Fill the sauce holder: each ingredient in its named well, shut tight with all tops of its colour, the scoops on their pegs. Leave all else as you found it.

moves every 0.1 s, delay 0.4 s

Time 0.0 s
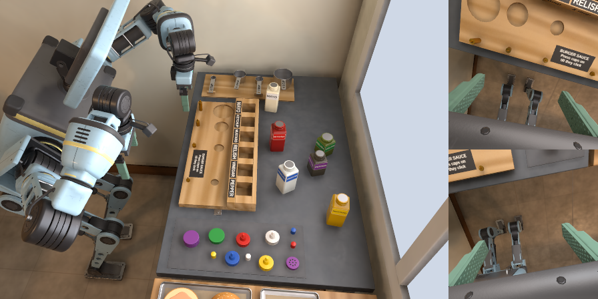C548 R434704417500600500497500400110e407680353 L469713496500600500498500400110e440675565

hold
R500498500 L500498500
R499495500e508504501 L500494500e503503499
R499489501e513504502 L499489500e505503499
R500485500e510497503 L500485500e504498498
R500481500e504488502 L500481500e503493497
R500477500500500499500e499480502 L499476500500500499500e502489497
R500473500e498476503 L499472500e501486496
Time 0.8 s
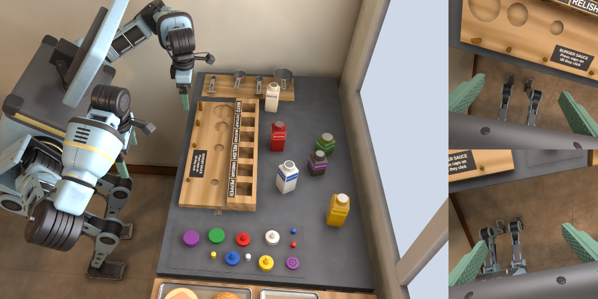C548 R434701417501600500497500400110e409681354 L469710496500600500498500400110e441676565

R499476500e497477502 L500476500e500485496
R500479500e497478501 L501479500e500485497
R500479500e497478501 L500479500e499484497
R500478500e498479501 L500478500e499483498
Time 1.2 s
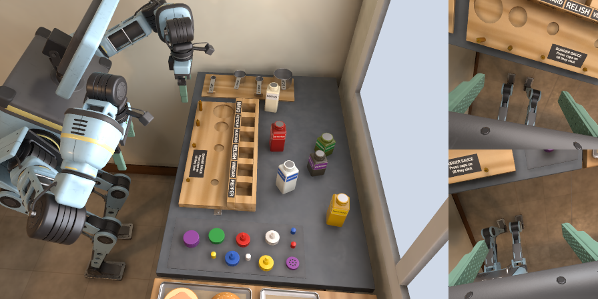C548 R433691417501600500497500400110e410673355 L468700496501600500498500400110e441671563

R499477500e498478502 L500477500e498482497
R500478500e497478501 L500478500e498482498
R500478500e497478501 L499478500e498482498
R500477500e497478501 L500477500e497480498
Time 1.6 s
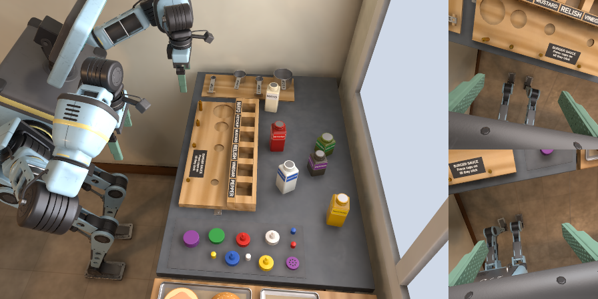C548 R433681417501600500497500400110e409664356 L468690496501600500498500400110e441664562

R500479500e497479501 L500479500500500499500e497481498
R500481500500500499500e497480501 L500481500e497482498
R499480500e497480501 L499480500e496481498
R499480500e496479501 L499479500e496480498
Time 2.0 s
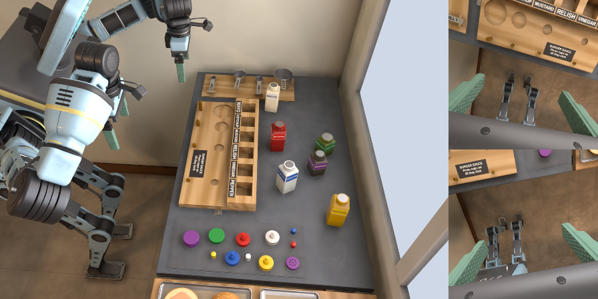C548 R433671417501600500497500400110e407654356 L468680496501600500498500400110e440656561

R500478500e496478502 L499477500e495479497
R500480501e497480502 L500480500e495480497
R499480501e496479502 L500480500e494480497
R500479500e494478502 L500479500e492478497
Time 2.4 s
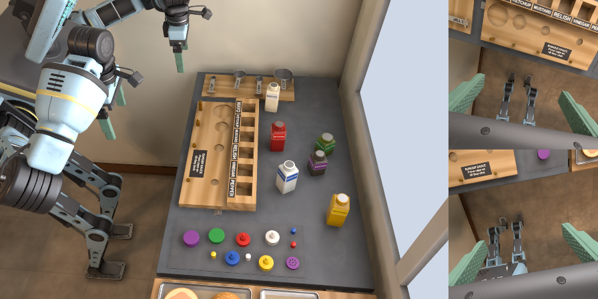C548 R433663417502600500497500400110e406645356 L468671496502600500498500400110e438648560

R500479500e494479502 L500479500e492479497
R500483500e495483502 L500484499e492482496
R501484500e493482502 L501485499e491482496
R501487500e493483503 L501487500e490484495
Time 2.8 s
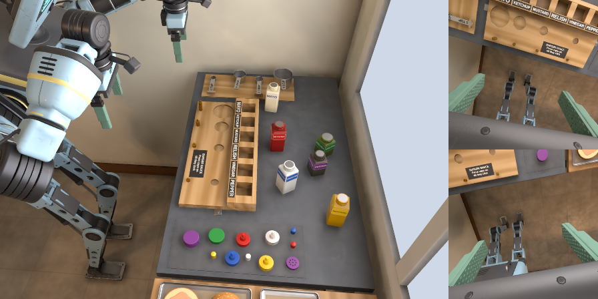C548 R433653417502600500497500400110e404636357 L468662496502600500498500400110e436639559

R502492500500500501500e492486502 L501493501500500501500e490488495
R503496500500500501500e494490502 L502497500500500501500e493493496
R503502500 L502505500
R502503500500500501500 L502505500500500501500
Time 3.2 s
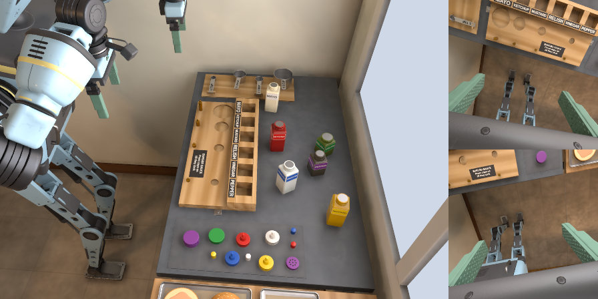C548 R433647417502600500497500400110e401629358 L468656496502600500498500400110e432631557

R500497500
hold
hold
B501500498
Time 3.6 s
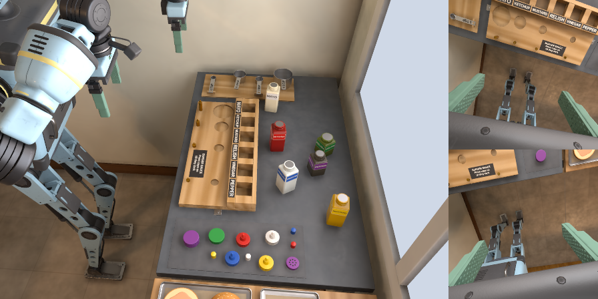C548 R434647417500600500497500400110e400627359 L469657496500600500498500400110e431631556

B506498491
B514494480
B522490468
B529487457
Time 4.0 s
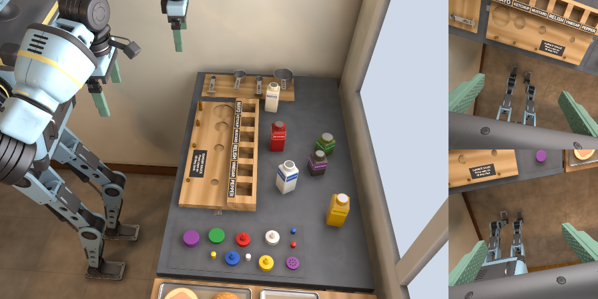C548 R434646417500600500497500400110e400626359 L469655496500600500497500400110e431630556

B536484446
B542481438
B546478431
B549476426
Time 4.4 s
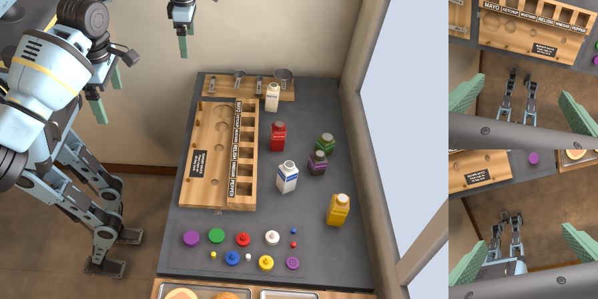C548 R436646406500600500488500401110e397626351 L478655481500600500489500401110e445630544

B551475423
B552475422
B551475422
B549477425
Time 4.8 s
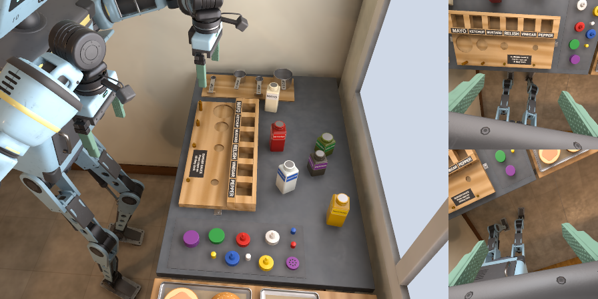C548 R438646379500600500468500405110e389626332 L494655444500600500469500405110e474630512

B547478429
B543480436
B537482444
B531486453
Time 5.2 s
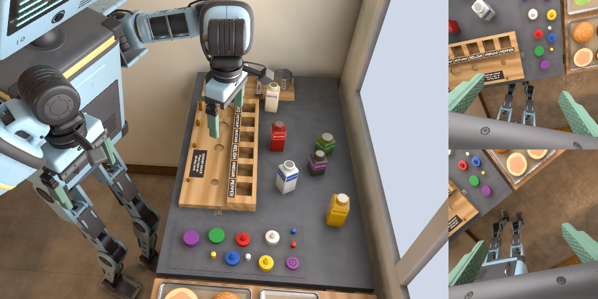C548 R433646348500600500447500415110e374626314 L503656398500600500448500415110e499630469

B524489463
B517493474
B509496487
hold
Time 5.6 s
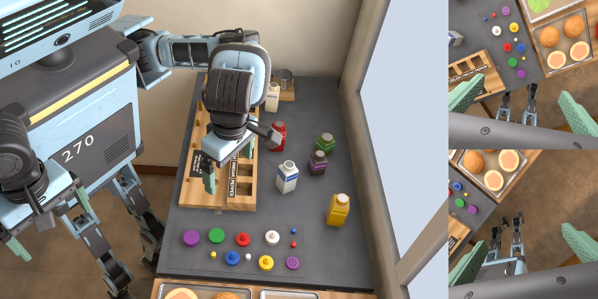C548 R425646325500600500433501425110e361626303 L502656363500600500434500425110e511630434

hold
hold
hold
hold
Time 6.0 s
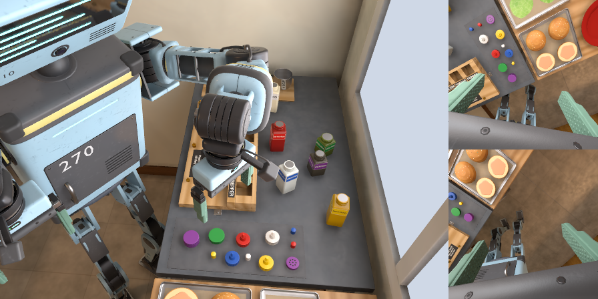C548 R422646319500600500430500429110e357626300 L501656353500600500430500429110e513630423

L506509509500496500500e508498514
L513518521500491500493e516495529
L521526533500486500500e522495542
L525533540500483500496e524505547
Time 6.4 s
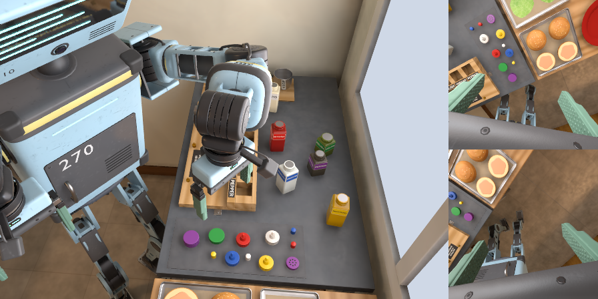C548 R422646320500600500430500429110e357626300 L501655354500600500430500428110e513630424

L528537542500482500500e524515549
L527536542500482500495
L526538542501482501500
L527536543500481501496
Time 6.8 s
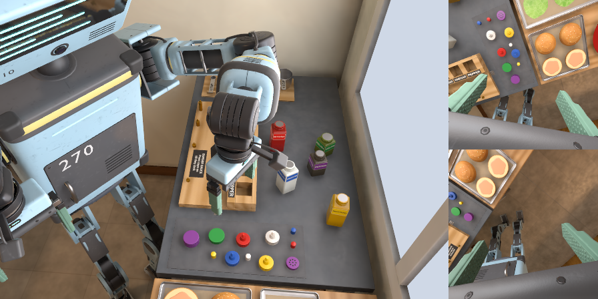C548 R422646320500600500430500429110e357627300 L508666366500600500445500417099e522630440

L528536543500481500500
L527537543500482500496
L526536541500483500500
L526537541501482500496e499515543
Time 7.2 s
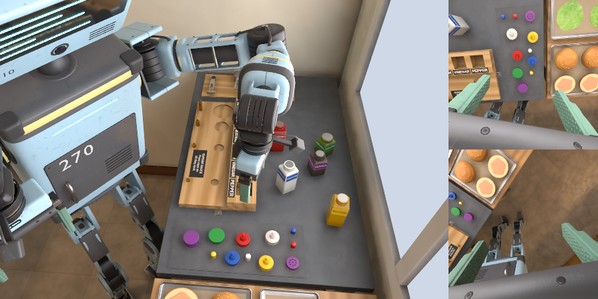C548 R422646320500600500430500429110e357626300 L520682385500600500469500405090e529638460

L527537542501482500500e496514542
L527536542500482500496e494515540
L527536543500482500500e491514539
L526537542500482500496
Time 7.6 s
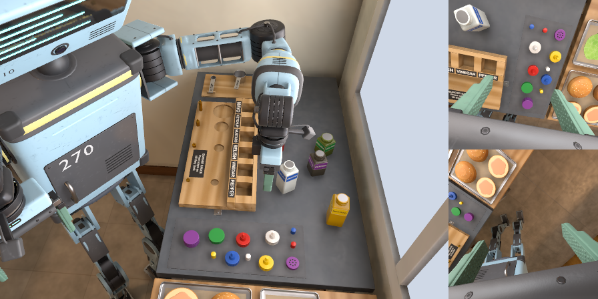C548 R422646320501600500430500429110e357626300 L531699403500600500496500400082e530647480

L527535541500482500500
L525536540500483500500
L521528532500486499500
L515520523500490500500
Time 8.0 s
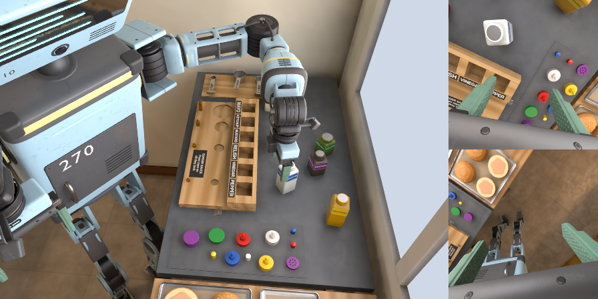C548 R422646320501600500430500429110e357626300 L542714422500600500523500403074e526653497

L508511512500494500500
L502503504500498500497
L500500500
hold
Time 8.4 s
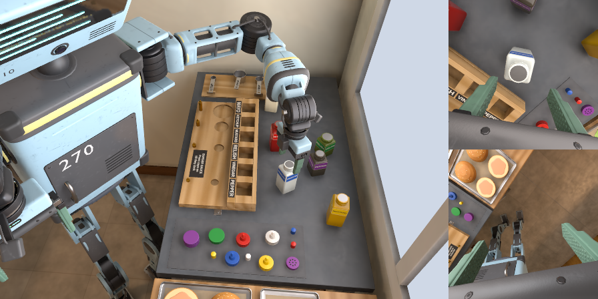C548 R422646320500600500430500429110e357626300 L551727436500600500543500410074e522657506

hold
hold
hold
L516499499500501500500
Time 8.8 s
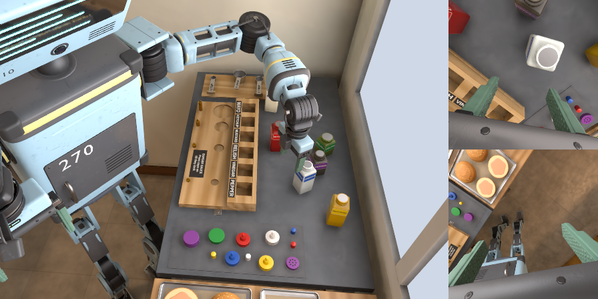C548 R422646320500600500430500429110e357626300 L551728437500600500545500411071e522657506

L531499499
L535500499500502500500
L531500500
L519499500500501499500
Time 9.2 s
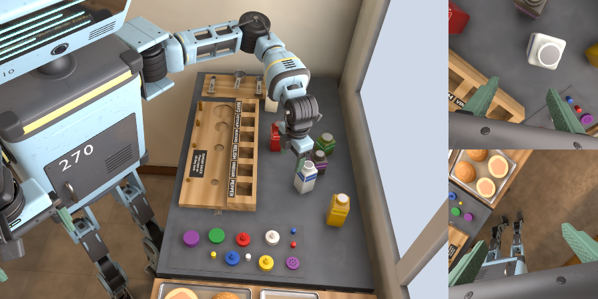C548 R422646320500600500430500429110e357626300 L554727437500600500544500410071e522657505

hold
hold
hold
hold
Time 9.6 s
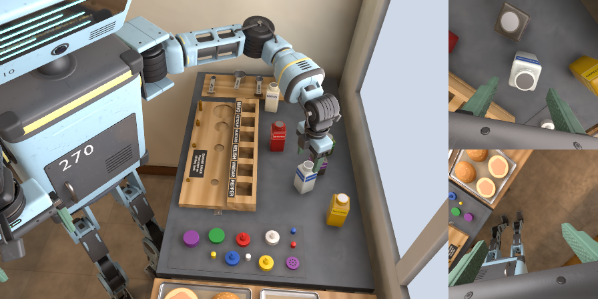C548 R422646320500600500430500429110e357626300 L566727437499600500543500409071e525657500

hold
L499509500
L498519500500501500500
L499529500e502505495
L500532500e503505492
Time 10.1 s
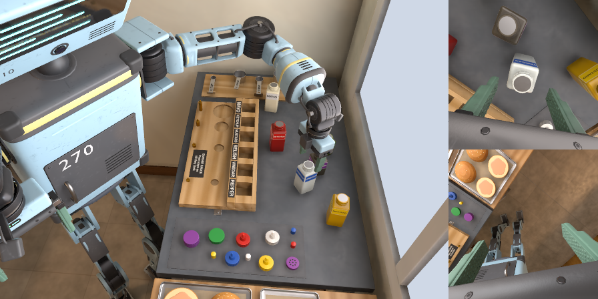C548 R422646320500600500430500429110e357626300 L566727437500600500542500409071e525657500

L500527499500500500500
L500520500
L500512501
hold
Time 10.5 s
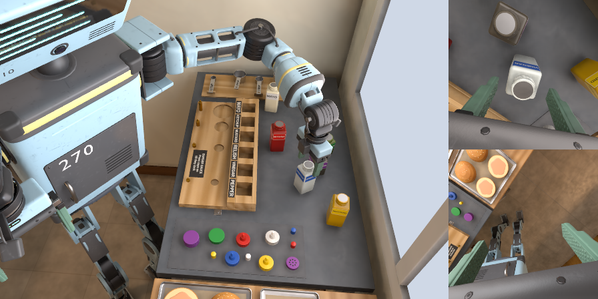C548 R422646320500600500430500429110e357626300 L566736437500600500542500409071e526659498

hold
L500499500500500500472
hold
L500500500
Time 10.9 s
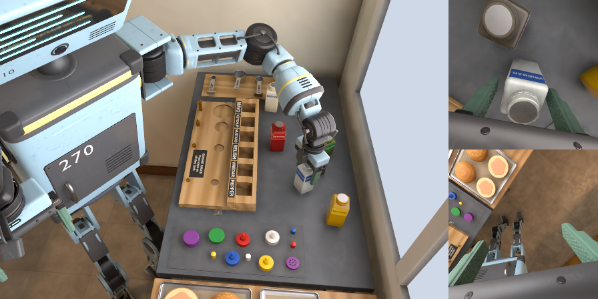C548 R422646320500600500430500429110e357626300 L566744437500600500542500409071e526661497

hold
hold
hold
hold
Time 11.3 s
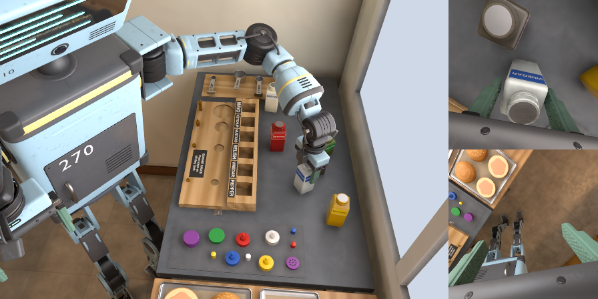C548 R422646320500600500430500429110e357626300 L566743437500600500542500409050e526661497

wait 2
L498488500
L494476501
L481468504500503500500
L465470508500508500500
L453477510500514500500
L448486511500518500500
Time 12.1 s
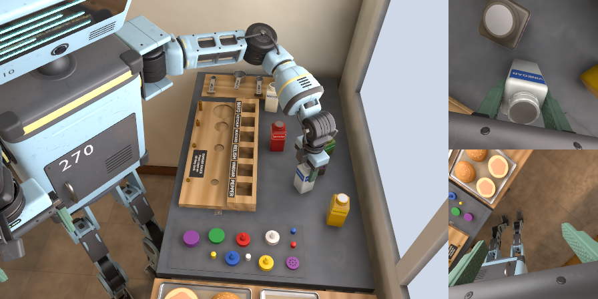C548 R422646320500600500430500429110e357626300 L566741437500600500542500409049e525660499

L446491512500519500500
L445494512501519501500
L446496512501519501500
L449497511500519501500
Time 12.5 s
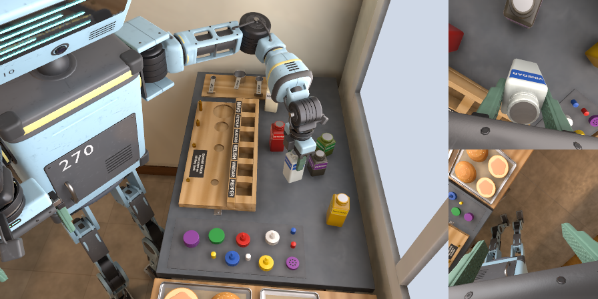C548 R422646320500600500430500429110e357626300 L550730440500600500528500404049e520657511

L461502508500512501500
L475506505
L489505502
L497502500500500500500
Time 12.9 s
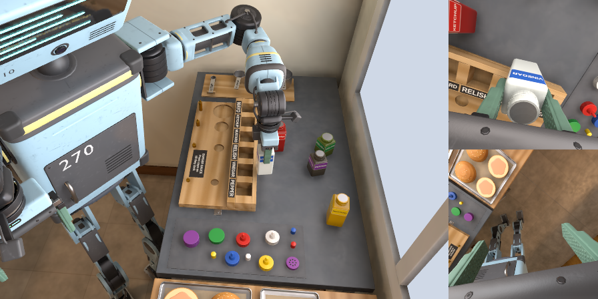C548 R422646320500600500430500429110e357626300 L527727445501600500500500400049e513657520

L500500500
hold
hold
hold
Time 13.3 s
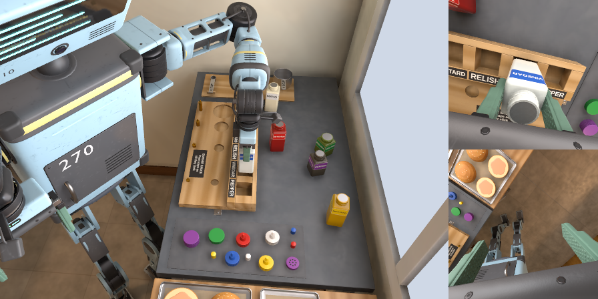C548 R422646320500600500430500429110e357626300 L517729447500600500493500400049e512657521

L500501500
L499503500
L499505500
L499505499
L500505499
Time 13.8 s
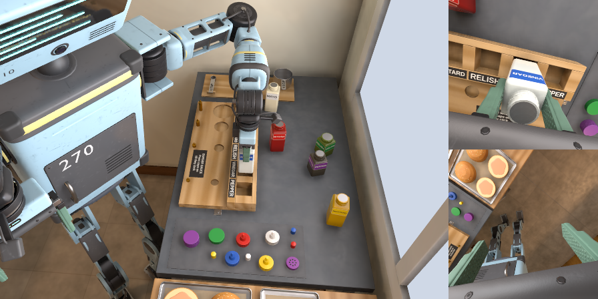C548 R422646320500600500430500429110e357626300 L518729447500600500493500400049e512657521

L500505500
L500505500
L500505500
L500505500
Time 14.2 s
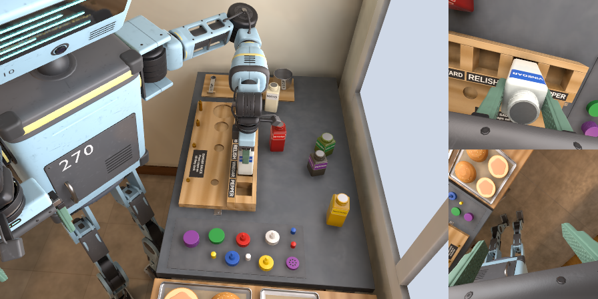C548 R422646320500600500430500429110e357626300 L517732447500600500493500400049e513658521

L500505500
L500504500
L500504500
L500505500
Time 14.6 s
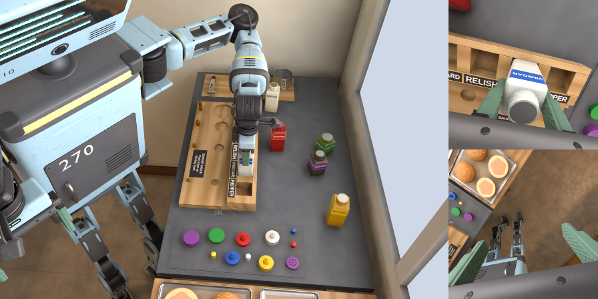C548 R422646320500600500430500429110e357626300 L517734447500600500493500400049e513658520

L500505500
L500505500
L500505500
L500505500
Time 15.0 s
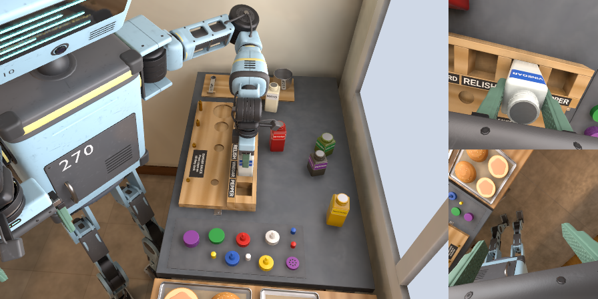C548 R422646320500600500430500429110e357626300 L517737447500600501493501400049e514659520

L500505500
L500505500
L500505500
L500503500
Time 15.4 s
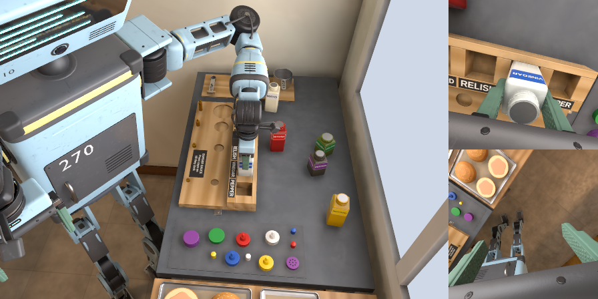C548 R422646320500600500430500429110e357626300 L517739447500600501493501400049e514659519

L499499500
hold
L500499500
hold
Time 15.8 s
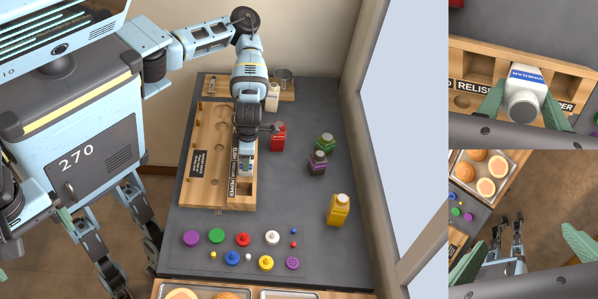C548 R422646320500600500430500429110e357626300 L517741447500600500492500400049e514659519

hold
hold
L500500500500500500515
L500498500
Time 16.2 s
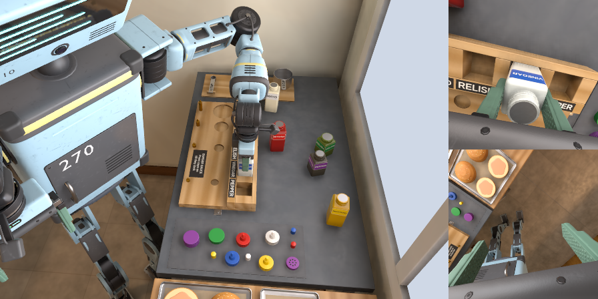C548 R422646320500600500430500429110e357626300 L517740447500600500493501400049e514659519

L500487500
L501474502
L506463508
L514460516500499500503
L525474528
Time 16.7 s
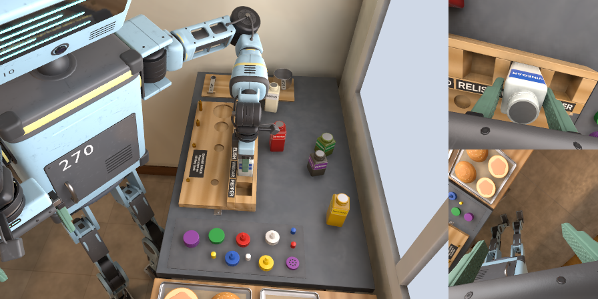C548 R422646320500600500430500429110e357626300 L517740447500600501493501400064e514659519

L534491539501498500500
L538501544501498500500
L538503544500498500505e479500518
L537504543500497500500
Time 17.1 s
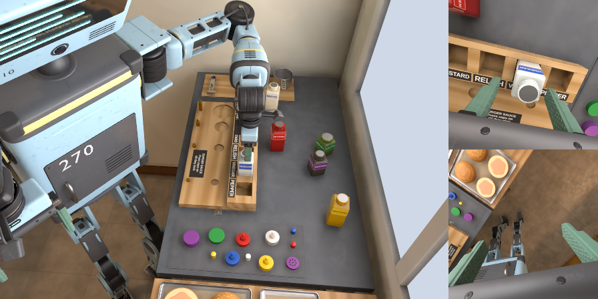C548 R422646320500600500430500429110e357626300 L521725451500600500493500400067e507656528

L535504541500497500500
L527506532
L519508521
L510506510
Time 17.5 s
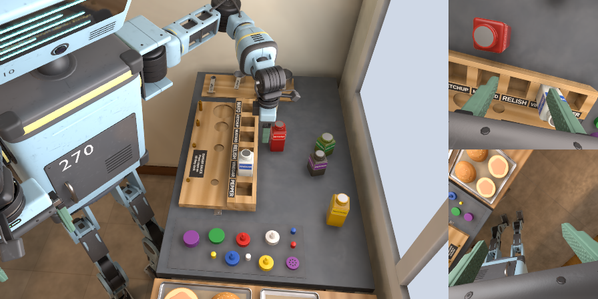C548 R422646320500600500430500429110e357626300 L537725470500600500496500400072e498655535

L503502503
hold
hold
L499509500500498500500
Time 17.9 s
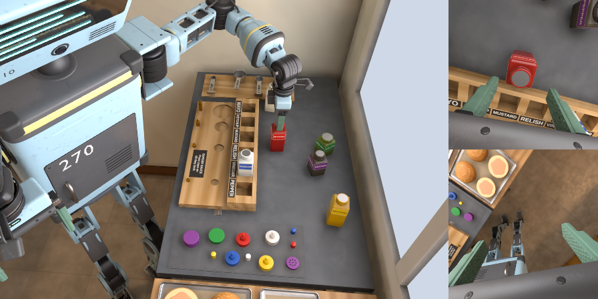C548 R422646320500600500430500429110e357626300 L547727483500600500498500400072e496654537

L499520500500497500500
L500529499
L501531499
L500528500
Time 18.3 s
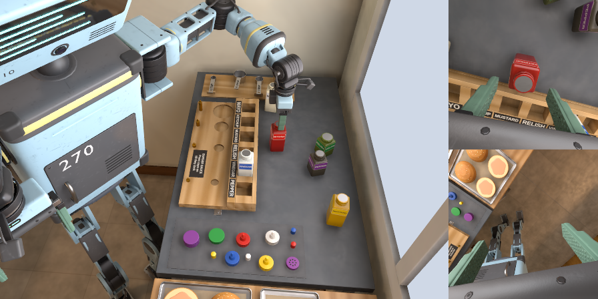C548 R422646320500600500430500429110e357626300 L547728483500600500498500400072e496654537

L500521500
L500511500
hold
hold
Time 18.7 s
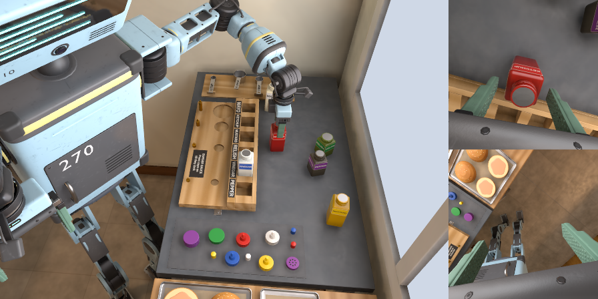C548 R422646320500600500430500429110e357626300 L547740483500600501501501400072e500655534

L500500500500500500471
L500500500
hold
hold
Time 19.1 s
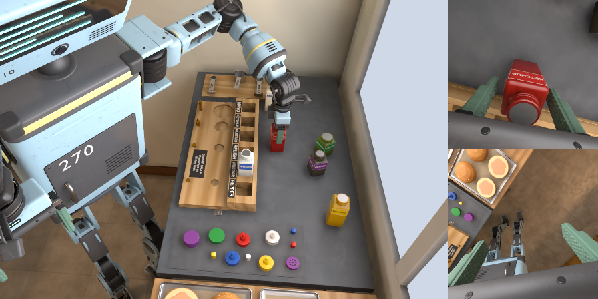C548 R422646320500600500430500429110e357626300 L547744483500600501501501400072e500655533

hold
hold
hold
hold
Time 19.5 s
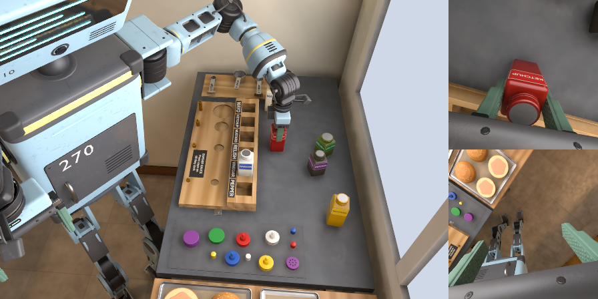C548 R422646320500600500430500429110e357626300 L547744483500600500501500400049e501655533

L499488501e494502505
L497475503
L488465510500501500500
L478463519500502500500
L469471528500503500500e458495526
L462483534500504500500e450495526
L460493536500505500500e447493523
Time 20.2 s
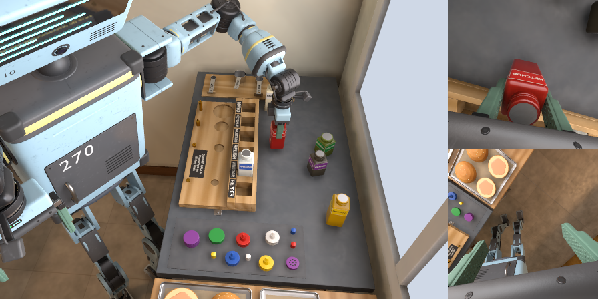C548 R422646320500600500430500429110e357626300 L546737484500600501501501400049e495655537

L462499534500505501500e451492517
L473505523e467495510
L484511514
L494509506
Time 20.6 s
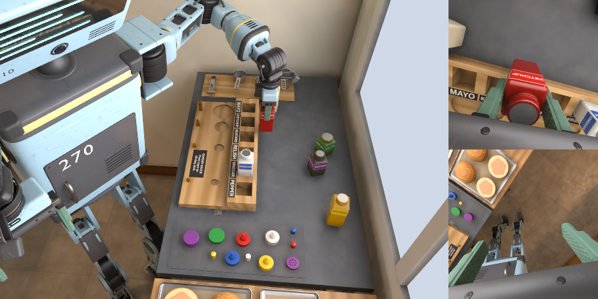C548 R422646320500600500430500429110e357626300 L532727496500600501495501400049e474652548

hold
hold
hold
hold
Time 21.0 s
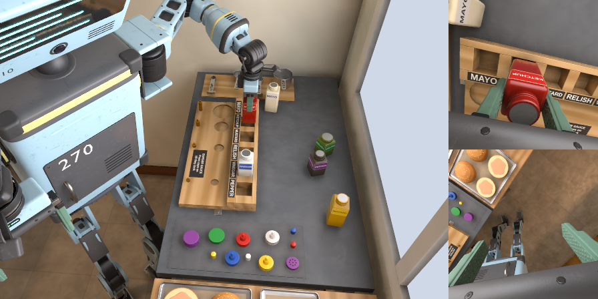C548 R422646320500600500430500429110e357626300 L521730505499600500492500400049e465650550

L500502500
L500504500
L500505500
L500505500
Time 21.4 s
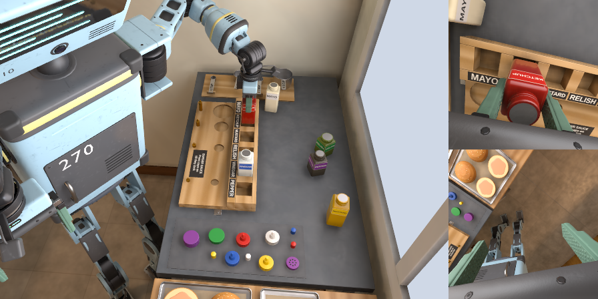C548 R422646320500600500430500429110e357626300 L521730505499600500492500400049e465650550

L499505500
L499505500
L500504500
L500504500
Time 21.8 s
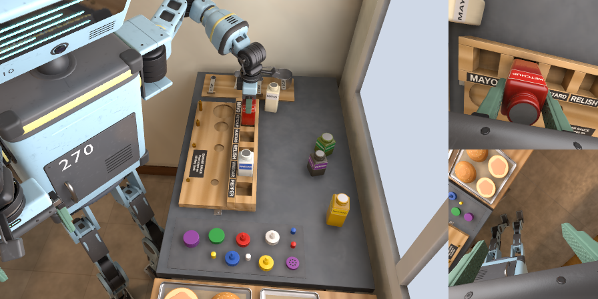C548 R422646320500600500430500429110e357626300 L522732505499600500492500400049e466651550

L500505499
L500505500
L500505500
L500505500
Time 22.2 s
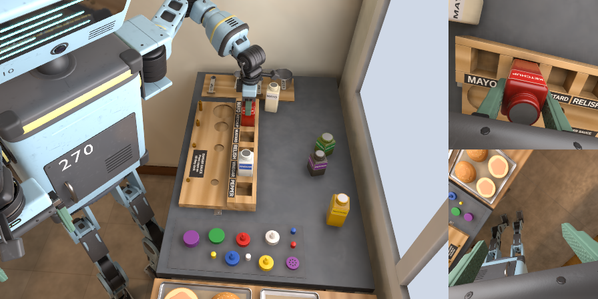C548 R422646320500600500430500429110e357626300 L521735505499600500492500400049e466651550

L500505500e500503500
L500505500e500504500
L500505500
L500504500
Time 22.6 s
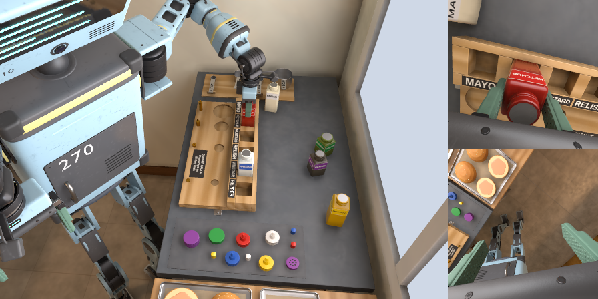C548 R422646320500600500430500429110e357626300 L521737505499600500492500400049e468651550

L499505500
L500505500
hold
L500499500
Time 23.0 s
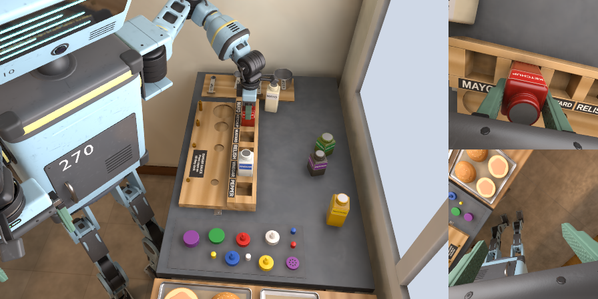C548 R422646320501600500430500429110e357626300 L521740505499600500492500400049e468652550

hold
hold
hold
hold
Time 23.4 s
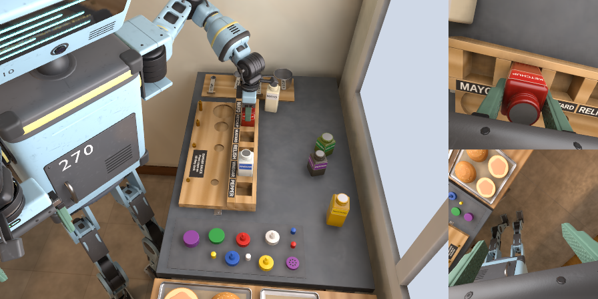C548 R422646320500600500430500429110e357626300 L521741505499600500492500400049e469652549

hold
L500499500500500500515
L500498500
L499488500
L500476501
L505464506500498500500e487495503
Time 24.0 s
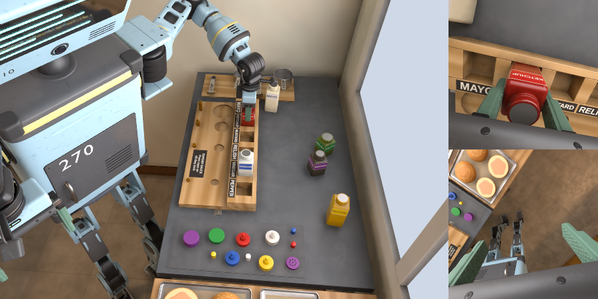C548 R422646320500600500430500429110e357626300 L521741505499600500492500400054e469652549

L510461512500494500500e487496503
L515473518500479500500e493498501
L519489522500463500504e500501500
L524498528500454500500e505504499
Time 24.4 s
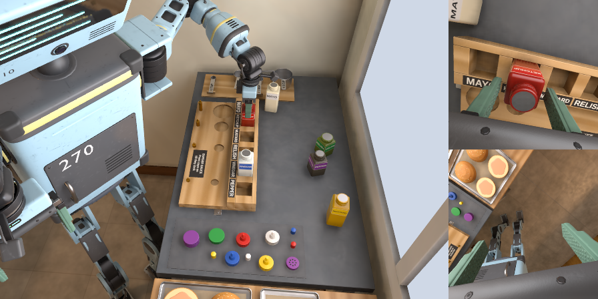C548 R422646320500600500430500429110e357626300 L522731506500600500493500400064e465650550

L528501532500453500506e510504498
L529503535500454500500e512504497
L529503533501454499508e513504497
L525502529501454499500e513504497
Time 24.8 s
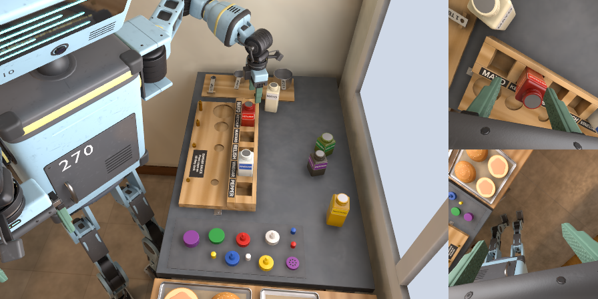C548 R422646320501600500430500429110e357626300 L530724516500600500539500408064e464650550

L520502523500458500500e512503497
L516505519500472500500e510503497
L513507516501487499500
L508505509
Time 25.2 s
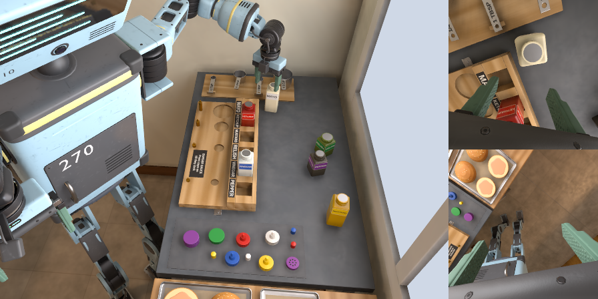C548 R422646320501600500430500429110e357626300 L542725530500600500589500454072e470652549

hold
hold
hold
L500510499500501500500
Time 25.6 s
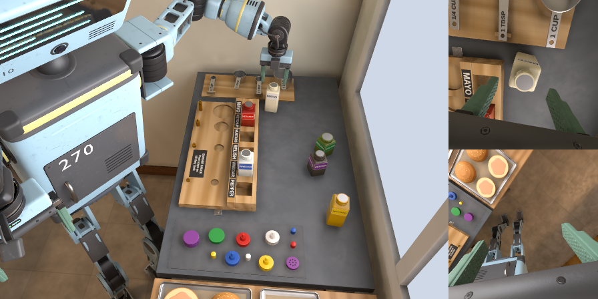C548 R422646320500600500430500429110e357626300 L547727537500600500598500480072e473653548

L499520499500502500500
L500528499
L500532500e508508497
L500529500e508509497
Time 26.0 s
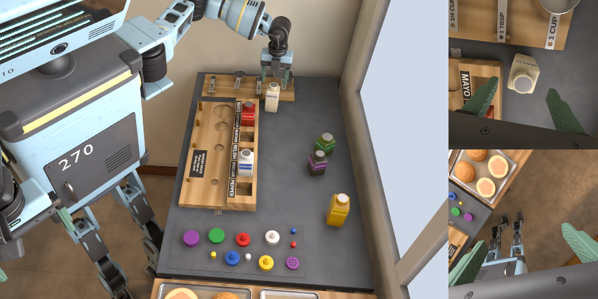C548 R422646320500600500430500429110e357626300 L547729536500600501598500479072e474653548

L500521500
L500510500
L500503500
hold
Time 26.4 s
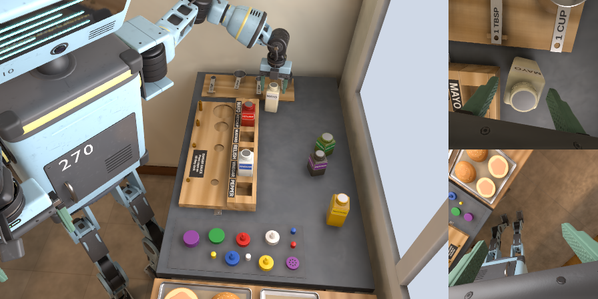C548 R422646320500600500430500429110e357626300 L547741536500600501597500478072e477656547

L500500500500500500471
hold
hold
hold
hold
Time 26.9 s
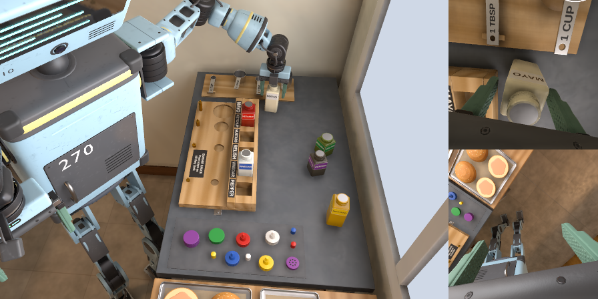C548 R422646320500600500430500429110e357626300 L547744536500600501597500478071e478656546

hold
L499489500
L498477499
L490466495500498500500
L479462490500496500500e475491508
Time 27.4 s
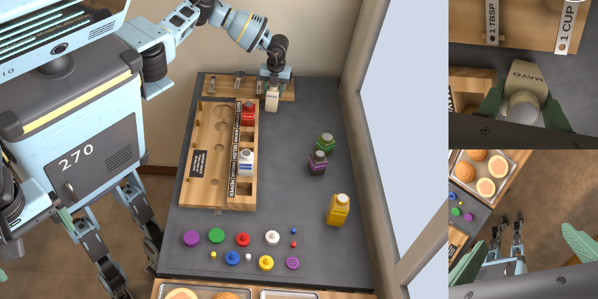C548 R422646320500600500430500429110e357626300 L547744536500600501597500478049e478656546

L468467485500494500500e465492510
L460476481500492500500e464491508
L458488481500492500500e466491507
L461499482500493500500e472494504
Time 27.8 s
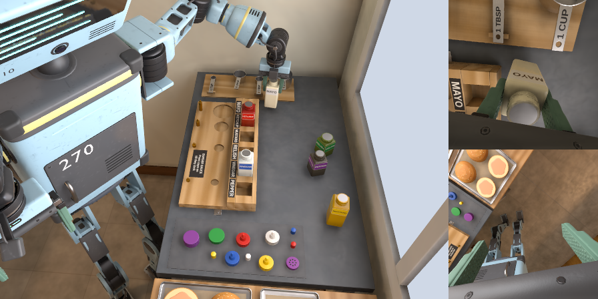C548 R422646320500600500430500429110e357626300 L544734535500600501598500480049e471653549

L475510488499495501500e484499502
L489517495e497503500
L498512498
hold
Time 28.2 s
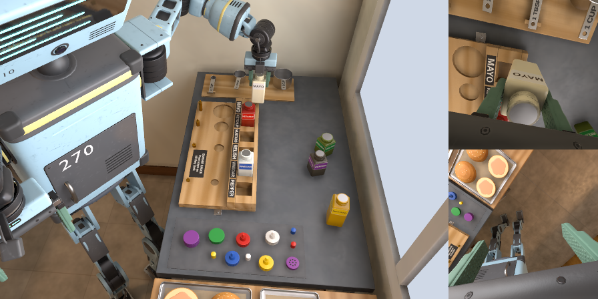C548 R422646320500600500430500429110e357626301 L528725527501600501600499490049e456649552

hold
hold
L500500500
L501503500
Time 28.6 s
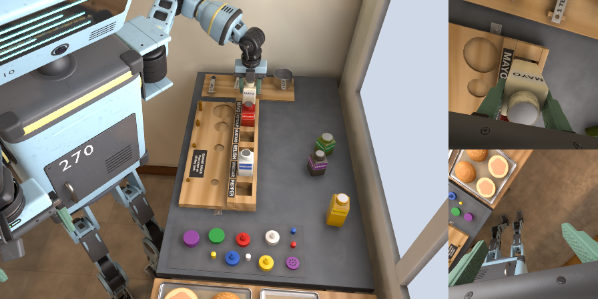C548 R422646320500600500430500429110e357626300 L523731524500600500600500493049e456650552

L501504500
L500505500
L499505500
L499505500
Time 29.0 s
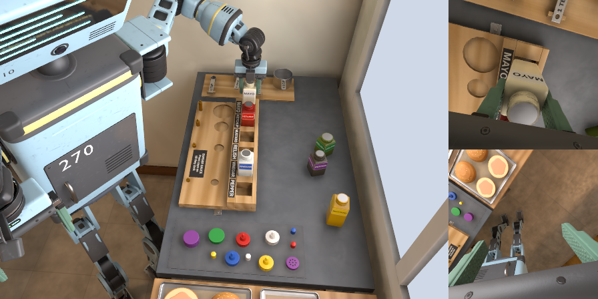C548 R422646320500600500430500429110e357626300 L523731525500600501600500493049e456650552

L500504500
L501505500
L500505500
L500505500
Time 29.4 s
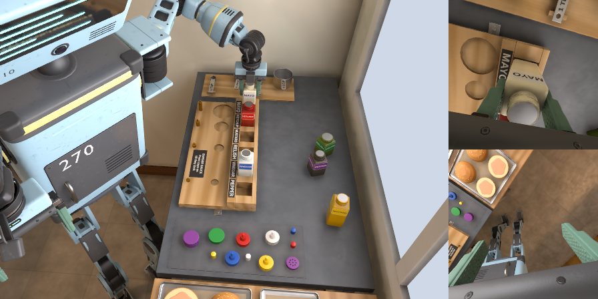C548 R422646320500600500430500429110e357626300 L523733525500600501600500493049e457651552

L500505500
L500505500
L500505500
L500505500e500504500
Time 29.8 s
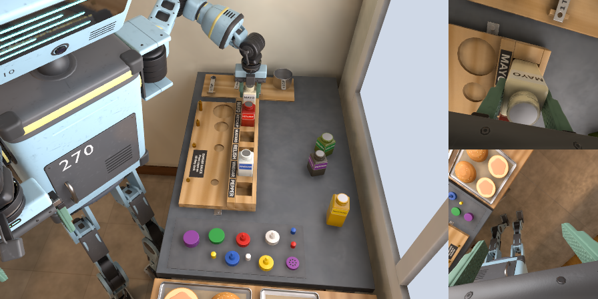C548 R422646320500600500430500429110e357626300 L523736525500600500600500493049e458651551

L500504499e500505500
L499504499
L499505500
L500505500
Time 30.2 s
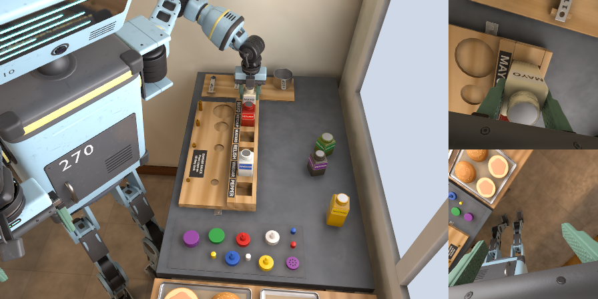C548 R422646320500600500430500429110e357626300 L523738525500600501600500493049e459652551

L501503500
L500501500
L500499500
hold
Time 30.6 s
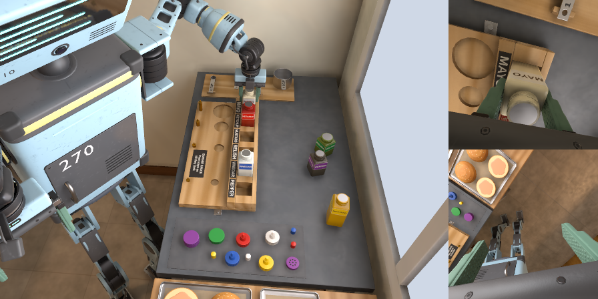C548 R422646320500600500430500429110e357626300 L523741525500600501600500493049e459653551

L500499500
hold
hold
hold
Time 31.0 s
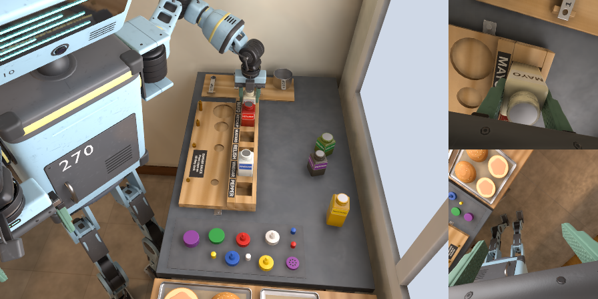C548 R422646320500600500430500429110e357626300 L523741524500600501600500493049e459653551

L500500500500500500515
L500498500
L500487500
L500474499
L505461495e495492500
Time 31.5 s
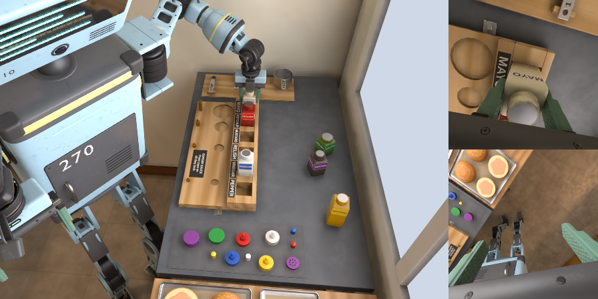C548 R422646320500600500430500429110e357626300 L523741524500600501600500493052e459653551

L513456490500502500500e504494499
L527471480500510500500e525498496
L539490471500519500503e545503491
L545505466500521501500e555507485
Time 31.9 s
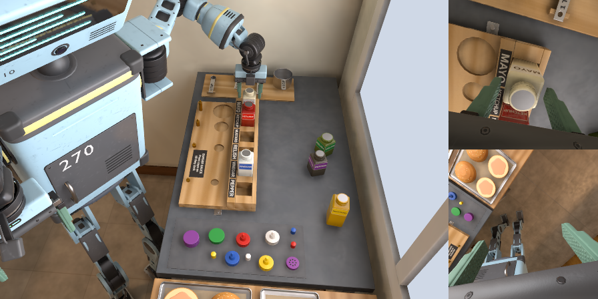C548 R422646320500600500430500429110e357626300 L524731524500600501600500493064e457650551

L546510465500519500500e555509481
L545512466500519500500e553509477
L545511466500519499500e551508473
L545512466500518500500e549508469
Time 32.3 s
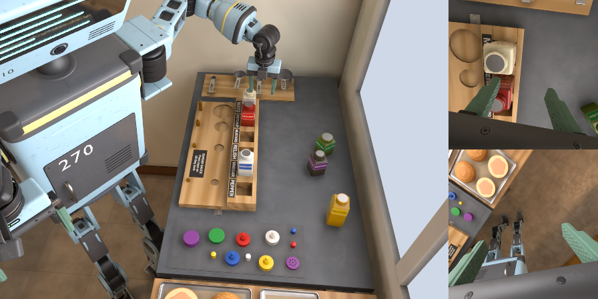C548 R422646320500600500430500429110e357626300 L539724513500600501596501471067e473651548

L546512466500518500503
L546512466500519499500
L544513467500518499500
L544512467500518499500
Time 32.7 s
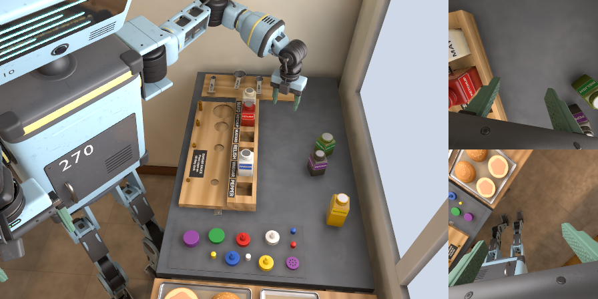C548 R422646320500600500430500429110e357626300 L559729499499600501584501446067e496655537

L542511468500517500500
L534509474500514500500
L524507482500510499503
L512503492500505499500
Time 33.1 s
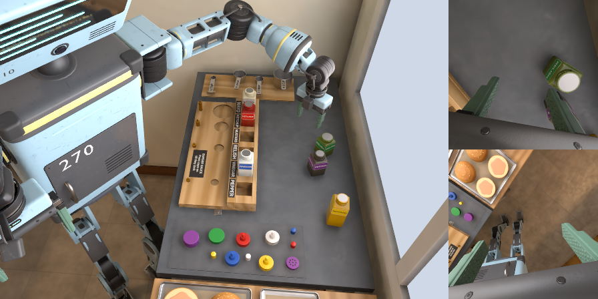C548 R422646320500600500430500429110e357626300 L579734484500600501566501425070e514658519

hold
L500500501
hold
hold
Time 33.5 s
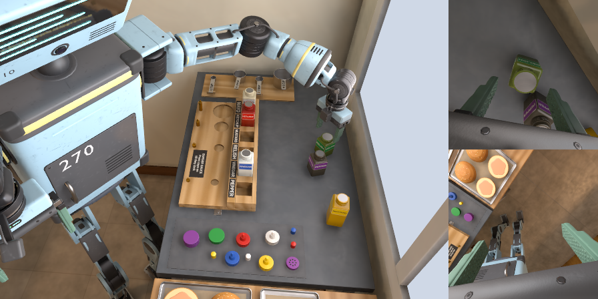C548 R422646320500600500430500429110e357626300 L590737476499600501554501416073e522661506

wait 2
L500513501500503500500
L501526502500506500500
L501531502
L501527501
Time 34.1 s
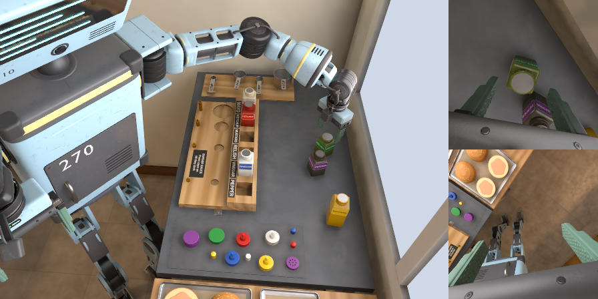C548 R422646320500600500430500429110e357626300 L590737476500600501554501416073e522661506

L500516500
hold
hold
L500500500500501500470
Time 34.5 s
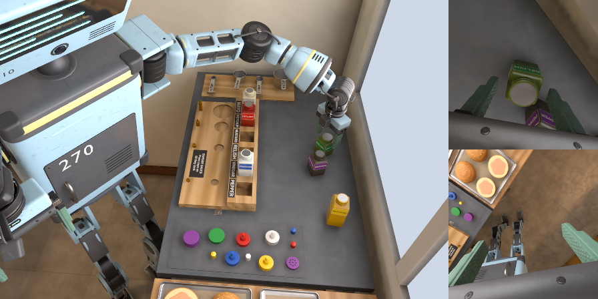C548 R422646320500600500430500429110e357626300 L590747477500600501549501413073e523665502

hold
hold
hold
hold
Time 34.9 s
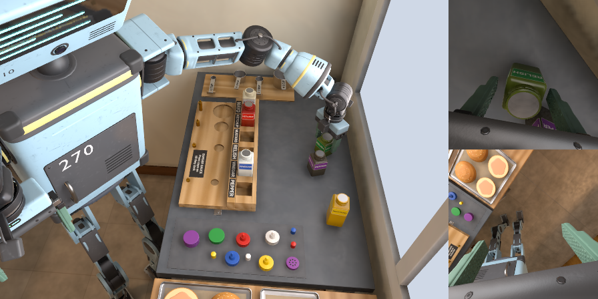C548 R422646320501600500430500429110e357626300 L590750477500600501549501413073e523666502

hold
L497486500
L491472499
L477469497500504500500
L462474495500508500500
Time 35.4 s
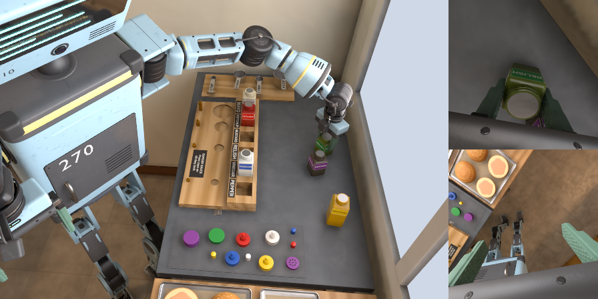C548 R422646320500600500430500429110e357626300 L590750477500600501548501412050e523666502

L451481494500512500500
L444488493500515500500
L439494492500516501500
L437496492500516501500
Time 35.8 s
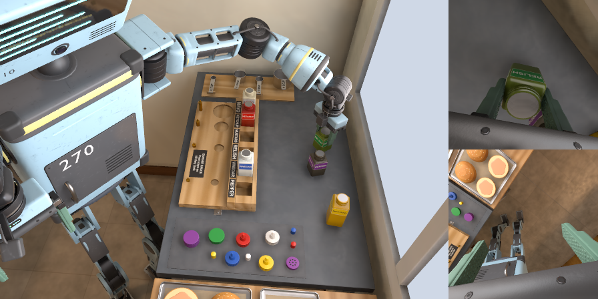C548 R422646320500600500430500429110e357626300 L583740476500600501545501411050e518660513

L437496492500515501500e478496524
L438496492500515501500e480498520
L438498492500516501500e482499516
L439496491499518500500
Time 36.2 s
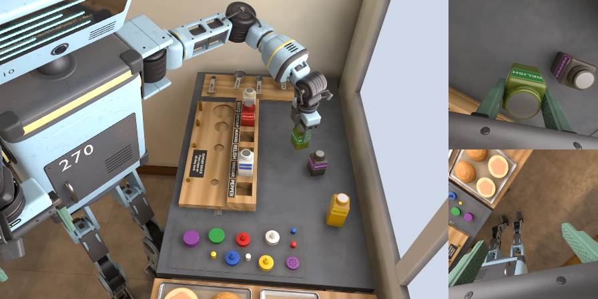C548 R422646320500600500430500429110e357626300 L559736472501600501524501403050e508656527

L447503494500515501500
L463506495
L480507496
L492504498
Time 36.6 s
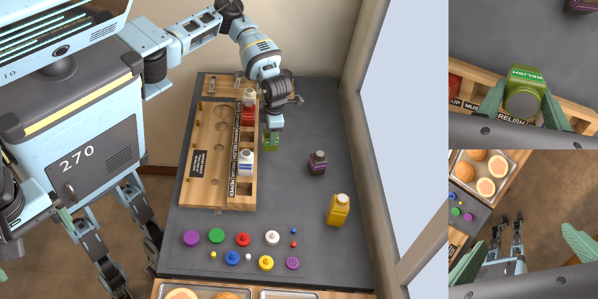C548 R422646320501600500430500429110e357626300 L532734468501600501501501400050e499655534

hold
hold
hold
L500502501
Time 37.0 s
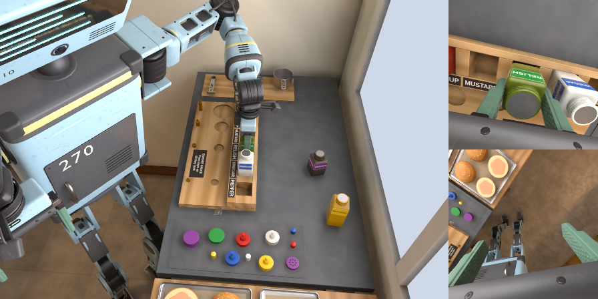C548 R422646320500600500430500429110e357626300 L519736466501600501492501400050e498655535

L501504501
L500505500
L500505500
L500505500
L500505500
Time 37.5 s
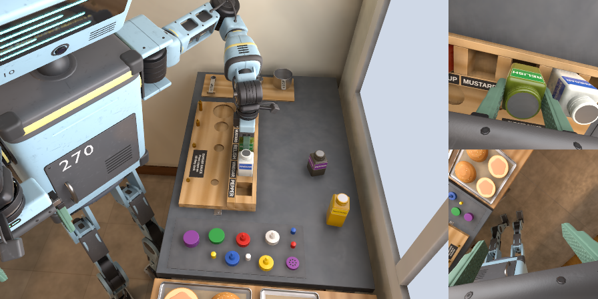C548 R422646320500600500430500429110e357626300 L518737466500600501492501400050e498655535

L500505500
L500505500
L500505500
L500506500
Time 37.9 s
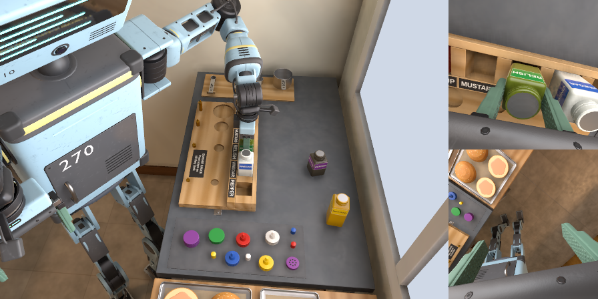C548 R422646320500600500430500429110e357626300 L519739466500600501492501400050e499655534

L500506500
L500505500
L500505500
L500505500
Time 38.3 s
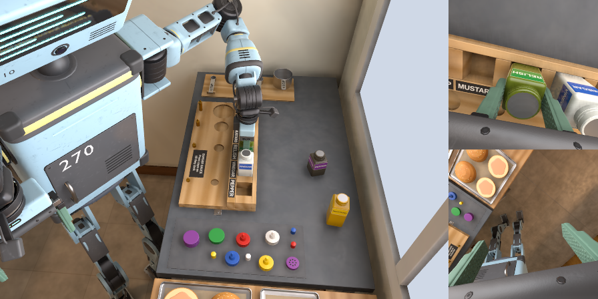C548 R422646320500600500430500429110e357626300 L519742466500600501492501400050e500655533

L500505500
L500505499
L499505499
L499505500
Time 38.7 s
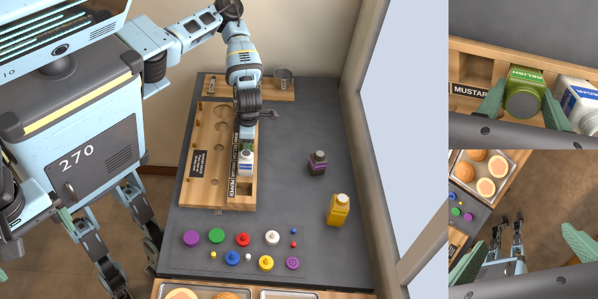C548 R422646320500600500430500429110e357626300 L519745466500600501492501400050e501655533

hold
L500499500
hold
hold
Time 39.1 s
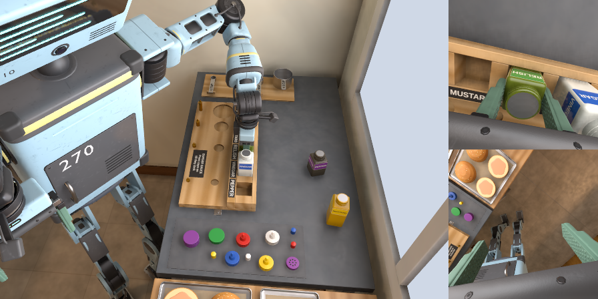C548 R422646320500600500430500429110e357626300 L518747466500600501492501400050e502656532

hold
hold
L500500500
L500500500500500500514
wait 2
L500492500
L500478501
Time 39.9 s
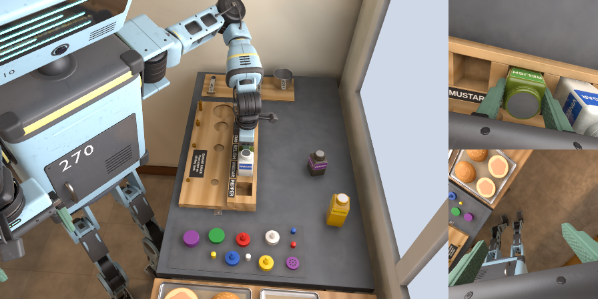C548 R422646320500600500430500429110e357626300 L519747466500600501492501400051e502656532

L505463500
L513454497500500500503
L528464494500497500500
L547484491500494500504
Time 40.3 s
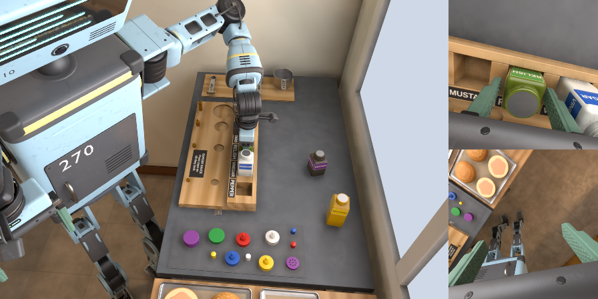C548 R422646320500600500430500429110e357626300 L519745466500600501492501400064e501655533

L558500488500493501500
L561504487500493501500
L560505487500493500500
L559505487500493499504
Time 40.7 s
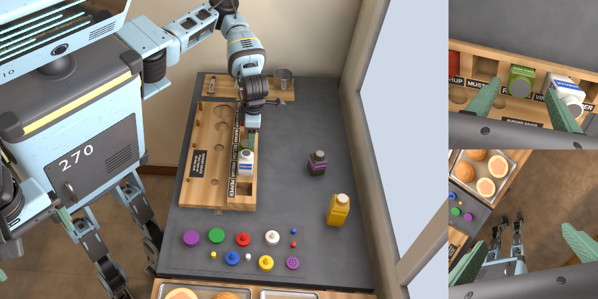C548 R421646320501600500430500429110e357626300 L527729465501600500495501400068e501654532

L559505488500492499500
L559505488500492499500e524505463
L551507490500494499500
L537509492500496499500
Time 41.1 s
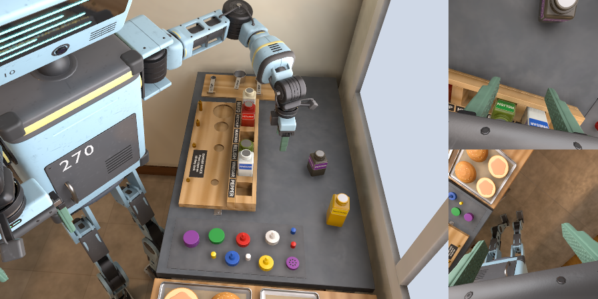C548 R422646320500600500430500429110e357626300 L553730460499600500505500400072e513658520

L520509497
L508504499
hold
hold
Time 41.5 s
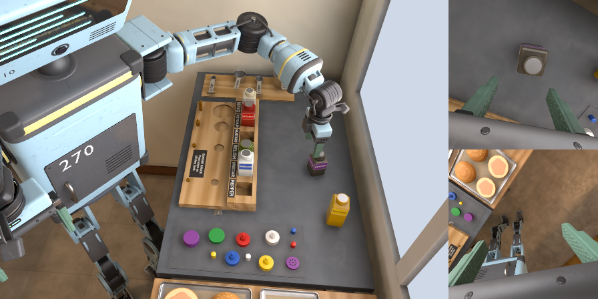C548 R422646320500600500430500429110e357626300 L576733455499600500515500401072e522660506

L500502500
L501509500500498500500
L501518500500496500500
L500526500
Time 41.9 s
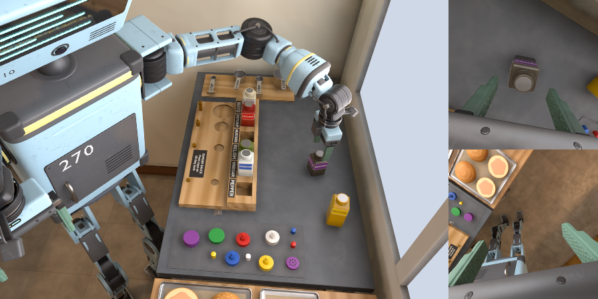C548 R422646320500600500430500429110e357626300 L579734455500600500516500401072e523661504

L500530500
L500527501
L500520500
L500511500
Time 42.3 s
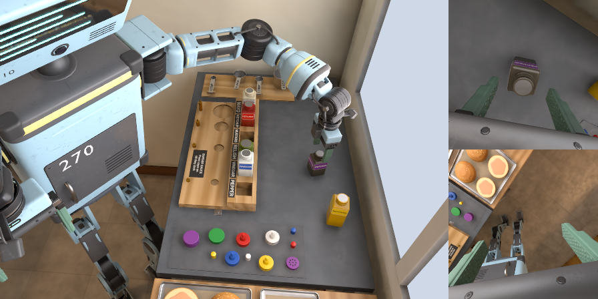C548 R422646320500600500430500429110e357626300 L579740455500600500519500402072e524663502

hold
hold
L500499500500500500471
hold
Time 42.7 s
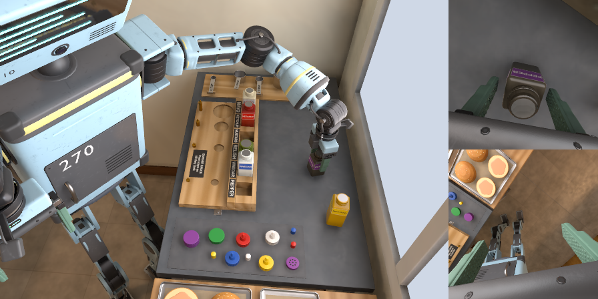C548 R422646320500600500430500429110e357626300 L579750455500600500519500402072e524666500

hold
hold
hold
hold
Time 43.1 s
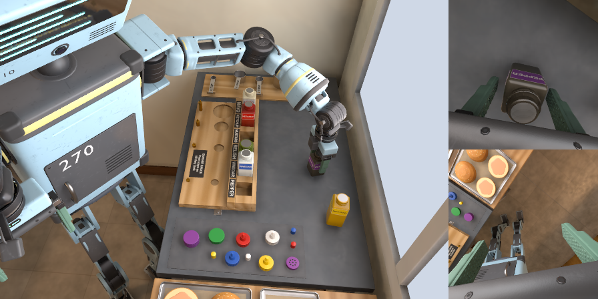C548 R422646320500600500430500429110e357626300 L579750455500600500519500402061e524666500

hold
L500500500500500500504
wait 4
L498488499
L493475497
L480465492500501500500
L467464487500503500500
L458467483500506500500
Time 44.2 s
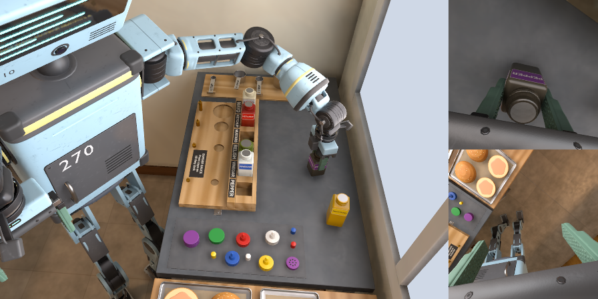C548 R422646320500600500430500429110e357626300 L579750455500600501519501402050e524665500

L452472481500507501500
L451476480500507501500
L451477480500507501500
L450477479500507501500
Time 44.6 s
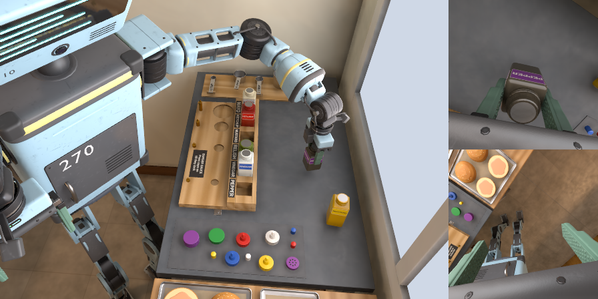C548 R422646320500600500430500429110e357626300 L569736451501600500516500401050e521660508

L450477479500506501500
L450477479500506500500e503494495
L450480479500507500500e506494489
L451494480500507501500e508498484
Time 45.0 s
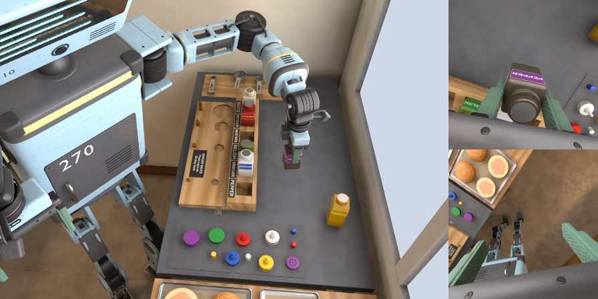C548 R422646320500600500430500429110e357626300 L549725442501600500506500400050e519658512

L454512482501506501500
L468531486500504501500
L483545493
L494542498
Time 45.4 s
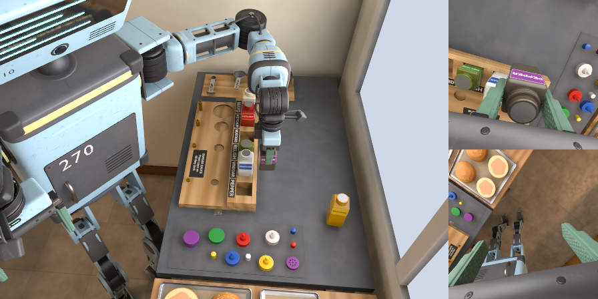C548 R422646320500600500430500429110e357626300 L527716432501600500496500400050e521657508

L498530499
L500515500
L500505500
hold
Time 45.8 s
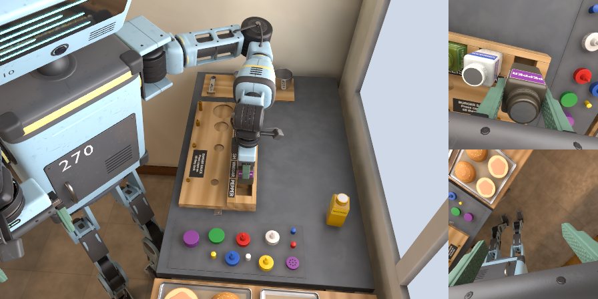C548 R422646320500600500430500429110e357626300 L516731427500600501491501400050e524662502

hold
L500500500
L500502500
L501504500
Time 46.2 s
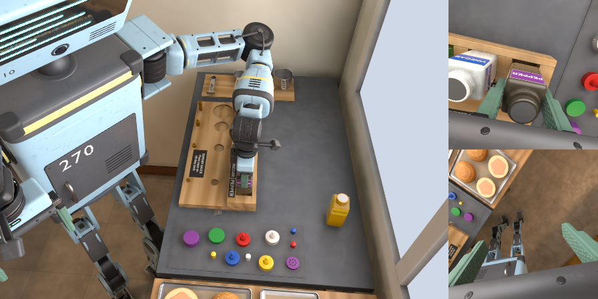C548 R422646320500600500430500429110e357626300 L516737427500600500491500400050e524663501

L501506500
L500506500
L500505500
L500505500
L500506500
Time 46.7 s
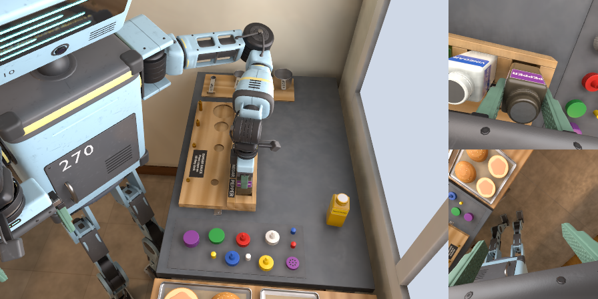C548 R422646320500600500430500429110e357626300 L516738427500600500491500400050e524664501

L500506500
L500505500
L500505500
L500505500
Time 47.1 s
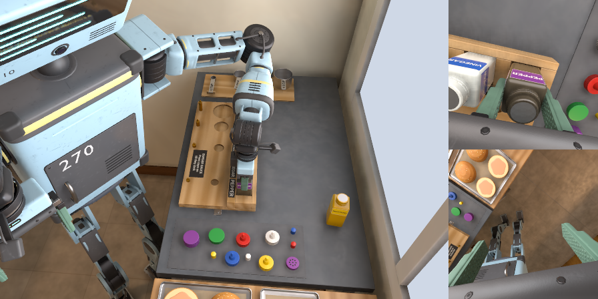C548 R422646320500600500430500429110e357626300 L516741427500600500491500400050e524665501

L500506500
L500506500
L500505500
L500505500
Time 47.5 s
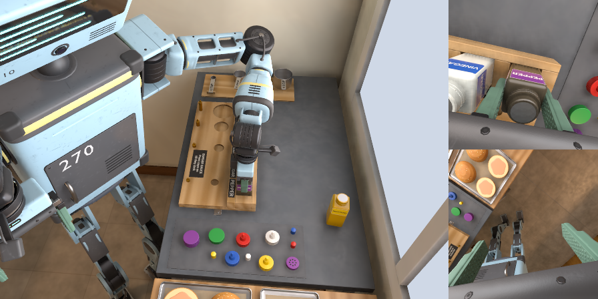C548 R422646320500600500430500429110e357626300 L516743427500600500491500400050e524665500

L500505500
L500505500
L500505500
L499504500
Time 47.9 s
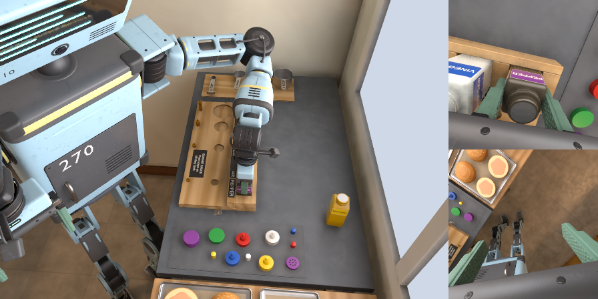C548 R422646320500600500430500429110e357626300 L516746427500600500491500400050e524666500

L500500500
hold
hold
hold
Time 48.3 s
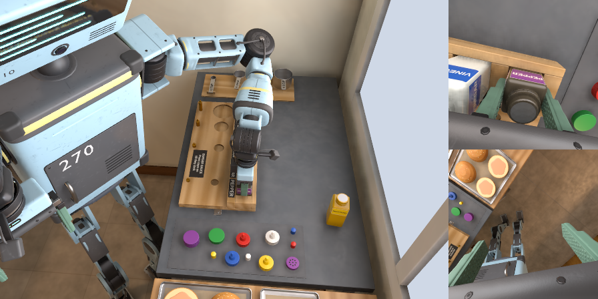C548 R422646320501600500430500429110e357626300 L516747427500600500491500400050e524667499

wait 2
L500500500500500500514
L500497500
L501485500
L505471498
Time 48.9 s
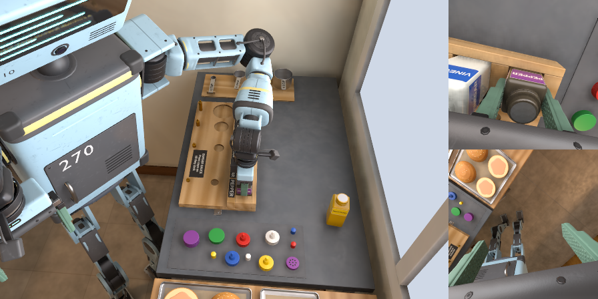C548 R422646320500600500430500429110e357626300 L516747427500600500491500400050e524667499

L522467493500501500500
L541471487500502500503
L554480482500503500500
L560489480500504500500
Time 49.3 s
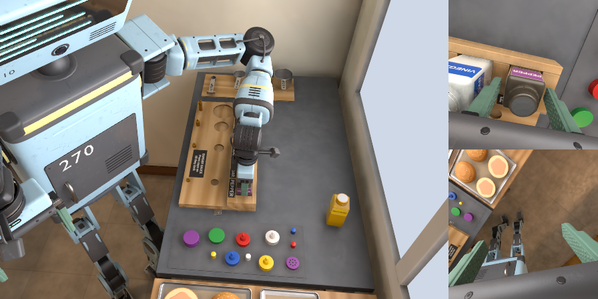C548 R422646320500600500430500429110e357626300 L517741427500600500491500400064e524665501

L561495480501504500500
L562495480500504500503e509498467
L562495479500504499500
L560495480500503499500
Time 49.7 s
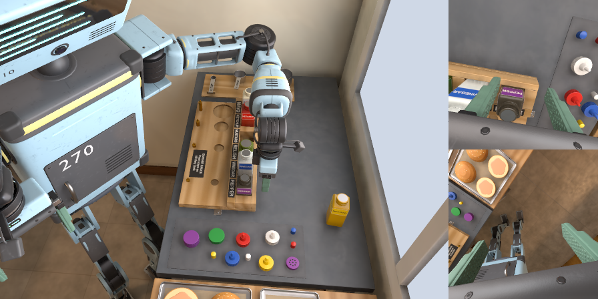C548 R422646320500600500430500429110e357626300 L538732421500600500487500401067e526663495

L553496482500503499500
L548496484500503499500
L543497486500503499500
L537498488500502499503
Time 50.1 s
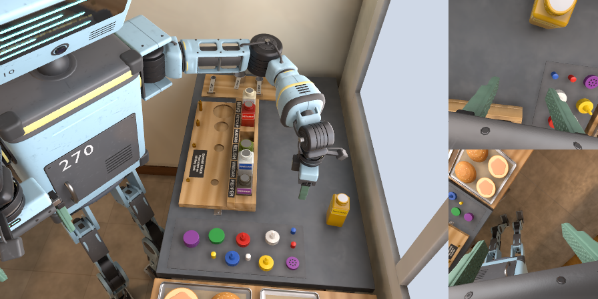C548 R422646320500600500430500429110e357626300 L564730413499600501482500402070e530663480

L528498491
L515499495
hold
hold
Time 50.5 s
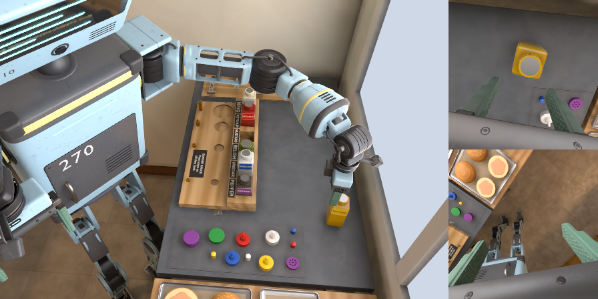C548 R422646320500600500430500429110e357626300 L583728407499600500478500402070e530663462

hold
hold
L500510500
L500520500
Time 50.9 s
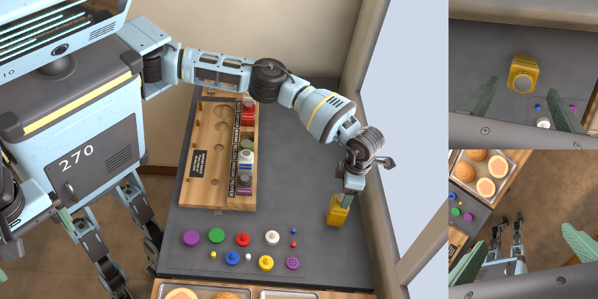C548 R422646320500600500430500429110e357626300 L586727406500600500478500402073e530663456

L499528500
L500531500
L500528500
L500521500
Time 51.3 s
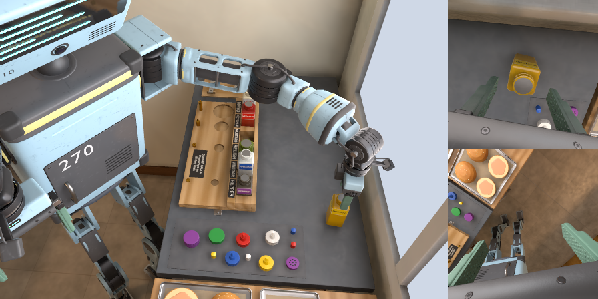C548 R422646320500600500430500429110e357626300 L586732406500600501478500402073e529666455

L500511499
hold
hold
L500500501500500500470
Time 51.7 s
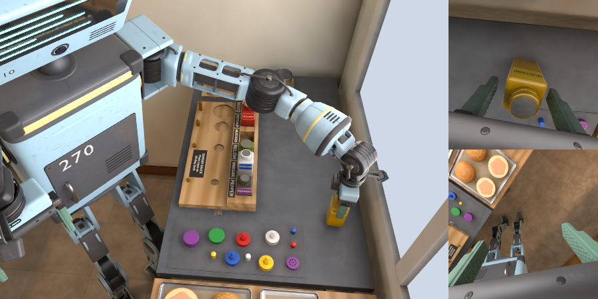C548 R422646320500600500430500429110e357626300 L586743406500600500478500402073e528671452

hold
hold
hold
hold
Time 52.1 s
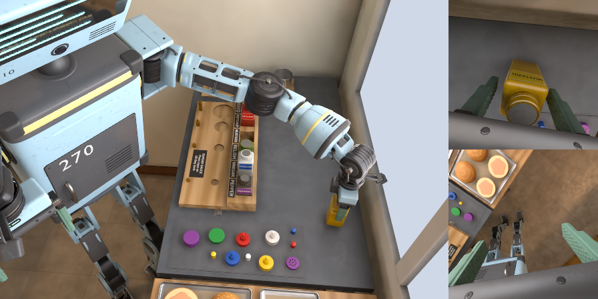C548 R422646320500600500430500429110e357626300 L586744406500600500478500402071e528672452

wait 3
L496488505
L491478512
L484476521500499500500
L476481529
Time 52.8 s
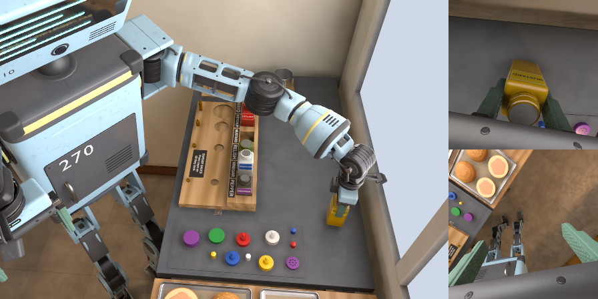C548 R422646320500600500430500429110e357626300 L586744406500600500478500402049e528672452

L472483534500498501500
L468483540500497501500
L464483545
L462483548500498500500
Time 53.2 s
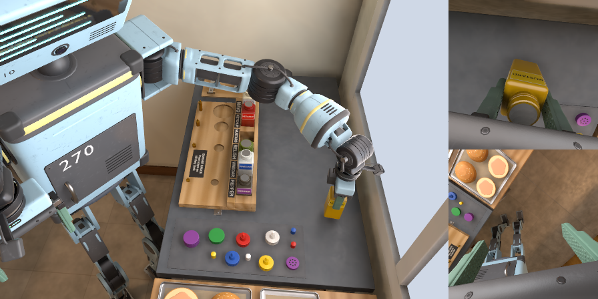C548 R422646320500600500430500429110e357626300 L581737412500600501479501402049e530666471

L462484547500497500500
L462485547500497501500
L461485548500498501500
L462484547500498501500
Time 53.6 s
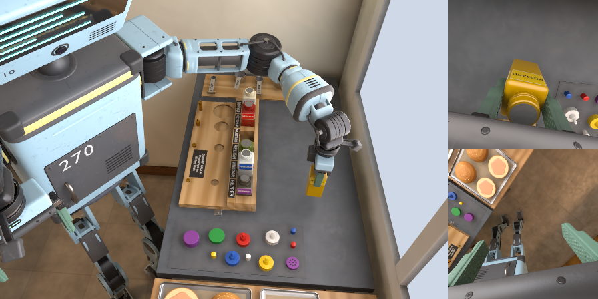C548 R422646320500600500430500429110e357626300 L567730430500600501482501402049e526662497

L462484548500497501500
L462484548e459490546
L462485547500498500500e454493542
L462488547500497500500e448494541
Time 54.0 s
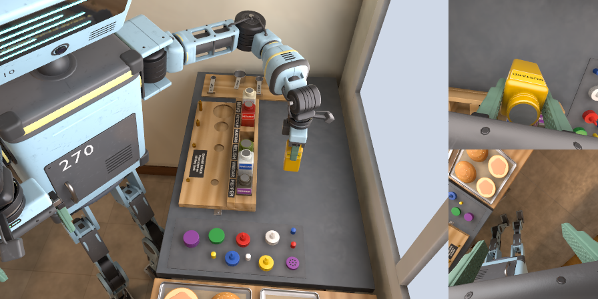C548 R422646320500600500430500429110e357626300 L550723450500600500485500401049e514657520

L463497546500496501500e447493534
L467515541e452492526
L475531531e467494515
L487532517e485497507
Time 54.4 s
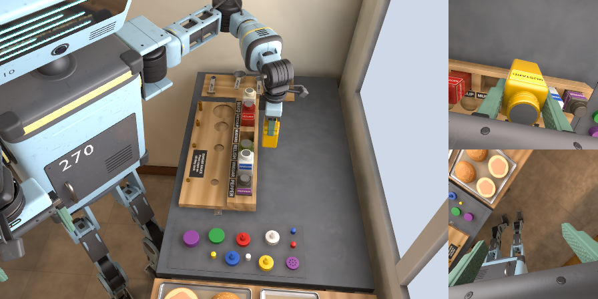C548 R422646320500600500430500429110e357626300 L533717470500600500489500401049e493653538

L495527506
L500515501
L500504500
hold
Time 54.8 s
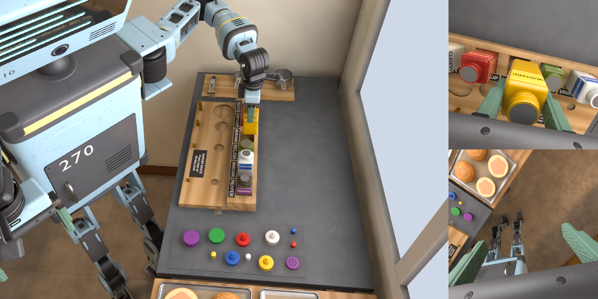C548 R421646320501600500430500429110e357626300 L520725485499600500492500400049e478651546

hold
hold
L501501500
L500504500
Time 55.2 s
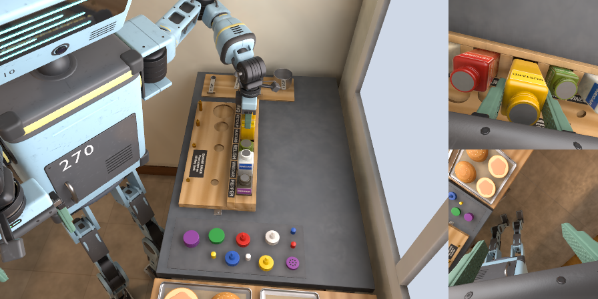C548 R422646320500600500430500429110e357626300 L520731486499600500492500400049e479651546

L500505500
L500505500
L500505500
L500505501
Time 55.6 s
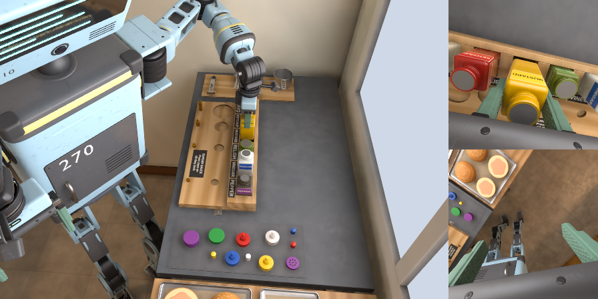C548 R422646320500600500430500429110e357626300 L520731486499600500492500400049e480651546

L500504500
L500504500
L500505500
L500505500
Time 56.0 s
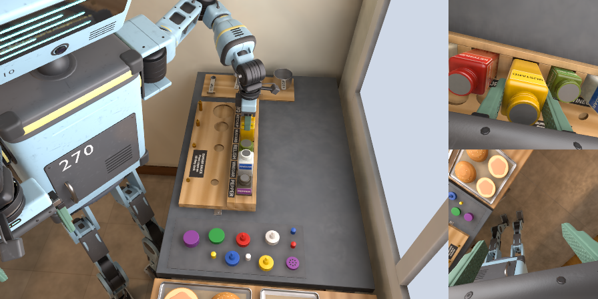C548 R422646320500600500430500429110e357626300 L520734486499600500492500400049e481651545

L500505500
L500505500
L500505500
L500505500
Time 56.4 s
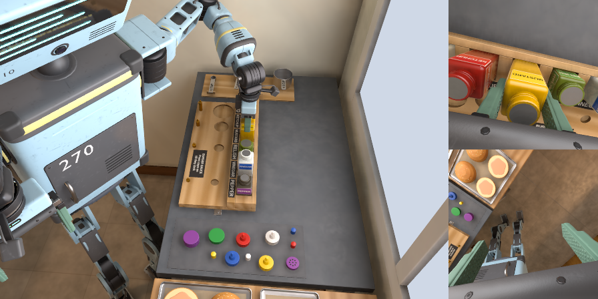C548 R422646320500600500430500429110e357626300 L520736486499600500492500400049e482651545

L500505500
L500505500e501505499
L499505500
L500504499500500499500
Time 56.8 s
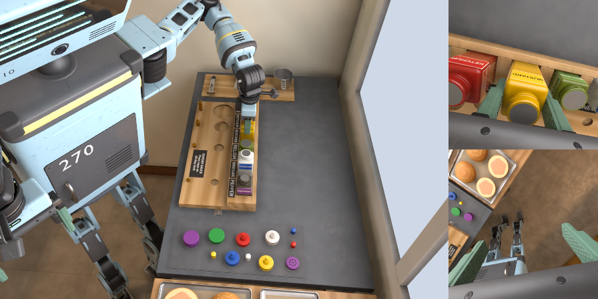C548 R422646320500600500430500429110e357626300 L520739486499600500492500400049e483651544

hold
L500499500
hold
hold
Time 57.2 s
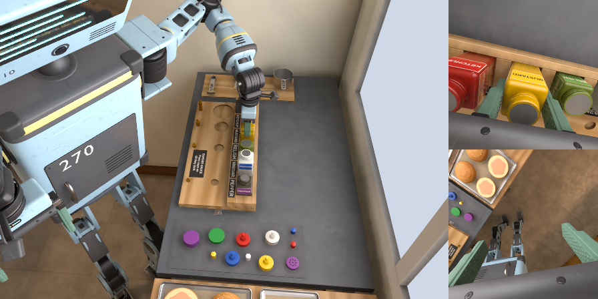C548 R422646320500600500430500429110e357626300 L520741486500600500492500400049e483652544

hold
hold
hold
L500500500500500500515
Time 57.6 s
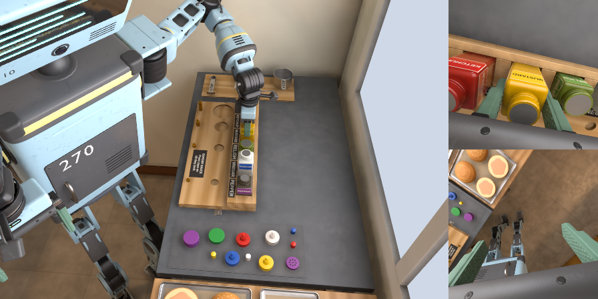C548 R422646320500600500430500429110e357626300 L520741486500600500492500400049e483652544

L500498500
L500485500
L500470497
L501461485
L503461469e516505492
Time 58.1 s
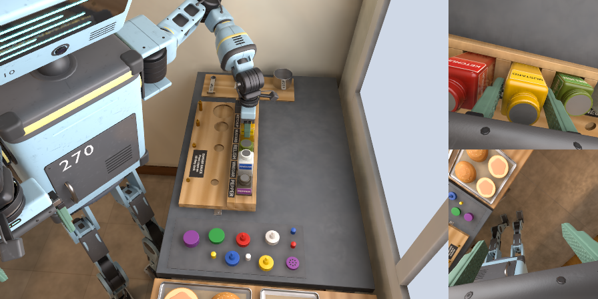C548 R422646320500600500430500429110e357626300 L520741486500600500492500400064e483652544

L504475451e539510479
L503492439e555510466
L499500434e559510457
L495501434
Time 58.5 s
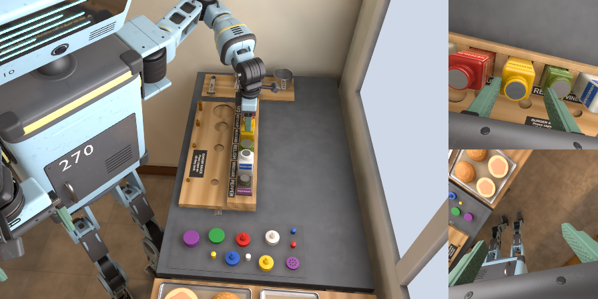C548 R421646320501600500430500429110e357626300 L521726479500600500492500400064e484652544

L491500436
L487501437
R500500500 L483501438
L480501439500500500503
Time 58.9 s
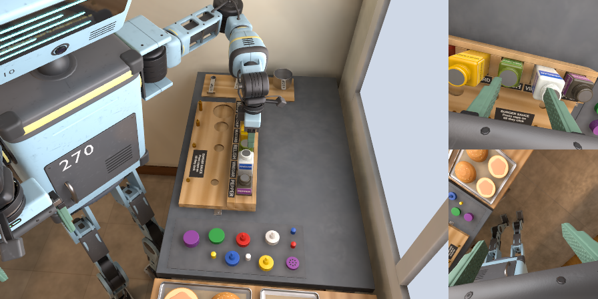C548 R422646320500600500430500429110e357626300 L521724452500600500492501400064e508656527

L476500441e525506435
L472500442e519504433
L468500443e513505431
L465503445e506507432
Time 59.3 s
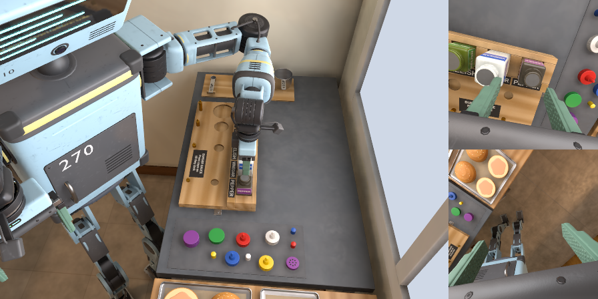C548 R422646320500600500430500429110e357626300 L515724425500600501492501400064e525660500

L466515452e499512440
L470530461e495519450
L482547479e493526471
L494556493e494529490
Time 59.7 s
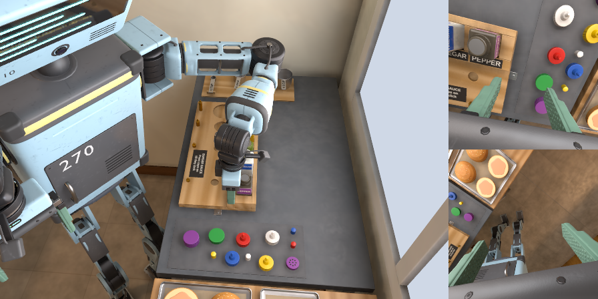C548 R422646320500600500430500429110e357626300 L502725401500600501492501400067e531662471

L501549500e495524499
L501538502e496518500
L500519501
hold
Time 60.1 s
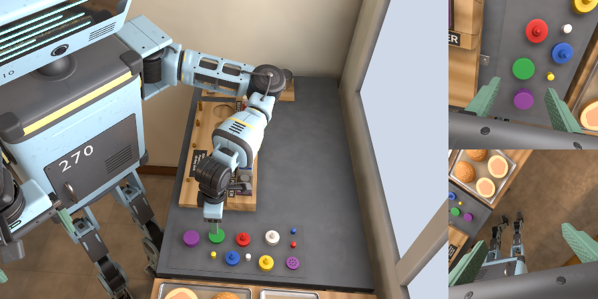C548 R422646320500600500430500429110e357626300 L494742389500600501492501400067e528672456

hold
L501500501
hold
hold
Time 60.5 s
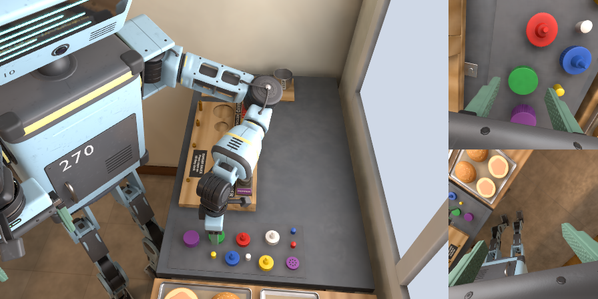C548 R422646320501600500430500429110e357626300 L494752390500600501492501400067e527677455

L500508499
L500516499
L500519500500500501500
L500516500
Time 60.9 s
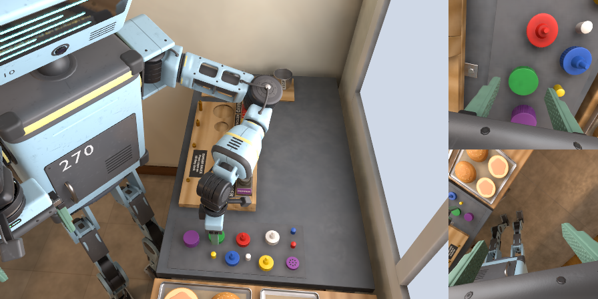C548 R422646320500600500430500429110e357626300 L494753390500600501492501400067e527677456

L500510500
hold
hold
L500500500500500500460
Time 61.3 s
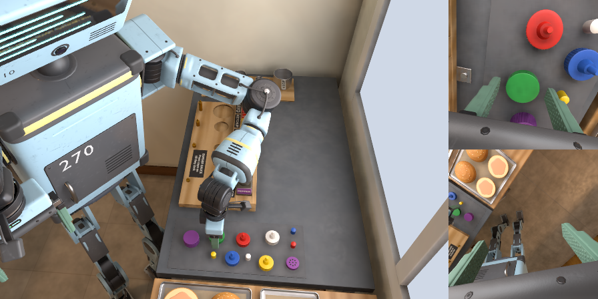C548 R422646320500600500430500429110e357626300 L494759390500600501492501400067e526680455

L500500500500500500460
L500500500500500500460
L500500500500500500460
L501500500500500500490
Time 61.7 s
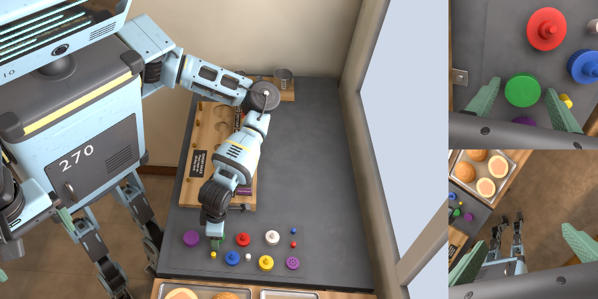C548 R422646320500600500430500429110e357626300 L494760390500600501492501400060e526681455

L501500500500500500490
L500500500500500500490
hold
hold
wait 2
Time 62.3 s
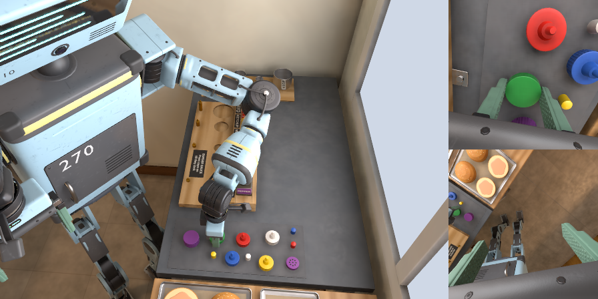C548 R422646320500600500430500429110e357626300 L494760390500600501492501400048e526681455

L502485501
L506468503
L518455510
L531452520
L542457532
L548466540
L545473546
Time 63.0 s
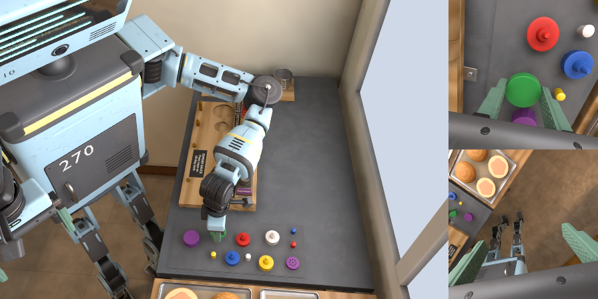C548 R422646320501600500430500429110e357626300 L498749392500600500492500400048e528675460

L538477550e492480558
L530478554
L522478556
L513478560
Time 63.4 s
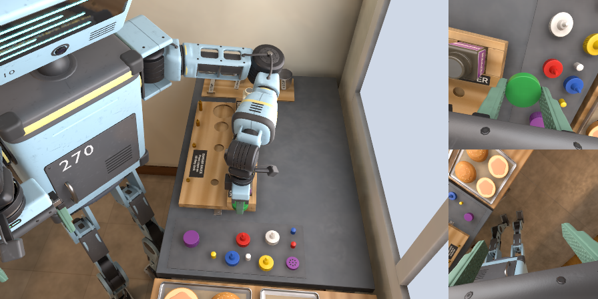C548 R422646320500600500430500429110e357626300 L516733408499600500492500400048e529664483

L505479561500500499500
L495483566
L488491568
L484515558e453497547
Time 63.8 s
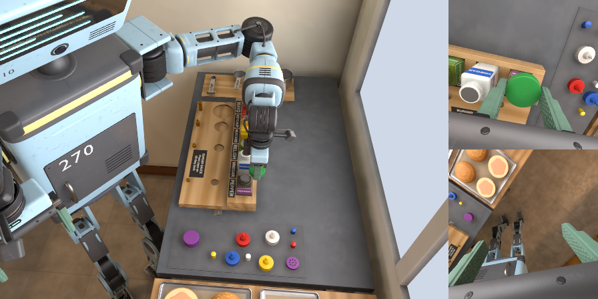C548 R422646320500600500430500429110e357626300 L525723433499600500492500400048e521658509

L485536544
L491540524
L497533509
L500520501
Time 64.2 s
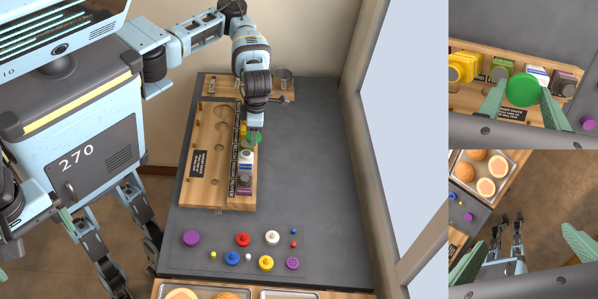C548 R422646320501600500430500429110e357626300 L521721460500600500492500400048e500655533

L500507500
hold
hold
hold
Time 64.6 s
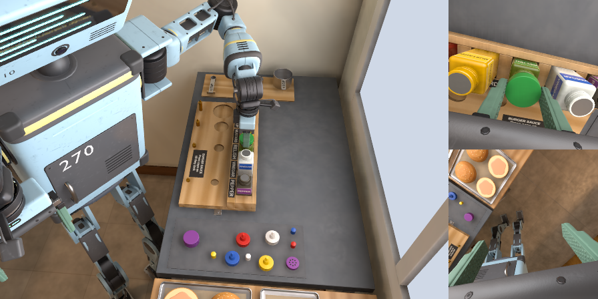C548 R422646320500600500430500429110e357626300 L518735466500600500492500400048e497655536

L500502500
L500505500
L500506500
L500506499
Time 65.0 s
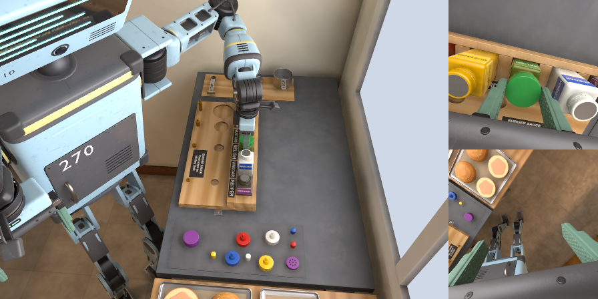C548 R422646320500600500430500429110e357626300 L518735466500600500492500400048e497655536

L500506500
L500505500
L500505500
L500506500
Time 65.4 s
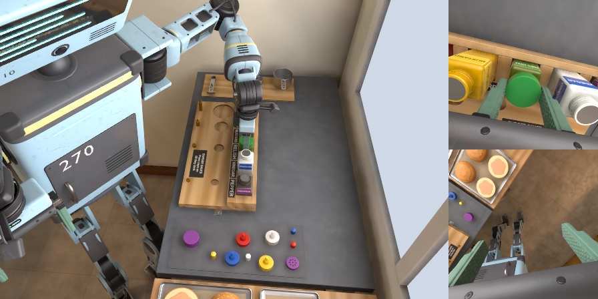C548 R422646320500600500430500429110e357626300 L518738466500600500492500400048e498655535

L500505500
L500500500
hold
hold
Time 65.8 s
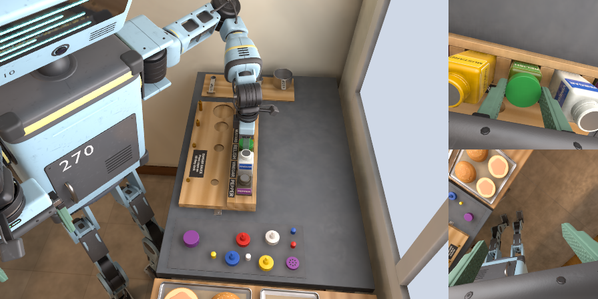C548 R422646320500600500430500429110e357626300 L518740466500600500492500400048e499655534

hold
hold
hold
L500504500
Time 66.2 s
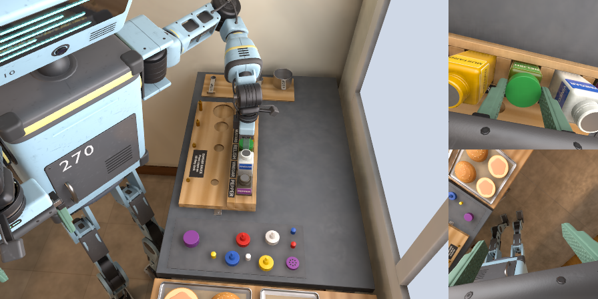C548 R422646320500600500430500429110e357626300 L518740466500600500492500400048e499655534

L500507500
L500509500
L500511500
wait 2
L500506500
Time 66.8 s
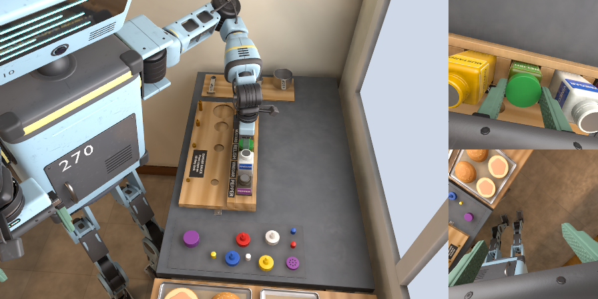C548 R421646320501600500430500429110e357626300 L518740466500600500492500400048e499655534

L500502500
L500500500
L500499500
L500497500
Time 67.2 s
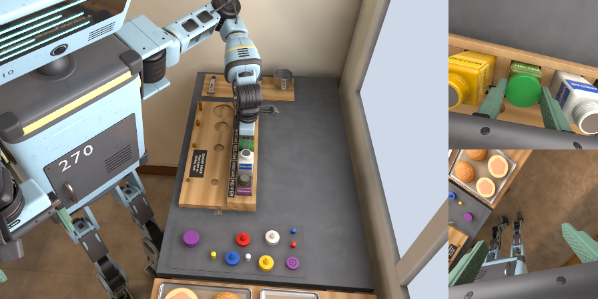C548 R421646320500600500430500429110e357627300 L518740466500600500492500400048e499655534

L500495500
hold
hold
hold
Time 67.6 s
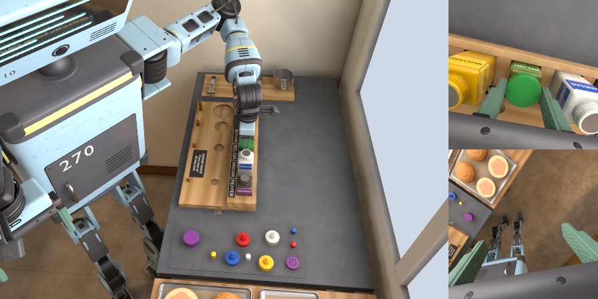C548 R422646320500600500430500429110e357626300 L518740466500600500492500400048e499655534

L500502500
L500505500
hold
L500501500500500500510
hold
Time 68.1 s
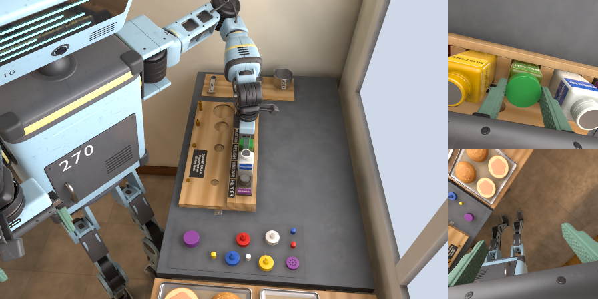C548 R422646320500600500430500429110e357626300 L518739466500600500492500400048e499655535

hold
hold
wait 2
L500498500
L500485499
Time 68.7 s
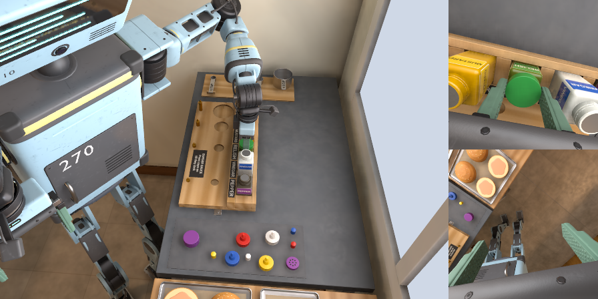C548 R422646320500600500430500429110e357626300 L518740466500600500492500400048e499655534

L501471496
L505460485
L509460470
L514476454
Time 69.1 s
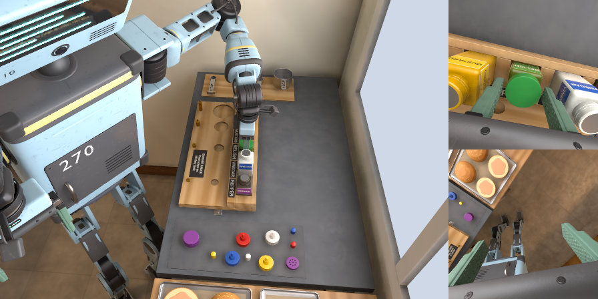C548 R422646320500600500430500429110e357626300 L518739466500600500492500400058e498654535

L517496443
L518509440
L517513440e538509442
L517515440e532507440
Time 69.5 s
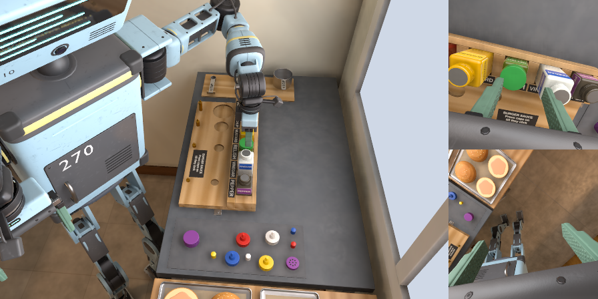C548 R421646320501600500430500429110e357626300 L521723457500600500492500400058e506655528

L518514440
L517515441
L517516441
L518515441
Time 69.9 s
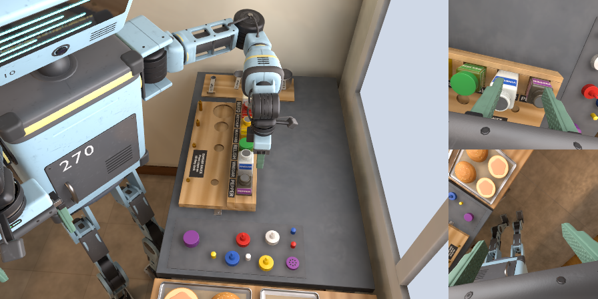C548 R422646320500600500430500429110e357626300 L529727432500600501492500400058e523659504

L518515441
L518516441
L517517442
L516522446
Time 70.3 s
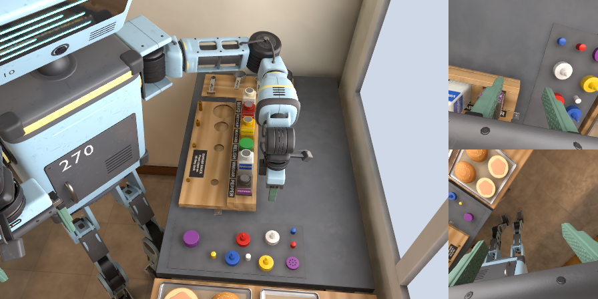C548 R422646320500600500430500429110e357626300 L537733406500600501492501400058e530664478

L515527452
L512530466
L507529482
L504521494
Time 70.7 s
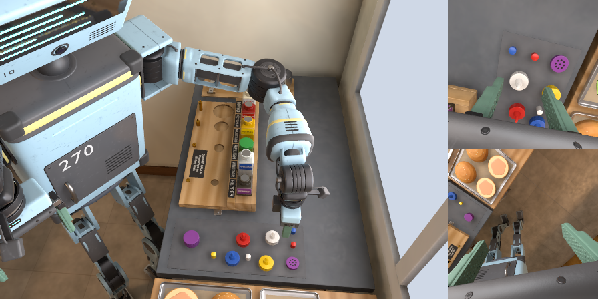C548 R422646320500600500430500429110e357626300 L545740381500600501492501400058e528670451

L502509499
L502501500500500500500
hold
hold
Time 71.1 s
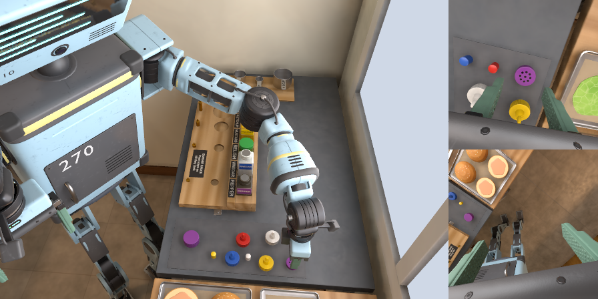C548 R422646320500600500430500429110e357626300 L549752368500600501492501400058e522676437

L500509501
L501517501
L500520501
L500517500
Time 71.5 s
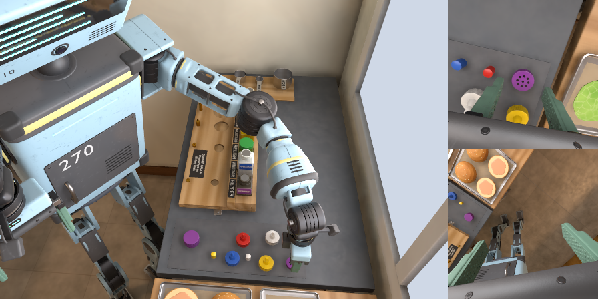C548 R422646320500600500430500429110e357626300 L549752368500600501492501400058e522676436

L500510500
L500504500
hold
L500500500500500500460
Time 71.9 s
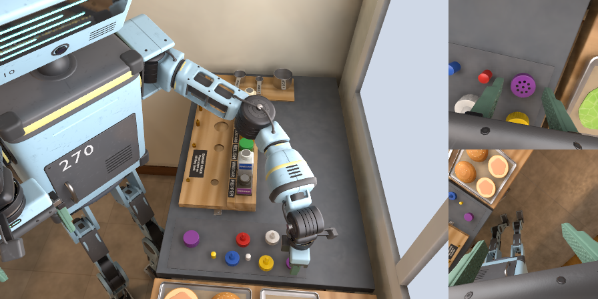C548 R422646320500600500430500429110e357626300 L549759368500600501492501400058e520680435

L500500500500500500460
L500500500500500500460
L500500500500500500460
L500500500500500500490
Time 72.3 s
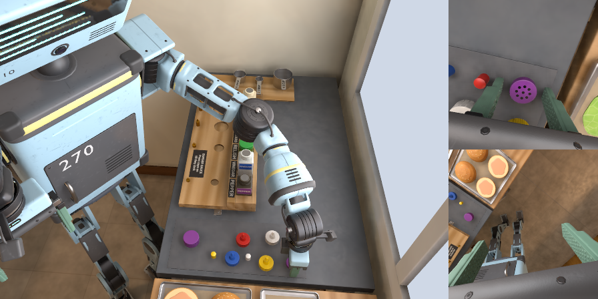C548 R422646320500600500430500429110e357626300 L549761368500600500492500400058e519681434

L500500500500500500490
L500500500500500500490
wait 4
L498486503
L496473508
L490467520e520478533
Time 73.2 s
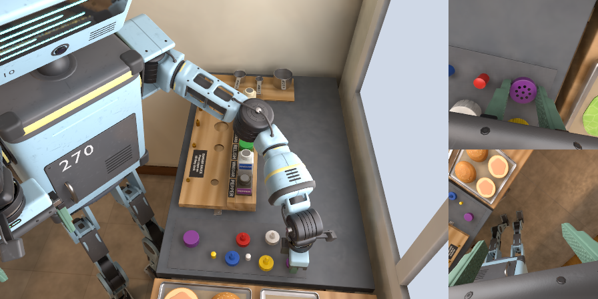C548 R422646320500600500430500429110e357626300 L549761368500600500492500400037e519681434

L483471531
L479474539
L476475546
L473477551
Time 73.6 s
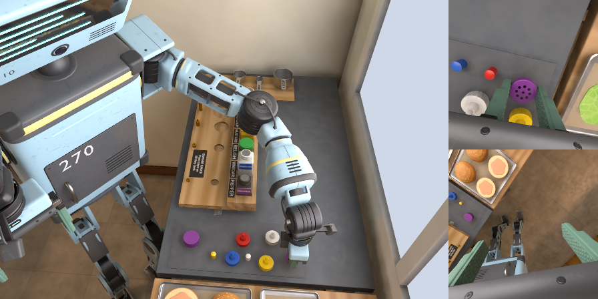C548 R422646320501600500430500429110e357626300 L547751372500600500492500400037e524675443

L472478552
L471479552
L471479553
L472481553
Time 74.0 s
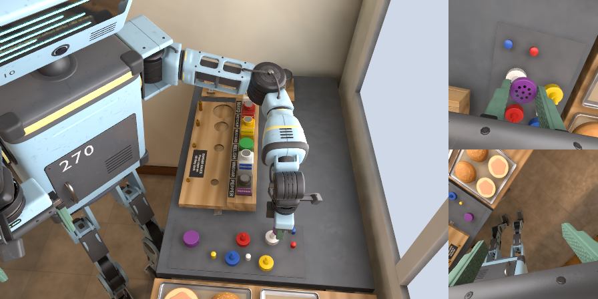C548 R422646320500600500430500429110e357626300 L537741391501600500492500400037e530668466

L472484553
L476493545e488491542
L483506530
L491511516
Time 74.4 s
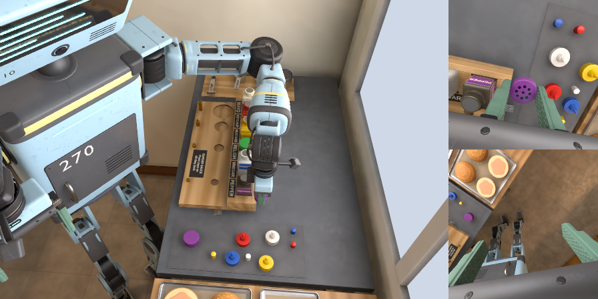C548 R422646320500600500430500429110e357626300 L524732413500600500492500400037e528663489

L497507506
hold
hold
hold
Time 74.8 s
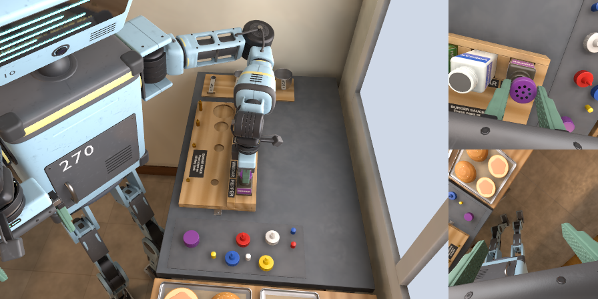C548 R422646320500600500430500429110e357627300 L516732427500600500492500400037e524661502

L500501500
L500504500
L501506500
L501506499
L500506499
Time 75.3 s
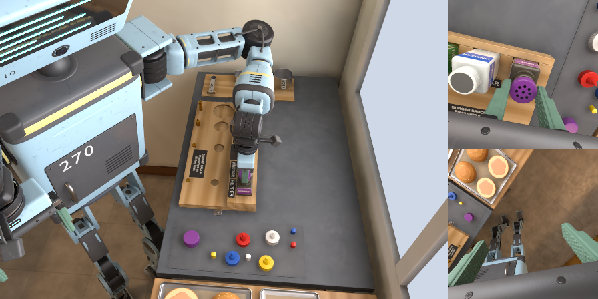C548 R422646320500600500430500429110e357627300 L516733428500600500492500400037e524662502

L500506500
L500506500
L500505500
L500500500
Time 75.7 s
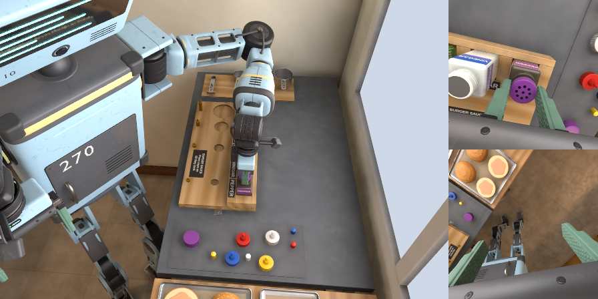C548 R422646320500600500430500429110e357627300 L516735427500600500492500400037e524662501

hold
hold
hold
hold
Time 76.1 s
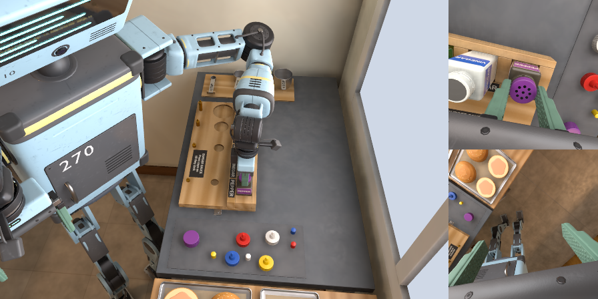C548 R422646320500600500430500429110e357627300 L516736427500600500492500400037e524663501

hold
L499504500
L499507500
L499509500
L500511500
hold
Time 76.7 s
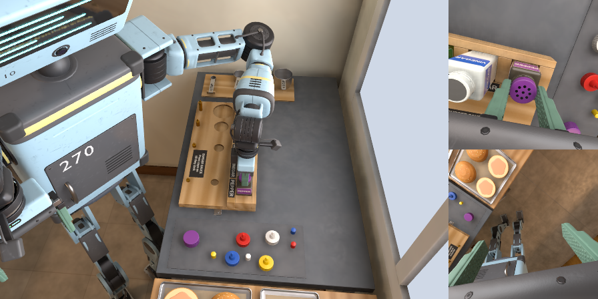C548 R422646320501600500430500429110e357627300 L516736427500600500492500400037e524663501

hold
L500505500
L500501500
L500499500
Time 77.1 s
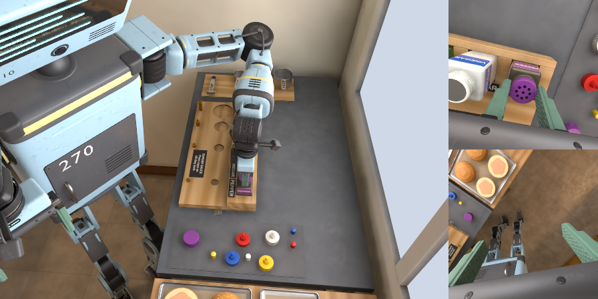C548 R421646320500600500430500429110e357627300 L516737427500600500492500400037e524663501

L500498500
L500496500
L500495500
hold
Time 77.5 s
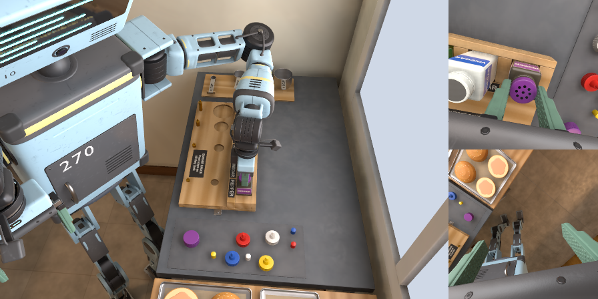C548 R422646320500600500430500429110e357627300 L516737427500600501492500400037e524663501

hold
hold
L499503500
L499505500
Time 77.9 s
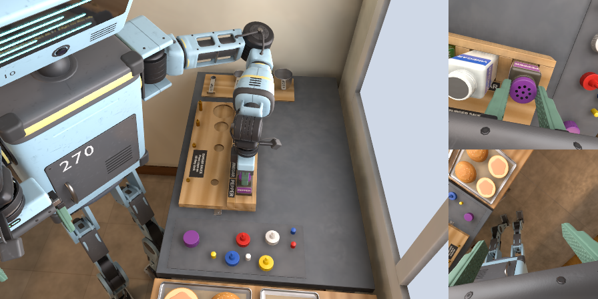C548 R422646320501600500430500429110e357627300 L516735427500600500492500400037e524663502

L500504500
L500502500500500500510
hold
L500500500
hold
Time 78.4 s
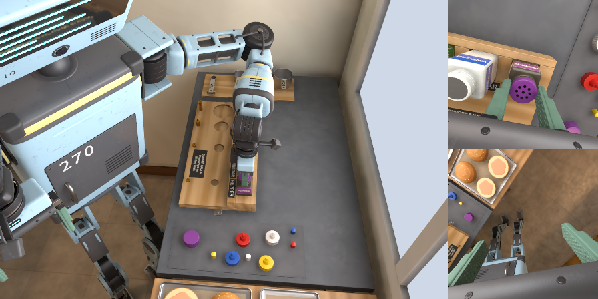C548 R422646320500600500430500429110e357627300 L516737427500600500492500400037e524663501

L500498500
L498486498
L495474495500497500503
L487480488500483500500
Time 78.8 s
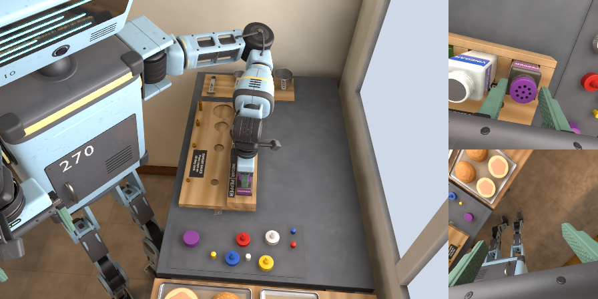C548 R422646320500600500430500429110e357627300 L516737427500600500492500400047e524663501

L479496481500467500503
L474509475500459500500e510509466
L472516472500457500500e509516461
L471519471500457500504e504531461
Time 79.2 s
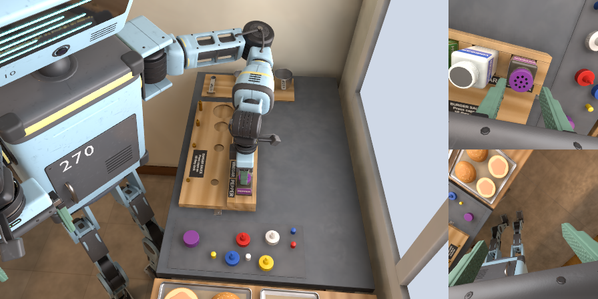C548 R422646320501600500430500429110e357627300 L513729425500600500502500400050e525662500

L470520471500455500500e497547463
L468521470500453500503e489557464
L467521469500452500500e485552463
L467521468500451500503e484541461
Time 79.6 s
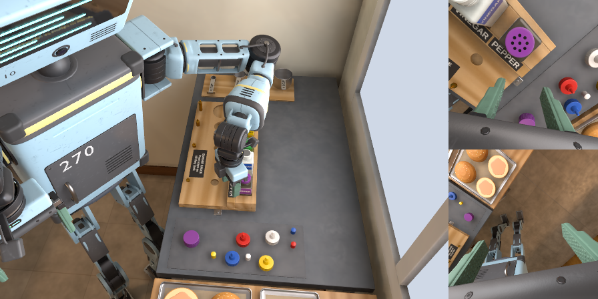C548 R422646320500600500430500429110e357627300 L502735413500600501560500420057e529670484

L466522467500450500500
L465522467500450500500
L471517473499457499500
L480513481499469500500
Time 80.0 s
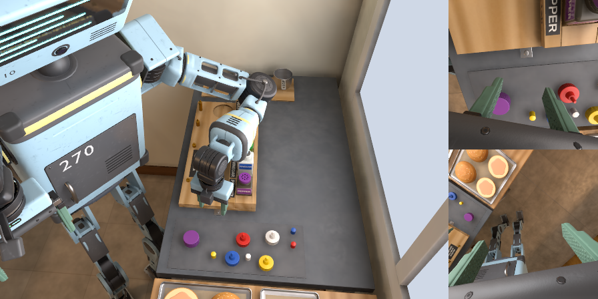C548 R422646320501600500430500429110e357626300 L488744400500600501598500478063e523691467

L490507490500483500500
L496502497500494500503
L500500500
hold
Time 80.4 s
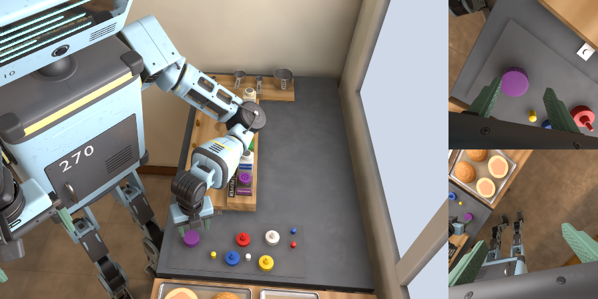C548 R422646320500600500430500429110e357626300 L476752388500600500592500538063e515703454

hold
L500500500
hold
hold
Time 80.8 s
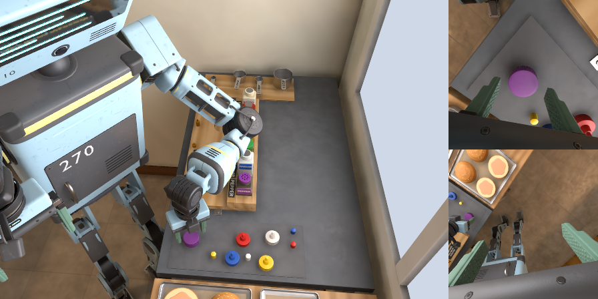C548 R422646320500600500430500429110e357626300 L475752387500600500590500543066e514704453

L500508500
L500515500
L499517501
L500514500
L500508500
L500503500
hold
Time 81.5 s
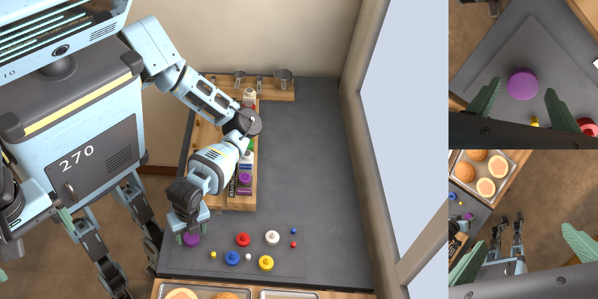C548 R422646320500600500430500429110e357627300 L475756387500600501590500543066e513706454

L500500500500500500471
hold
hold
hold
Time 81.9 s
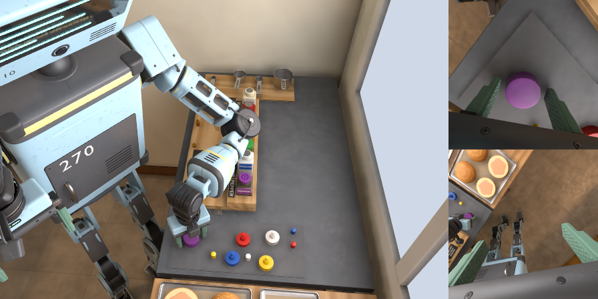C548 R422646320500600500430500429110e357627300 L475759387500600500590500543066e512706454

hold
hold
L502486501
L504472504500499500500
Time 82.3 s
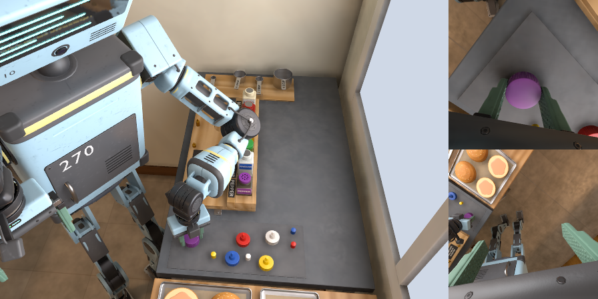C548 R422646320500600500430500429110e357627300 L475759387500600500590500543046e512706454

L511465510500493500500
L518467517501484500500
L523473523501469500500e515484524
L526480526501456500500e515482530
L531481529500451500500e512484538
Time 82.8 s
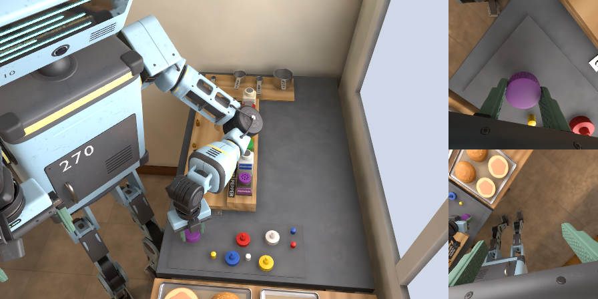C548 R422646320501600500430500429110e357626300 L477750389500600500588500547046e515703455

L535480533500450500500e508485545
L536480536501450500500e506483547
L537480535501450500500
L536481534500449500500
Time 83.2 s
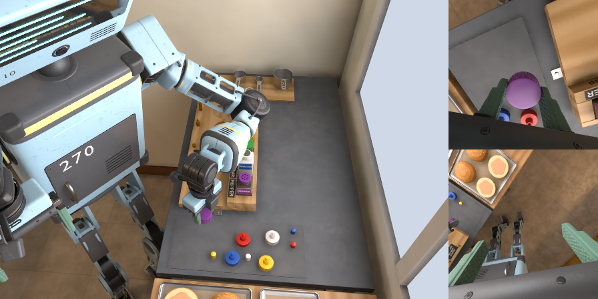C548 R422646320501600500430500429110e357627300 L488739400500600500548500588046e521696469

L534482532500450500500
L529487528501454500500
L523494522501460500500
L517505516500476500500
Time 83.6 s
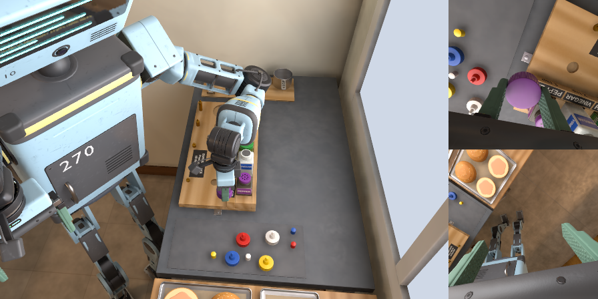C548 R422646320500600500430500429110e357627300 L504730416500600500475500597046e522688489

L513513512
L507511506
L502505502
hold
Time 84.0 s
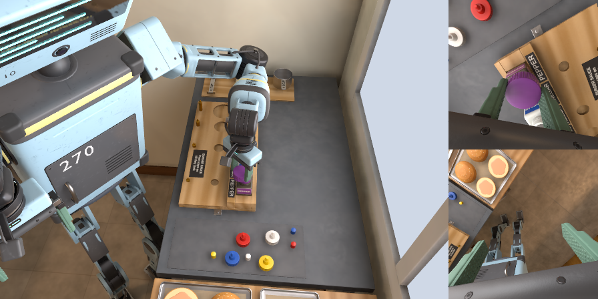C548 R422646320501600500430500429110e357627300 L514728426500600500427500569046e520681502

hold
hold
L500502500
L500504499
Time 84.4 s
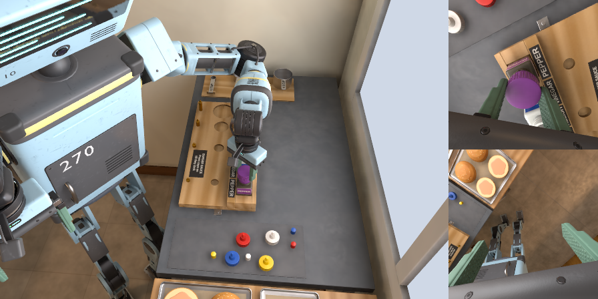C548 R422646320500600500430500429110e357627300 L516731428500600500427500568046e519680504

L500505499
L500506500
L500506500
L499506500
L499506500
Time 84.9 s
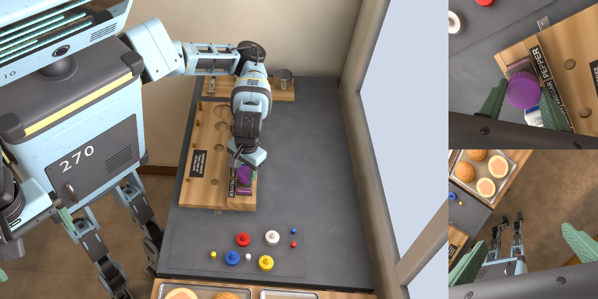C548 R422646320500600500430500429110e357627300 L516732427500600500427500568046e519681504

L500506501
L500506500
L500506500
L500500500
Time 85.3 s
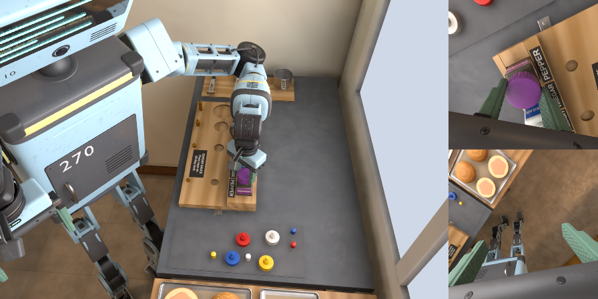C548 R422646320500600500430500429110e357627300 L516735427500600500427500568046e519681504

hold
hold
hold
hold
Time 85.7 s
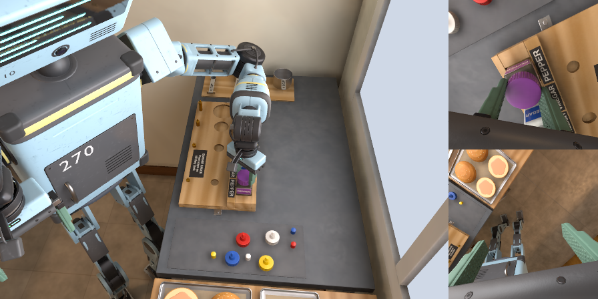C548 R421646320501600500430500429110e357627300 L516736427500600500427500568046e518682504

hold
L500501500500523500500
L500501500500546500500
L500501499500554500500
L500501500500555500500
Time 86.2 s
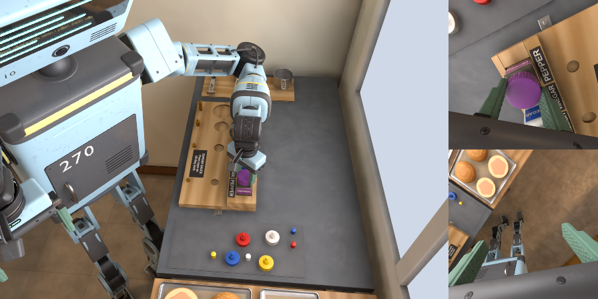C548 R422646320500600500430500429110e357627300 L516736427500600500427500568046e518682504

L500501500500555500500
L500501500500556500500
L500501500500556500500
L500501500500556500500
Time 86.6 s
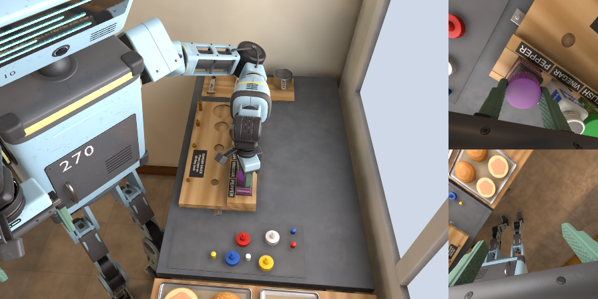C548 R422646320500600500430500429110e357627300 L516736427500600500492500600046e519681504

L500501500500556500500
L500501500500556500500
L500501500500556500500
L500501500500556500500e502494499
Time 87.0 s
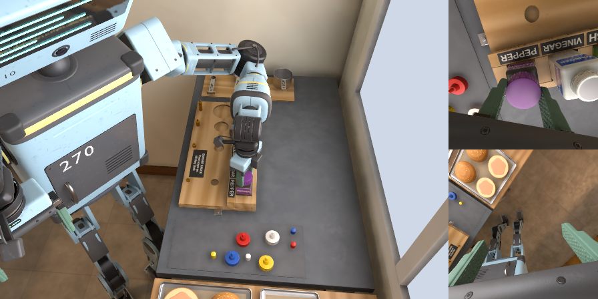C548 R422646320500600500430500429110e357627300 L516736427500600500568500574046e519680504

L500501500500555500500
L500501500500556500500
L501501500500555500500
L501501500500556500500
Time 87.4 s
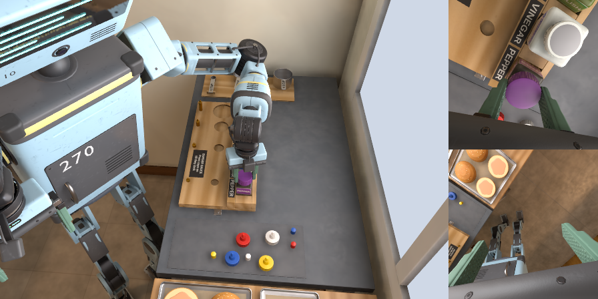C548 R422646320500600500430500429110e357627300 L516736427500600501600500500046e520678504

L501501500500555500500
L501501500500555500500
L501501500500556500500
L501501500500556500500
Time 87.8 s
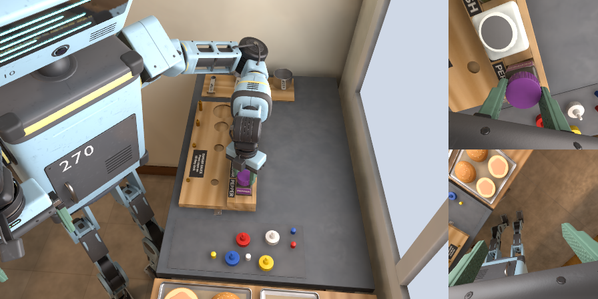C548 R422646320500600500430500429110e357627300 L516736427500600501567501426046e520677504

L501501500500556500500
L501501500500555501500
L501501500500555500500
L500502500500555500500
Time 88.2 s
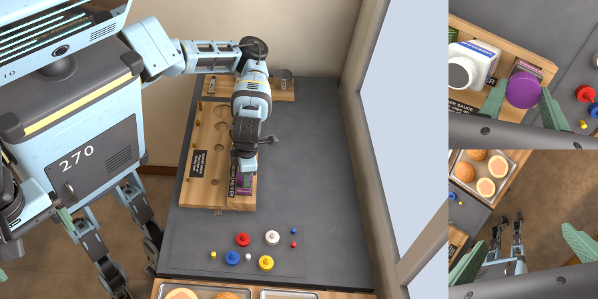C548 R422646320500600500430500429110e357627300 L516736427500600501491501400046e521676504

L500502500500556500500e502495499
L501501499500552500510
L501501499500533501500
L500501500500512501500
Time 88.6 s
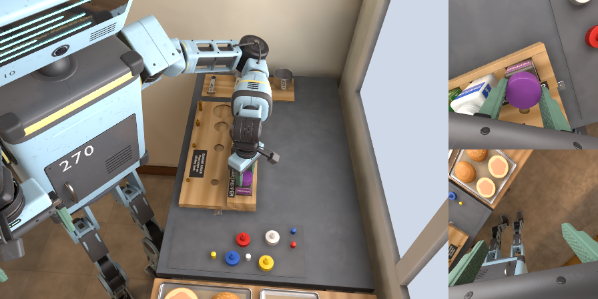C548 R422646320500600500430500429110e357627300 L516737428500600501421501439046e521675504

hold
L500500500500496499500
L500500500500475499500
L500500500500453500500
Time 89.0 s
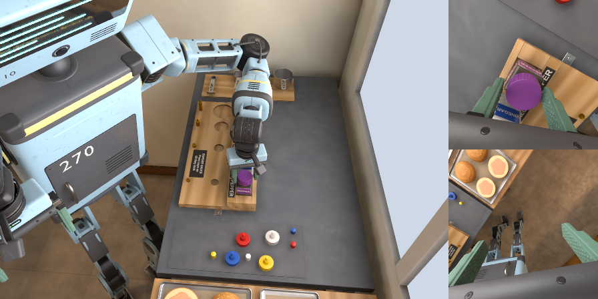C548 R422646320500600500430500429110e357627300 L516737427499600501401500484056e521674503

L500500500500443500500
L500500500500441500500
L500500500500441500500
L500500500500441500500
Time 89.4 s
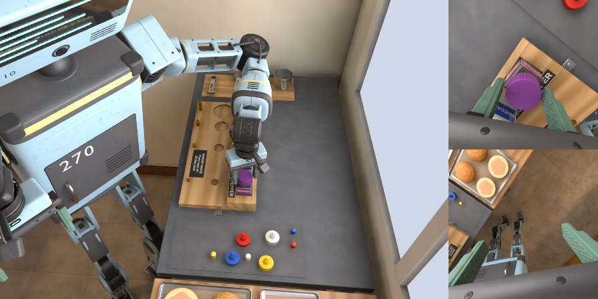C548 R422646320500600500430500429110e357627300 L516737427500600500413500451056e521674504

L500500500500441500500
L500500500500441500500
L500500500500441500500e500500499
L499500500500441500500
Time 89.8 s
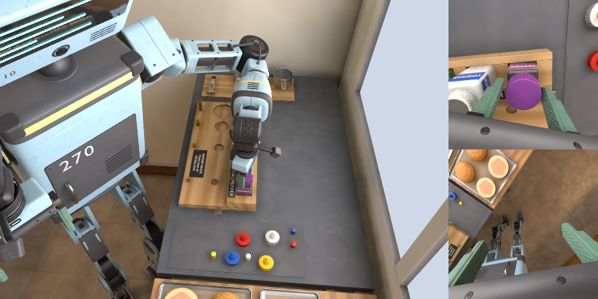C548 R422646320500600500430500429110e357627300 L516737427500600501482501402056e521676504

L500500500500441500500
L500501500500441500500
L500500500500440500500
L500500500500441500500
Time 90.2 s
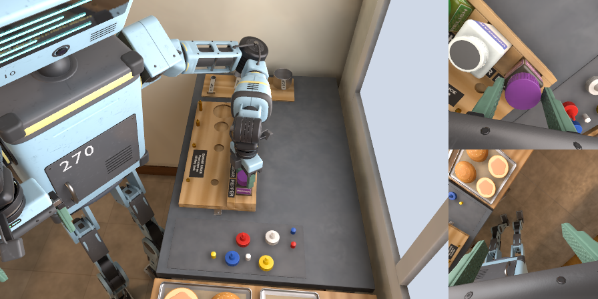C548 R422646320500600500430500429110e357627300 L516737427500600501565500424056e520676504

L500500499500441500500
L500500500500440500500
L500500500501440500500e500501500
L500500500501441500500
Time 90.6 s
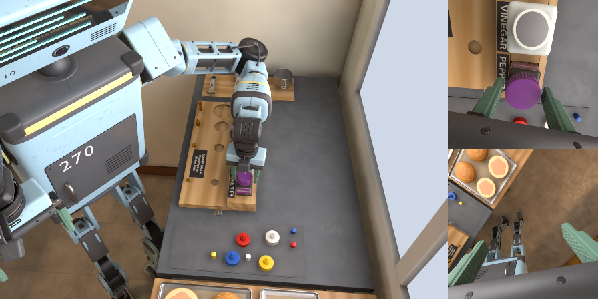C548 R422646320500600500430500429110e357627300 L516737427500600500600500500056e520678504

L500500500500441500500
L500501500500441500500
L500500500500440500500
L500500500500441500500
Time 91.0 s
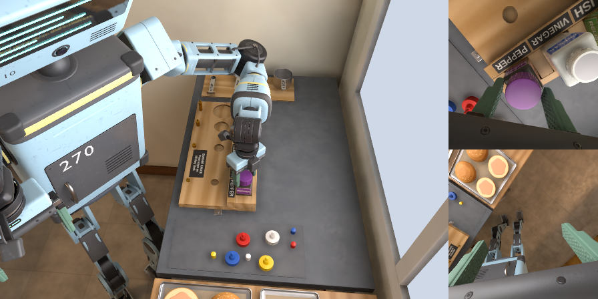C548 R422646320501600500430500429110e357626300 L516737427500600501563499578056e520679504

L500500500501441500500
L500500500501441500500
L500500500500440500500e499502500
L500500500500445500481
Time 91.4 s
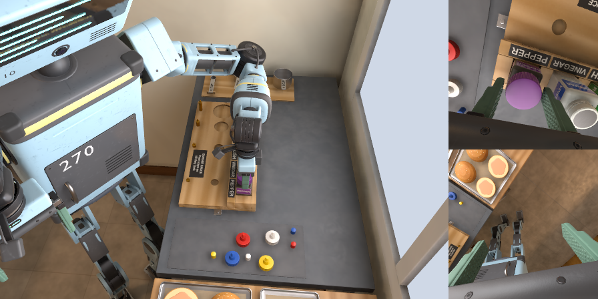C548 R422646320500600500430500429110e357627300 L516737427500600500481500598056e519681504

L500500500500466500500
L500500500500487500500
hold
hold
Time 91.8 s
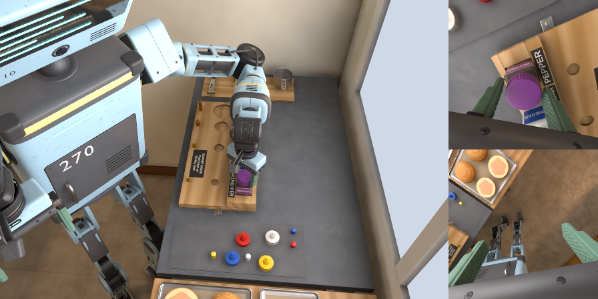C548 R422646320500600500430500429110e357627300 L516737427500600500413499549056e518683504

hold
hold
hold
hold
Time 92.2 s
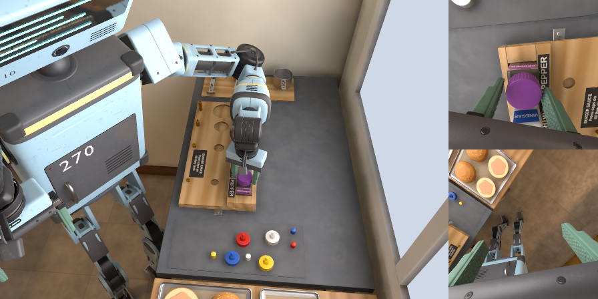C548 R422646320500600500430500429110e357627300 L516737427500600500408500539051e518683504

hold
L500500500500524500500
L500500500500549500500
L500500500500559500500
L500500500500559500500
L500500500500560500500
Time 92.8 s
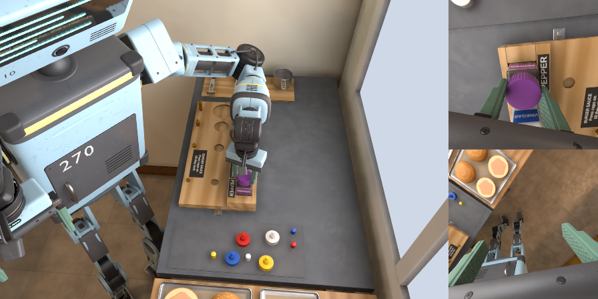C548 R422646320500600500430500429110e357627300 L516737427500600500409499542045e518683504

L501500500500560500500
L501500500499559500500
L500501500499559500500
L500501500500559500500e503494499
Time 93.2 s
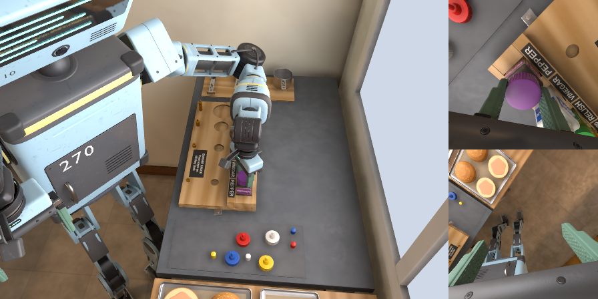C548 R422646320500600500430500429110e357627300 L516737427500600501474499596045e519682504

L500500500500560500500
L500500500500559500500
L500500500499559500500
L500500500499560500500
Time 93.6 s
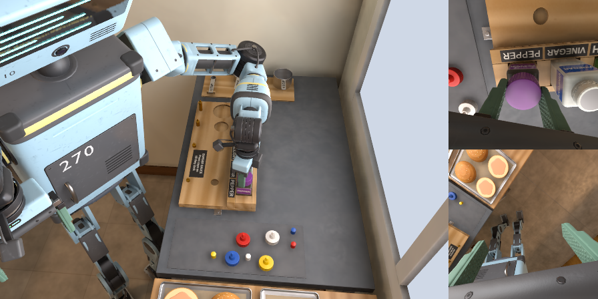C548 R422646320500600500430500429110e357627300 L516737427500600501557499582045e519680504

L500500500500559500500
L500500499500559500500
L500500499500560500500
L500500500500559500500
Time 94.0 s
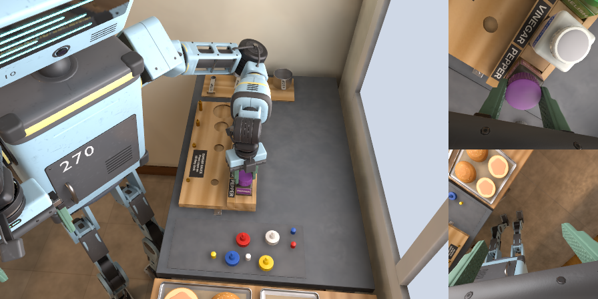C548 R422646320500600500430500429110e357627300 L516737428500600500600500508045e520678504

L500500500500559501500
L500500500500559501500
L500500500500560500500e502494500
L500500500500560500500
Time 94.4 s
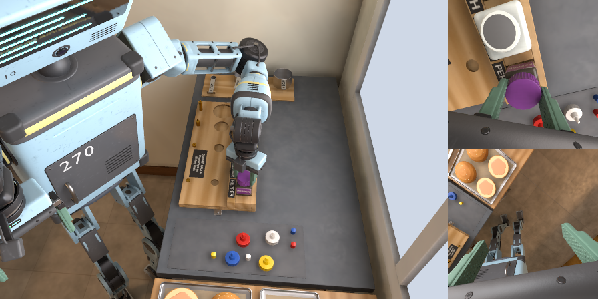C548 R422646320500600500430500429110e357627300 L516737427500600501569500428045e520677504

L500500500500558501500
L500500500500559501500
L500500500500560500500
L500500500500560500500
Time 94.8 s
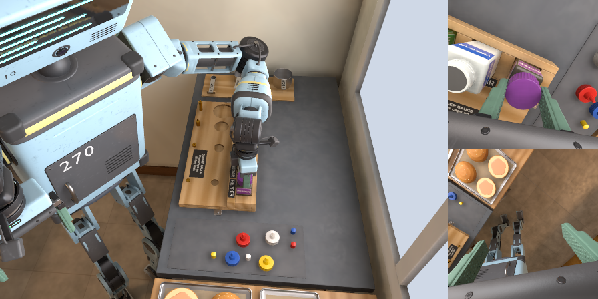C548 R422646320500600500430500429110e357627300 L516737427500600501489501401045e521675503

L500500500500556500510
L500500500500534500500
L500500500500512500500
L500500500500502500500
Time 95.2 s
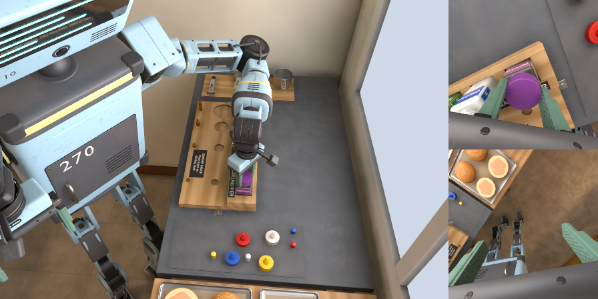C548 R422646320500600500430500429110e357627300 L516737427500600501416500445045e521675503

L500500500500496500500
L500500500500475500500
L500500500500453500500
L500500500500444500500
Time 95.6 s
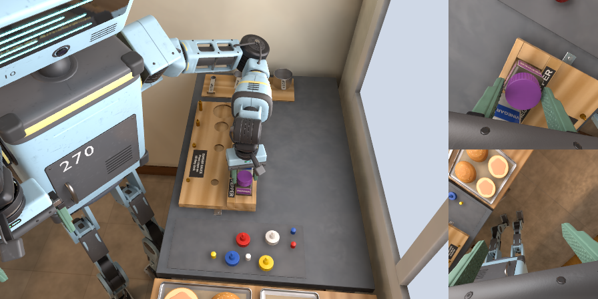C548 R422646320500600500430500429110e357627300 L516737427500600501401500484055e521674503

L500500500500441500500e500500500
L500500500500441500500
L500500500500441500500
L500500500500441500500
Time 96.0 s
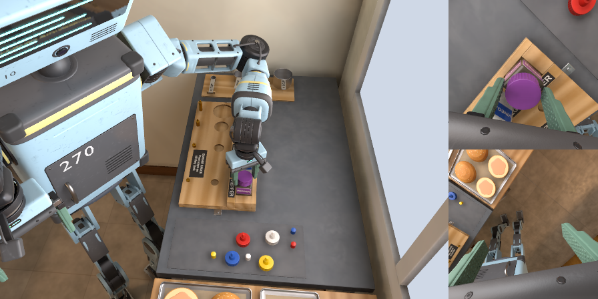C548 R422646320500600500430500429110e357627300 L516737427500600501419500442055e521675503

L500500500500440500500
L500500500501440500500
L500500500501441500500
L500501500500441500500
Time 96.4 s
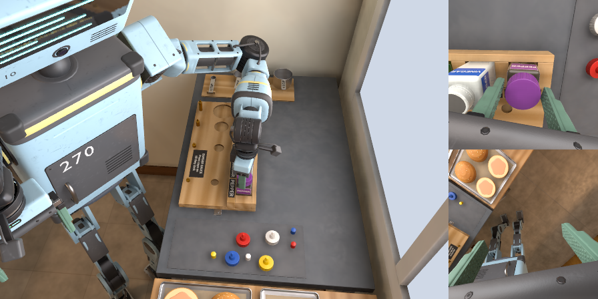C548 R422646320500600500430500429110e357627300 L516737427500600500492500400055e521676504

L500500500500440499500e499500501
L500500500500441500500
L500500500500445500482
L499501501500465500500
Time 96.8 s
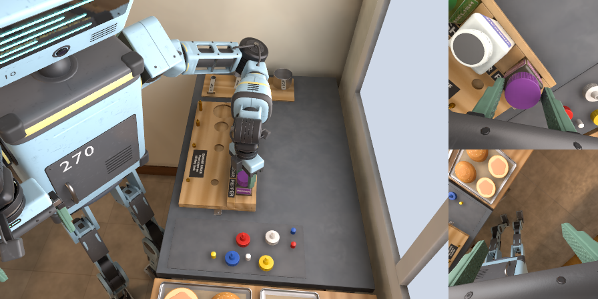C548 R422646320500600500430500429110e357627300 L516737427500600501572501430055e520678504

L500500500500487500500
hold
L500500500500504500500
L500500500500521500500
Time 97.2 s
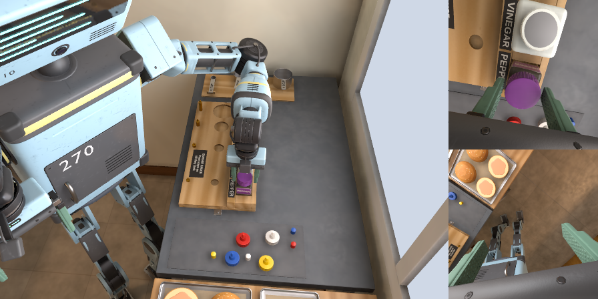C548 R422646320500600500430500429110e357627300 L516738427500600501600500505049e520678504

L500500500500540500500
L501500500500550500500
L501500500500551500500
L501500500500551500500
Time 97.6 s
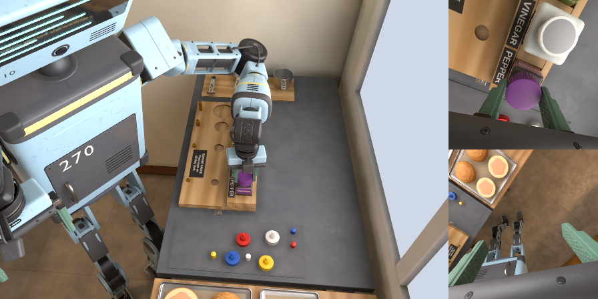C548 R422646320500600500430500429110e357627300 L516738427500600501600500504046e520678504

L500500500499551500500
L500500500499551500500
L500500500500552500500
L500500499500552500500
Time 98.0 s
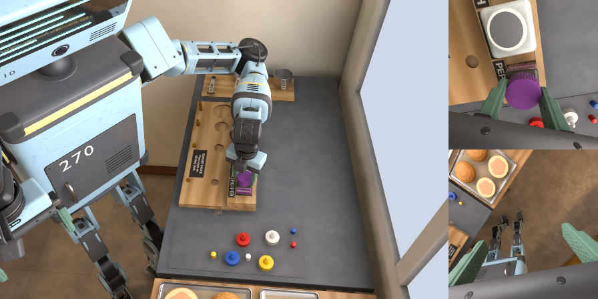C548 R422646320500600500430500429110e357627300 L516738427500600501578501437046e520677504

L500500499500552500500e503494499
L500500500500551500500
L500500500500550500500
L501500500500544500500
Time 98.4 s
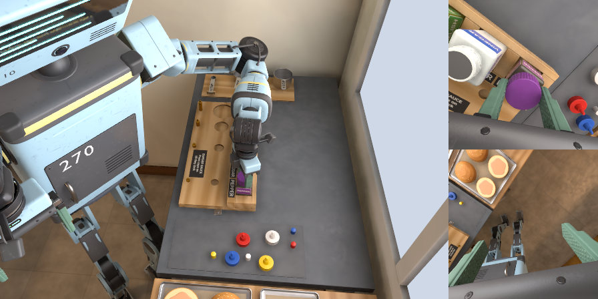C548 R422646320500600500430500429110e357627300 L516738428500600501513501401046e520677504

L500500500500536501500
L500500500500521500500
L500500500500509500500
hold
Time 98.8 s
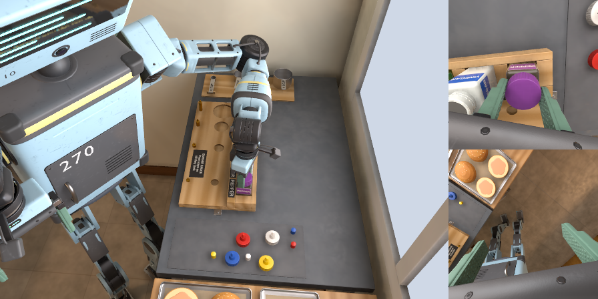C548 R422646320500600500430500429110e357627300 L516738427500600501445501416047e521675503

hold
L500500500500501500510
L500498500
L500487500500500500500
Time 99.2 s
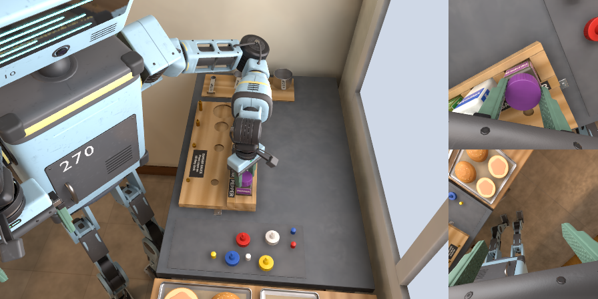C548 R422646320500600500430500429110e357627300 L516738427500600501427500431046e521675503

L502477498500499500500
L512478488500495500500
L522487479500488500492
L528501473500473500500
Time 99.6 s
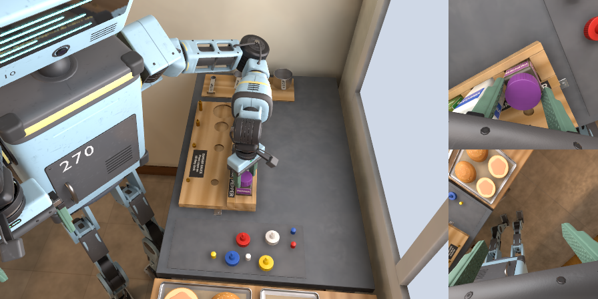C548 R422646320500600500430500429110e357627300 L516737427500600501427500431056e521674503

L530513471500461500489
L532522470501458500500
L535526468500459500495
L536527466500459499500
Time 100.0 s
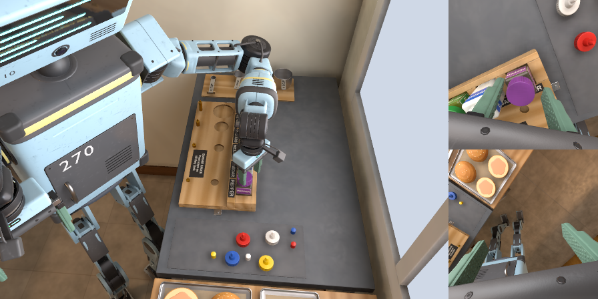C548 R422646320500600500430500429110e357627300 L522729421500600500438500422048e524676496

L535526467500458499495
L531524470500460499500
L526522476500467499500
L521520481499481499500
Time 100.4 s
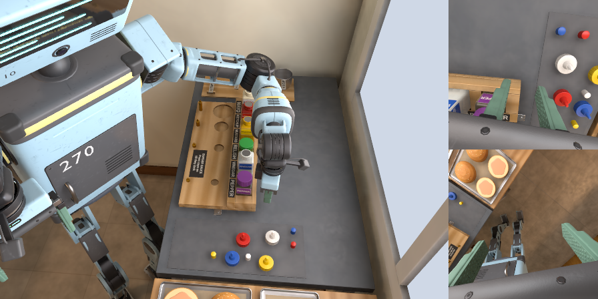C548 R422646320500600500430500429110e357627300 L537739408499600501494501400038e525684481

L515517486499493499500
L508510493
L503504498
hold
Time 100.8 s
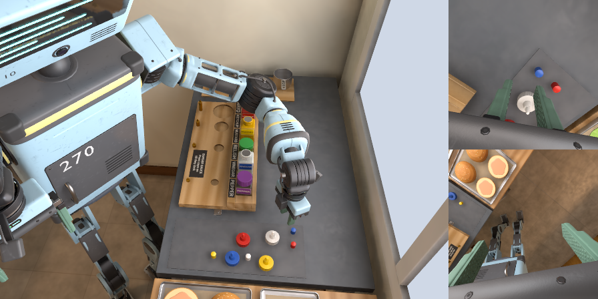C548 R422646320500600500430500429110e357627300 L549749397499600501546502411033e524689467

L500500500
L500501500
L500507500
L500514500
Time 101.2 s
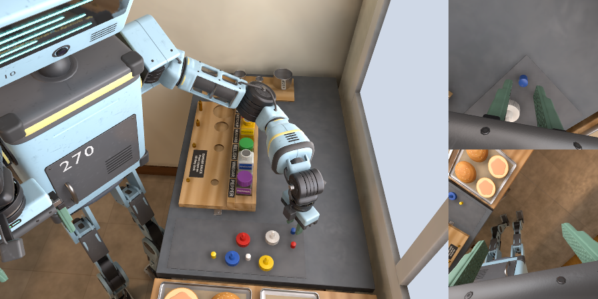C548 R422646320500600500430500429110e357627300 L553752394500600500548501412033e524690465

L500517500
L500515500
L500509500
hold
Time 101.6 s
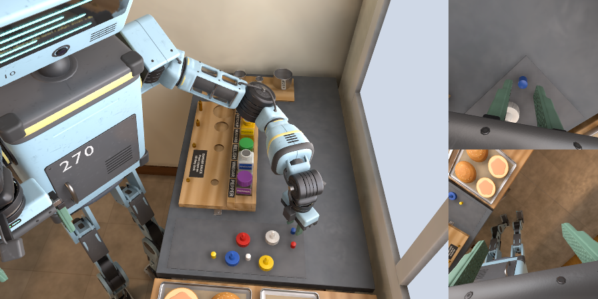C548 R422646320500600500430500429110e357627300 L553755394500600500548501412033e523691464

hold
L500500500500500500467
hold
hold
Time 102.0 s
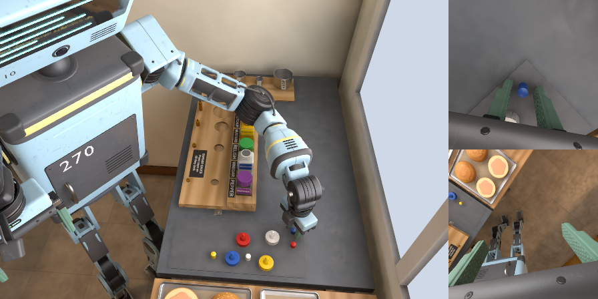C548 R422646320500600500430500429110e357627300 L553760394500600500548501412033e522692463

hold
hold
hold
L498486499
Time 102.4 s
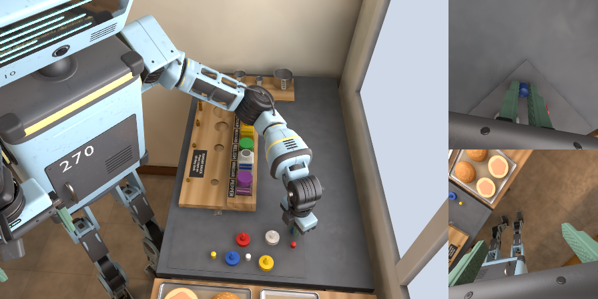C548 R422646320500600500430500429110e357627300 L553760394500600501548501412014e522692463

L494473497
L481467491
L464470484
L452478479
L447487476
L446492476
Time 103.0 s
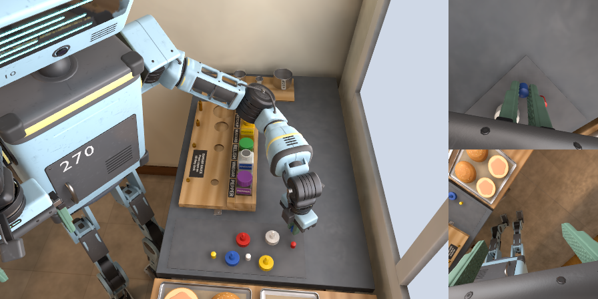C548 R422646320500600500430500429110e357627300 L551752393500600500548500412014e524690464

L446493475
L447496476
L449501477
L464510484
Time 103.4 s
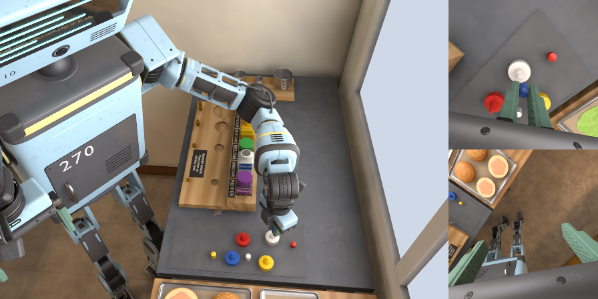C548 R422646320500600500430500429110e357627300 L530744383500600500548500412014e523691458

L481517492
L494513497
hold
L500500500
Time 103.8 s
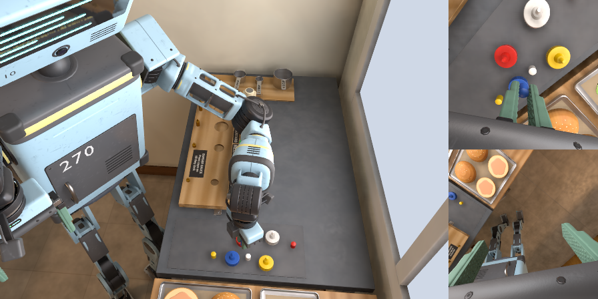C548 R422646320500600500430500429110e357627300 L508743373500600500548500412014e519695448

hold
hold
L500502500
L500505501
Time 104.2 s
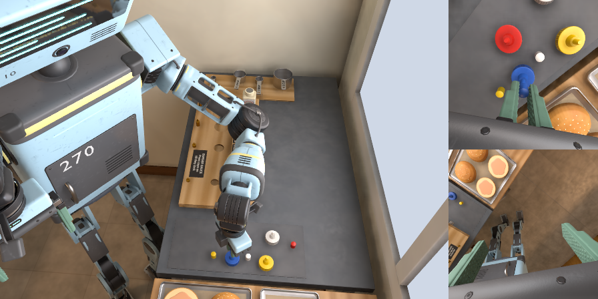C548 R422646320500600500430500429110e357627300 L506747372500600500548500412014e517696447

L500506501
L500506500
L500506500
L500506500
L500505500
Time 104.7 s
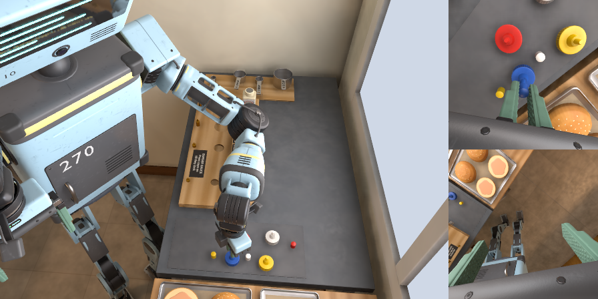C548 R422646320500600500430500429110e357627300 L505749372500600500548501412014e517697448

L500505500
L500506500
L500506500
L500500500
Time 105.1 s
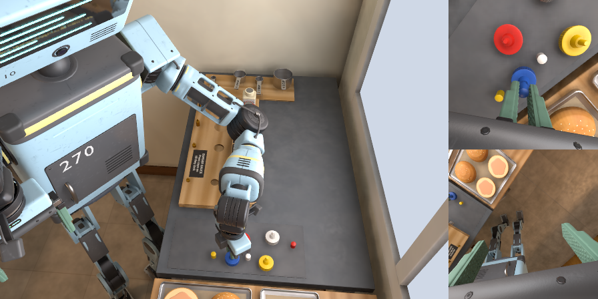C548 R422646320500600500430500429110e357627300 L506751372500600501548501412014e517698448

hold
hold
hold
hold
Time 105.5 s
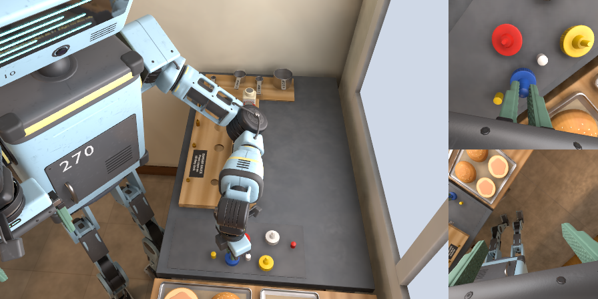C548 R422646320501600500430500429110e357627300 L505753372500600500548500412014e516698448

hold
L500501500
L500504500
L500507500
L500509500
L500511500
hold
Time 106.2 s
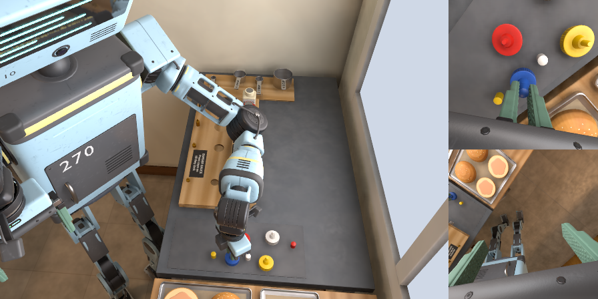C548 R422646320500600500430500429110e357627300 L505753372500600500548500412014e516698448

hold
L500506500
L500501500500500500510
L500501500500500500508
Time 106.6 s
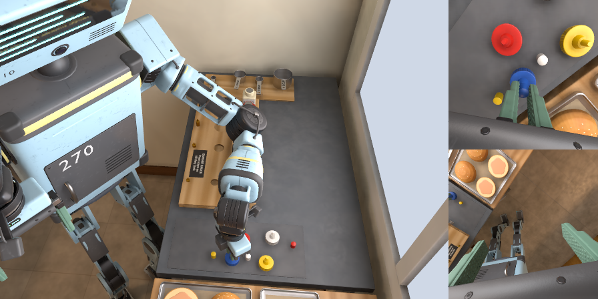C548 R421646320500600500430500429110e357627300 L505753372500600500548500412014e516698448

hold
L500498500
L500497500
L500491500
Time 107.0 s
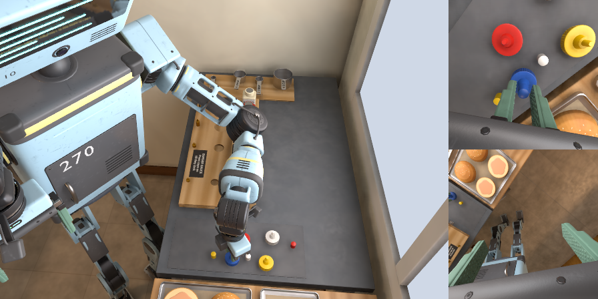C548 R422646320500600500430500429110e357627300 L505753372500600501548501412022e517698448

L500485500
L500487500
L500496500501500500478
L500506500
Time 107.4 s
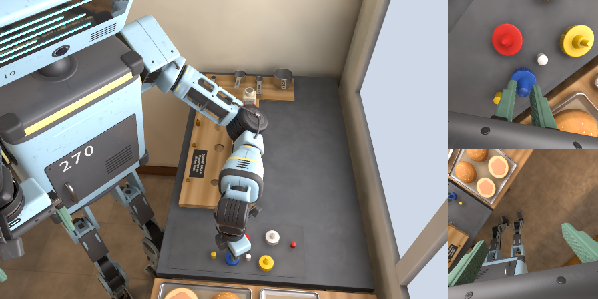C548 R422646320501600500430500429110e357627300 L505751372500600500548500412022e517698448

L500513500500500500500
L500514500
L500517501
L500519501
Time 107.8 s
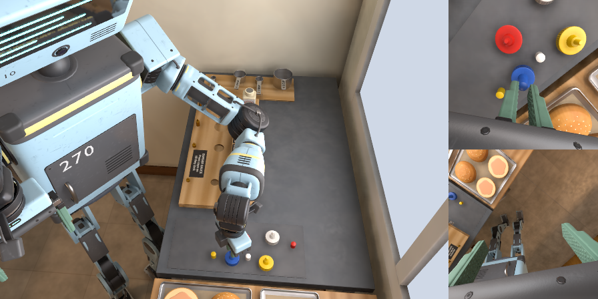C548 R422646320500600500430500429110e357627300 L506749372500600501548501412001e517696447

L500519500
L500520500
hold
L500521501
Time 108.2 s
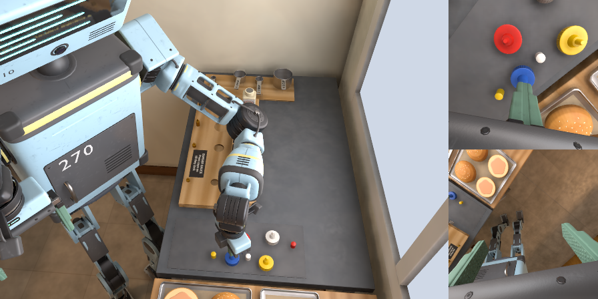C548 R421646320501600500430500429110e357627300 L506749372501600500548500412000e517697447

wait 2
L500510500
L500500500
L500498500
L500497500499500500522
hold
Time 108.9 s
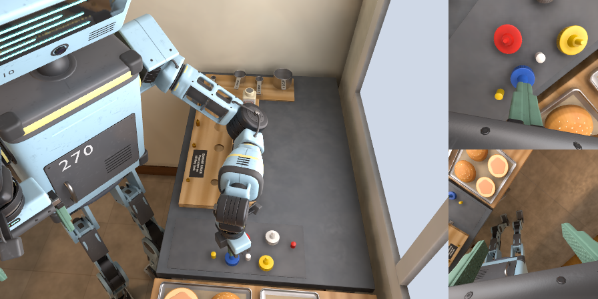C548 R421646320500600500430500429110e357627300 L506749372501600500548500412000e517697447

hold
hold
L500503500
L500510500
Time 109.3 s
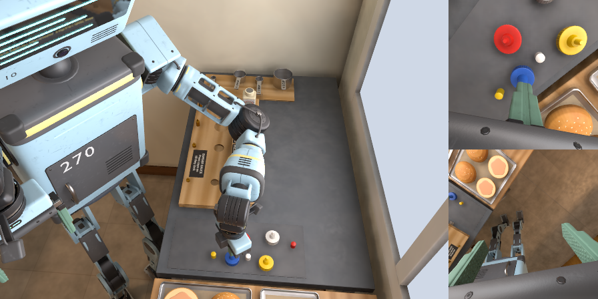C548 R422646320501600500430500429110e357627300 L506748372500600500548500412012e518696447

L500516500
L500513500
hold
hold
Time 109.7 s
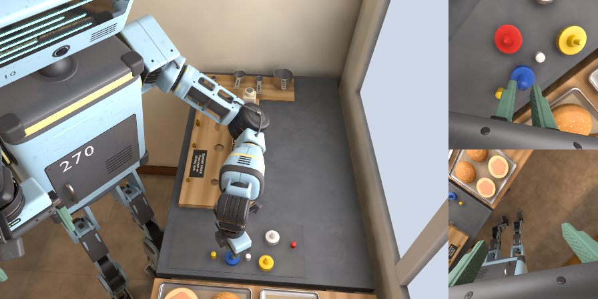C548 R422646320501600500430500429110e357627300 L506749372500600500548500412022e517697448

L499501500500500500478
hold
hold
hold
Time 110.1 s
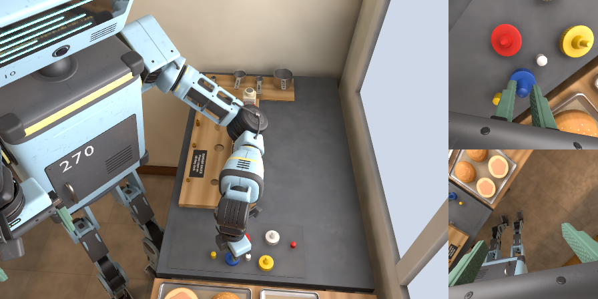C548 R422646320501600500430500429110e357627300 L506753372500600500548500412022e517698448

hold
hold
hold
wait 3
L500500500
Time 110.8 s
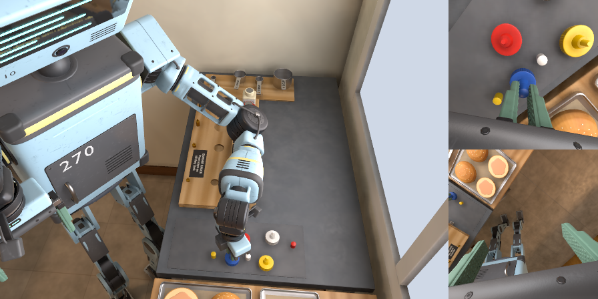C548 R422646320501600500430500429110e357627300 L506753372500600500548500412014e517698448

L500498500
L500495500
L500493500
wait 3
L500486502
L501471505
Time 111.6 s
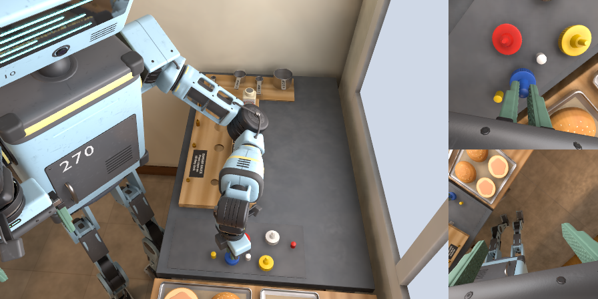C548 R422646320501600500430500429110e357627300 L505751372500600500548500412014e517697447

L503458516
L504457526501497500500
L504468525501481500500e513483520
L503482520501463500500e509487516
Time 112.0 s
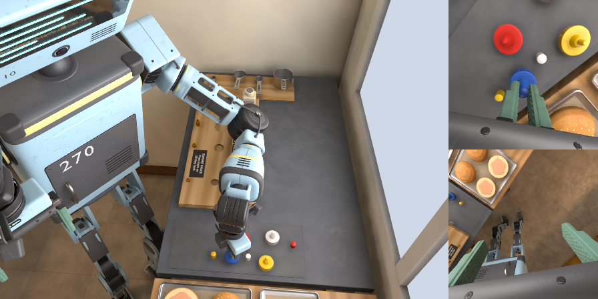C548 R422646320500600500430500429110e357627300 L506747372500600500548500412014e519695448

L503490518500452500500e508489517
L504491519500450500500e506493519
L505492526500449501500e505495525
L505491531500448501500e506490531
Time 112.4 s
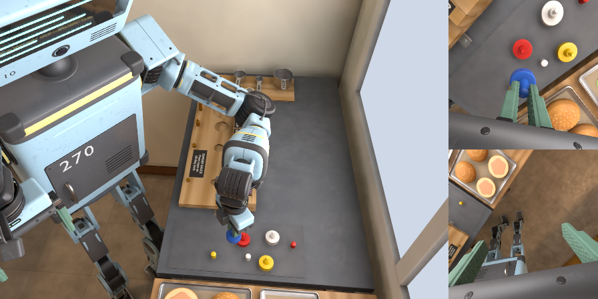C548 R422646320501600500430500429110e357627300 L507731381501600500564500423014e524688456

L506491534500449500500e505489534
L506491536501448500500
L506492537501448500500
L506491536501449500500
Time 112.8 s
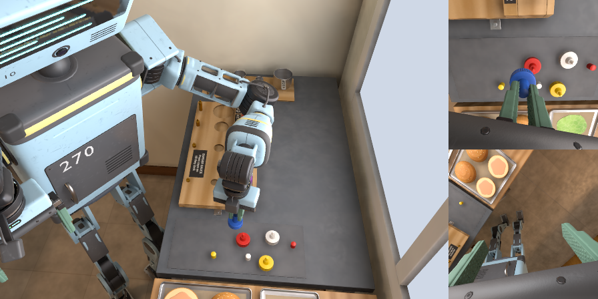C548 R422646320500600500430500429110e357627300 L509727391500600500599500487014e526684467

L507491536500448500500
L507491536500448500500
L506491536500449500500
L506491536501449501500
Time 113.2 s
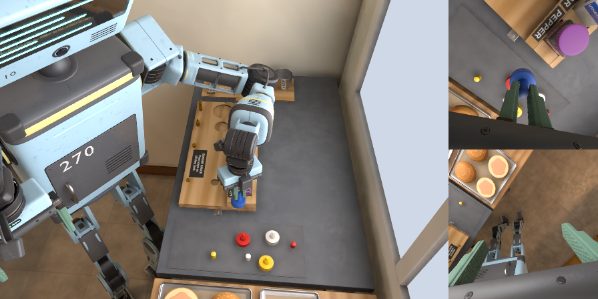C548 R422646320500600500430500429110e357627300 L511723407500600501581499559014e526681482

L506492533501449500500
L505493530500449500500
L504495525500449500500
L504496521500450500500
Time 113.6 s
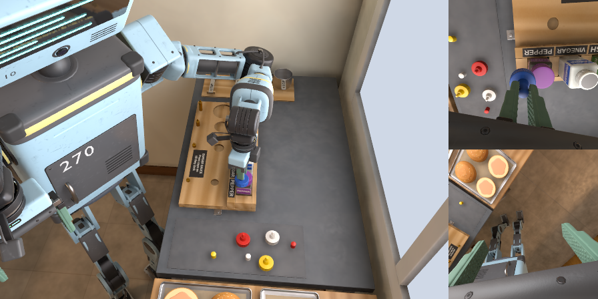C548 R422646320501600500430500429110e357627300 L513719422500600500517500599014e523675500

L504497521501456500500
L504498524501466500500
L504503525500480500500
L504508521500493500500
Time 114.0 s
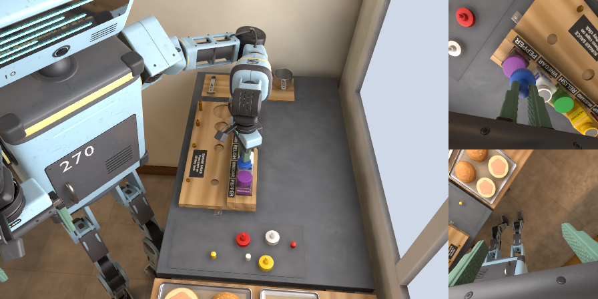C548 R422646320501600500430500429110e357627300 L515717435500600500444500583014e518667512

L502507512
L501503503
hold
hold
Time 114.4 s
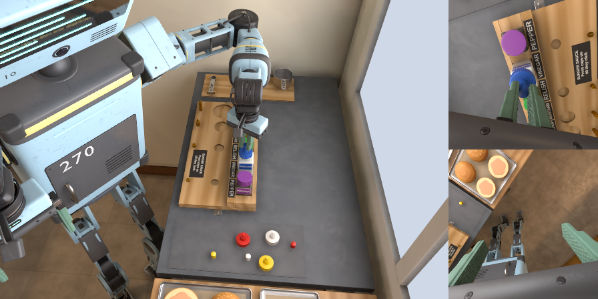C548 R422646320500600500430500429110e357627300 L517717445500600501415500553014e512657522

hold
L500500501
L500502501
L500505501
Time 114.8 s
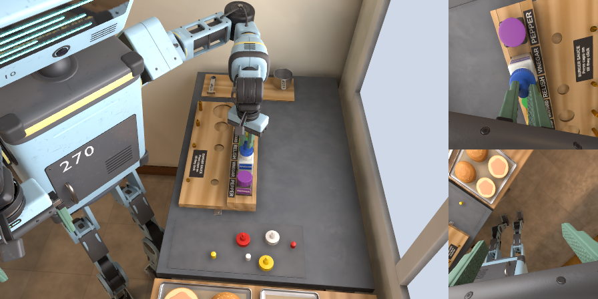C548 R422646320500600500430500429110e357627300 L517718446500600501415499553014e512657522

L500506500499500500500
L500506500
L500505500
L500506500
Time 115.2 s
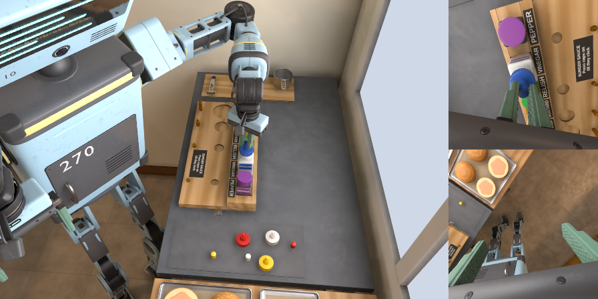C548 R422646320500600500430500429110e357627300 L517719447500600501415499553014e511656523

L500506500
L500505500
L500500501
hold
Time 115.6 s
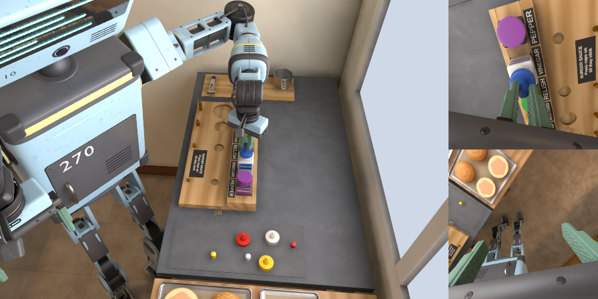C548 R422646320500600500430500429110e357627300 L517722447500600500415500553014e511657523

L500500500
hold
hold
hold
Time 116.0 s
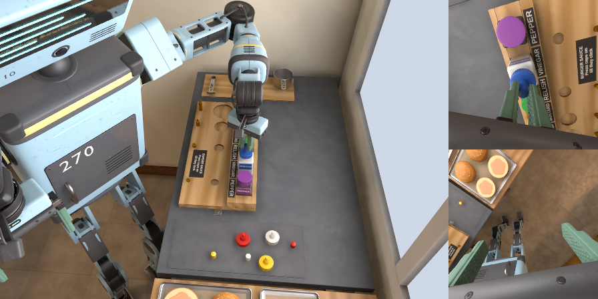C548 R422646320500600500430500429110e357627300 L517722447500600500415500553014e511656523

L500500500500500500537
hold
hold
hold
hold
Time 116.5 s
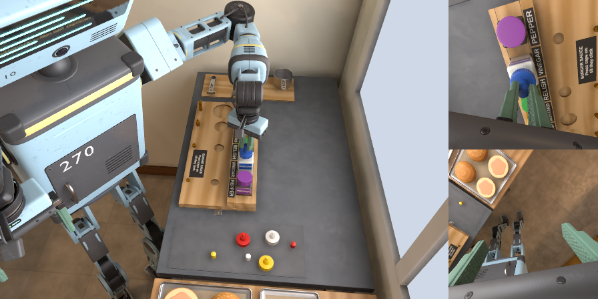C548 R422646320500600500430500429110e357627300 L517722447500600500415500553016e511657523

hold
L500504500
L500512500
L500517500
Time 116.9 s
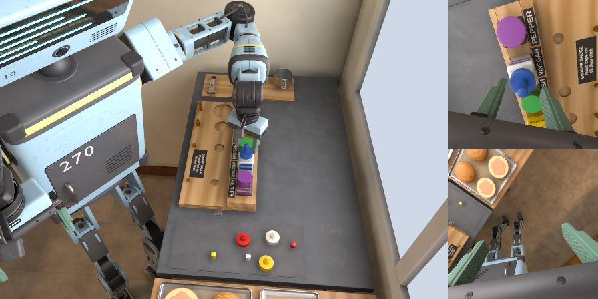C548 R422646320500600500430500429110e357627300 L517722447500600500415500553051e511657523

L500516500
L501511500500500500482
hold
L500501500
hold
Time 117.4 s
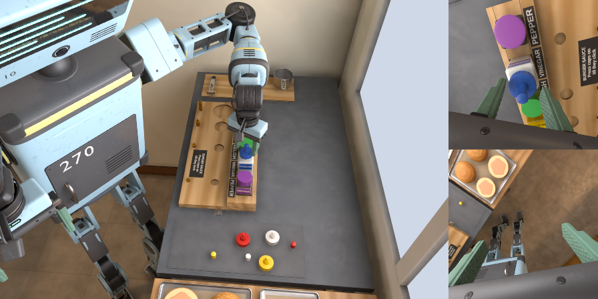C548 R422646320500600500430500429110e357627300 L517727447500600500415500553051e512658522

L500500500500512500500
L500501500500535500500
L500501500500551500500
L500501500500556500500
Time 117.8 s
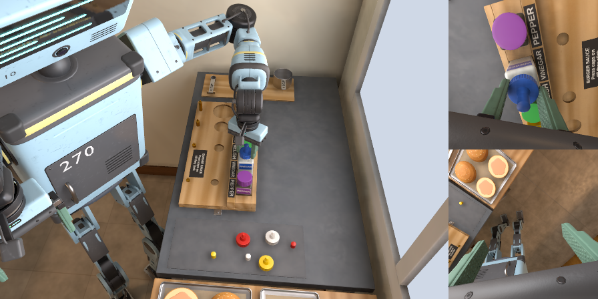C548 R422646320500600500430500429110e357627300 L517729447500600500415500553041e512659522

L500501500500557500500
L500501500500556500500
L500501500500556500500
L500501500500556500500
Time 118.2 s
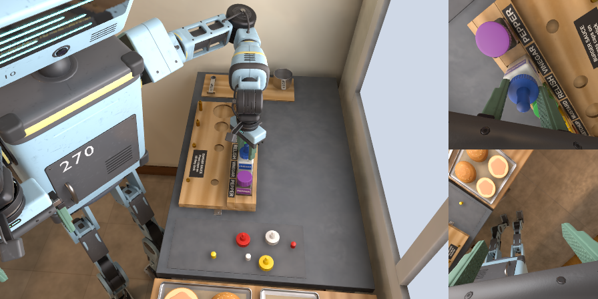C548 R422646320500600500430500429110e357627300 L517729447500600501455499589041e512659522

L500501500500557500500
L500501500500556500500
L500501500500556501500
L500501500500557501500
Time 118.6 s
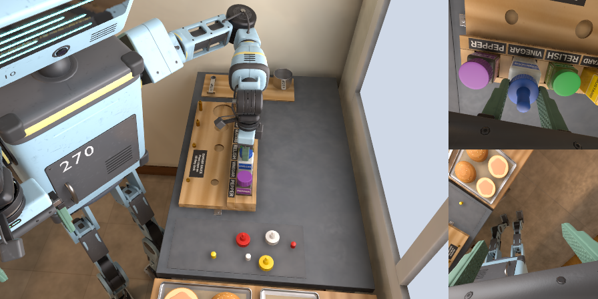C548 R422646320500600500430500429110e357627300 L517729447500600501536499593041e512659522

L500501500499558500500
L500502500500557500500
L500502500500556500500
L500501500500557501500
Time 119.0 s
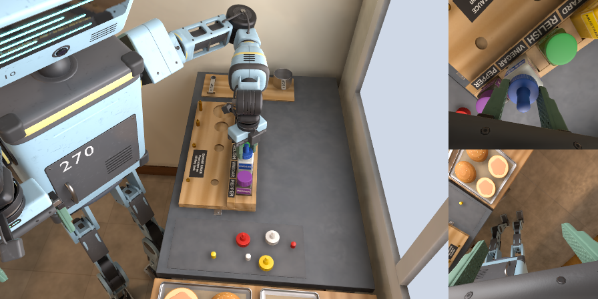C548 R422646320500600500430500429110e357627300 L517729447500600501593500536041e512659522

L500501500500556501500
L500501500500556501500
L500502500500556500500
L500502500500557500500
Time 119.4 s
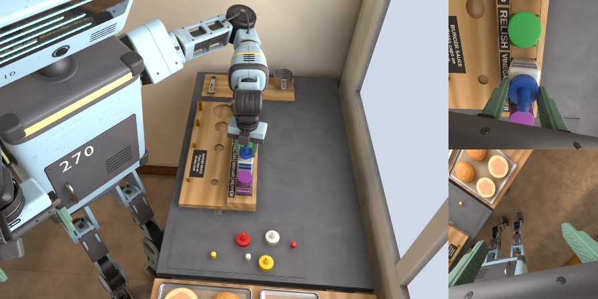C548 R422646320501600500430500429110e357627300 L517729447501600501589500454041e512659522

L500502500500557500500
L501501500500557501500
L501501500500557501500
L500502500500556500500
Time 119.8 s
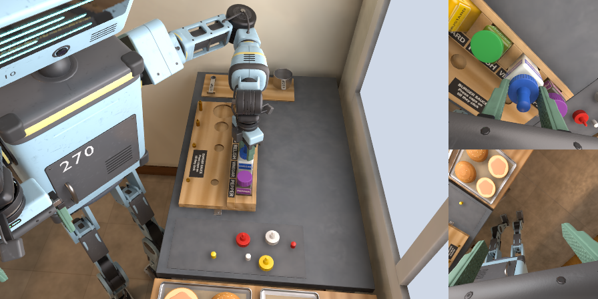C548 R422646320501600500430500429110e357627300 L517729447500600500525500403041e512659522

L500502500500556500500
L500502500500557500500
L501501499500544500510
L500501499500522500500
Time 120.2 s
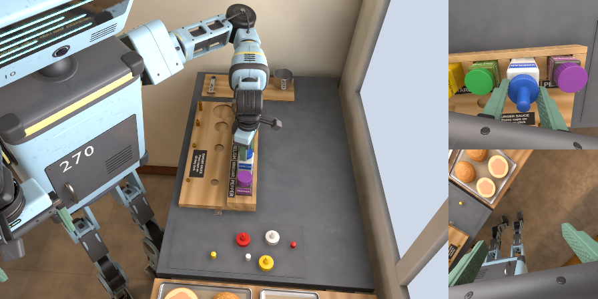C548 R422646320500600500430500429110e357627300 L517729447500600500444500417041e512659522

L500501500
hold
L500500500500488500500
L500500500500466500500
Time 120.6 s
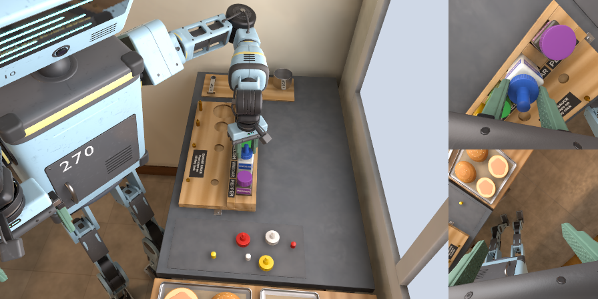C548 R422646320500600500430500429110e357627300 L517730447500600500404500472051e512659522

L500500500501451500500
L500500500501445500500
L500500500500445500500
L500500500500445500500
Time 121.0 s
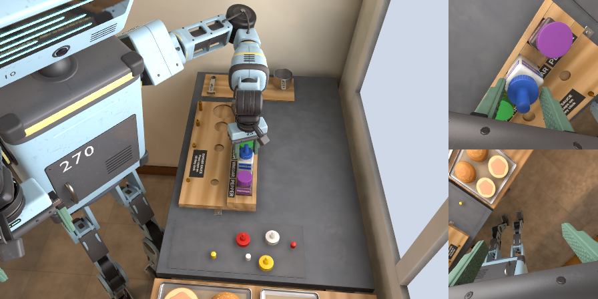C548 R422646320501600500430500429110e357627300 L517730447500600500408500462051e512659522

L500500500500445500500
L500500500500445500500
L500500500500444500500
L500500500500445500500
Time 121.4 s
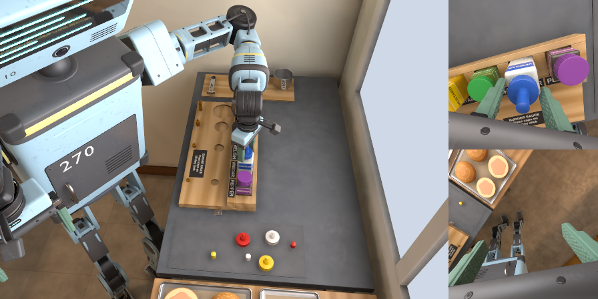C548 R422646320500600500430500429110e357627300 L517730447500600501464501407051e512660522

L500500500500446500500
L500500500500445500500
L500500500500445500500
L500500500500444500500
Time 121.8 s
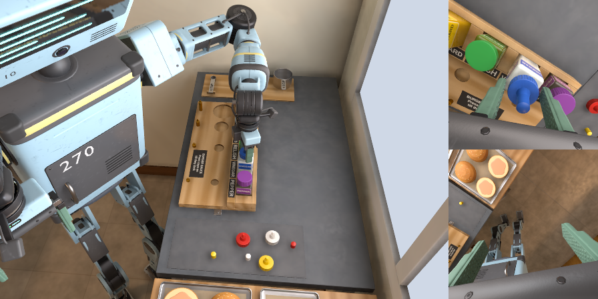C548 R422646320500600500430500429110e357627300 L517730447500600501543501410051e512660522

L500500500501445500500
L500500500501446500500
L500500500500445500500
L500500500500445499500
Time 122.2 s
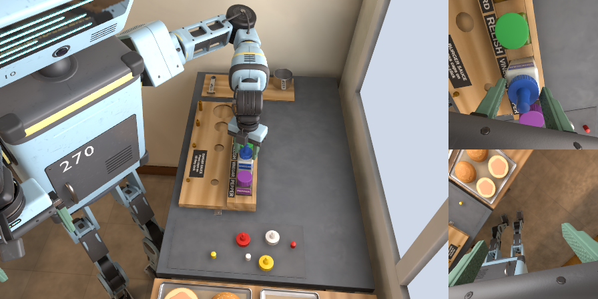C548 R422646320500600500430500429110e357627300 L517730447500600500595500470051e512659522

L500500500500446500500
L500500500500445500500
L500500500501445500500
L500500500501445500500
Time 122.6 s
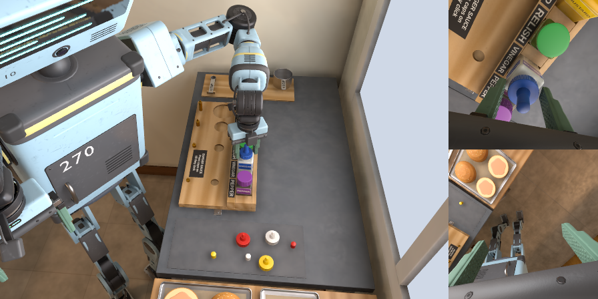C548 R422646320500600500430500429110e357627300 L517730447500600500587500549051e512659522

L500500500500446500500
L500500500500445500500
L500500500500445500500
L500500500500445500500
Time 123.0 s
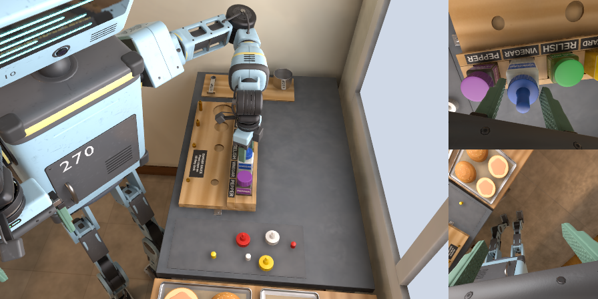C548 R422646320500600500430500429110e357627300 L517730447500600501524499597051e512660522

L500500500500445500500
L500500500501445500500
L500500500501458500481
L500501500500479500500
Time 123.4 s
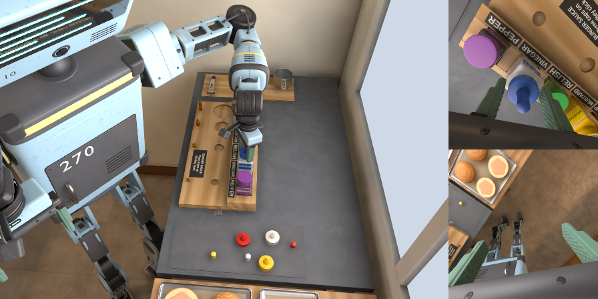C548 R422646320500600500430500429110e357627300 L517730447500600500446500584051e512659522

hold
L500500500500499500500
hold
hold
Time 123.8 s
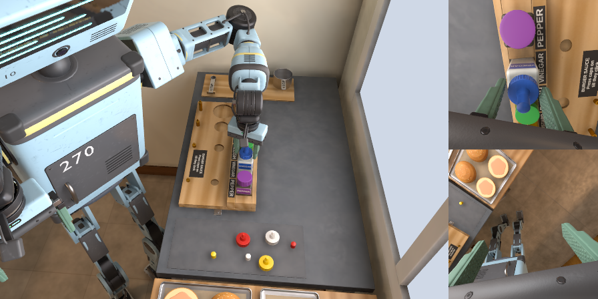C548 R422646320500600500430500429110e357627300 L517730447500600501405500531041e512660522

hold
hold
hold
hold
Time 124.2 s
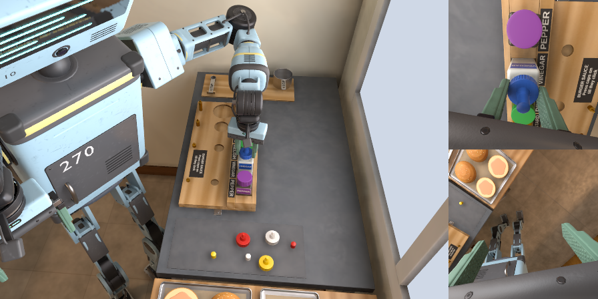C548 R422646320500600500430500429110e357627300 L517730447500600501404500529041e512660522

hold
L500500500500523500500
L500500500500546500500
L500500500500554500500
L500500500499555500500
L500500500499555500500
L500500500500555500500
L500500499500556500500
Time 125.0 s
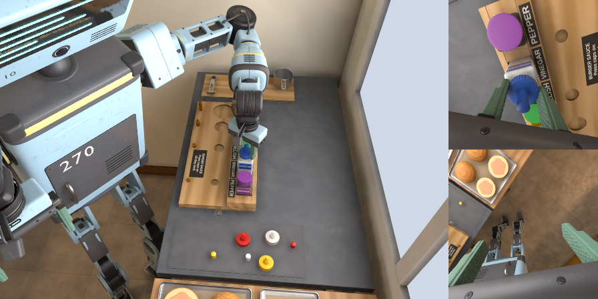C548 R422646320500600500430500429110e357627300 L517730447500600501432499573041e512660522

L500500500500555500500
L500500500500555500500
L500500500500555501500
L500500500500556501500
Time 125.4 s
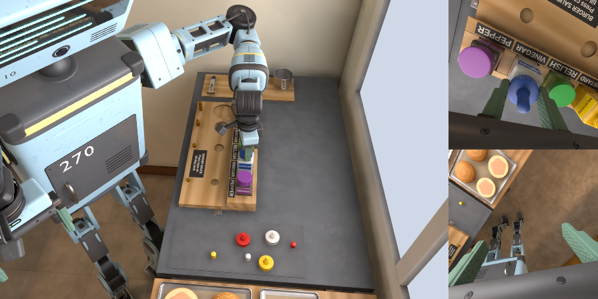C548 R422646320500600500430500429110e357627300 L517730447500600501507499600041e512660522

L500500500500555500500
L500500500500556500500
L500500500500556500500
L500500500500555500500
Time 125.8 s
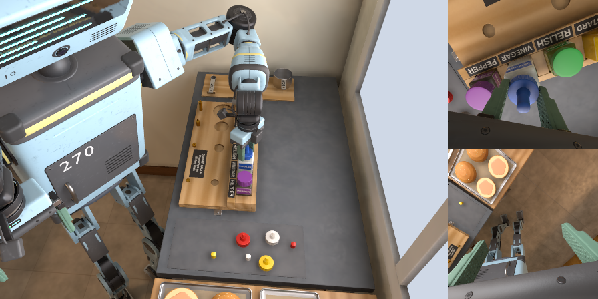C548 R422646320500600500430500429110e357627300 L517730447500600501577500563041e512660522

L500500500500555501500
L500500500500556501500
L500500500500555500500
L500500500500555500500
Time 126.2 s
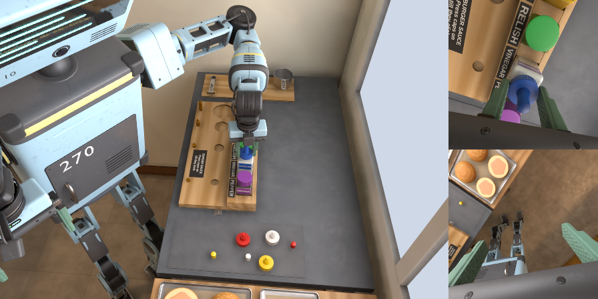C548 R422646320500600500430500429110e357627300 L517730447500600501599500487041e512660522

L500500500500554500500
L500500500500555500500
L500500500500555500500
L500500500500556500500
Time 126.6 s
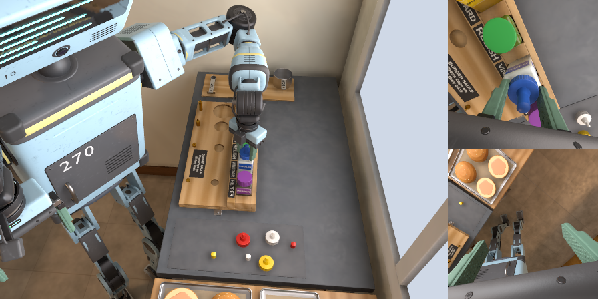C548 R422646320500600500430500429110e357627300 L517730447500600501558500419041e512660522

L500500500500555500500
L500500500500555500500
L500500500500556500500
L500500500500555500500
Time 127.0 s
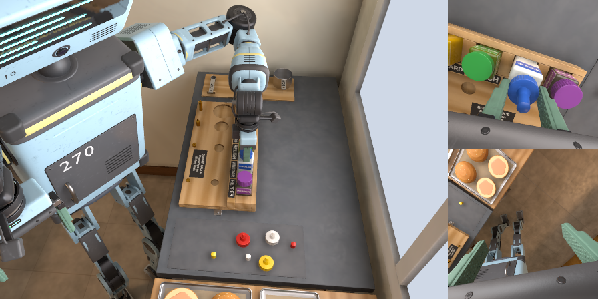C548 R422646320500600500430500429110e357627300 L517730447500600500480500402041e512660522

L500500500500552500510
L500500500500533500500
L500500500500512500500
L500500500
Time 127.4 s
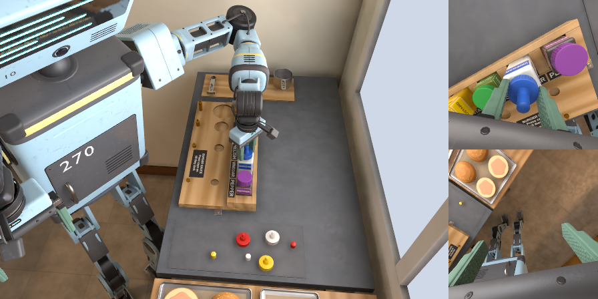C548 R422646320500600500430500429110e357627300 L517730447500600501415500447041e512660522

L500500500500496500500
L500500500500475500500
L500500500500453500500
L500500500500442500500
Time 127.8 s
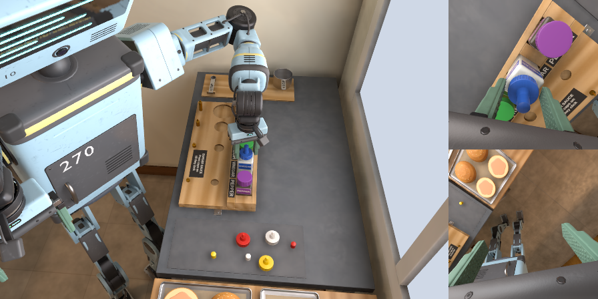C548 R422646320500600500430500429110e357627300 L517730447500600501403500474051e512660522

L500500500500441500500
L500500500500441500500
L500500500500441500500
L500500500500441500500
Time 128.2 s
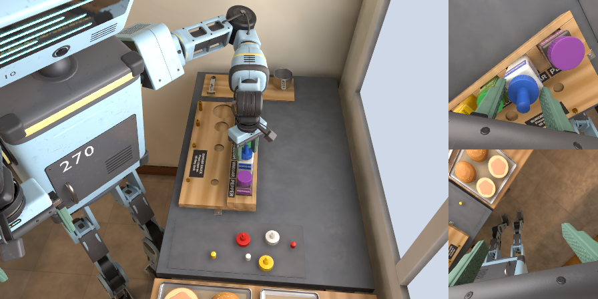C548 R422646320500600500430500429110e357627300 L517730447500600500433500426051e512660522

L500500500500441500500
L500500500500441500500
L500500500500441500500
L500500500500440500500
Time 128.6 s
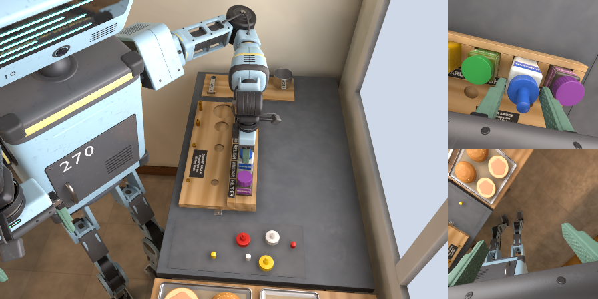C548 R422646320500600500430500429110e357627300 L517730447500600500514500401051e512660522

L500500500500440500500
L500500500500441500500
L500500500500445500481
L500500500500465500500
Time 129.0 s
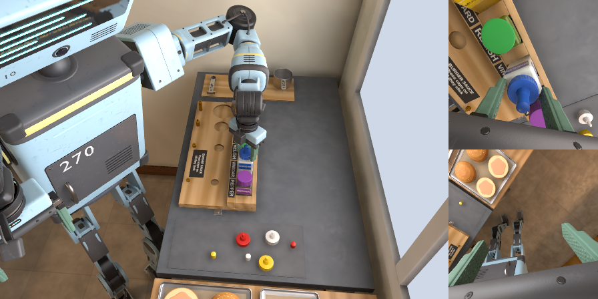C548 R422646320500600500430500429110e357627300 L517730447500600500585500448051e512660522

hold
L500500500500498500500
L500500500500504500500
L500500500500525501500
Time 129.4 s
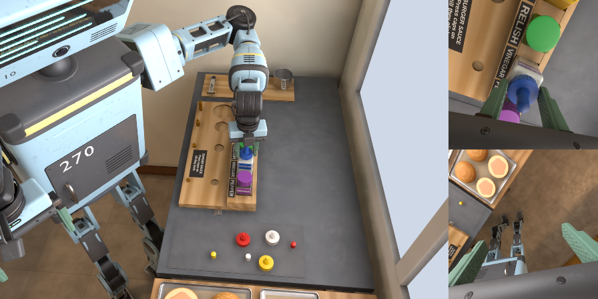C548 R422646320500600500430500429110e357627300 L517730447500600500598500518041e512660522

L500500500500547501500
L500500500500556500500
L500500500500559500500
L500500500500559500500
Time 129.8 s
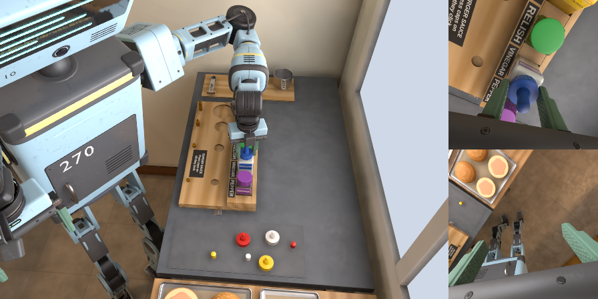C548 R422646320500600500430500429110e357627300 L517730447500600500600500505041e512660522

L500500500500559500500
L500500500500559500500
L500500500500559500500
L500500500500560500500
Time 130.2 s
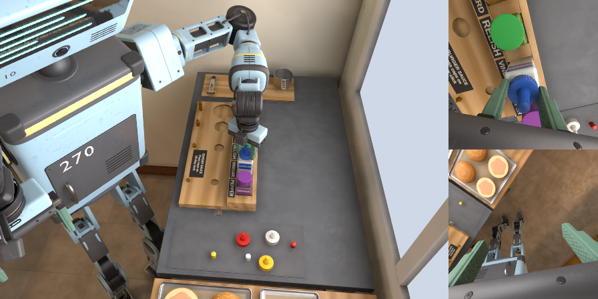C548 R422646320500600500430500429110e357627300 L517730447500600500569500428041e512660522

L500500500500558500500
L500500500500549500500
L500500500500536500500
L500500500500521500500
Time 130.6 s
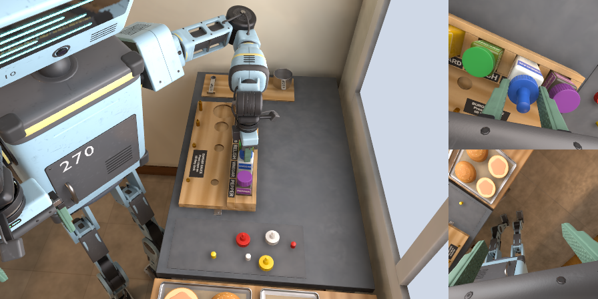C548 R422646320500600500430500429110e357627300 L517730447500600500491500400042e512660522

L500500500500510500500
hold
hold
L500500500500501500510
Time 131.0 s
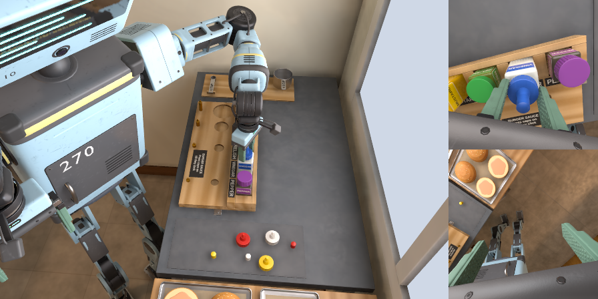C548 R422646320500600500430500429110e357627300 L517730447500600501443500418042e512660522

L500497500500500500500
L500484500
L501471498500500500500
L506466487500496500500
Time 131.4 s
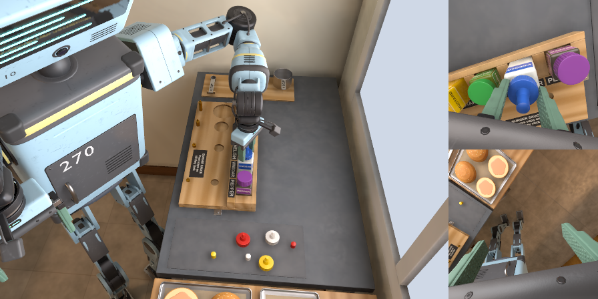C548 R422646320500600500430500429110e357627300 L517730447500600501442500419046e512661522

L513470475500490500495
L520493463500480500500e518554460
L524517454501470500494e518554449
L524529450501468500500e513550444
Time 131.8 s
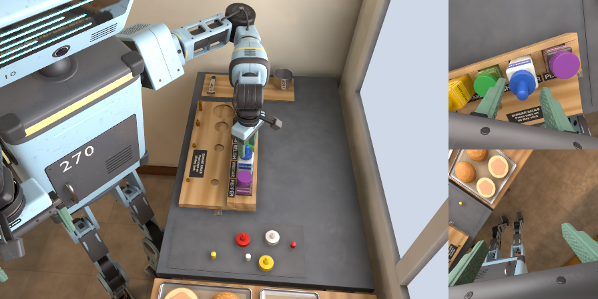C548 R422646320501600500430500429110e357627300 L518720445500600500444500417051e512661521

L524532448500469500497e508541445
L524534449500470500500e507527449
L525534449500471499500e505521449
L526533450500471499500
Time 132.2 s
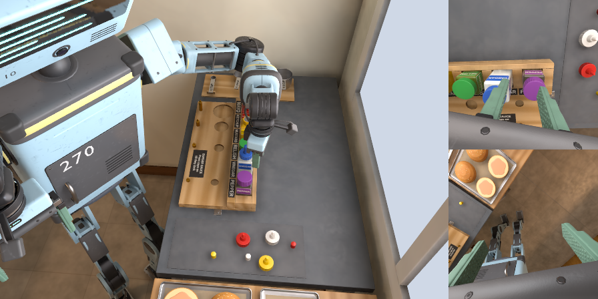C548 R422646320500600500430500429110e357627300 L528723427500600501478501402043e520683501

L526533449500471499494
L525534450500471499500
L524532452500472499500
L520526460499477499500
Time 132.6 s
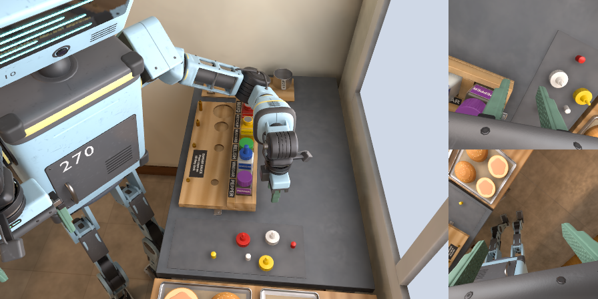C548 R422646320500600500430500429110e357627300 L539737405499600501521501402040e522693479

L514519472499483498500
L508512486
L503505496500497499500
hold
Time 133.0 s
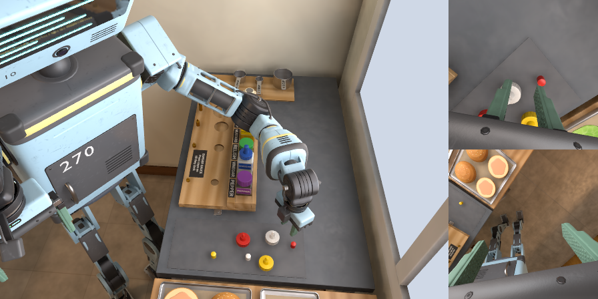C548 R422646320500600500430500429110e357627300 L549749386499600501556502417034e519697456

hold
L500508500
L500515500
L500519500
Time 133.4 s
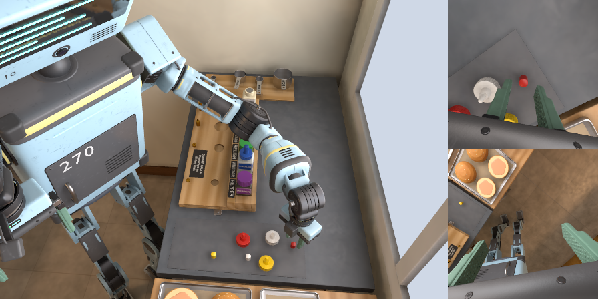C548 R422646320500600500430500429110e357627300 L551752382500600501563501422034e518697451

L500516500
L500509500
L500503500
L500500500
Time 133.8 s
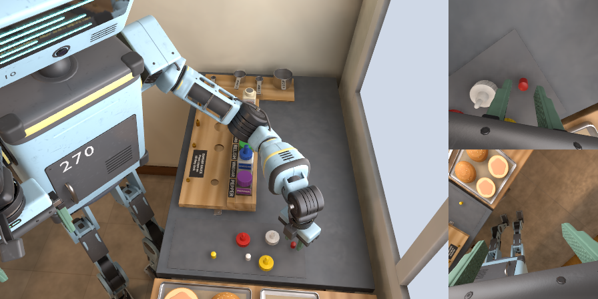C548 R422646320500600500430500429110e357627300 L551757382500600501563501422034e517699451

L500500500500500500466
L500500500
hold
hold
hold
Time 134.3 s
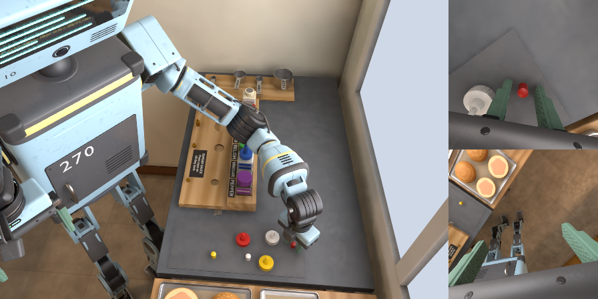C548 R422646320500600500430500429110e357627300 L551760382500600501563501422034e517700450

hold
L498487500
L494475501
L481468503e503499512
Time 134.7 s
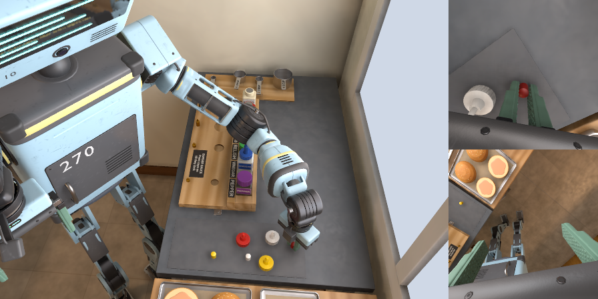C548 R422646320500600500430500429110e357627300 L551760382500600501563501422014e517700450

L465470505e500505516
L453478506e498509517
L446487508e496510516
L444494508e498505514
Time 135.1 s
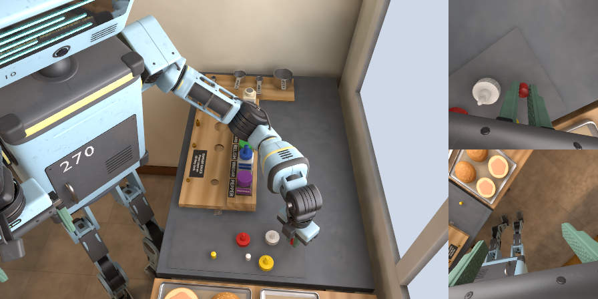C548 R422646320500600500430500429110e357627300 L547751383500600501563500422014e518699454

L447497507500500501500e502499511
L460507506e502498507
L476513503e500502504
L490509501
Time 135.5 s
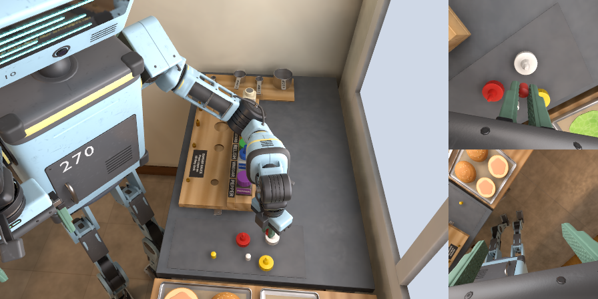C548 R422646320501600500430500429110e357627300 L526744385501600500563500422014e517702460

L496505500
hold
L500500500
hold
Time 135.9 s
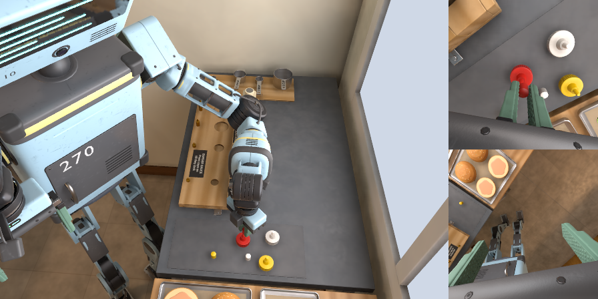C548 R422646320500600500430500429110e357627300 L514747387500600501563501422014e517702463

L500502500
L500505500
L500506500
L500506500
L500506500
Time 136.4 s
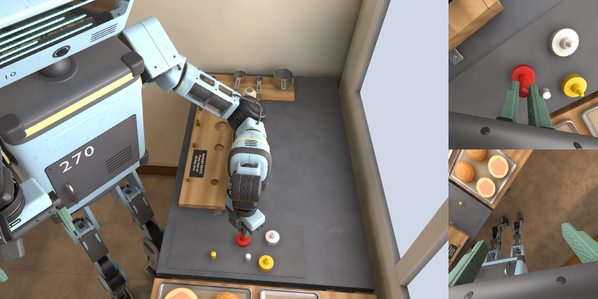C548 R422646320500600500430500429110e357627300 L514747387500600500563500422014e517702463

L500506500
L500506500
L500506500
L500506500
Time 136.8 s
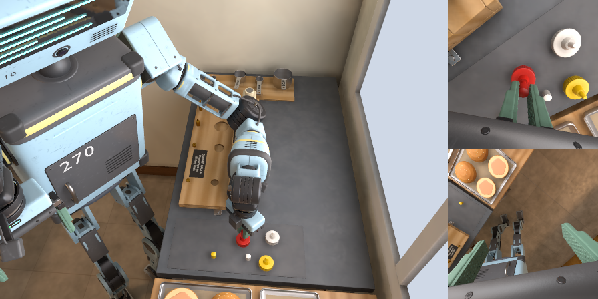C548 R422646320500600500430500429110e357627300 L514750387500600501563500422014e517703463

L500505500
L500500500
hold
hold
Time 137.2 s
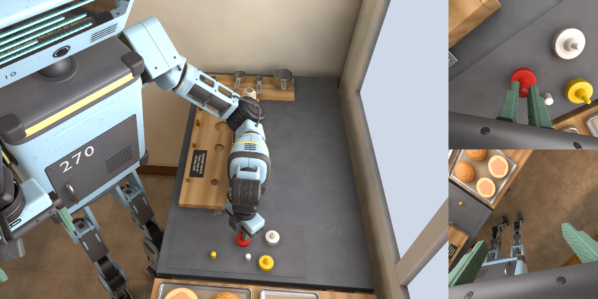C548 R422646320500600500430500429110e357627300 L514752387500600501563500422014e516704463

hold
hold
hold
L500504500
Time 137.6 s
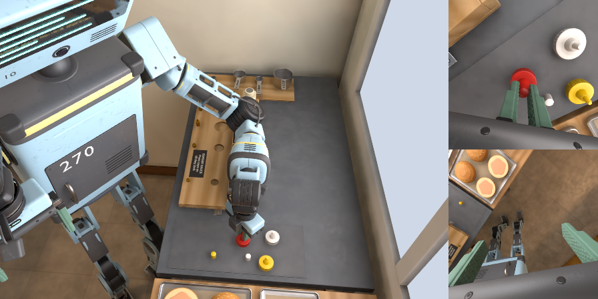C548 R422646320500600500430500429110e357627300 L514752387500600501563501422014e516704463

L500507500
L500509500
L500511500
hold
hold
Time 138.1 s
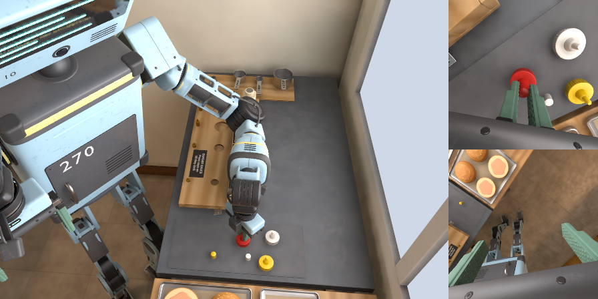C548 R421646320501600500430500429110e357627300 L514753387500600500563500422014e516703463

L500506500
L500501500
L500499500
L500497500
L500494500
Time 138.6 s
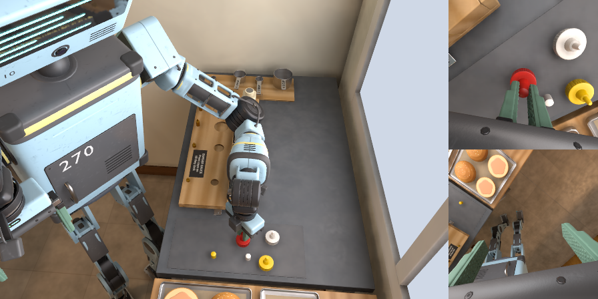C548 R421646320500600500430500429110e357627300 L514753387500600500563500422014e516704463

L500493500
L500495500
hold
hold
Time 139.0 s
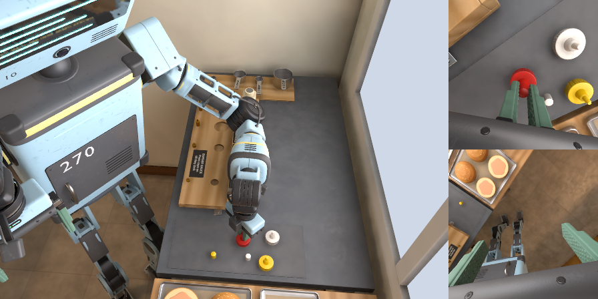C548 R422646320501600500430500429110e357627300 L514752387500600500563500422014e517703463

hold
L500487500
L500471501
L503455505e517471502
L506449513500499500500e525454509
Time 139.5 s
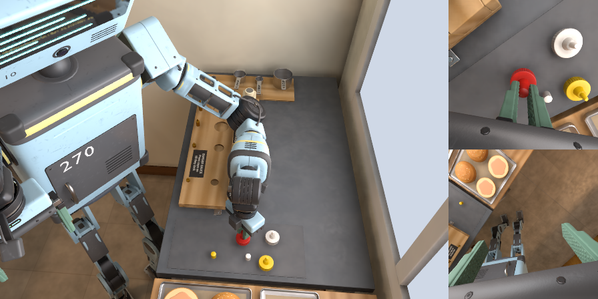C548 R422646320500600500430500429110e357627300 L514750387500600500563500422014e517703463

L510453522500493500500e522456519
L511466529501484501500e512472526
L511478528501469501500e508478527
L510486525500457501500e504483526
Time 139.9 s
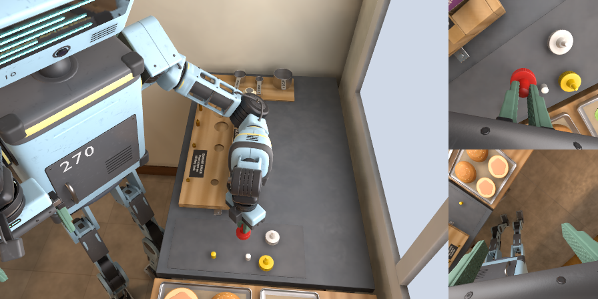C548 R422646320500600500430500429110e357627300 L515736388501600500563500422014e523691465

L511492530500451500500e501489532
L513492537500449500500
L514493543501449500500
L513492546501449500500
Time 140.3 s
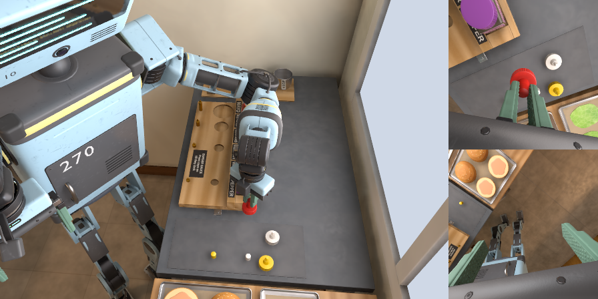C548 R422646320500600500430500429110e357627300 L519723399500600500585500448014e527681476

L511493546500450500500
L510493546500450500500
L509493547501450500500
L507493547501449501500
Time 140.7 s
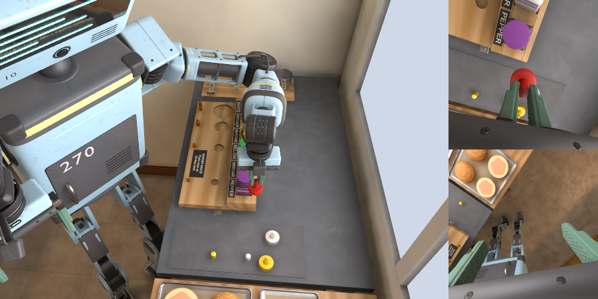C548 R422646320501600500430500429110e357627300 L524719416500600500598500520014e525675494

L505492547500449500500
L504492547500450500500
L503492547500450500500
L501493547500450500500
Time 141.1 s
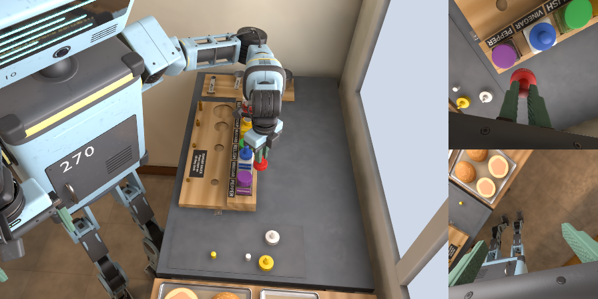C548 R422646320500600500430500429110e357627300 L528716436500600501558499582014e517664515

L499493548500450500500
L498492548500450501500e459463523
L496492548501450501500e459469520
L495493547501449500500e458471516
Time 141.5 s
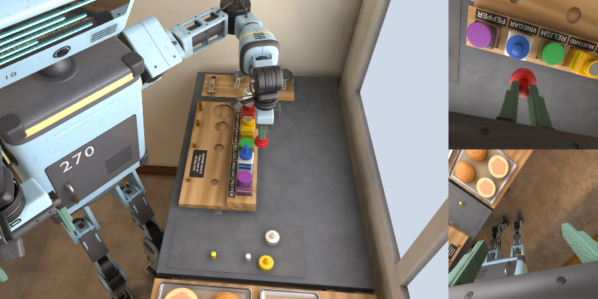C548 R422646320500600500430500429110e357627300 L529712457500600500486500599014e503645530

L494494544501449500500e460474512
L494495539500450500500e465479508
L495496531500450500500e473483504
L495500526500452500500e480486501
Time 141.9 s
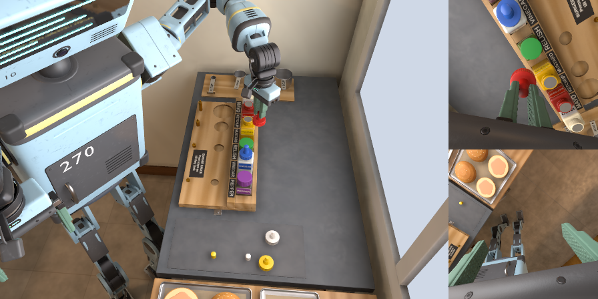C548 R422646320501600500430500429110e357627300 L528709477500600500423500563014e484630539

L494509530501466500500e481489501
L492516536500481500500e479493503
L493523528500492500500e489500503
L496524514
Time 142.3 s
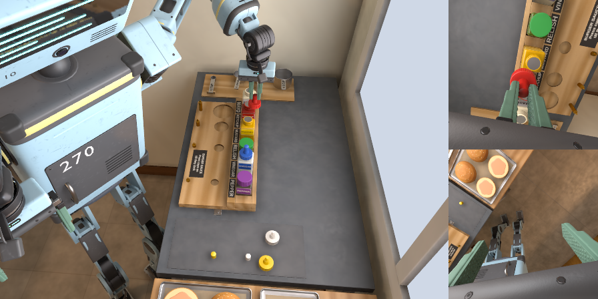C548 R422646320501600500430500429110e357627300 L525707493500600500400500493014e472622541

L499516503
L500506500
hold
hold
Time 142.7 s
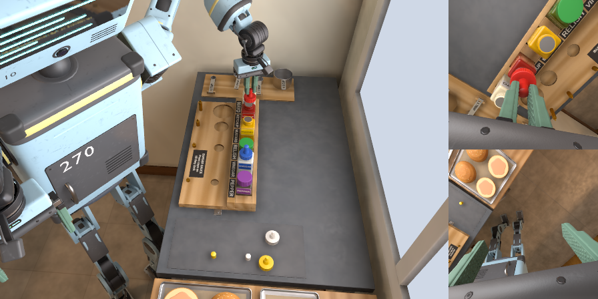C548 R422646320501600500430500429110e357627300 L522715505500600500405500467014e467621542

hold
hold
hold
L501502500
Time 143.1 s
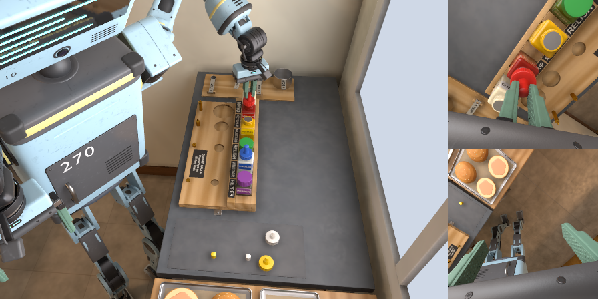C548 R422646320500600500430500429110e357627300 L521718505500600501405500468014e468622542

L501504500
L501505500
L500505500
L500506500
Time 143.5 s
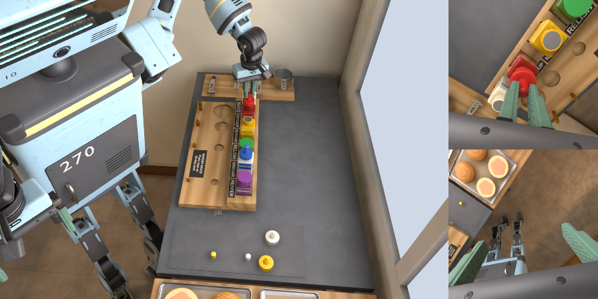C548 R422646320500600500430500429110e357627300 L522718505500600501405500468014e468622542

L500506500
L500506500
L500505500
L500500500
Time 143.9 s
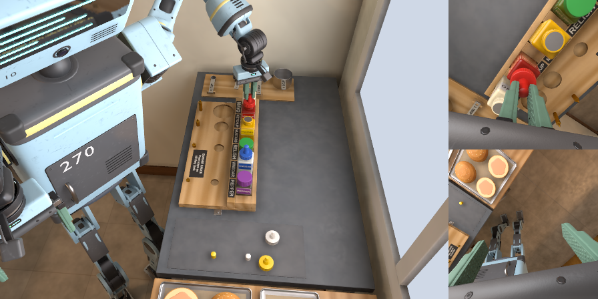C548 R422646320500600500430500429110e357627300 L522720505500600501405500468014e470622542

hold
hold
hold
hold
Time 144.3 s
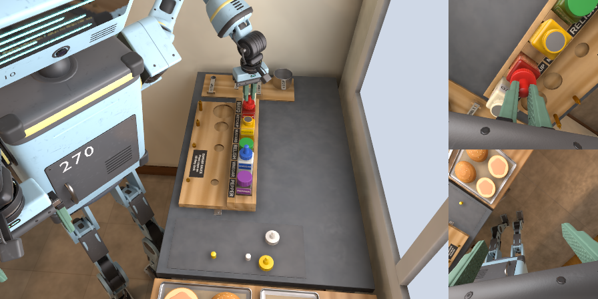C548 R421646320501600500430500429110e357627300 L522721505500600500405500468014e470623542

hold
L500500500500500500537
hold
hold
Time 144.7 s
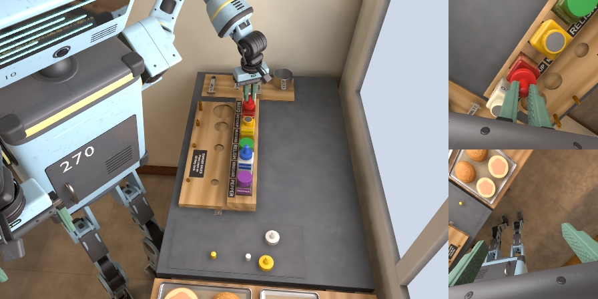C548 R422646320500600500430500429110e357627300 L522721505500600500405500468014e470623542

hold
hold
hold
L500502500
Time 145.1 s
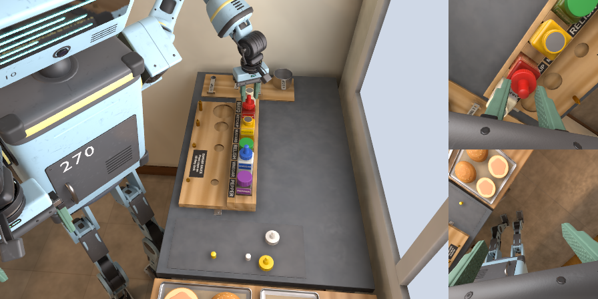C548 R422646320500600500430500429110e357627300 L522721505500600500405500468051e470623542

L499509500
L499516500
L500517500
L500514500500500500481
L500508500
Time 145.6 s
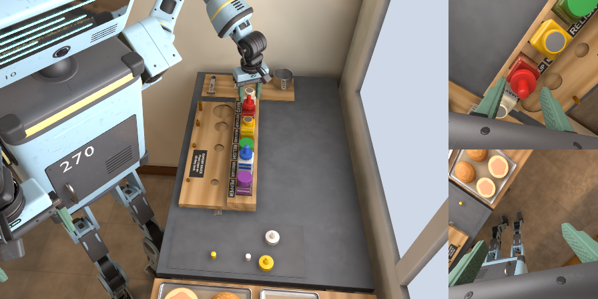C548 R422646320500600500430500429110e357627300 L522723505500600500405500468051e471623542

hold
hold
L500501500500505500500
L500501500500526500500
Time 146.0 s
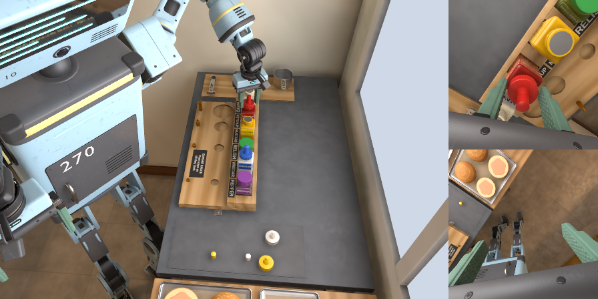C548 R422646320500600500430500429110e357627300 L522729505500600500405500468041e474625541

L500502500500546500500e500503501
L500502500500556500500
L501502501500558500500e500503502
L501502500500558500500
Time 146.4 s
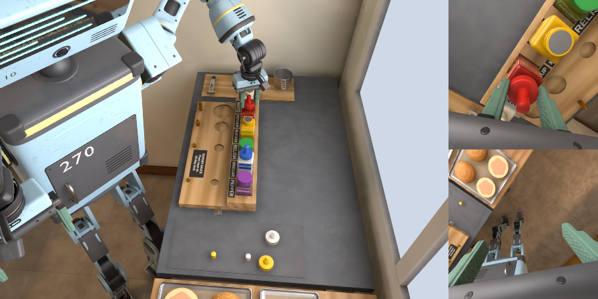C548 R422646320500600500430500429110e357627300 L522729505500600500402500483041e475625541

L501502500500557500500
L500502500500557500500e499503501
L501502500500557500500
L501502500499557500500
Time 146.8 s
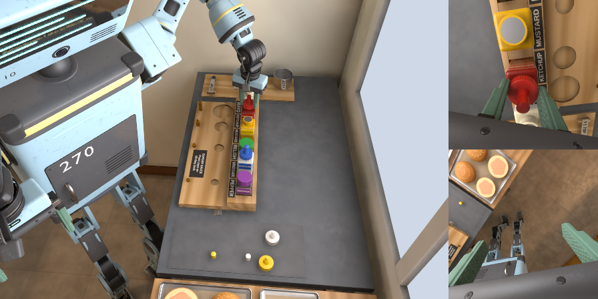C548 R422646320501600500430500429110e357627300 L522729505500600501421499561041e474626542

L501502500499558500500e500502501
L501502500500558500500
L501502499499558500500
L501502499499558500500e499503501
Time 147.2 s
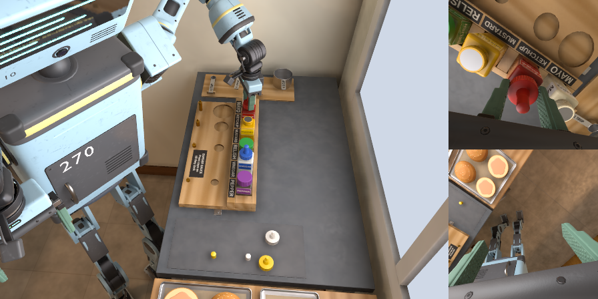C548 R422646320501600500430500429110e357627300 L521729505500600501493499600041e474626542

L500502499499558500500
L500502499499558500500
L500502499500558500500e501502501
L500502499500558500500
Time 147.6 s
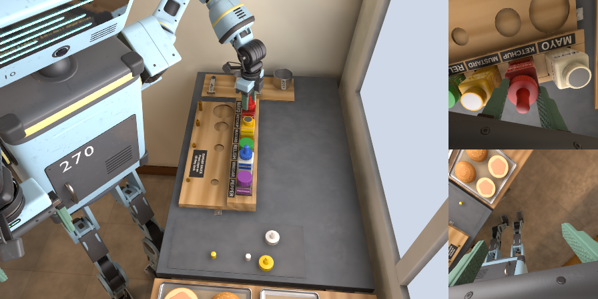C548 R422646320500600500430500429110e357627300 L522729505500600501570500572041e474627542

L500502499499557501500
L500502499499558501500e500503501
L500502499500557500500
L499502499500557500500
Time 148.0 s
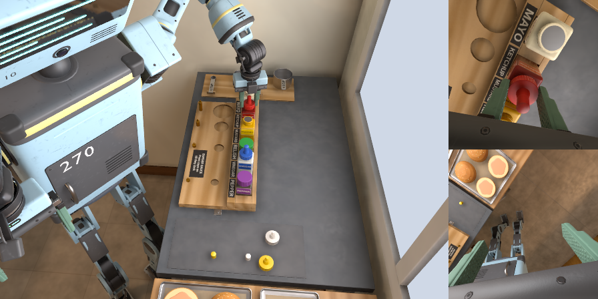C548 R422646320501600500430500429110e357627300 L522729505500600501600500496041e474627542

L499502499500558501500e501502501
L499502499500558501500
L499502500500558500500
L499502500500558500500e500502500
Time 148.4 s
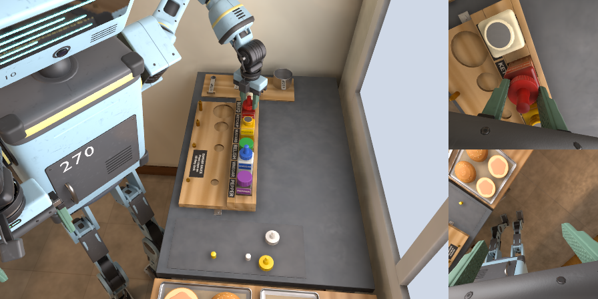C548 R422646320500600500430500429110e357627300 L522729505500600500563500422041e474627542

L499502500500552501510
L500502500500531501500
L500501501500511500500
L500500501
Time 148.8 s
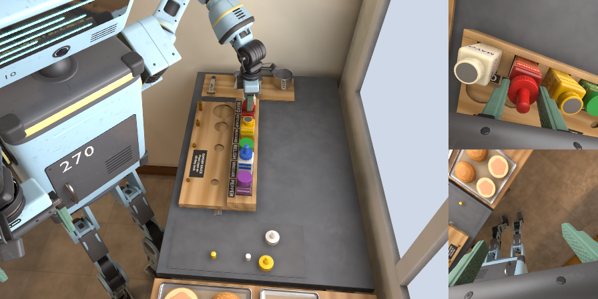C548 R422646320500600500430500429110e357627300 L522729505500600500483500401041e473627543

L500500500500495500500
L500500500500473500500
L500500500500452500500e500501501
L500500500500443500500
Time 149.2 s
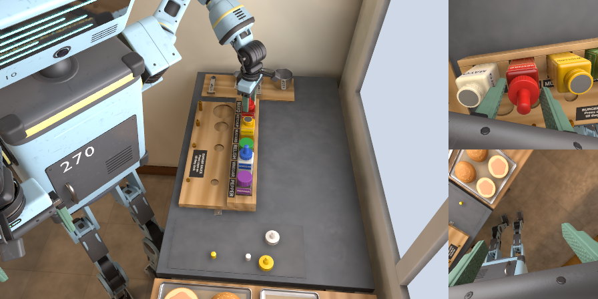C548 R422646320500600500430500429110e357627300 L522730505500600500456500410051e474628542

L500500500500442500500e500501500
L500500500501441500500
L500500500500441500500
L500500500500441500500e499501500
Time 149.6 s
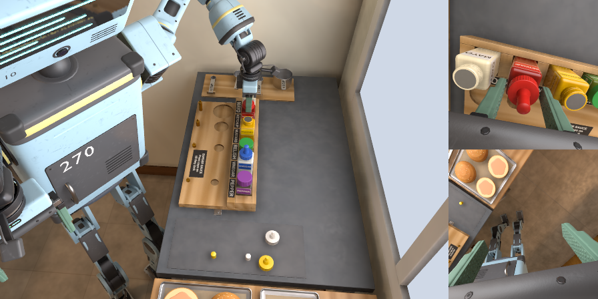C548 R422646320501600500430500429110e357627300 L522730505500600500514500401051e474628543

L500500500500440500500
L500500500500440500500
L500499500500440500500e500500501
L500500500500441500500
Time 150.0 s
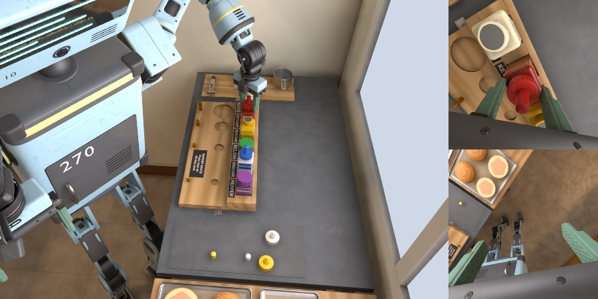C548 R422646320501600500430500429110e357627300 L522730505500600500585500447051e474627542

L500500500500441500500
L500501500500441500500e501500499
L501500500500441500500
L500500500500440500500e500501500
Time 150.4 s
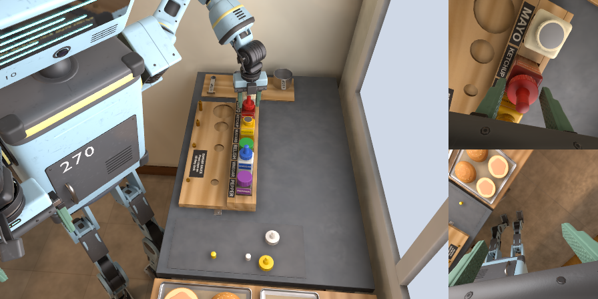C548 R422646320501600500430500429110e357627300 L522729505500600500595500532051e474627542

L500500500500441500500
L500500500500441500500
L500500500500441500500e500500500
L500500500501441500500
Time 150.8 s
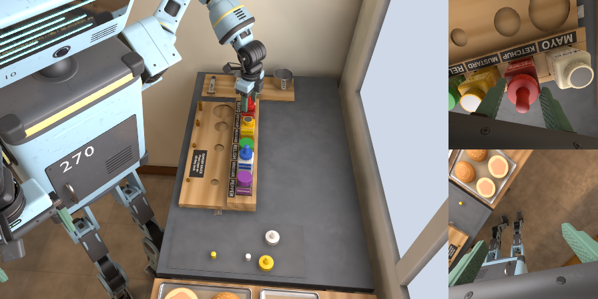C548 R422646320500600500430500429110e357627300 L522730505500600500535500593051e474627542

L500500500500440500500
L500500500500441500500e500500500
L500500500500441501500
L500500500500441501500
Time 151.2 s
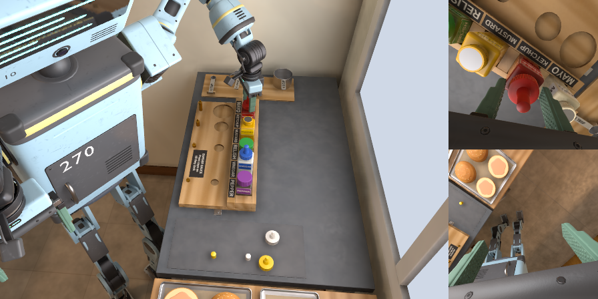C548 R422646320500600500430500429110e357627300 L522730505500600500450500587051e474626542

L500500500500441500500e500500500
L499500500501441500500
L499500500500446500482
L500500500500467500500
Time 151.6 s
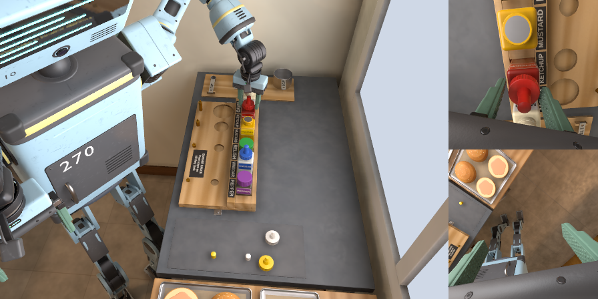C548 R422646320500600500430500429110e357627300 L522730505500600500401500517051e475626541

L500500500500489500500
hold
hold
hold
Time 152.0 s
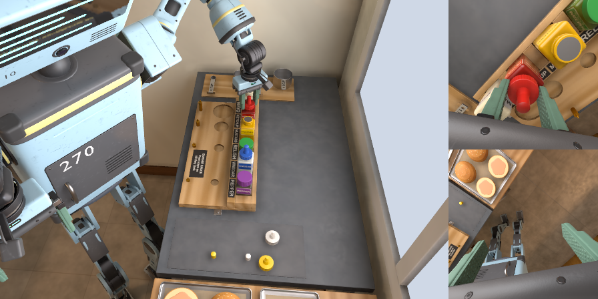C548 R422646320500600500430500429110e357627300 L522730505500600500414500448041e475625541

L500500500500524500500e499504501
L500500500500549500500
L500500499500559500500
L500500499500559500500e500502501
L500500499500559500500
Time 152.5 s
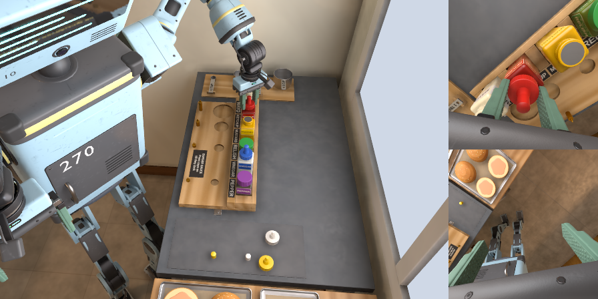C548 R422646320500600500430500429110e357627300 L522730505500600500409500459041e475626541

L500500500500559500500e499503501
L500500500500559500500
L500500500499560500500
L500500500500559500500e500502501
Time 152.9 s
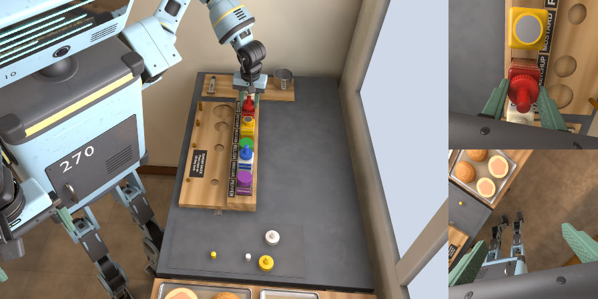C548 R422646320501600500430500429110e357627300 L522730505500600501410500544041e475626542

L500500500500559500500
L500500499500560500500
L500500499500560500500e499502500
L500500500500559500500
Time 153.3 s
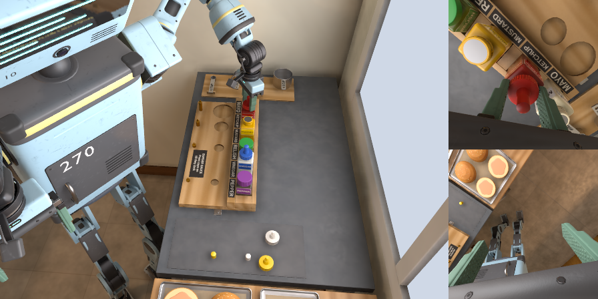C548 R422646320500600500430500429110e357627300 L522730505500600500476500597041e475627542

L500500500499559500500
L500500500499559500500e499501501
L500500500500560500500
L500500500500560500500
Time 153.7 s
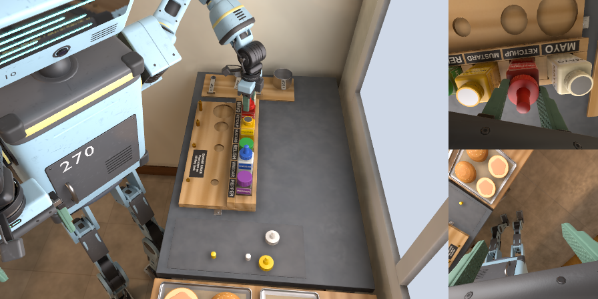C548 R422646320500600500430500429110e358627300 L522730505500600501560499580041e474627542

L500500500500559500500e499502501
L500500500500559500500
L500500500499559500500
L500500500500560500500e500501501
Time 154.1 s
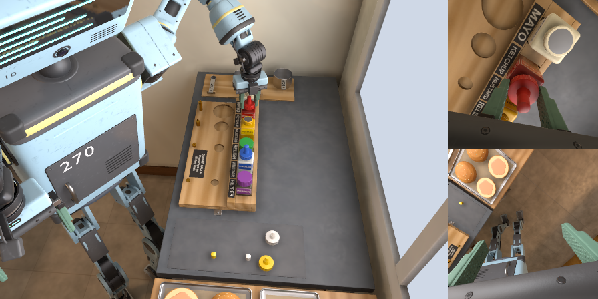C548 R422646320500600500430500429110e357627300 L522730505500600501600500505041e475627542

L500500499500560500500
L500500499500560500500
L500500500500559500500e499502500
L500500500500560500500
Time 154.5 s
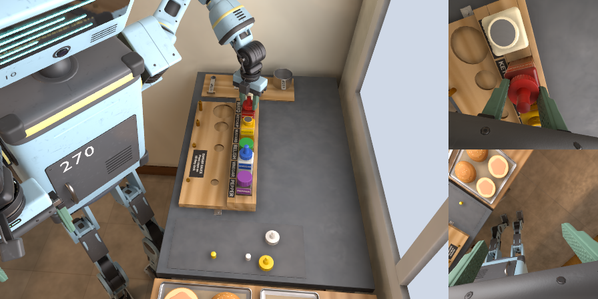C548 R422646320500600500430500429110e357627300 L522730505500600500568500427041e474627542

L500500500500555501510
L500500500500535500500
L500500499500513500500
L500500500
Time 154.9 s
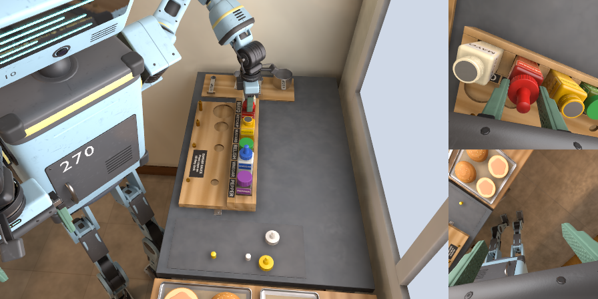C548 R422646320500600500430500429110e358627300 L522730505500600501486501401041e474628542

L500500500500496500500
L500500500500476500500e498503502
L500500500500454500500
L500500500500442500500
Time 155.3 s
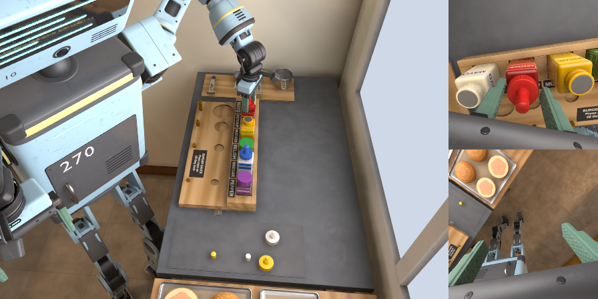C548 R422646320500600500430500429110e357627300 L522730505500600501456501410051e475627542

L500500500500440500500e500500500
L500500500500440500500
L500500500500441500500
L500500500500441500500e500501500
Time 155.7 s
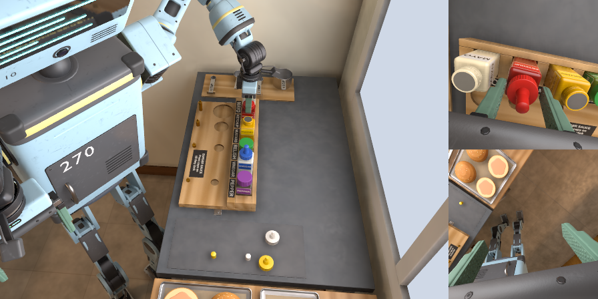C548 R422646320500600500430500429110e357627300 L522730505500600501511501401051e474627542

L500500500500441500500
L500500500500440500500
L500500500500440500500e500500500
L500500500500441500500
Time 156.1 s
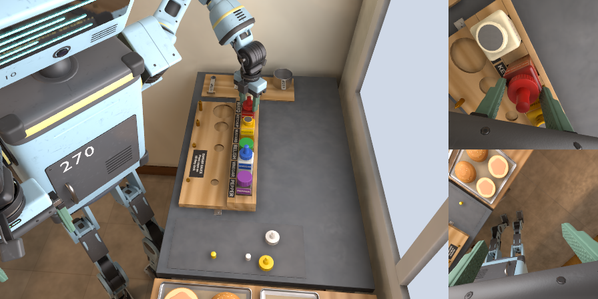C548 R422646320500600500430500429110e357627300 L522730505500600501584501445051e474627542

L500500500500445500482e500501501
L500500500500465500500
hold
hold
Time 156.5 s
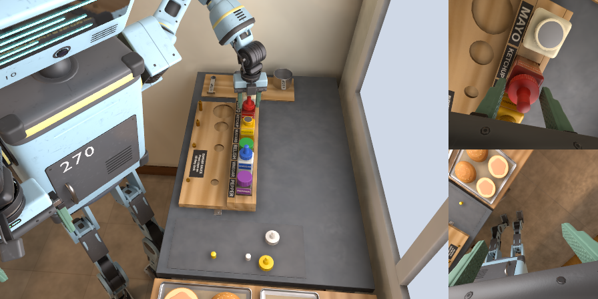C548 R422646320500600500430500429110e357627300 L522730505500600500595500530051e475627542

L500500500500504500500
L500500500500524500500
L500500500500546500500
L500500500500556499500e499502500
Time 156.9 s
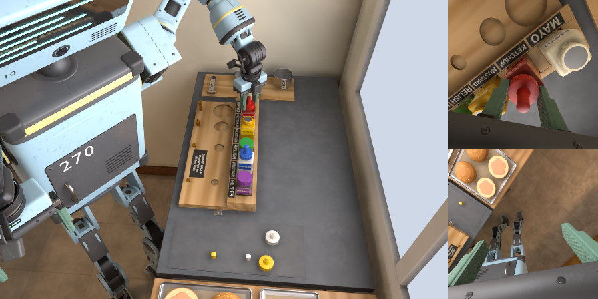C548 R422646320500600500430500429110e357627300 L522730505500600500582500558041e475627542

L500500500500558499500
L500500500500559500500
L501500500500558500500e499502501
L501500500499558500500
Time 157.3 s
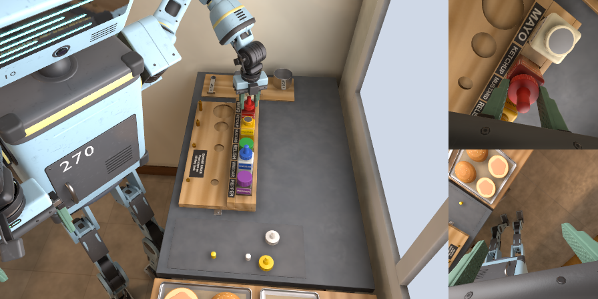C548 R422646320500600500430500429110e357627300 L522730505499600500600500506041e475627542

L500500500499559500500
L500500500499559500500e499500501
L500501499499556500500
L500500499499547500500
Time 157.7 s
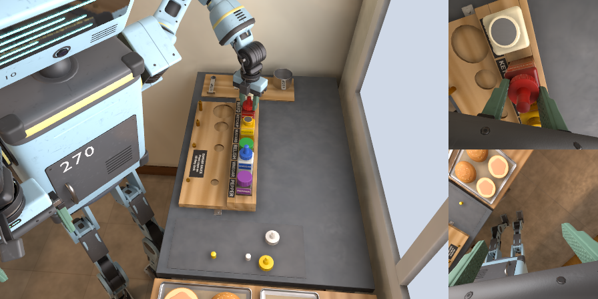C548 R422646320500600500430500429110e358627300 L522730505499600501569501428041e474628542

L500500500500537500500
L501500500500522500500
hold
hold
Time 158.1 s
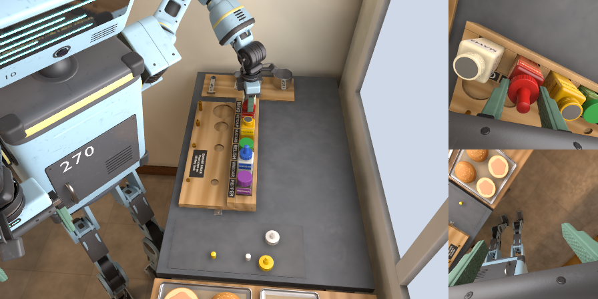C548 R422646320500600500430500429110e357627300 L521730505499600500500500400042e474628542

L501500499500503499500
hold
hold
L501500500500501500510
L500498500500500500500
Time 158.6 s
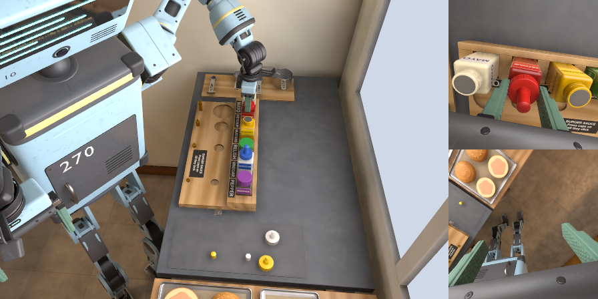C548 R422646320500600500430500429110e357627300 L521730505499600500483500402041e475627542

L500485500e490497502
L499470498500499500500e483492503
L499463487500494500500e487491501
L498466473500487500497
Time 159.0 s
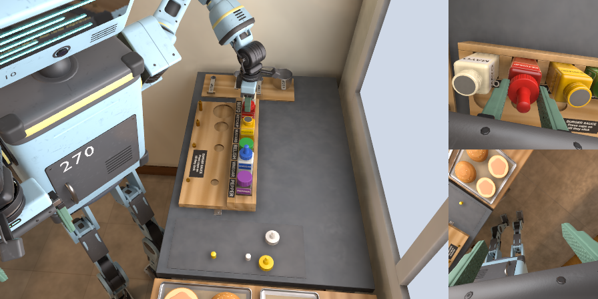C548 R422646320500600500430500429110e357627300 L522730505500600500482500402051e474627542

L498480459500477501500
L498494449500470501500
L497501445500468500500
L497502443500467500500
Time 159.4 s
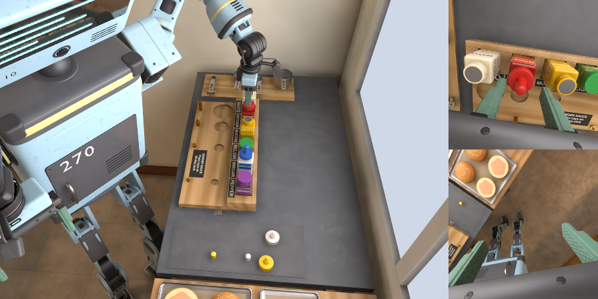C548 R421646320501600500430500429110e357627300 L521718501500600500488500401051e470624542

L497501443500467500496
L497501442500466500500
L497501441499466500500
L497501440499465500500
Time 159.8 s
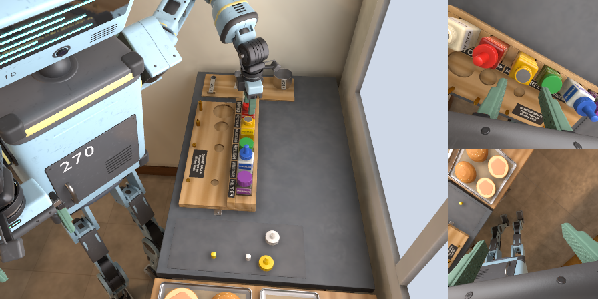C548 R422646320500600500430500429110e357627300 L521715480500600501531501405048e486629538

L497501438500464500497
L497501437500464500500e542567443
L497501438500464499500
L497501436500464499500
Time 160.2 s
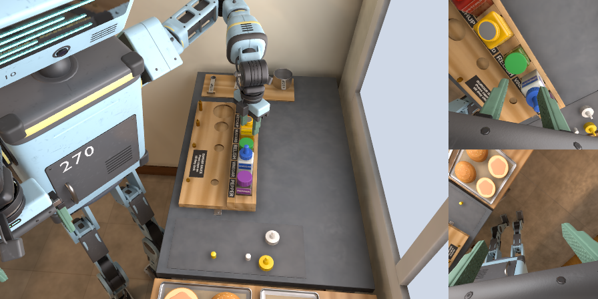C548 R422646320500600500430500429110e357627300 L520715455499600500572501431044e507650527

L496501435500463500496e520533428
L496502435500463500500e516512431
L496501435500463500500e513497434
L496501435500463500500e508492436
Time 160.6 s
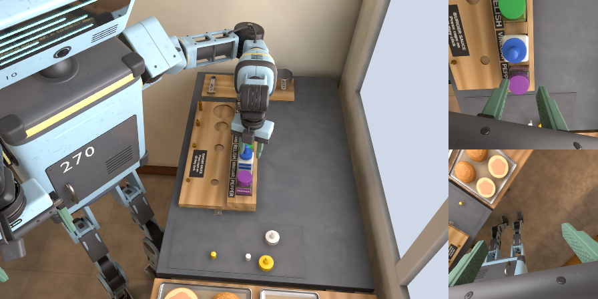C548 R422646320500600500430500429110e358627300 L519716428500600500597500477041e523675500

L496502436500463500496e502493438
L497504439499463499500e496497442
L497513445500464500500
L498533463500477500500
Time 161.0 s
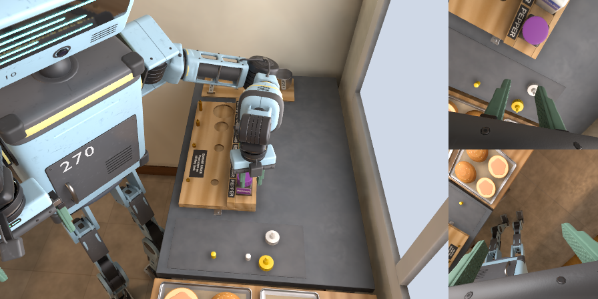C548 R422646320500600500430500429110e358627300 L518716400499600501595500531037e529677471

L499553480
L500563494
L500563500
L500552501
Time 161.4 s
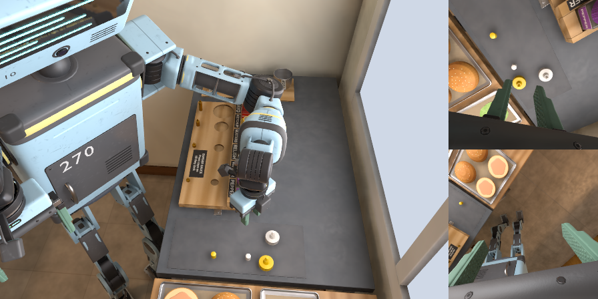C548 R422646320500600500430500429110e357627300 L517720375500600501567499574033e526679449

L500538501499500500500
L500520501
L500507501
hold
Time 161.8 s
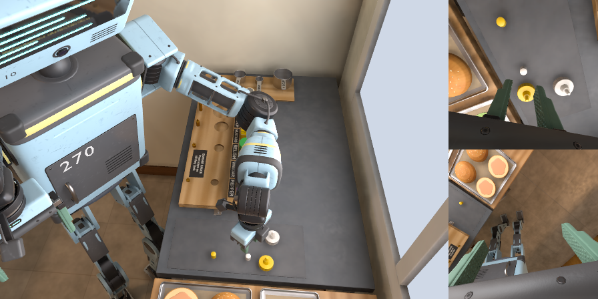C548 R422646320500600500430500429110e357627300 L517745373500600502565499576033e522689448

hold
L500507500
L501514500
L500517500
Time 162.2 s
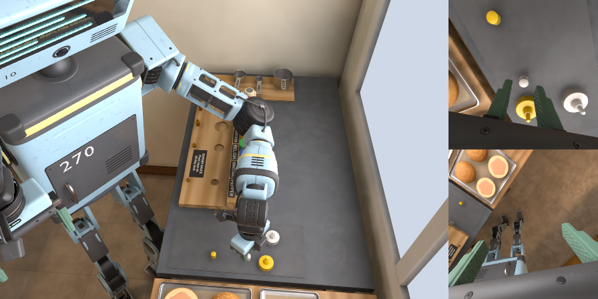C548 R422646320501600500430500429110e357627300 L517753373500600501565499576033e521691449

L500515500
L500509500
L500503500
hold
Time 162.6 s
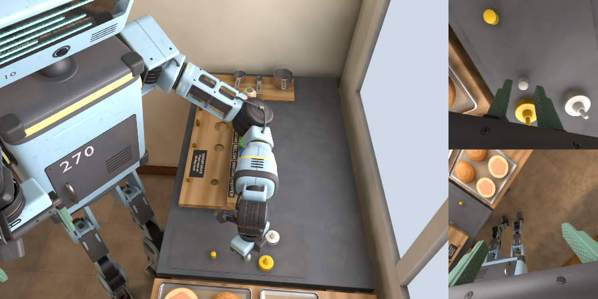C548 R422646320500600500430500429110e357627300 L517756373500600501565499576033e520693449

L500500500500500500467
hold
hold
hold
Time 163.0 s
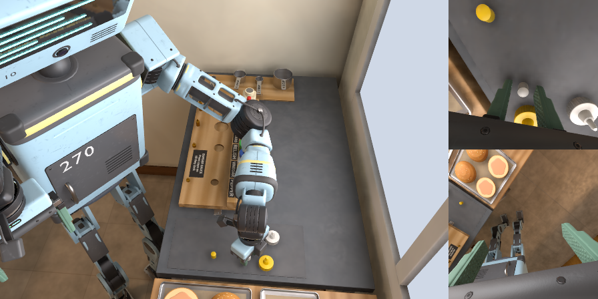C548 R422646320500600500430500429110e357627300 L517760373500600501565499576033e519694448

hold
hold
L501488501
L504477504
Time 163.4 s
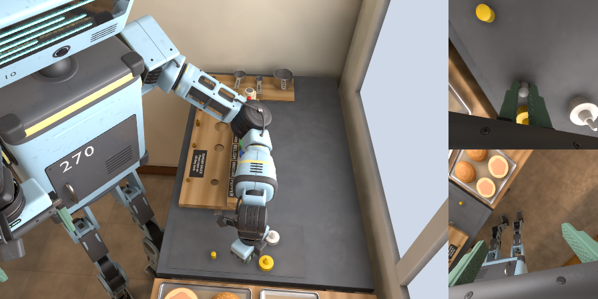C548 R422646320500600500430500429110e357627300 L517760373500600501565499576014e519694448

L516471512
L527473522
L536479528
L536489530
L528498523
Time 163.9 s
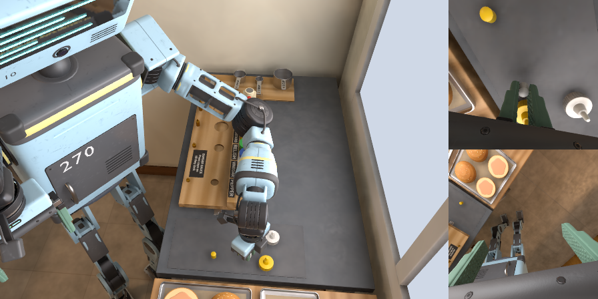C548 R422646320501600500430500429110e357627300 L519753374500600501565499576014e522691451

L518504515
L509505507
hold
hold
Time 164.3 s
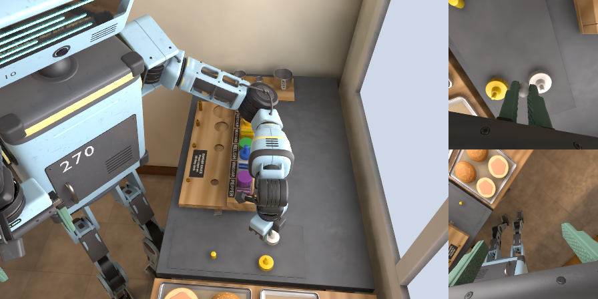C548 R422646320500600500430500429110e357627300 L533746386500600501565500576014e526686463

hold
L499502500
L500504500
L500506500
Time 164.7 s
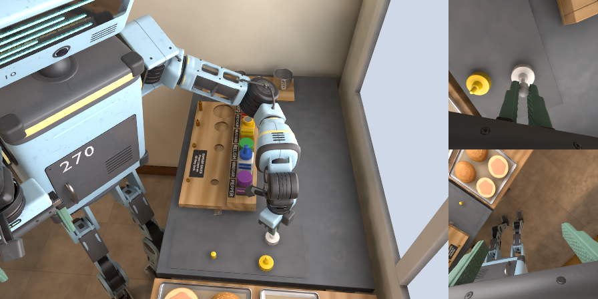C548 R422646320500600500430500429110e357627300 L536747388500600501565499576014e526686464

L500506500
L500506500
L500505500
L500506500
L500506500
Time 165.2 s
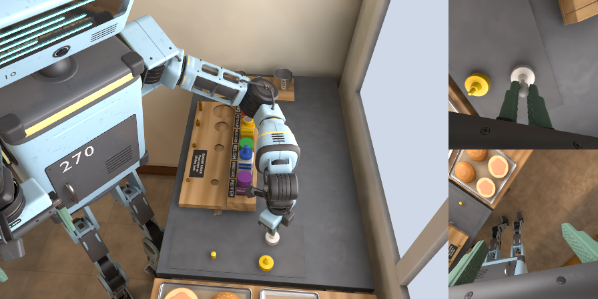C548 R422646320500600500430500429110e357627300 L536749389500600501565499576014e525687464

L500506500
L500505500
L500504500
L500500500
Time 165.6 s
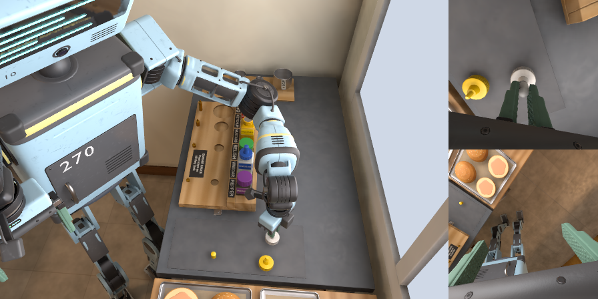C548 R422646320500600500430500429110e357627300 L536752388500600501565499576014e525688464

hold
hold
hold
hold
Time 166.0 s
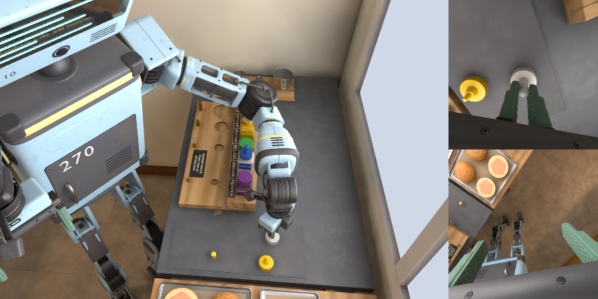C548 R422646320501600500430500429110e357627300 L536752389500600501565500576014e525688463

hold
L500504500
L500507500
L500509500
L500511500
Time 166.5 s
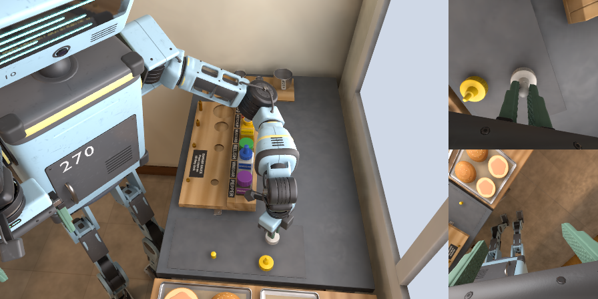C548 R422646320500600500430500429110e357627300 L536752389500600501565499576014e525688464

hold
hold
L500505500
L500500500500500500510
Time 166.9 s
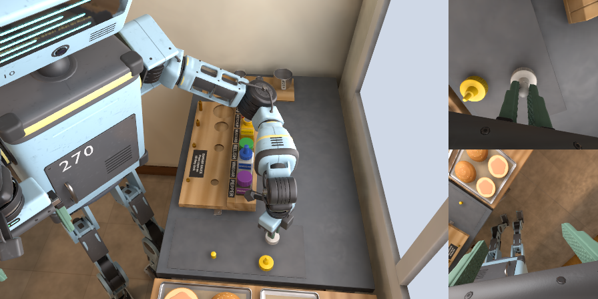C548 R421646320501600500430500429110e357627300 L536752388500600501565500576014e525688463

L500499499500500500508
hold
L500499500
L500498500
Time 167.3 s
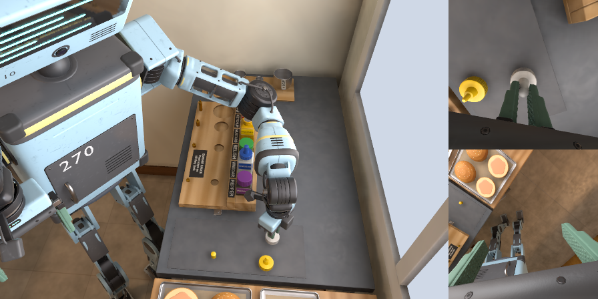C548 R422646320500600500430500429110e357627300 L536753389500600501565499576014e525688463

L500492500
L500486500
L500488501
L500496501500500500478
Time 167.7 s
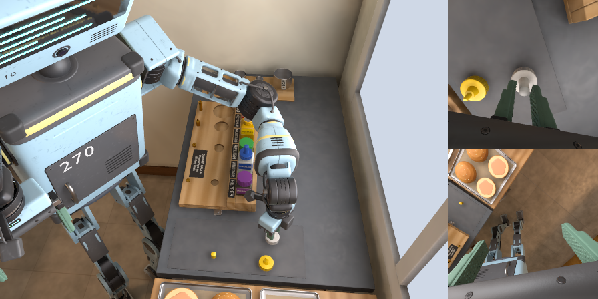C548 R422646320501600500430500429110e357627300 L536752388500600501565499576022e525688463

L500506500
L500514499
L499515499
L500518500
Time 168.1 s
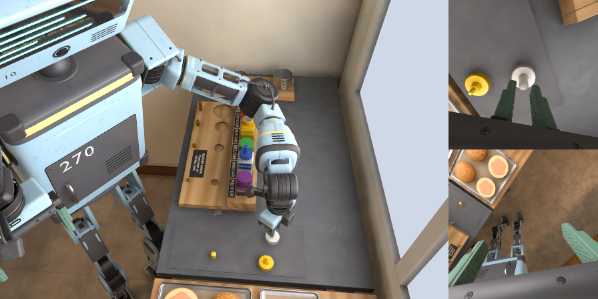C548 R422646320501600500430500429110e357627300 L536748389500600501565499576014e525686464

L500520500
L500521500
L500522500
L500523500
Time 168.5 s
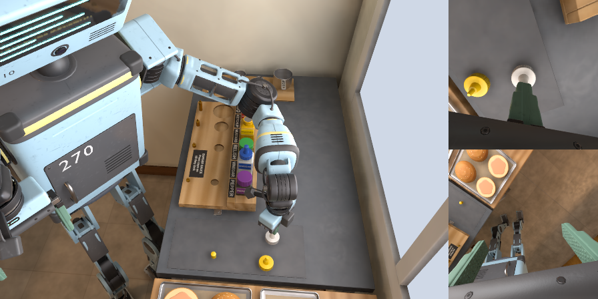C548 R421646321501600500430500429110e357627300 L536749388501600500565500576000e525687464

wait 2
L499515501500501501500
L499507502
L499506501
L499505501500500501522
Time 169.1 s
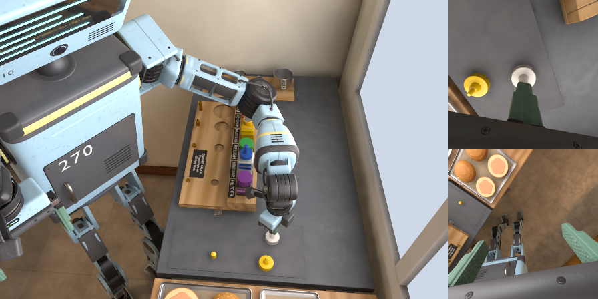C548 R421646320501600500430500429110e357627300 L536749388501600500565499576000e525687463

hold
hold
hold
L501508503
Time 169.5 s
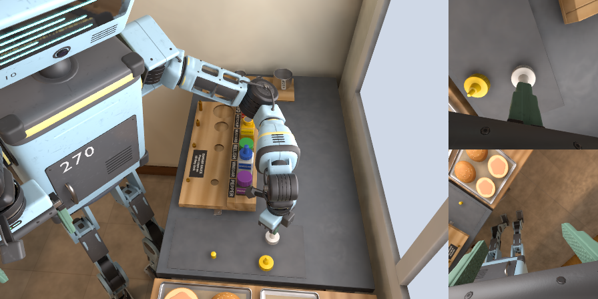C548 R422646320500600500430500429110e357627300 L536749389500600500565500576000e525687464

L501515503
L500521503
L501522504
L503522506502500500479
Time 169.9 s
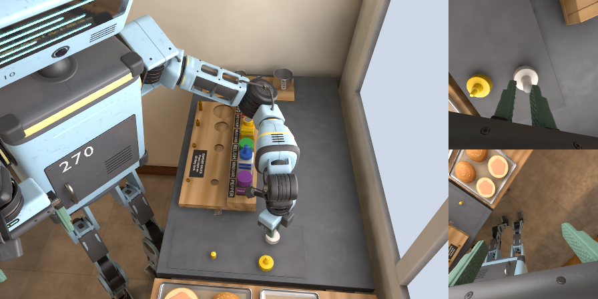C548 R421646320501600500430500429110e357627300 L536749388499600500565501576021e525687464

hold
hold
hold
hold
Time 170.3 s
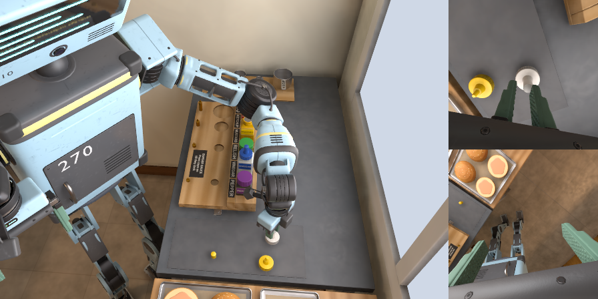C548 R421646320501600500430501429110e357627300 L535749387500600499566501576021e525687463

hold
hold
L498514501
L498508501
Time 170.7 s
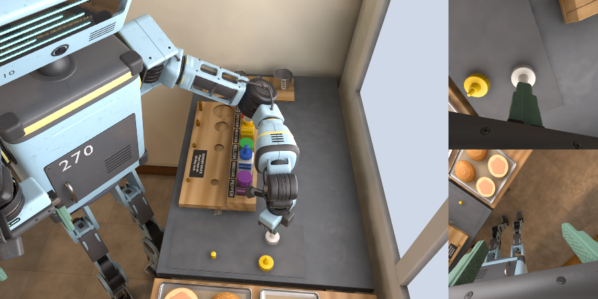C548 R421646320501600500430500429110e357627300 L536749389500600500565500576000e525687464

L499504501
L499503501500500501522
hold
hold
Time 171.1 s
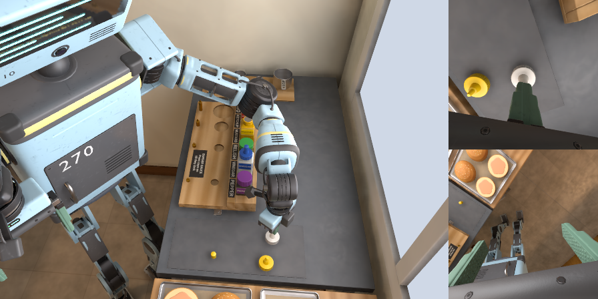C548 R422646320500600500430500429110e357627300 L536749389500600501566500576000e525687464

L500503501
L500503501
hold
hold
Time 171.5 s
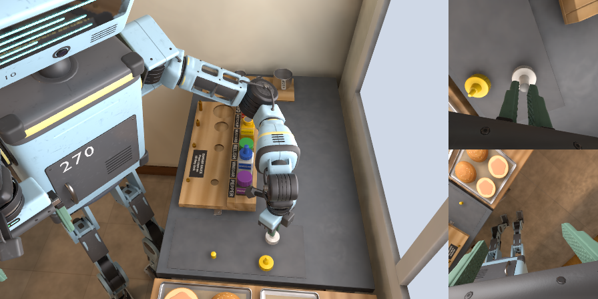C548 R421646320501600500430500429110e357627300 L536749389499600500566500576022e525687464

hold
hold
hold
hold
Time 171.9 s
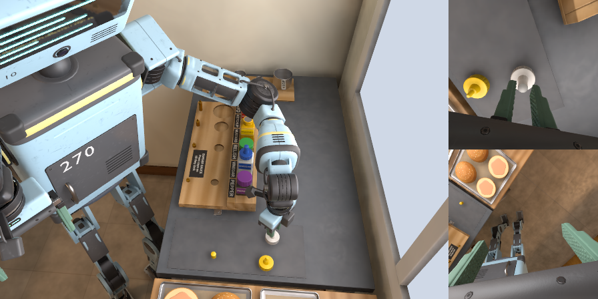C548 R422646320501600500430500429110e357627300 L536749389499600500566500576022e525687464

hold
L499503500
hold
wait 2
L501506500
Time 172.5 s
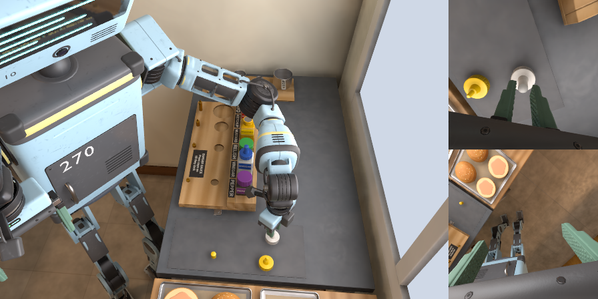C548 R422646320501600500430500429110e357627300 L536750389499600500566500576022e525687464

L502510500
L501509501500500499500
hold
L500501500
hold
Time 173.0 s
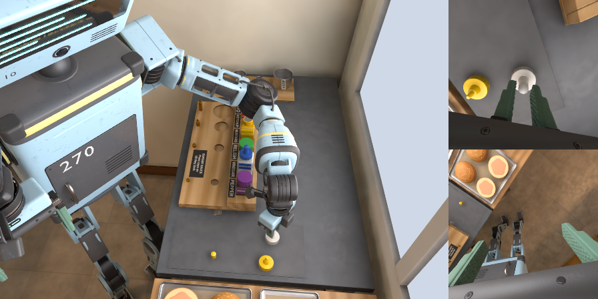C548 R422646320501600500430500429110e357627300 L536751389499600500566500576022e525688464

L500501500500500500478
hold
hold
hold
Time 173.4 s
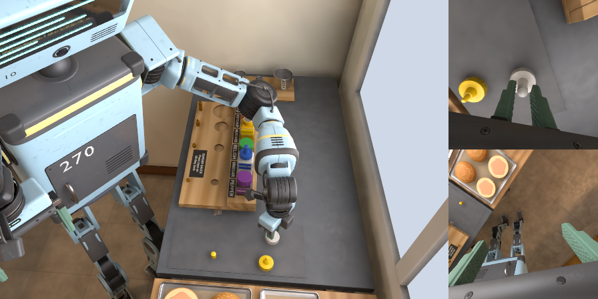C548 R422646320501600500430500429110e357627300 L536753389500600500565500576022e525688464

hold
hold
hold
L500500500
hold
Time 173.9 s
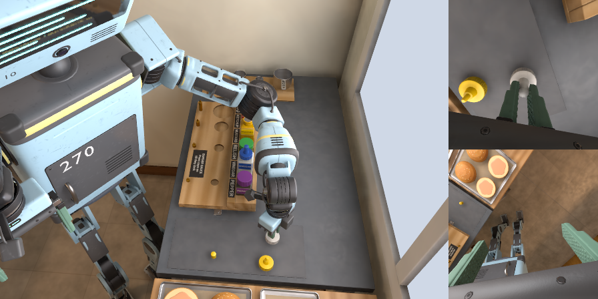C548 R422646320500600500430500429110e357627300 L536753389500600500565500576014e525688464

hold
L500498500
L500497500
L500495500
L500494500
L500495500
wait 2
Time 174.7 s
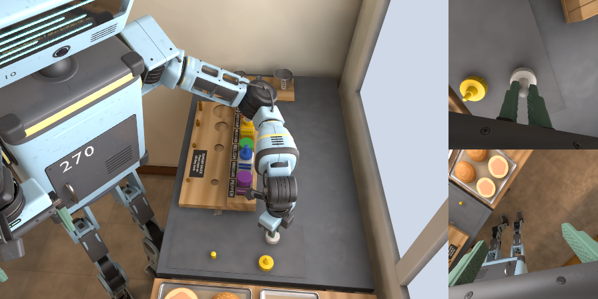C548 R422646320500600500430500429110e357627300 L536751389500600500566500576014e525688464

hold
L504489508
L508478518500498500500
L512476530500489501500
L515481540501479501500
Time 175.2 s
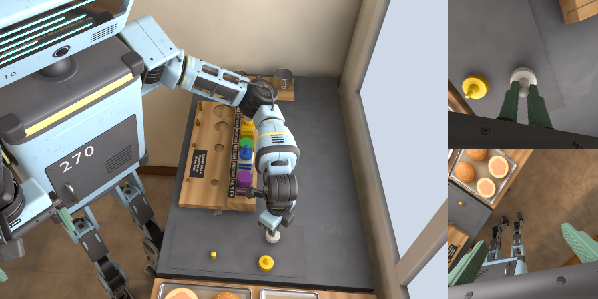C548 R422646320500600500430500429110e357627300 L536750389500600500565500576014e525687464

L516485547501469500500
L516485551500461500500
L514486555500460500500
L514486558501463500500
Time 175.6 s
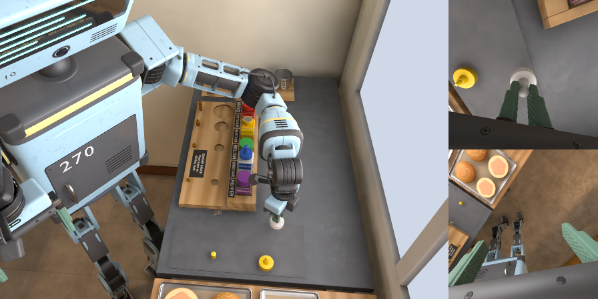C548 R422646320501600500430500429110e357627300 L541741401500600500553500585014e527682476

L511485561501463501500
L508485561500464501500
L504485560500464500500
L501485558500464500500
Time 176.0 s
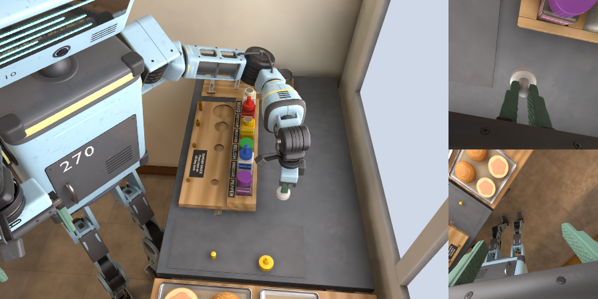C548 R422646320500600500430500429110e357627300 L547735424500600501498499600014e524675497

L498485558501464500500
L496485559501464501500
L493486558500465501500e466461533
L490485559500464500500e461463531
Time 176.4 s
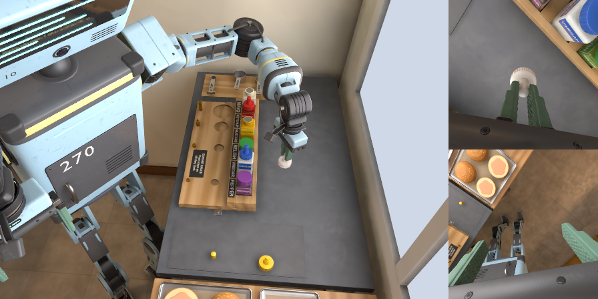C548 R422646320500600500430500429110e357627300 L549728450500600500447500585014e515662518

L486485558500464500500
L483485558501464500500
L480485558501464500500
L478485556500464501500e452472516
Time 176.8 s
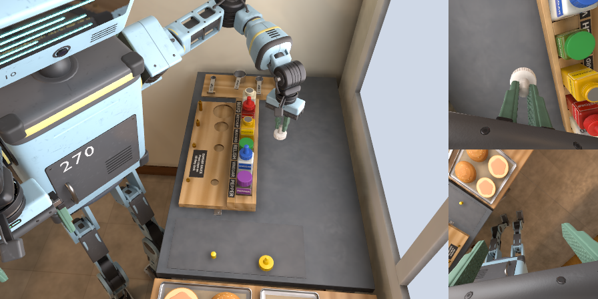C548 R422646320500600500430500429110e357627300 L546722476500600500411500545014e500644533

L477486553500460500500e453477513
L477489548500459500500e458480508
L476494545500466500500e461482505
L476501541500477501500e467489503
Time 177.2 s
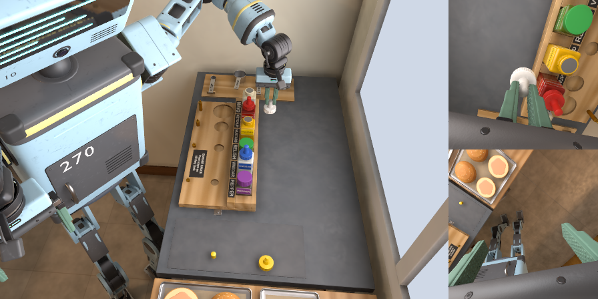C548 R422646320500600500430500429110e357627300 L537715500500600500400500492014e479630541

L482511530501488501500e480497502
L489518518
L496513507
hold
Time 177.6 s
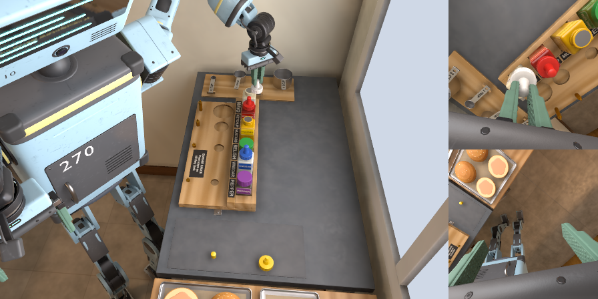C548 R422646320501600500430500429110e357627300 L526712520500600500416500445014e462623544

hold
L500500500
hold
L500498499
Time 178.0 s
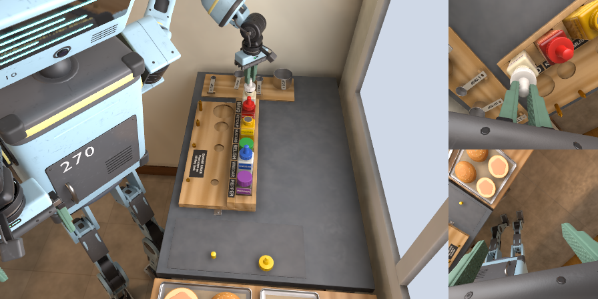C548 R422646320500600500430500429110e357627300 L523718525499600501418500442014e460623544

L501486495
L501475489
L501475477500505500500
L502481468501513501500e508497498
L503490472501528501500e511504500
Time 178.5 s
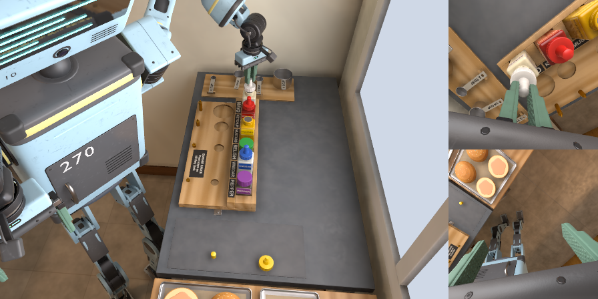C548 R422646320500600500430500429110e358627300 L523717524499600501418500443014e460622544

L503496481502541501500e509507502
L502499484502548500500e509508502
L502500480502550500500e511508501
L503502473502549500500e517509500
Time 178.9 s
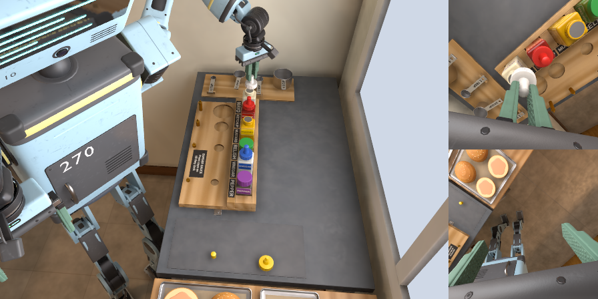C548 R422646320501600500430500429110e357627300 L524707514499600502411500454014e462621543

L504504467502549499500e521510498
L505503464502549498500e523511497
L505504462502549498500e525512496
L505503462501549498500e525513495
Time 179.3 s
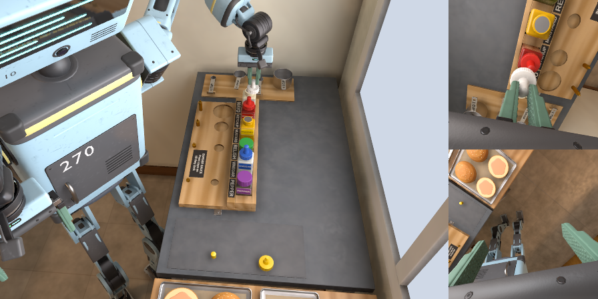C548 R422646320500600500430500429110e357627300 L525707506501600505403499524014e467624543

L504503462501549498500e525514494
L504503462500549497500e524514493
L504504461500550497500e525515492
L504504461499549497500e525517490
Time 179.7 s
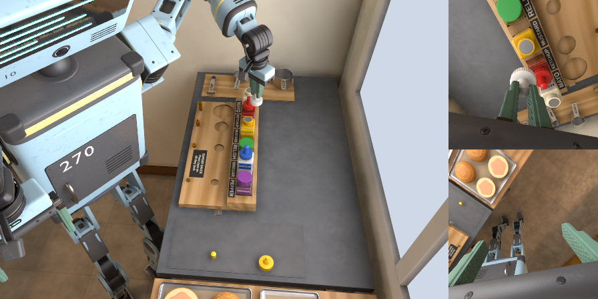C548 R422646320500600500430500429110e357627300 L528708490507600506444499583014e478630542

L504504460499549498500
L503503460498550498500
L503503461498549498500
L503503461497549498500
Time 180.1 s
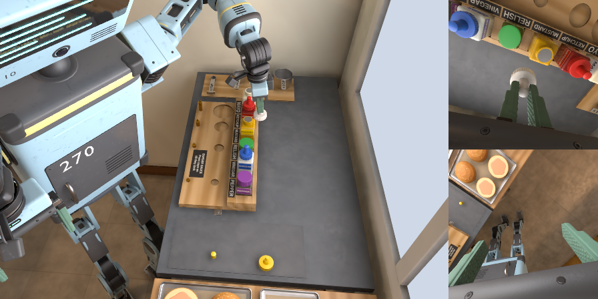C548 R422646320501600500430500429110e357627300 L530710473513599499514499599014e489636539

L502503461497549498500
L502503461497549498500
L501503462497549499500
L501503462497550500500
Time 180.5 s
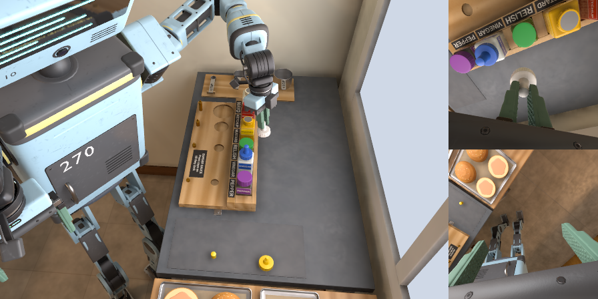C548 R422646320500600500430500429110e357627300 L531711456510599488577500564014e500644533

L501503463497549500500
L500504463497549500500
L500503464498549501500e525528455
L501503464498550501500e523525450
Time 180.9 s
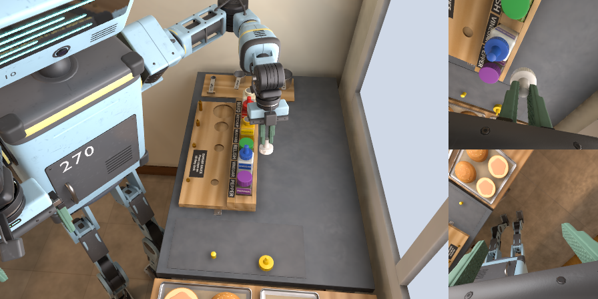C548 R422646320500600500430500429110e357627300 L532712440499598480600500496014e511656523

L502503464498549501500e520522448
L501504465498549502500e517519444
L501504466499550502500e513515441
L502502468499550502500e509507442
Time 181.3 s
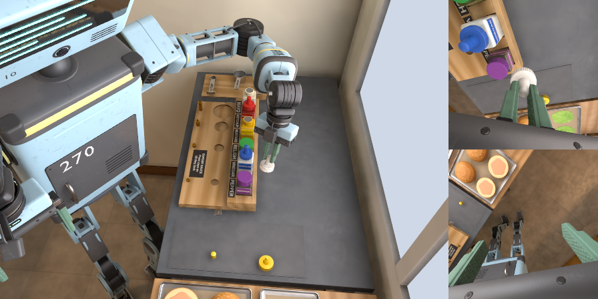C548 R422646320500600500430500429110e357627300 L533714424483597483571500430014e522668504

L502504471500549502500e508494445
L502506476501550502500e507481452
L503505482501549502500e504476459
L504506485500547502500e501477464
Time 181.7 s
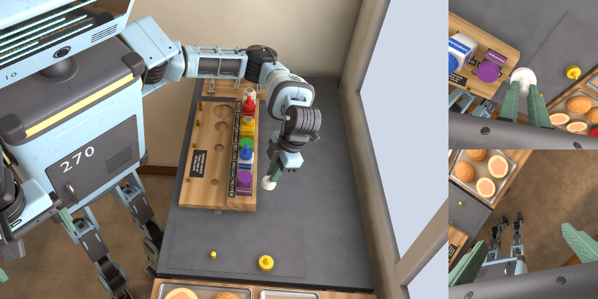C548 R422646320501600500430500429110e357627300 L534715409471596498506499400014e528674480

L504511485500541502500e498484466
L504527477500525501500e495501465
L504543472500509500500e491516464
L501557480
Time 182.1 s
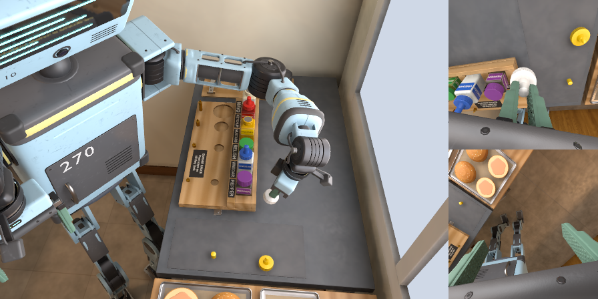C548 R422646320500600500430500429110e357627300 L535717399474595520438499422014e530666461

L501557490
L500551498
L500536500
L500519500
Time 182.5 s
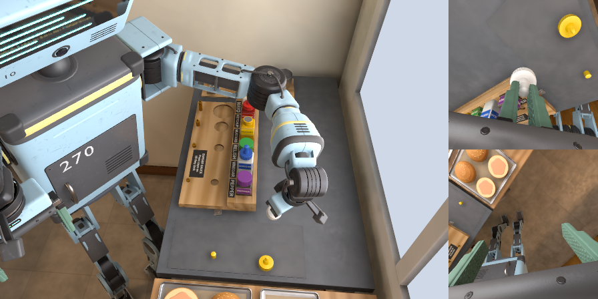C548 R422646320500600500430500429110e357627300 L537731389480594528417499445014e527670446

L499507500
hold
hold
hold
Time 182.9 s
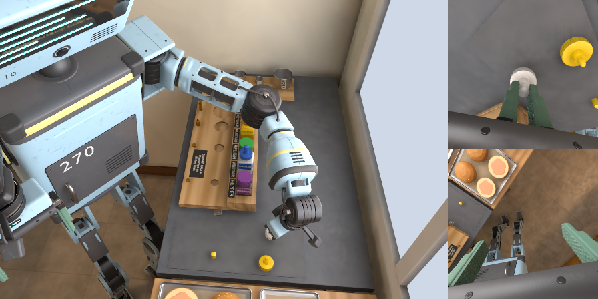C548 R422646320500600500430500429110e357627300 L537750388480594528417499445014e524678443

hold
L500499500
hold
hold
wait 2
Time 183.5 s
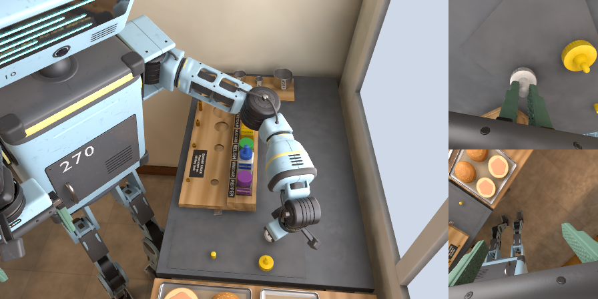C548 R422646320500600500430500429110e357627300 L537750388480594527417499444014e525678444

L500502500
L500504500
L500506500
L500506499
L500500500
hold
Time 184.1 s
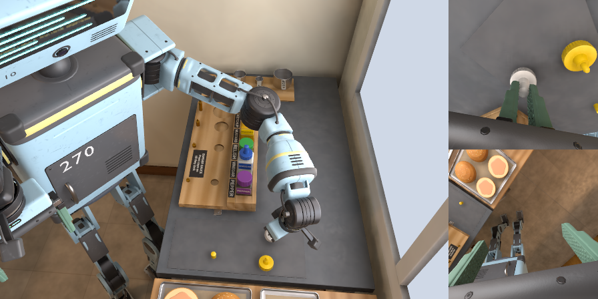C548 R422646320500600500430500429110e357627300 L537751388480594527417499444014e524678443

hold
hold
hold
hold
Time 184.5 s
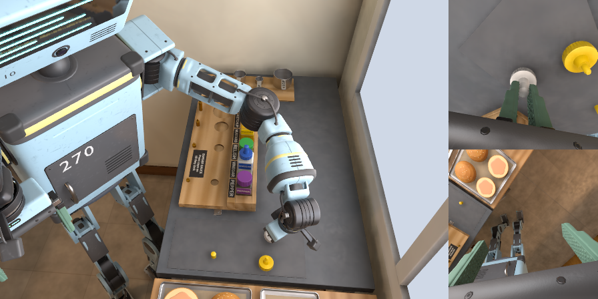C548 R422646320500600500430500429110e357627300 L537751388480594528417499445014e524678443

L500500500500500500540
L500499500500499500540
L499491501499497500540
L498483502498492498528
L498486501496481495500
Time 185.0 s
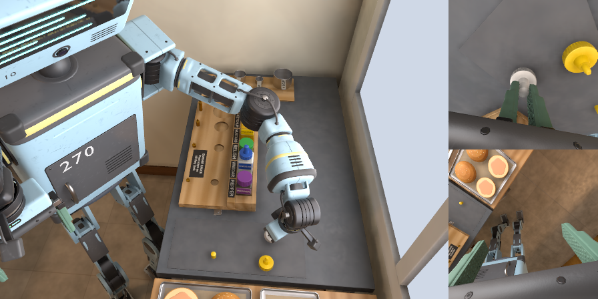C548 R422646320500600500430500429110e357627300 L537751388480594527417499444017e524678443

L499495499494470493500
L500500499493464491500
L500500499493462489500
L500500500495463489500
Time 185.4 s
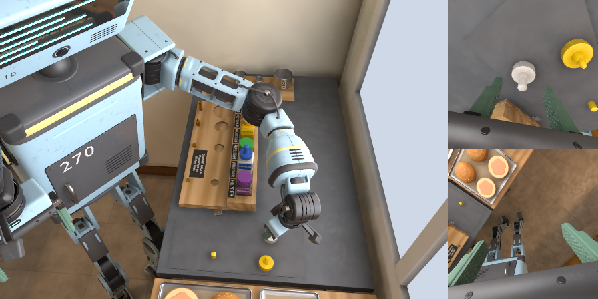C548 R422646320501600500430500429110e357627300 L536746388480596521426500433060e526676449

L500500501497465490500
L500500501499470491500
L501500501500476492500
L501500501500487496500
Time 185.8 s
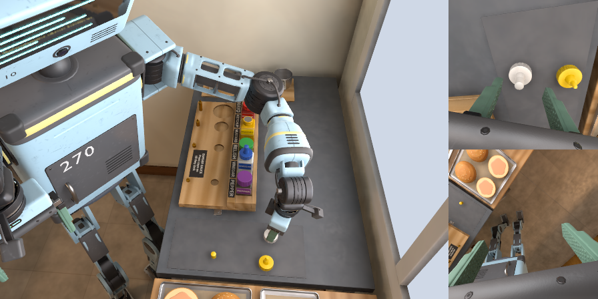C548 R422646320500600500430500429110e357627300 L536746388489599503471500404060e528676460

hold
hold
L500500500500500500500
hold
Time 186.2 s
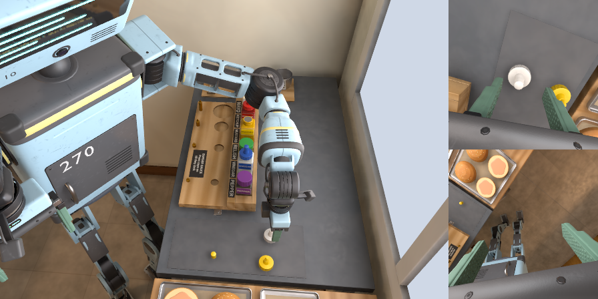C548 R422646320500600500430500429110e357627300 L536746389500600501505501400060e529676463

L499501500
L498508502
L497515504
L498523504
L499527502
L499524500
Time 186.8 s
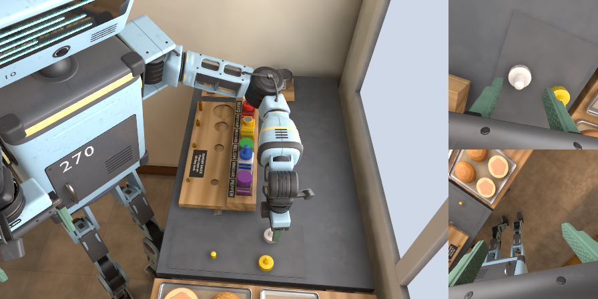C548 R422646320500600500430500429110e357627300 L536747389500600500506500400060e529677464

L500517500
L500509500
hold
hold
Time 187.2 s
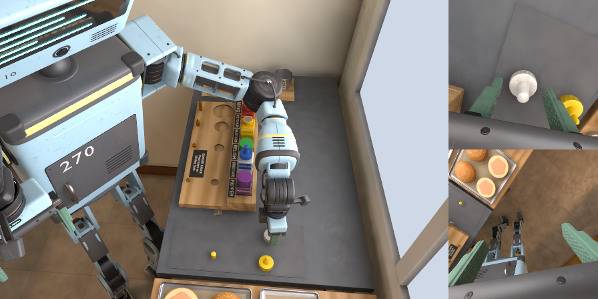C548 R422646320500600500430500429110e357627300 L535758390499600501506501400060e527681463

L499500500500500500472
hold
hold
hold
hold
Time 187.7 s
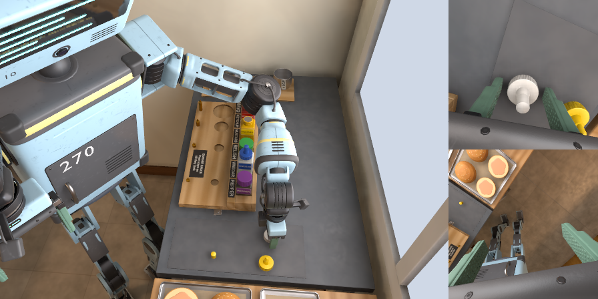C548 R422646320500600500430500429110e357627300 L535760390500600500506500400060e527682463

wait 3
L500485500
L500468501
L500452507
L499447515500498500500
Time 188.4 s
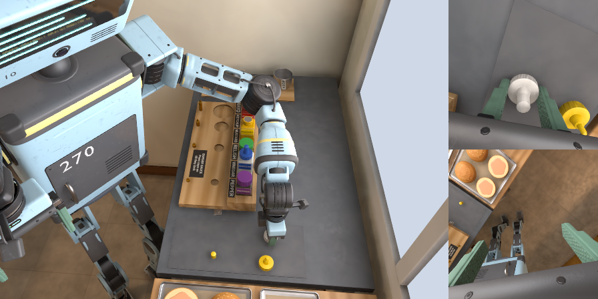C548 R422646320500600500430500429110e357627300 L535760390500600500506500400041e527682463

L498452524500491500500
L498465530501480500500
L498478529501465501500e500487528
L498487525500454501500e499491525
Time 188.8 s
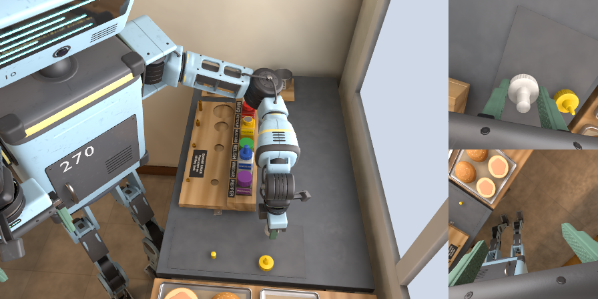C548 R422646320500600500430500429110e357627300 L535745392500600500506500400041e529674469

L498491530500448500500e496493530
L498492537501447500500e494494537
L497490542500447500500e490491542
L496492546500447500500e487490544
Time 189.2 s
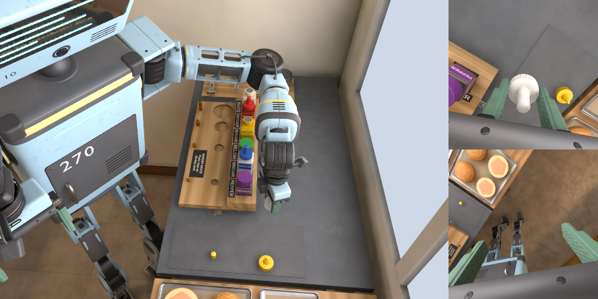C548 R422646320501600500430500429110e357627300 L534731404500600500543500410041e529669481

L497490546500447500500
L496492547501448501500
L497490546500447501500
L497490547500447500500
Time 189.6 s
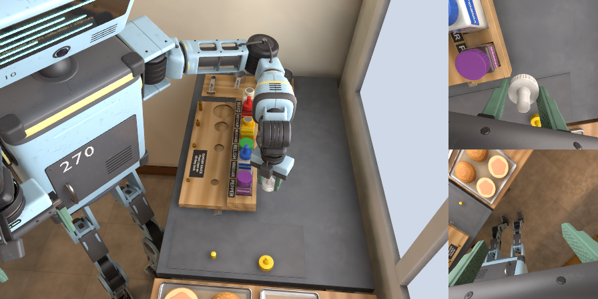C548 R422646320500600500430500429110e357627300 L532727420500600500595500468041e525665499

L497491547501447500500
L497491546501447500500
L496491546500447500500
L496490547500447500500e462485534
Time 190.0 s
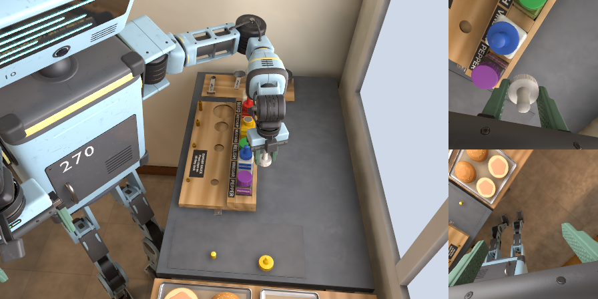C548 R422646320500600500430500429110e357627300 L531723440500600500590500544041e515659518

L497490547500447501500
L497491547500447501500
L497490546500447500500e459486524
L497491546501448500500e459489521
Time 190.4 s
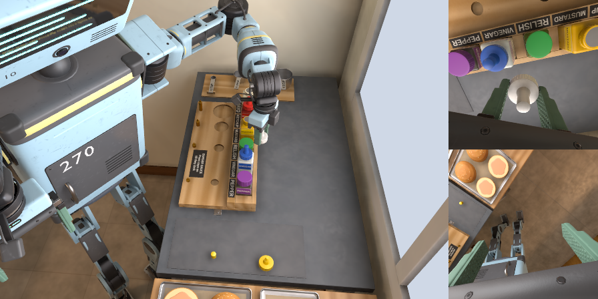C548 R422646320500600500430500429110e357627300 L529719460501600500532500595041e500651533

L497491546501448500500e459490518
L497491547501447500500e460490514
L497490547500447500500e460490511
L496491546500447500500e464491508
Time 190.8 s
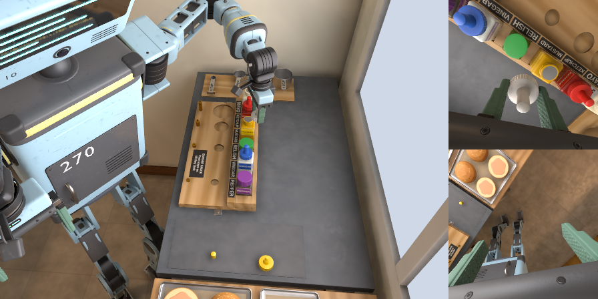C548 R422646320501600500430500429110e357627300 L527715480500600500455500589041e482646544

L497493539500447500500e472493505
L498495531500447500500e479493503
L499499523500449501500e486494501
L499503520500453500500e490496500
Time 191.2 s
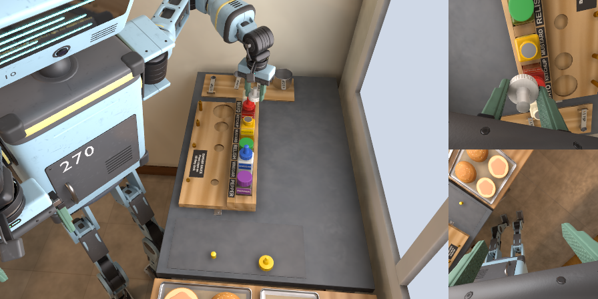C548 R422646320500600500430500429110e357627300 L525711501500600500405500531041e465641549

L499518527500472500500e489500501
L498532535500489500500e490505502
L498536526e497508502
L499530511e503508502
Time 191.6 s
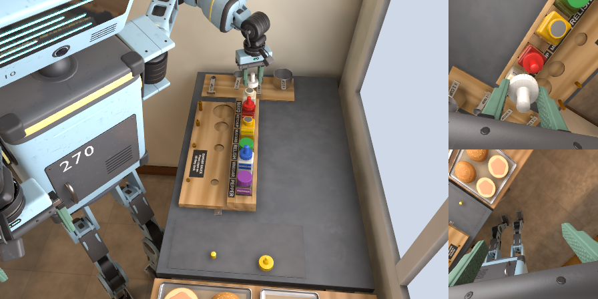C548 R422646320500600500430500429110e357627300 L524709513500600500410500456041e457639550

L500518502
hold
hold
hold
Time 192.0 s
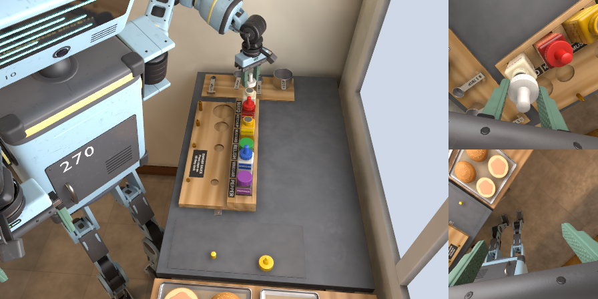C548 R422646320501600500430500429110e357627300 L523722525500600500420499440041e456642550

L500500500
L500503500
L500505499
L499505500
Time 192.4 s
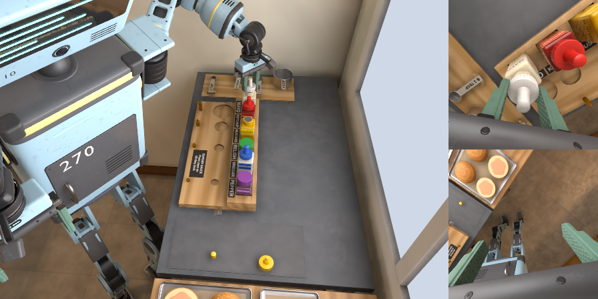C548 R422646320500600500430500429110e357627300 L523725525500600500419500441041e456642550

L500505500
L500506500
L500506500
L500506500
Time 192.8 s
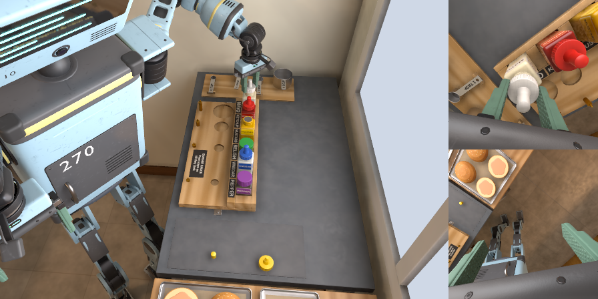C548 R422646320500600500430500429110e357627300 L523727525500600500419500441041e457642550

L500505500
L500500500
hold
hold
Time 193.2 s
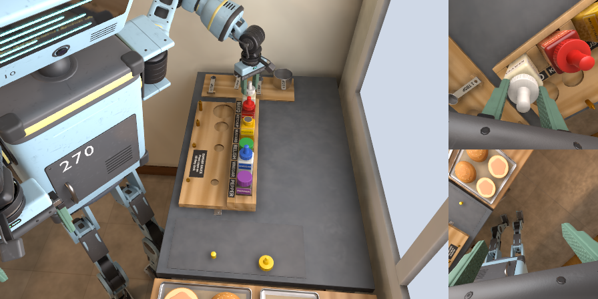C548 R422646320500600500430500429110e357627300 L523729525500600500419500441041e457643550

hold
hold
hold
L500501500500524500500
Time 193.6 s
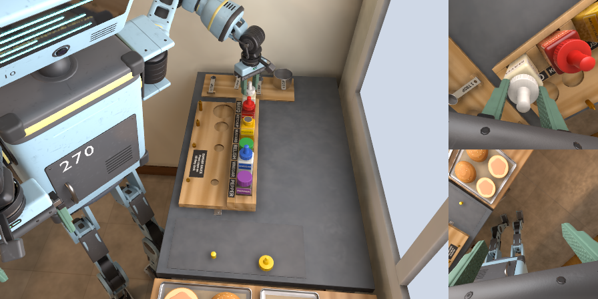C548 R422646320500600500430500429110e357627300 L523729525500600500419500441041e457643550

L501501500500547500500e501500500
L501501500500557500500
L501501499500558500500e500501500
L500501499500558500500
L500501499500557500500e500501500
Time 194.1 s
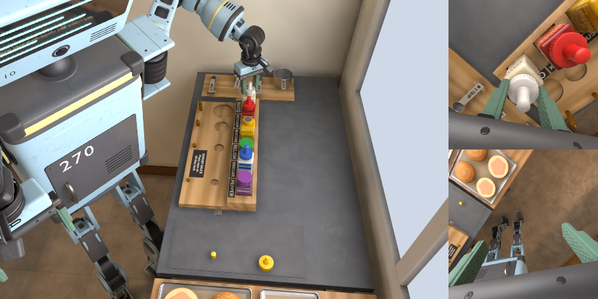C548 R422646320500600500430500429110e357627300 L523729525500600500404500471041e458642550

L500501499499557500500
L500501499499557500500e500501501
L500501499500557500500
L500501499500558500500e500502500
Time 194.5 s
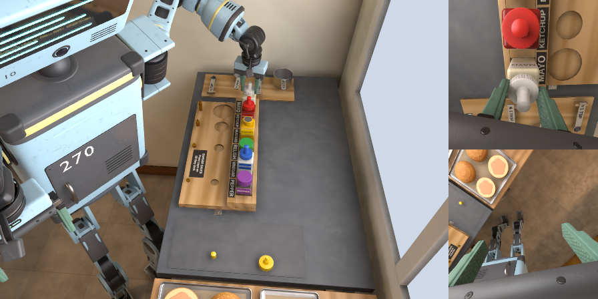C548 R422646320500600500430500429110e357627300 L523729525500600501415500553041e458642550

L500501499500558500500
L500501499499558500500e500501500
L500501499499557500500
L500501499500557500500e500502500
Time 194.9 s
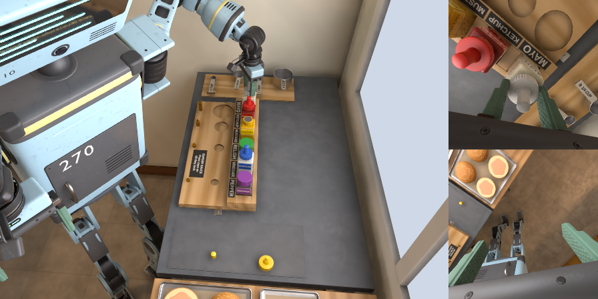C548 R422646320500600500430500429110e357627300 L523729525500600501483499599041e458642550

L500501499500558500500
L500501499500558500500e499501500
L500501499499557500500
L500501500499557500500e500501501
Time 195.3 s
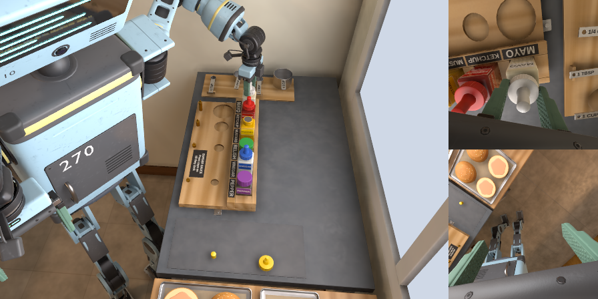C548 R422646320500600500430500429110e357627300 L523729524500600501564500577041e458642550

L500501500500557500500
L500501499500558500500e500501500
L500501499500558500500
L500501500500558500500e499502500
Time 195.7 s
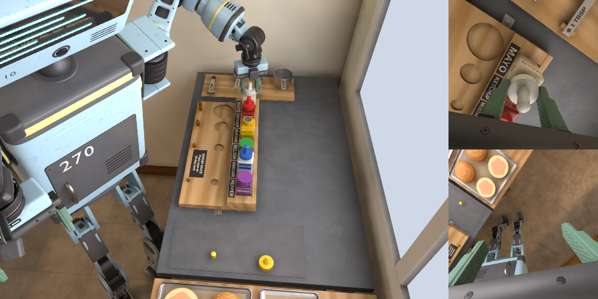C548 R422646320500600500430500429110e357627300 L523729524500600500600500503041e458642550

L500501500499558500500
L500501500499558500500e499501501
L500501499500557500500
L500501499500553500510e499501500
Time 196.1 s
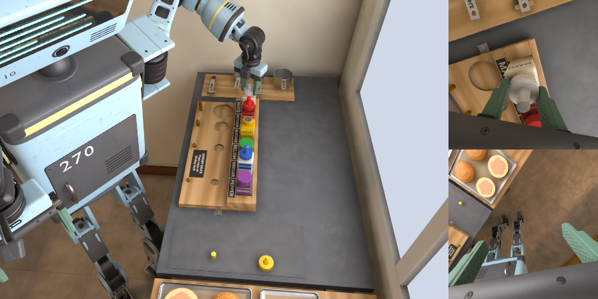C548 R422646320500600500430500429110e357627300 L523729524500600501568501427041e458642550

L500501499500534500500
L500501500500513500500
L500500501
L500500501500496500500
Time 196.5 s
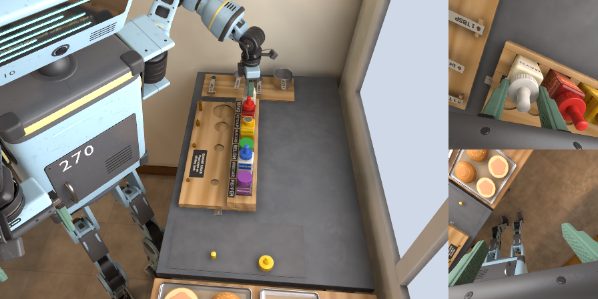C548 R422646320500600500430500429110e357627300 L523730524500600500491500400049e459642550

L500500500500475500500
L500500500500453500500e499501501
L500500500500443500500
L500500500500440500500e499501501
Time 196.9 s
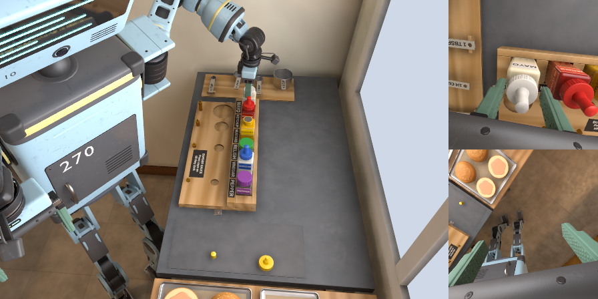C548 R422646320501600500430500429110e357627300 L523730524500600500482500402051e458642550

L500500500500440500500
L500500500500441500500e499502500
L500500500500441500500
L500500500500440500500e499502500
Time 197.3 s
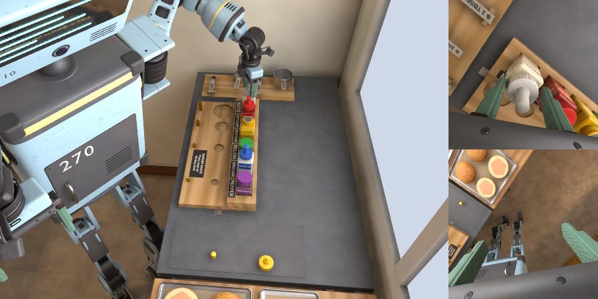C548 R422646320500600500430500429110e357627300 L523730524500600500556500417051e459642550

L501499500500440500500
L501500500500440500500e500501501
L501500499500441500500
L500500500500441500500e499501500
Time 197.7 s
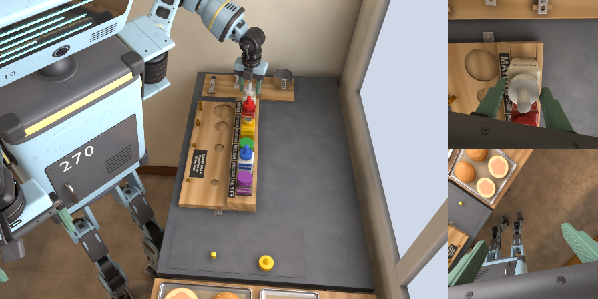C548 R422646320500600500430500429110e357627300 L523730524500600500599500490051e458642550

L500500500500440500500
L500500500500441500500e498502500
L500500500500441500500
L500500501500441500500e499501501
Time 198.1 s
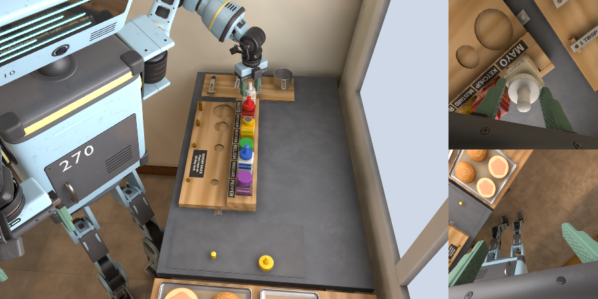C548 R422646320500600500430500429110e357627300 L523730524500600500571500570051e459642550

L500500500500440500500
L500500500500441500500e499502501
L500501500500441500500
L500500501500441500500e499501500
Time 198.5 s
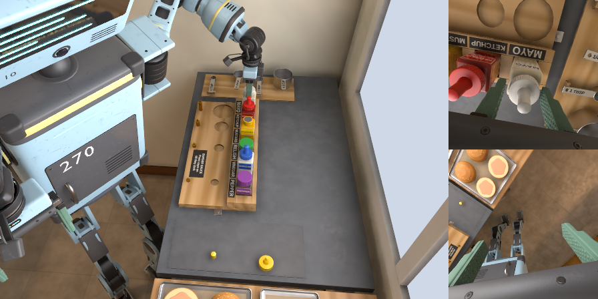C548 R422646320500600500430500429110e357627300 L523730524500600500491500600051e458643550

L499500500500441501500
L499500500500441500500e499502500
L500500500500440500500
L500500500500440500500e499502500
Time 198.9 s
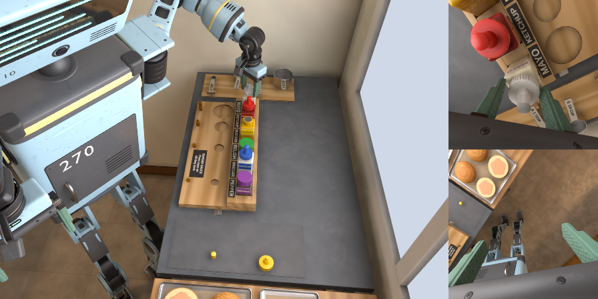C548 R422646320500600500430500429110e357627300 L523730525500600500418500557051e458643550

L500500500500441500500
L500500500500445500481e500501501
L500500500500465500500
L500500500500487500500
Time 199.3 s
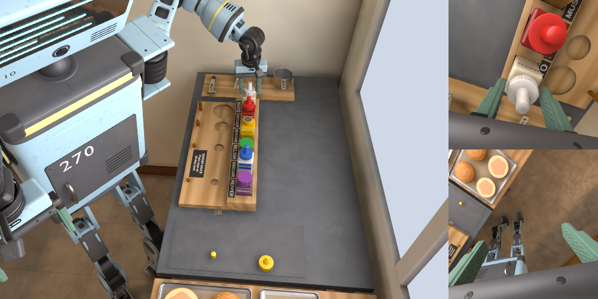C548 R422646320500600500430500429110e357627300 L523730525500600500404500472051e458643550

hold
hold
L500500500500500500500
hold
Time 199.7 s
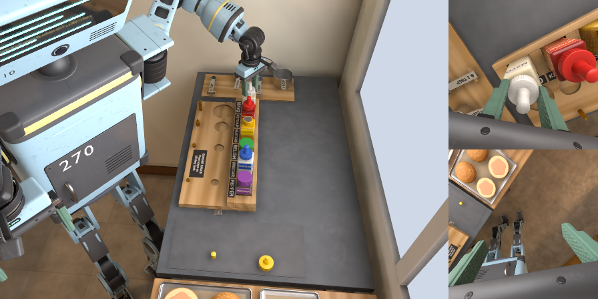C548 R422646320500600500430500429110e357626300 L523730525500600500431500428041e458643551

hold
L500501500500525500500e500501500
L500501500500549500500
L500501500500558500500e500500499
L500501500500559500500
L500501500500560500500e500501500
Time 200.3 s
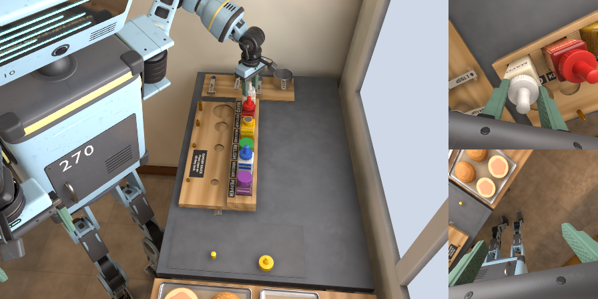C548 R422646320500600500430500429110e357627300 L523730525500600500422500438041e458643551

L500501500500560500500
L501501500500560500500e500501501
L501501500500559500500
L501501500500560500500e500500500
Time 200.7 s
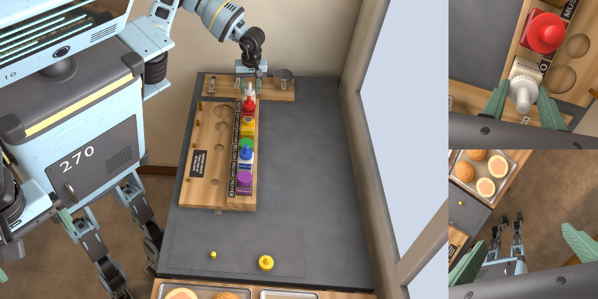C548 R422646320500600500430500429110e357627300 L523730524500600500402500519041e458643550

L501501500500559500500
L501501499500559499500e499501500
L501501499500560499500
L501501499499559500500e500501501
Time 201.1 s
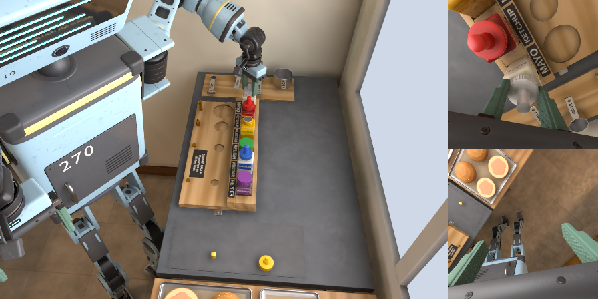C548 R422646320500600500430500429110e357627300 L523730525499600500453499588041e458643550

L501501499499559500500
L500501499499560500500e499501500
L500501498500560500500
L500501498500560500500e499501500
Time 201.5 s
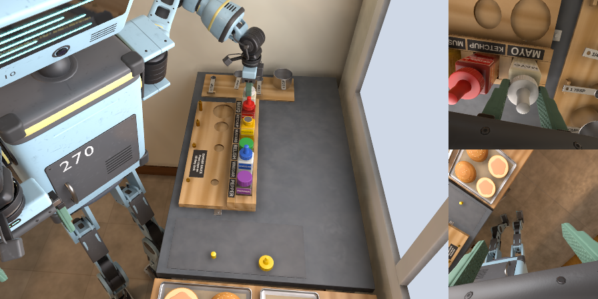C548 R422646320501600500430500429110e357627300 L523730525500600500538500593041e459642550

L500501498499559500500
L500501499499559500500e499501501
L500501499499559500500
L500501499499559500500e499501500
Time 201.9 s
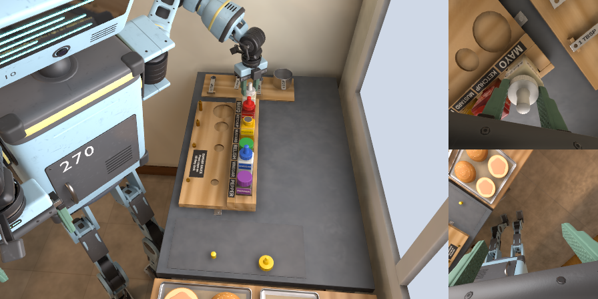C548 R422646320500600500430500429110e357627300 L523730525500600501596500529041e459642550

L499501499499560500500
L499501499500560500500e499501500
L499501499500560500500
L500501500500559501500e500501501
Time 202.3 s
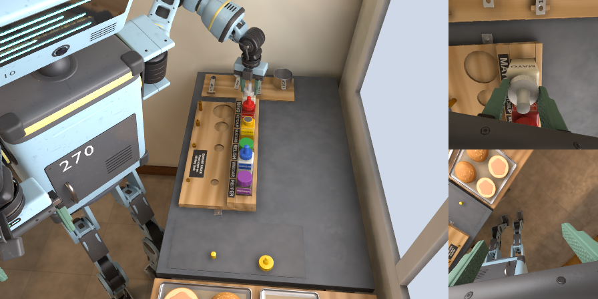C548 R422646320500600500430500429110e357627300 L523730525500600501584500446041e459642550

L500501500500555501510
L499501500500535500500
L499501500500513500500
hold
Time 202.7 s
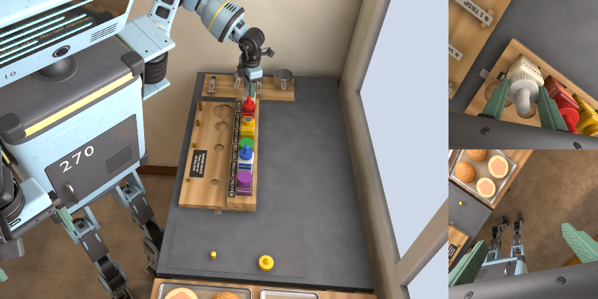C548 R422646320500600500430500429110e357627300 L523730524500600500512500401041e459642550

L501500500500496500500
L500500500500475500500e499503501
L500499500500453500500
L500499500500443500500e499501500
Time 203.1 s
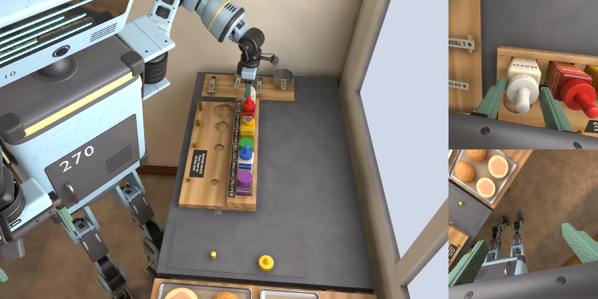C548 R422646320500600500430500429110e357627300 L523731524500600500480500402051e459642550

L500500500500441500500
L500500499500441500500e500502500
L500500499500441500500
L500500500500441500500e500502501
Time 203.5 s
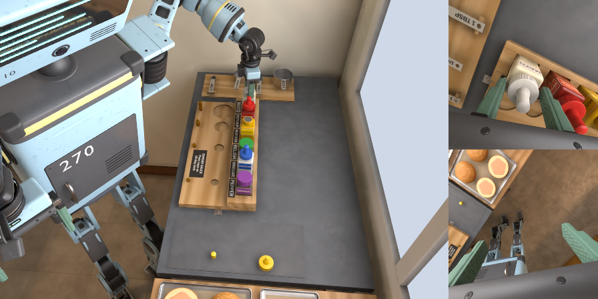C548 R422646320500600500430500429110e357627300 L523730524500600500536500407051e459642550

L501500501500440500500
L501500500500440500500e499502500
L500501500500440500500
L500500500500441500500e499501500
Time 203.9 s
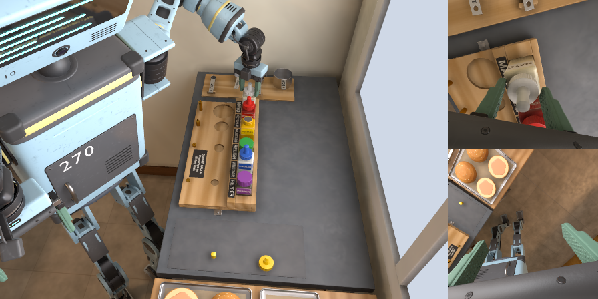C548 R422646320500600500430500429110e357627300 L523730524500600500595500468051e459642550

L500499500500444500482
L500500500500465500500
hold
hold
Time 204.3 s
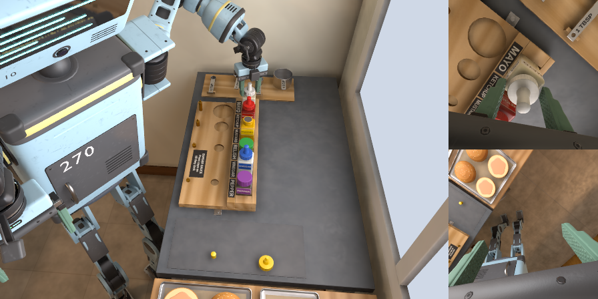C548 R422646320500600500430500429110e357627300 L523730524500600500585500553051e459643550

L500500500500504500500
L500500500500523500500e498503501
L500501500500544500500
L500501500500555500500e499501501
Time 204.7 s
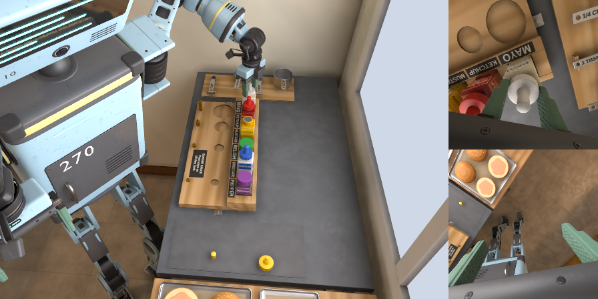C548 R422646320500600500430500429110e357627300 L523730524500600500565500576041e459642550

L500501500500557500500
L500501500500558500500e499500500
L500501500500558500500
L499501500500557500500e499500500
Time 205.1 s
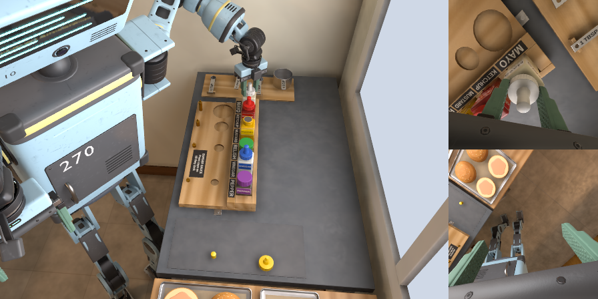C548 R422646320500600500430500429110e357627300 L523730524500600500595500532041e459643550

L499501500500557500500
L500501500499557500500e499501501
L500501500499556500500
L500501499500547500500e499501500
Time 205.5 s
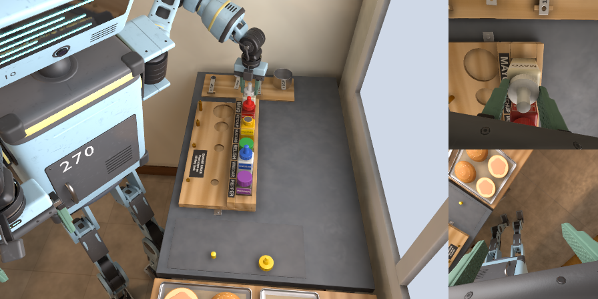C548 R422646320500600500430500429110e357627300 L523731524500600501587500450041e459642550

L500501500500536500500
L501500499500522500500
hold
hold
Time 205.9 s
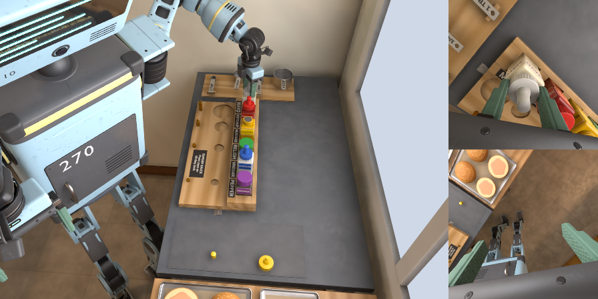C548 R422646320500600500430500429110e357627300 L523731525500600500530500405042e459642550

hold
L501500500500501500510
L500498500500500500500
L499486500
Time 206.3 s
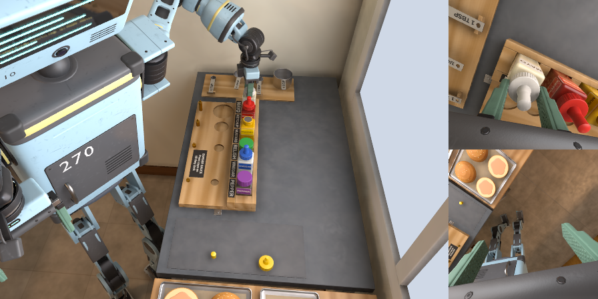C548 R421646320501600500430500429110e357627300 L522731525499600500513500401041e459642550

L499472498
L500464485500498500500e495492500
L501465469500495500500e504495499
L502478452500493500500e519498497
L501494442500492501496e533502494
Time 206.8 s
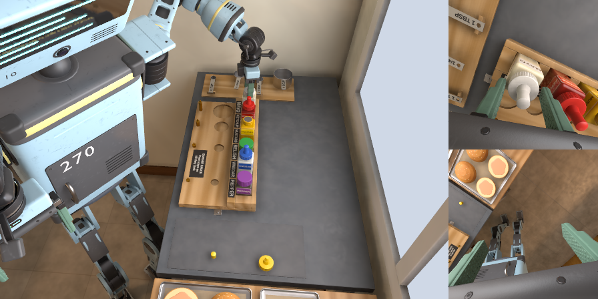C548 R422646320500600500430500429110e357627300 L522727524499600500513500401051e457640550

L500500437500491500500e541506492
L499501437500491500495e544510489
L497501438500491500500e547513486
L495502439500491500500
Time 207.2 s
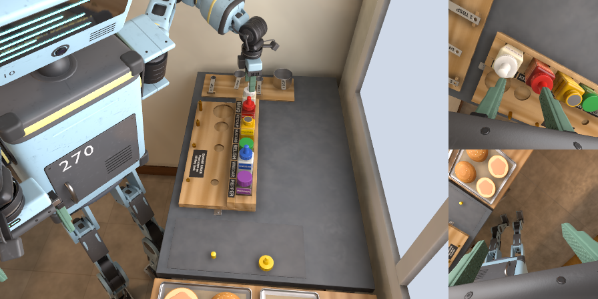C548 R422646320500600500430500429110e357627300 L523715509499600500520500402051e463639549

L494500439499490500500
L492501439499490500497
L491501439500491500500
L490501439500491500500
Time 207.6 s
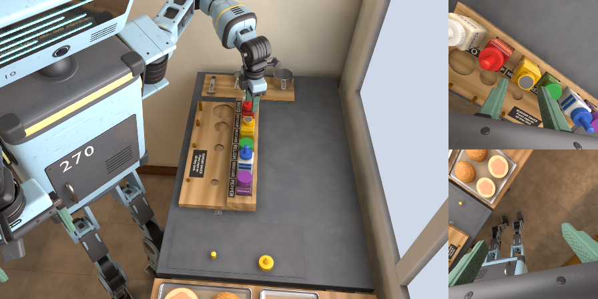C548 R422646320500600500430500429110e357627300 L522715482499600501533501406045e484644543

L488501440500491500500
L486501440499490500497
L484500441499490500500e537521442
L483500442500491500500e532518437
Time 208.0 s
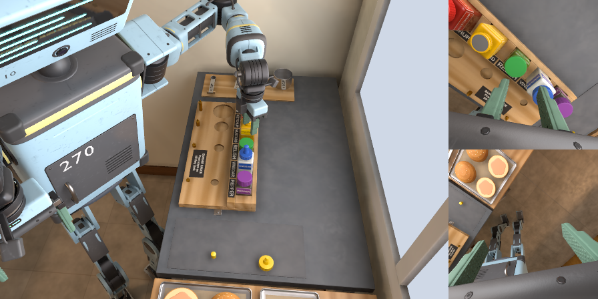C548 R422646320500600500430500429110e357627300 L519716456499600501546501411042e507653528

L482500441500491499500e526518434
L480501442500491500497
L478501442500491500500
L477501442499491500500
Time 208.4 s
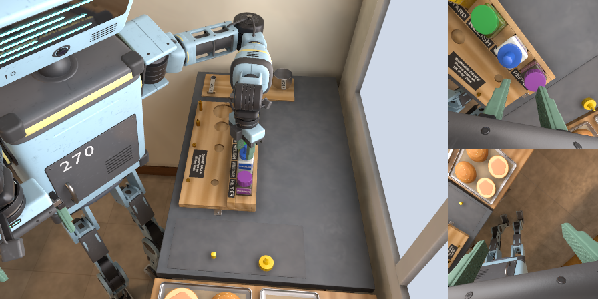C548 R422646320500600500430500429110e357627300 L514716430499600500558501418039e524663502

L475501442499491500500
L474502444500491500497
L473508446500491500500
L475517451499492500500
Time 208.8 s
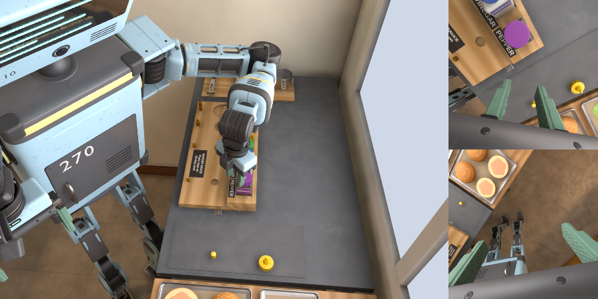C548 R422646320500600500430500429110e357627300 L505716405500600501568501427036e530670473

L483535468499495500500
L493552487
L499561498
L500559501
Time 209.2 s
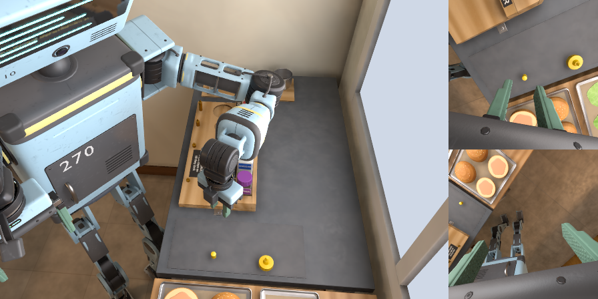C548 R422646320500600500430500429110e357627300 L495719381499600501578501437033e526675447

L500548501
L500534500
L501518500
Le500498500
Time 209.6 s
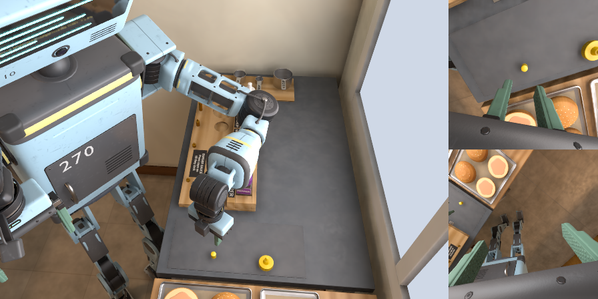C548 R422646320500600500430500429110e357627300 L492740374500600501580501439033e522686445

hold
hold
L500508500
L501515498
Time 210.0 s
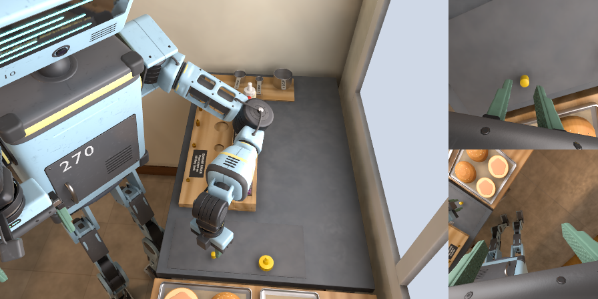C548 R422646320500600500430500429110e357627300 L492753374500600500579500439033e520689445

L501517498
L500514500
L500508500
L500503500
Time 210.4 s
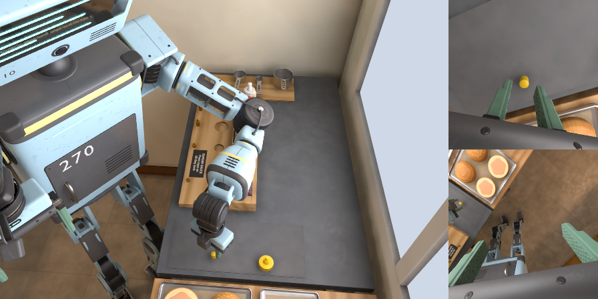C548 R422646320500600500430500429110e357627300 L492755374500600500579500439033e520690445

hold
L500500500500500500467
hold
hold
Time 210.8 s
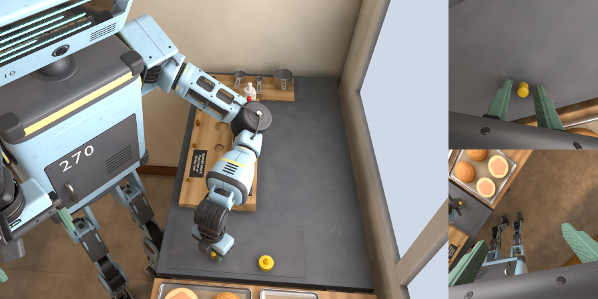C548 R422646320500600500430500429110e357627300 L492760374500600500579500439033e519692445

hold
hold
hold
L502489500
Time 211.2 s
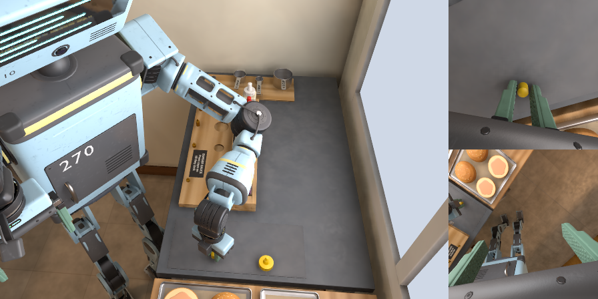C548 R422646320500600500430500429110e357627300 L492760374500600500579500439014e519692445

L507478499
L523473496
L538476494
L548481492
L551488491
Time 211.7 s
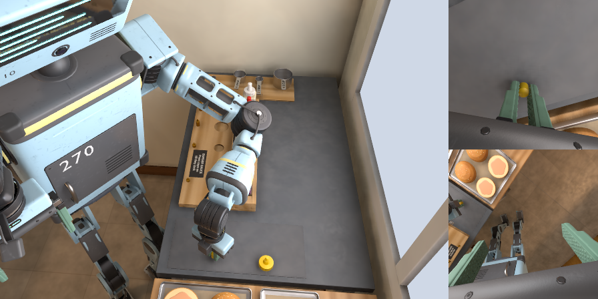C548 R422646320500600500430500429110e357627300 L493757374500600500579500439014e520690445

L552493491
L550496492500500499500
L537501494
L524505496
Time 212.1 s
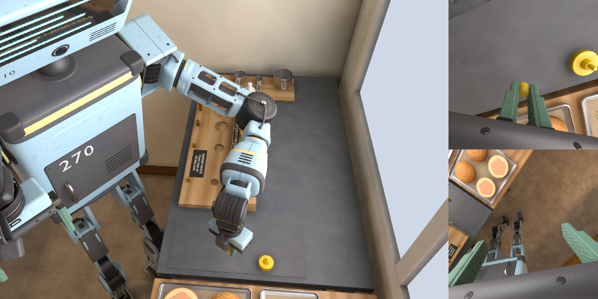C548 R422646320500600500430500429110e357627300 L509747372499600500579501439014e523683446

L511505498
hold
hold
hold
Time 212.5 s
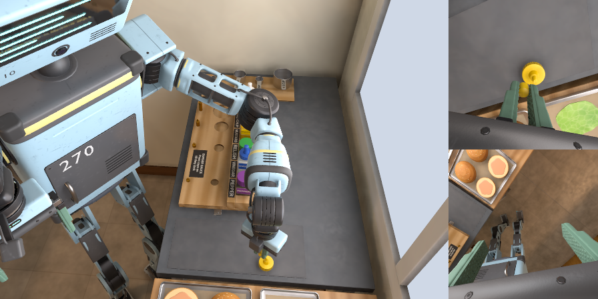C548 R422646320500600500430500429110e357627300 L528746369500600501579501439014e523681444

L500501500
L501503499
L501504498
L501505499
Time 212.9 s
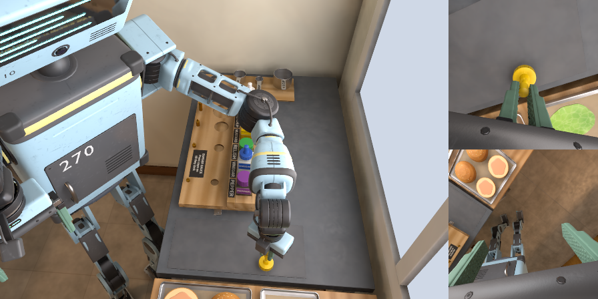C548 R422646320500600500430500429110e357627300 L530747369500600501579500439014e523681444

L500506500
L500506500
L500506500
L500506500
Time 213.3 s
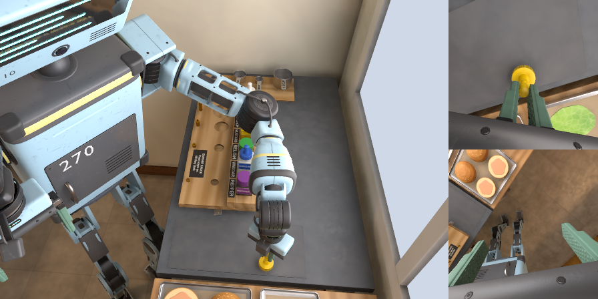C548 R422646320500600500430500429110e357627300 L530749368500600501579500439014e523682443

L500506500
L500505500
L499505500
L500500500
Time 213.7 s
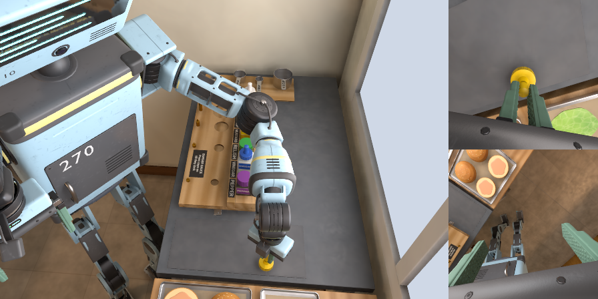C548 R422646320500600500430500429110e357627300 L530751368500600501579500439014e522683443

hold
hold
hold
hold
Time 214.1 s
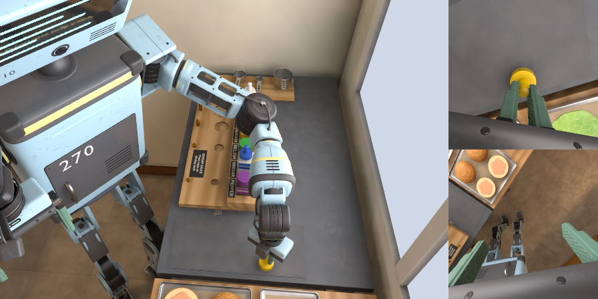C548 R422646320500600500430500429110e357627300 L530752368500600501579500439014e522683443

hold
L499504500
L499507500
L499509500
L499511500
hold
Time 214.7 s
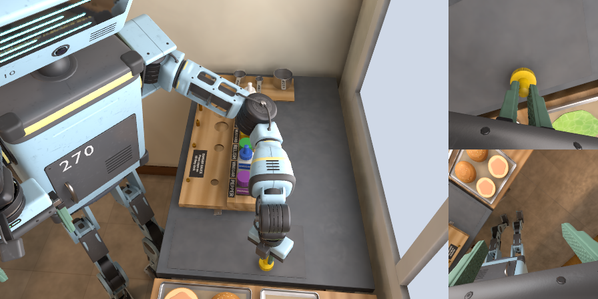C548 R422646320501600500430500429110e357627300 L530752368500600500579500439014e522683443

hold
L500505500
L500501500
L500499500
L500497500
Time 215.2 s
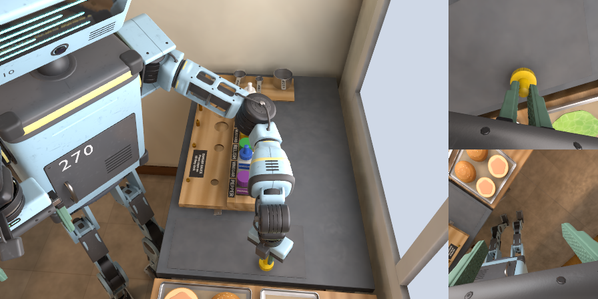C548 R421646320500600500430500429110e357627300 L530753368500600500579500439014e522684443

L499494500
L499492500
L500495500
hold
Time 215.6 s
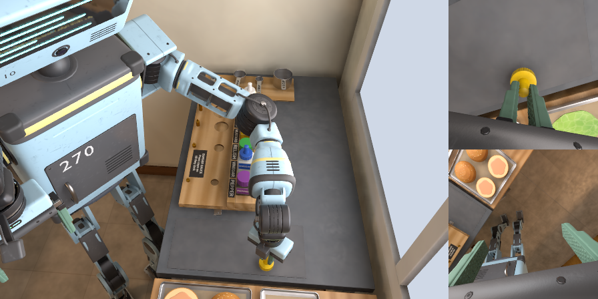C548 R422646320500600500430500429110e357627300 L530753368500600501579500439014e522684443

hold
hold
L502488507
L504476515500498500500
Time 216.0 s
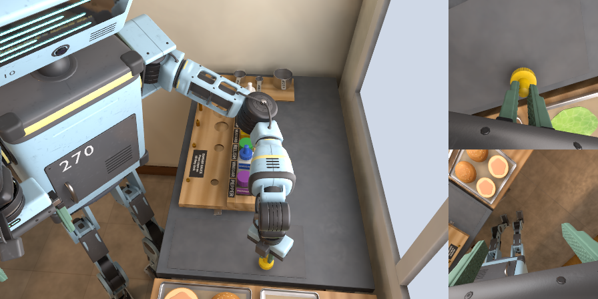C548 R422646320501600500430500429110e357627300 L530750368500600500579500439014e523682443

L508473526500490500500
L509478534500480500500
L508485534500467501500
L507489532501455501500
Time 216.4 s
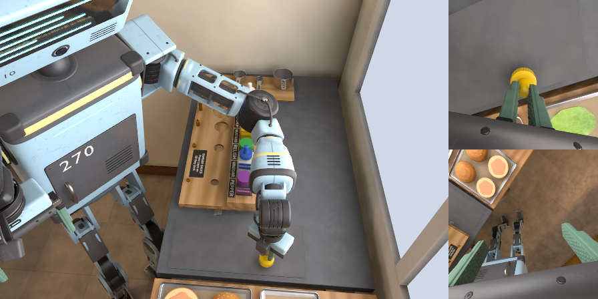C548 R422646320501600500430500429110e357627300 L531745371500600500580500440014e524680447

L507490539501450500500
L508487549501448500500
L507486555500448500500
L505486555500448500500
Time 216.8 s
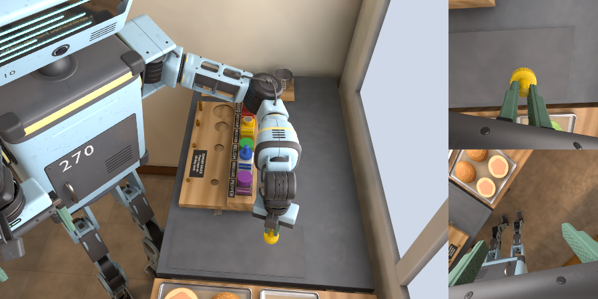C548 R422646320500600500430500429110e357627300 L534738385500600500598500482014e528678461

L503486555500448501500
L502486555501449501500
L499486554501449501500
L497486554501449500500
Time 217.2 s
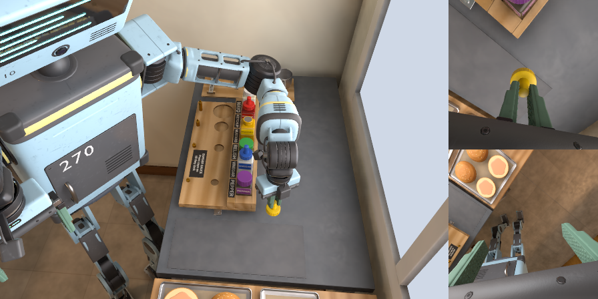C548 R422646320501600500430500429110e357627300 L536732408501600500583500556014e528674484

L495486555500448500500
L493486555500448500500
L490486555500448501500
L488486554500449501500
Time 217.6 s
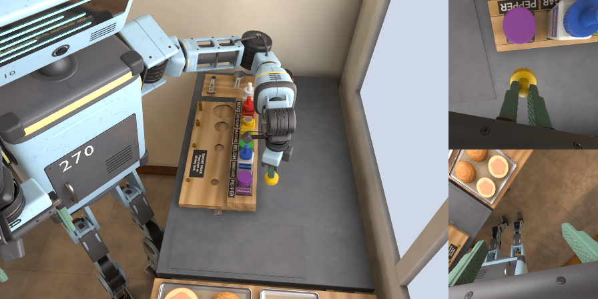C548 R422646320500600500430500429110e357627300 L536725431500600500521500598014e521667506

L487486553501449501500e460469540
L486487551501448500500e457472535
L487490542500449500500e460477528
L488493535500450501500e465481520
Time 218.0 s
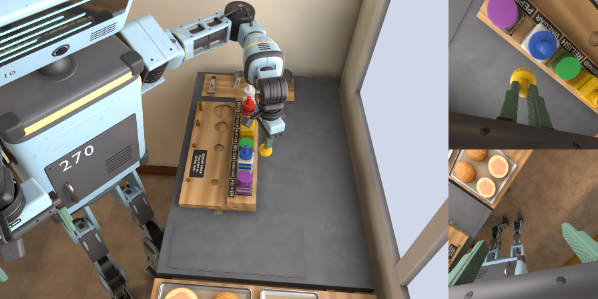C548 R422646320500600500430500429110e357627300 L531719455500600500447500585014e507652527

L488495532500459501500e467483516
L487498532501470500500e466484515
L488506527500484500500
L491514520
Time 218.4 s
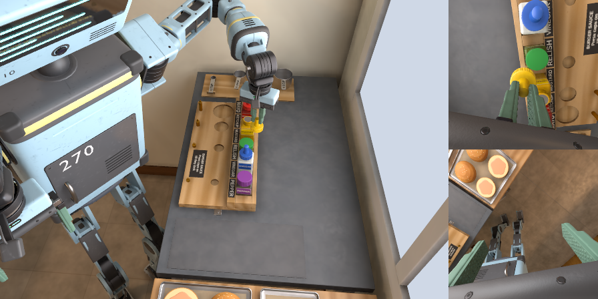C548 R422646320501600500430500429110e357627300 L525714473500600500403500525014e490642539

L496511510
hold
hold
hold
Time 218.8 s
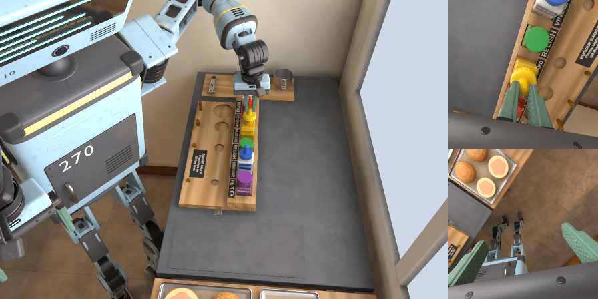C548 R422646320501600500430500429110e357627300 L520717485500600500400500497014e478637544

L500500501
L500502501
L500505501
L500506500
L500506500
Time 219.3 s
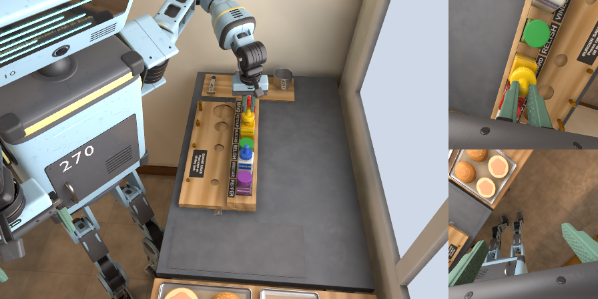C548 R422646320500600500430500429110e357627300 L520718486500600500400500498014e478636544

L500506500
L500506500
L500505500
L499505500
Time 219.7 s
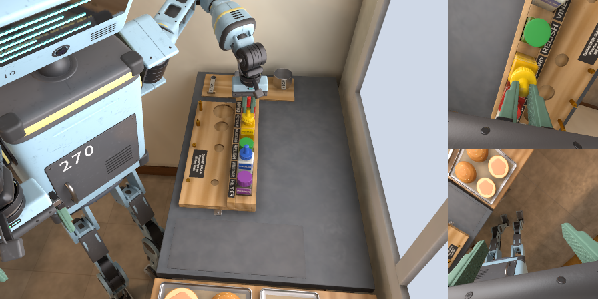C548 R422646320500600500430500429110e357627300 L520720486500600500400500498014e478636544

L500500500
hold
hold
hold
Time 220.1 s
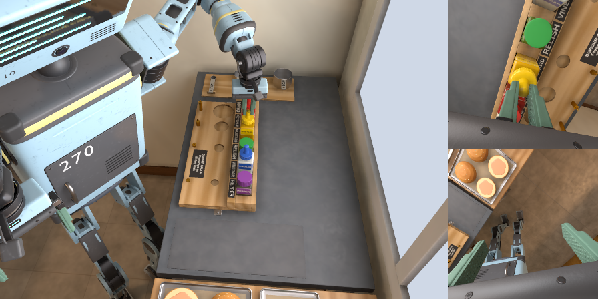C548 R422646320501600500430500429110e357627300 L520721486500600500400500498014e479637544

hold
hold
L500500500500500500537
hold
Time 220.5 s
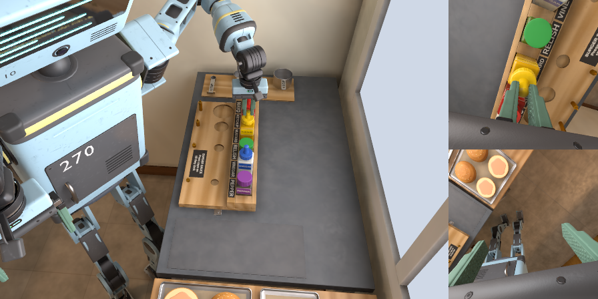C548 R422646320500600500430500429110e357627300 L520721486500600500400500498014e479637544

hold
hold
hold
hold
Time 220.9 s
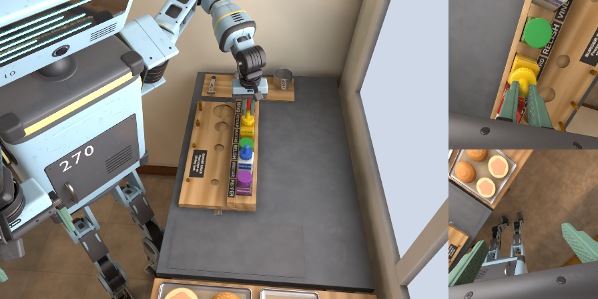C548 R422646320500600500430500429110e357627300 L520721486500600500400500498026e479637544

L500504500
L500513500
L500517500
L500516500
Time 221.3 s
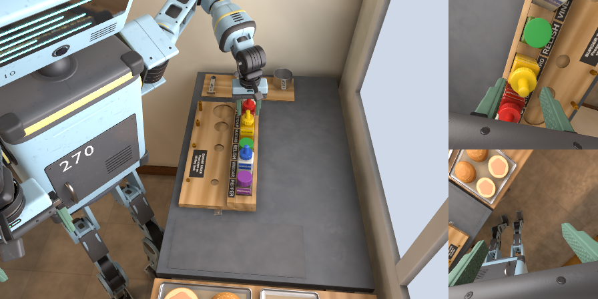C548 R422646320500600500430500429110e357627300 L520721486500600500400500498051e479637544

L500511500500500500481
hold
hold
hold
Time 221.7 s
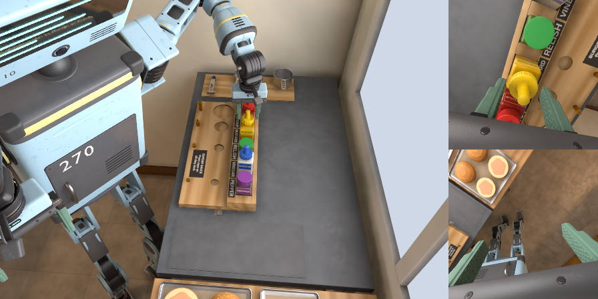C548 R422646320500600500430500429110e357627300 L520727486500600500400500498051e482638543

L500500500500512500500
L501501500500535500500
L500501500500551500500e502500499
L500501499500556500500
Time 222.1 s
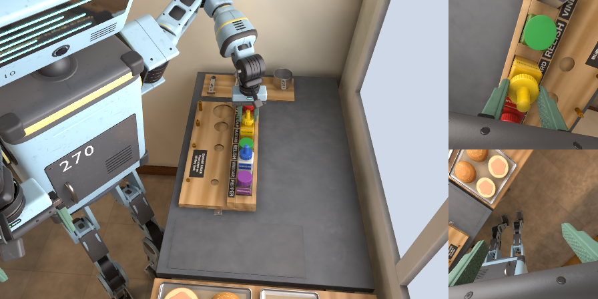C548 R422646320500600500430500429110e357627300 L520729486500600500400500498041e482638542

L500501499500557500500
L499501500500557500500e501499499
L499501500500557500500
L499501500500558500500
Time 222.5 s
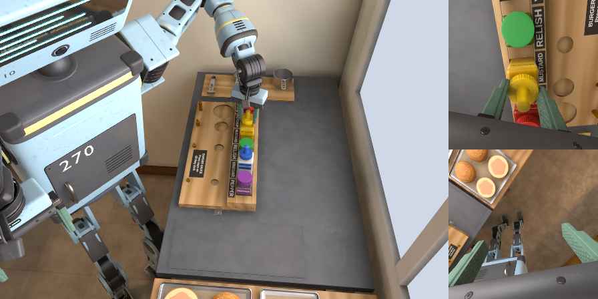C548 R422646320501600500430500429110e357626300 L520729486500600500419500559041e483637542

L499501500500557500500e501499498
L499501500500557500500
L500501500500557501500
L500501500500557501500e501499500
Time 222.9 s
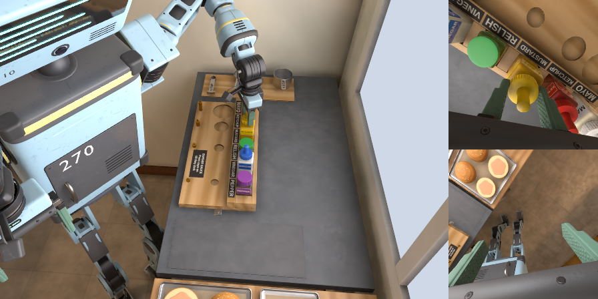C548 R422646320500600500430500429110e357626300 L520729486500600501490499600041e484636541

L499501500499557500500
L499501500499557500500
L499501500500557501500
L500501500500557501500e501500499
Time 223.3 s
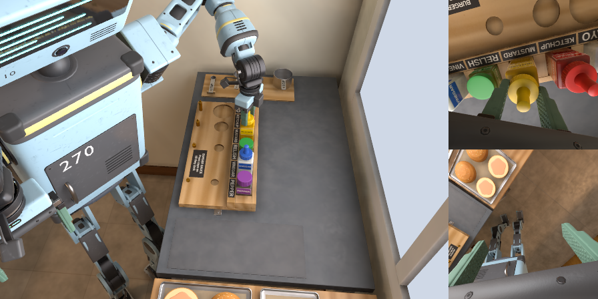C548 R422646320500600500430500429110e357627300 L520729486500600501569500573041e484635541

L500501500500557501500
L500501500499557500500
L499501500499557500500
L500501500500557501500e502500500
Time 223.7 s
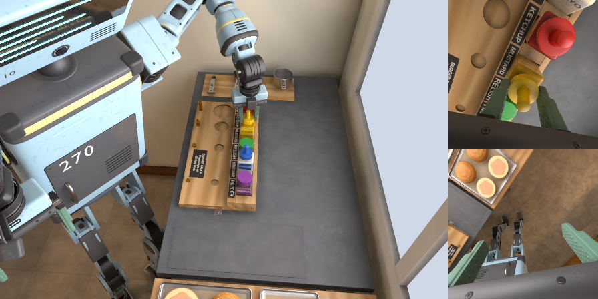C548 R422646320500600500430500429110e357627300 L520729486500600501600500497041e484634540

L500501500500557501500
L500501500500557500500
L500501500500557500500e501499499
L500501500500557501500
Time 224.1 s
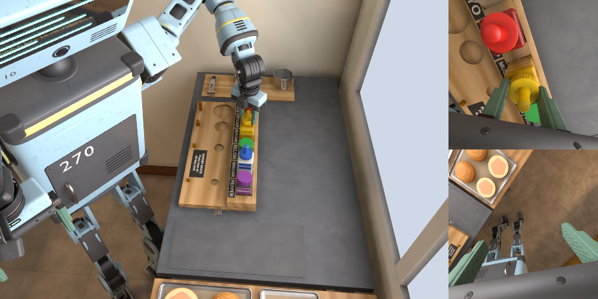C548 R422646320500600500430500429110e357627300 L520729486500600500564500423041e484633540

L500501500500557500500
L500501500500557500500e501499499
L500501499500544500510
L500501499500522500500
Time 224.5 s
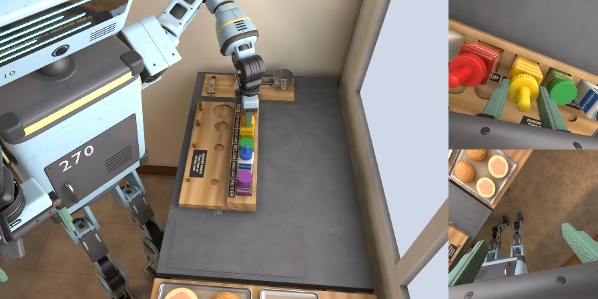C548 R422646320500600500430500429110e357627300 L520729486500600500485500401041e485632540

hold
hold
L500500500500486500500
L500500500500463500500
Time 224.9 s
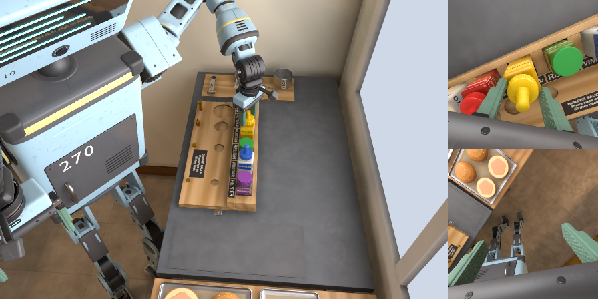C548 R422646320500600500430500429110e357627300 L520730486500600500431500428051e485632539

L500500500500447500500e499503502
L500500500500441500500
L500500500500441500500
L500501501500440501500e499503501
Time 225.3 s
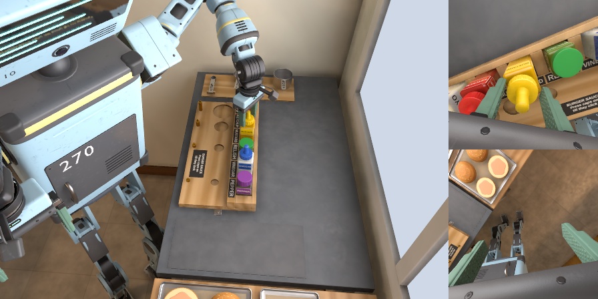C548 R422646320500600500430500429110e357627300 L520730486500600500450500414051e485632539

L500500500500441500500
L500500500500441500500
L500499500500441500500e499503501
L500500500500440500500
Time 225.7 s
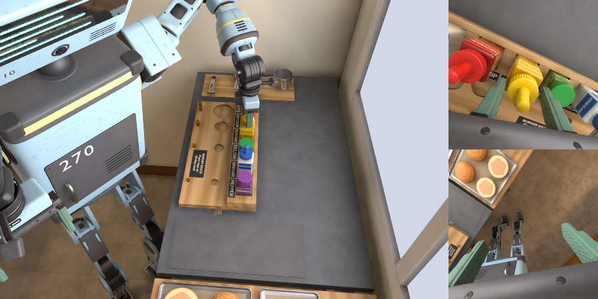C548 R422646320500600500430500429110e357627300 L520730486500600500534500406051e485633540

L500500500500441500500
L500500500500441500500e499504502
L500500500500440500500
L500500500500441500500
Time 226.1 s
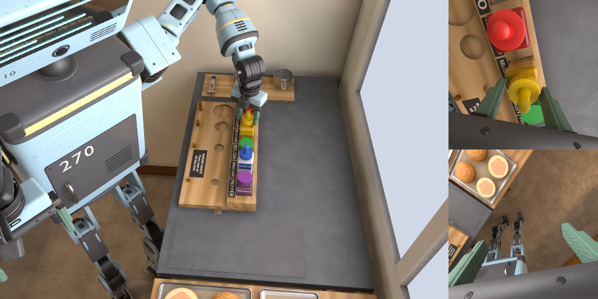C548 R422646320501600500430500429110e357627300 L520730486500600500594500466051e484634540

L500501500500441500500
L500500500500441500500e499504500
L500500500500441500500
L500500500500441500500
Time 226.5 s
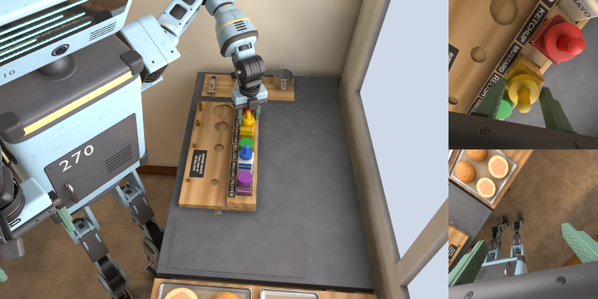C548 R422646320500600500430500429110e357626300 L520730486500600500586500551051e484635541

L500499500500440500500e499504501
L500500500500440501500
L500500500500441500500
L500500500501441500500e500504501
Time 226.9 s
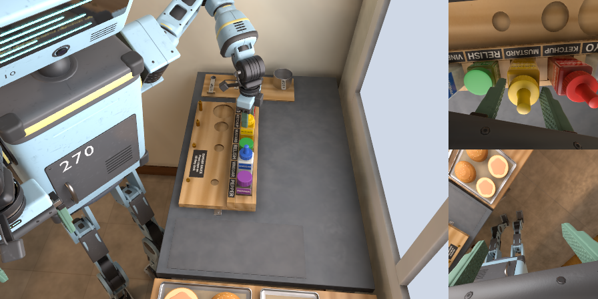C548 R422646320500600500430500429110e357627300 L520730486500600500516500599051e484636541

L500500500500441500500
L500500500500441500500
L500500500500440500500e499503501
L500500500500440500500
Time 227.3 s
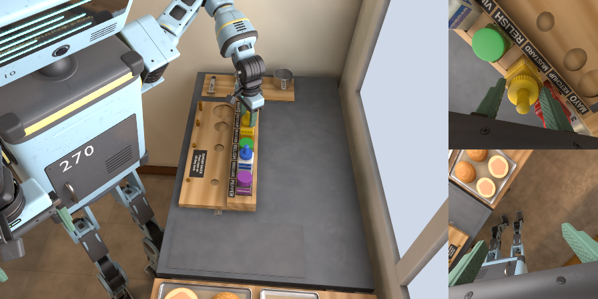C548 R422646320500600500430500429110e357627300 L520730486500600501434500575051e483637542

L500500500500453500482
L500500500500477500500
hold
hold
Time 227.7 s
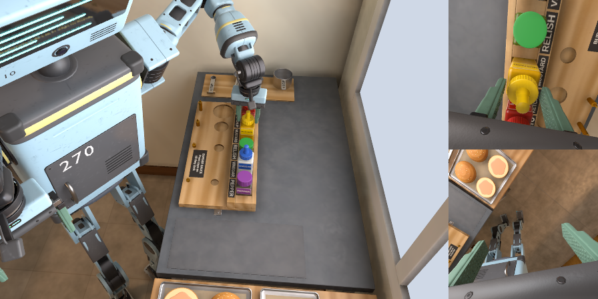C548 R422646320500600500430500429110e357627300 L520730486500600500400500496051e483638542

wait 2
L500500500500524500500e500502500
L500501500500549500500
L500501500500558500500
L499501500500560500500e501498499
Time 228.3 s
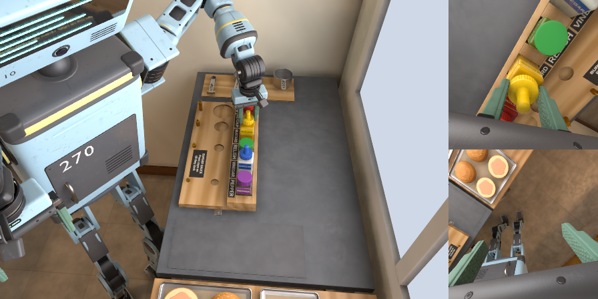C548 R422646320500600500430500429110e357627300 L520730486500600500403500476041e483638542

L500501500500560500500
L500501500500559500500
L500501500500560500500e501498499
L500501499500560500500
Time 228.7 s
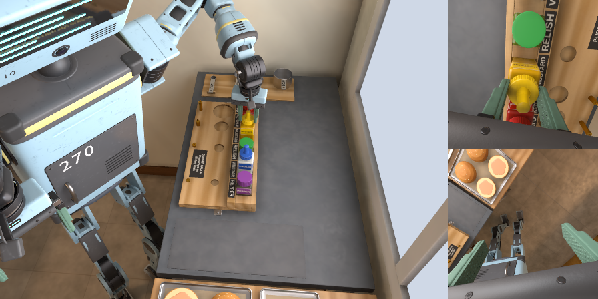C548 R422646320500600500430500429110e357627300 L520730486500600500410500543041e483638542

L499501499500559500500
L499501500500559500500e501499499
L500501500499560501500
L500501500499559501500
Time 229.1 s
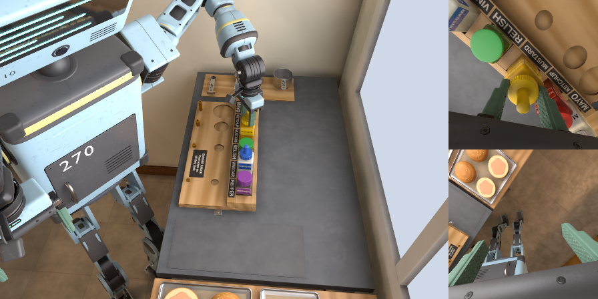C548 R422646320500600500430500429110e357627300 L520730486500600501476499597041e484637541

L499501499500559500500e501499499
L499501499500560500500
L500501499500560501500
L500501500499559501500
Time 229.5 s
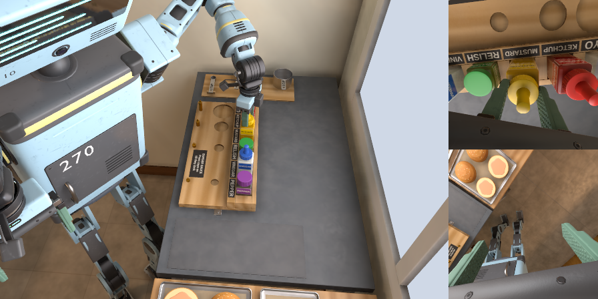C548 R422646320500600500430500429110e357627300 L520730486500600500559500581041e484635541

L499501500499560500500e500499499
L499501500500559500500
L500501499500559501500
L500501499500559501500e502500499
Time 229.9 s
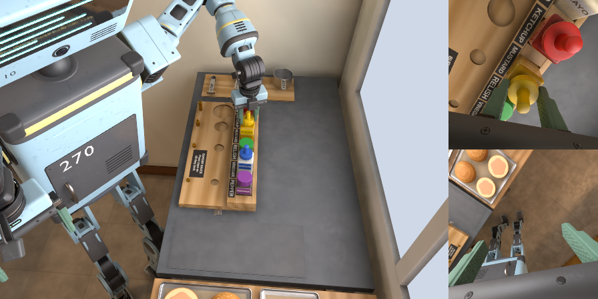C548 R422646320500600500430500429110e357627300 L520730486500600501600500506041e485634540

L499501500500560500500
L499501500500559500500
L500501500500560501500e502499499
L500501500500560501500
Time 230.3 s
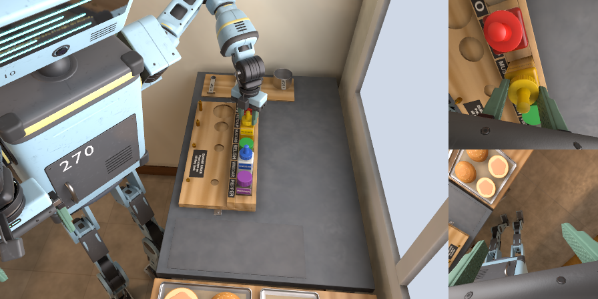C548 R422646320500600500430500429110e357627300 L520730486500600501568500427041e485634540

L500501500500559500500
L499501500500555500510
L499501500500535500500e500501500
L500500500500513500500
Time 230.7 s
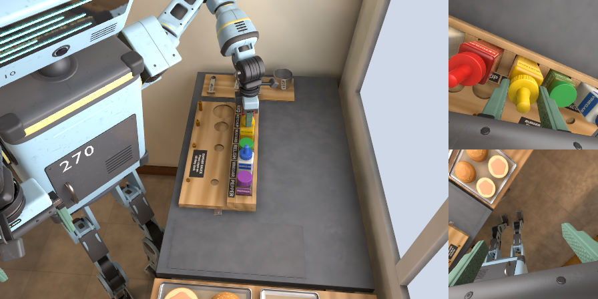C548 R422646320500600500430500429110e357627300 L520730486500600500487500401041e485633539

hold
L501500500500495500500
L500500500500475500500
L500500500500454500500
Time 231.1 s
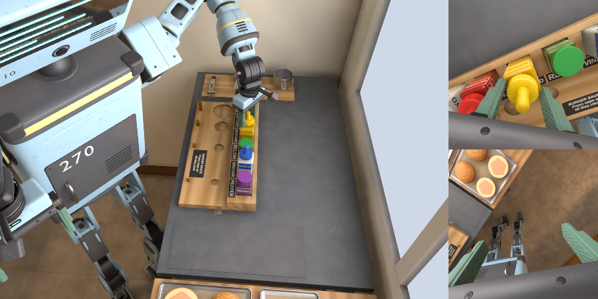C548 R422646320500600500430500429110e357627300 L520730486500600500430500428051e486632539

L500500500500443500500
L500500500500440500500e499504502
L500500500500441500500
L500500500500440500500
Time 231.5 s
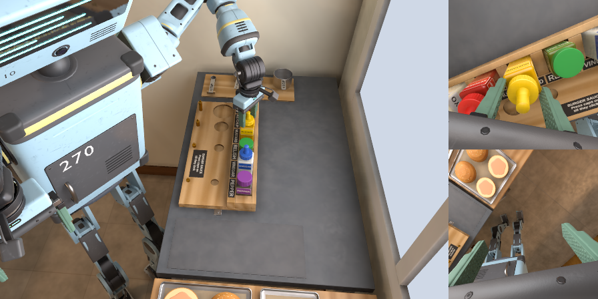C548 R422646320500600500430500429110e357627300 L520730486500600500449500414051e486632539

L500501500500441501500e499504501
L500500500500441500500
L500500500500441500500
L500499500500440500500e499503502
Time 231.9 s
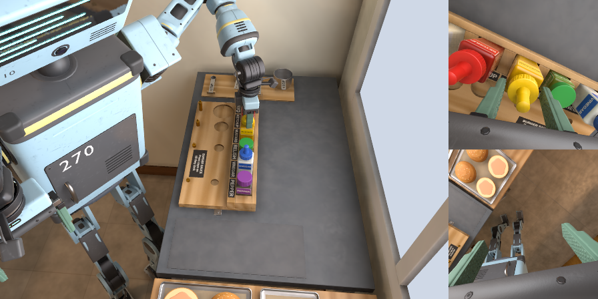C548 R422646320501600500430500429110e357626300 L520730486500600500534500406051e485633540

L500500500500441500500
L500500500500445500481
L500501500500465500500
L500500500500487500500
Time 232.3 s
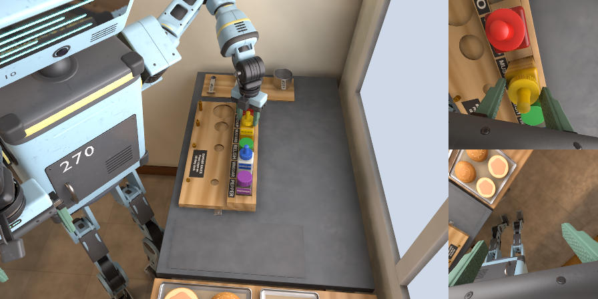C548 R422646320501600500430500429110e357627300 L520730486500600500594500466051e485634540

L500500500500498500500
L500500500500504500500
L500500499500524500500e500502500
L500500499500546500500
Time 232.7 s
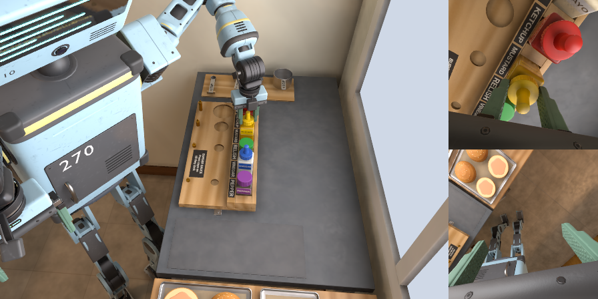C548 R422646320500600500430500429110e357627300 L520730486500600500596500529041e485635540

L500500500500556500500
L500500500500557500500e501498499
L500500500500558500500
L500500500499558500500
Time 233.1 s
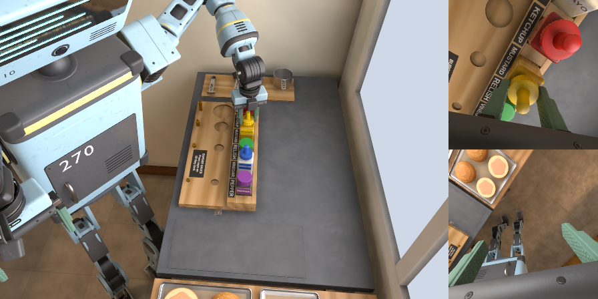C548 R422646320500600500430500429110e357627300 L520730486500600500600500506041e485635540

L500500499499558500500e500499500
L500500499500558500500
L500500499499558500500
L499500499499557500500
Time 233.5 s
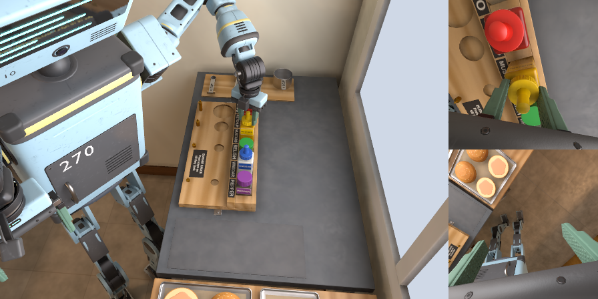C548 R422646320500600500430500429110e357627300 L520731486500600501570501429041e485633540

L500500499500549500500e500500500
L499500500500536501500
L500500499500522500500
hold
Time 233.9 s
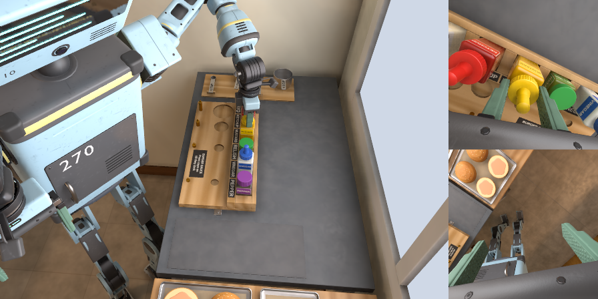C548 R422646320500600500430500429110e357627300 L520731486500600500495500400042e486632539

hold
L500500500500501500510
L500498500500500500500
L502486500
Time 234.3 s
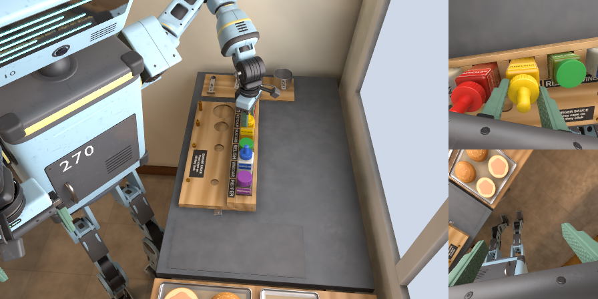C548 R422646320500600500430500429110e357627300 L520731486500600501454501411041e486632539

L508474500500499500500
L526470498500494500500
L544475495500489500500
L556484493500484500500
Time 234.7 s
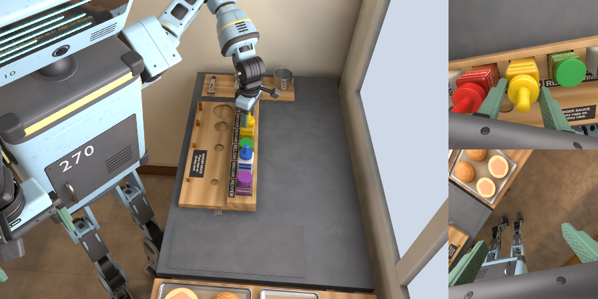C548 R422646320500600500430500429110e357627300 L520730486500600501454501411051e485632539

L560491492500482500500
L561495492500482500500
L558496493500483500500
L547497495500486499500
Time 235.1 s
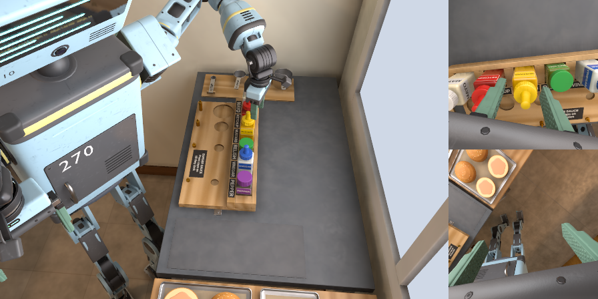C548 R421646320501600500430500429110e357627300 L533718485500600501465501407051e489634538

L534498497500490499500
L518499499500495499500
L506500499
hold
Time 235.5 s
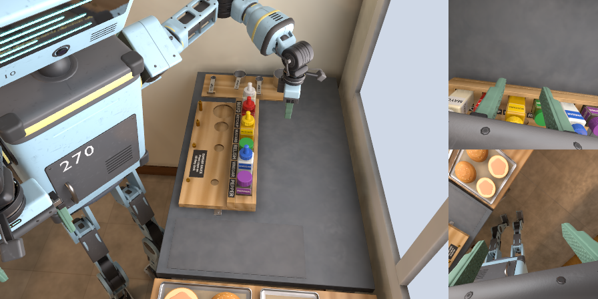C548 R422646320500600500430500429110e357627300 L559716482499600500490500401051e503646530

hold
B499500501
B495503509
B488507525
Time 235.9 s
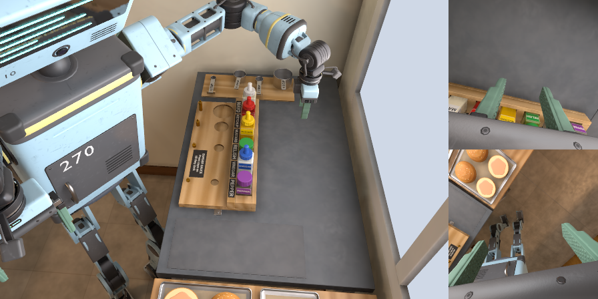C548 R422646320500600500430500429110e357627300 L565715481500600500496500400051e506649528

B479512542
B471515555
B467518563
B465518567
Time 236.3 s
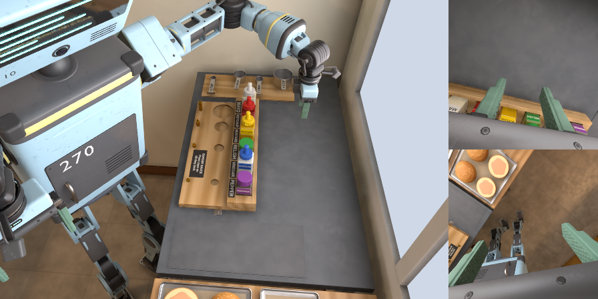C548 R423646321500600500431501427110e361627301 L564715485500600500498500400051e501649534

B467517563
B472514554
B480511541
B488507525
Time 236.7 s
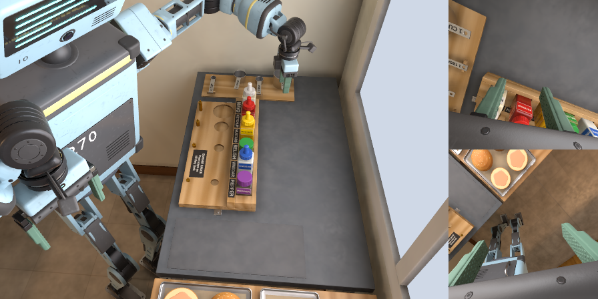C548 R436646341500600500444500417110e379627311 L547715526500600500515500401051e475649565

hold
hold
hold
hold
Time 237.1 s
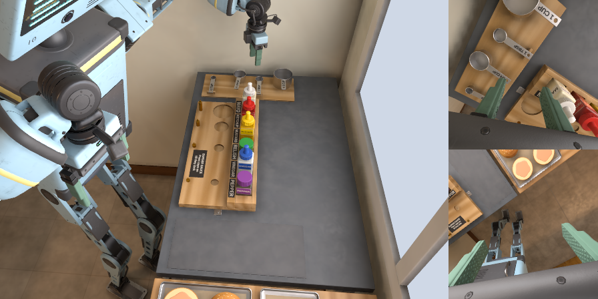C548 R444646359501600500457500410110e391627319 L526715559500600500529499404051e453649584

hold
hold
hold
hold
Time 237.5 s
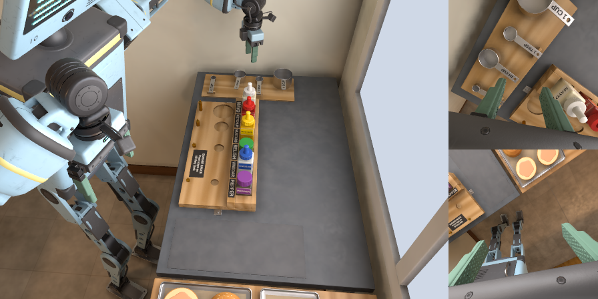C548 R445646359500600500458500409110e391627319 L526715559500600500530500405051e454649584

hold
hold
L504512502500488500497
L508525503500474500500
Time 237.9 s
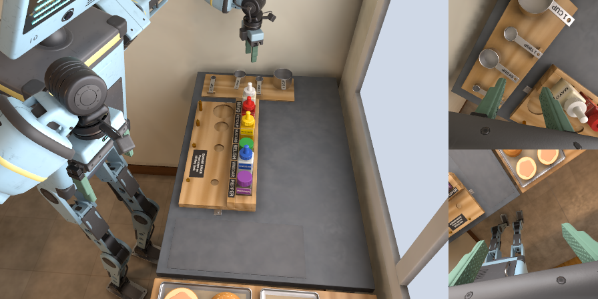C548 R445646359500600500458500409110e391627319 L526715559500600500530500405051e454649584

L512538504500461500494
L514545505500453500490
L515549506500449500500
L515547506500450500500
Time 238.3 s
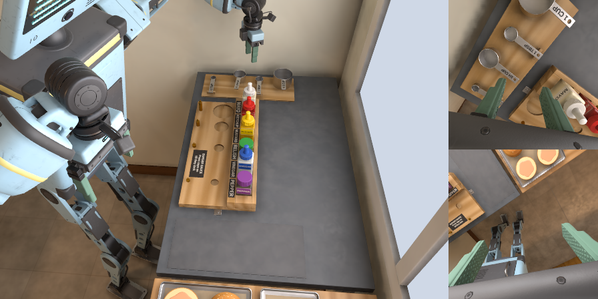C548 R444646359501600500458500409110e391627319 L527719560500600500541500409048e455651583

L513539505500459500500
L509527503500471500500
L504514502501484500500
L501504501501495499497
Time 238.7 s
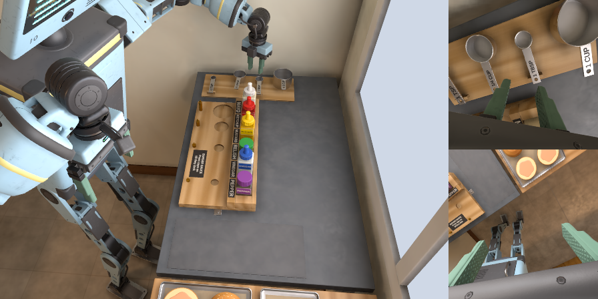C548 R445646359500600500458500409110e391627319 L533738562500600500590500456038e463661579

L500500500
L500500500500500500500
L500500500
hold
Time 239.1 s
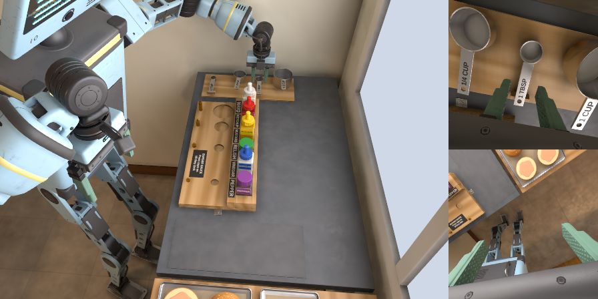C548 R445646359500600500458500409110e391627319 L536748564499600500600501492038e465665577

hold
hold
L501509500500501500500
L501518500
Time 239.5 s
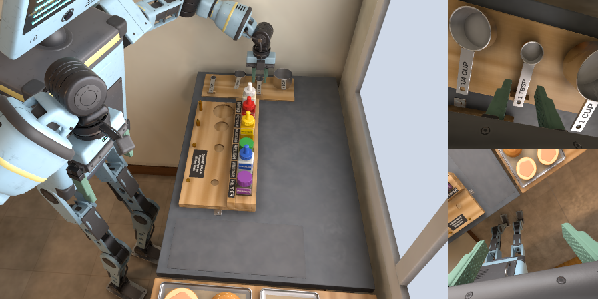C548 R445646359500600500458500409110e391627319 L536748564500600500600500492035e465665577

L500521500
L501517500
L500510500
hold
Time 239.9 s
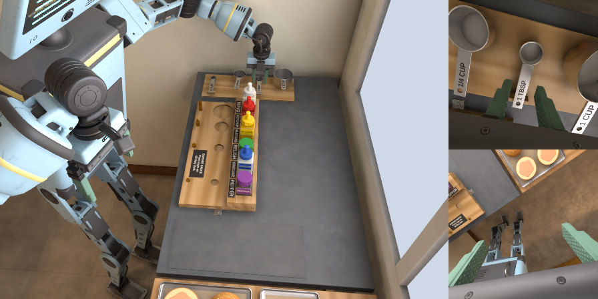C548 R444646359500600500458500409110e391627319 L536752564500600500600500491035e466667576

L500500501
L500500500500500500465
hold
hold
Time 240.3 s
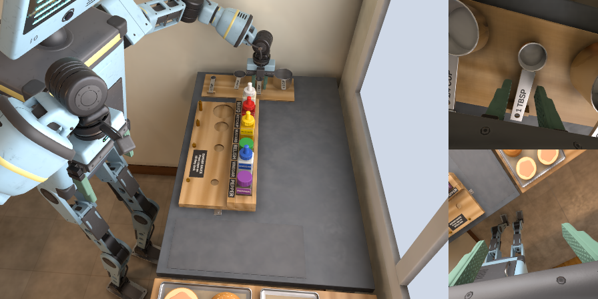C548 R445646359500600500458500409110e391627319 L536756564500600500600500491035e467670575

hold
hold
hold
L500486500
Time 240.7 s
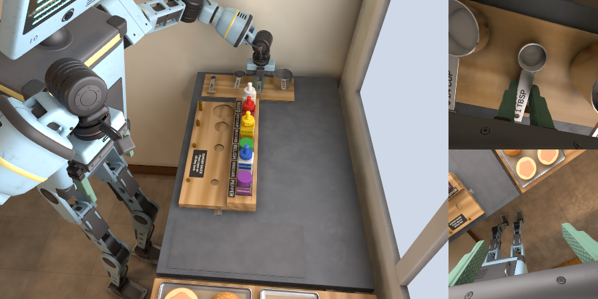C548 R445646359500600500458500409110e391627319 L536756564499600500600501491017e467670575

L500470500
L500454500
L498446499
L495441493
L489445484500502500500
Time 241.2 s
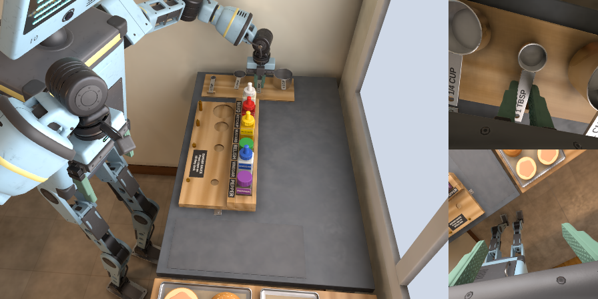C548 R445646359500600500458500409110e391627319 L536750564500600500600500491017e466667576

L482456472500513500500
L475466462500525501500
L471478456500529501500
L469486452499529500500
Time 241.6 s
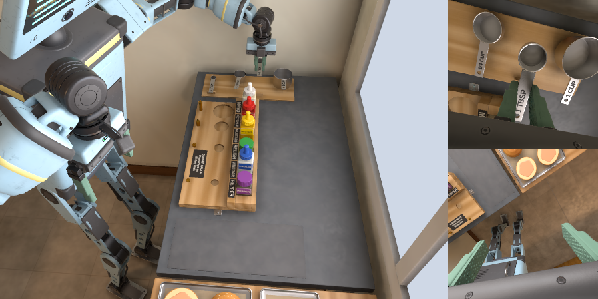C548 R445646359500600500458500409110e391627319 L534726560500600501599500490017e461657580

L467490449499528500500
L467491449500527501500
L467491449500528501500
L467492449499528501500
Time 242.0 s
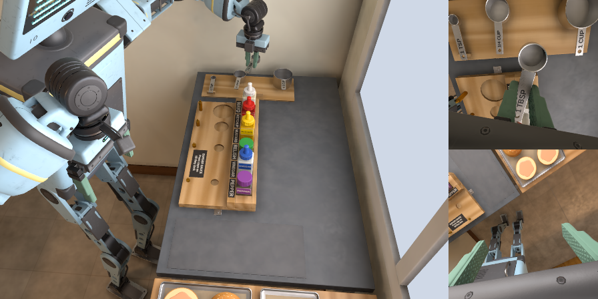C548 R445646359500600500458500409110e391627319 L522715542500600501588500453017e457652582

L467491449499527500500
L467491449500527500500e525521483
L467491449500527501500
L468491450500528501500
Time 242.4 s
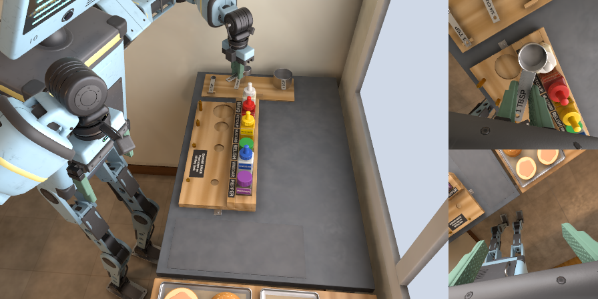C548 R445646359500600500458500409110e391627319 L508711520500600501562500422017e461655580

L468497451500532501500
L469506453499534500500
L474524460499523500500
L481541470500509500500
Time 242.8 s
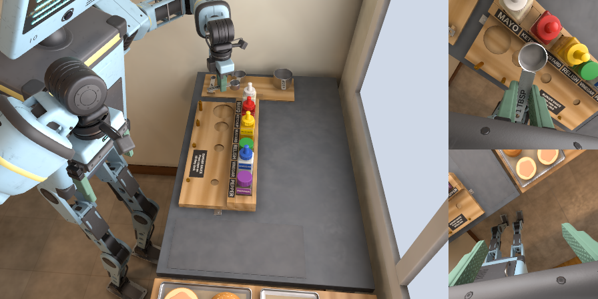C548 R445646359500600500458500409110e391627319 L494707498500600501525501403017e474666571

L489553484
L496558494
L500560499
L500557500
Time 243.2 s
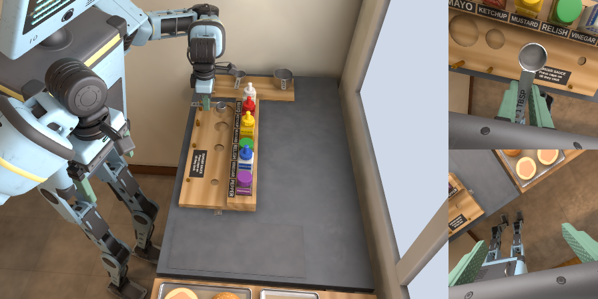C548 R445646359500600500458500409110e391627319 L484717481500600501492501400017e484679556

L500546501
L501533501
L501517500
hold
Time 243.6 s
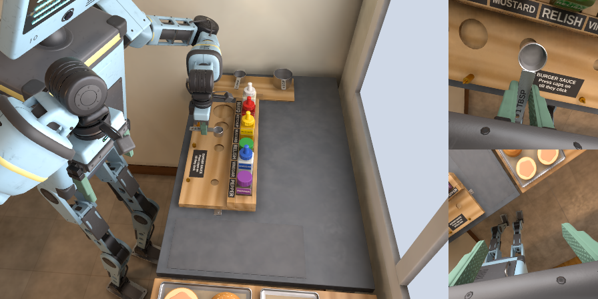C548 R445646359500600500458500409110e390627319 L483742479500600501492501400017e479689555

L500500500
hold
hold
L500501500500500501500
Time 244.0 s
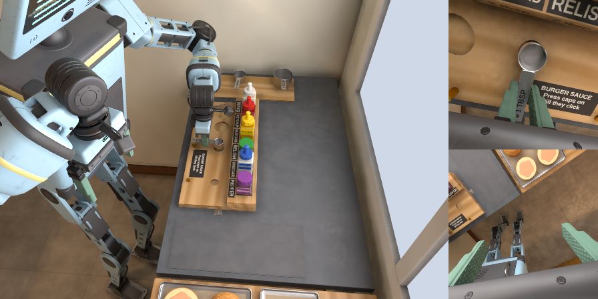C548 R445646359500600500458500409110e390627319 L483751479500600501492501400017e478691555

L500503500
L500505500
L500505500
L500505500
L500506500
L500506500
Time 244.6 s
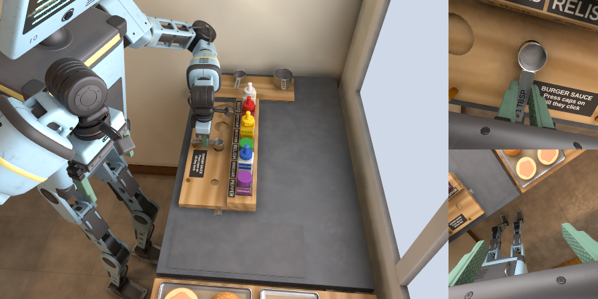C548 R445646359500600500458500409110e390627319 L483752479499600501492501400017e477692555

L500506500
L500505500
L500504500
L500500500
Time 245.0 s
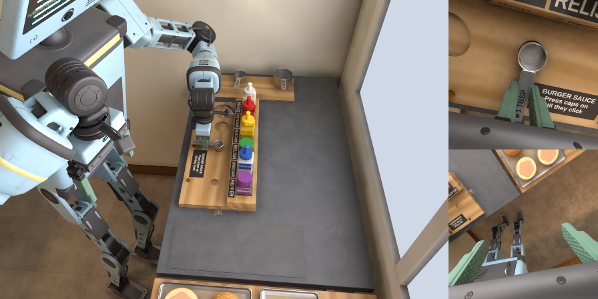C548 R445646359500600500458500409110e390627319 L483754479499600501492500400017e477693555

hold
hold
hold
hold
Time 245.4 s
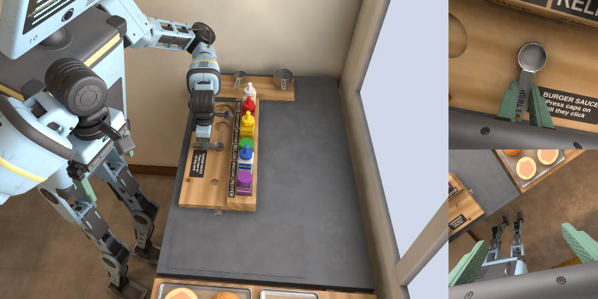C548 R444646359501600500458500409110e390627319 L483756479500600501492501400017e477693555

hold
L500500500500500500515
L500498500
L501486504
L503474511500498500500
L508475528500490500500
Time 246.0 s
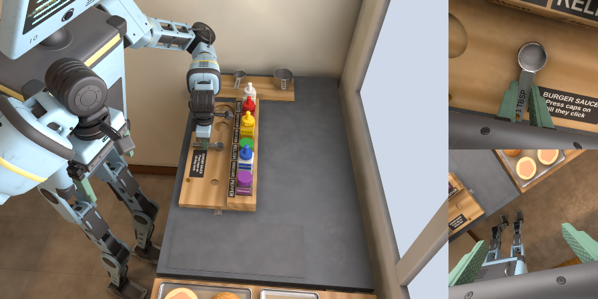C548 R445646359500600500458500409110e390627319 L483756479500600501492501400019e477693555

L511484544500480500500
L512493555500471500500
L511499560500465500503
L509502563500464500500
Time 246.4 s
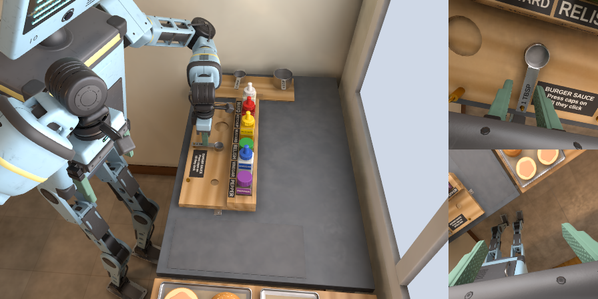C548 R445646359500600500458500409110e390627319 L484747485500600500498500400032e476686561

L507503563500466500500
L506503565500467500500
L504503565500468500500
L502503564500468500500e476458507
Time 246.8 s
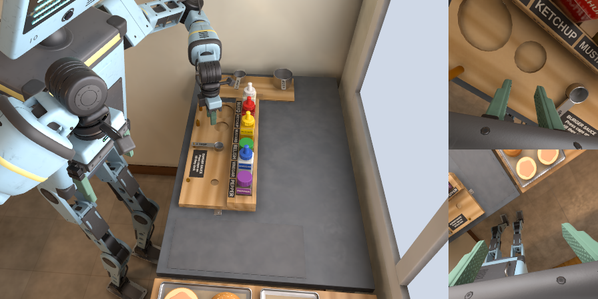C548 R445646359500600500458500409110e390627319 L488746510500600500544500410035e463666578

L499503564500468500500e476465505
L497502564500468500500
L495502561500470500500
L495502551501475500500
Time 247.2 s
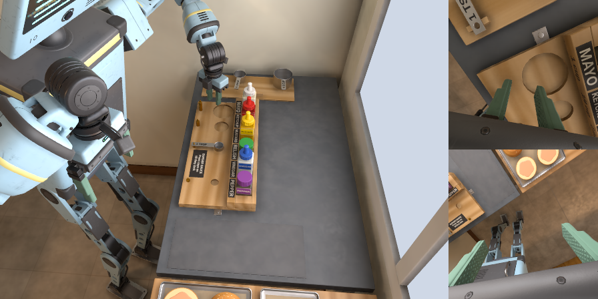C548 R445646359500600500458500409110e390627319 L490747538500600500581500442035e452644584

L495502537501482500500
L497501520500490500500
hold
hold
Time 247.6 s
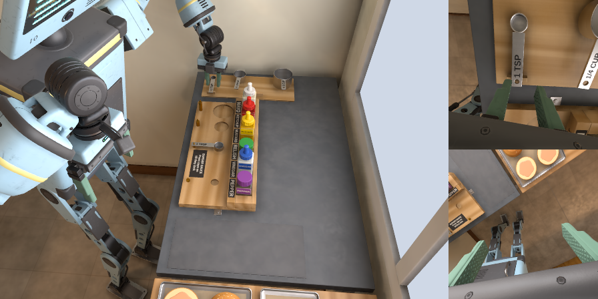C548 R444646359501600500458500409110e391627319 L487748563500600500598500482035e444633584

hold
hold
L499510500
L499518501
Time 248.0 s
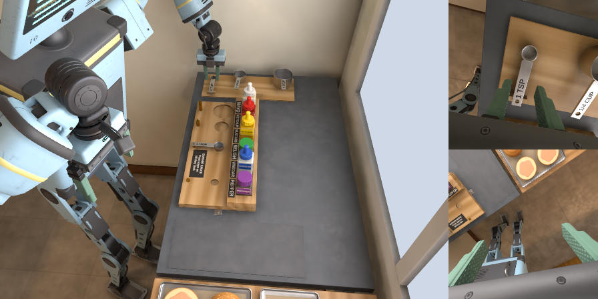C548 R445646359500600500458500409110e391627319 L487748569500600500600500491035e443632584

L500520501
L501518500
L500511499
hold
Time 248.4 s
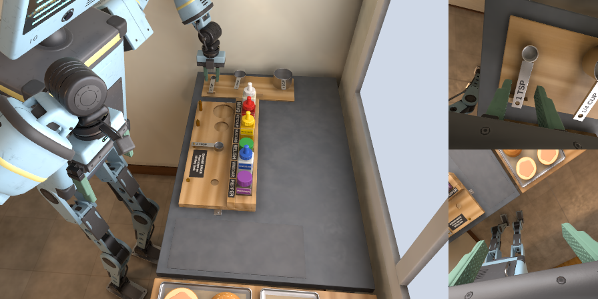C548 R444646359500600500458500409110e391627319 L486752569500600500600500491035e445634584

L499500500
L499500500500500501465
hold
L501500500500500500500
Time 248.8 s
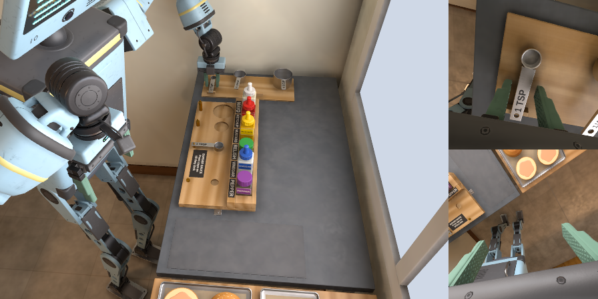C548 R445646359500600500458500409110e391627319 L487757569500600500600500491035e447638585

hold
hold
hold
L500486498
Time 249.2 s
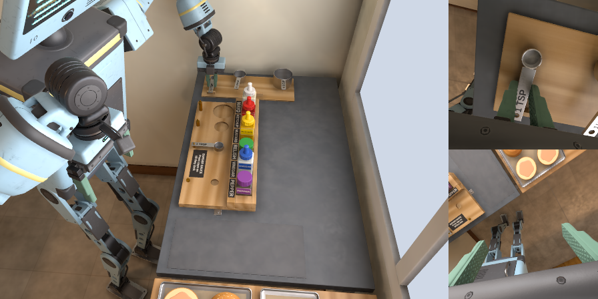C548 R445646359500600500458500409110e391627319 L486757569499600500600501491017e447638585

L500472494
L502464479
L503465462500503500500
L503476451500516500500e501502500
L503489445500528501500
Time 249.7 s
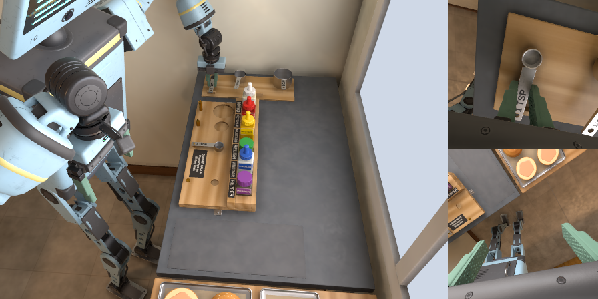C548 R445646359500600500458500409110e391627319 L487753568500600500600500491017e445634584

L502497440500529501500
L501500439499524500500
L500500438499522500500
L499500439500521500500
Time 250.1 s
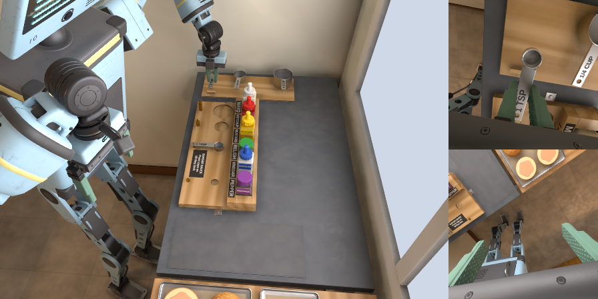C548 R444646359500600500458500409110e390626319 L488741551500600500597500475017e445633584

L499500439500521500500
L498500438500522500500
L497500438500522500500
L495500439500521500500e533556460
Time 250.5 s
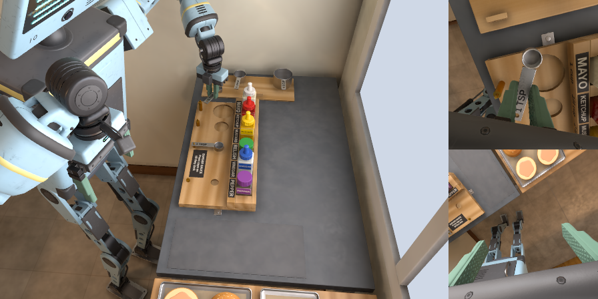C548 R445646359500600500458500409110e390627319 L489741525499600500581501442017e457652582

L494500440499521500500e532548453
L494500439499521499500e529544446
L492500439500521500500e526538441
L491499438500522500500
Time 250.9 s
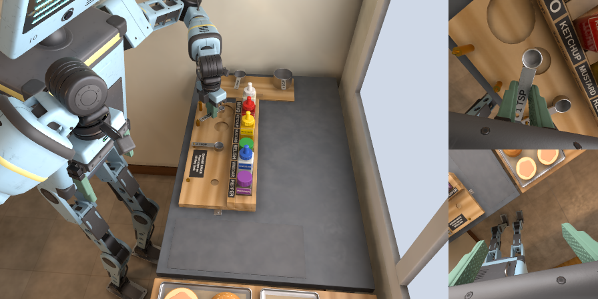C548 R445646359500600500458500409110e390627319 L488741498499600501558501419017e471679569

L490501438500525500500
L489503440499527500500
L489510444499522500500
L489518450499515500500
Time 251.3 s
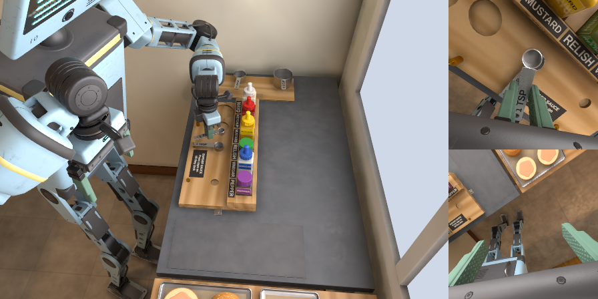C548 R444646359501600500458500409110e390626319 L486740472499600501530501405017e483695544

L493523467500508500500
L497524484
L499516496
hold
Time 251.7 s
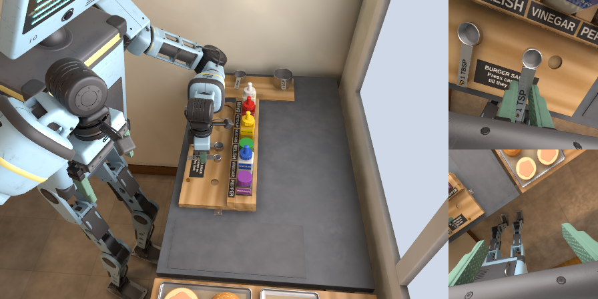C548 R445646359500600500458500409110e390627319 L481744447499600501496501400017e488701520

L500501500
L500500500
L500500500
L500501500500499501500
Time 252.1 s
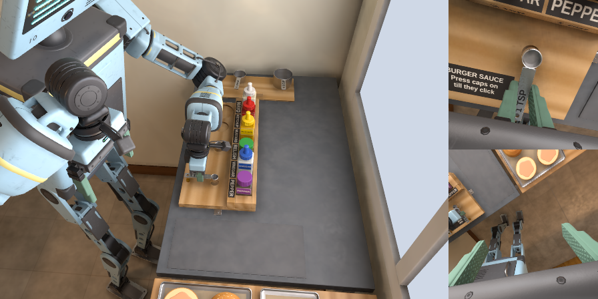C548 R445646359500600500458500409110e390627319 L480752440499600501491501400017e486704516

L500503500
L500504499500500501500
L500505499
L500506500
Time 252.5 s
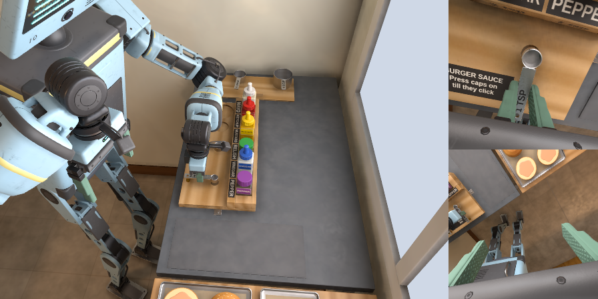C548 R445646359500600500458500409110e390627319 L480752440499600501492501400017e486704516

L500506500
L500505500
L500505500
L500506500
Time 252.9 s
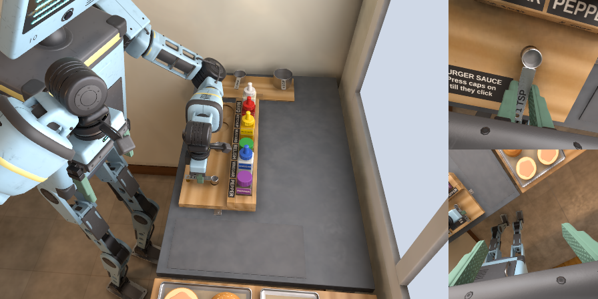C548 R445646359500600500458500409110e390627319 L480754440498600501492501400017e486705516

L500505500
L500500500
hold
hold
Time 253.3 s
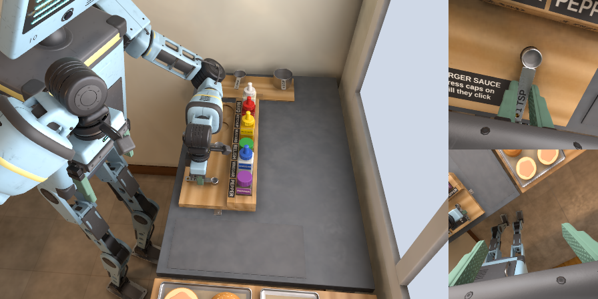C548 R445646359500600500458500409110e390627319 L480756440498600501492501400017e485705516

hold
hold
hold
L500500500500500500515
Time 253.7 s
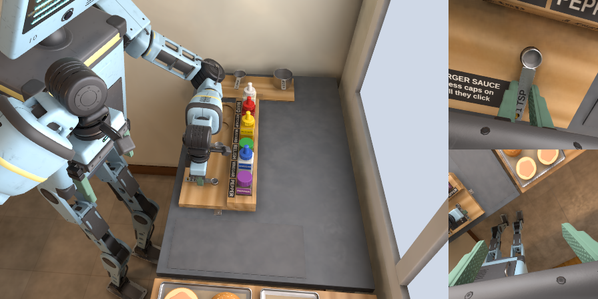C548 R445646359500600500458500409110e390627319 L480756440498600501492501400017e485705516

hold
L500498501
L502489506
L504479514500499500500
L509478531500491500500
L514482547500483500500
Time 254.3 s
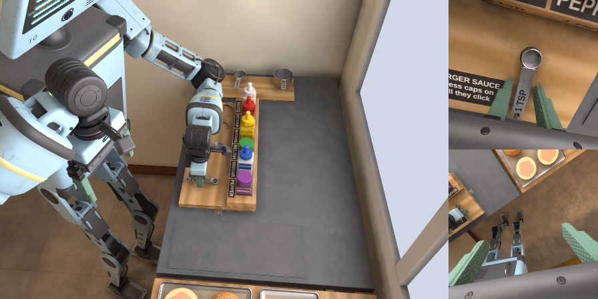C548 R445646359500600500458500409110e390627319 L480756440498600501492501400032e485705516

L515487556500479500500
L516490558500478500500
L517491559500479500500
L516491558501480500503
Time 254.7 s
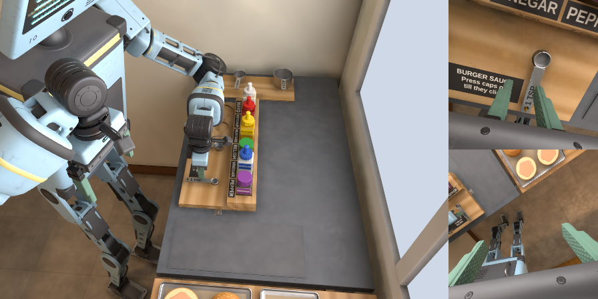C548 R445646359500600500458500409110e390627319 L483748450498600501501501400032e486700529

L517491559501480500500
L517491559500480500500
L517491559500480500500
L516491559501480500500
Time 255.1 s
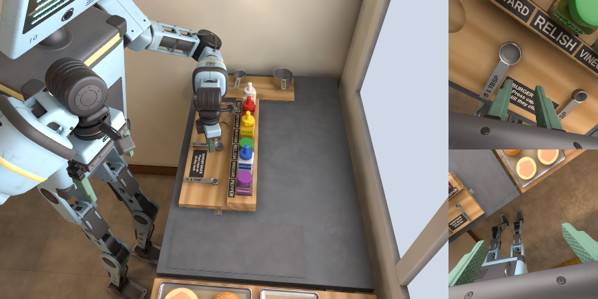C548 R445646359500600500458500409110e390627319 L489744475499600500532500405032e479690554

L517491558501481500500
L517491558500481500500
L517491559500480499500
L517491559501480499500
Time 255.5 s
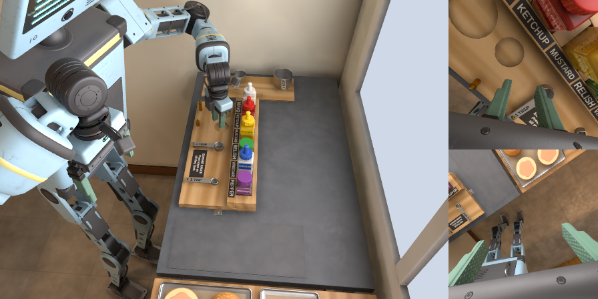C548 R445646359500600500458500409110e390627319 L496740500499600499559500419035e468671574

L516491559501480500500
L517491560500479500500
L517493559500475500500
L516498556500472500500e489489503
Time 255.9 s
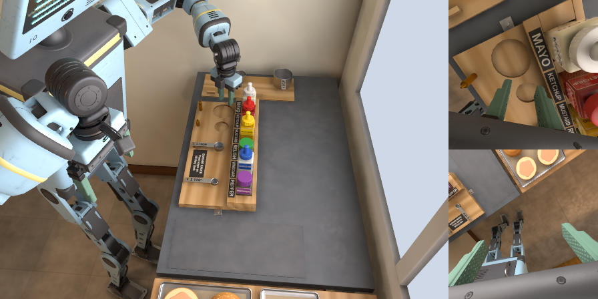C548 R445646359500600500458500409110e390627319 L503736526500600500580500440035e457651582

L514512551501480500500
L512525544501491500500
L508531528
L504528512
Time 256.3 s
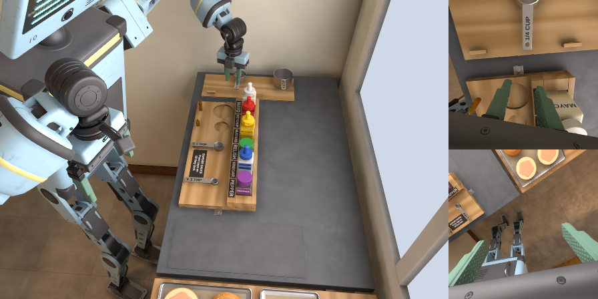C548 R444646359500600500458500409110e390627319 L510732551500600500596500471035e450641584

L500517502
hold
L500500500
L500501500500500500500
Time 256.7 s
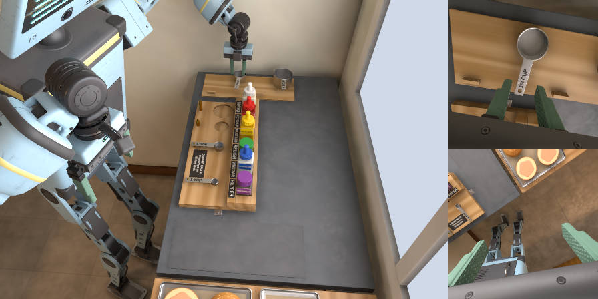C548 R445646359500600500458500409110e390626319 L514742567500600500599500485035e452646584

hold
L500501499
L500508500500501500500
L500517500500502500500
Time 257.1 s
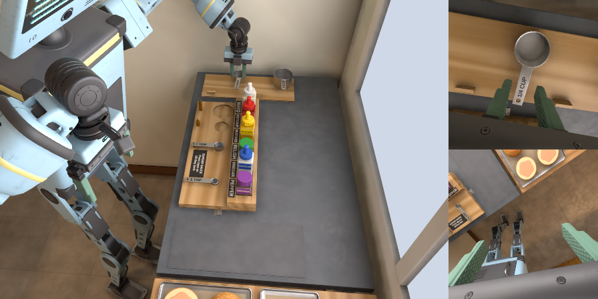C548 R444646359501600500458500409110e390626319 L514745568500600500599500484035e453647584

L500521500500502500500
L500518500
L500510500
L500503500
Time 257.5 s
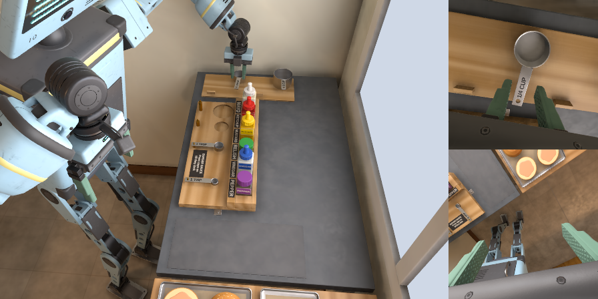C548 R444646359500600500458500409110e390626319 L514748568500600500599500483035e454649584

hold
L500500500500500500465
hold
hold
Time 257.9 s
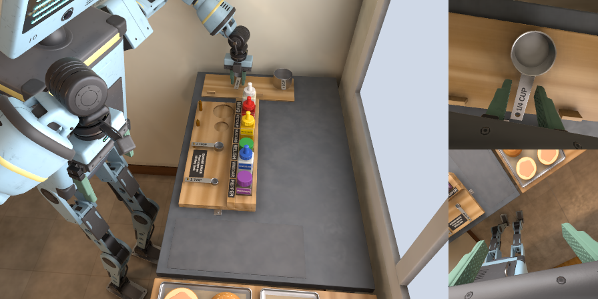C548 R445646359500600500458500409110e390626319 L514754568500600500598500482035e455652583

hold
hold
hold
hold
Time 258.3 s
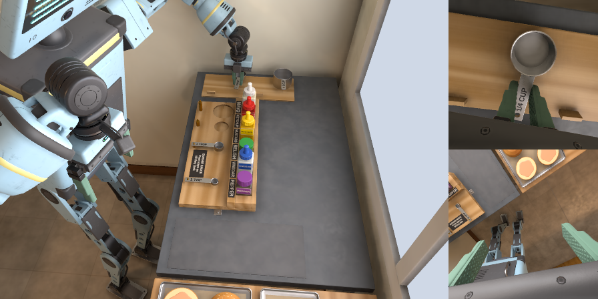C548 R445646359500600500458500409110e390626319 L514754568500600500598500482017e455652583

hold
Re500500500 Le497504502
hold
Re501500500 Le497505502
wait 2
L501499500e497504502
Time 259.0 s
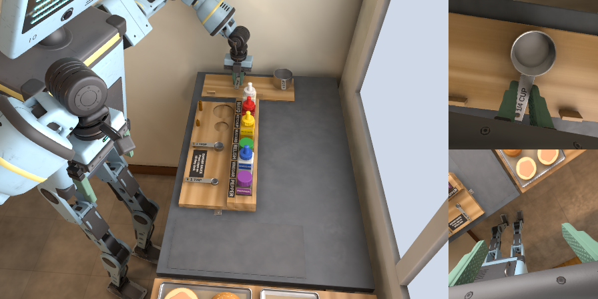C548 R445646359500600500458500409110e390626319 L514754568500600500598500482017e455653583

Le497506502
hold
Le498504502
hold
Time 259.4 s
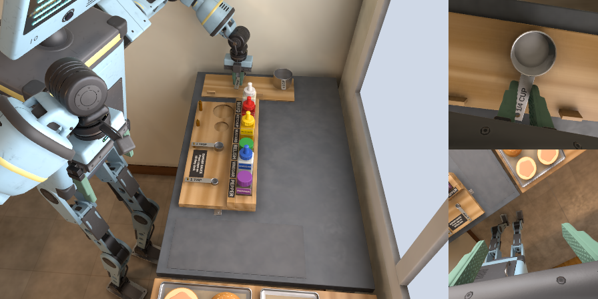C548 R445646359500600500458500409110e390626319 L514754568500600500598500482017e454654584

Re499500500 Le497504501
hold
L501499500e498504502
Re503503500 Le497506501
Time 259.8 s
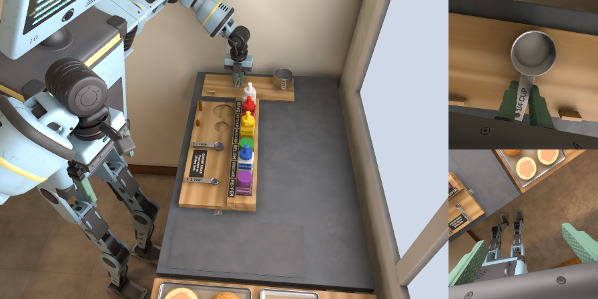C548 R445646359500600500458500409110e391627319 L514754567500600500598500482017e453656584

hold
Re499498501 Le497504501
L498502501
Re500500500 L501499500e496506502
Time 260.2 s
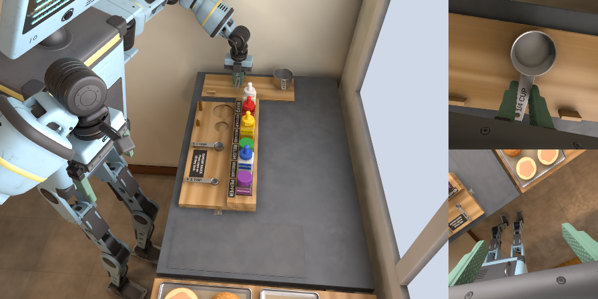C548 R445647359500600500458500409110e391628319 L514754568499600500598501482017e452658585

Le495506501
Re501501500 Le496507501
Le495507500
L501498500e494508500
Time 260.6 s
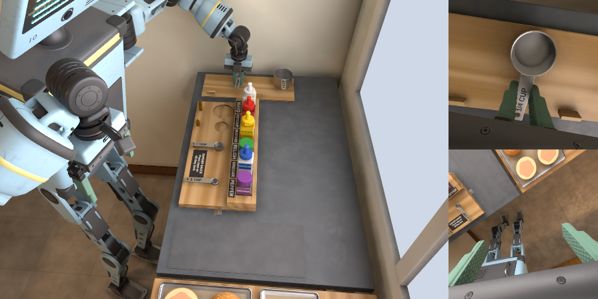C548 R445646359500600500458500409110e391627319 L514754568500600500598500482017e450660585

Le496509500
Le496510500
L500500501e495512500
Le494509501
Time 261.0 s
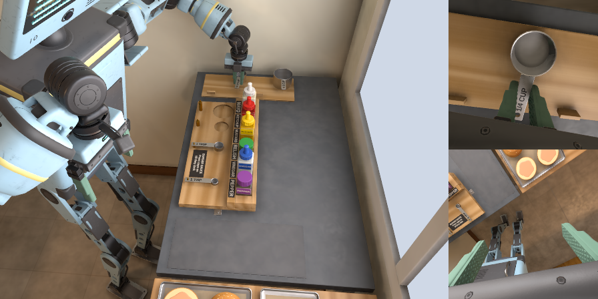C548 R445646359500600500458500409110e391627319 L514754568499600500598500482017e448663586

Re498498500 L500500500
hold
hold
hold
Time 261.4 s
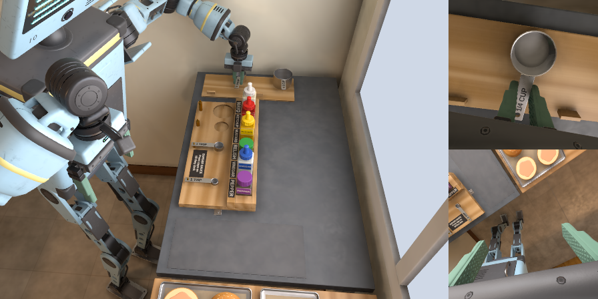C548 R445646359500600500458500409110e391627319 L514754568500600500598500482017e446667586

hold
L499487499
L497475495500501500500e491497504
Re498498500 L492471484500507500500e492490504
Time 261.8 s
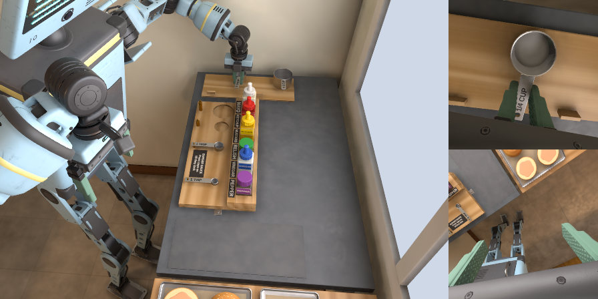C548 R445646359500600500458500409110e391627319 L514754568499600500598500482017e446667586

L486474471500515500500e492489503
Re502503499 L479485462501527501500e497491502
L478491454500536500500
L473499451500539501500
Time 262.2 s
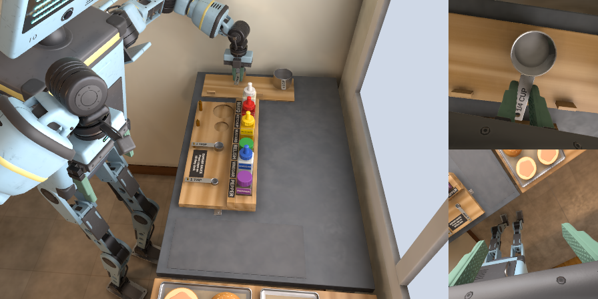C548 R444646360501600500458500409110e390626319 L513745564500600499598500478017e443665587

L475497448499537500500
L473499448500536500500
L474499448500537500500
L474498448500538501500
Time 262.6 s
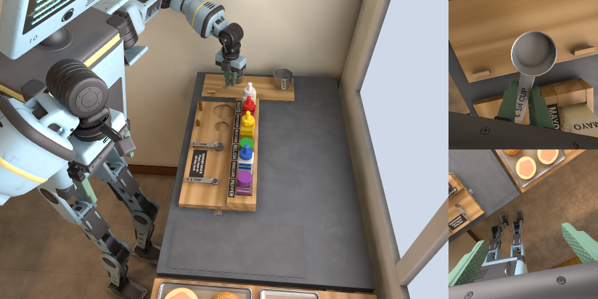C548 R445646359500600500458500409110e390627319 L503741546500600501576500435017e443662588

L475500450500537501500
L477506456499533500500
L481512464499526500500
L488518477500515500500
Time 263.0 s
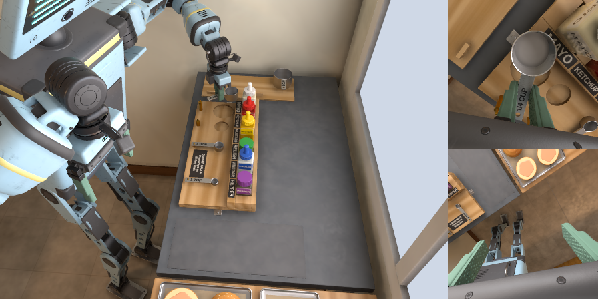C548 R445646359500600500458500409110e390626319 L492740523500600501530501405017e453659584

L494521488
L497515496
L499505500499499500500
L500500500
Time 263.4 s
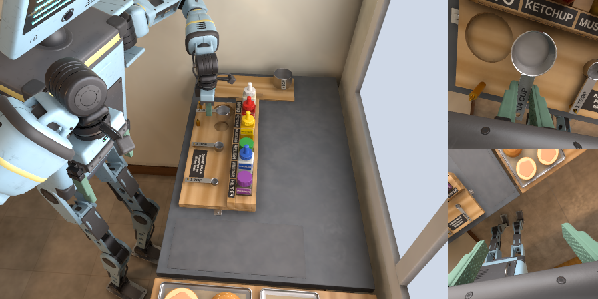C548 R445646359500600500458500409110e390626319 L484745508500600501492501400017e468659576

hold
hold
hold
L501500500
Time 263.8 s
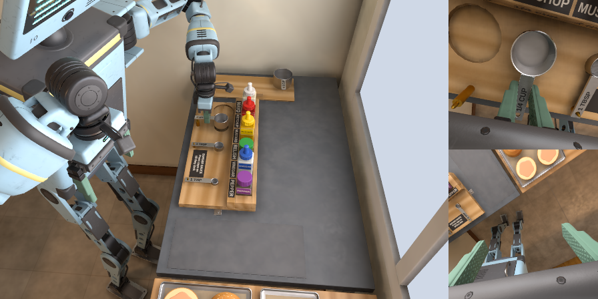C548 R445646359500600500458500409110e390626319 L484749507500600500492500400017e470660574

hold
L501500500
hold
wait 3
L500502500
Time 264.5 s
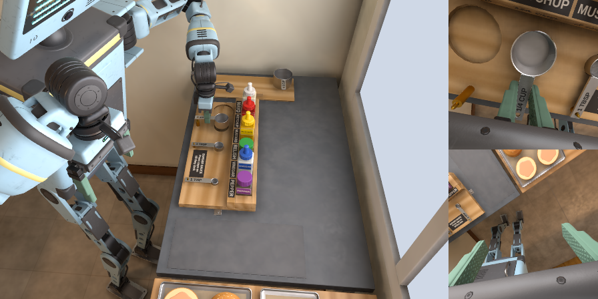C548 R445646359500600500458500409110e390626319 L484749507500600500492500400017e470660574

L500505500
L500506500
L500506500
L500506500
L500505501
L500505500
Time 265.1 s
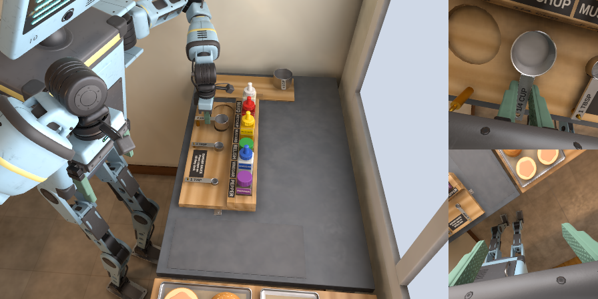C548 R445646359500600500458500409110e390626319 L484750507500600500492500400017e471660574

L500506500
L500499500
hold
L500499500
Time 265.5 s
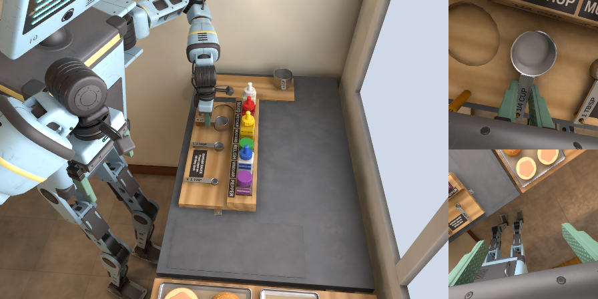C548 R444646359500600500458500409110e390626319 L484753507500600500492500400017e471661573

hold
hold
hold
hold
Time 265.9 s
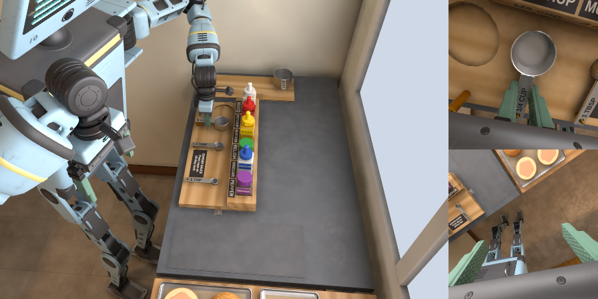C548 R445646359500600500458500409110e390626319 L484753507500600500492500400017e471661573

L500498500
L500495500
L500494500
L500495500
L501499500
L501503500
L500506500
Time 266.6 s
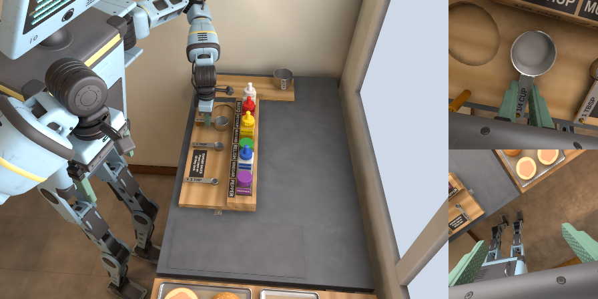C548 R445646359500600500458500409110e390626319 L484751507500600500492500400017e471661573

L500506500
L500506500
L500505500
L500503500
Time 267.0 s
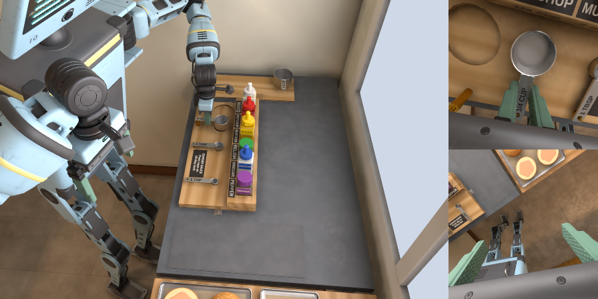C548 R445646359500600500458500409110e390626319 L484752507500600500492500400017e471661573

L500500500
hold
hold
hold
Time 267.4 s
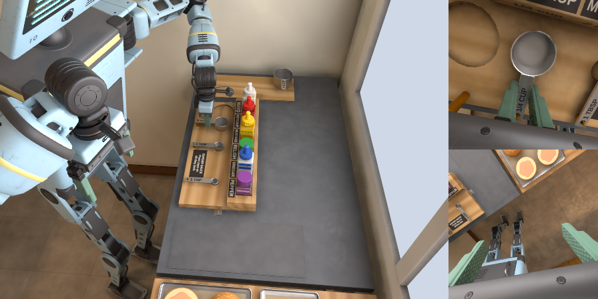C548 R444646359501600500458500409110e390626319 L484753507500600500492500400017e472661573

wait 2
L500500500500500500515
L501498500
L501486500
L500472500
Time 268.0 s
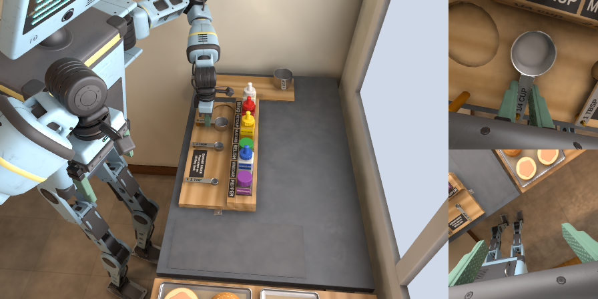C548 R445646359500600500458500409110e390626319 L484753507500600500492500400017e472661573

L500457501
L502447502
L508443505
L515446510501498500500
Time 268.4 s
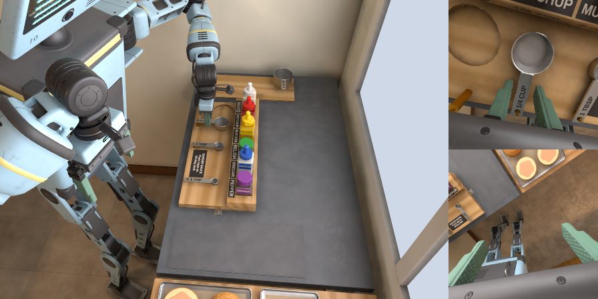C548 R445646359500600500458500409110e390626319 L484747507500600500492500400032e469660575

L527458518501486500500
L538471525500474501500
L546484529500469501500
L550493531500468500503
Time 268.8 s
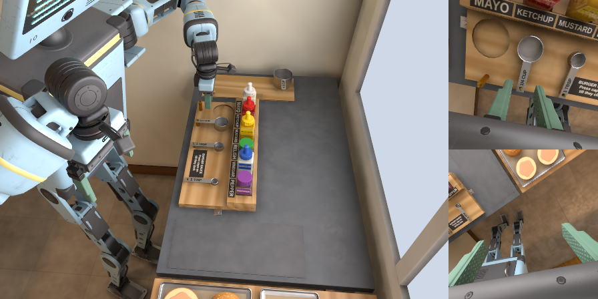C548 R444646359500600500458500409110e390626319 L487724509501600500493500400032e461657580

L551498532500469500500
L551499532500470499500
L550499533501471499500
L551499533501471500500
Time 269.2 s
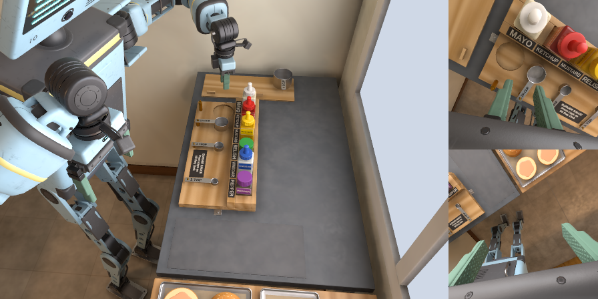C548 R445646359500600500458500409110e390626319 L506716521499600500535500406035e459656581

L552499533500470500500
L552500532500470499500e523493484
L550502532501468499500e526492480
L550503532501466499500e530494475
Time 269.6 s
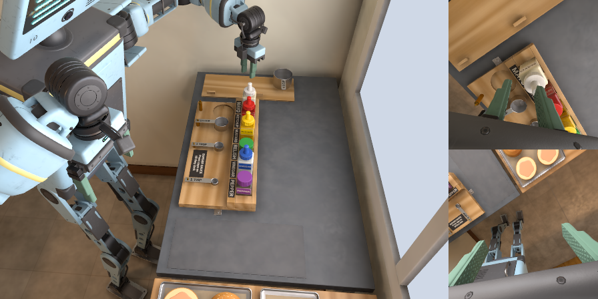C548 R444646359501600500458500409110e390626319 L527715536499600500572501430035e464655578

L545515529501470499500e531499472
L538528523501478499500
L527543517501488499500
L516551510
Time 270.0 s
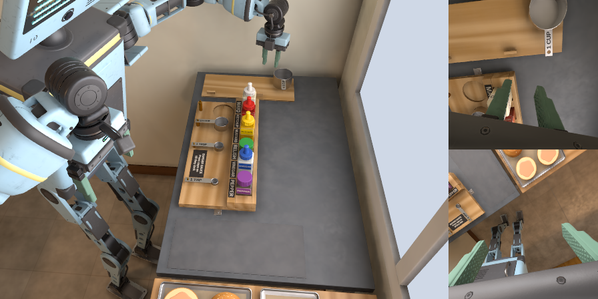C548 R444646359500600500458500409110e390627319 L548715550499600499596501472035e475653570

L507546505
L502534501501500500500
L500518500
hold
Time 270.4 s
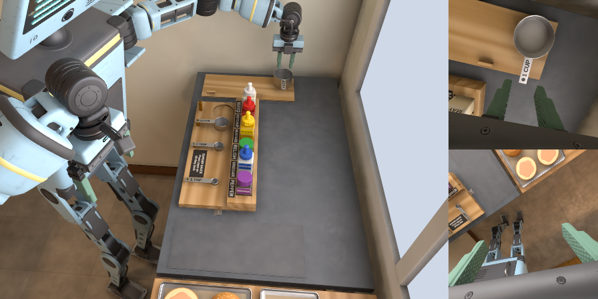C548 R445646359500600500458500409110e390626319 L560731558499600499600500493035e486658558

hold
hold
L500501500
L500506501
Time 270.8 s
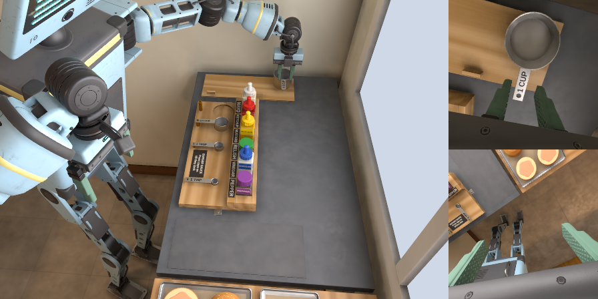C548 R445646359501600500458500409110e390626319 L561740558499600500600501493035e488662555

L499514501
L499519501
L500520501
L500515500
L500507500
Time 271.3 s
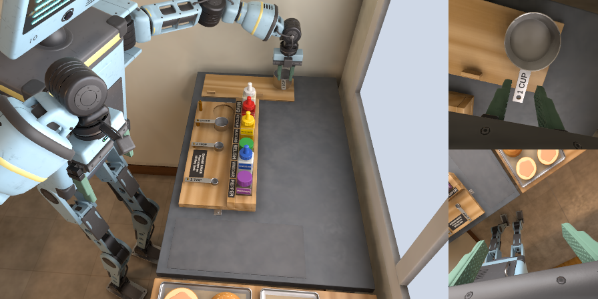C548 R445646359500600500458500409110e390626319 L560743558499600500600501493035e488663555

hold
hold
L500500500500501500465
hold
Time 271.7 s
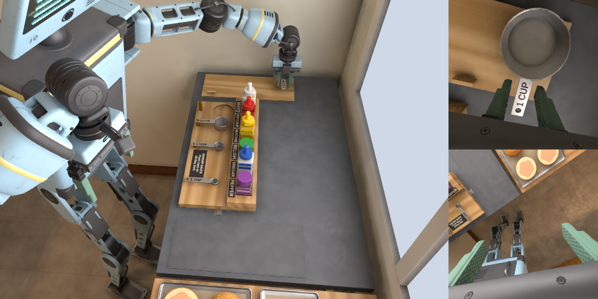C548 R445646359500600500458500409110e390626319 L560749558499600500600501492035e489667552

hold
hold
hold
hold
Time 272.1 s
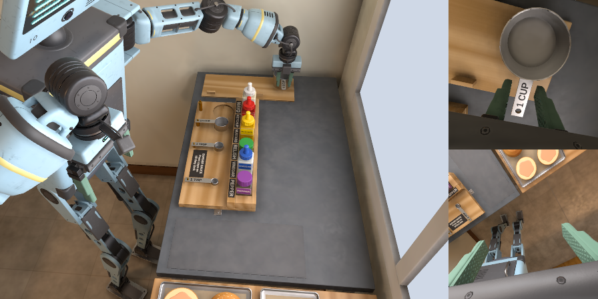C548 R445646359500600500458500409110e390626319 L560749558499600500600501492021e489667552

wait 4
L499500500
hold
hold
hold
L497486499
L493473497
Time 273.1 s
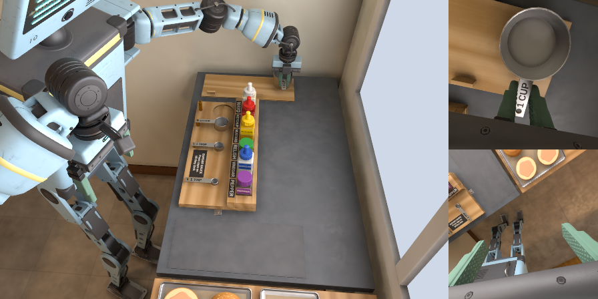C548 R445646359500600500458500409110e390626319 L560749558499600500600501492017e489667553

L482468495500504500500
L472470491500509500500
L464471487500519500500
L457472484500531501500
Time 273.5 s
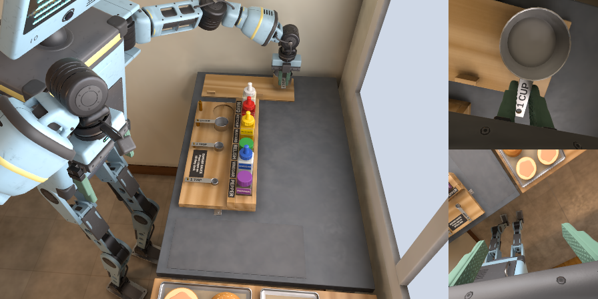C548 R445646359500600500458500409110e390626319 L559744558500600500600500492017e486663557

L452475482500536501500
L449476481500535501500
L448475481500532501500
L447475480500531501500
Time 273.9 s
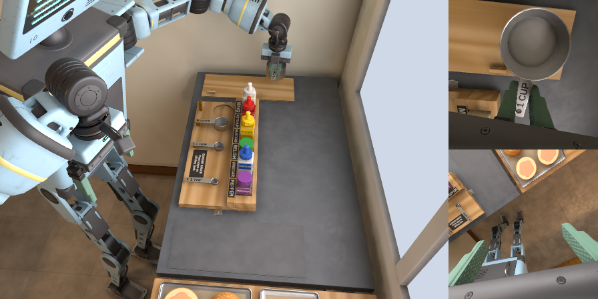C548 R445646359500600500458500409110e390626319 L544731552500600501593500464017e473657572

L447476480500531501500
L447476481500532501500e470507515
L447476481500533501500
L447477480499533501500
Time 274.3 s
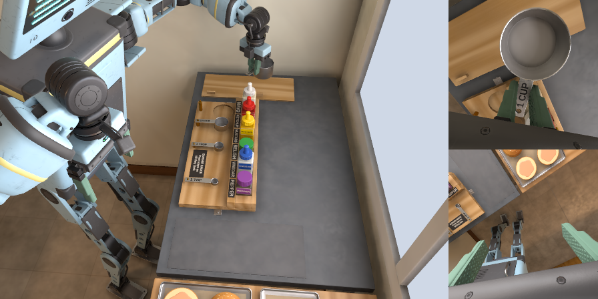C548 R445646359500600500458500409110e390626319 L522721544500600501566501425017e457657582

L449487481500532501500
L452503482500531501500
L463525487500523502500e485504504
L478545492500511501500e492504502
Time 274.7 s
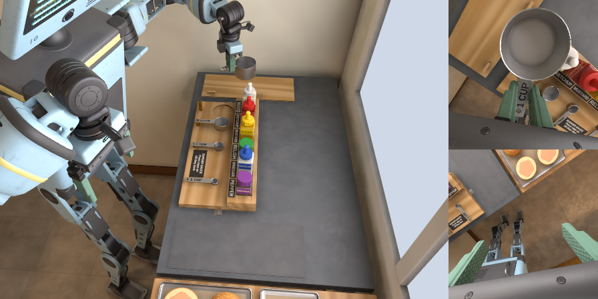C548 R445646359500600500458500409110e390627319 L500710535501600501524500403017e444659588

L491555496e501500500
L497559499e511497497
L500551500e514499496
L500538500
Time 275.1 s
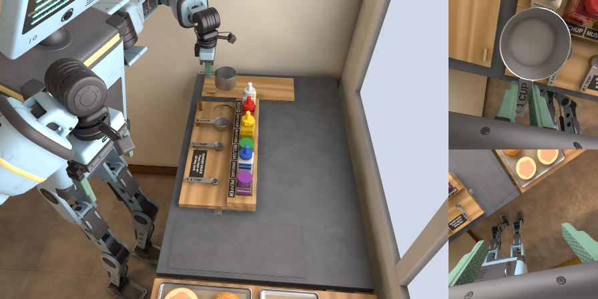C548 R444646359501600500458500409110e390626319 L484720529500600501492501400017e437661589

L500523500
hold
hold
hold
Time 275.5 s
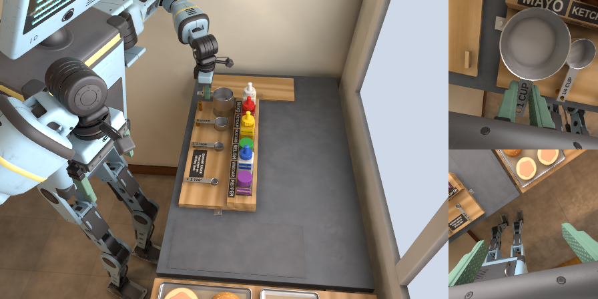C548 R445646359500600500458500409110e390626319 L484741529500600501491501400017e443660588

hold
L500500500
L500502500
L500504500
L500505500
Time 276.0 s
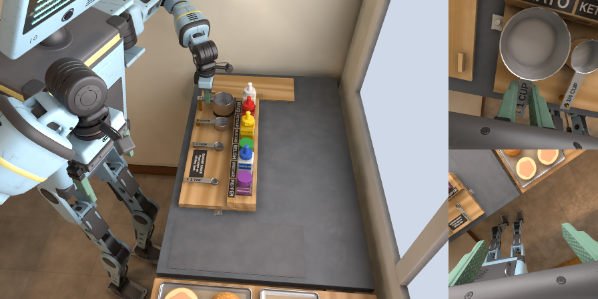C548 R445646359500600500458500409110e390626319 L483744529500600501491501400017e444660588

L500506500
L500506499
L500505499
L500505500
L500506500
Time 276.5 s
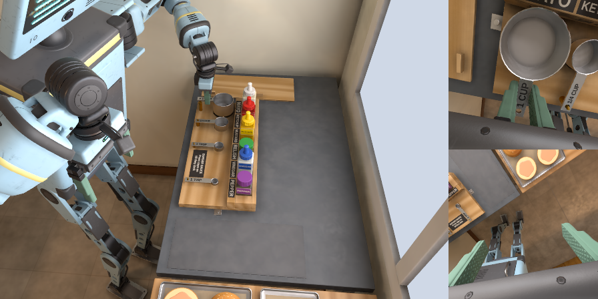C548 R445646359500600500458500409110e390626319 L483745529500600501491501400017e445660587

L500505500
L500500500
hold
hold
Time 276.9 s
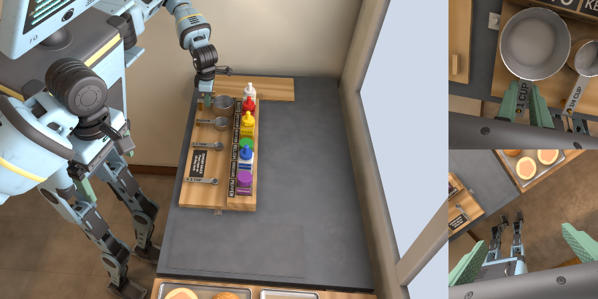C548 R445646359500600500458500409110e390626319 L483748528500600501491501400017e447660587

hold
hold
hold
L500500500499500500515
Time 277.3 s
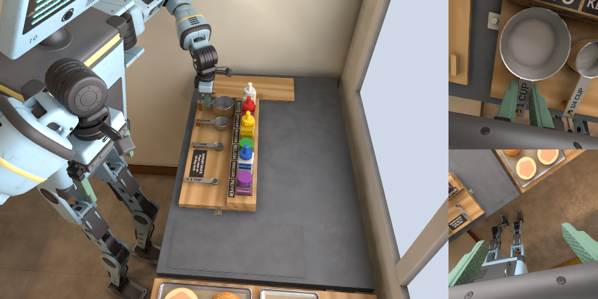C548 R445646359500600500458500409110e390626319 L484748528500600501491501400017e447660587

hold
L500498501500500500500
L500486502
L502472505500500500512
L508460517500499500500
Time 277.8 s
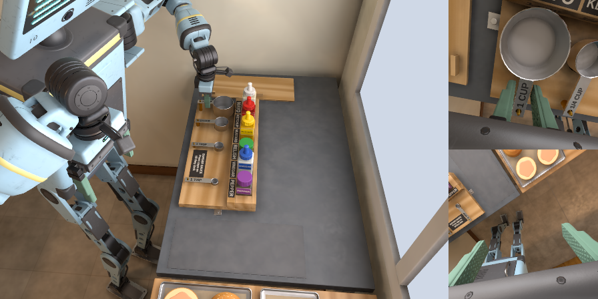C548 R445646359500600500458500409110e390626319 L484748528500600500491500400032e446660587

L513455529501497500520e466503509
L516455537500495500500e468505506
L518458541500495501524e476504504
L520459544500495501500e484503502
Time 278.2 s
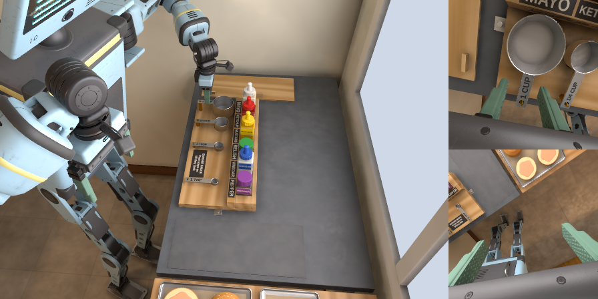C548 R445646359500600500458500409110e390626319 L485738532500600500492500400044e439659589

L519462543500495500512e490501501
L515470535500496500500e497500500
L511479524501497500500
L507489512501498500500
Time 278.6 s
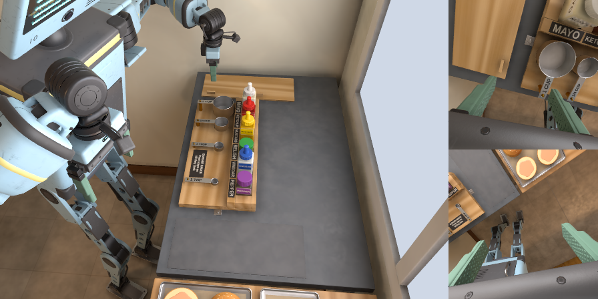C548 R444646359500600500458500409110e390627319 L492719549500600500499500400082e428661591

L503497504
hold
hold
hold
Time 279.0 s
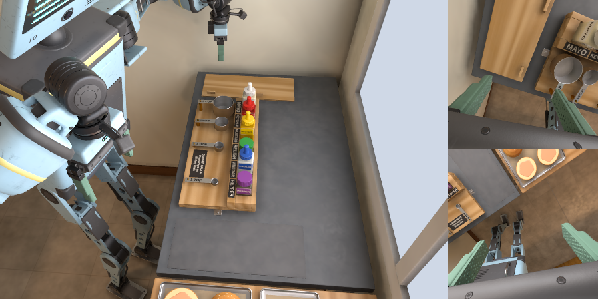C548 R445646359500600500458500409110e390626319 L497709560500600500504500400090e427661591

hold
hold
hold
hold
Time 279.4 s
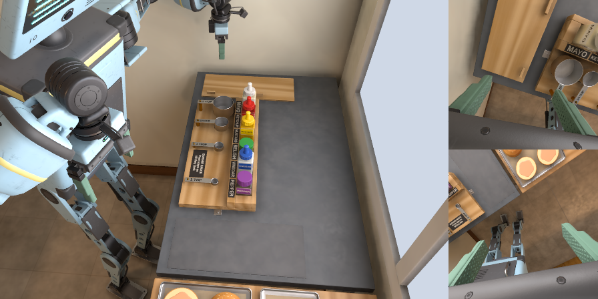C548 R445646359500600500458500409110e390626319 L497709560500600500504500400090e427661591

hold
hold
hold
hold
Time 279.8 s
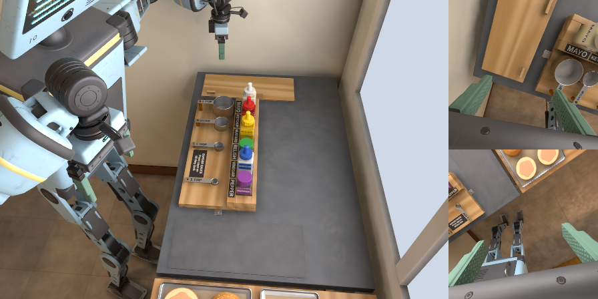C548 R445646359500600500458500409110e390626319 L497709560500600500504500400090e427661591

done
